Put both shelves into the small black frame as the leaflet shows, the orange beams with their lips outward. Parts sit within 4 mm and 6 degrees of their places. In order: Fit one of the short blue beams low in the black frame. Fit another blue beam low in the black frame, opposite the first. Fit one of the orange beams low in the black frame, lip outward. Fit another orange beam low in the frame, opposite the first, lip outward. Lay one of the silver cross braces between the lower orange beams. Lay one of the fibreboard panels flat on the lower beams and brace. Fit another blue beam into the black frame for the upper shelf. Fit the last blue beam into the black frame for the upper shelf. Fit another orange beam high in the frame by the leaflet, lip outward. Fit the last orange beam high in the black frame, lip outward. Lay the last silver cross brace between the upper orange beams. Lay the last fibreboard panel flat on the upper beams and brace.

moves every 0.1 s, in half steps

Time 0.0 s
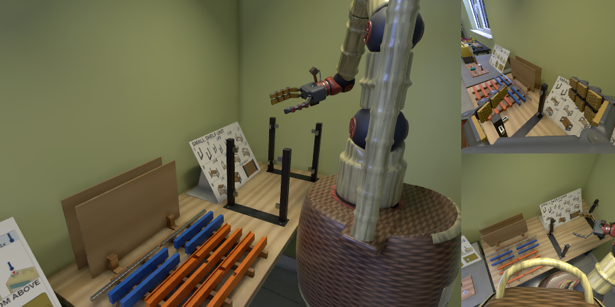C520 R544552520406528482477488597132e599452465

R499496497500500500460
R495504492502498497460
R486516485502496492460
R469536470503492483500
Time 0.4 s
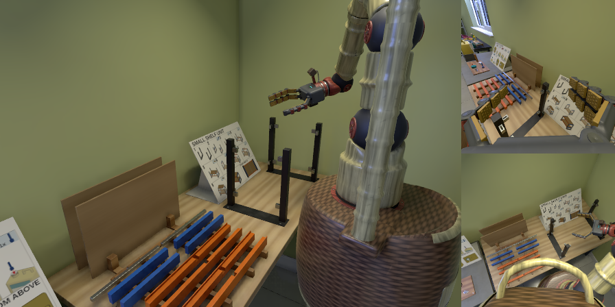C520 R542554519407532480475488596131e598452465

R452554455505486475500
R442570444510482468460
R437576441512480465460
R437578441512482465460
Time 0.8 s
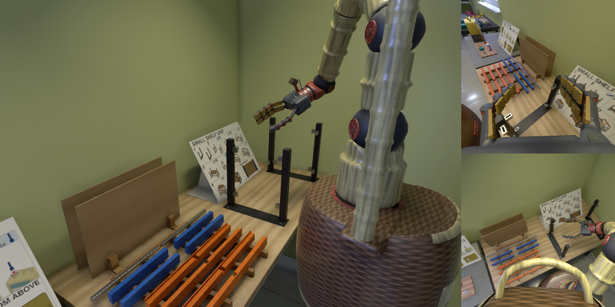C520 R530569508419552471461489591099e591452463

R439576442513482466460
R440576441515482467460
R439576442518480466460
R437576441517480468460
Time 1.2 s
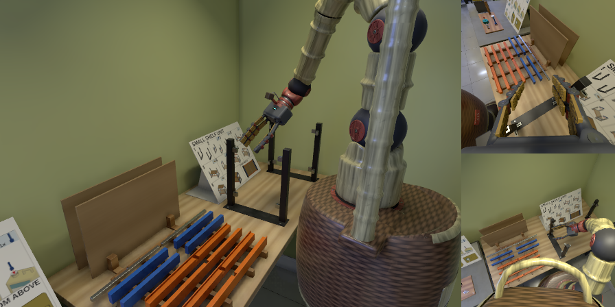C520 R518585497438572468446491584062e582452460

R437576441517482468500
R437578441518482469500
R439576442520482470500
R439576442522482471500
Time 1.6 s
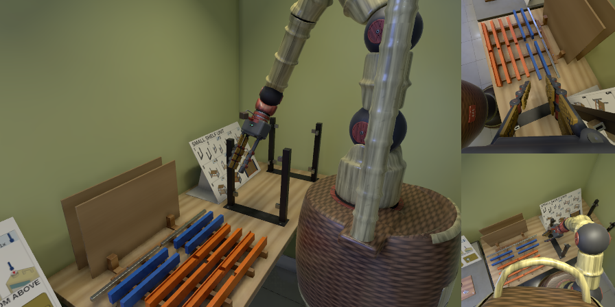C520 R505601486459587471434494575036e569454459

R439576442523482474500
R437576441523480474500
R438576444523480474500
R437576446524482475500
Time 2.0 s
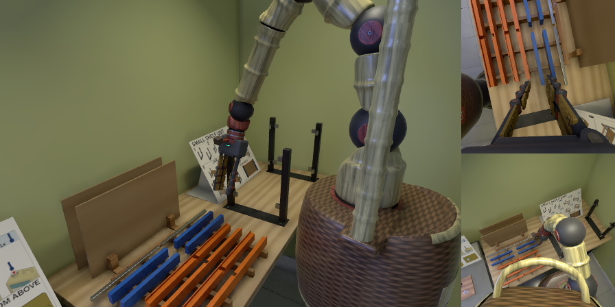C520 R493617475481596482423497564036e550458457

R438576444526482476500
R444570446524482479500
R449560453522484483500
R464546467516488489500
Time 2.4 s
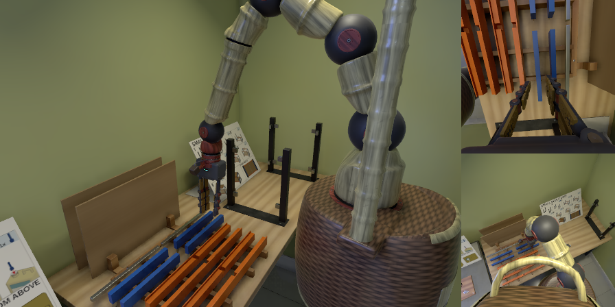C520 R481631465497600497416499554036e528467451

R477528479511492493500
R493512489
R498502496503500499500
hold
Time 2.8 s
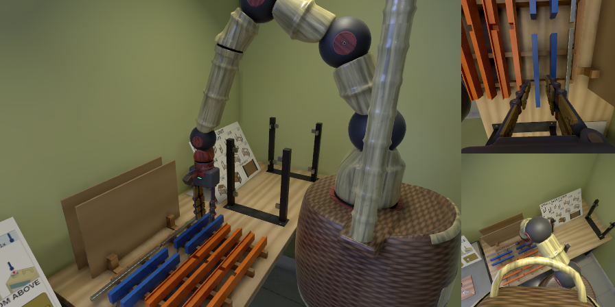C520 R479635463500600501414500552036e522470447

hold
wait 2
R504496500
R507494500
hold
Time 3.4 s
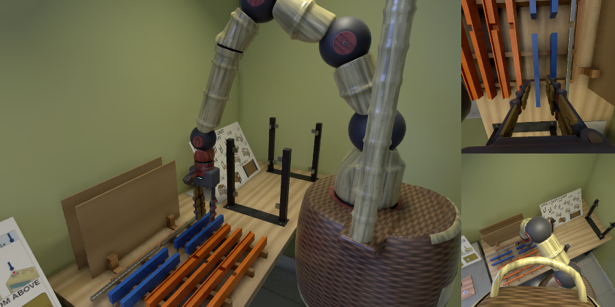C520 R479634463500600501415500552036e522470447

hold
hold
R505508503498500499500
R509520505
R510534506499500497500
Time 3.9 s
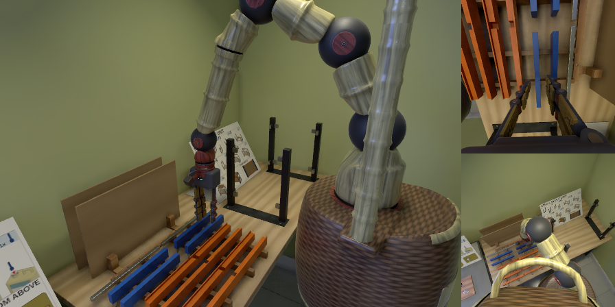C520 R480636463501600500415501552036e521472449

R509542505498498499500
R507546504
R506546501500500500500
R504534500
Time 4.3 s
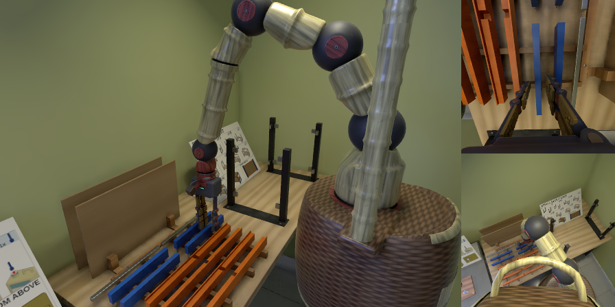C520 R481646464501600499414502551036e516479451

R503524499
hold
R503502499
hold
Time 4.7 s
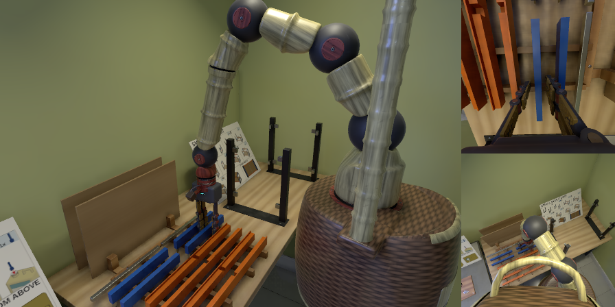C520 R481649464502600499414502552036e514482452

R503496499500500500465
hold
hold
hold
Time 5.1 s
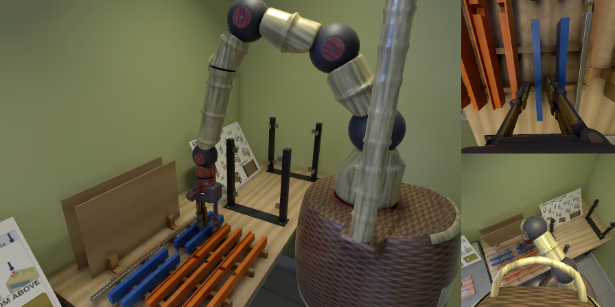C520 R481649464502600499414502552036e514482452

hold
hold
hold
hold
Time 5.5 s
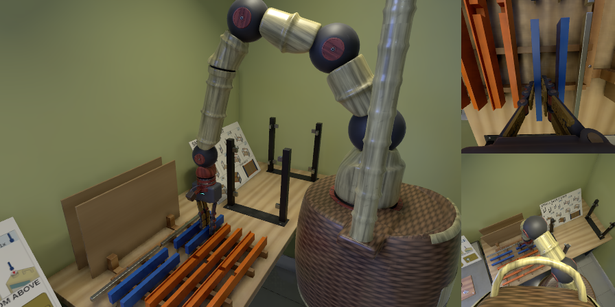C520 R481649464502600499414502552014e514482452

hold
hold
hold
hold
R503480499
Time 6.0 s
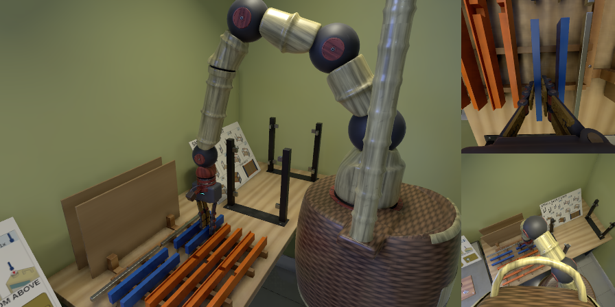C520 R481649464502600499414502552014e514482452

R503460499
R502434501
R503422499
R503432499
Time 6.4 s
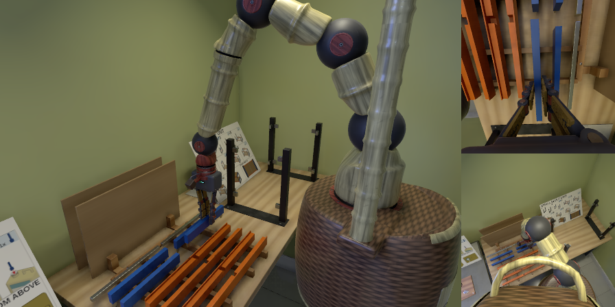C520 R481637464501600500414501552014e520473449

R503454499
R502478501
hold
hold
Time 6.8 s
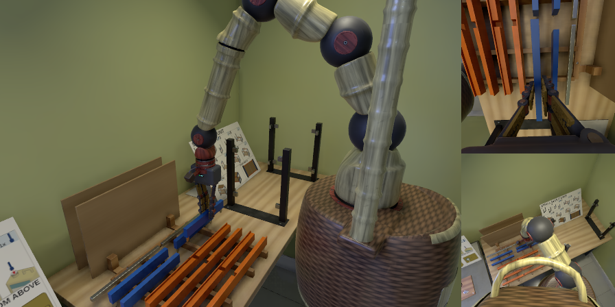C520 R481633464502600499414502552014e523470448

hold
hold
R520494505499494502500
R539490512499488502500
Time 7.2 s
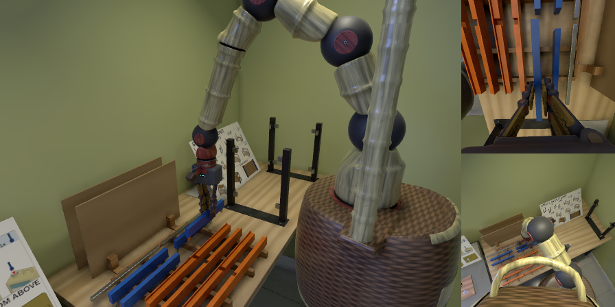C520 R483633464502600499413502549014e524469449

R569486529500480500500
R590484544500472500500
R599486561500468500500
R599488573503466499500
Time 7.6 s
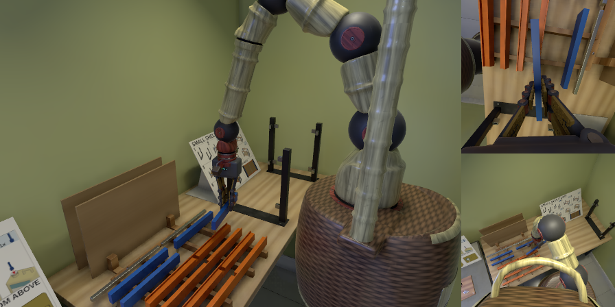C520 R500631474500600499405501532014e533465454

R590490584503464499500
R584492590501464498500
R575494596501466498500
R570494600503466499500
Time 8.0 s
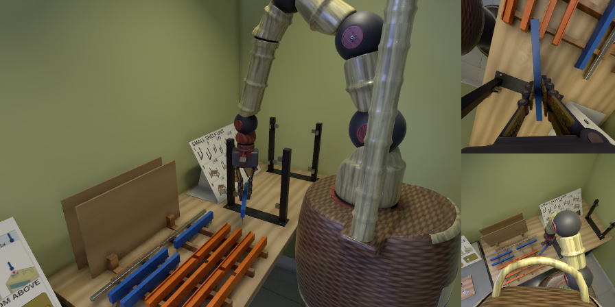C520 R515630492500600499400500508014e543463465

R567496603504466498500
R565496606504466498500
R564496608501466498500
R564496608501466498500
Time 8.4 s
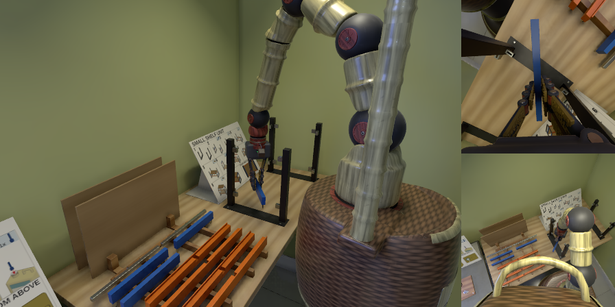C520 R528630513500600499401500484014e552465476

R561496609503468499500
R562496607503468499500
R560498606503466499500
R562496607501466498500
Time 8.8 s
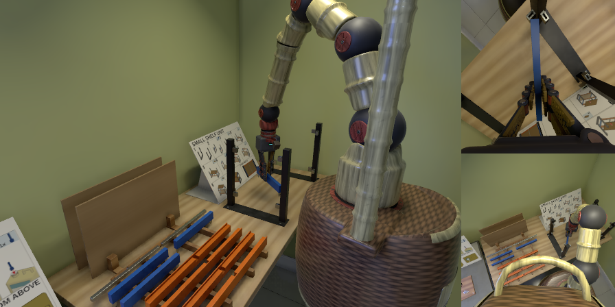C520 R540630534500600499407499462014e561468487

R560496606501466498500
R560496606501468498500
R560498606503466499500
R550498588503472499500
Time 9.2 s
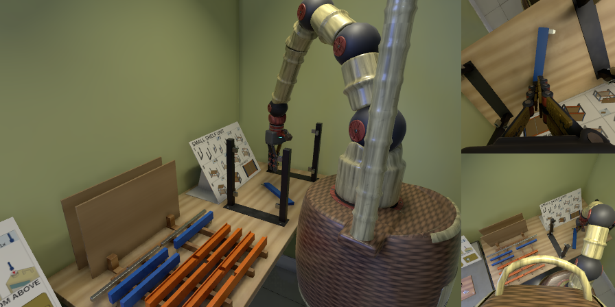C520 R551630555499600499419499442000e569474497

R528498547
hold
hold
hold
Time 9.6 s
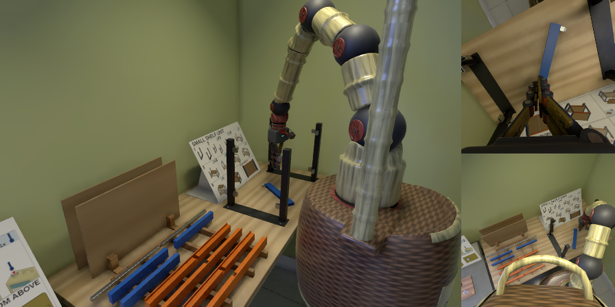C520 R553630559500600499421500439000e571475500

hold
R502506489500504500540
R503516479500510500540
R504534458500518500540
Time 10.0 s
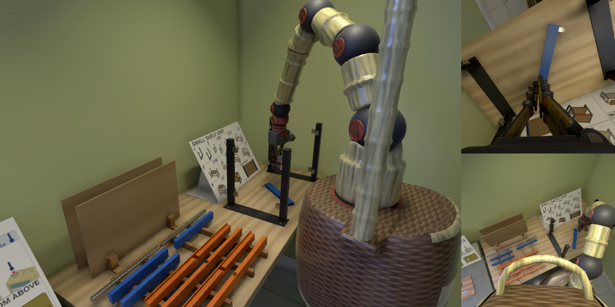C520 R554633556500600499418500443002e570476500

R504546446502526501540
R506552443500528500540
R505544452500524500540
R504530465500516500500
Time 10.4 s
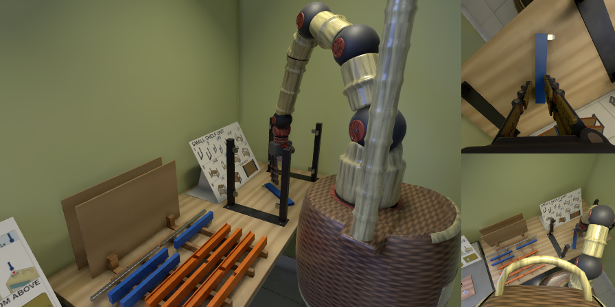C520 R555643546500600500409500458035e569479501

R503518476502510501500
R502506489502506501500
hold
hold
hold
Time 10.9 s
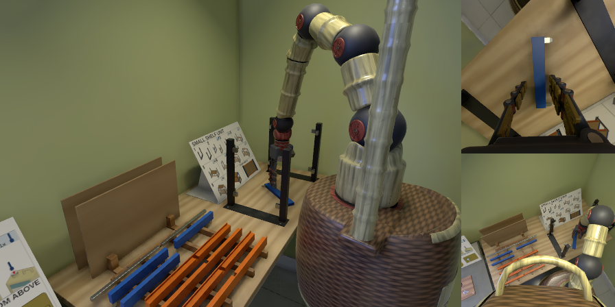C520 R555645545500600500408500461053e569480501

hold
R499496497
R498496496
R496496495
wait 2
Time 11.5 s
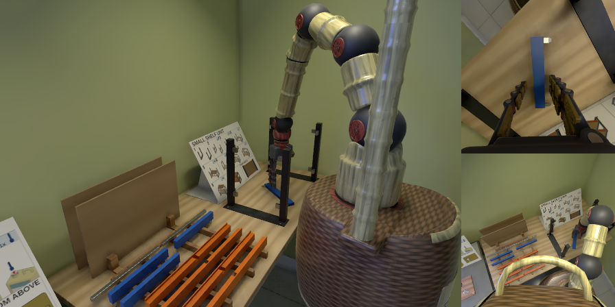C520 R554644544500600500408500461053e568480501

hold
R499510495498500499500
R498526492
R498544492499500497500
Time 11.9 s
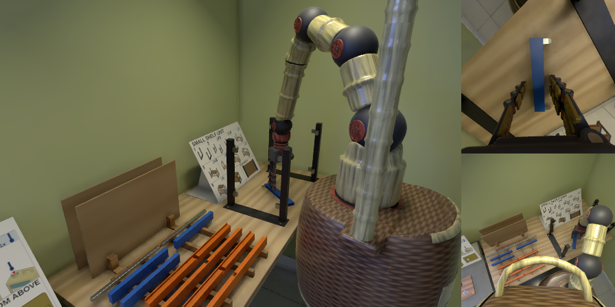C520 R554648543500600499408500461053e567482503

R499548495
R499544495
R500530496
R501512498
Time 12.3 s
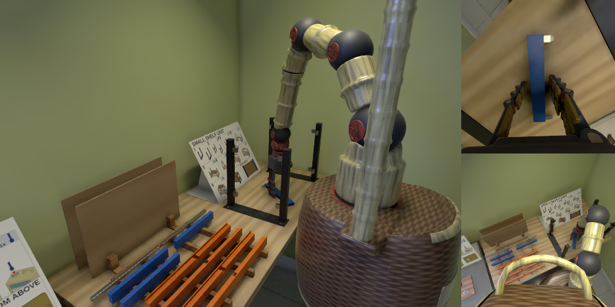C520 R554656543501600499408501461053e566489507

hold
hold
R499500497500500500460
R499500497500500500460
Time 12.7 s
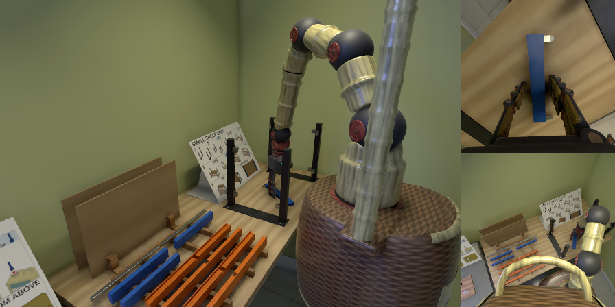C520 R554656543500600499408500461053e566490507

R499500497500500500460
hold
R501500498501500498460
R502500497500500500490
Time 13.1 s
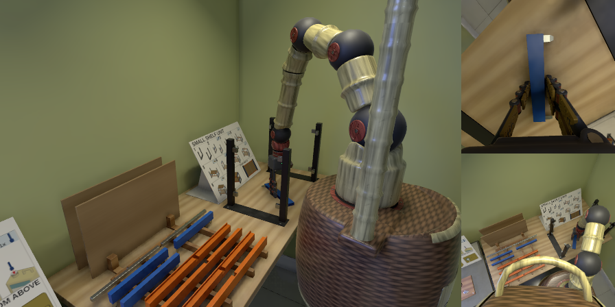C520 R554656543501600499408500461032e566490507

R502500497500500500464
hold
hold
hold
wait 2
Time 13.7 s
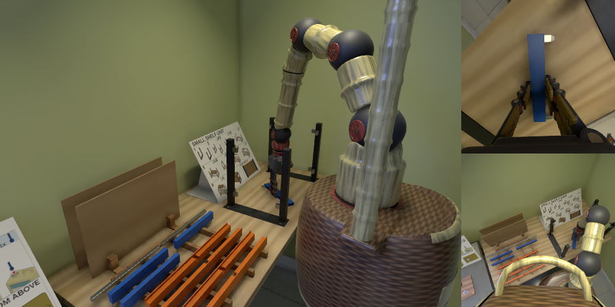C520 R554656543500600499408500461031e566490507

R502482497
R502462497
R500434500
R499422497
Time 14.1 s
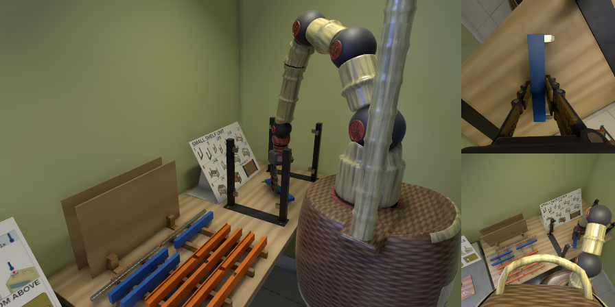C520 R554648543500600500408500461031e567485504

R499432497
R499454497
R501476498
R500490500
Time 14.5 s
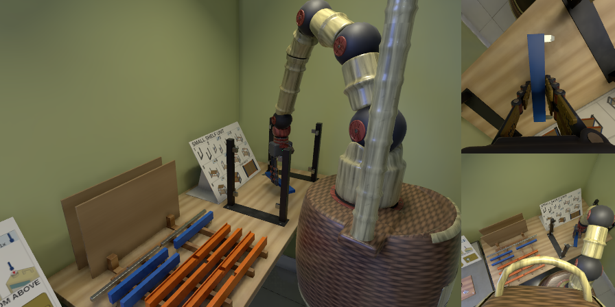C520 R554641543501600499408500461031e568478499

hold
hold
hold
R502494504504496493500
R506492513508492484500
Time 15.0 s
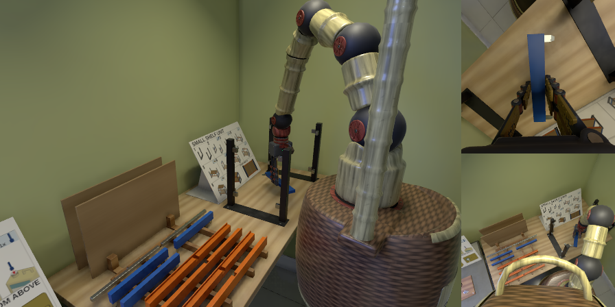C520 R554641543502600500408502460031e568478499

R512492523511490474500
R516492528514488469500
R516490531518486466500
R517488534521484466500
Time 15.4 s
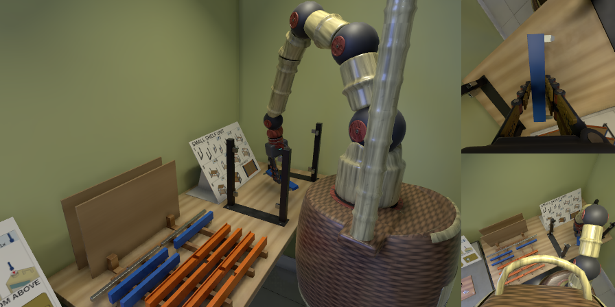C520 R557640549521597509414522454031e562480497

R517488534522484467500
R517488534522484467500
R517490534522484467500
R516488535524484468500
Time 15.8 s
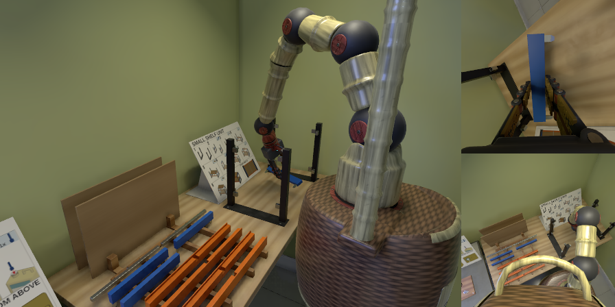C520 R561639556540588526427547450031e556485495

R517488534524484468500
R517488534526486469500
R517488534526486469500
R517488534527484470500
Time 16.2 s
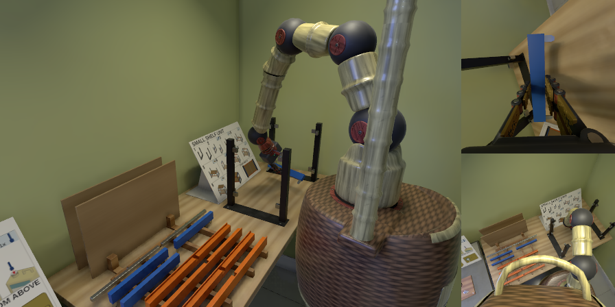C520 R564637564553573544445569453031e551492494

R516488531526484472500
R516488531528484473500
R517488534528484473500
R517488534530484474500
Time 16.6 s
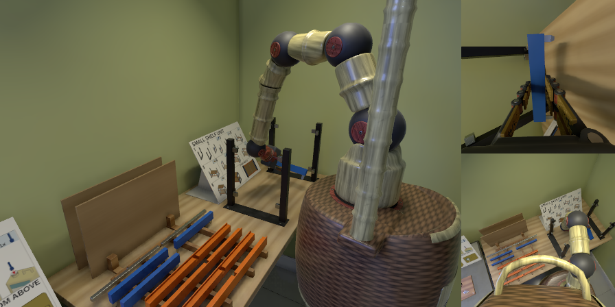C520 R567635571559552561464585462031e547502495

R515488533530484474500
R515488533532484475500
R516488531532484475500
R518488532533484476500
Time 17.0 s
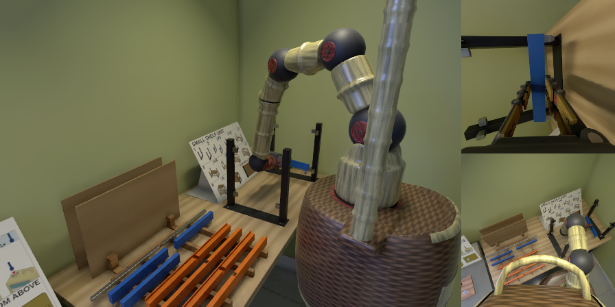C520 R570634578558528576483596477031e546514498

R518488532532486477500
R518488529531486479500
R512488523524488484500
R508492514516492489500
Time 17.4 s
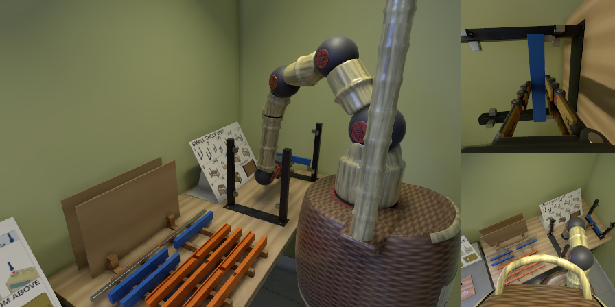C520 R572632584553505585498600496031e549528502

R504494505510496495500
hold
hold
hold
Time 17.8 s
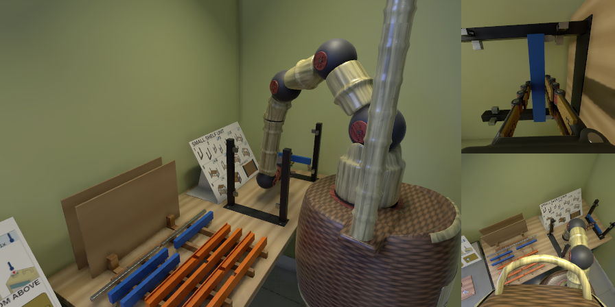C520 R573632585551500586500600500031e549531503

R507496509
R512498519499502497500
R518500529
R520500533
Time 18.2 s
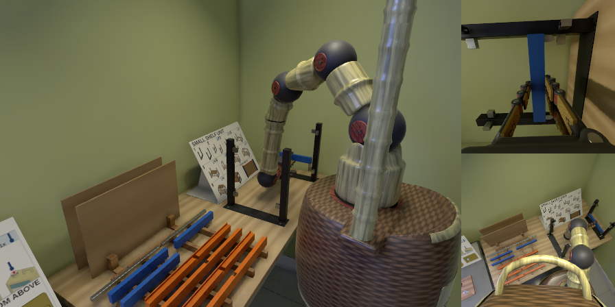C520 R575633590552499585501600500031e551532505

R519500527
R515496518
R508496507
hold
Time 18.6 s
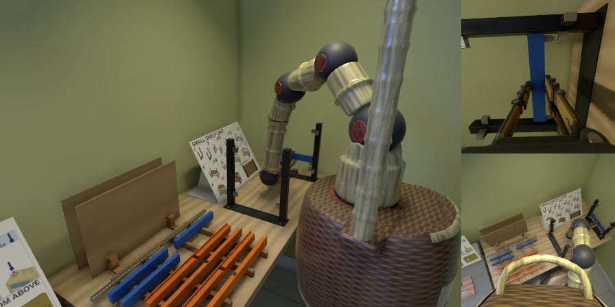C520 R578633594552500585501600500031e554533507

R499496497
hold
hold
R499500497
R500504496
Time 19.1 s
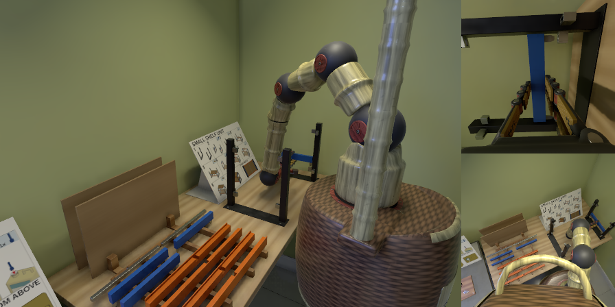C520 R577634594552500585501600500031e554533507

R500508496
R499508497
R499514497
R499520497
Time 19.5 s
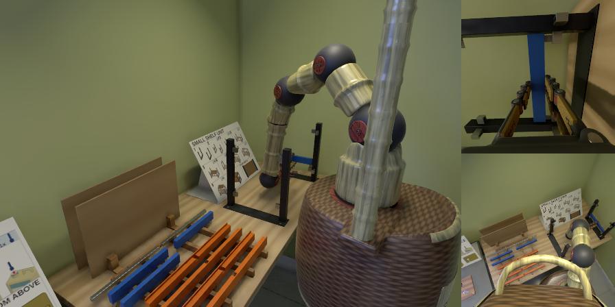C520 R577637593552500585501600500031e554536508

R502522497
R501520498
hold
R499502497
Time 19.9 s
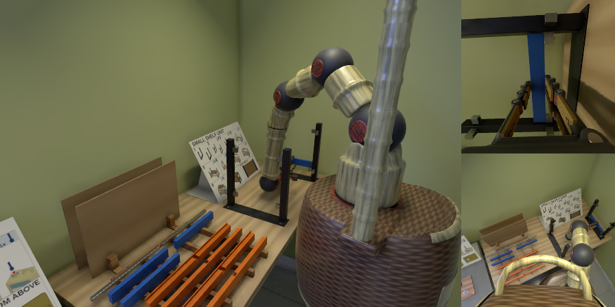C520 R578640594552499585501600500031e554540508

hold
hold
R500502496497500501519
hold
hold
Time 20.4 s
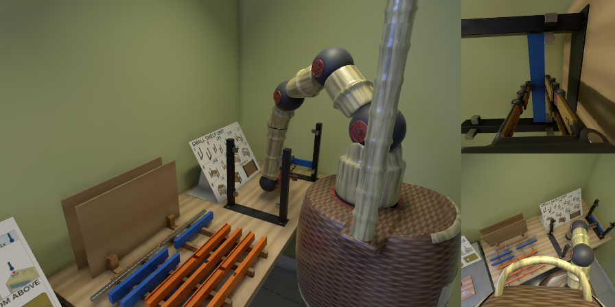C520 R578640594552499585501600500031e554540508

hold
R500500496
hold
hold
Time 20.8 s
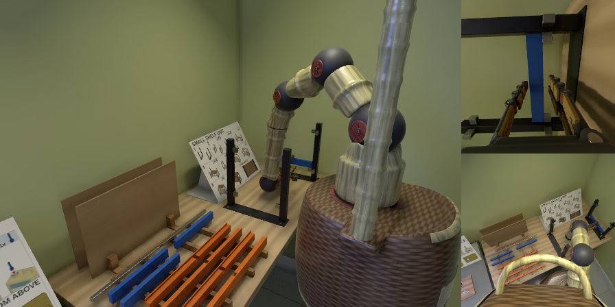C520 R577641593552500585501600499051e554540508

hold
hold
hold
R490496482
R479496464499500502485
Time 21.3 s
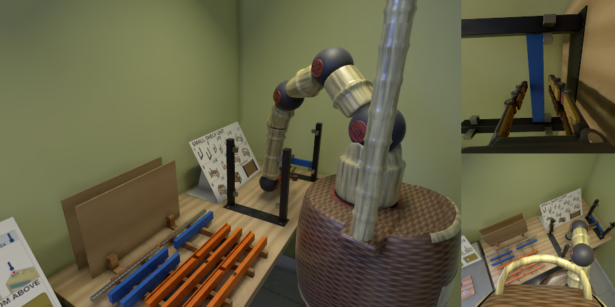C520 R577641593552500585501600499051e553540508

R466492444491498507500
R463488438481498512500
R467482445474496517500
R476482458468496518500
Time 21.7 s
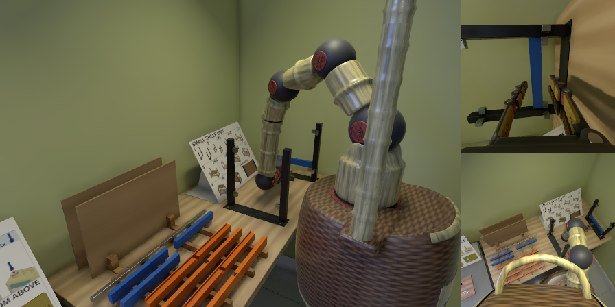C520 R570639582550513586494599488050e548528501

R484482469464496521500
R483480474464498521500
R483480474464498521500
R483482474464496521500
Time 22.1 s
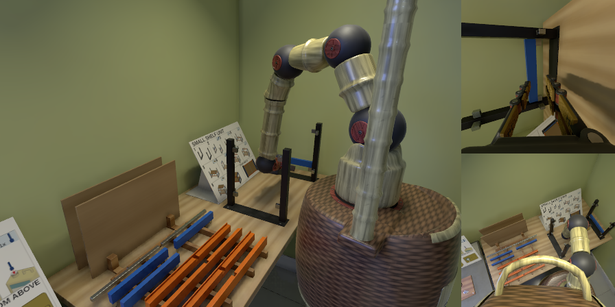C520 R567636576545539580482592465036e550508496

R484482472463496520500
R484480472463496520500
R482480471463496520500
R482480468464494518500
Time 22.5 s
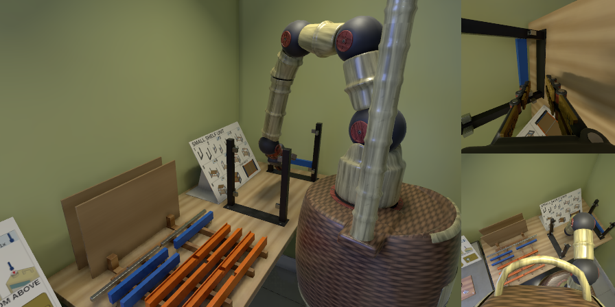C520 R563633570536563569472577443036e556491491

R478480463464492518500
R476480458464492518500
R472480453464490518500
R467482450465488516500
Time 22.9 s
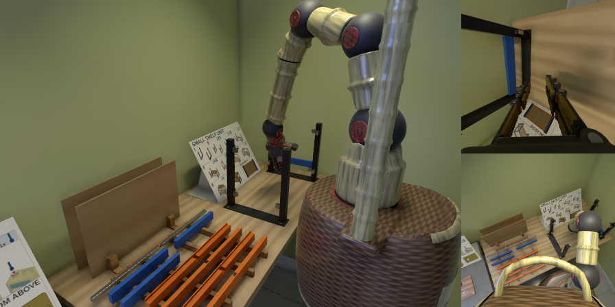C520 R559630562524582553468558425036e561478487

R463482445466484514500
R458484438466480514500
R453484427468478511500
R449486418471474510500
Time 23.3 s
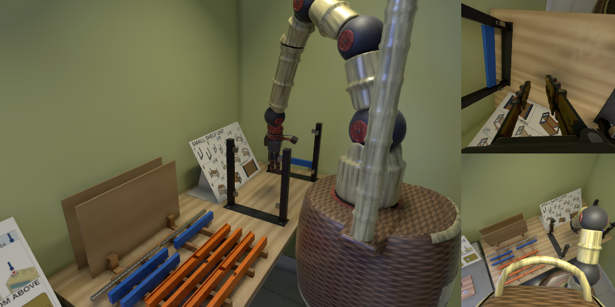C520 R550627550511593535474536410036e562467486

R442490409473470507500
R439492403476466504500
R435494398482464503500
R434496395485464502500
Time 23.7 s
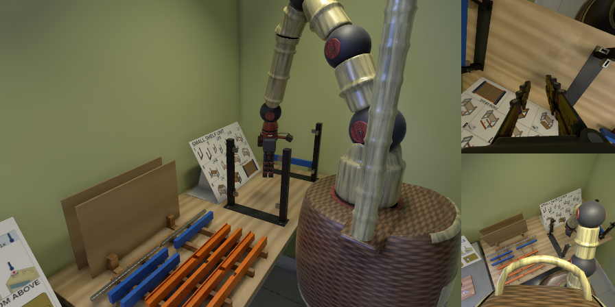C520 R538625532502598521494521402036e557460483

R434498395487464502500
R434498395488462500500
R434500395487462499500
R432500396487462499500
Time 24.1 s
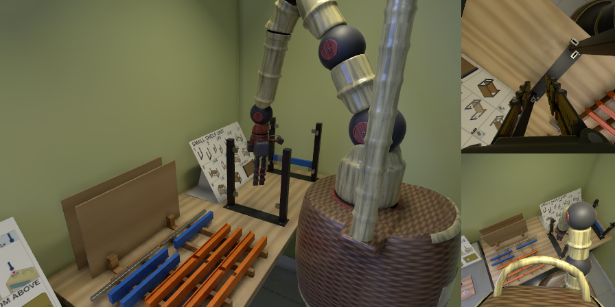C520 R525624512498599513518513403036e550457475

R430504400488462497500
R425504404489462498500
R421506406489462498500
R418510411491462499500
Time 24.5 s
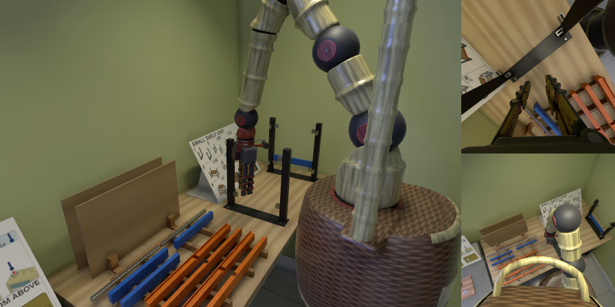C520 R511625493499600505543505410036e540458466

R414512418492462498500
R411516423494462499500
R405518429494462499500
R404522435496464500500
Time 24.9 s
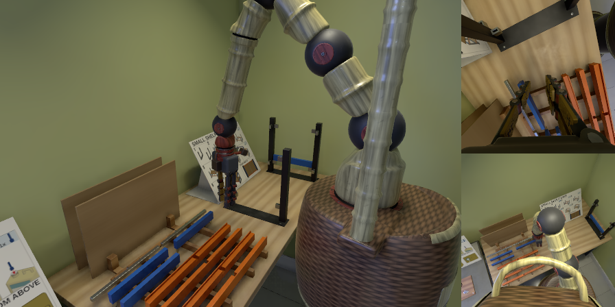C520 R493629477500600502564501424036e527462458

R400526440497464501500
R402528446499466502500
R409526453499470502500
R421520460499474502500
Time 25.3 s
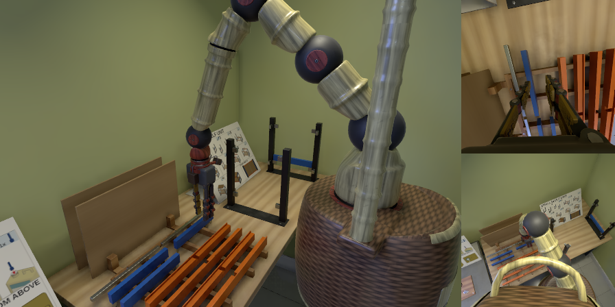C520 R474635466501600501580500440036e515470451

R444514473498480503500
R465508484498488503500
R485502493
hold
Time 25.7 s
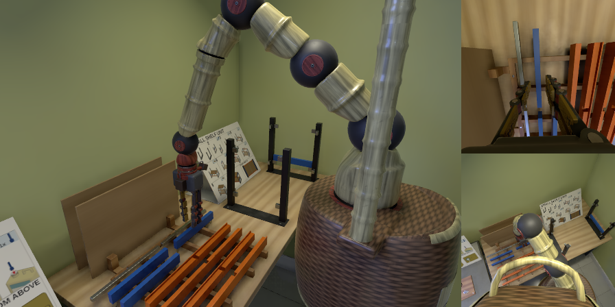C520 R465638462500600500585500448036e511474448

hold
hold
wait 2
R503496502
R505496503
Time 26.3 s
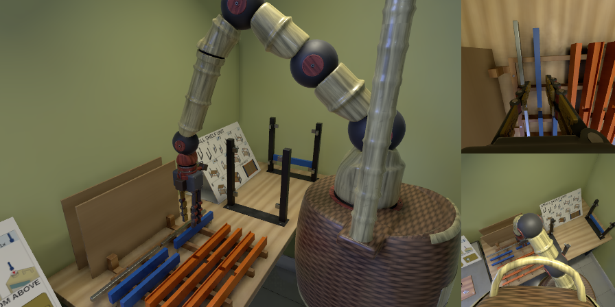C520 R465637462500600500585500448036e511474448

hold
hold
hold
R503512499500498500500
R504528498499498497500
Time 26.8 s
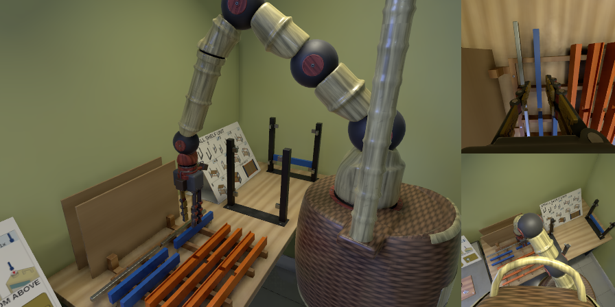C520 R465638462500600500586500448036e510475449

R504544498
R501548498
R505542499
R504530500
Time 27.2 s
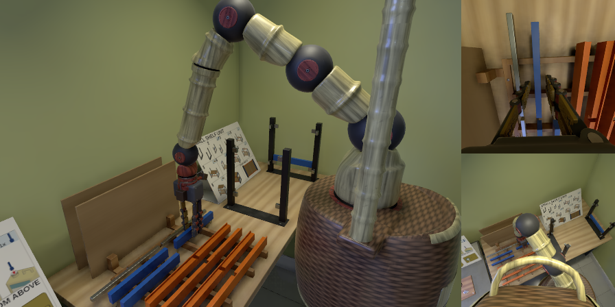C520 R466648462502600500586498449036e505482450

R502512501
hold
hold
R503496499499500502465
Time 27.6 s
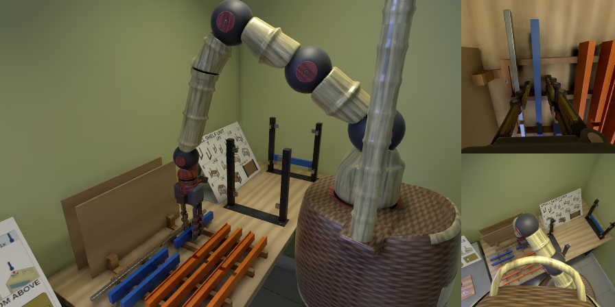C520 R466650462501600500586499449036e504484450

hold
R503496499500500500500
hold
hold
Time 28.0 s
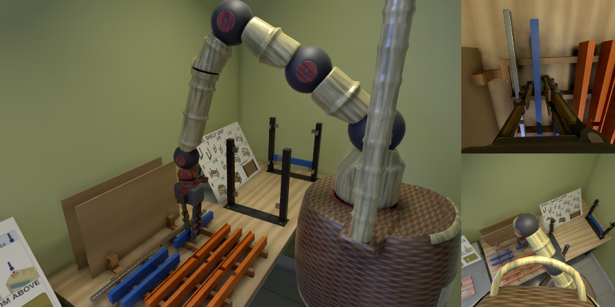C520 R466650462501600499586499449021e504483450

hold
hold
hold
hold
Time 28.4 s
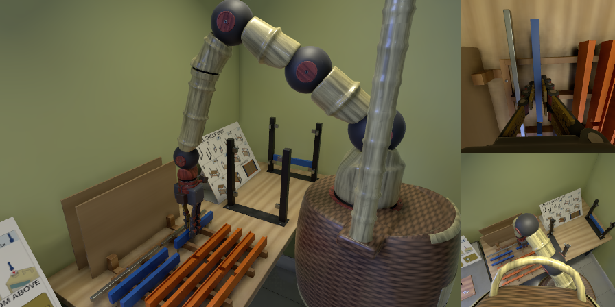C520 R466650462501600500586499449014e504483450

hold
R502480501
R502460501
R502434501
R504420500
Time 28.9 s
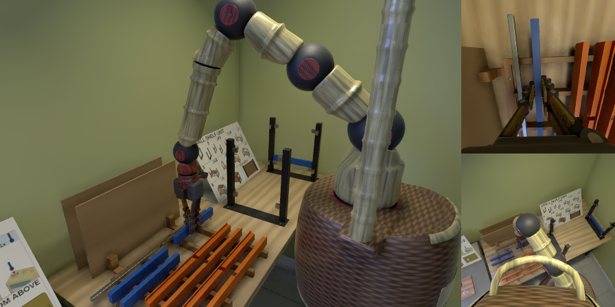C520 R466644462501600499586499449014e507479449

R503430499
R503454499
R502480501
hold
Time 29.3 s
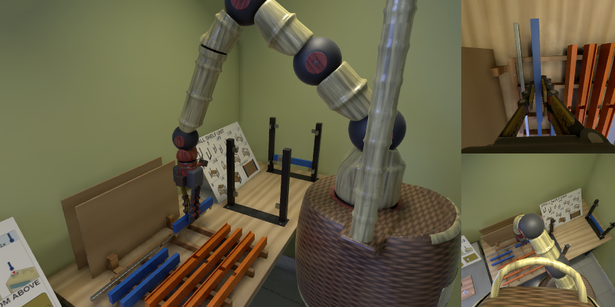C520 R466634462501600500586499449014e513472448

R502496501
hold
hold
hold
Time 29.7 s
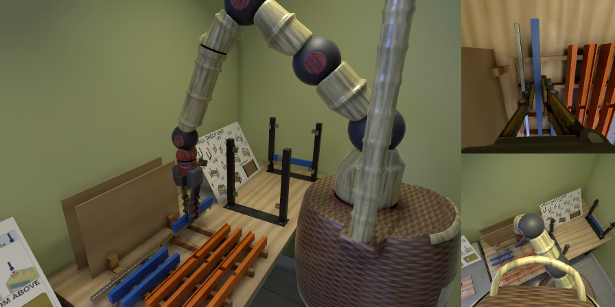C520 R466634462501600499586499449014e513472448

R510496506500508500500
R520494514500516500500
R533494522500526500500
R541492529502532501500
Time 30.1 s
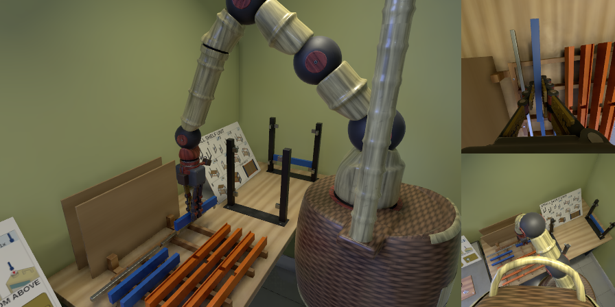C520 R469634465501600499580499440014e514471449

R548492533502538501500
R547492535500538500500
R548494533500538500500
R545494534500538500500
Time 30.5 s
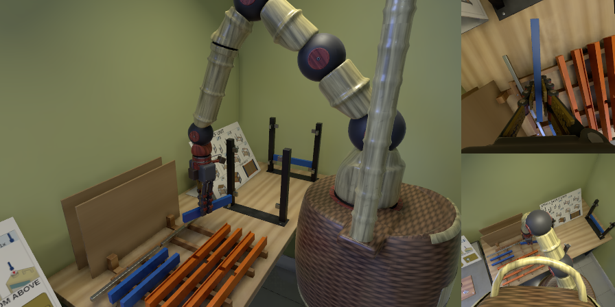C520 R478633471500600499562499422014e519468454

R546494532500540500500
R546492532500540500500
R546492532501538498500
R547492535501538498500
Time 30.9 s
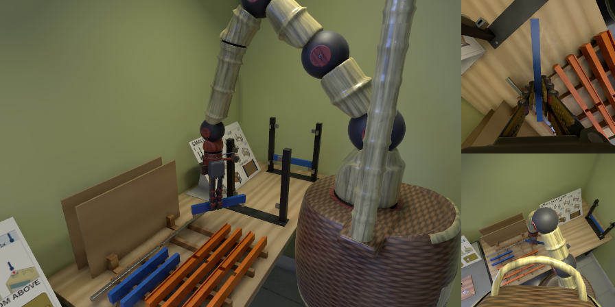C520 R486632478500600499539499408014e523466459

R545494534500538500500
R547494535500538500500
R548494533500538500500
R546492532501538498500
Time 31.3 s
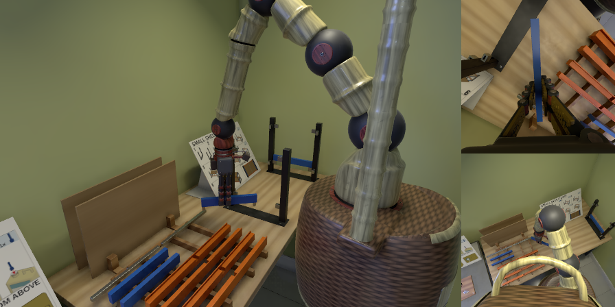C520 R495632485500600499513499401014e528465464

R546492532501538498500
R545492534503538499500
R547494535502538501500
R545492534500538500500
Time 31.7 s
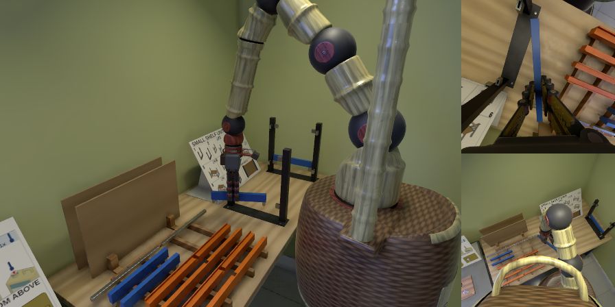C520 R504631491500600500486500401014e534464468

R548494533500540500500
R546494532501538498500
R547494530501536498500
R541492529500534500500
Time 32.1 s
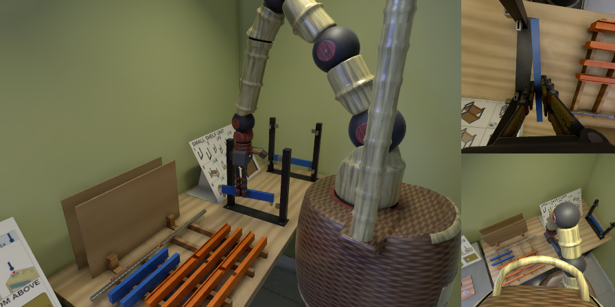C520 R513630498500600500461500408014e539463473

R532494524500526500500
R521494515500518500500
R509496508
R503496502
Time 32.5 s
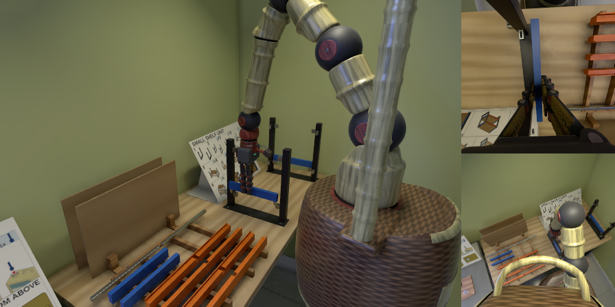C520 R517630501500600500448500415014e542462475

hold
hold
hold
R509496508
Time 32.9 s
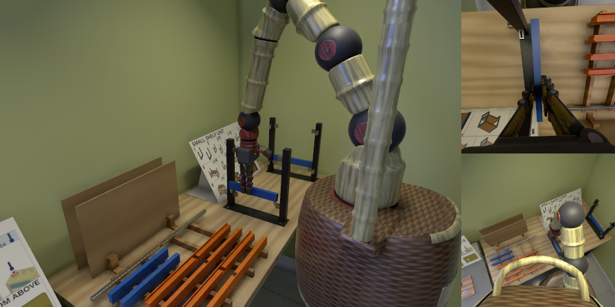C520 R517630501500600500448500414014e542462475

R516498516498500499500
R521498527
R523500532
R519500530501500498500
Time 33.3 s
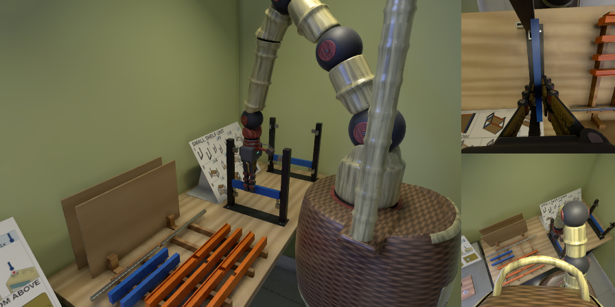C520 R521631507500600499448499414014e544463479

R515500521
R508500510
R503504502
R501508498
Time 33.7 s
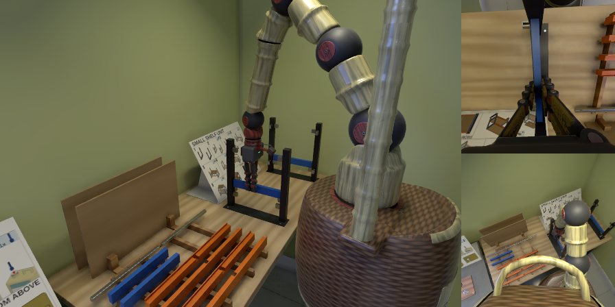C520 R522632509501600499448500414014e545464480

R501512498
R501518498
R501524498
R504524498
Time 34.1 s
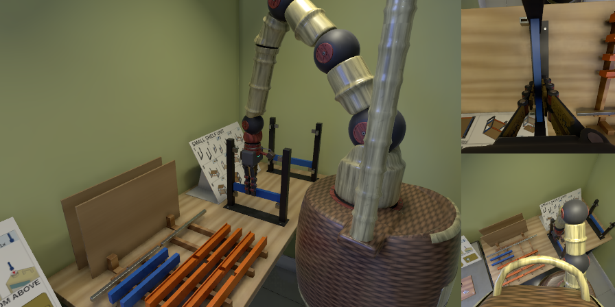C520 R522636509501600499448500414014e543467483

R504518498
R504510498
R504502498500500500500
hold
hold
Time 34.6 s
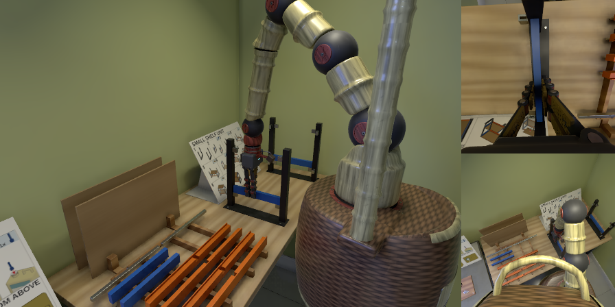C520 R522638509501600500448500414014e542469484

R504498498500500500521
hold
hold
hold
hold
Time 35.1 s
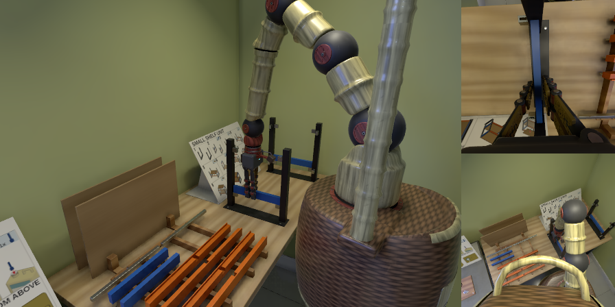C520 R522639509501600499448500414026e542469484

hold
hold
hold
R502478501
R501454498
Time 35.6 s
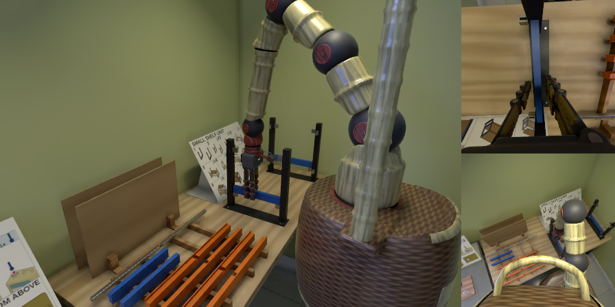C520 R522638509501600499448500414035e542469484

R496420491500508500503
R491398476498516499500
R481388461496526495500
R475390452494534494500
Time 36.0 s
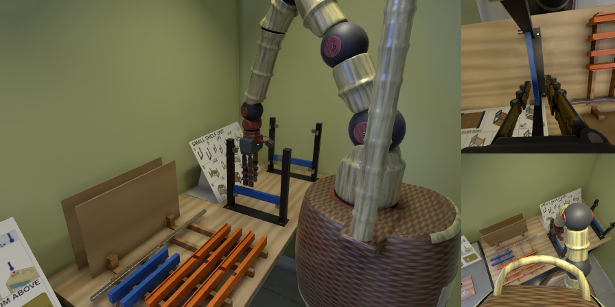C520 R520620505502600499440500420037e549456471

R470394445492538493500
R468398441491540495500
R466406436491540495500
R463418429491540495500
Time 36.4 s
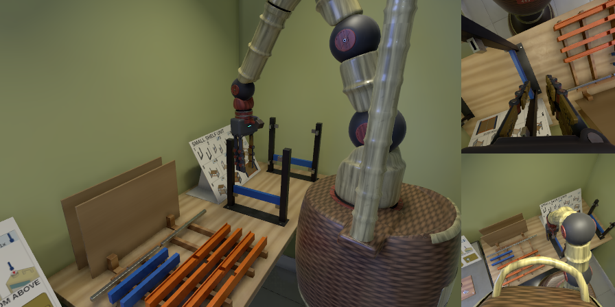C520 R513600494505600494421500439038e556446456

R457434420490540497500
R450450412490542497500
R445470404489542496500
R443486401488540497500
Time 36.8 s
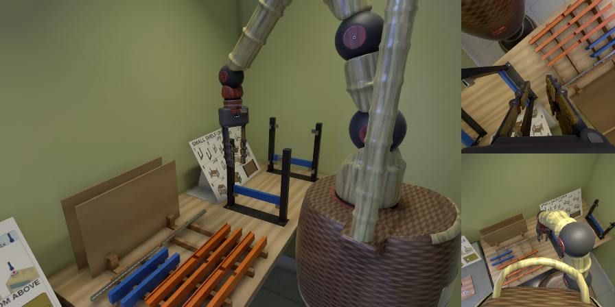C520 R504590477506599488407501463038e558443446

R443508401488540500500
R447524405488542500500
R452544413488542500500
R455558419488542500500
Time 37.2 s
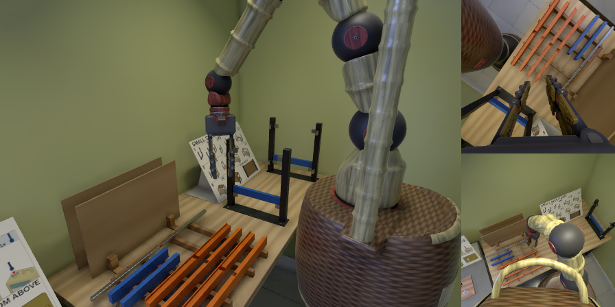C520 R492594458503598481401501489038e551445442

R460574427489542503500
R461582432489542503500
R466592440491540504500
R467598443491540504500
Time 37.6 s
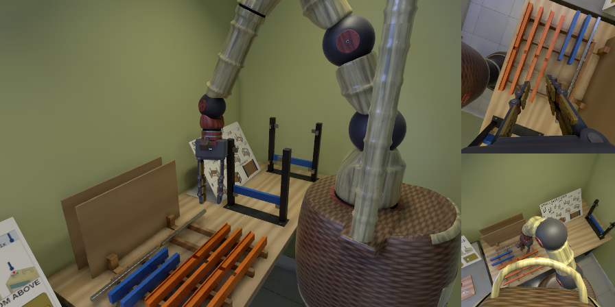C520 R484610444497597475401501517038e537452443

R469604447491540504500
R473602449491540504500e410572507
R475592457492536505500e419570503
R482578464494530506500e434564498
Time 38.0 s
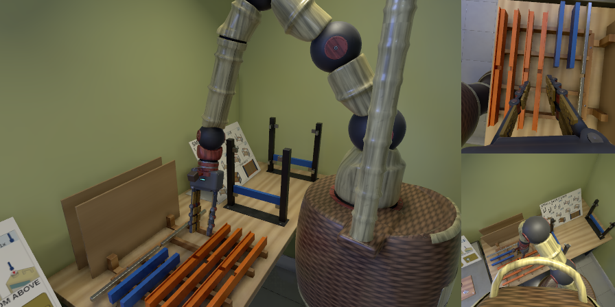C520 R478630434488595472409501542038e520465444

R488556474497522505500
R495536485498514503500
R497514493499508502500
hold
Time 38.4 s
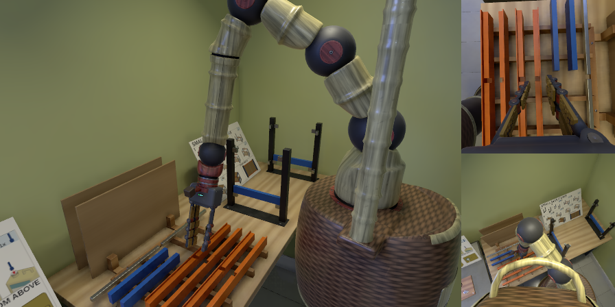C520 R475639431484595472414501552038e514472443

hold
hold
hold
R500514496
R498530492
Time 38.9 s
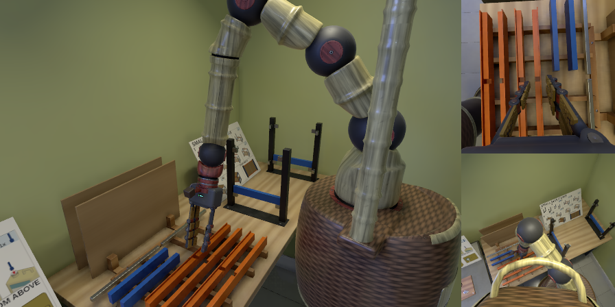C520 R475639430483595472415500552038e514473443

R497546486
R495548485
R497542486
R497530489
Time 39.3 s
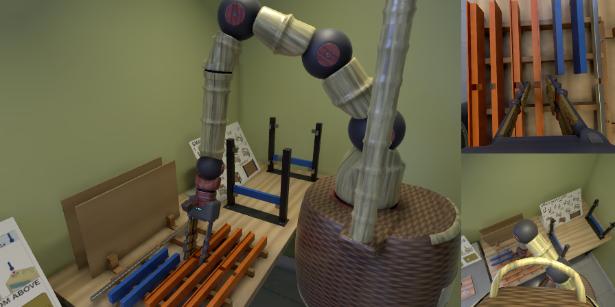C520 R474649428484595472415501552038e508481442

R499514495
hold
hold
R504496500500500500462
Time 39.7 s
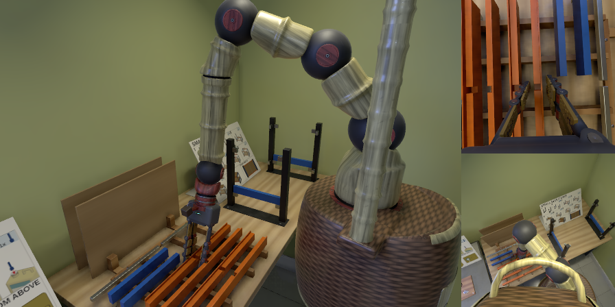C520 R473651427483595472415500552038e507484442

hold
R503498499
hold
hold
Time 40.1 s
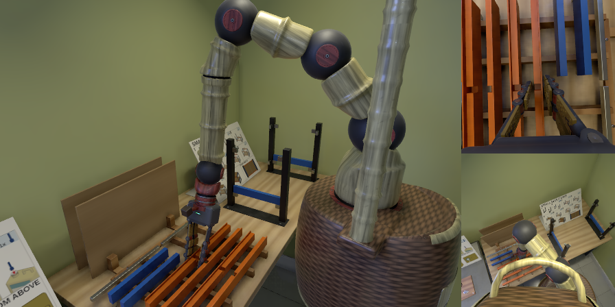C520 R473652427484595472415501552024e507484442

hold
hold
hold
hold
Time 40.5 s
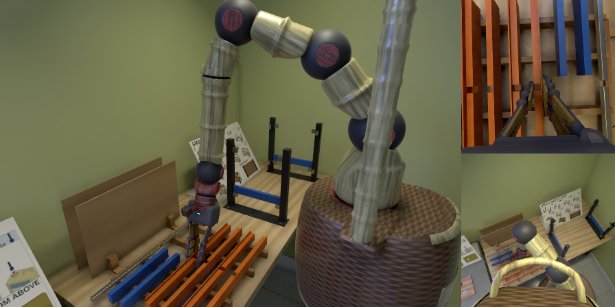C520 R473652427484595472415501552017e507484442

hold
R503480499
R503460499
R502432501
R505422499
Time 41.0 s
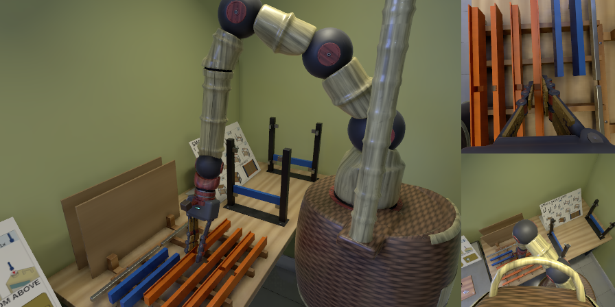C520 R473645427484595472415500552017e510478441

R503432499
R504456500
R504480500
R502490501
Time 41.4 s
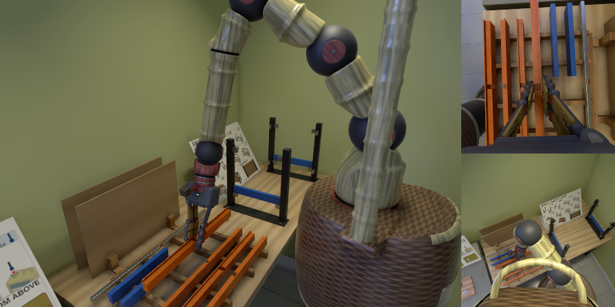C520 R473636427484595472415501552017e515470440

hold
hold
hold
hold
R511490516
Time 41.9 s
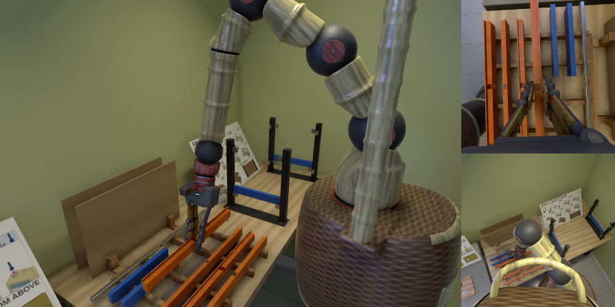C520 R473636427484595472415501552017e515470440

R521482538
R536470568
R548464592
R555460603
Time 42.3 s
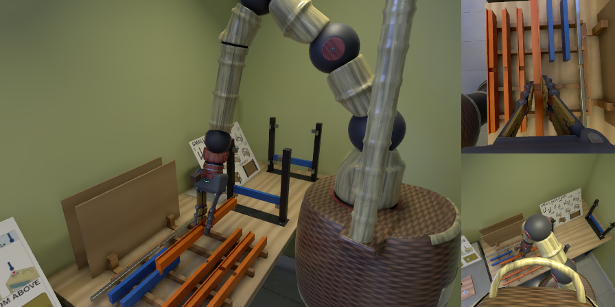C520 R480630441483594471415501552017e522466448

R557462607500500500500
R558464605
R558468605
R558470605
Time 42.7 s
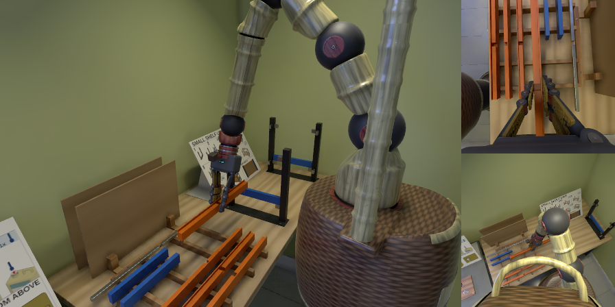C520 R491624462483594471415500552017e533461460

R560474606
R562476607
R562480607
R564484608
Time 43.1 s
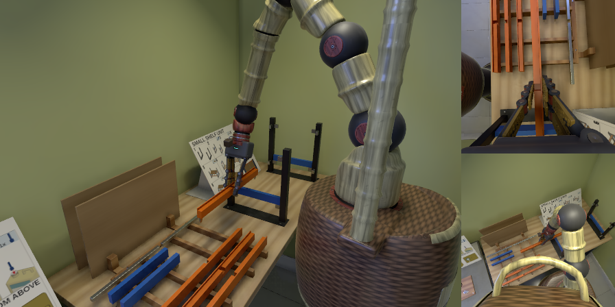C520 R503620483483594471415500552017e544459471

R565488606
R565492606503500499500
R567494606
R566496607
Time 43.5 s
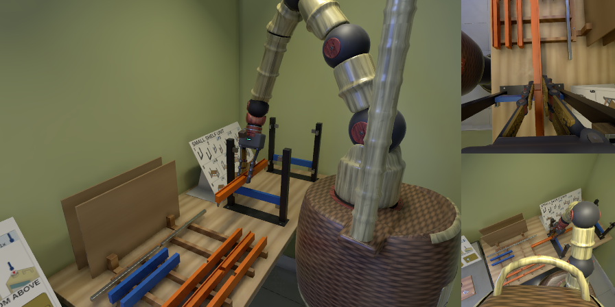C520 R516619504482594471414500552017e554461481

R565496606
R563498605
R561498609
R556502608
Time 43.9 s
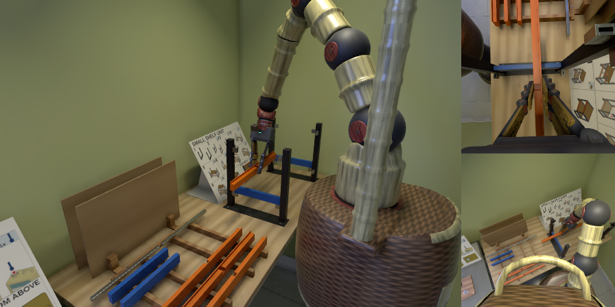C520 R528619526482594471414500552017e562465492

R550504611
R541508615
R531510616
R519514609
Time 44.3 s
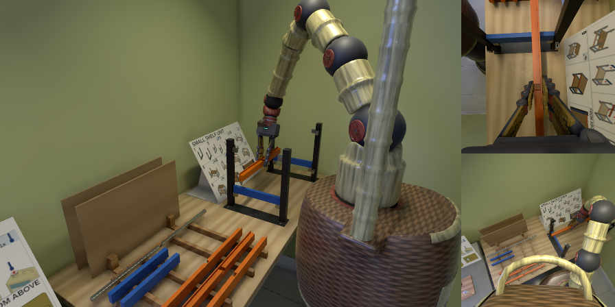C520 R536621549483594470414500552017e567474503

R507516597
R499512572
R494506545
R496500519
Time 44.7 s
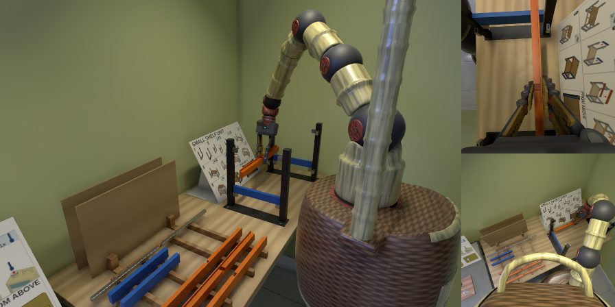C520 R536624563483594471415500552017e568483511

R498496503
hold
hold
R498496499
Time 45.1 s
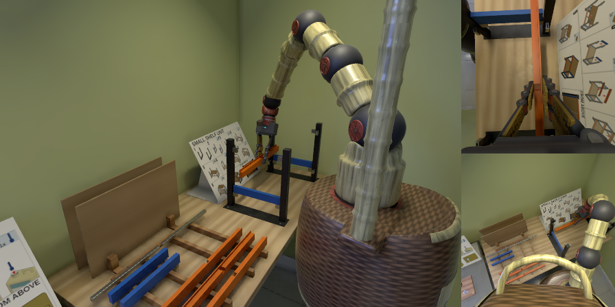C520 R536624563483594471415500552017e568483511

hold
hold
R498494496
R496494495
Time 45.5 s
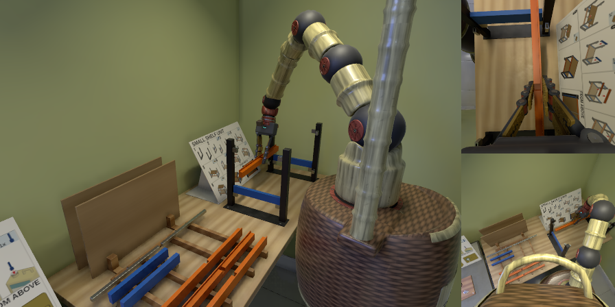C520 R535624563483594471415500552017e568484511

hold
hold
hold
R493506500
R483518506
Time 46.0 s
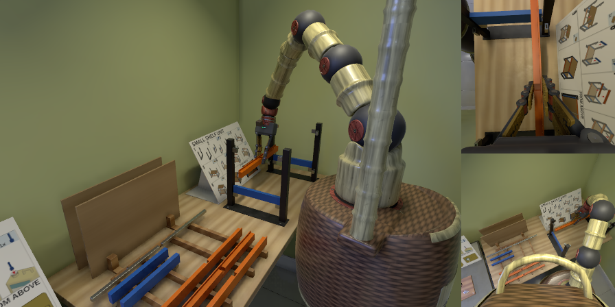C520 R534625563483594472415500552017e567484512

R472528511
R467530515
R472526516500500500500
R479518511
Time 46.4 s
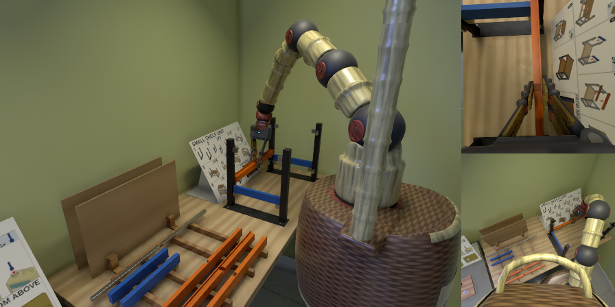C520 R529632566483594471414501552017e563491515

R491510504
R497506498
R499506497
R499510497
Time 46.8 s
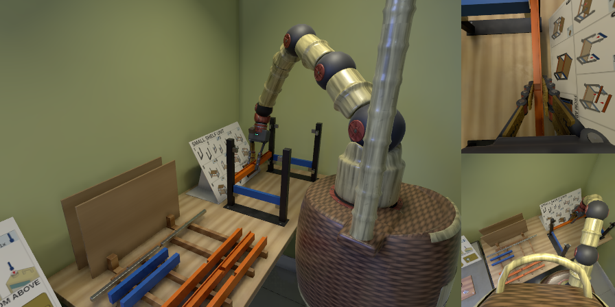C520 R527634567483594471414500552017e562494516

R501516498
R501522498
R501522498
R500518496
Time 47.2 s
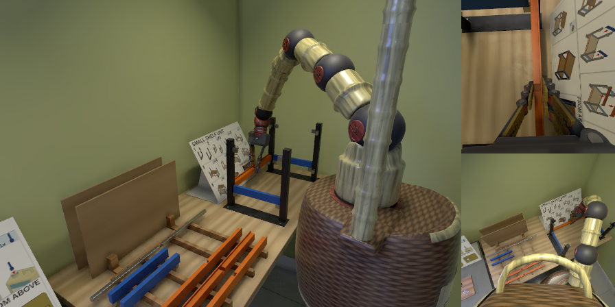C520 R527639567483594471414501552017e562497518

hold
R500500496
hold
hold
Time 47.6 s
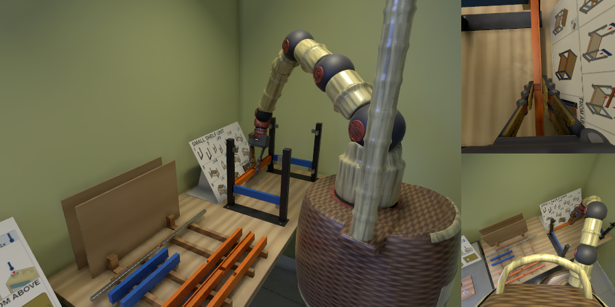C520 R527640567483594471414500552017e562498518

R501500498500500500520
hold
hold
hold
hold
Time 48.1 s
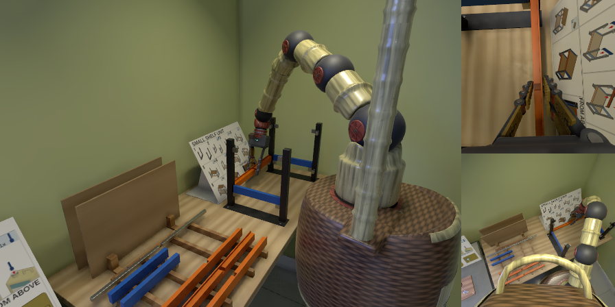C520 R527641567483594471414501552027e562498519

R500494496
hold
hold
hold
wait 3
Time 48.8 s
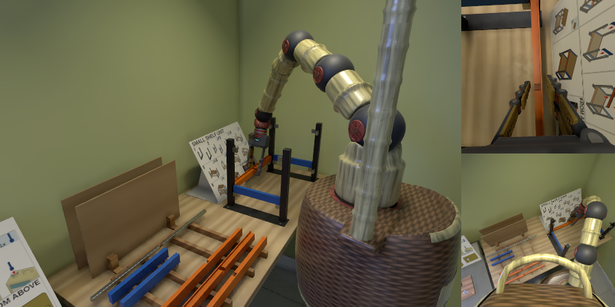C520 R527641567483594471414500552037e562498518

R502496497
hold
hold
hold
R499476497
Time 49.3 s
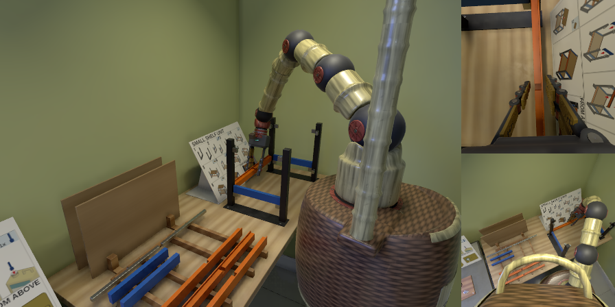C520 R528641567483594471414500552037e562498518

R500452496
R498420485
R497402466
R493396442
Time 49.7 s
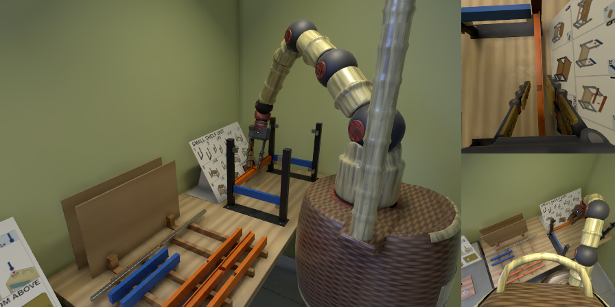C520 R527628564483594471415500552037e563488513

R491402425
R490410415
R489412414
R489416409
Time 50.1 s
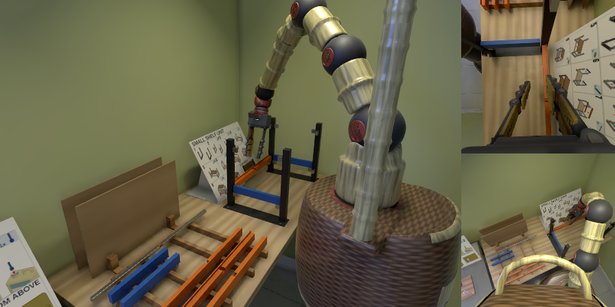C520 R525610549483594472415500552037e564470498

R489420405500500500500
R486428398
R485438393498500499500
R483450388
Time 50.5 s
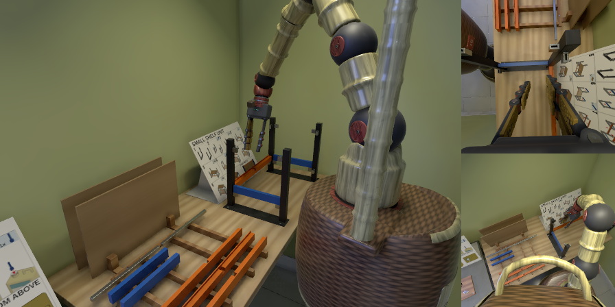C520 R523596529483595473415500552037e566455480

R484458386
R485468381
R484476379e503464429
R484486379500500500500e501468436
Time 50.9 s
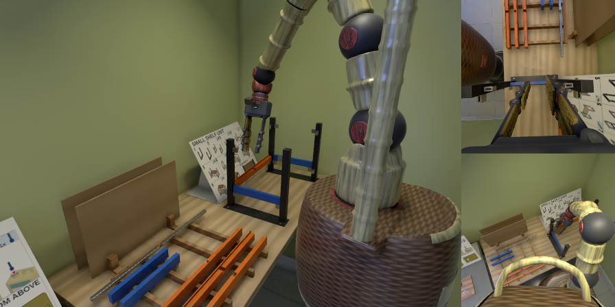C520 R520589506483595473415500552037e568446464

R483492380e502474438
R484500379
R484506379
R483512380
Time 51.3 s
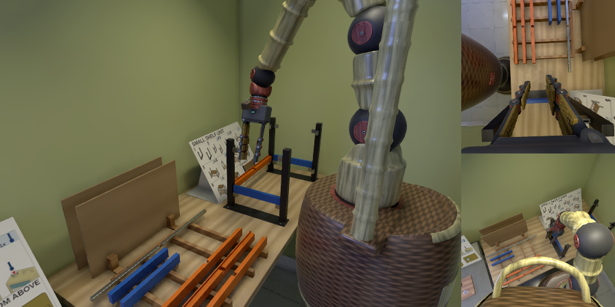C520 R516589482484595474415500552037e569441450

R484520383
R485530384e488504465
R486540387e481510473
R486550391
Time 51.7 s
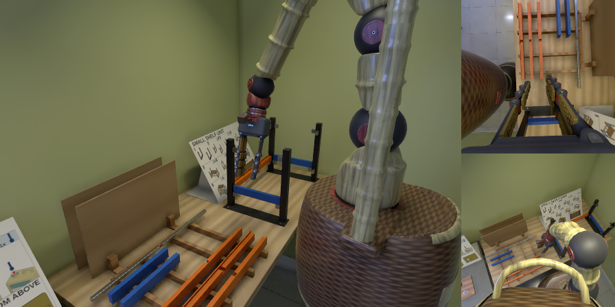C520 R513596459484595474415500552037e568441442

R485558396
R486568403
R487574408499500502500
R487580413
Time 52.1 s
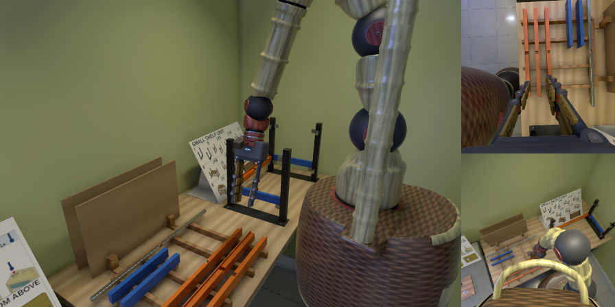C520 R510609440485595474414500552037e556446440

R490582415
R492584416499500502500
R491584418
R491580422
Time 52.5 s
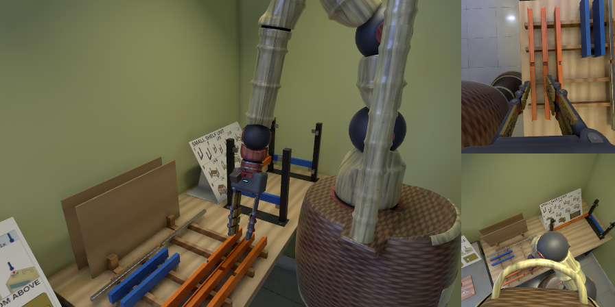C520 R508626423485595474414500552037e543459435

R490570431
R493550449
R496532467
R499514486
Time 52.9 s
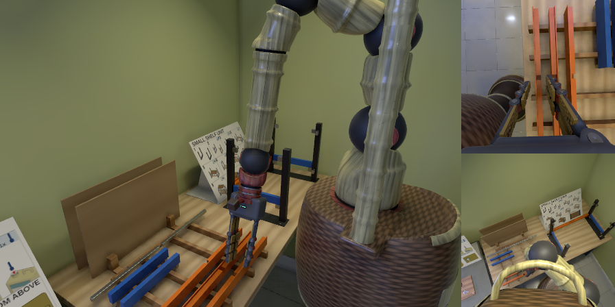C520 R506638412484595474414500552037e540469428

R500504496500500500500
hold
hold
hold
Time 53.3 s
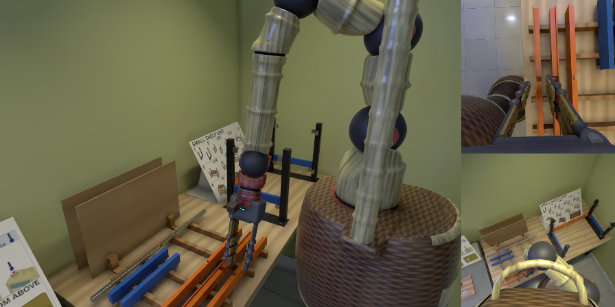C520 R506638411485595474414500552037e539470427

hold
hold
R503498502
R505498503
hold
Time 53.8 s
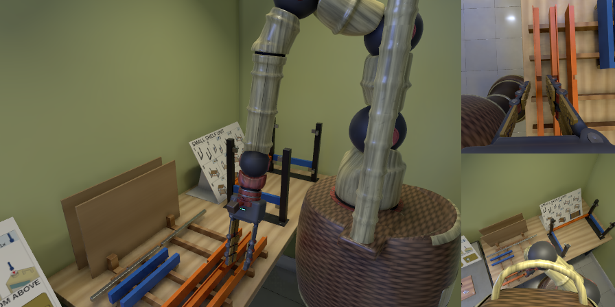C520 R506639412485595474414500552037e539470428

hold
hold
R499512495
R495530490
R494546487
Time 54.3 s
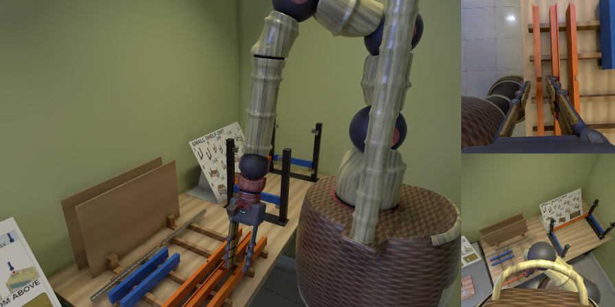C520 R506641411485595474414500552037e538473427

R494550487
R496542488
R496530491500500500500
R499514495
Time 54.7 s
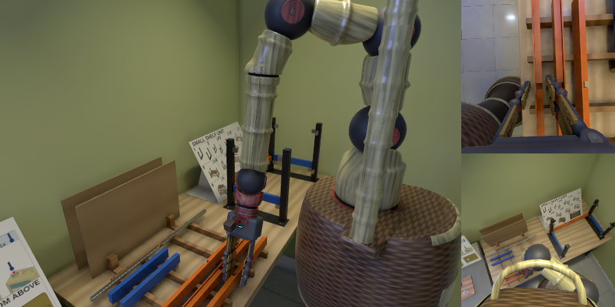C520 R504651408485595474414501552037e534482425

hold
hold
R503496502499500502463
hold
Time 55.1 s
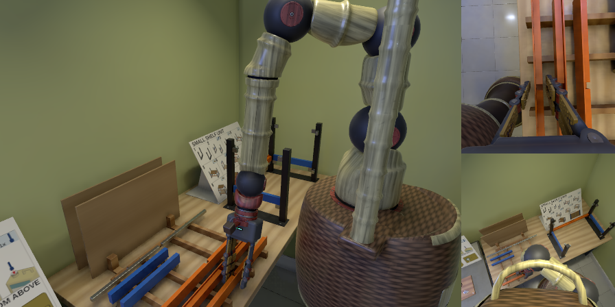C520 R504651408485595474414501552037e534483425

R502496501
hold
hold
hold
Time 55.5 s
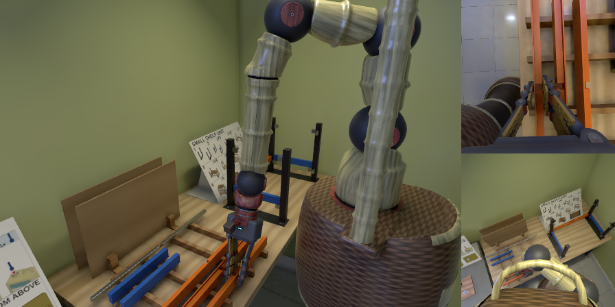C520 R504651408485595474414501552017e534483426

hold
hold
hold
hold
R503480499
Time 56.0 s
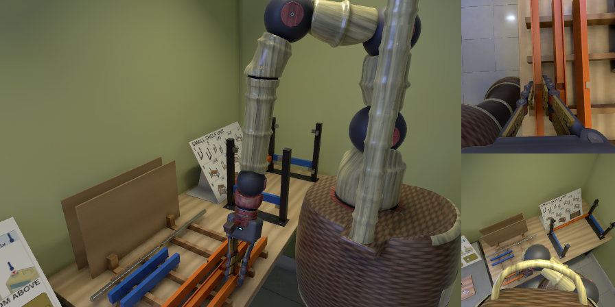C520 R504651408485595474414501552017e534483426

R503460499
R500434500
R504422500
R503432499
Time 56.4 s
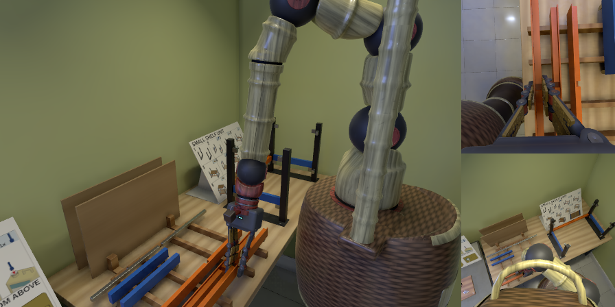C520 R504641408484595474414500552017e538473425

R503456499
R503480499
hold
hold
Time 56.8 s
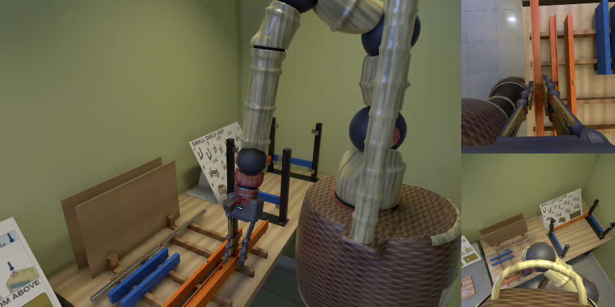C520 R504635408485595474414501552017e539468425

hold
R502490520
R501484545
R499474579
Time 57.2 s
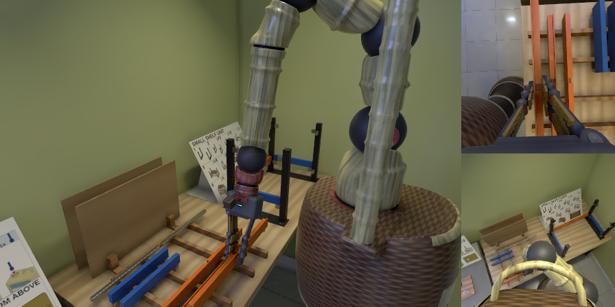C520 R504634412485595474414500551017e539467428

R502470602
R500466617
R502468618503502499500
R504468619
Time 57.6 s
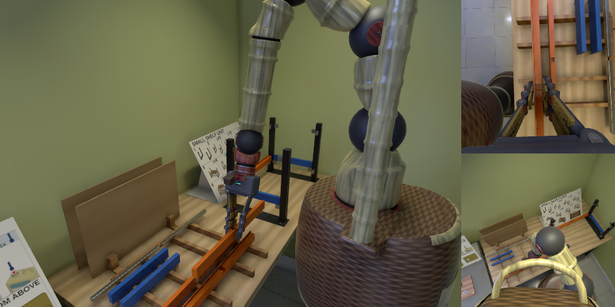C520 R503628433484595473414501552017e539461443

R506468618
R511468618
R516472617
R522476618
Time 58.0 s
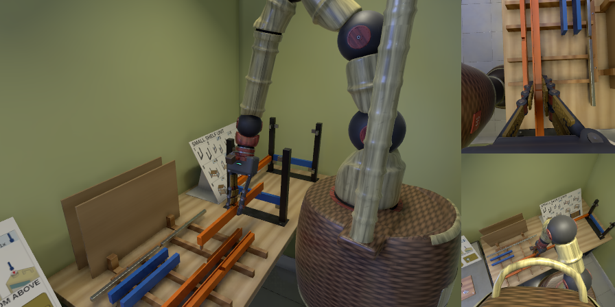C520 R505623457484595473415501552017e544458456

R530478618
R537480618503500499500
R543484615
R549488613
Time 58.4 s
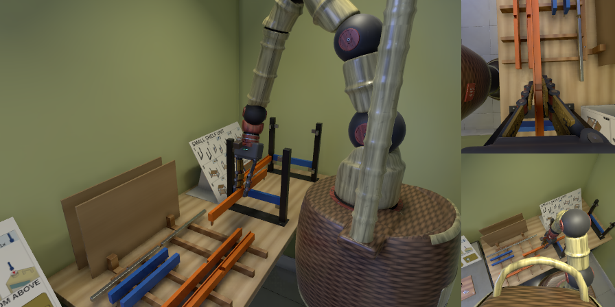C520 R511619480484595473414500552017e551458468

R554490609
R559492608
R563496605
R566498605
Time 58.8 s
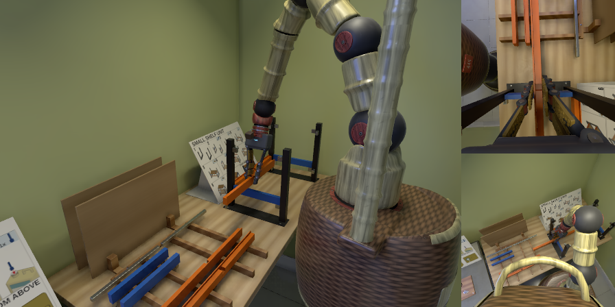C520 R522619502484595473415500552017e559460478

R567498603
R570498600
R573500595
R582502589
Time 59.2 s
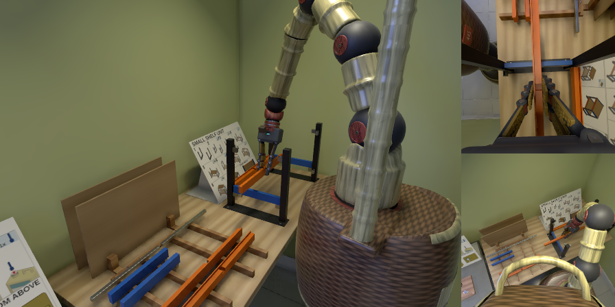C520 R536619522484595473415500552017e567464489

R588504583
R596508569
R601512558
R601514542
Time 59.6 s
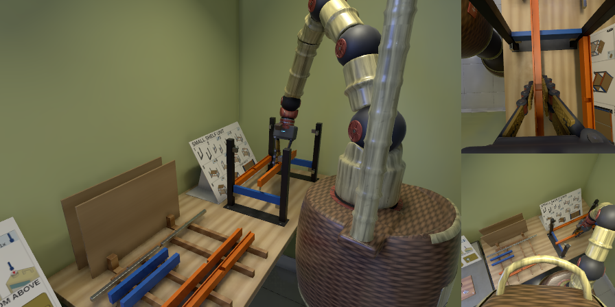C520 R555621537483595473415500552017e578468497

R595514529
R571510514
R545506503
R519500500
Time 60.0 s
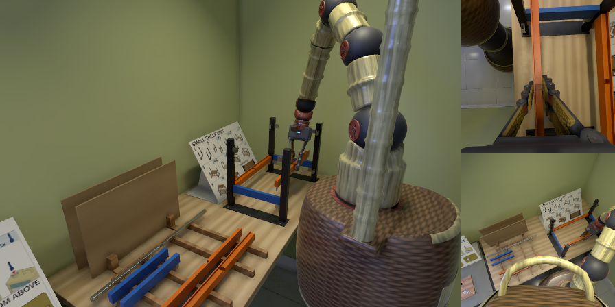C520 R570624541483595474415500552017e586471501

hold
hold
R499496497
hold
hold
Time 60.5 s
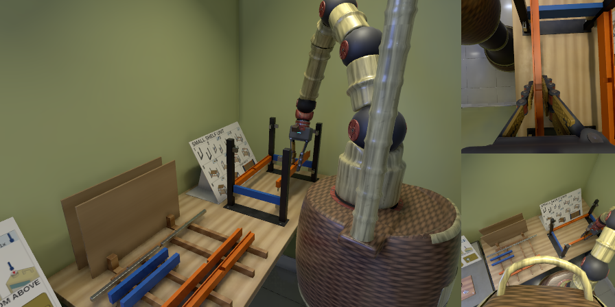C520 R571625541484595474415500552017e586471501

hold
R499494495
hold
hold
R499496497
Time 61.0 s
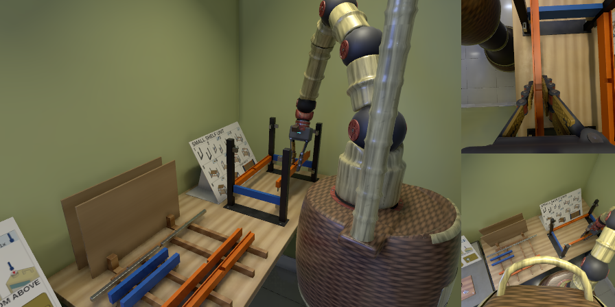C520 R570624541484595474415500552017e586471501

hold
hold
R507506492
R515516486
R527528479
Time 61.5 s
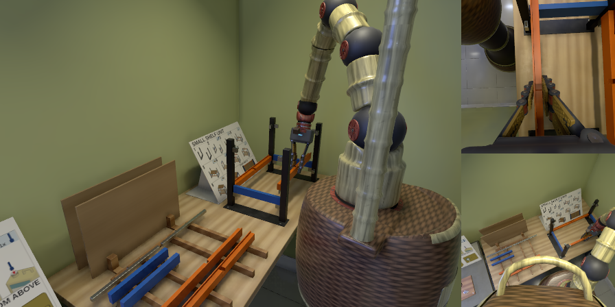C520 R572627539484595474415500552017e587472501

R532530477
R529526478
R524518484501500498500
R512510491
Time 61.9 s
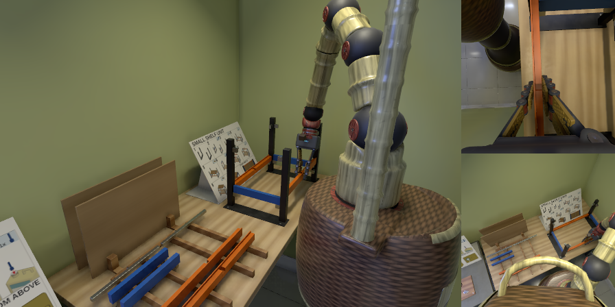C520 R578633536484595474415500552017e590474503

R503506495
R498506499
R498510499
R501516498
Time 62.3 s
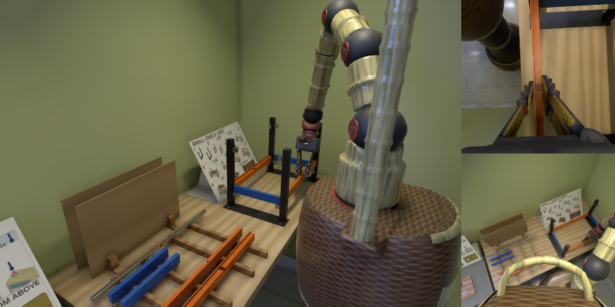C520 R578635536485595474415500552017e590476505

R501522498
R502522497
R499518497
R499508497
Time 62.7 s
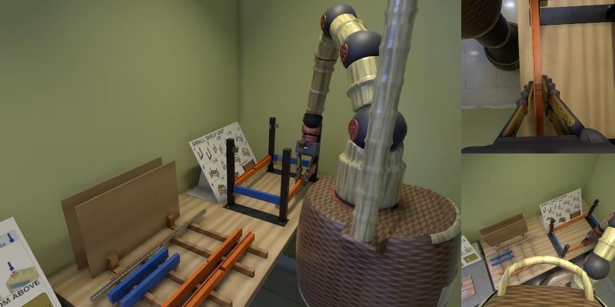C520 R578640536484595474415500552017e590480507

hold
hold
R499502497500500500520
hold
hold
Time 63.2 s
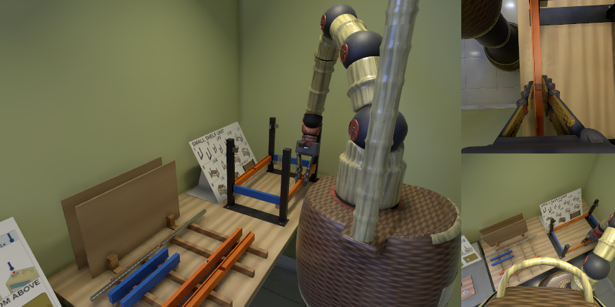C520 R578640536484595473414500552017e590480508

hold
hold
hold
hold
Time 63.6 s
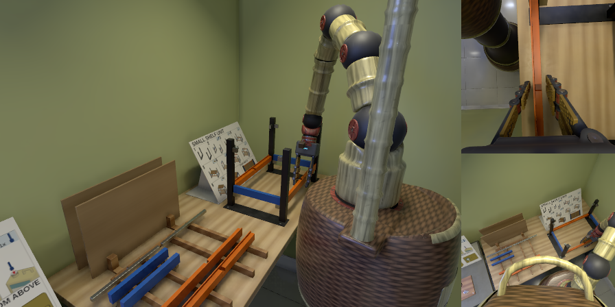C520 R578641536484595473414500552037e590480508

hold
Re498498508
hold
hold
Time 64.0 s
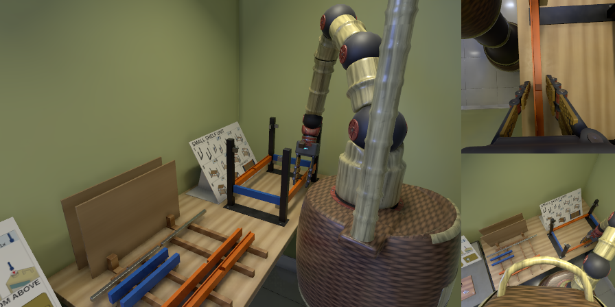C520 R578641536484595474415500552037e590480508

hold
R500478496
R500456496500500500494
R491424495
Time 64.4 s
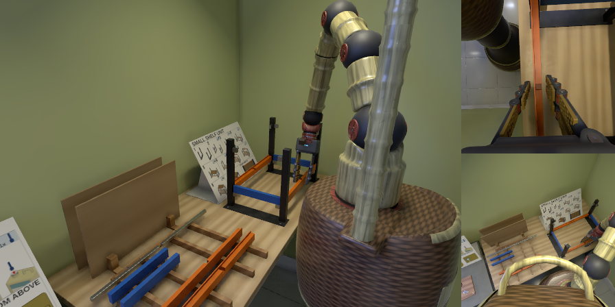C520 R578635536484595474415500552037e590477506

R479404488
R458396477
R442402468
R434408463
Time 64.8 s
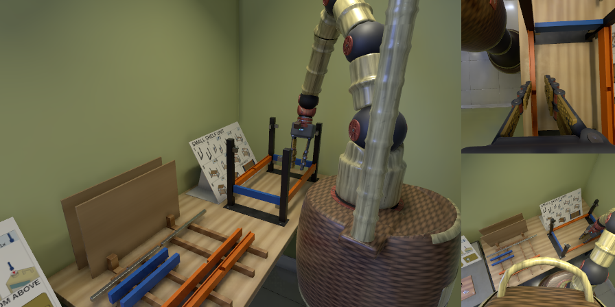C520 R569616531485595474415500552031e586464493

R432408462
R429412462496500502500
R424418459
R417428455
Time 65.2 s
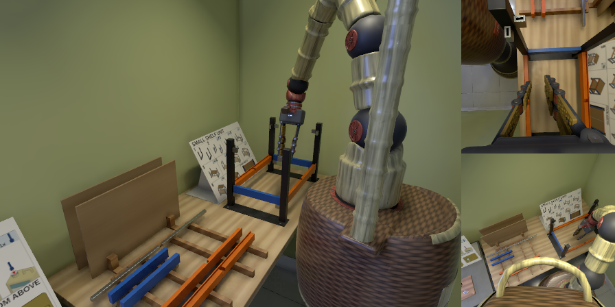C520 R555600524485595473414501552031e581454479

R410436451
R404448450
R402458446498500503500
R397470446
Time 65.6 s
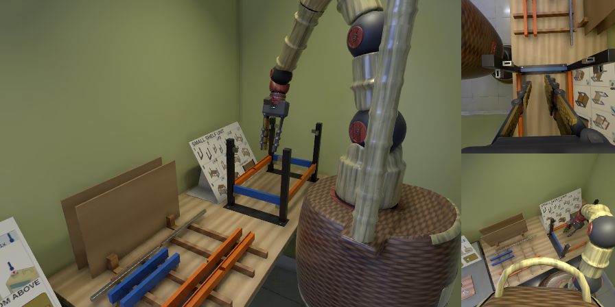C520 R536590514484595473414501552031e575448467

R396480445
R396490445
R396498445498500503500
R397510446
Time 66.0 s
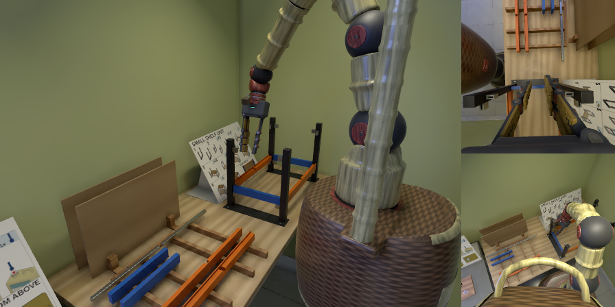C520 R515589503484595473414500551031e568447462

R396520447498502503500
R400530449496502502500
R403538449
R408550452498500503500
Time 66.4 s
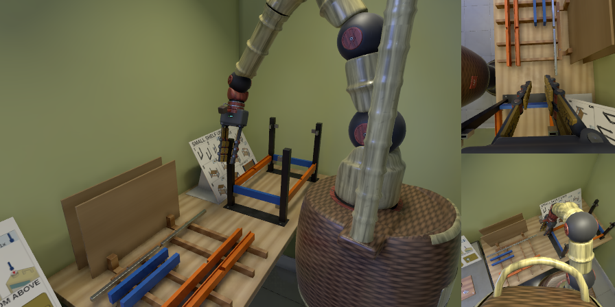C520 R495596493484595472415501552031e556451462

R411560454
R419570456
R424576459
R429582462498500503500
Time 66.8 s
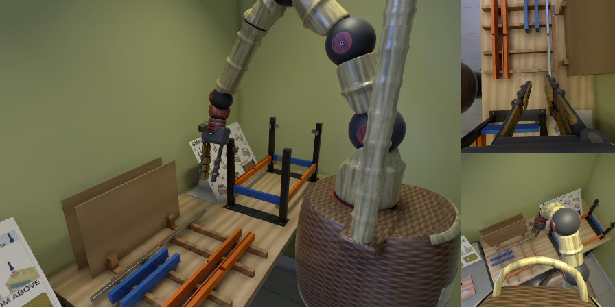C520 R479610485484594471414501552031e542459464

R433586464
R436590466
R437588469500502504500
R441584470
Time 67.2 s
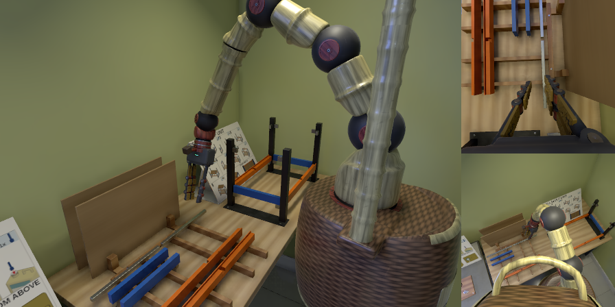C520 R466628478483594470414501552031e527472467

R449574472
R463554480
R478534487
R491514495
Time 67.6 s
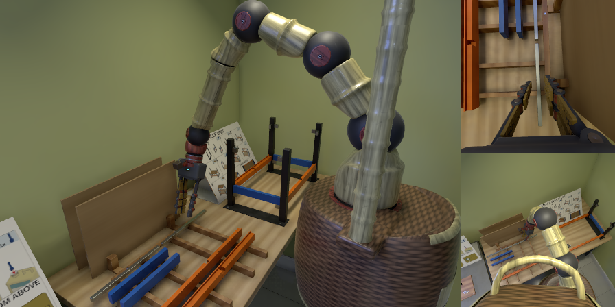C520 R458638474482594470415500552031e518482467

R498502499
hold
R502498501
hold
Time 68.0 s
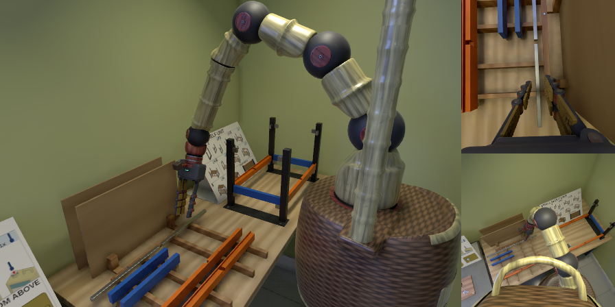C520 R458638474482594470415500552031e517483467

hold
hold
R503496502
R505496503
hold
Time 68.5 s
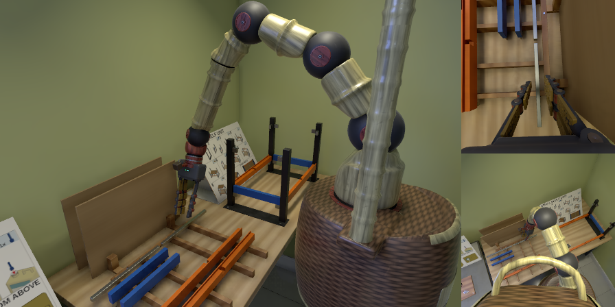C520 R458638475482594471415500552031e517483467

hold
R503498499
hold
R502502497
R500512493
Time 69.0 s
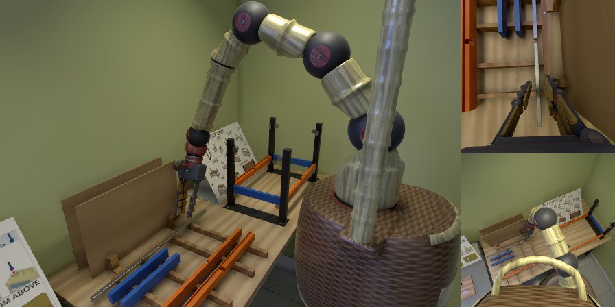C520 R458638475482594471415500552031e517483468

R498526487
R496538484498498499500
R495544481
R494544483
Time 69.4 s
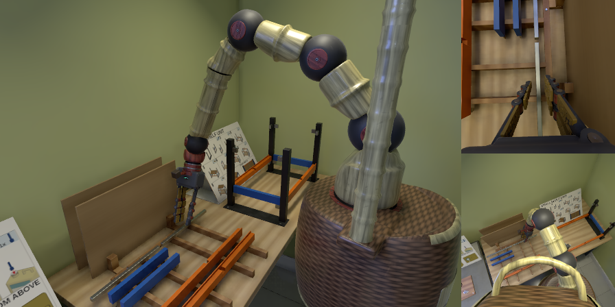C520 R457646472483594470414501551031e513489468

R497538486
R496524491
R500514493
hold
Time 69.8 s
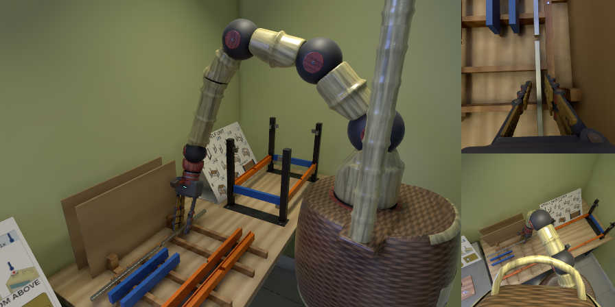C520 R456652469483594470414501551031e510493468

R503498499
hold
R503496502500500500469
hold
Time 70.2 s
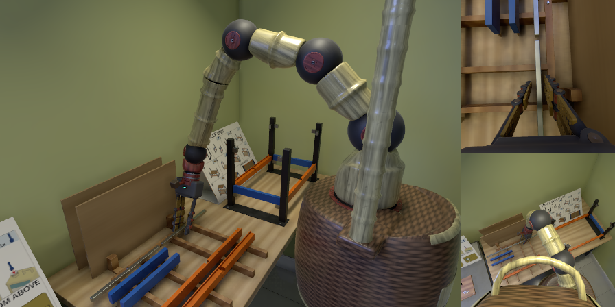C520 R456653469483594470414501551031e510494468

hold
hold
hold
hold
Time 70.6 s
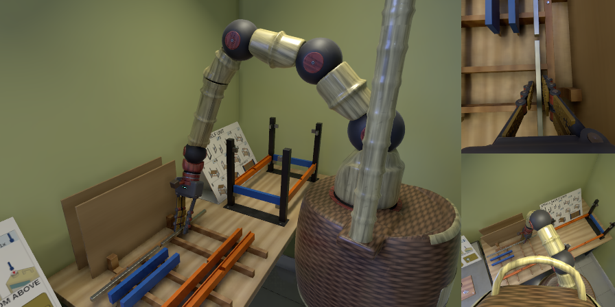C520 R456653469483594470414501551015e510494468

hold
hold
hold
hold
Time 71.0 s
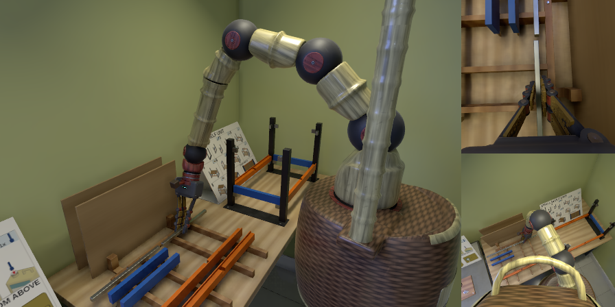C520 R456653469483594470414501551011e510494468

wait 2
R503482499
R503464499
R501440498
R503432499
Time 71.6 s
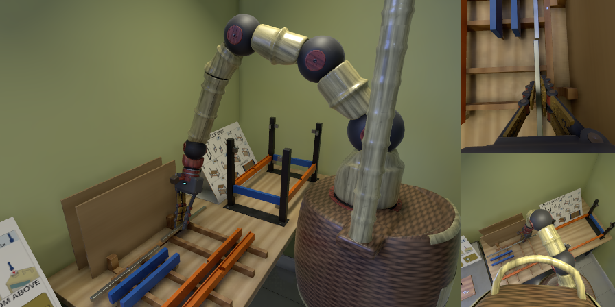C520 R456647469483594470414501552011e512489466

R502440501
R504460500
R503480499
hold
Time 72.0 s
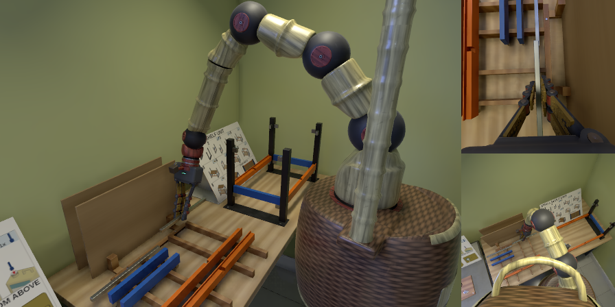C520 R456638469483594470414501552011e516483465

hold
R507480504500504500500
R514460511500510500500
R525428520500516500500
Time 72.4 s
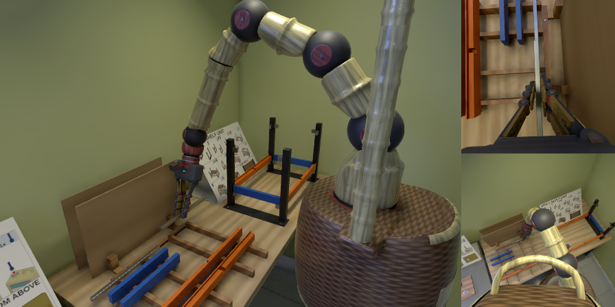C520 R457635470482594470416501554011e518480464

R534406525498520499500
R535390530498524499500
R537388532497526498500
R537388532497526498500
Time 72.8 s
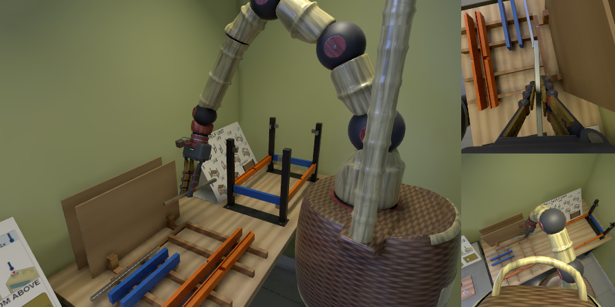C520 R463616476477594473425501567011e531466462

R539386533498526496500
R539388533499526497500
R541388534499526497500
R546392537497526498500
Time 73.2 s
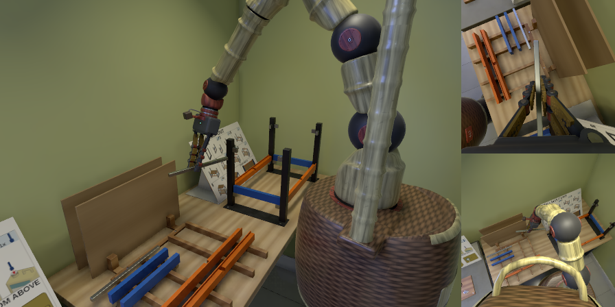C520 R471594482474594477439503579011e547453456

R550394541497528498500
R556404550497530498500
R564412557497530498500
R573428565498530499500
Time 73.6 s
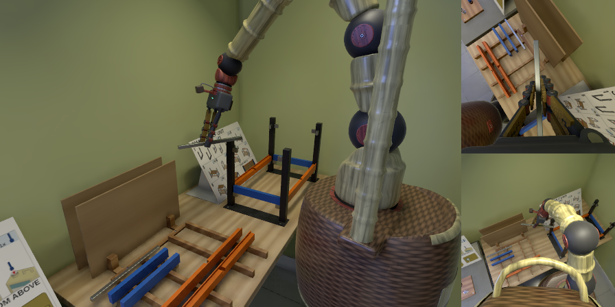C520 R481575492470593480456505590011e562445450

R581440572499530497500
R588460576498530496500
R590474579498530496500
R592492581498528499500
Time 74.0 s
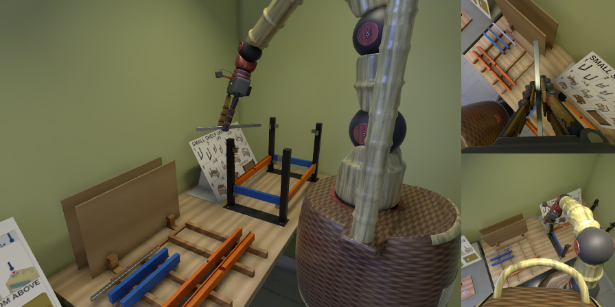C520 R497567506467593485475507597011e572442448

R591504582498528499500
R590520579498528499500
R587534577499530497500
R582552573499530497500
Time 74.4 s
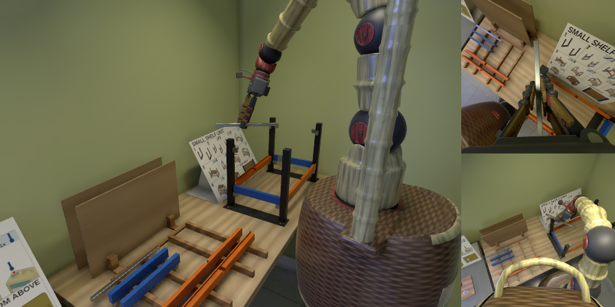C520 R514570522464593490494508599011e577443454

R578564568499530497500
R571576561500530500500
R565584555500530500500
R559592549498530499500
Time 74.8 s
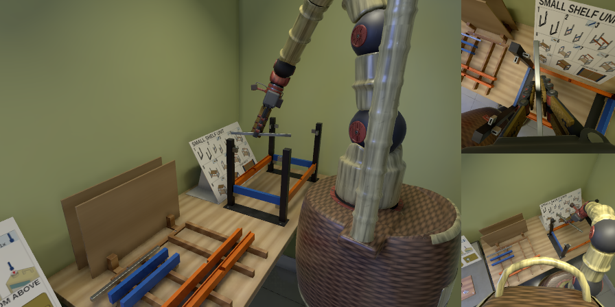C520 R528585535463593496514510598011e578447465

R554598546499528497500
R549600543501528498500
R547602542500526500500
R546602539500526500500
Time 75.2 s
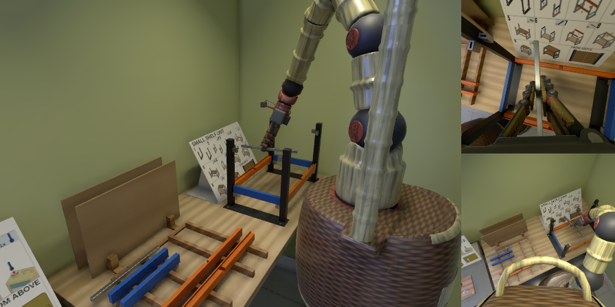C520 R538604544463593502532511594011e579457481

R547602538500526500500
R542592535500526500500
R538580530500522500500
R527556521501516498500
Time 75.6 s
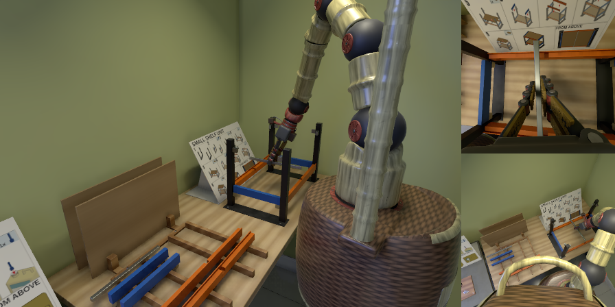C520 R546623551463593507547513587011e581468494

R519536511501510498500
R509514505
R504504498500502500500
R499498497
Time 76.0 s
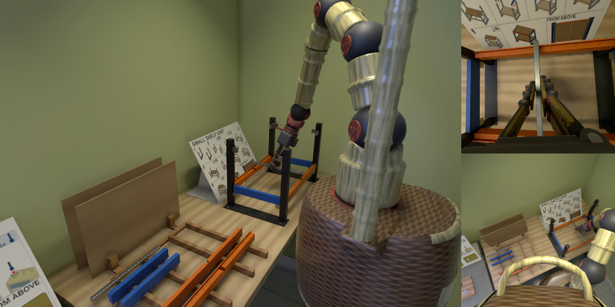C520 R548628553464593509551512585011e581472497

hold
hold
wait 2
R499496495
hold
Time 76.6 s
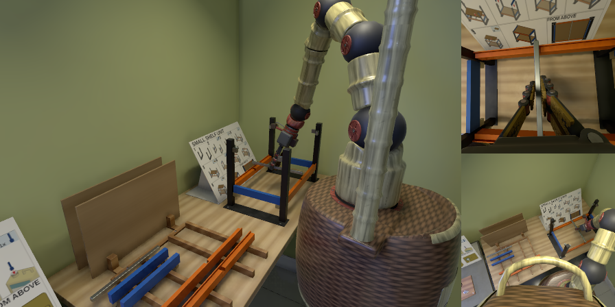C520 R548628553464593508551512585011e581472497

hold
R499496497
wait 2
R502512497
R502524497498500499500
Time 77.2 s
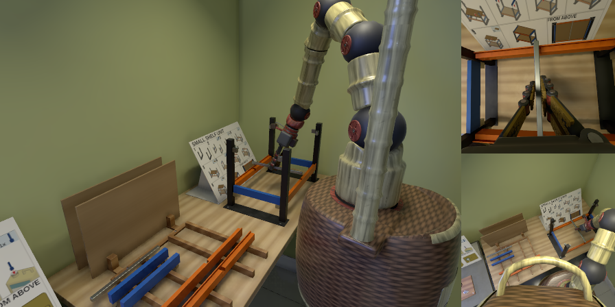C520 R548629553464593508551512585011e581472498

R502530497
R500520500
R500512496
R500504496
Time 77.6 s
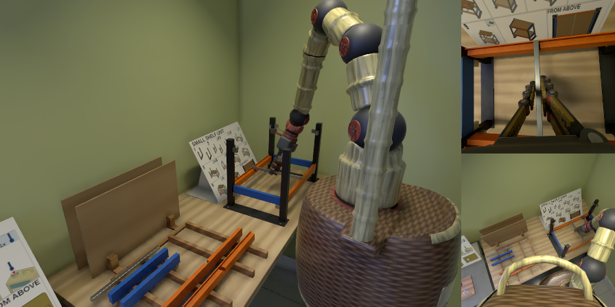C520 R548635553464593507551513585011e580476501

R503500499
hold
R503500502
R502500504
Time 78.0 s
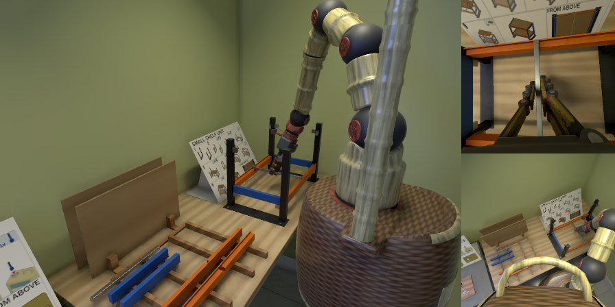C520 R549635553464593507551513585011e581477501

R501500503507500497500
R499500497514500492500
R499500495517500491500
R500504493514500492500
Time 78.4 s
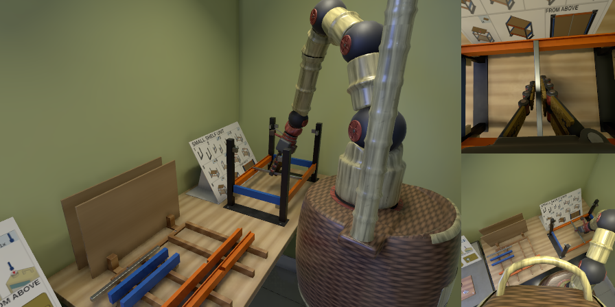C520 R548636554468594514552505585011e579477498

R500508496
R499510495504500498500
hold
hold
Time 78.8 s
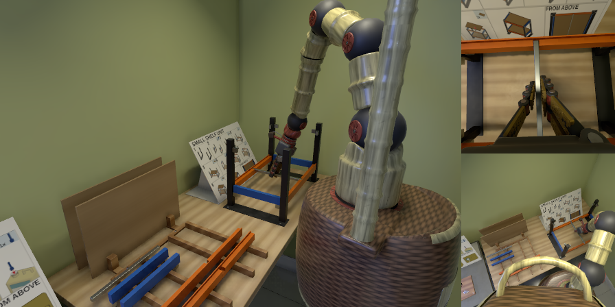C520 R548638553470594518552500585011e578478497

hold
R500500496500500500520
hold
hold
hold
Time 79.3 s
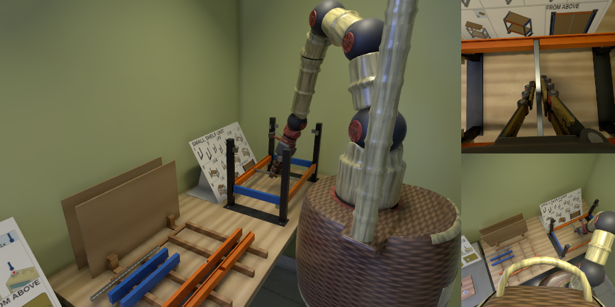C520 R548638553470594518552501585017e578478497

hold
hold
hold
hold
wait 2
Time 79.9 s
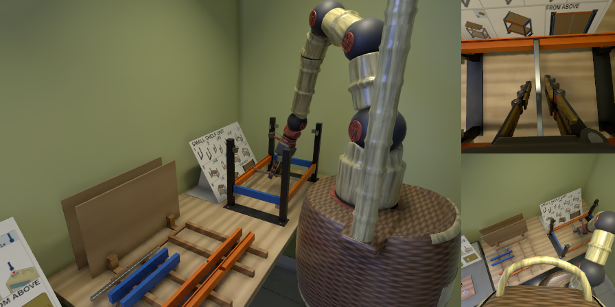C520 R548638553470594518552501585031e578478497

R499478497
R497456493500498500503
R484430476500492500500
R468424453500484500500
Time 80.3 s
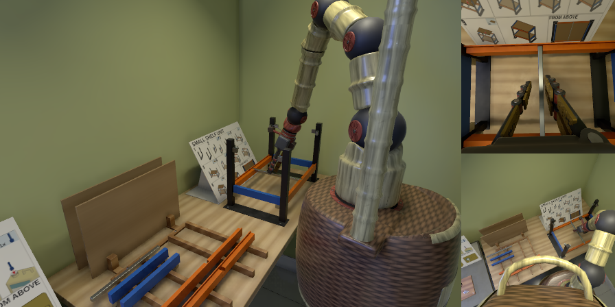C520 R546629551469594517549501587033e578472493

R450436428500476500500
R441460408500470500500
R437482399500468500500
R438490398499468502500
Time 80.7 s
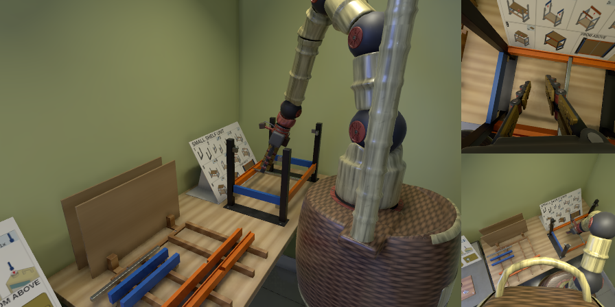C520 R535622533467594511531499595034e574464482

R436494396499470502500
R437496395499470502500
R437496395499470502500
R440498394499468502500
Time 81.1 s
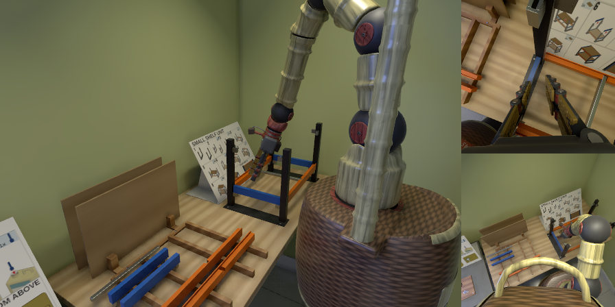C520 R522621513465594504511500599034e568462472

R439498396499470502500
R438496398499470502500
R434494400499470502500
R429490404499468502500
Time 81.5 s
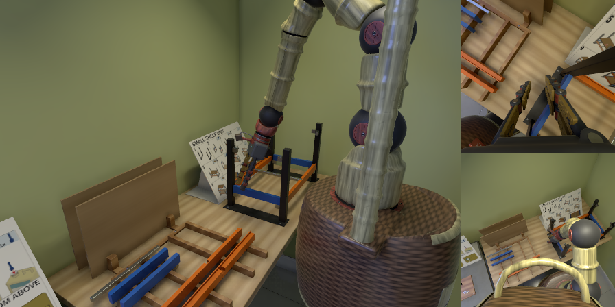C520 R510621493465594497490499600034e562460463

R423486410498466503500
R418480416496466502500
R411472426496466502500
R405466436499466502500
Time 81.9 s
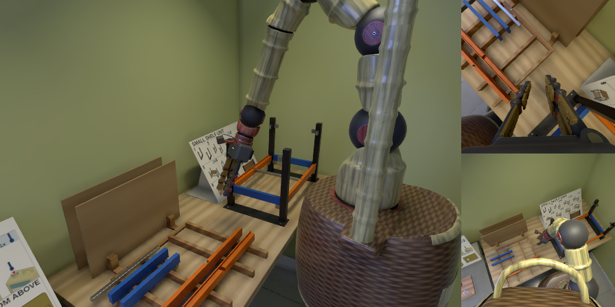C520 R493617477466593489468500595034e553459456

R401460448499466502500
R400456457498466503500
R397450469498468503500
R398446476498470503500
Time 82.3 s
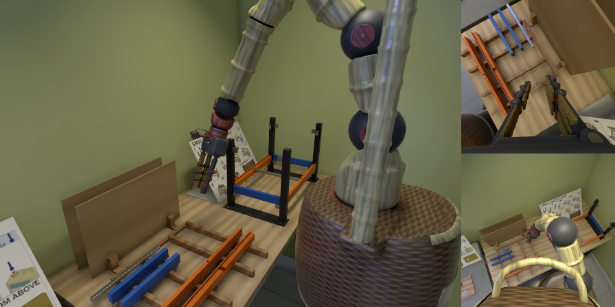C520 R473609469469593481447500585034e545457452

R396442482499470502500
R397444485499470502500
R398442488499470502500
R399444486499470502500
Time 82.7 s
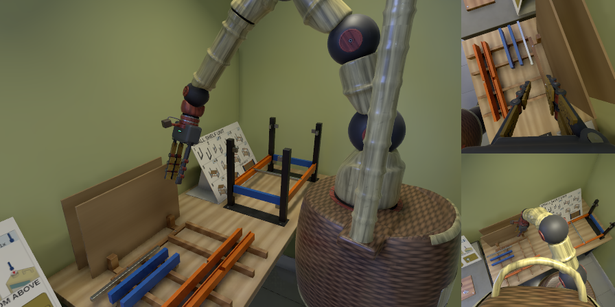C520 R452598466474593475431500572034e537458451

R399442486498470503500
R402444485498472503500
R409448488499474502500
R425456490499478502500
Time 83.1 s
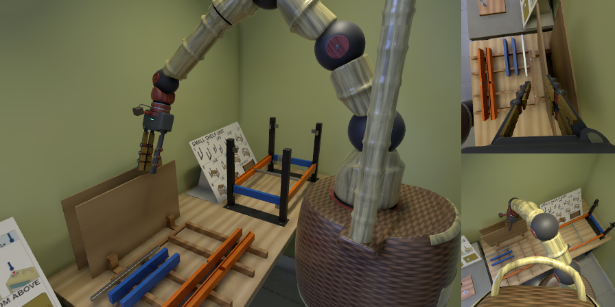C520 R432588463479593470418501557034e528462450

R447468491499484502500
R470478496500490504500
R488486497
R498492499499498502500
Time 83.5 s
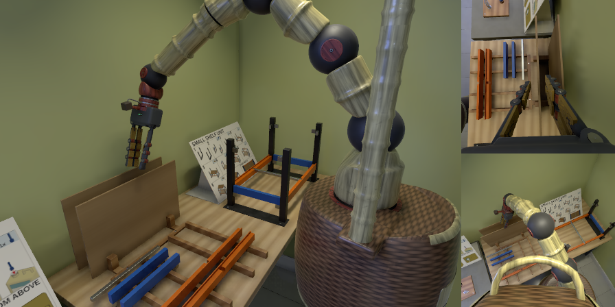C520 R426585462480593468415500552034e524465450

hold
hold
hold
hold
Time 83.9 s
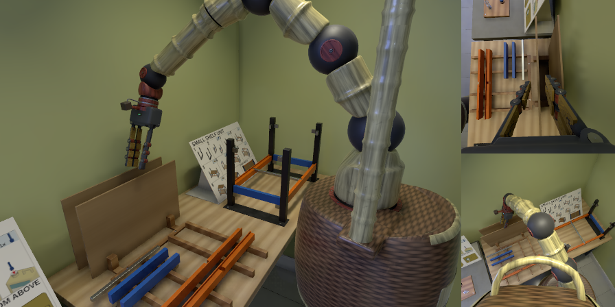C520 R425585462481593468414500552034e523466451

R506496501
R508496502
hold
hold
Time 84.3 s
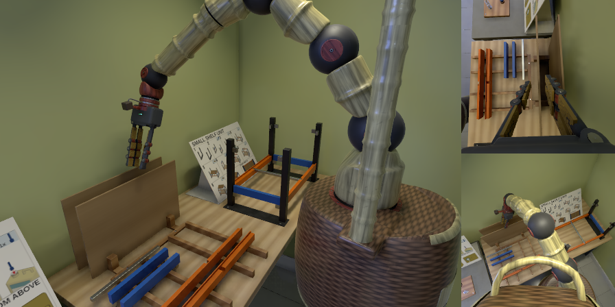C520 R426585463480593468414500552034e523465451

hold
R499510497
R497524493501500498500
R495538490
R492544486
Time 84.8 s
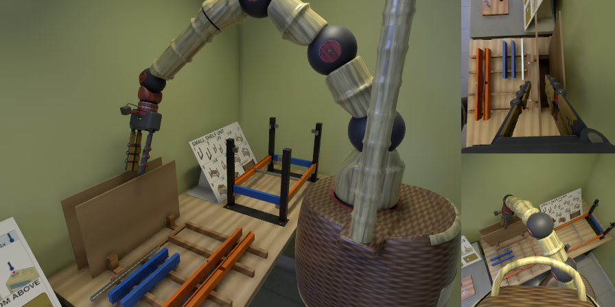C520 R425589462481593468414500552034e521468451

R493548484
R494546483
R495534485
R497524489
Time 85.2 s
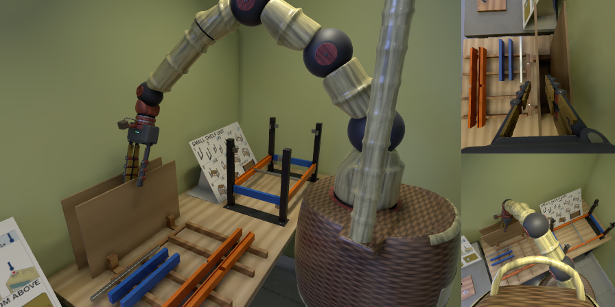C520 R423599458482593468414501552034e516472451

R500508496
R503502499
hold
R503496499500500500466
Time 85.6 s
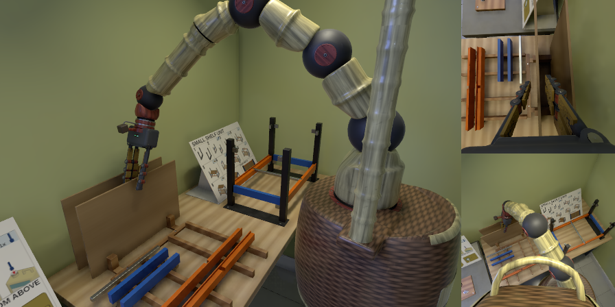C520 R423601458481593468414500552034e516473451

hold
R503496499
hold
hold
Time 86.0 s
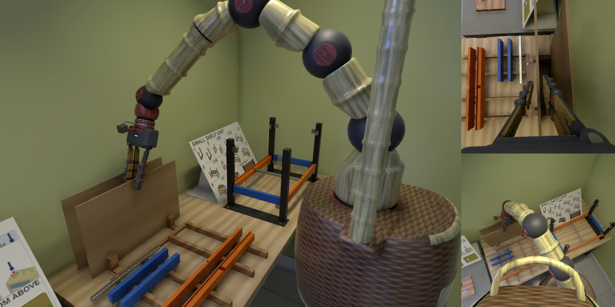C520 R423601458481593468414501552018e516473451

hold
hold
hold
hold
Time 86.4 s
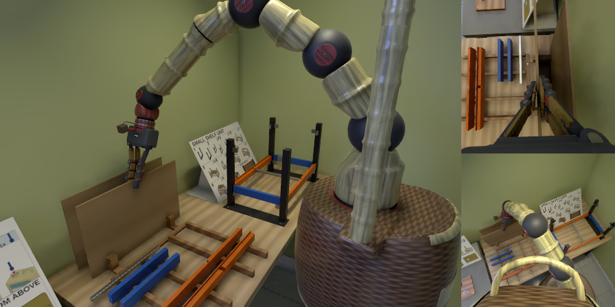C520 R423601458481593468414501552006e516473451

hold
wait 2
R503478499
R503458499
R502428501
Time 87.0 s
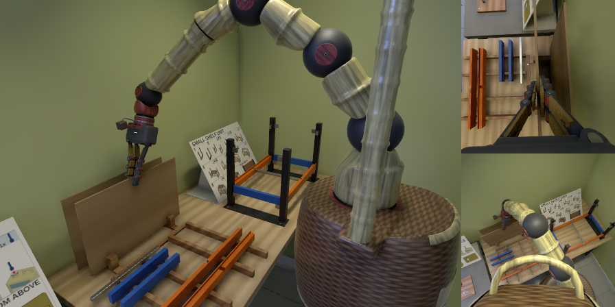C520 R422597458482593468414501552006e517472450

R504412500
R504422500
R504448500
R502478501
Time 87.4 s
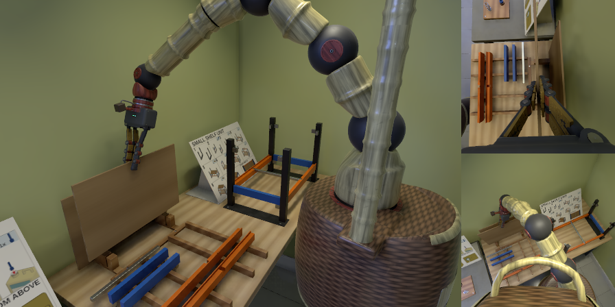C520 R423585458482593468414501552006e521466448

hold
R502492501
hold
hold
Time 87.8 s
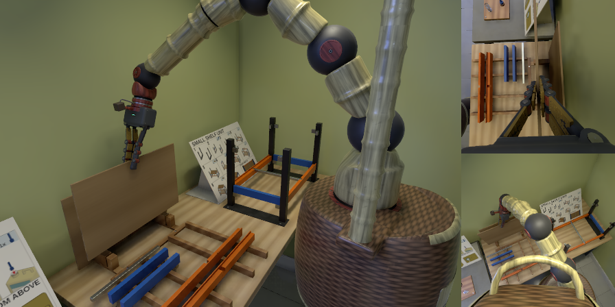C520 R423584458482593468414501552006e522466448

hold
R517482494
R533466487499500502500
R561446480
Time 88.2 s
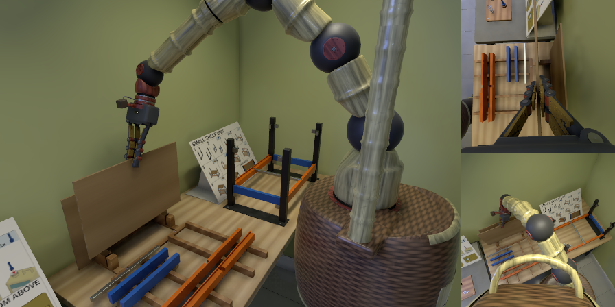C520 R426581456481593468414500552006e525463447

R586438477501500503500
R605444481
R610458487501500503500
R614474493501500503500
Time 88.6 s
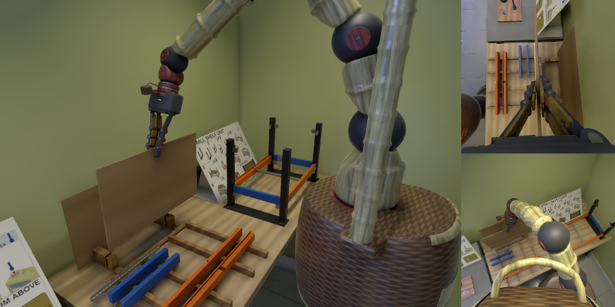C520 R446572453478592469415497552006e542451442

R616484497503500502500
R618490501503500502500
R619492504504500505500
R618496513503498507500
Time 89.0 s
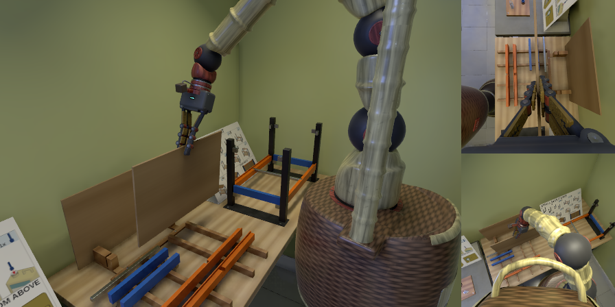C520 R469571453474592471415492552006e561444437

R617496523506498506500
R614498536506500506500
R610500545508500510500
R608502553507500511500
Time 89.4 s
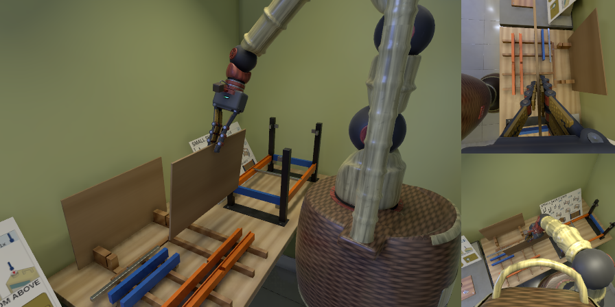C520 R491571460468591475416484551006e578440432

R604502560509500512500
R600504567510500511500e538496483
R595504571512500512500e528498489
R592506576512500512500e518500497
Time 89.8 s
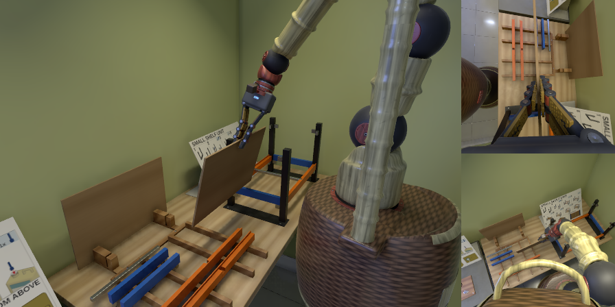C520 R510572472459589480418473550006e587439428

R589508581511502513500e509502508
R587510585511502513500
R585510588511500513500
R584512590512500514500
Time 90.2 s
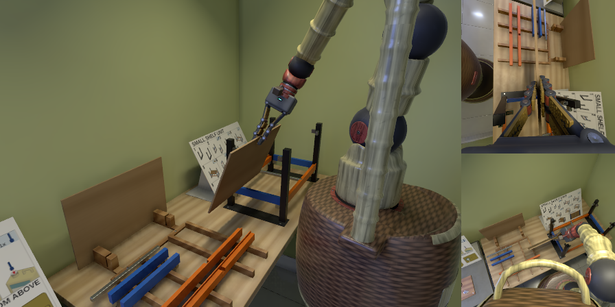C520 R527575489449585485421461548006e588440431

R582514589512500514500
R580516588512502514500
R580516588511500513500
R579520589510500515500
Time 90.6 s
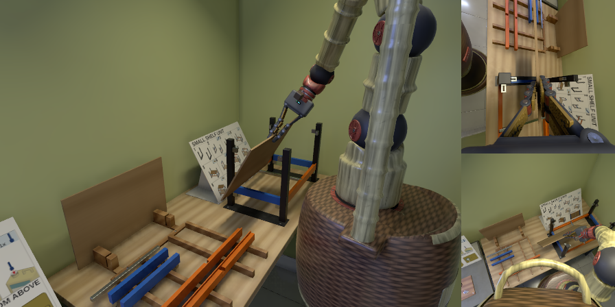C520 R542579506440580491426450545006e590443443

R578522588511500516500
R576522587510502518500
R576522587510500518500
R573526588510500518500
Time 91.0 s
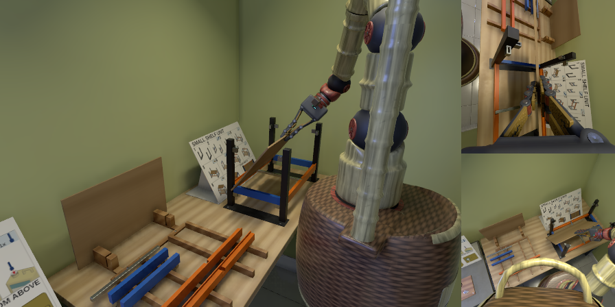C520 R557584524431572495433438541006e596450461

R570530586510500518500
R564528580510500518500
R556524571510498515500
R542518551509500512500
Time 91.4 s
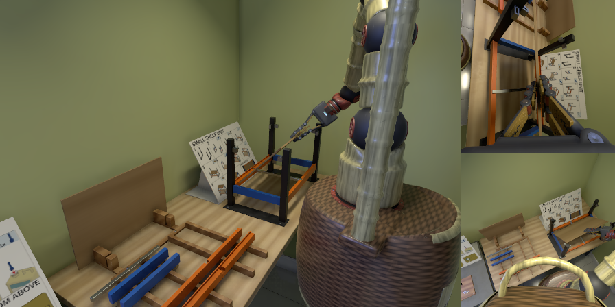C520 R569590540423564498440429536006e606460478

R525510532507500509500
hold
R502496501501500503500
hold
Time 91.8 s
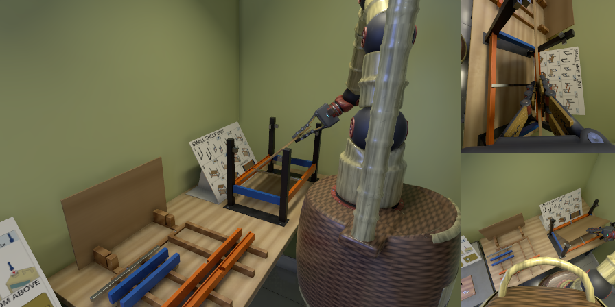C520 R571591543422562499442427536006e609464482

hold
R503496499502500504500
hold
hold
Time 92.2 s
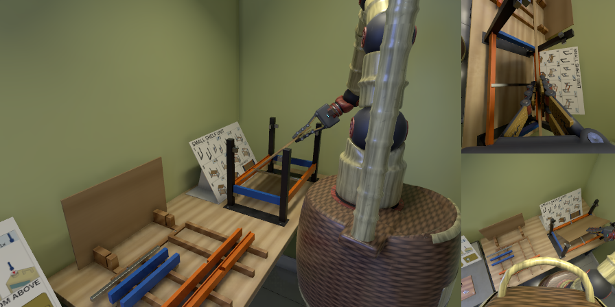C520 R571591543421562500442427536006e609464483

hold
hold
hold
R497494493
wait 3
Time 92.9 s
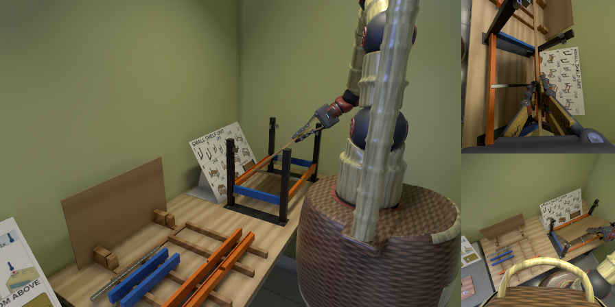C520 R570591542421562499442427536006e609464483

hold
R495496501501500505500
R488498504
R484500507501500505500
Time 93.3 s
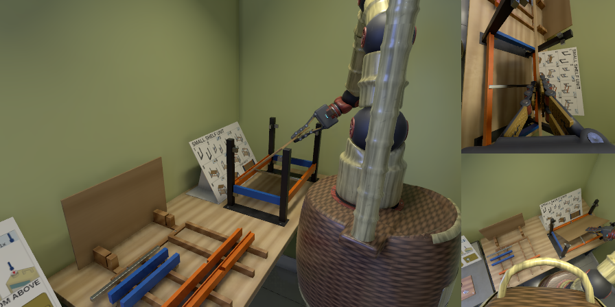C520 R569592543420560499443426536006e609465484

R487500506
R494500506502500504500
R500498507504500505500
R505498508
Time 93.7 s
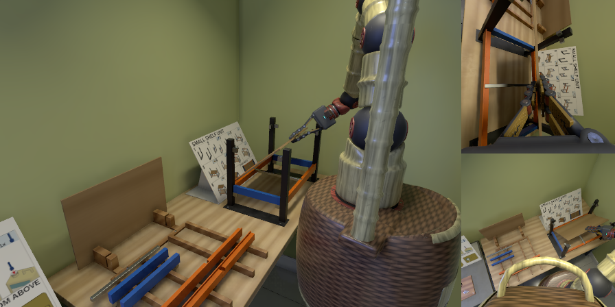C520 R568593545419559500444424535006e609466486

R504498505
R499502502503502507500
R495506497507502511500
R495516490511504513500
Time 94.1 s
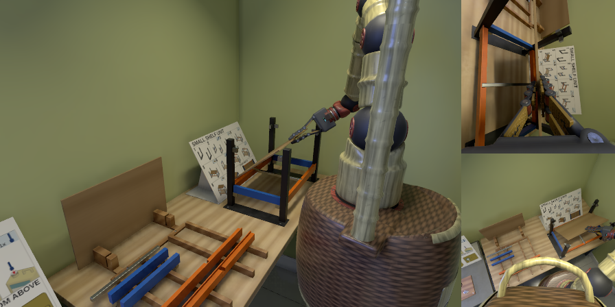C520 R567595546417556502448421533006e610468487

R498524485514504515500
R503538479517504522500
R512548477519502527500
R515558479519502530500
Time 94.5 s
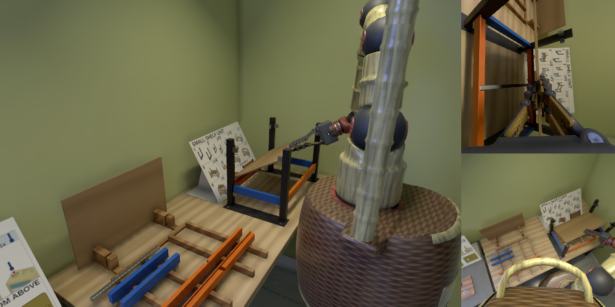C520 R568603542410542510461411525006e615477492

R515560483519502530500
R510554487517502526500
R506542490513500522500
R505526491508500514500
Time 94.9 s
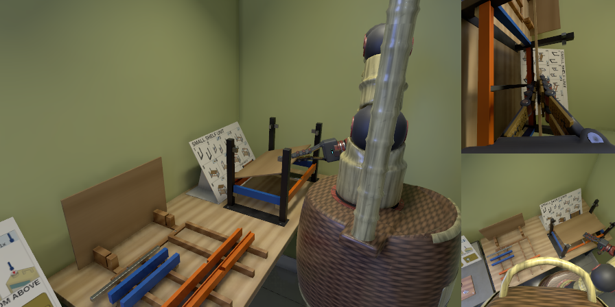C520 R570614541404525514477404516006e624495501

R504512493505500508500
R502502497504500505500
R499496497502500504500
hold
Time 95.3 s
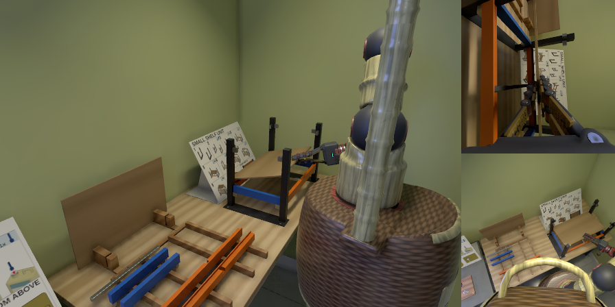C520 R570616540404524515478403515006e626499502

hold
hold
R508498495504500505500
R512502491506502506500
R517508487507502509500
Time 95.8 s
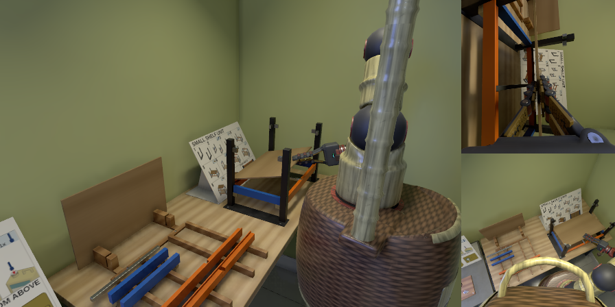C520 R572616540404523515479403513006e627500502

R517512487505500508500
R514520488505498508500
R511522490505500508500
R505520491505502508500
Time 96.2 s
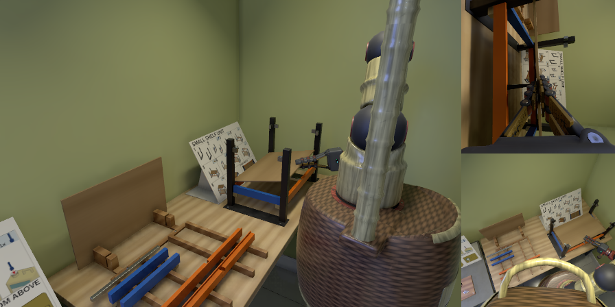C520 R575621538403518515483402511006e631506503

R502514497
R499512497502500504500
R499510497
R500504496
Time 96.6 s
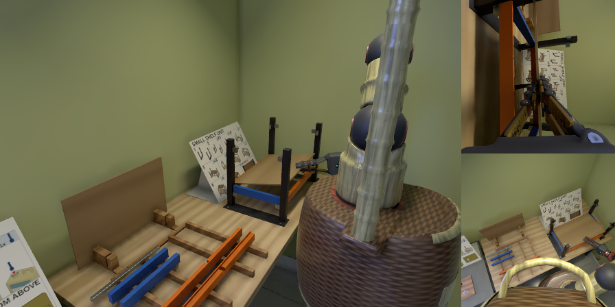C520 R575624538403517516485402510006e632511505

hold
hold
hold
R499498497500500500530
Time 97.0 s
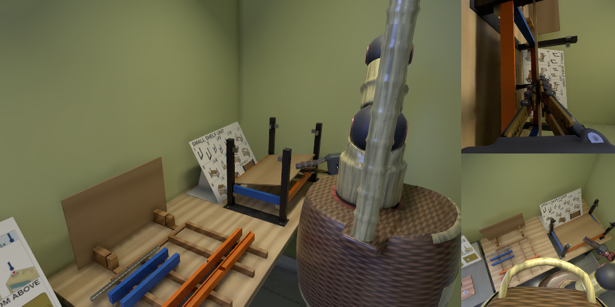C520 R575624538403516516485402510006e632511505

hold
hold
hold
hold
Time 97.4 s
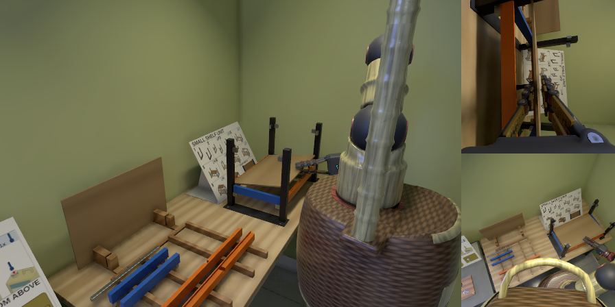C520 R575625538403516516485402510019e632511505

hold
hold
hold
R498496499497500493500
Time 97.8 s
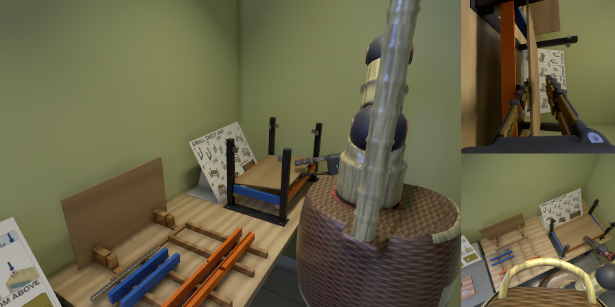C520 R575625538403517516485402511037e632511505

R497498501489498479500
R497500501484498469500
R496502500478500466500
R498502499478502466500
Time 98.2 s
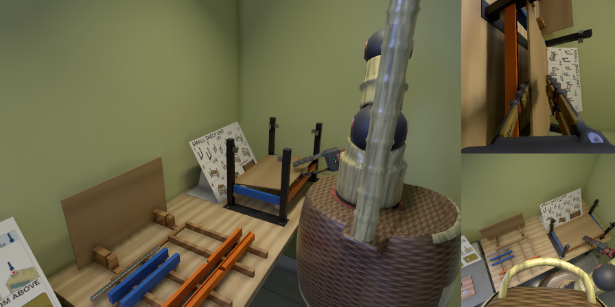C520 R574626538408537512466409522037e627501502

R500500500478500466500
R501498498481500465500
R503498495480498467500
R508494495482500471500
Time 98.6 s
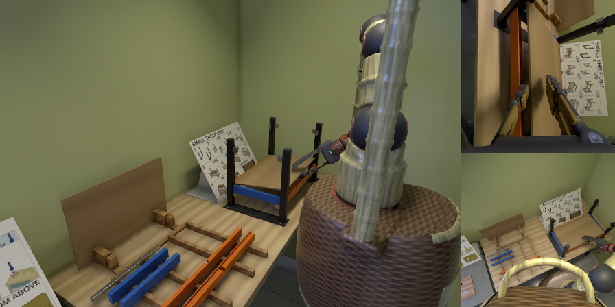C520 R574627538419559505446423534036e620489499

R511494493488500481500
R514494492495500490500
R514496488497500493500
R513496489498500496500
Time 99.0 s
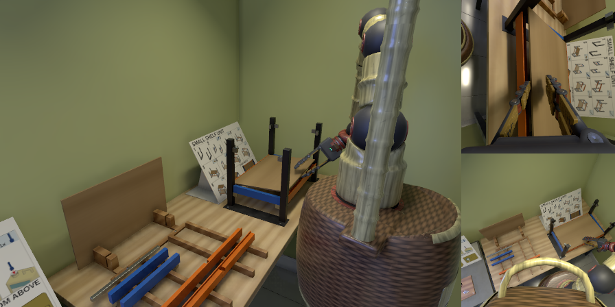C520 R577626536424565503440429537036e617484497

R512496488
R513498489
R516496489
R520490486
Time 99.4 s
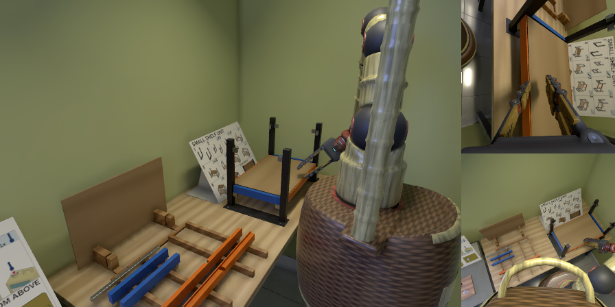C520 R580626535424565502440429537036e619484496

R522484483499500497500
R518482485
R511488490499500497500
hold
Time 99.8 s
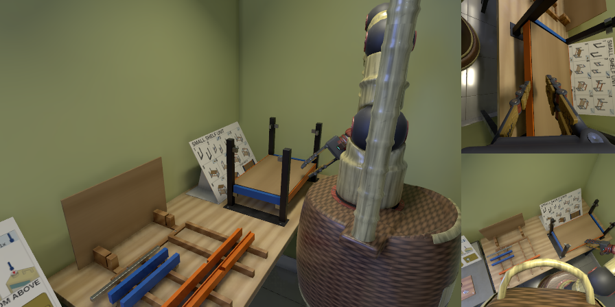C520 R583624532425566502439430538036e620481494

hold
hold
hold
R508480498
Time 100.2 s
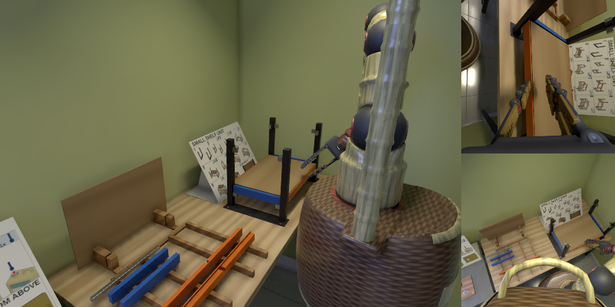C520 R583624533425567502439430538036e620481494

R510464499498500499500
R477462507498500496500
R430476512496500491500
R394490518496500488500
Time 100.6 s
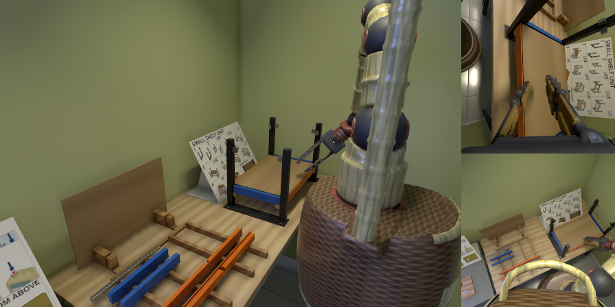C520 R576619535428570501436434539036e615476491

R385498517496500488500
R383504512495500490500
R386506504495500490500
R388506489495500490500
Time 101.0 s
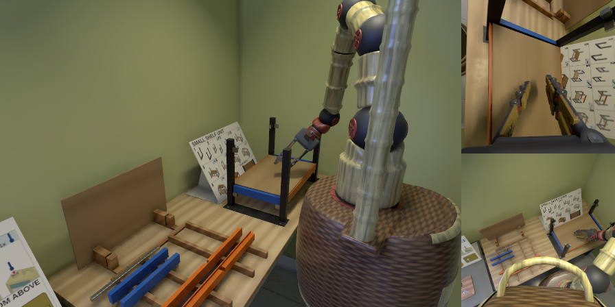C520 R553620537434576497431441542036e598474493

R388506473495502490500
R393508452496502488500
R400508438496502488500
R409510422495500490500
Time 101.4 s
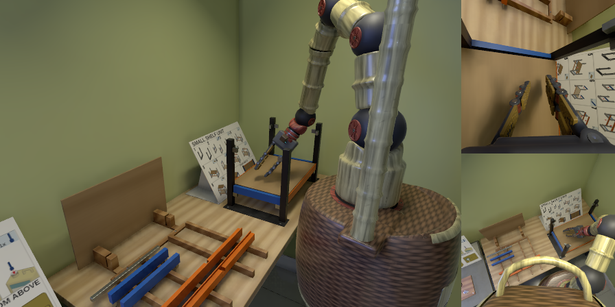C520 R532622528441581495426449544036e582471489

R416510415495500490500
R424512408493500489500
R429510404493500489500
R431510401493500491500
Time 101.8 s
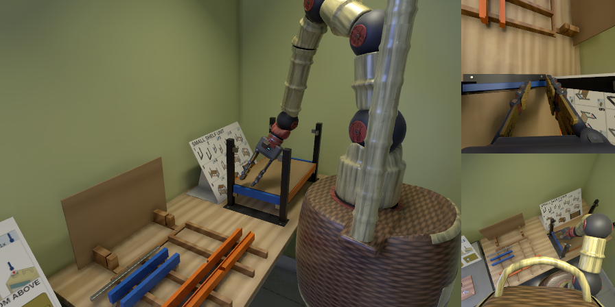C520 R517625509449585491422458546036e569469481

R433508402493500491500
R433508402493500491500
R433510402493500491500
R433510402493500491500
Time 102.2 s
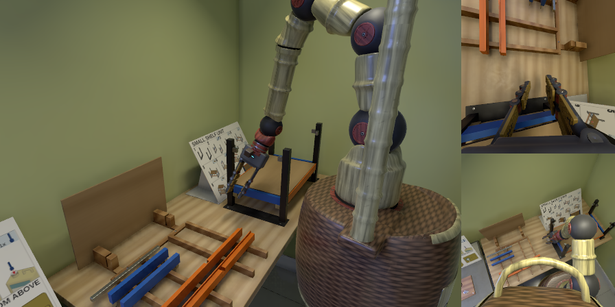C520 R503628490455588488420465548036e558468472

R433510402492500490500
R435510403492500490500
R435510403493500491500
R435508403492500493500
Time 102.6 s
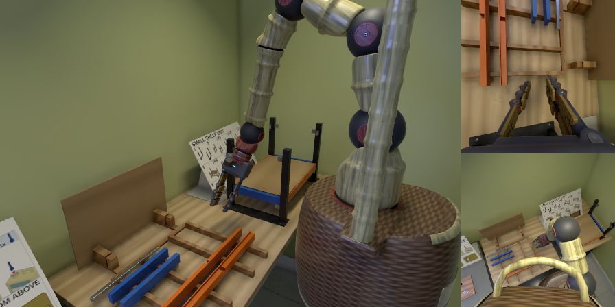C520 R490631471462591484417474550036e545468462

R435508403491500492500
R434508404492500490500
R434510404492500490500
R434510404491498492500
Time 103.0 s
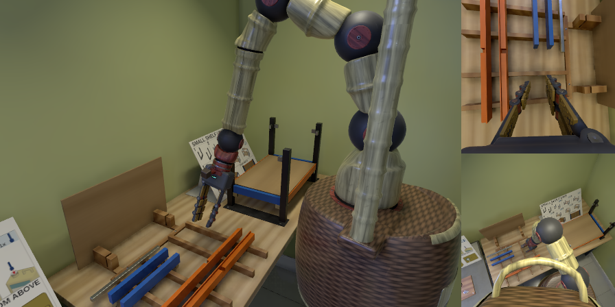C520 R476633451469593480416483551036e532470452

R434510404491500492500
R434508404492500493500
R435508403493500491500
R436508404491500492500
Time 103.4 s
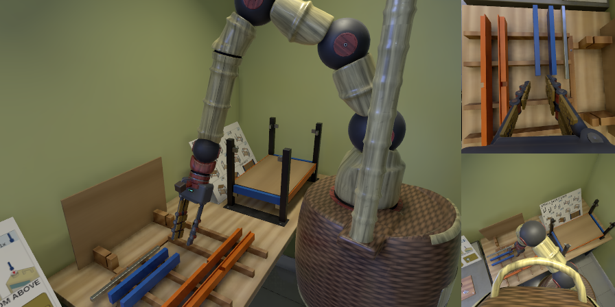C520 R463636432475594476415491551036e519472442

R435508405491500492500
R440508413491500492500
R447504422492500493500
R461502444493500496500
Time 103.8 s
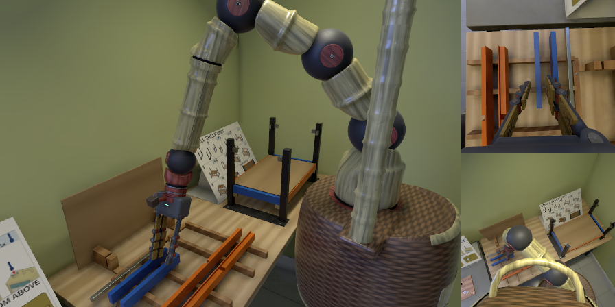C520 R451638415481594471415498552036e509477432

R477500465497500498500
R492498486
hold
hold
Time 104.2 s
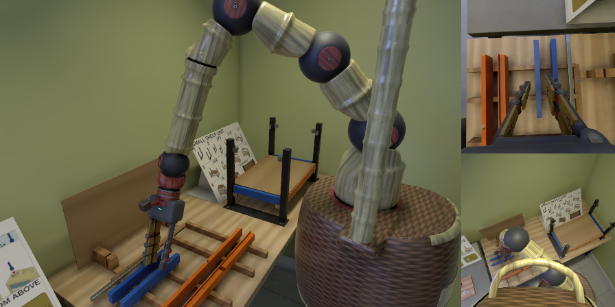C520 R449638412482594470415500552036e506478429

hold
hold
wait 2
R505496503
hold
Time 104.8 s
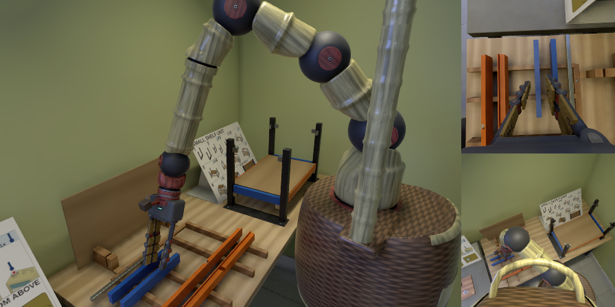C520 R449638412481594470415499552036e507478429

hold
R504498500
hold
hold
R500510496498500499500
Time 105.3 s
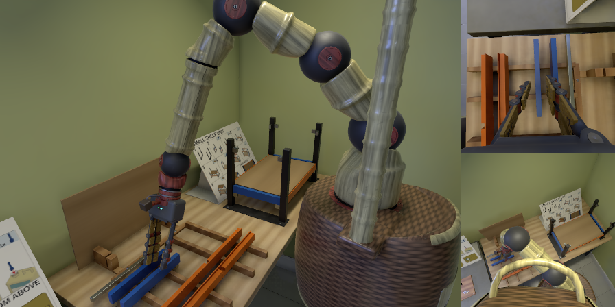C520 R449638412481594470415499552036e507478430

R499526490
R498542485
R494546483
R495540485500500500500
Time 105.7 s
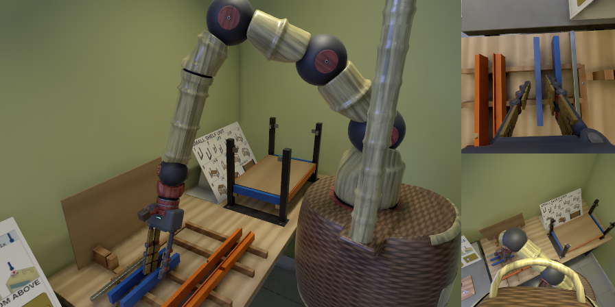C520 R448646410482594470415501552036e502485428

R497528489
R500512496
hold
hold
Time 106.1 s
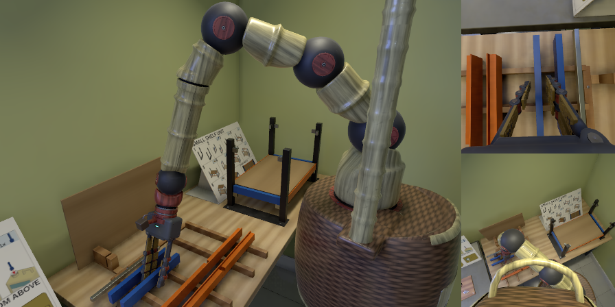C520 R447650408482594470414501552036e500488428

R504496500500500500464
hold
hold
hold
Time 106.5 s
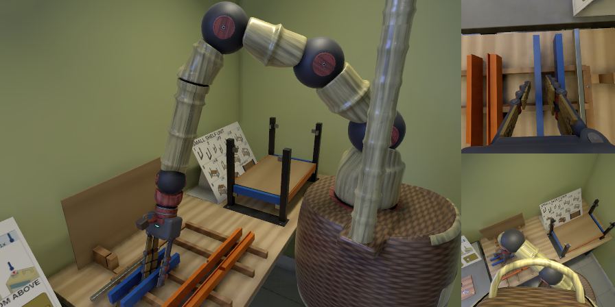C520 R447650408483594470414501552035e500488428

hold
hold
hold
hold
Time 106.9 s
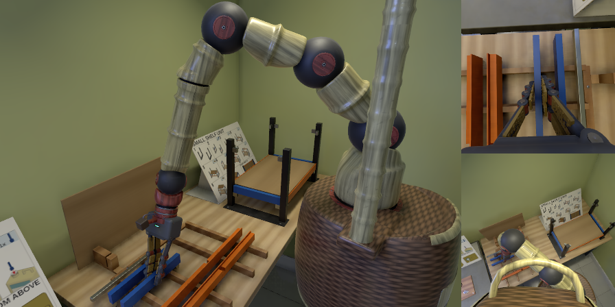C520 R447650408483594470414501552014e500488428

hold
hold
hold
hold
R503480499
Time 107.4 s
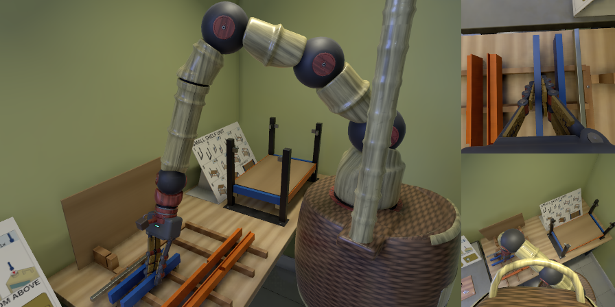C520 R447650408483594470414501552014e500488428

R503460499
R503434499
R504422500
R503432499
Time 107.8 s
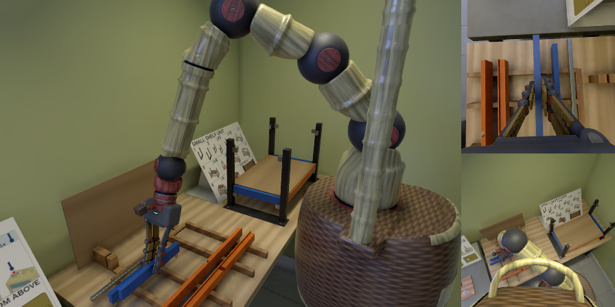C520 R447638408482594470415501552014e505480427

R503454499
R504480500
hold
R502496501
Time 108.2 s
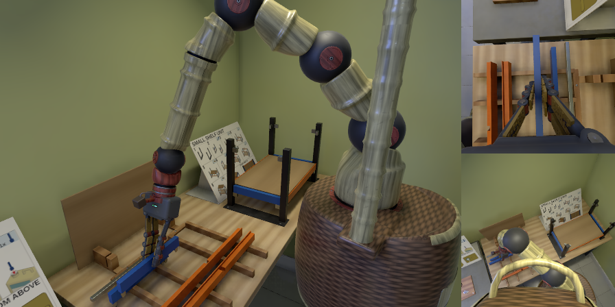C520 R447634408483594470415501552014e508476427

hold
hold
R512482512502502501500
R524468526503506499500
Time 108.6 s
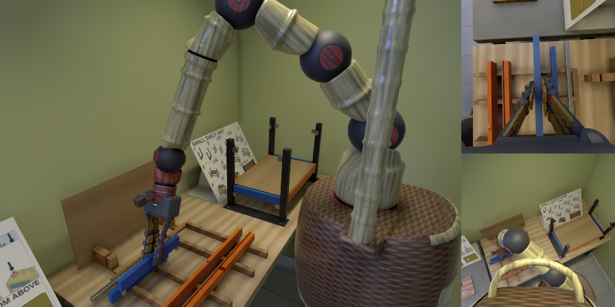C520 R448633410482594471415500553014e508475427

R538444549507512497500
R552430566509516493500
R555420575510518492500
R559420577510518492500
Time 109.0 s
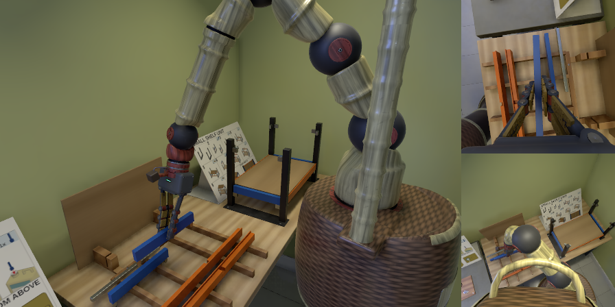C520 R457619423483596477421501562014e520463431

R559420577510518492500
R559418577511518490500
R559418577511518490500
R558418579511518490500
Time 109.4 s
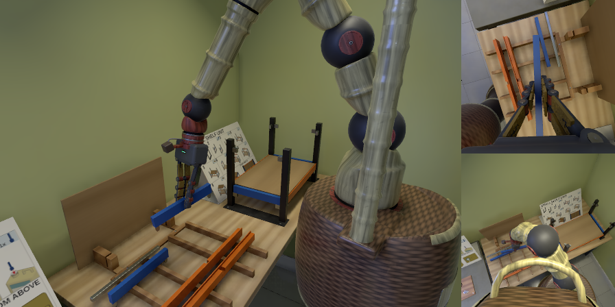C520 R468604438486598485429500571014e536451434

R558418579509518489500
R558416579509518489500
R559418577509520489500
R560420578508520491500
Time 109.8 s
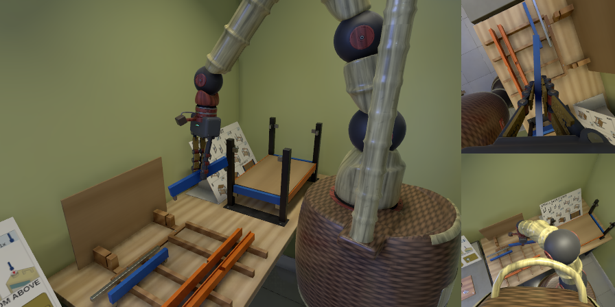C520 R479588453490599492439500580014e552443435

R561422581508520491500
R564428585508520491500
R565436590505520491500
R568444592504522493500
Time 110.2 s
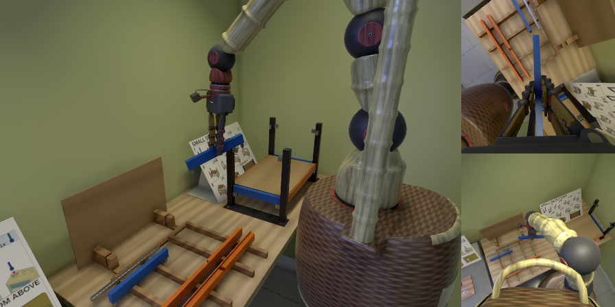C520 R492575470494600496451501587014e566439435

R571454596502522497500
R572460597503524499500
R574472598500524500500
R573478600502524501500
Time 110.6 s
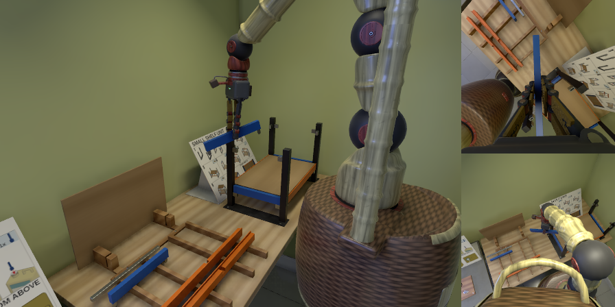C520 R505568489494600497466501594014e574437436

R574490602501524503500
R574496602500524504500
R577502602499524506500
R577502602500526507500
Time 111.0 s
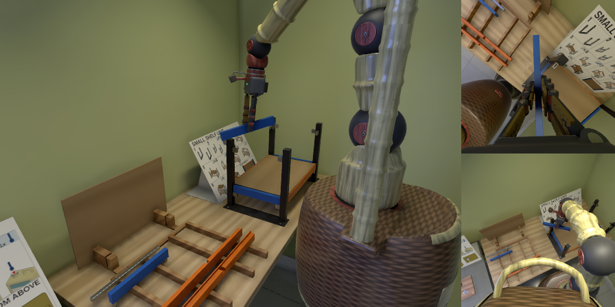C520 R519568509489599497481501598014e577438442

R577502602500526507500
R575502601503524507500
R575502601503524507500
R575502601503524507500
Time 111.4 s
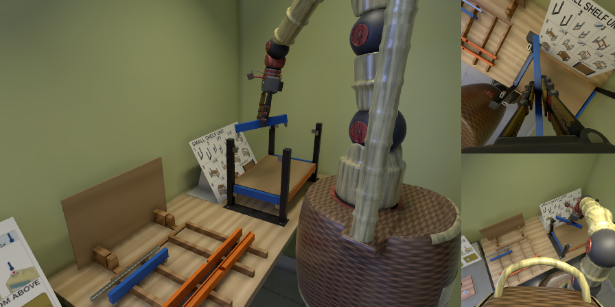C520 R534569529483599499498500600014e579439450

R574502602502526508500
R575504601502526508500
R575502601502526508500
R573502600503524507500
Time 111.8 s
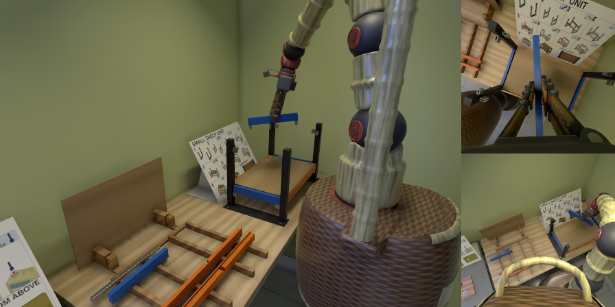C520 R548570549477597503515501599014e583443461

R573502600503524507500
R571502599503524507500
R574502598505524508500
R572502597505526508500
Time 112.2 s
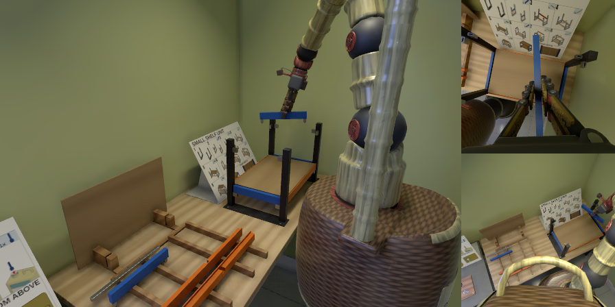C520 R562571570473596508531501595014e588448474

R572502597505526508500
R571502596505524508500
R567500591506522506500
R558500579506520506500
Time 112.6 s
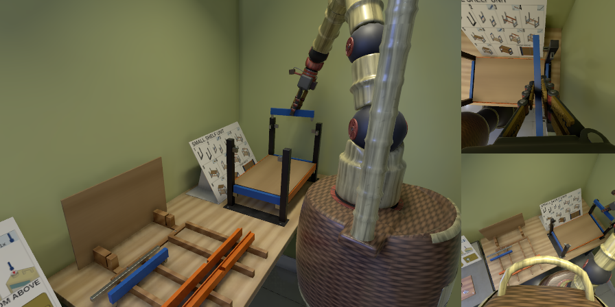C520 R576573589470594515546501589014e594455485

R542498555505516503500
R526498534503510502500
R512494514
hold
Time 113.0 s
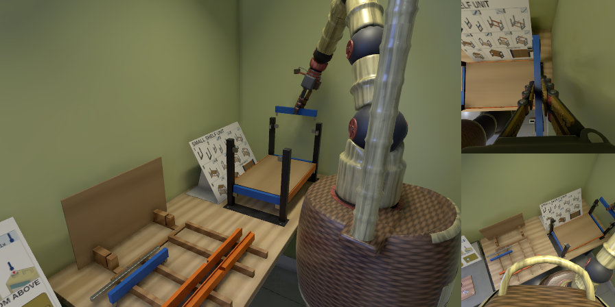C520 R581573596469594518551501586014e597458490

hold
hold
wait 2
R499496497
R497496493
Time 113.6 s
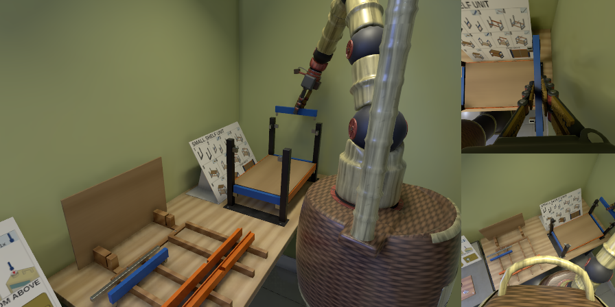C520 R581573596470594518551500586014e597458490

hold
hold
hold
hold
R501504498
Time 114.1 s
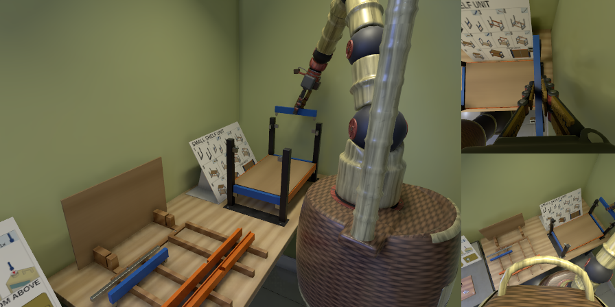C520 R580573595470594518551500586014e596458490

R502516497
R502528497
R503532495
R504528498
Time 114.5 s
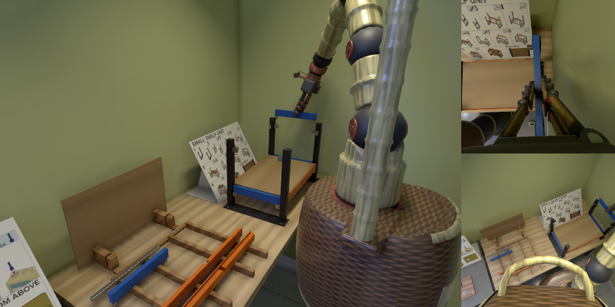C520 R581578595469594518551500586014e597460492

R502520497
R502510497
R500506496
R500506496
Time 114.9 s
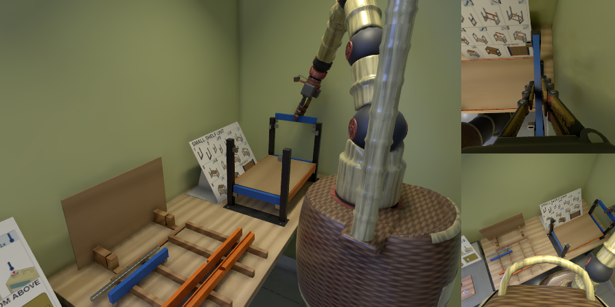C520 R581582595470594518551500586014e597461493

R499510497
R499518497
R499522497
R500522496500500500500
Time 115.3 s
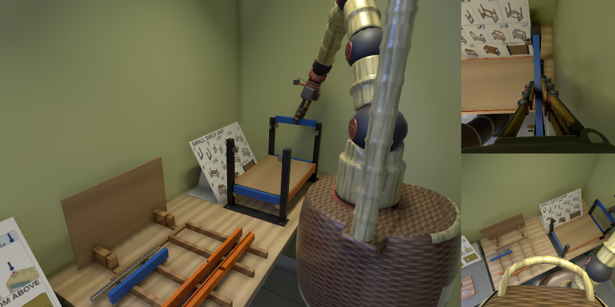C520 R581586595470594518551500586014e597463495

R502518497
R502510497
hold
hold
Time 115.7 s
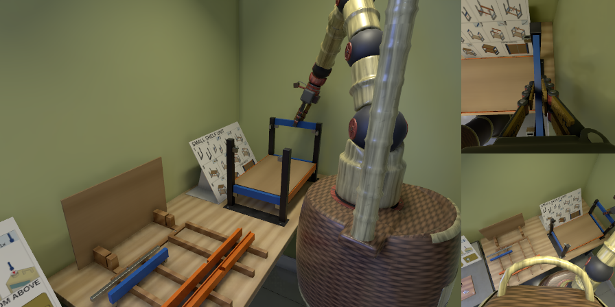C520 R581589595469594518552501586014e597464496

R499500497500500500521
hold
hold
hold
hold
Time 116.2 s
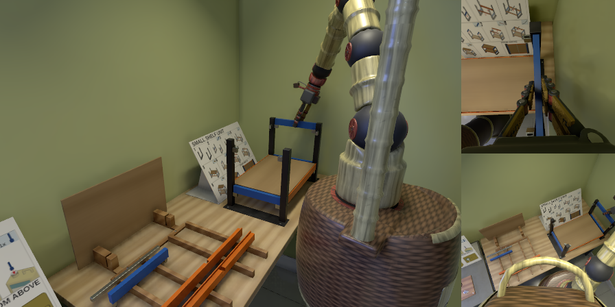C520 R581589595469594517552501586019e597464497

hold
hold
hold
R500494496
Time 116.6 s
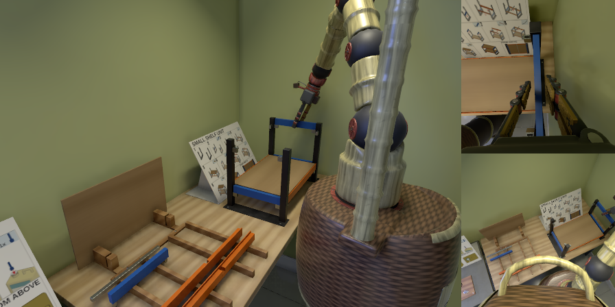C520 R581589595469594518552501586035e597464497

hold
hold
R499476497
R500452496
R501414498500496500500
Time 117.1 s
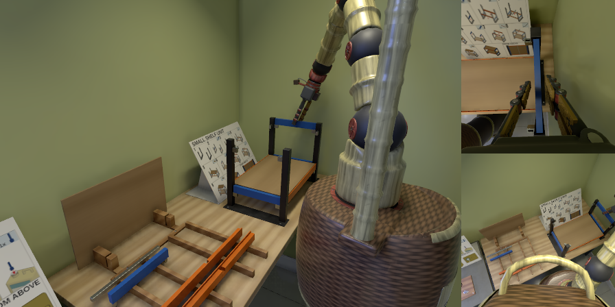C520 R581584595469594518551501586035e597462495

R498394492500492500500
R480396472500484500500
R458420442500478500500
R436452420500476500500
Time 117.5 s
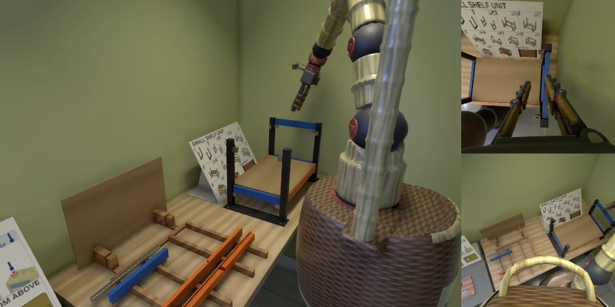C520 R576566588468594514541500591035e595455485

R426472409500476500500
R421488402500478500500
R421492402499478502500
R424496401499480502500
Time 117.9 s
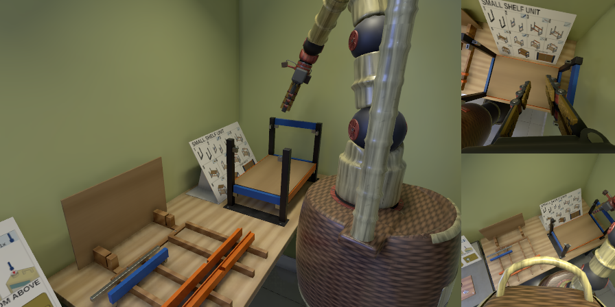C520 R560564569466593510527500596035e590447472

R424498401497480501500
R421496402497480501500
R421496402499478502500
R421498402499478502500
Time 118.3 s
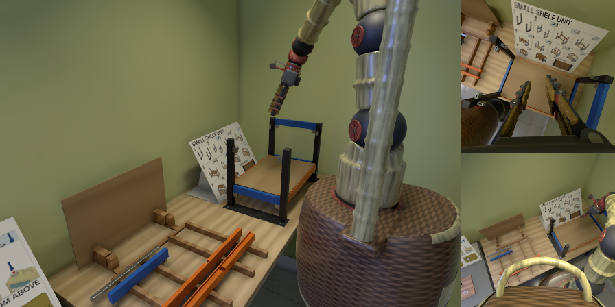C520 R545564550465594505513500599035e586443461

R421498402499478502500
R421496402500480500500
R421496402499480502500
R422496400499480502500
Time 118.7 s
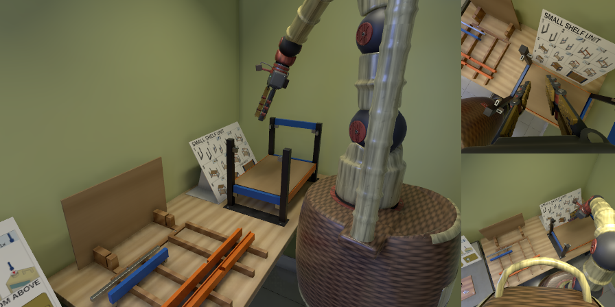C520 R529564531465594500499500600035e583440450

R423498403499478502500
R423496403499478502500
R423496403499480502500
R421496402497480501500
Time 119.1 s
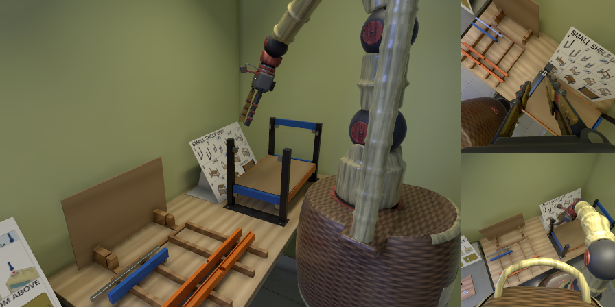C520 R514564511465594495485499599035e582438442

R423498403499480502500
R422498404499480502500
R423500403498478503500
R423504403498478503500
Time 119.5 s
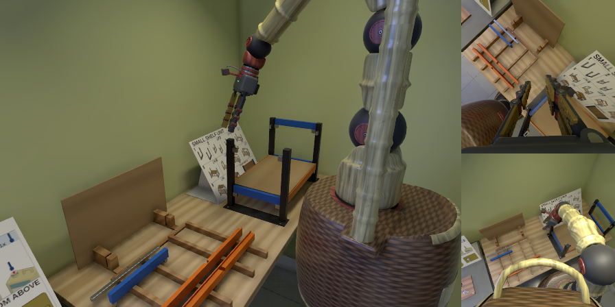C520 R498564492466594490471500596035e580438436

R424514405498478503500
R424522408499478502500
R426532409497478501500
R429542413499478502500
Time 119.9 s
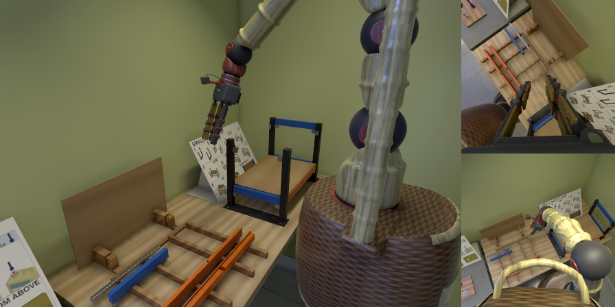C520 R483570474469594485457500590035e574439436

R432554415498478503500
R436562420498478503500e420520520
R440572425498480503500e412526519
R443578428499480502500e405534518
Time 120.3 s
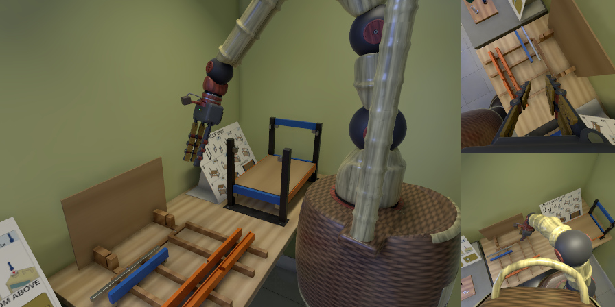C520 R471583458471594481444500583035e560442439

R448586431499480502500e403544514
R448586434499480502500e401550510
R450588435498480503500e400556508
R447588436498480503500e398560502
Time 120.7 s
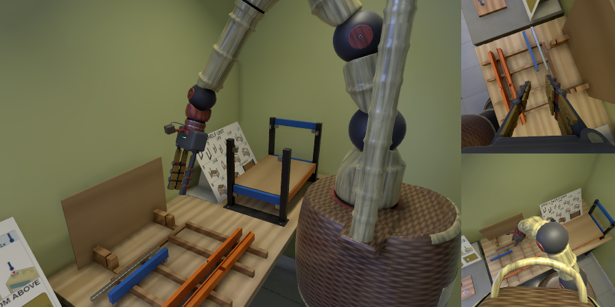C520 R460601444474593476433500574035e541451441

R449590437499480502500e399566498
R449588437499480502500e403570495
R449588437499480502500e404574489
R447588436500480504500
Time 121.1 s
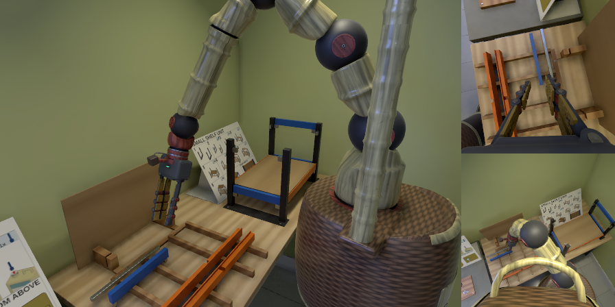C520 R450619432478593472423501564035e523464439

R449588437500480504500
R454582440499482502500
R459572448499484502500
R469552463501490503500
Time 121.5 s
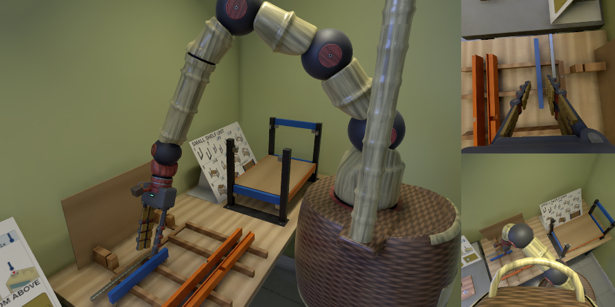C520 R440635420481593469416501554035e508478435

R481532477501494503500
R492512490
R499502497499498502500
hold
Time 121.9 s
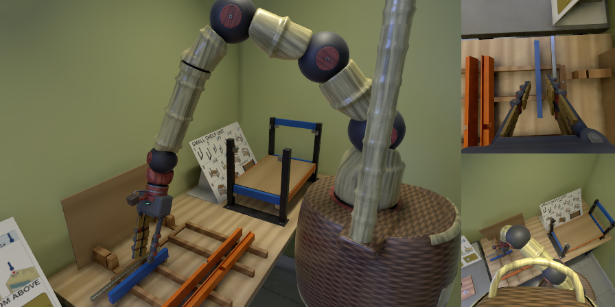C520 R439638418481593469414500552035e505482433

hold
hold
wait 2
R503498502
R505498503
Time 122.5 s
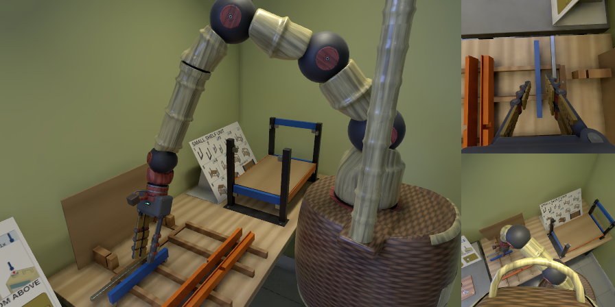C520 R439638418481593469415500552035e505482433

hold
hold
hold
R500510496
R496524491498500499500
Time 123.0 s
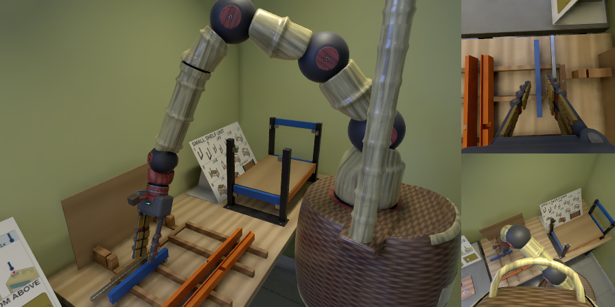C520 R439639418481593469415500552035e504483433

R495540485
R492544486
R495540485
R497528489
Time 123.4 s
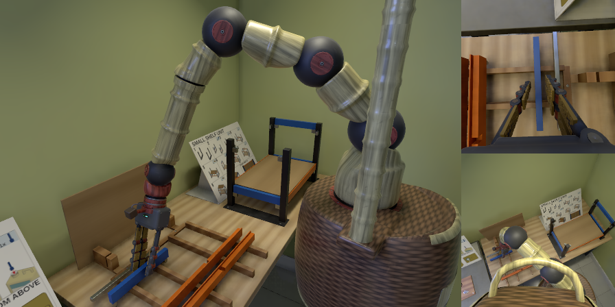C520 R437648415482593468415501552035e500491432

R501512494
hold
hold
R502496501500500500465
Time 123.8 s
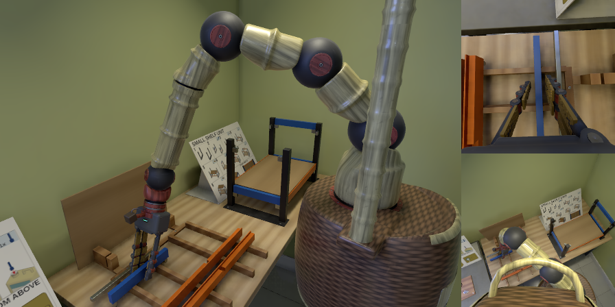C520 R437650415482593468415501552035e499492432

hold
hold
hold
hold
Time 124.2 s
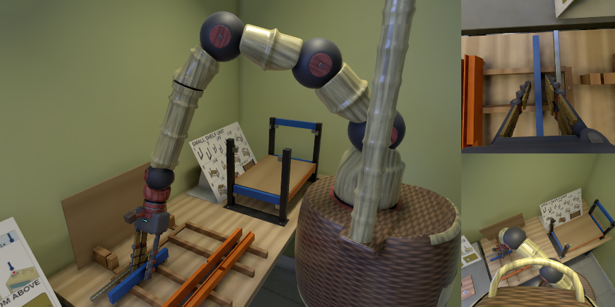C520 R436650415482593468415501552032e499492432

hold
hold
R503496499
hold
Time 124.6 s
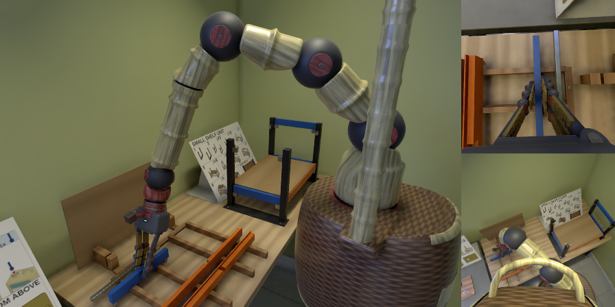C520 R436650415482593468415501552014e499492432

hold
hold
hold
R503478499
R503458499
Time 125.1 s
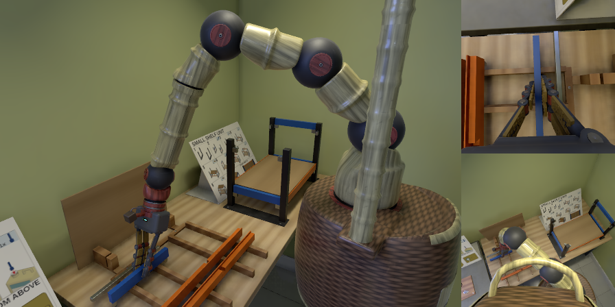C520 R436648415482593468415501552014e499492432

R503432499
R504424500
R502432501
R502454501
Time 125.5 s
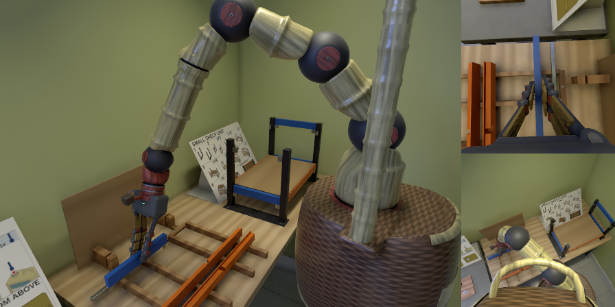C520 R437635415482593469415501552014e505482431

R503478499
hold
hold
hold
hold
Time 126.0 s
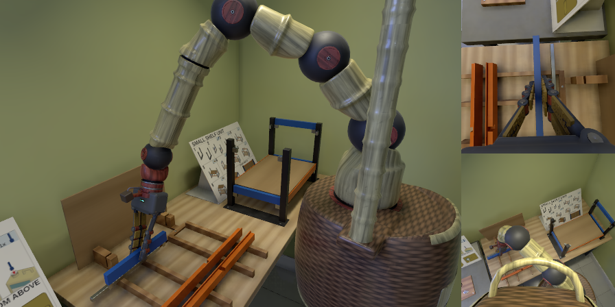C520 R436634415482593468414501552014e506480431

R509480505500504500500
R515462514500510500500
R525432524500520500500
R537410532500526500500
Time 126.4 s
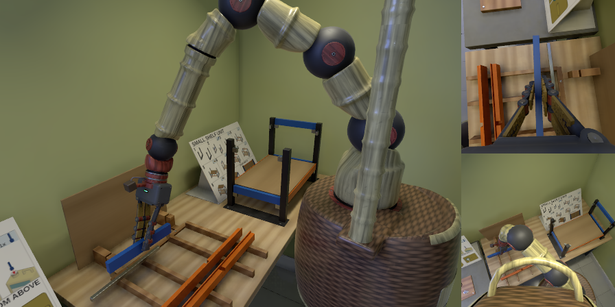C520 R439626418479593470420501560014e510475432

R540394538500530500500
R544392540500532500500
R541392541500532500500
R541394541501532498500
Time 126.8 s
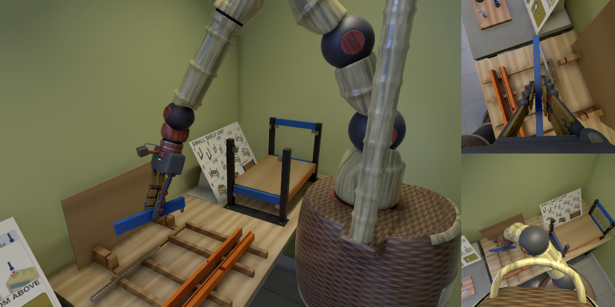C520 R448605426472593476435500576014e528458433

R543396545501534498500
R550400549501536498500
R558406556500536500500
R564414561500536500500
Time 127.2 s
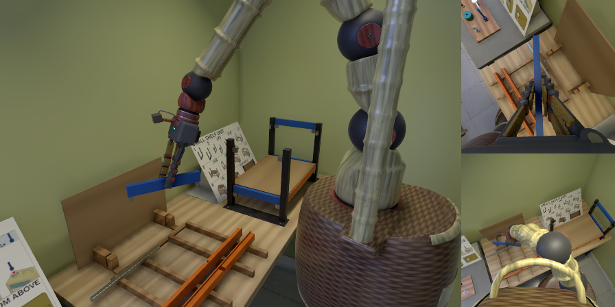C520 R457586436467593483455500589014e548446432

R570428570500538500500
R574438575501538498500
R580454581501538498500
R582466584501536498500
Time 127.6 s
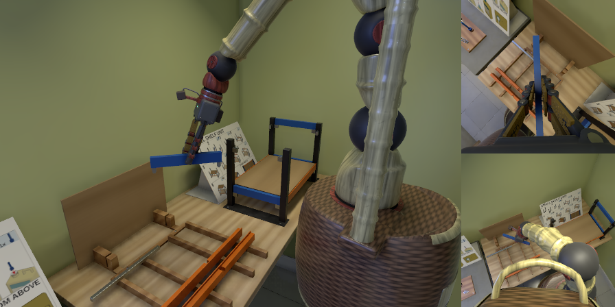C520 R472575450464593492479500598014e567439431

R584478585501536498500
R586486586501534498500
R588494587501534498500
R589498588501534498500
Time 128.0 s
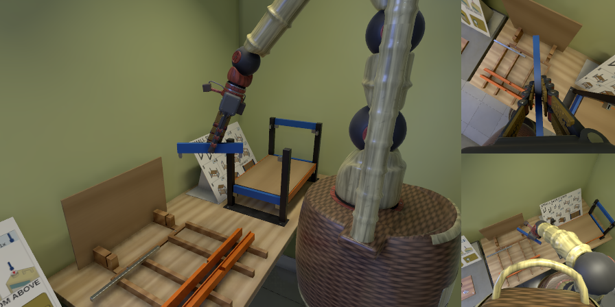C520 R488573467463593500503501600014e579437429

R589498588503534499500
R588498587504534498500
R588498587502534497500e525504494
R589498588502534497500
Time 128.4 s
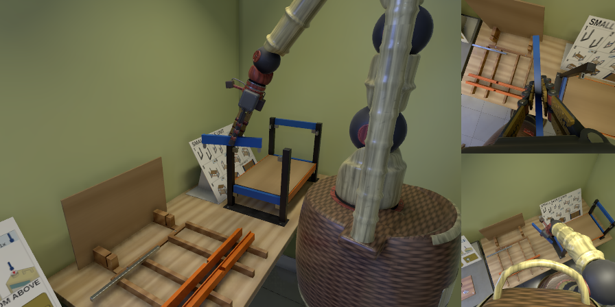C520 R505573484464593508525501597014e586437428

R589500588501534498500
R588498587503534499500
R581498579501530498500
R569498567502526497500
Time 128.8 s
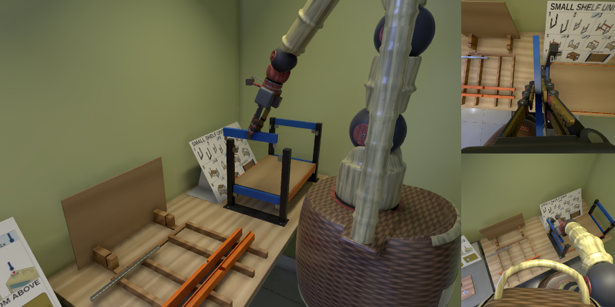C520 R521573500467593516545501589014e589437427

R550498549502518497500
R533498531503512499500
R517498515501506498500
hold
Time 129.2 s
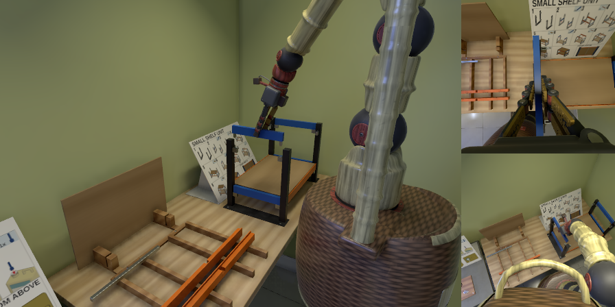C520 R526573506469593519552500585014e589437428

hold
R503496499
hold
R503500499
R503510499
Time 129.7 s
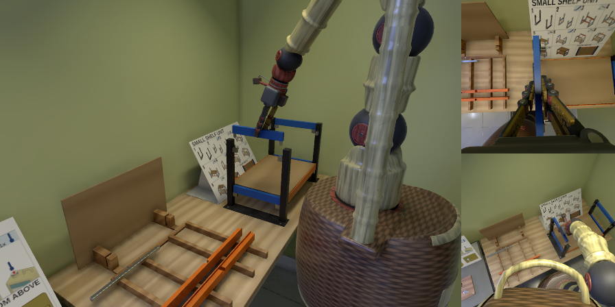C520 R527574506469593519552500585014e588437428

R504522500
R505530499
R505530499
R505522499
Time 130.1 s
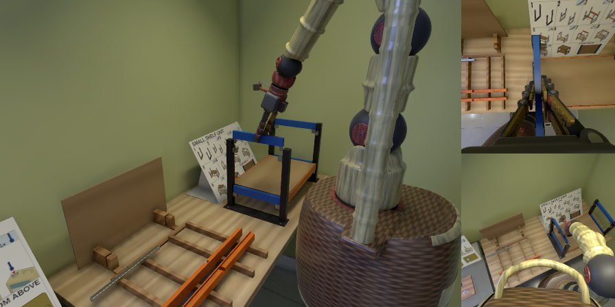C520 R527579506470593519552500585014e586438432

R505514499
R503508499
R503508499
R501510498
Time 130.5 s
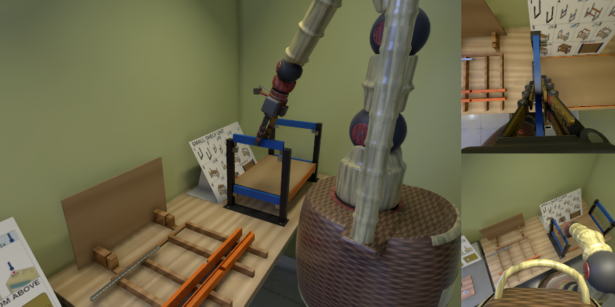C520 R527582506469593519552500585014e585438435

R503514499
R503520499
R503524499
R503524499
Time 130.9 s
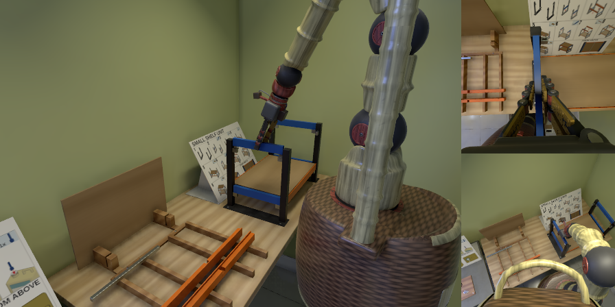C520 R527587505469593519552500586014e582440438

R503514499
R503504499
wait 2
R503500499500500500521
hold
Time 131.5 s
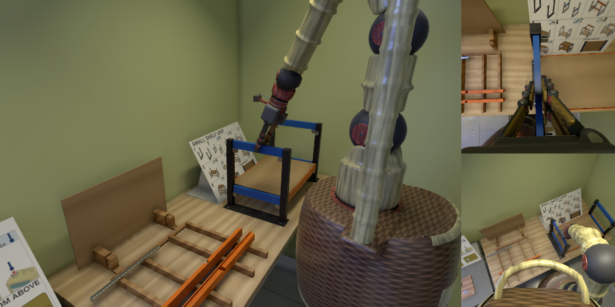C520 R527589505469593519552500586014e582440439

hold
hold
hold
hold
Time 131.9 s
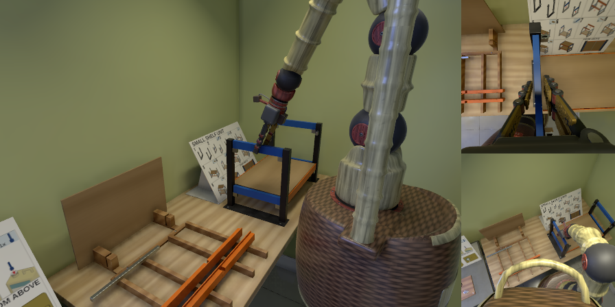C520 R527589506469593519552500586030e581440440

hold
hold
R503498499
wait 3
R503478499
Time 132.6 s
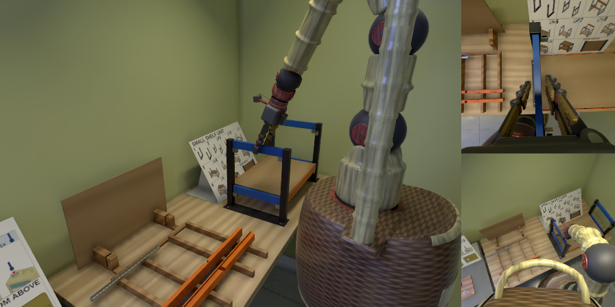C520 R527589505469593519552500586035e581440440

R502456497499498502503
R501428491500494500500
R498420476498486499500
R483438446500474500500
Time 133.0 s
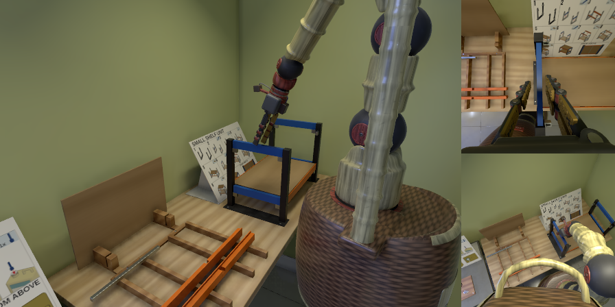C520 R527578504469593517548500588035e587438430

R469470412498464499500
R461492390498460499500
R458496384498460499500
R459498382498460499500
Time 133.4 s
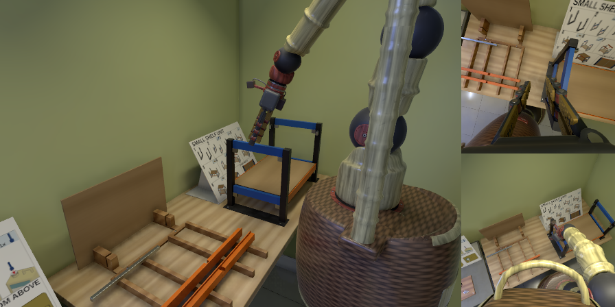C520 R520574485466594509525500597038e593437421

R460500383498458499500
R463508387497458501500
R463516391497458501500
R465528400497458501500
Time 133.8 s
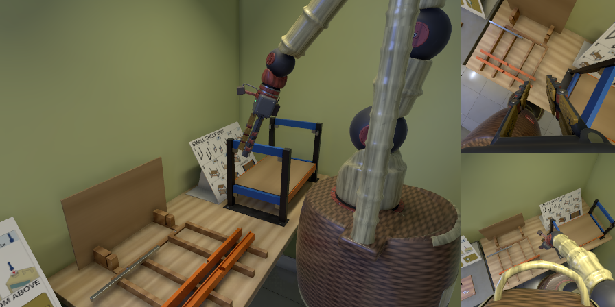C520 R512576463466594500498499600038e596437419

R467538403498458499500
R470550410498458499500
R473560416497458501500
R477572426497458501500
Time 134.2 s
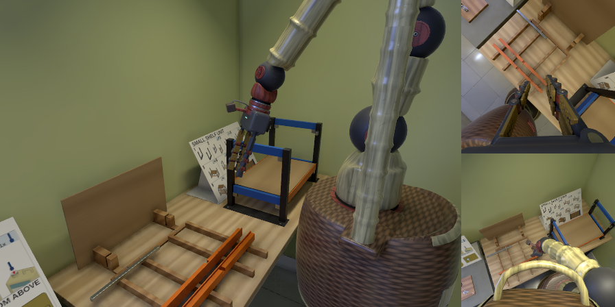C520 R505586445469595491470499595038e586438425

R479582434499458502500
R482592440500460500500
R485600447500460500500
R488606451500460500500
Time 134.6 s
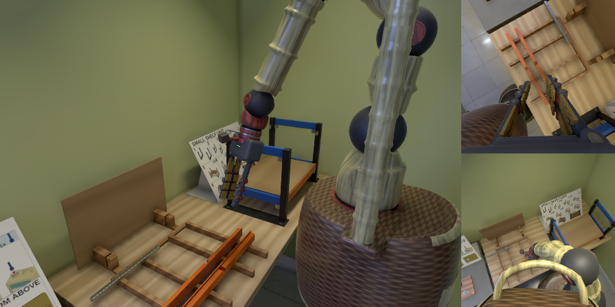C520 R501604433474595483445500583038e567446430

R488608453499460502500
R488608453499460502500
R489604456500462500500
R489594461502466501500
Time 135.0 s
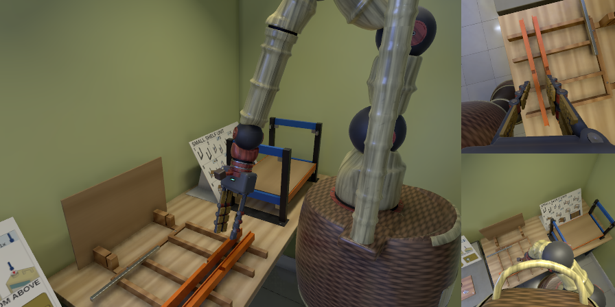C520 R498625424480595476424501565038e550463432

R492580467502472501500
R497556475501480503500
R500534484499486502500
R501514494
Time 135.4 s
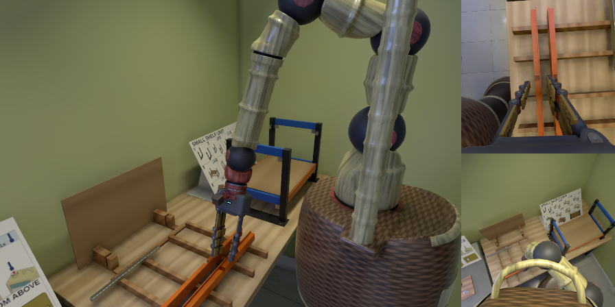C520 R496638418484595474415500553038e542474431

hold
hold
R503498499
hold
hold
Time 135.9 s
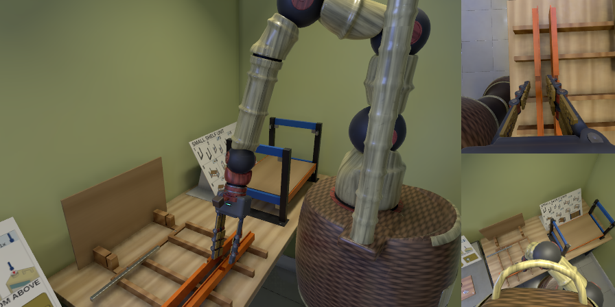C520 R496639418484595473415500552038e542475431

R498512496501500498500
R496528491
R494544487
R493548484
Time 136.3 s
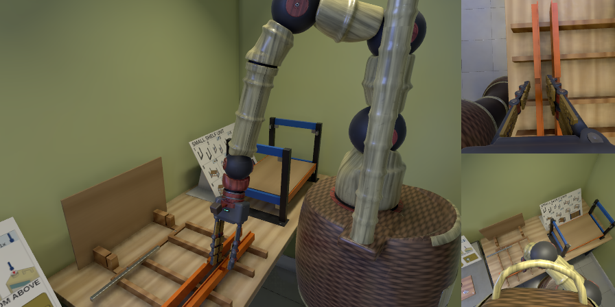C520 R495644417485595474414501552038e538479430

R496542488
R499530490
R500514496
hold
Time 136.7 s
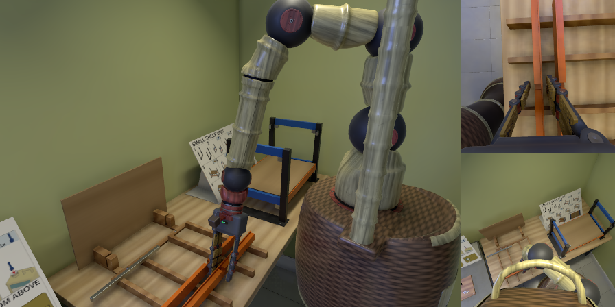C520 R494651414485595474414501552038e536486429

hold
R502496501500500500462
hold
hold
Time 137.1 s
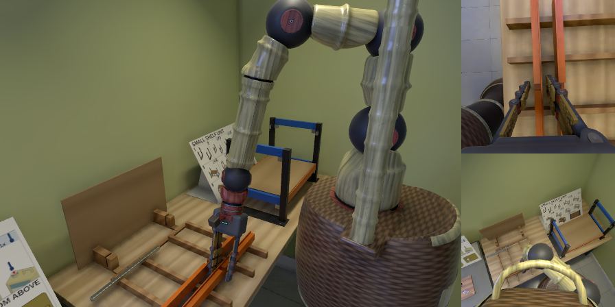C520 R494651415485595474415501552038e536486429

hold
hold
hold
hold
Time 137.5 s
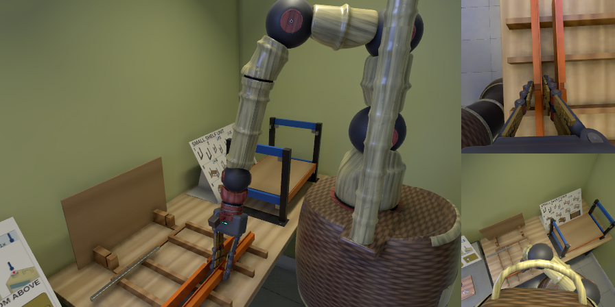C520 R494651415485595474415501552018e536486429

hold
hold
hold
hold
hold
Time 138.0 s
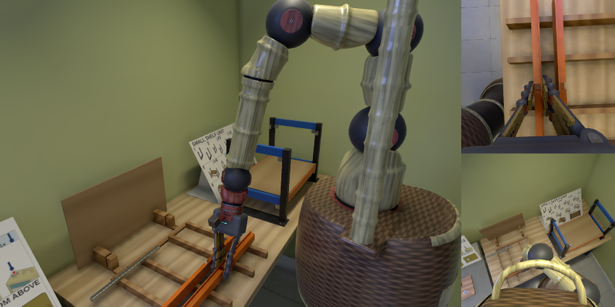C520 R494651415485595474415501552017e536486429

R502480501
R502460501
R500434500
R503422499
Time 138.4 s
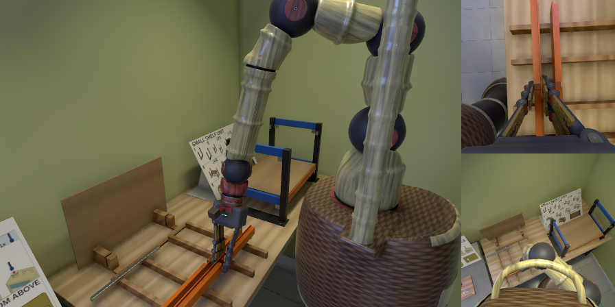C520 R494643415484595474415500552017e538480429

R503432499
R503454499
R503478499
hold
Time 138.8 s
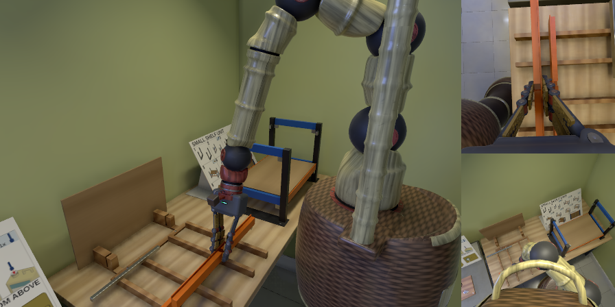C520 R494635415485595474415501552017e540471429

hold
R505478510
R508456521
R511428539
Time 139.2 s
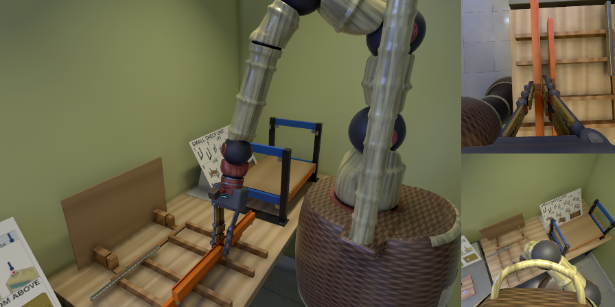C520 R494630417485595473415501552017e542468430

R516408551
R515394560
R517392561
R517392561
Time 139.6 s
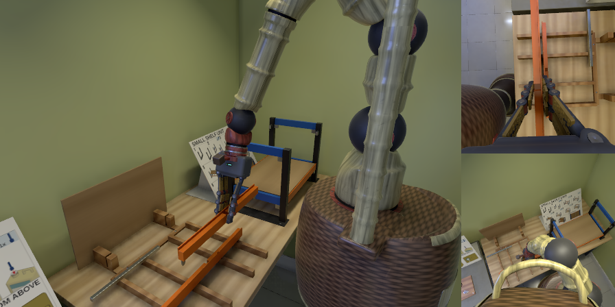C520 R497610429484595473415500552017e554454433

R515392560
R516392563
R517396566
R520400572
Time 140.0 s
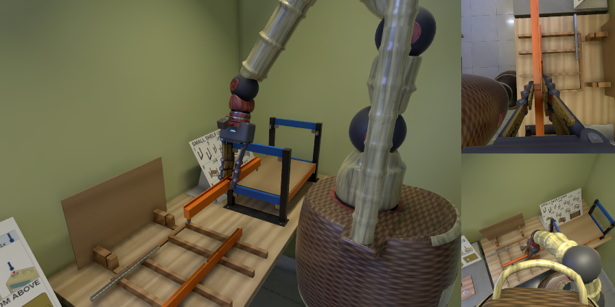C520 R500590441484595473415501552017e570444432

R520406580
R523416591
R525426599
R525440606
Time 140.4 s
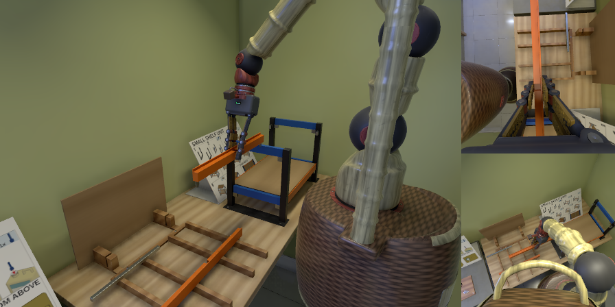C520 R504574459484595473415501552017e579441431

R527452611
R526466616
R529476620502500501500
R530486621
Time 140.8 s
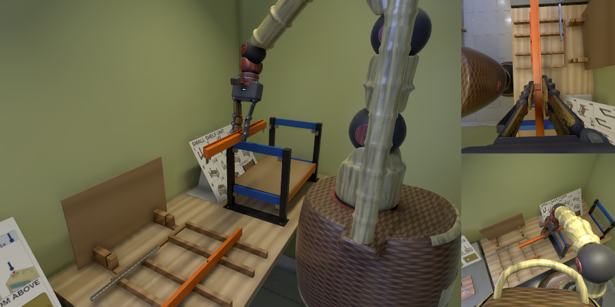C520 R509569482484595472414501552017e578441437

R530494621
R529498620503500499500
R528500621
R528500621
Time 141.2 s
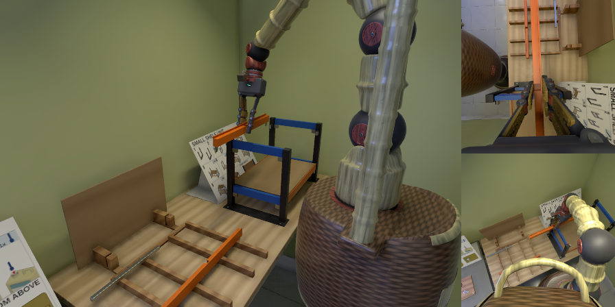C520 R514569506484595472414500552017e574444450

R529502620
R529504620
R529506620
R526508620
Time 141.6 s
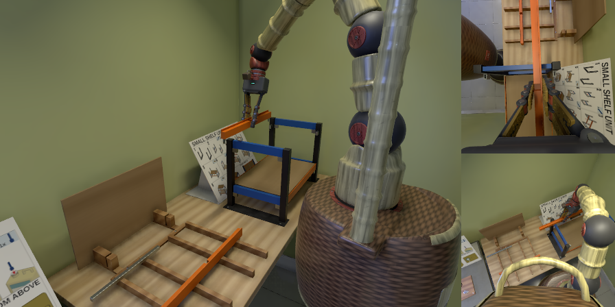C520 R520570530484595472414500552017e571450466

R526510620
R527512619
R526512616
R523510609
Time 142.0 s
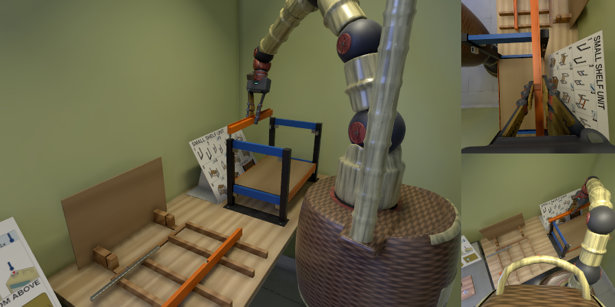C520 R525573554484595472414501552017e569459482

R520510598
R515508572
R509502543
R503498518
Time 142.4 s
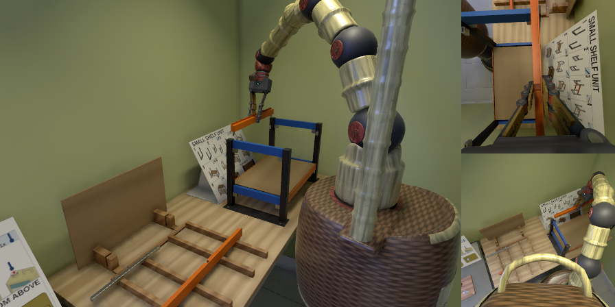C520 R528575567484595473414500552017e569467493

hold
hold
hold
R501496498
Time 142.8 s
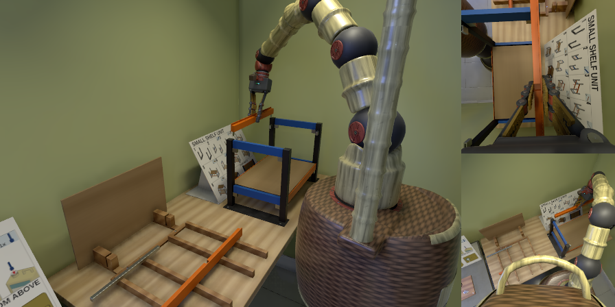C520 R527575568484595473414500552017e569467494

R500496496
hold
hold
hold
R499496497
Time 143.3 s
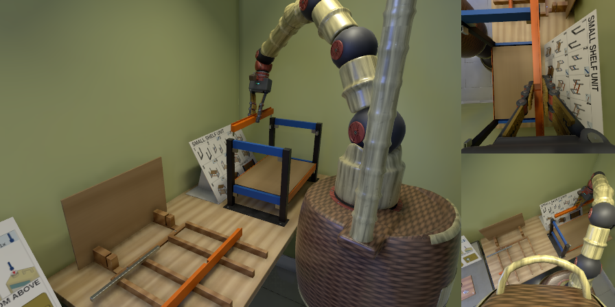C520 R527575567484595473414500552017e569467494

hold
R499498497
R499510497
R499526497
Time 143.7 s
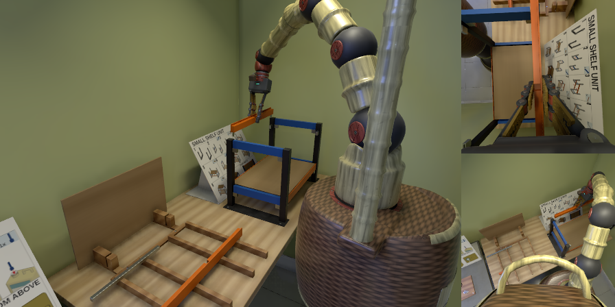C520 R527576567484595473414500552017e569467494

R499534497
R499530497
R500518496501500498500
R502510497
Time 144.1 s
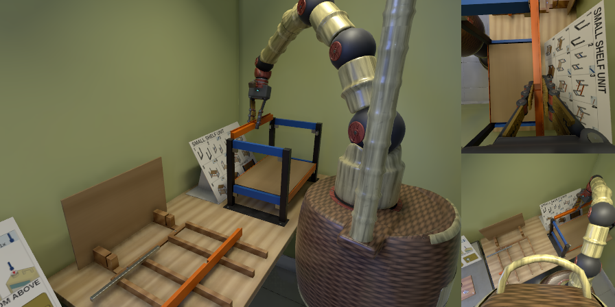C520 R527583567484595473414500552017e568470496

R502506497
R501510498
R499518497
R499522497
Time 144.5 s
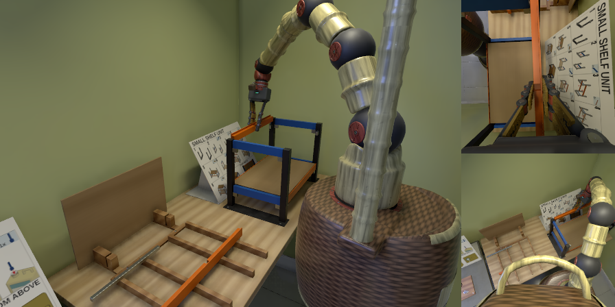C520 R527586567485595473414501552017e568471497

R500522496
R502516497
R502508497
hold
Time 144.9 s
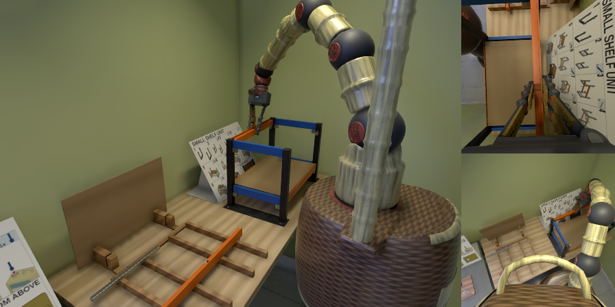C520 R527590567484595473414501552017e567473498

hold
R499502497500500500520
hold
hold
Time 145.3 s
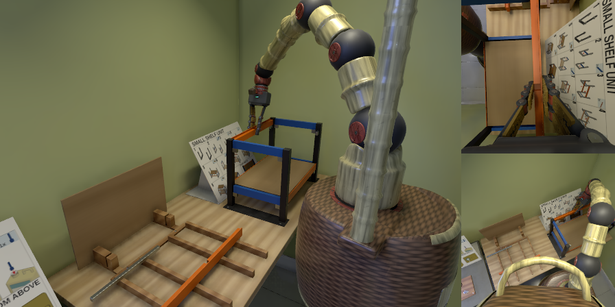C520 R527590567484595473414501552018e567473499

hold
hold
hold
hold
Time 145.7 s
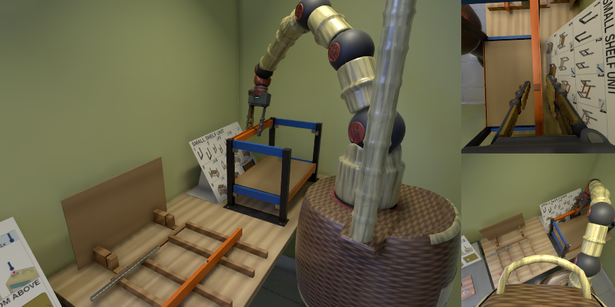C520 R527591567484595473414501552037e567473499

hold
hold
hold
R501476498
R500454493
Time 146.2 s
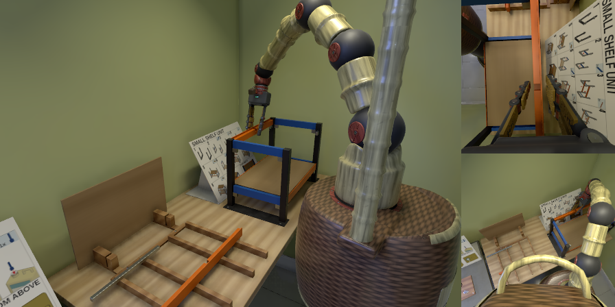C520 R527589568484595473414501552037e567473498

R489430475
R477426449
R461440421
R450466400
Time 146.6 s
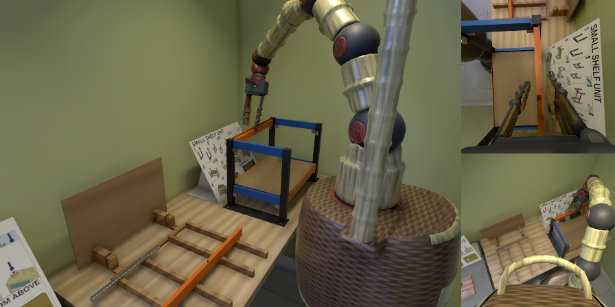C520 R522577556484595474414500552037e567464489

R446484388
R447486389
R453488388
R457490385
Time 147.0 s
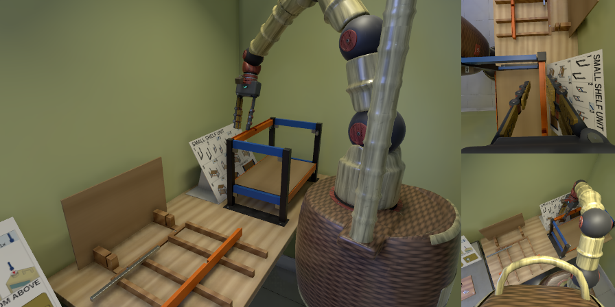C520 R512575535485595474414501552037e565456475

R459490385
R460492383
R463494382
R463496382
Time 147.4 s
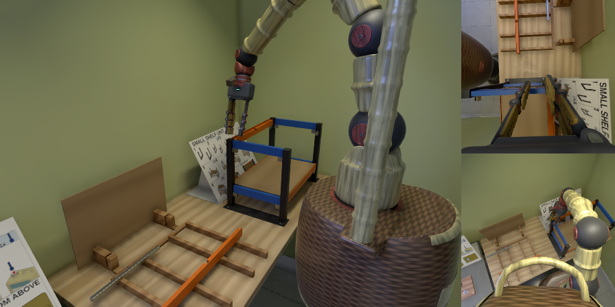C520 R504574511485595474414500552037e566450460

R466498382
R468502383496500502500
R469510384
R470520386
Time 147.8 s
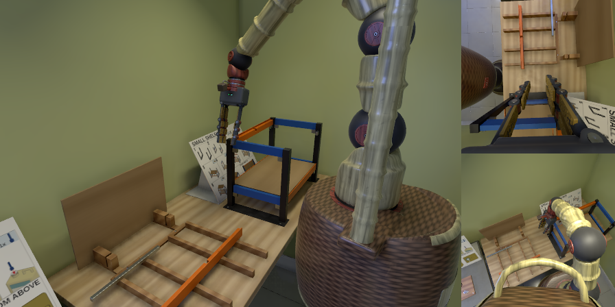C520 R497576488484595473414500552037e567446449

R471534389
R473544393
R477556398
R481564403
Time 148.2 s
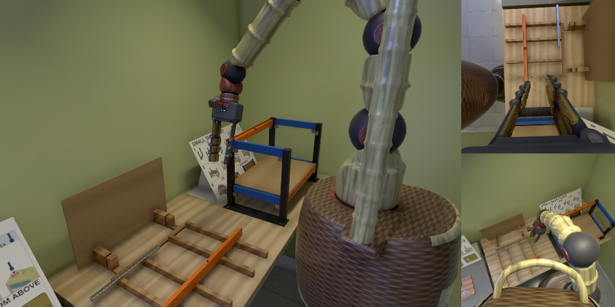C520 R492586467485595473414501552037e565446442

R484576409
R487584417
R490590424
R489594428
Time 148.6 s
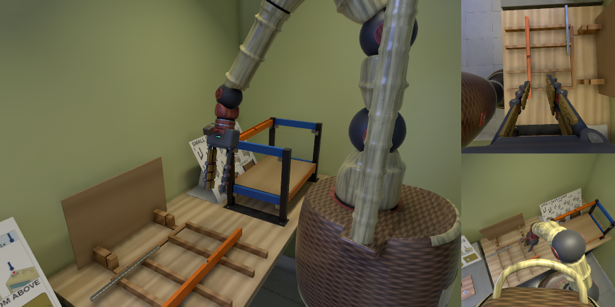C520 R489603450485595473414501552037e556451442

R491596429
R493596430
R493596430
R493594430
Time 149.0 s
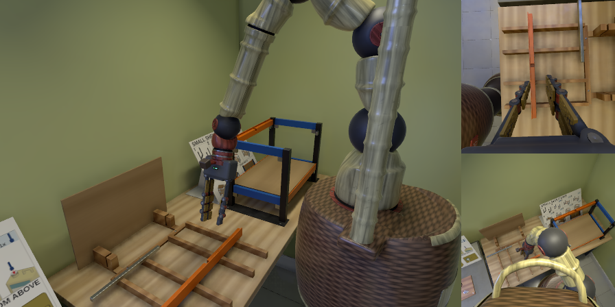C520 R487623436485595473414501552037e542461441

R491590434
R493580442
R496558456
R498536473
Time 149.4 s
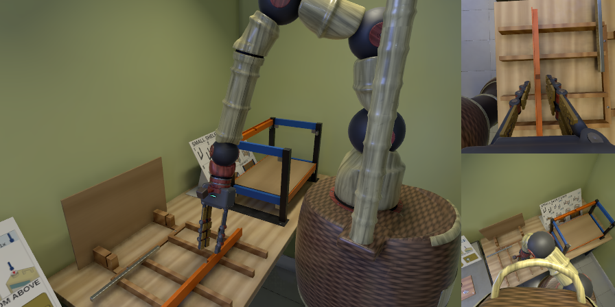C520 R485637425485595473414501552037e533472436

R498514487
hold
hold
R502498501499500502500
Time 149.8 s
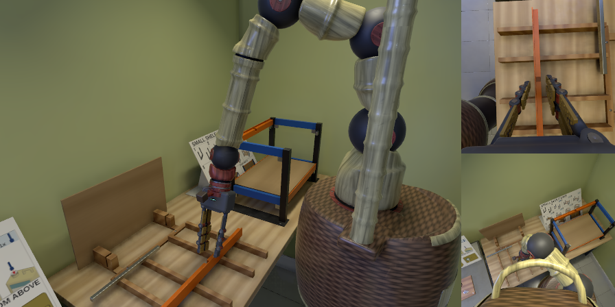C520 R485639424484595473414500552037e532475435

hold
hold
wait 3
R503496502
hold
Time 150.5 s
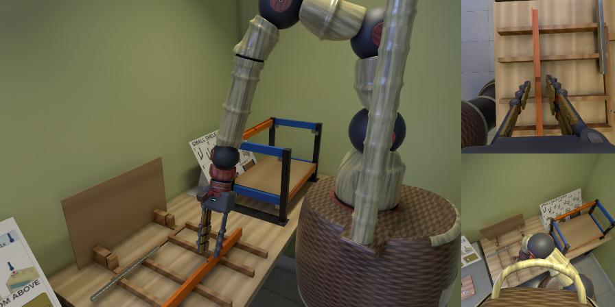C520 R485639425484595473414500552037e532475436

hold
hold
R503512495
R502530489
R499546486501500498500
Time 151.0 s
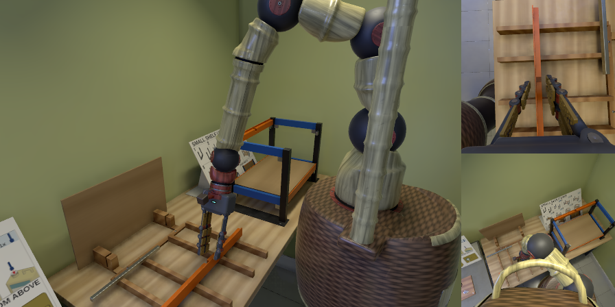C520 R485642424484595472414500552037e531477435

R495550485
R494544487
R496530491
R500512496
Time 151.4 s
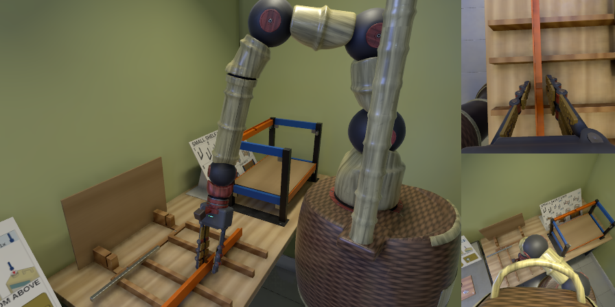C520 R484651421485595473414501551037e526485434

hold
hold
R502498501499500502463
hold
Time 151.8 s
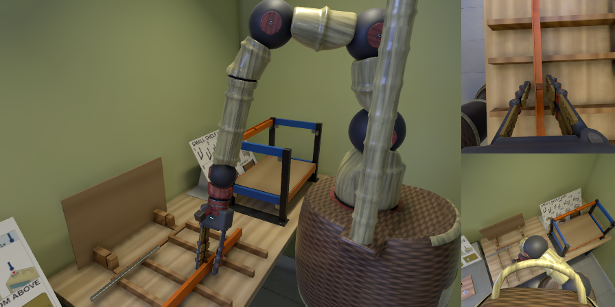C520 R484651421484595473414501552037e527486434

R503498499
hold
hold
hold
hold
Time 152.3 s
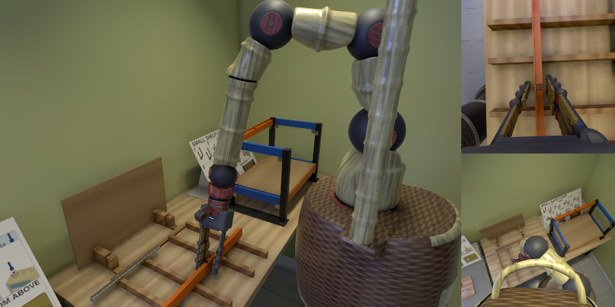C520 R484652421484595473414501552034e527486434

hold
hold
hold
hold
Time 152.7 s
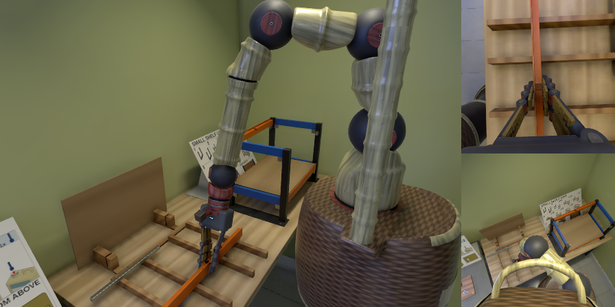C520 R483652421484595473414501552017e527486434

hold
hold
hold
R503480499
R503460499
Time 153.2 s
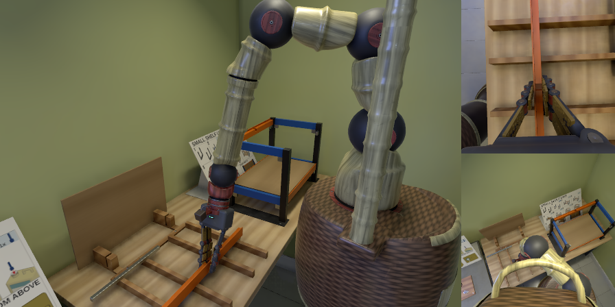C520 R484650421484595473414501552017e527486434

R500432500
R502420501
R502430501
R503454499
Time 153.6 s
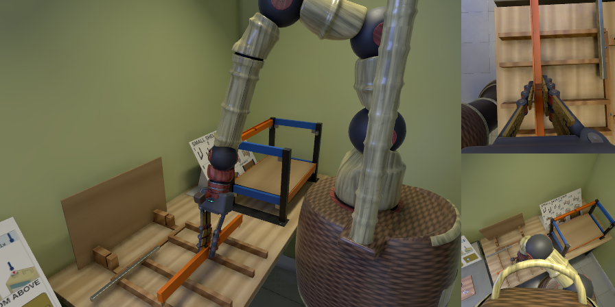C520 R484637421484595473414500552017e532474433

R503478499
hold
hold
R509480508
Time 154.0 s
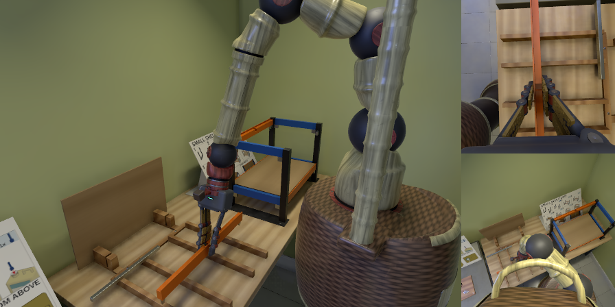C520 R484635421484595473414501552017e532472433

R516458516
R526428530
R534410537
R539398544
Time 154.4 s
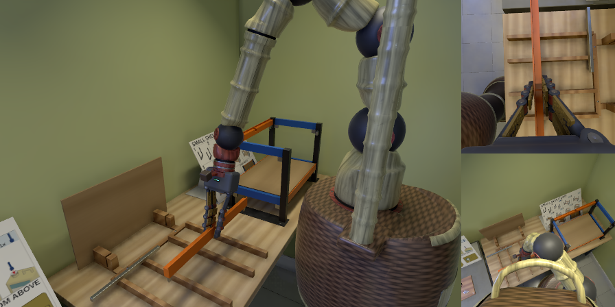C520 R489621427483595472414500552017e541463435

R541394545
R539394547
R541394545
R539394547
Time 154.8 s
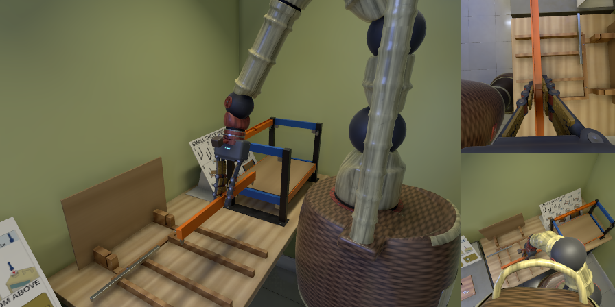C520 R496601436483595472414500552017e559449435

R541396548
R545400553501500498500
R551406559
R558414567
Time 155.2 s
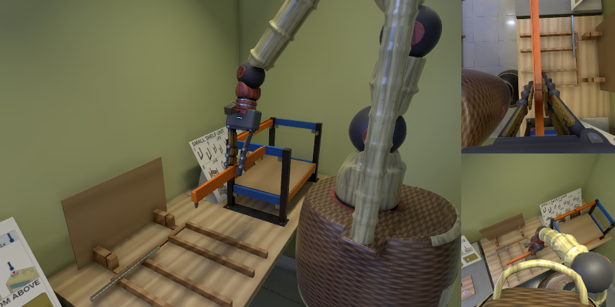C520 R505582447483595473415500552017e578442430

R561426574
R567438580
R571450584
R575462589
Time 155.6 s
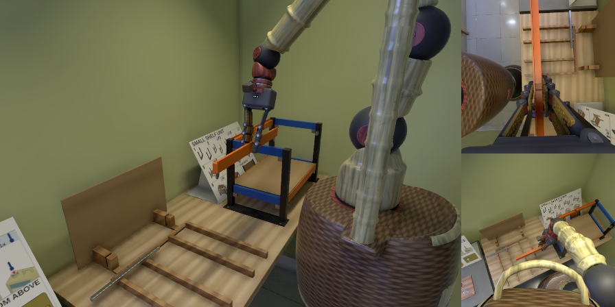C520 R518571462483594472415500552017e588439426

R576474592
R577484593
R579492594
R579498594
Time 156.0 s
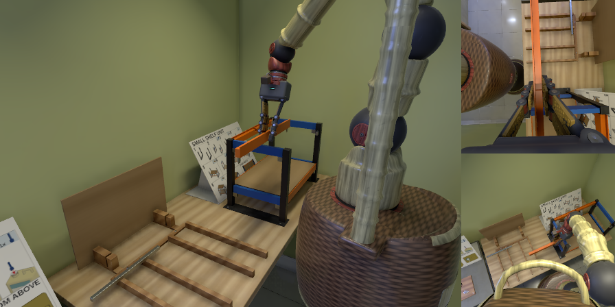C520 R533569480483594472415500552017e588439428

R579500594
R580502592
R579502594
R578504591
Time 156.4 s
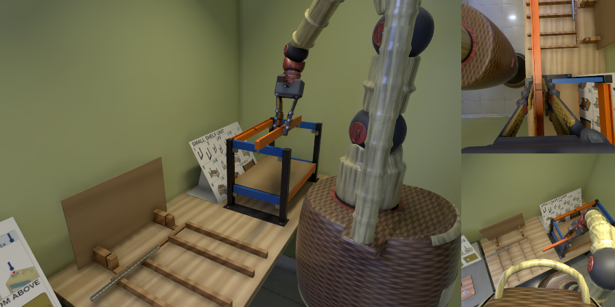C520 R548569499483594472415500552017e586440438

R577506593
R578508591
R577510593
R577512593
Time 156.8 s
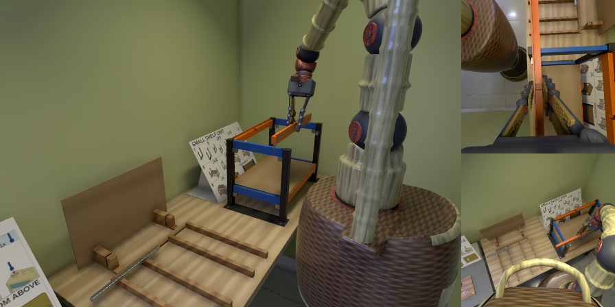C520 R563572517483594472415500552017e587443452

R575512589
R571512584
R562510575
R545506553
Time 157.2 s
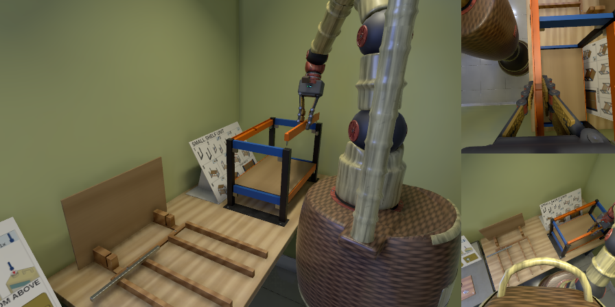C520 R576575534483594471415500552017e590448466

R529502534
R513500513
hold
hold
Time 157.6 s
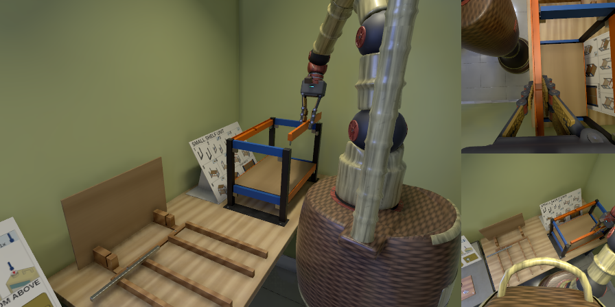C520 R579575537483595472414500552017e592450470

hold
hold
hold
hold
R498494496
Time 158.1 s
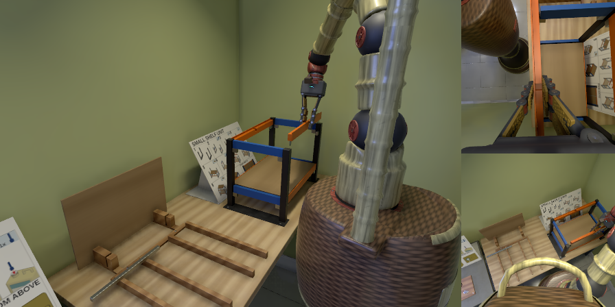C520 R579575537483595472415500552017e592450470

hold
hold
R500496496
hold
hold
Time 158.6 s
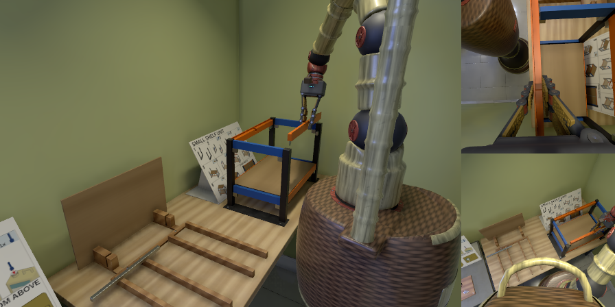C520 R578575536483595472415500552017e591450469

R499512497
R499528495
R499536495
R499528495
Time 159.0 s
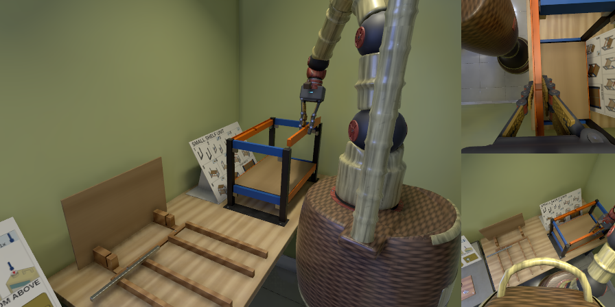C520 R578581536483595472415500552017e591451472

R500518496501502498500
R499512495
R499508497
R499510497
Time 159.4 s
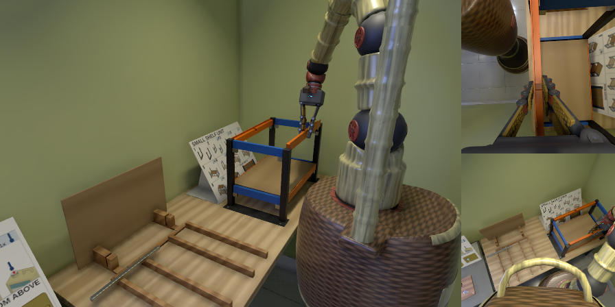C520 R578585536484595472415501553017e591452474

R501516498
R501522498
R500522496
R500518496499500502500
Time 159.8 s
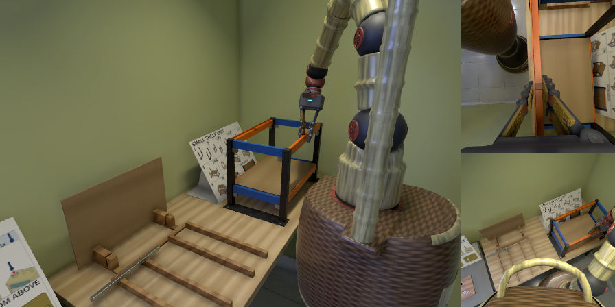C520 R578590536484595472415501552017e591454476

R501510498
hold
hold
hold
R500500496501500498520
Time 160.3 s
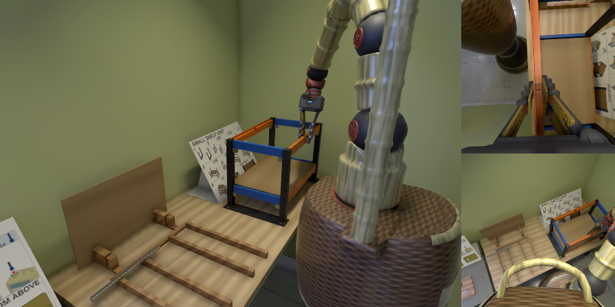C520 R578590536483594472415501552017e591455477

hold
hold
hold
hold
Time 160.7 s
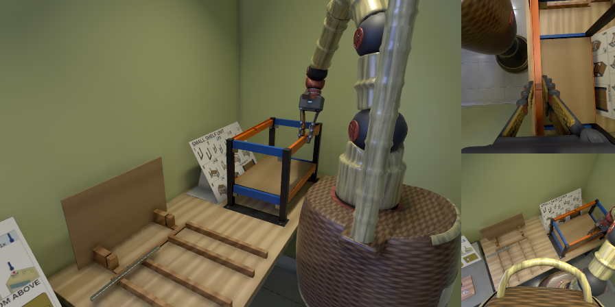C520 R578590536484595472415501552017e591455477

hold
hold
hold
hold
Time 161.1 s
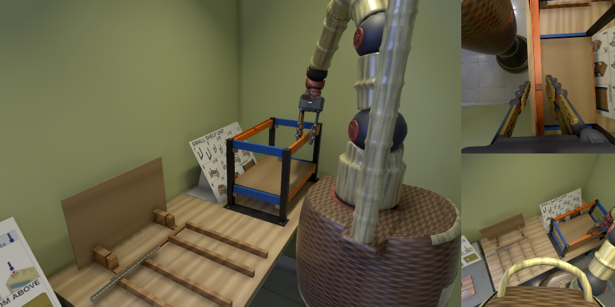C520 R578591536484595472415501552037e591455477

hold
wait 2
R499476497
R499454497502500501494
R495422492
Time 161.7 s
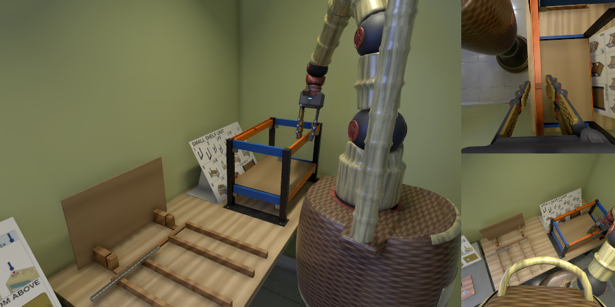C520 R578585536484595473415500552037e591453475

R485412482
R453428462
R422464439497500501500
R401490427
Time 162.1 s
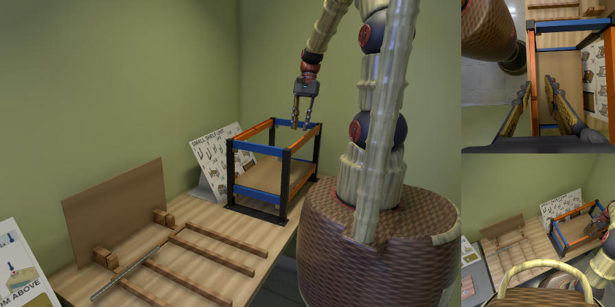C520 R567574528484595473415501552031e589447463

R400496426496500502500
R401496424
R404496424
R401498424
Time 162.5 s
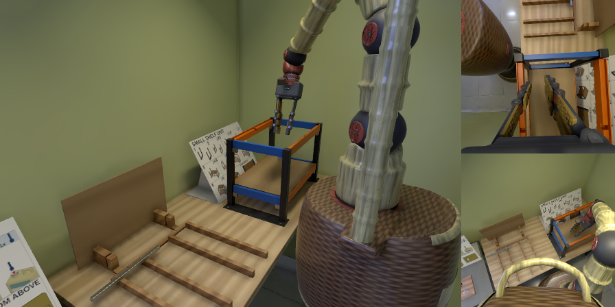C520 R548574513484595472415501552031e583445454

R401498424
R400498426498500503500e476490478
R401498424
R401498424
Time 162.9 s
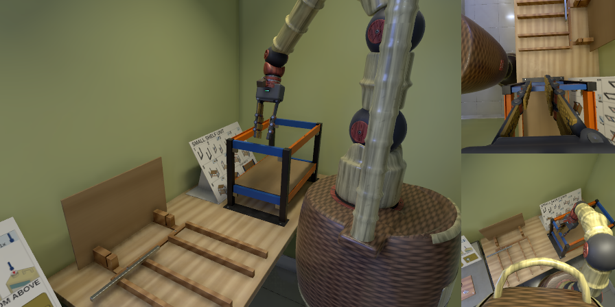C520 R528574499484595472414501552031e579442448

R401498424498502503500
R401496427
R403498425
R403498425498500503500
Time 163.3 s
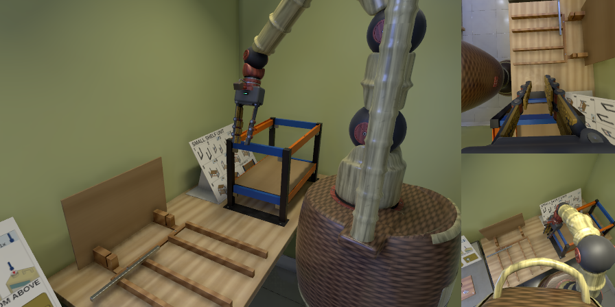C520 R508574484484595472415501552031e575442443

R403500425
R401504427
R403510428495500504500
R406520427
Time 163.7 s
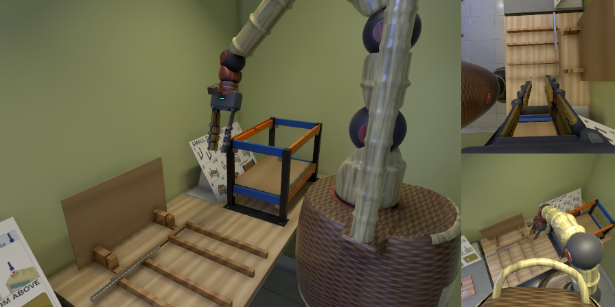C520 R489575470483594471415501552031e567444442

R407528430
R410540432
R414548434498502503500
R419562437
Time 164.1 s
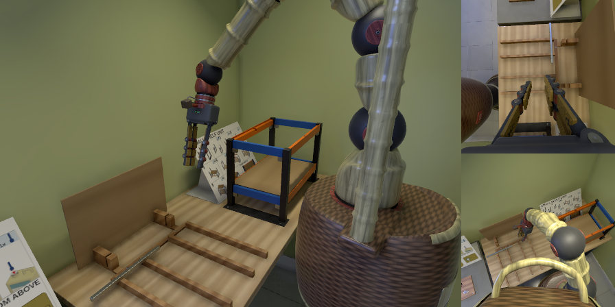C520 R470584457483594470415501552031e554448442

R423568442
R427578447
R432584450498500503500
R436590450
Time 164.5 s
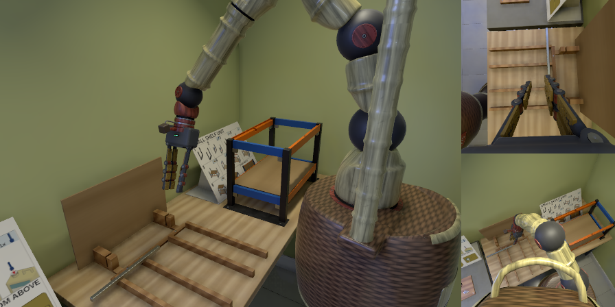C520 R456600446483594469414501552031e538457443

R438590451
R437590453500502504500
R437590453
R440592452
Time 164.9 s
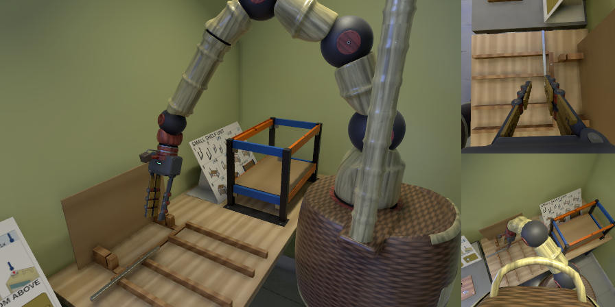C520 R443618436482593469415501552031e521470442

R439592454498500503500
R442586456
R448576462
R463556473
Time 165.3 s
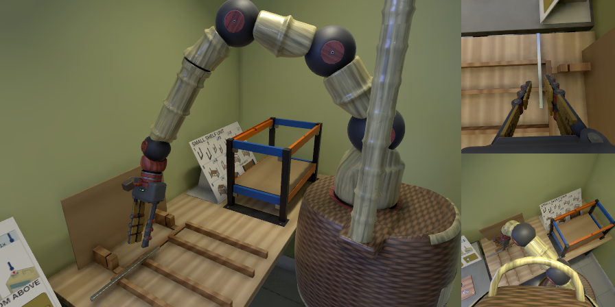C520 R431635428482593468414501552031e508484439

R478536482
R491514492
hold
hold
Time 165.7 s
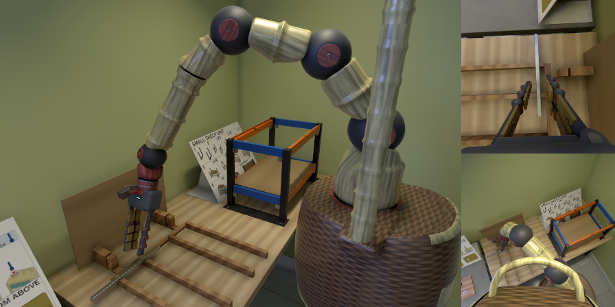C520 R429638426481593468415500552031e504489438

hold
hold
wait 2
R505496503
hold
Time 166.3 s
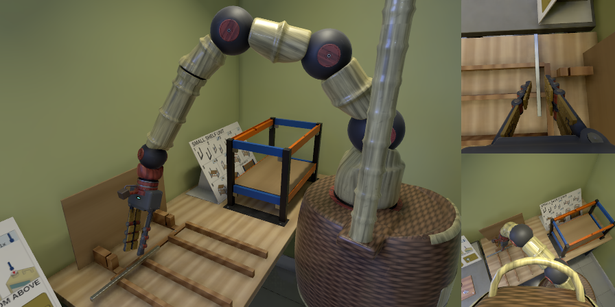C520 R429638427481593469415500552031e504489438

hold
hold
R500508496
R498520492
R497536489498500499500
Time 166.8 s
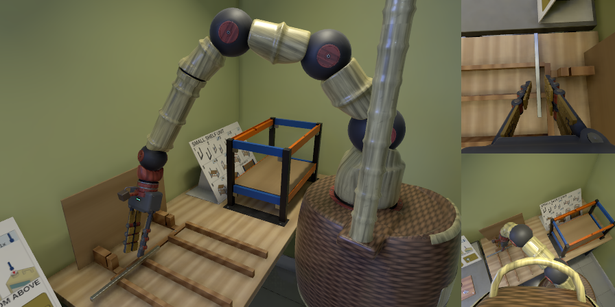C520 R429641426481593468415500552031e503491438

R494540487
R495544485
R493538484500500500500
R497530486
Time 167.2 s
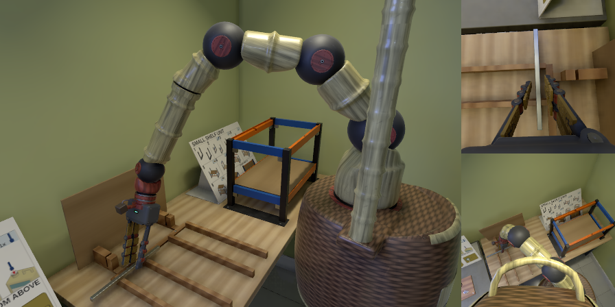C520 R427650423482593468415501552031e499498437

R498520492
R501508498
hold
R502496501
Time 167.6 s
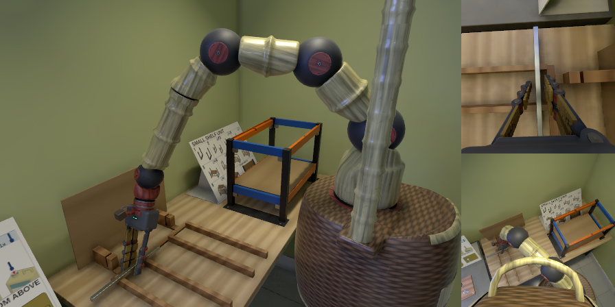C520 R427653422482593468415501552031e498501436

R503496499500500500469
hold
hold
hold
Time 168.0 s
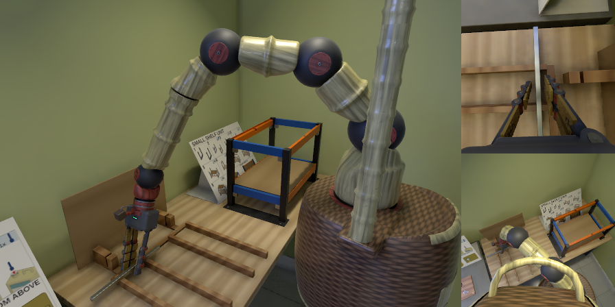C520 R427653422482593468415502552030e498501436

hold
hold
hold
hold
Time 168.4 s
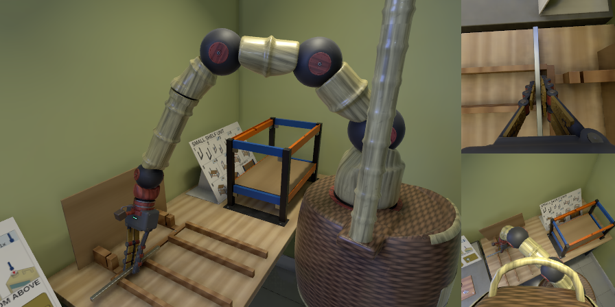C520 R427653422482593468415502552012e498501436

hold
hold
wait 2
R502480501
R502464501
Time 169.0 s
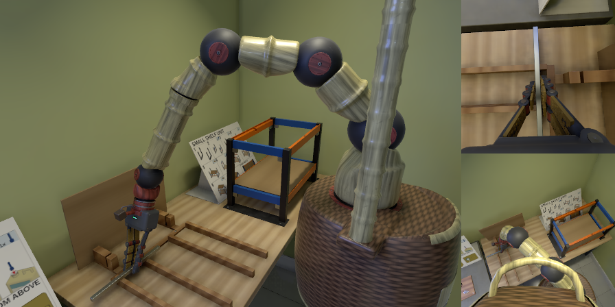C520 R427652422482593468415502552011e498500436

R502440501
R504432500
R503438499
R504460498500500500500
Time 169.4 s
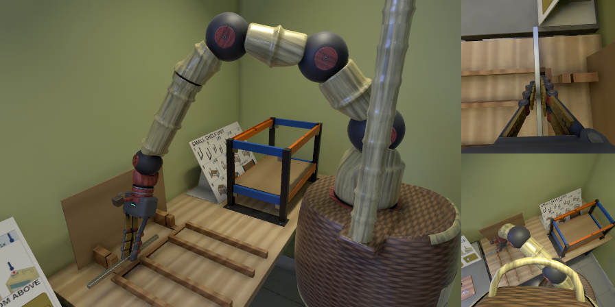C520 R427641422482593468415501552011e502492436

R501480498
hold
hold
hold
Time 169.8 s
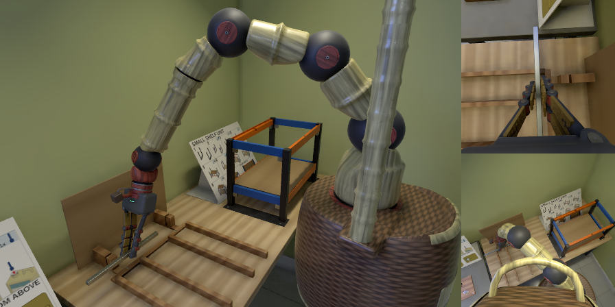C520 R426639422482593468415501552011e503490435

hold
R514486511500504500500
R527474525503508499500
R547456549505516496500
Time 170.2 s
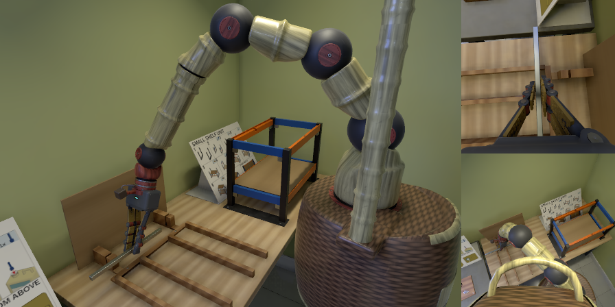C520 R429636425481593470417501555011e505488436

R560442566508522495500
R570436574508526495500
R572434578509526493500
R573436576508526491500
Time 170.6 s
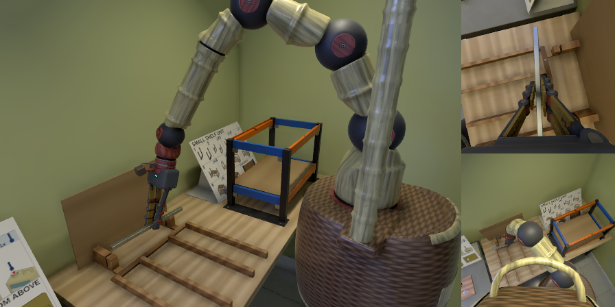C520 R443624440479595478428500569011e516474440

R572434578508526491500
R572436578508526491500
R574434579505528491500
R574434579506528490500
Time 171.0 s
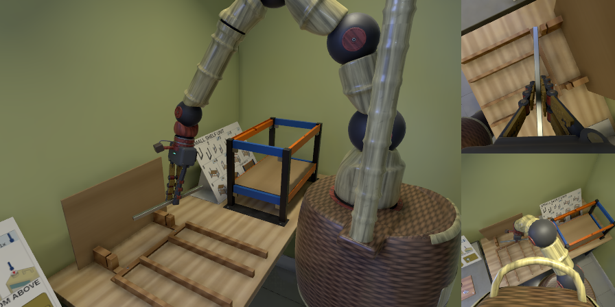C520 R457612456481597485442501581011e529462444

R574434579506526490500
R572434578506526490500
R575434577506526490500
R575434577506528490500
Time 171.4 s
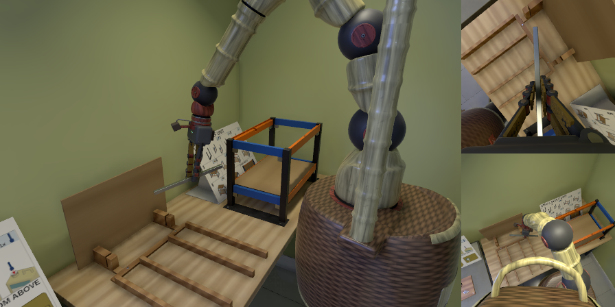C520 R471599471485599492458500591011e543453446

R574434579504528489500
R574434579504528489500
R574434579504526489500
R577436578503526490500
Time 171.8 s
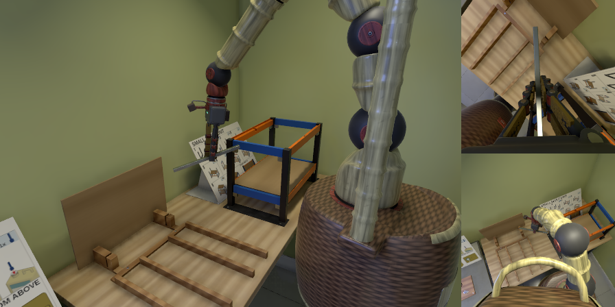C520 R485587487490599497475500597011e555447446

R578438580502528489500
R580444581500528493500
R582450582500528496500
R585458584498530499500
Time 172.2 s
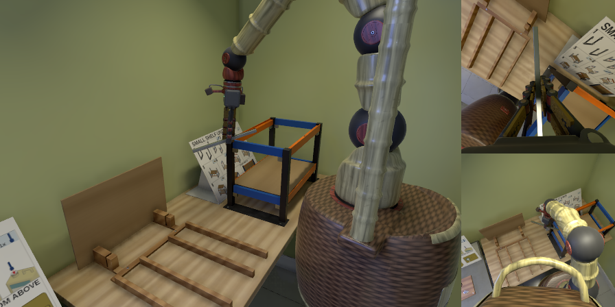C520 R501577502493600498494501600011e565444447

R591466582497530501500
R593476582498530503500
R593484582498530508500
R596492581500532512500
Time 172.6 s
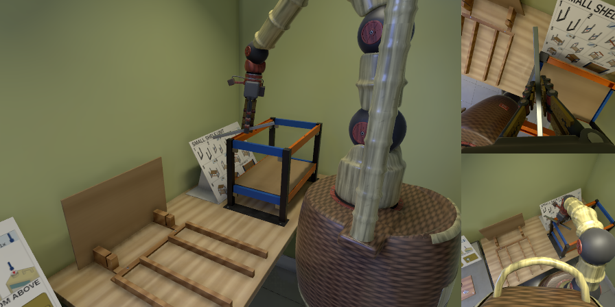C520 R518573518487599497515505599011e573442449

R597500579501532514500
R598506577500530516500
R597512575500530519500
R596514576502530520500
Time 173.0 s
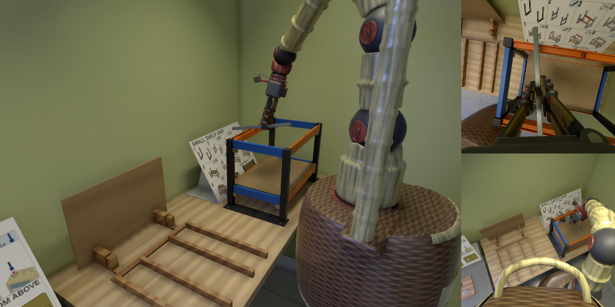C520 R537575534475597501535508593011e580443454

R596516574503530518500
R586512566504526516500
R575510554505522515500
R552506538504516509500
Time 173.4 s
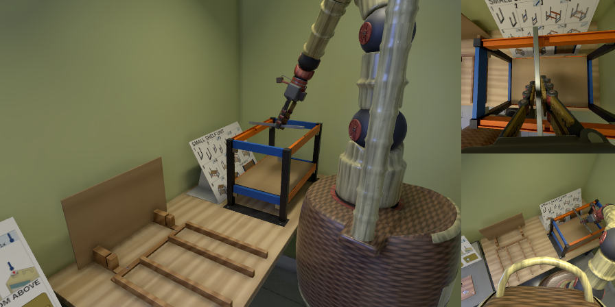C520 R553578547464593508549512586011e587445461

R533504522503512507500
R514500508
hold
hold
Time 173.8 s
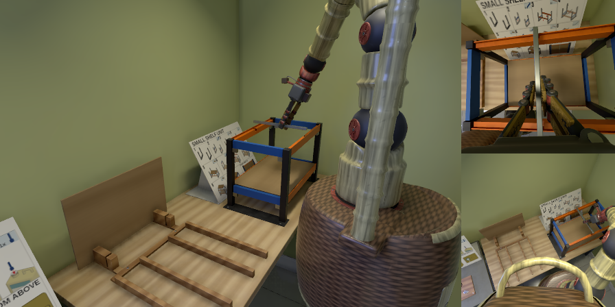C520 R556578549462592510552512585011e589446463

hold
hold
hold
hold
R499496495
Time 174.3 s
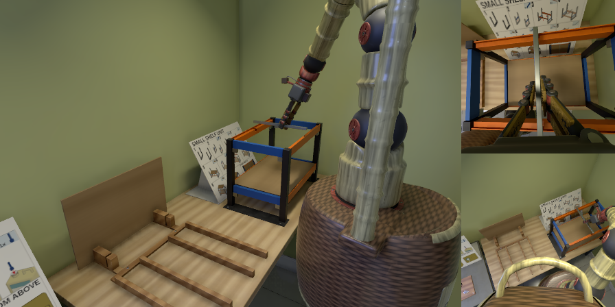C520 R556578549462592510552512585011e589446463

hold
R499496495
hold
R499496497
hold
R499504497
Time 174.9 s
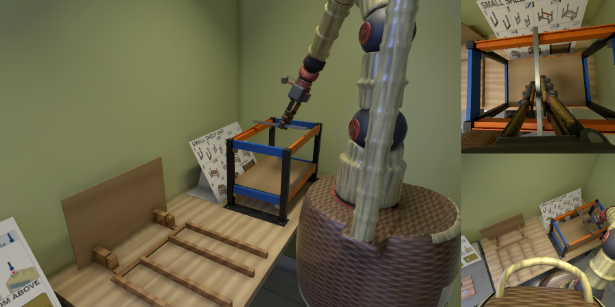C520 R556578549462592510552512585011e589446462

R500520496498500499500
R500530496
R499526497
R500516496
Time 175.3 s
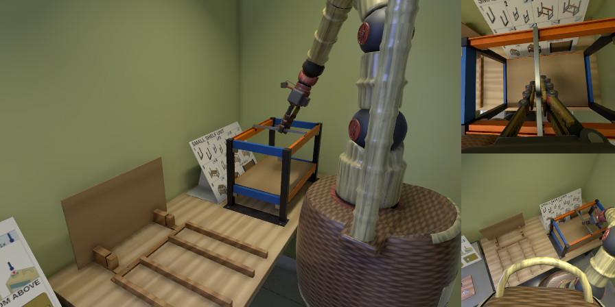C520 R556583549463592509552513585011e588448466

R500508496
R502502497
R502500501
R503498502
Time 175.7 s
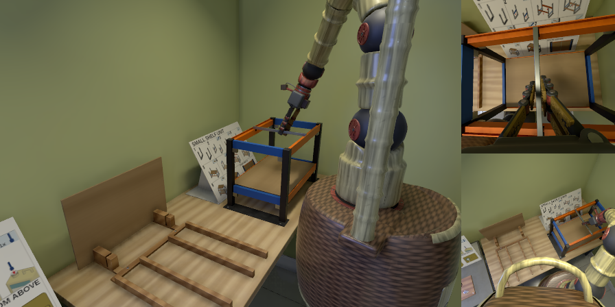C520 R556585549463592509552513585011e588449467

R503498502
R502498501503500499500
R501500498510500495500
R499500495514500492500
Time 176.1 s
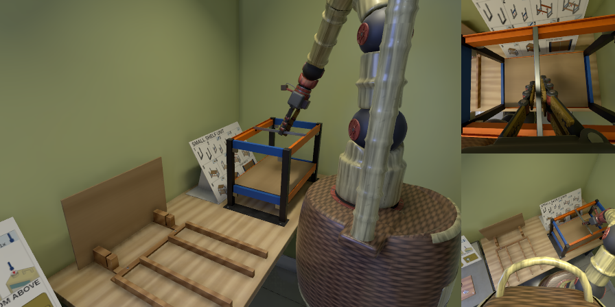C520 R556586549464593511552510585011e588448466

R499502495515500490500
R499504495510500495500
R499510495
R499508495
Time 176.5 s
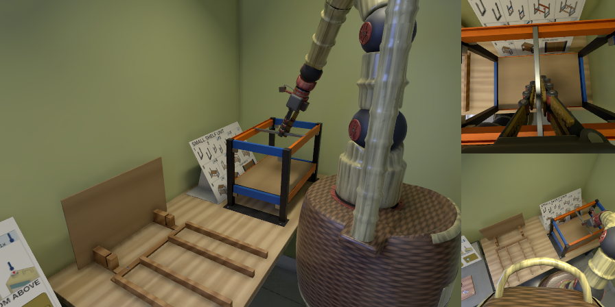C520 R556587549468593518552501585011e587448464

hold
R500498496
R500498496501500498500
hold
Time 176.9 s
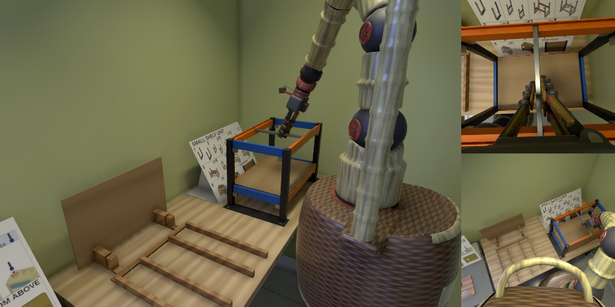C520 R556588549468593518552501585011e587448464

hold
R499498497500500500520
hold
hold
hold
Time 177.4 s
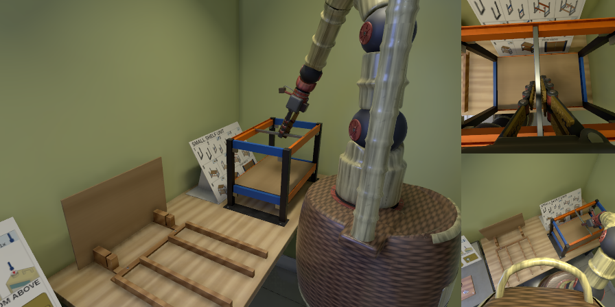C520 R556588549468593519552501585014e587448464

hold
hold
R502496497
hold
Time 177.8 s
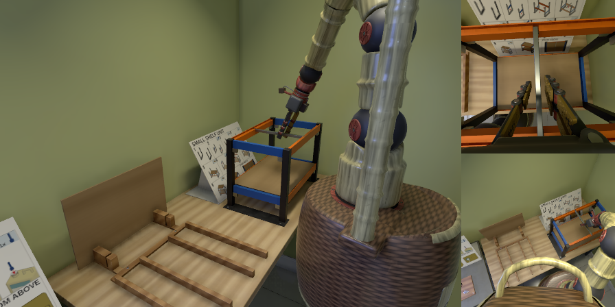C520 R556588549468593519552501585031e587448464

hold
hold
R499476497
R498454496500498500503
R483430490500490500500
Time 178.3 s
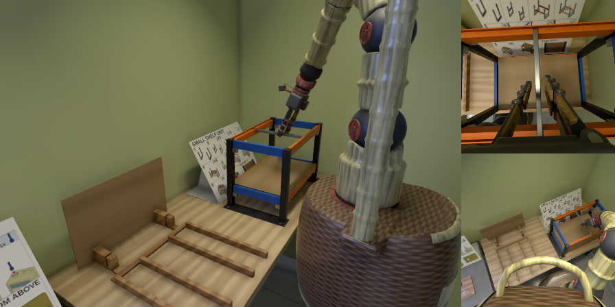C520 R556584549468593519552501585031e587446461

R463428476500480500500
R430446461500472500500
R405472448500466500500
R391492441500464500500
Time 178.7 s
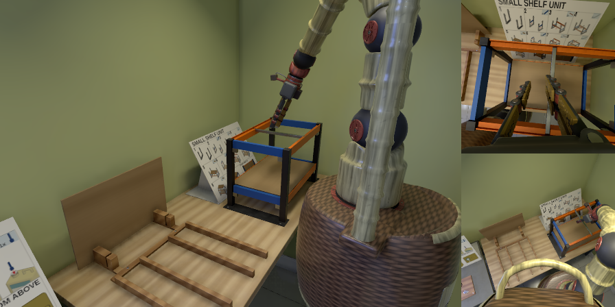C520 R544574542466593513537500593034e585443454

R388496442499466502500
R390496439499468502500
R392496440499468502500
R390496439499466502500
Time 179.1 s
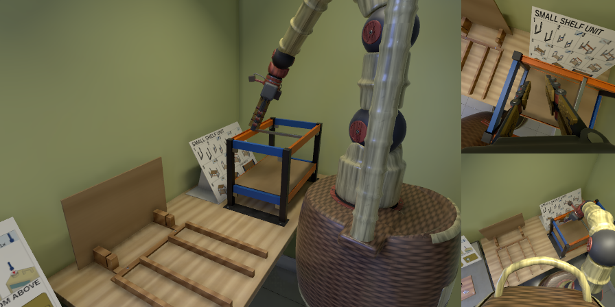C520 R522574531465593505515500599034e579443452

R390498439499466502500
R390498439501466503500
R392498440500468504500
R391498441498468503500
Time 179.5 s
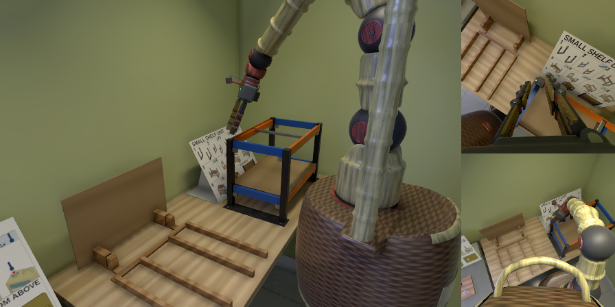C520 R500574519464593497492500600034e572445453

R393498441499468502500
R391498441499466502500
R392500440499466502500
R392502440498466503500
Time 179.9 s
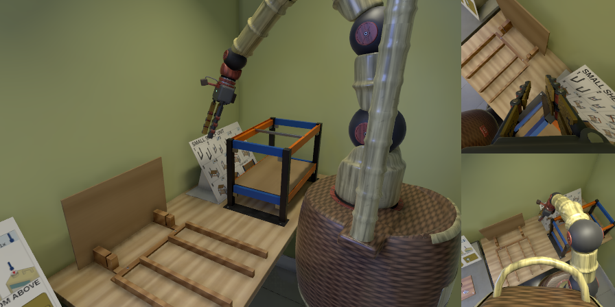C520 R478574508466593488469501595034e561448454

R392502442500468504500
R394504444500468504500
R394508444499468502500
R393512441499468502500
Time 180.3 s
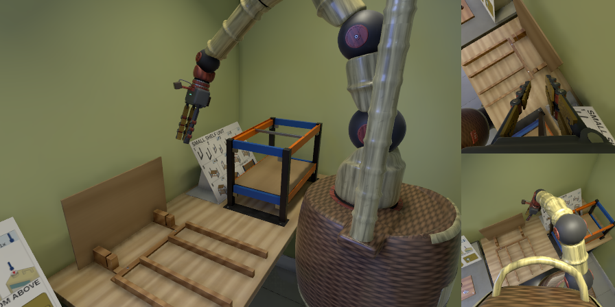C520 R456575496469593481449500586034e548453456

R392514442499468502500
R394516444498468503500
R396518445498466503500
R398522444500468504500
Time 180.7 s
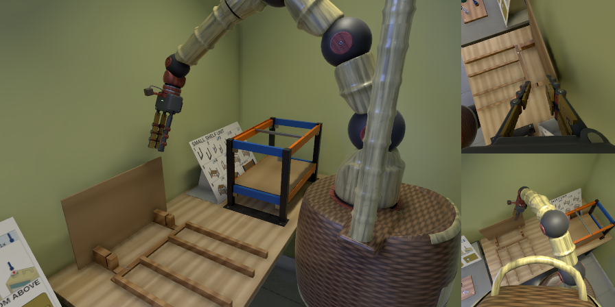C520 R435579485474593474431501572034e532462457

R398522444501468503500
R407520449499470502500
R419520456499474502500
R444514469498482503500
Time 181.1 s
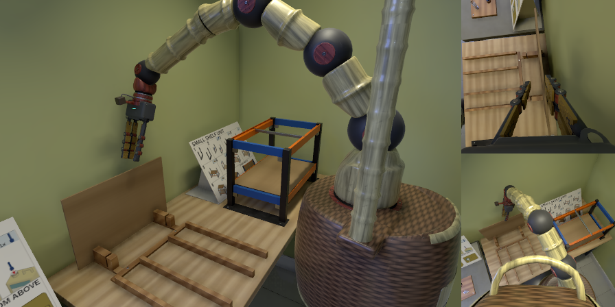C520 R415584475481593469417501556034e517474457

R467506480500490504500
R489498491
hold
R503496499499500502500
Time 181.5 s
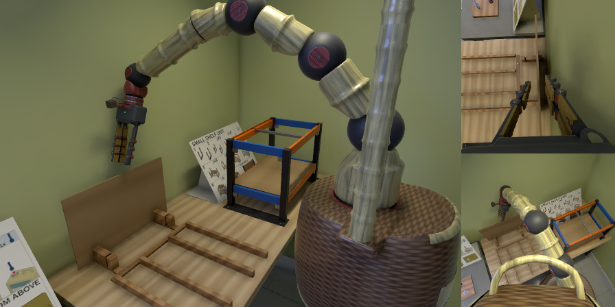C520 R411585472481593468415500552034e514477456

R502498501
hold
R503504499
R500514496500500500500
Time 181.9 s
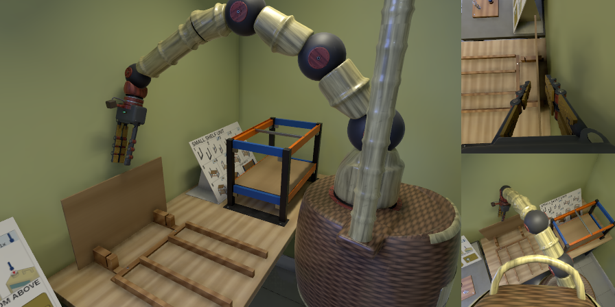C520 R410586472480593468415500552034e513477456

R497530489499500497500
R492542486
R491548483
R493546484
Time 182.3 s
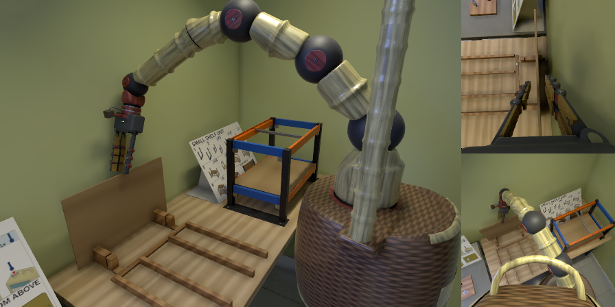C520 R409594470482593468415502552034e509482456

R496540484
R498530487
R498516492
hold
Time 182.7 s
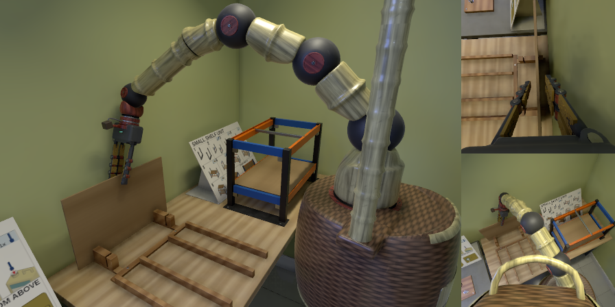C520 R407601467482593468414501552034e507485456

R503498499
R504496500500500500466
hold
hold
hold
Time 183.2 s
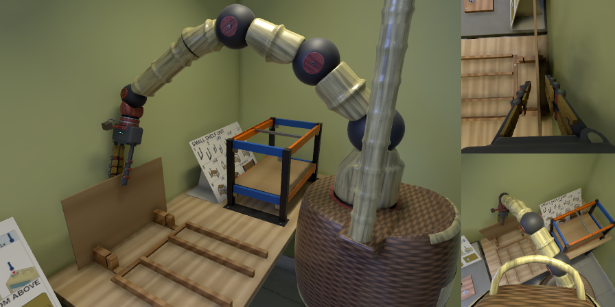C520 R407601467482593468414501552031e507486456

hold
hold
hold
hold
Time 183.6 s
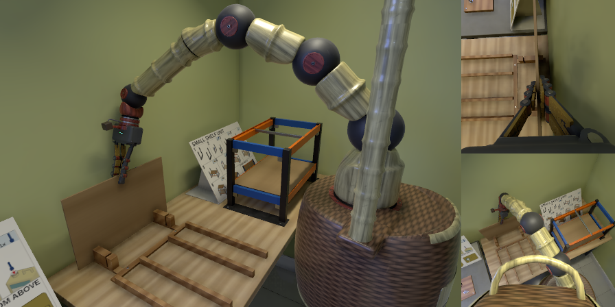C520 R407601467482593468414501552006e507486456

hold
hold
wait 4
R505494503
hold
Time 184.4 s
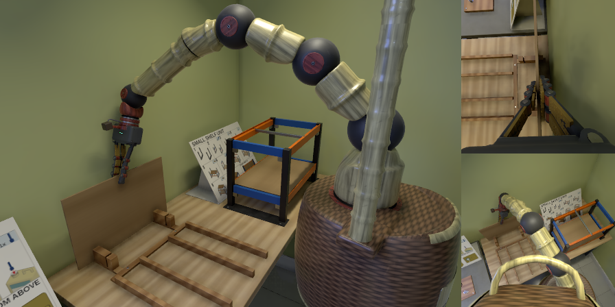C520 R407601467482593468414501552006e507486456

hold
R504494500
hold
hold
R504476500
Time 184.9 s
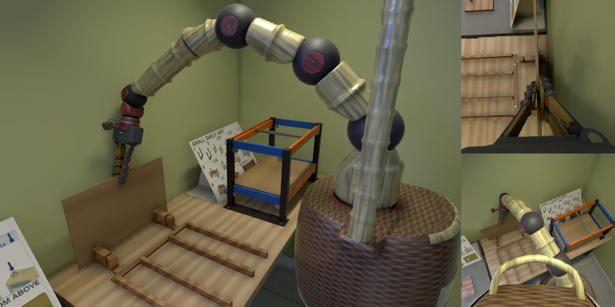C520 R408601467482593468414501552006e507485456

R504456500
R503428499
R504412500
R503422499
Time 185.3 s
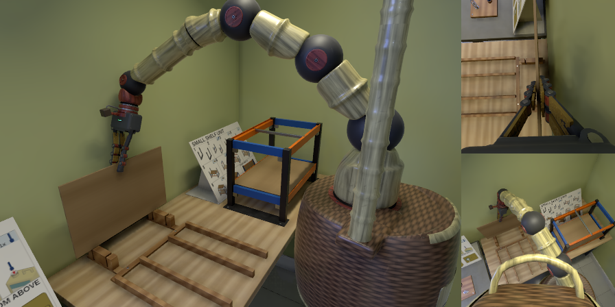C520 R408588467482593468415501552006e510480455

R504448500
R503478499
hold
R502494501
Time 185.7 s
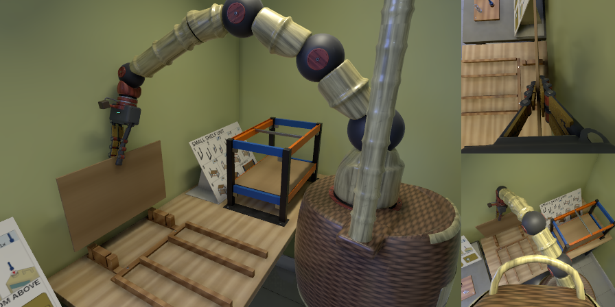C520 R408585467482593468414502552006e511478454

hold
hold
hold
R509476496501500503500
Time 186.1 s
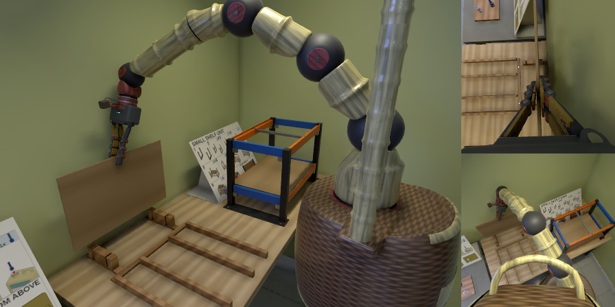C520 R408585467482593468415501552006e512478454

R515454490
R525420482501500505500
R534398478502498504500
R546388481503498507500
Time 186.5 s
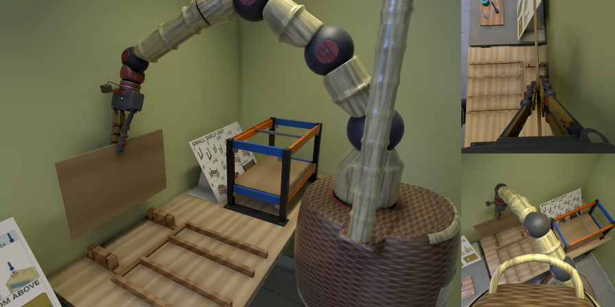C520 R413570464479593469414498552006e519469451

R554392488503500507500
R566402495505500508500
R575408503507500509500
R584416508507498511500
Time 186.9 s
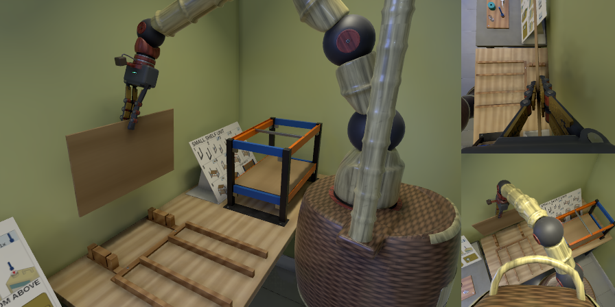C520 R425551463473592473415490552006e535455445

R592422511506498513500
R597428514508500514500
R599434517510500515500
R600440520511500513500
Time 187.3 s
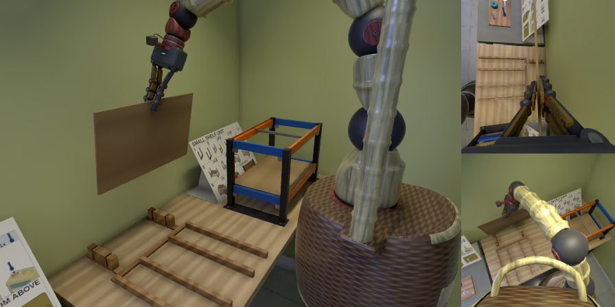C520 R444538466463590478416478550006e558444439

R602446524511500513500
R604452525511500516500
R606458529512500519500
R610466531513500517500
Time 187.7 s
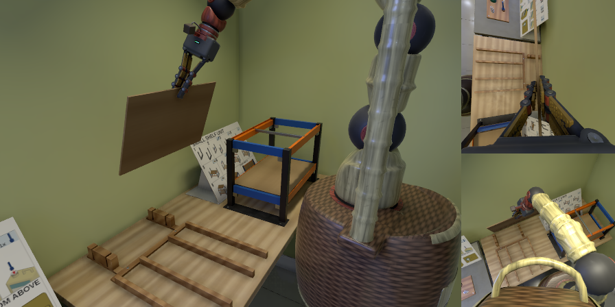C520 R465530471452586485420464548006e580438429

R609472535513500517500
R608482537513500517500
R608488541514500520500
R609496544514500520500
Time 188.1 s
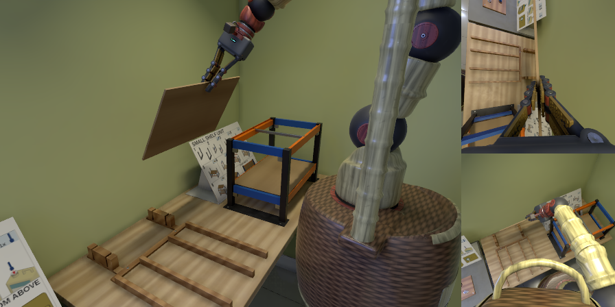C520 R486527478440579492426449544006e598438417

R609502547514500520500
R607510548515502518500e518508443
R605516551515502518500e501508452
R602520552515502518500e482506468
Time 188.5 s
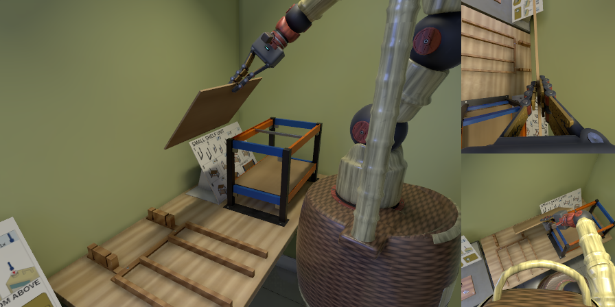C520 R506530488429570498435435539006e602440405

R601526553514500520500
R598530554514502520500
R599536557514502520500
R596538558514502520500
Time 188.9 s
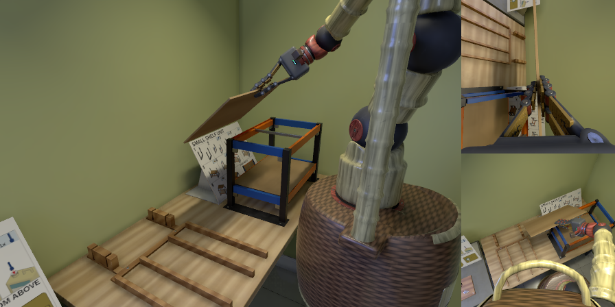C520 R525537498419559505446423533006e595441405

R595538559514500520500
R591540562514500520500
R591542562514500520500
R589544562512502519500
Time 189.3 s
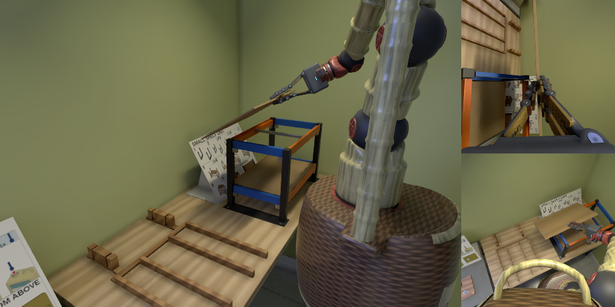C520 R543545510412546509457413525006e592443424

R586544563511502521500
R583546564511500521500
R582548565511500521500
R581548567512500519500
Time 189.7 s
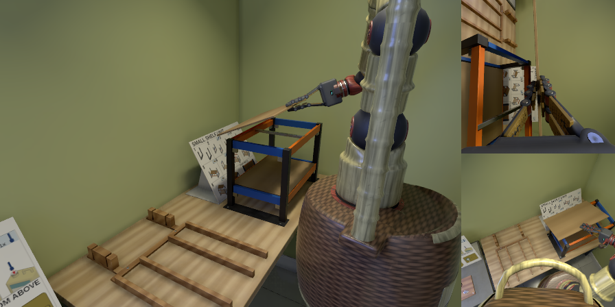C520 R559554523407534512469407518006e601449449

R577548567512502519500
R568546562510502518500
R559540554510502515500
R544528540507500511500
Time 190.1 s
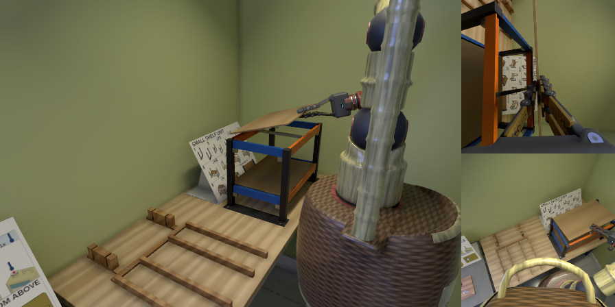C520 R573564536404523515478403512006e613461469

R528518524505500508500
R511506509503500507500
hold
hold
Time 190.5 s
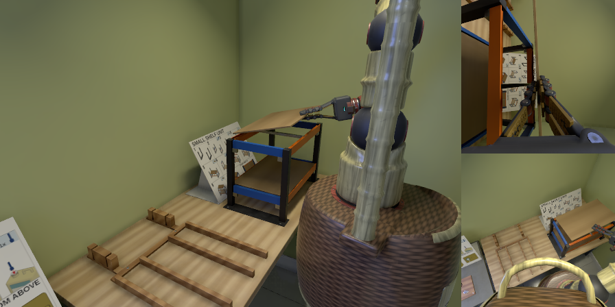C520 R575566538403521515481403511006e617465474

hold
R501496498502500504500
hold
hold
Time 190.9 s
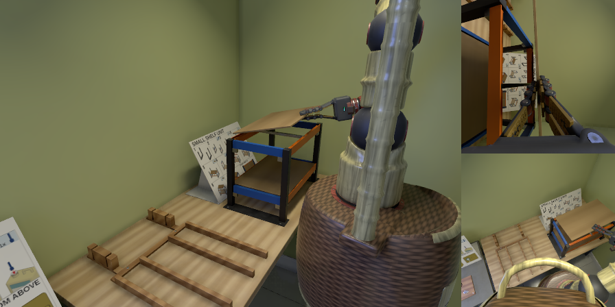C520 R575566538403521515481402511006e617465474

R498508496503500507500
R495522497501500510500
R496528495501500510500
R499522497
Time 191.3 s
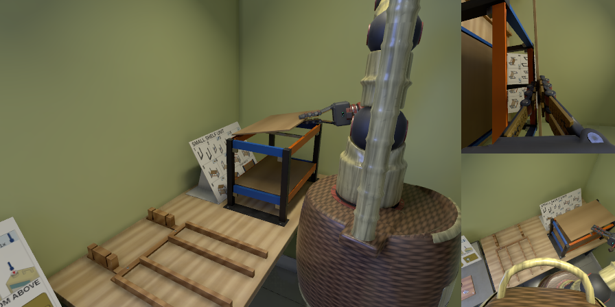C520 R575571538403517515485402511006e619469478

R500516496
R501512494504500505500
R500510496
R502510497
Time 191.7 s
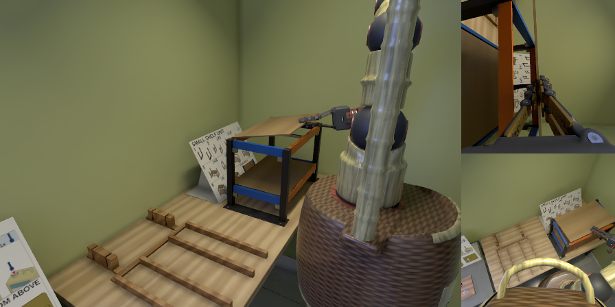C520 R575574538402516515486402510006e620472481

R501506498
hold
hold
hold
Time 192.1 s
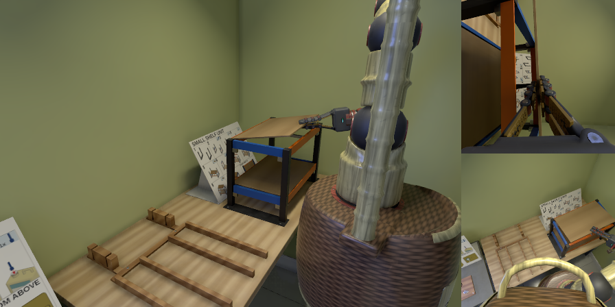C520 R575575538402516515486402510006e621473481

hold
hold
R497494493
hold
hold
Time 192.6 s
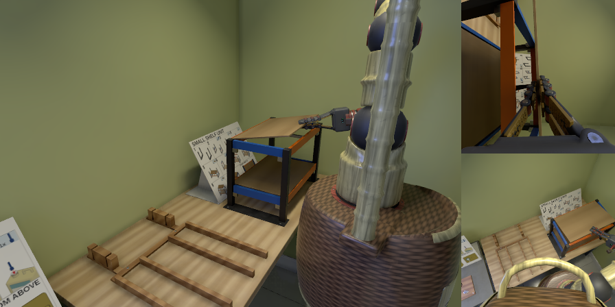C520 R574575538402516515486402510006e620472481

hold
hold
R499496497500500500530
hold
hold
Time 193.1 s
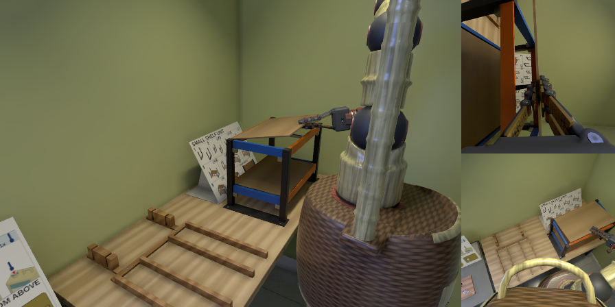C520 R574575538403517515485402511006e620472481

hold
hold
hold
hold
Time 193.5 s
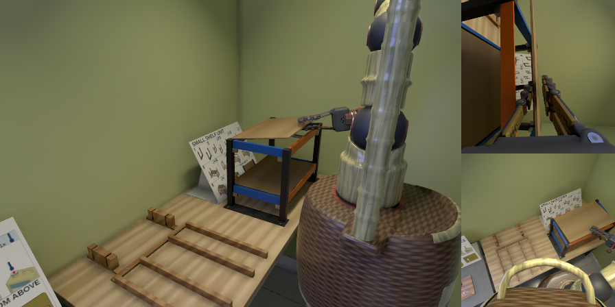C520 R574575538402516515485402510023e620472481

hold
hold
hold
R499498497496500495500
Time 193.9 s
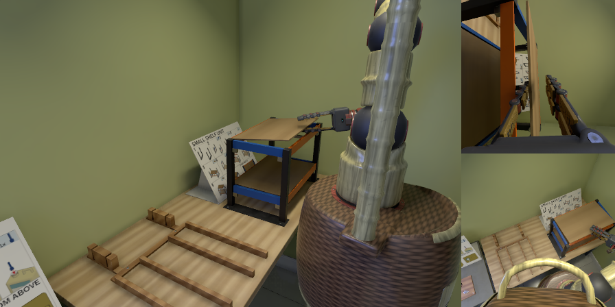C520 R574575538402516515485402510037e620472481

R497500498490500482500
R496500500482500471500
R496500500481500465500
R498502499479500464500
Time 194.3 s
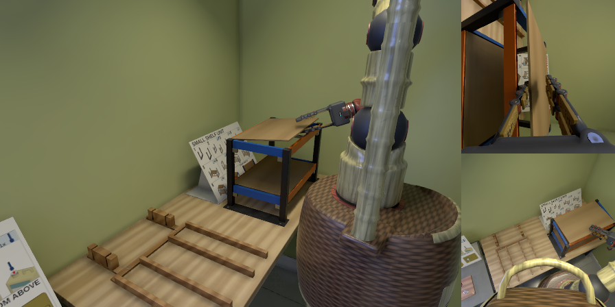C520 R574576538408536512467408521037e616466476

R498502499478500466500
R501500498478500466500
R503498495480500467500
R509494493484500469500
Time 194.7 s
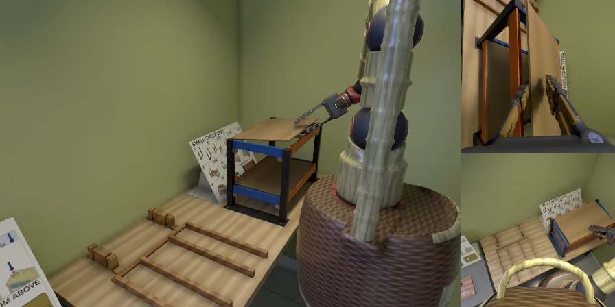C520 R574577538419558505447422534037e609458470

R512492491489500479500
R515492490494500487500
R516494489497500493500
R516496489498500496500
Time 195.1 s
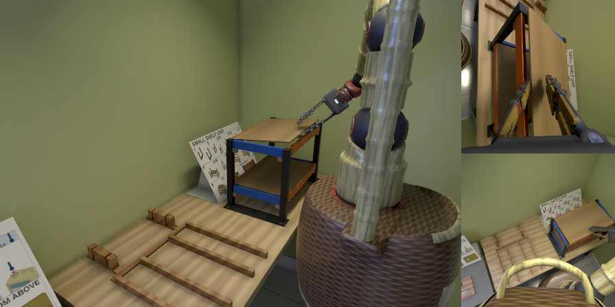C520 R577576536424565502440429537036e607455467

R513500487
R512498488
R515496486
R521490485
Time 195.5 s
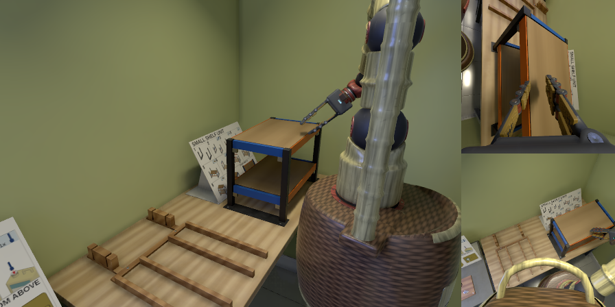C520 R580576534424565502440429537036e608455466

R522484483499500497500
R520482486498500496500
hold
R503494495
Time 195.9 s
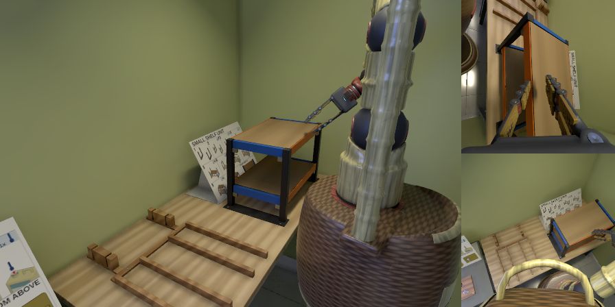C520 R583574532425566501439431538036e608453463

hold
hold
R509480496
R521462496501500498540
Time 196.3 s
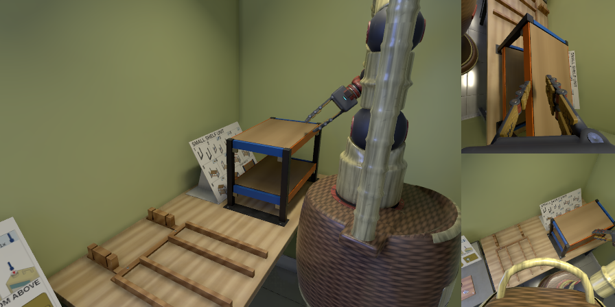C520 R584572532425566501439431538036e608453463

R533432492496500491540
R535412484490500485540
R532406482487500478540
R525418482487500478540
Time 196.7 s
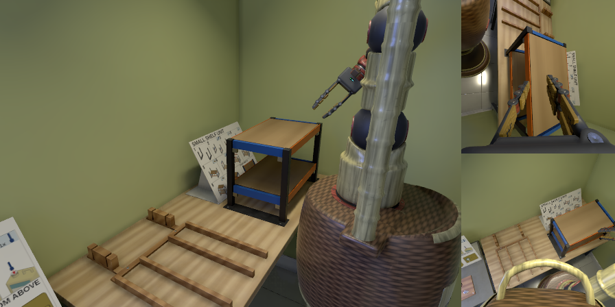C520 R590557530433574497432440542045e605447453

R517442487489498484540
R512464491492498490540
R508482495496500495540
R502492497498500499540
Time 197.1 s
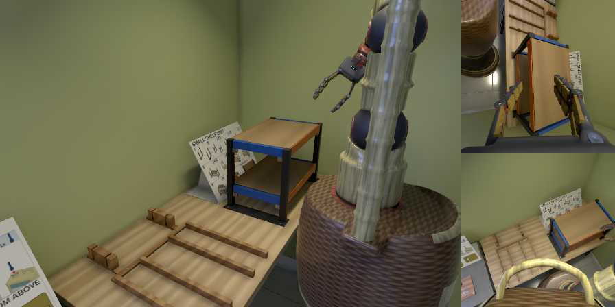C520 R593550529438578494428447545079e603444449

R499496495500500500540
R499496495500500500540
R500496496500500500540
hold
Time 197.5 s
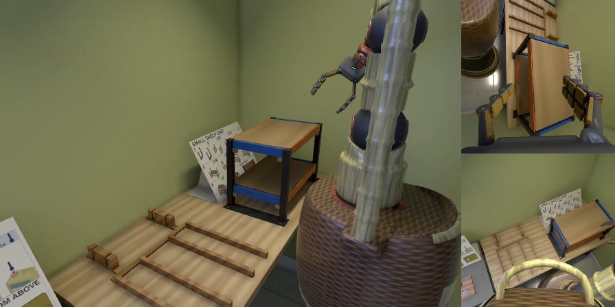C520 R593550529438578493428447545115e602444448

hold
hold
R499496497
hold
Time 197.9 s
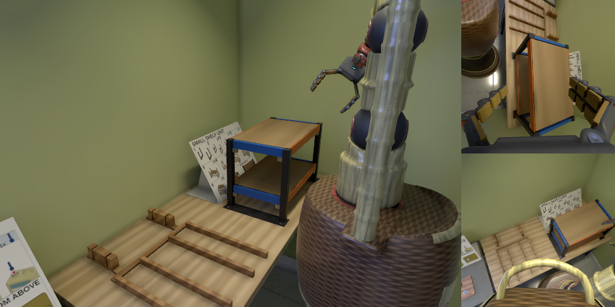C520 R593550529438578493428447545132e603444449

hold
hold
hold
hold
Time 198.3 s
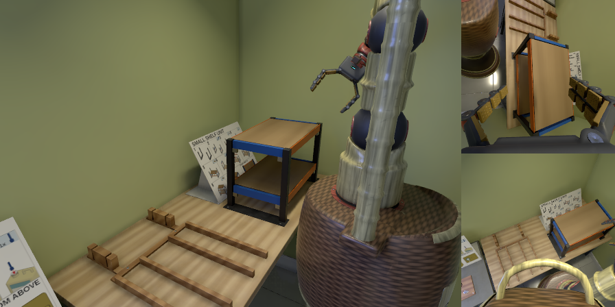C520 R593550529438578493428447545132e603444449

hold
hold
hold
hold
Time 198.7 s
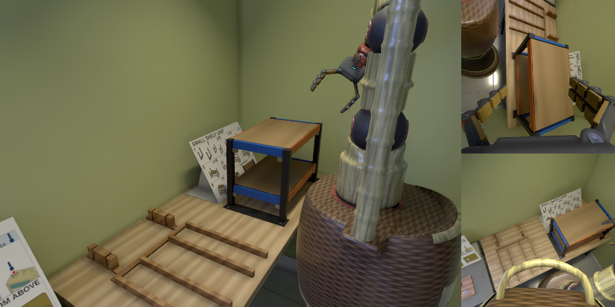C520 R593550529438578493428447545132e603444449

done
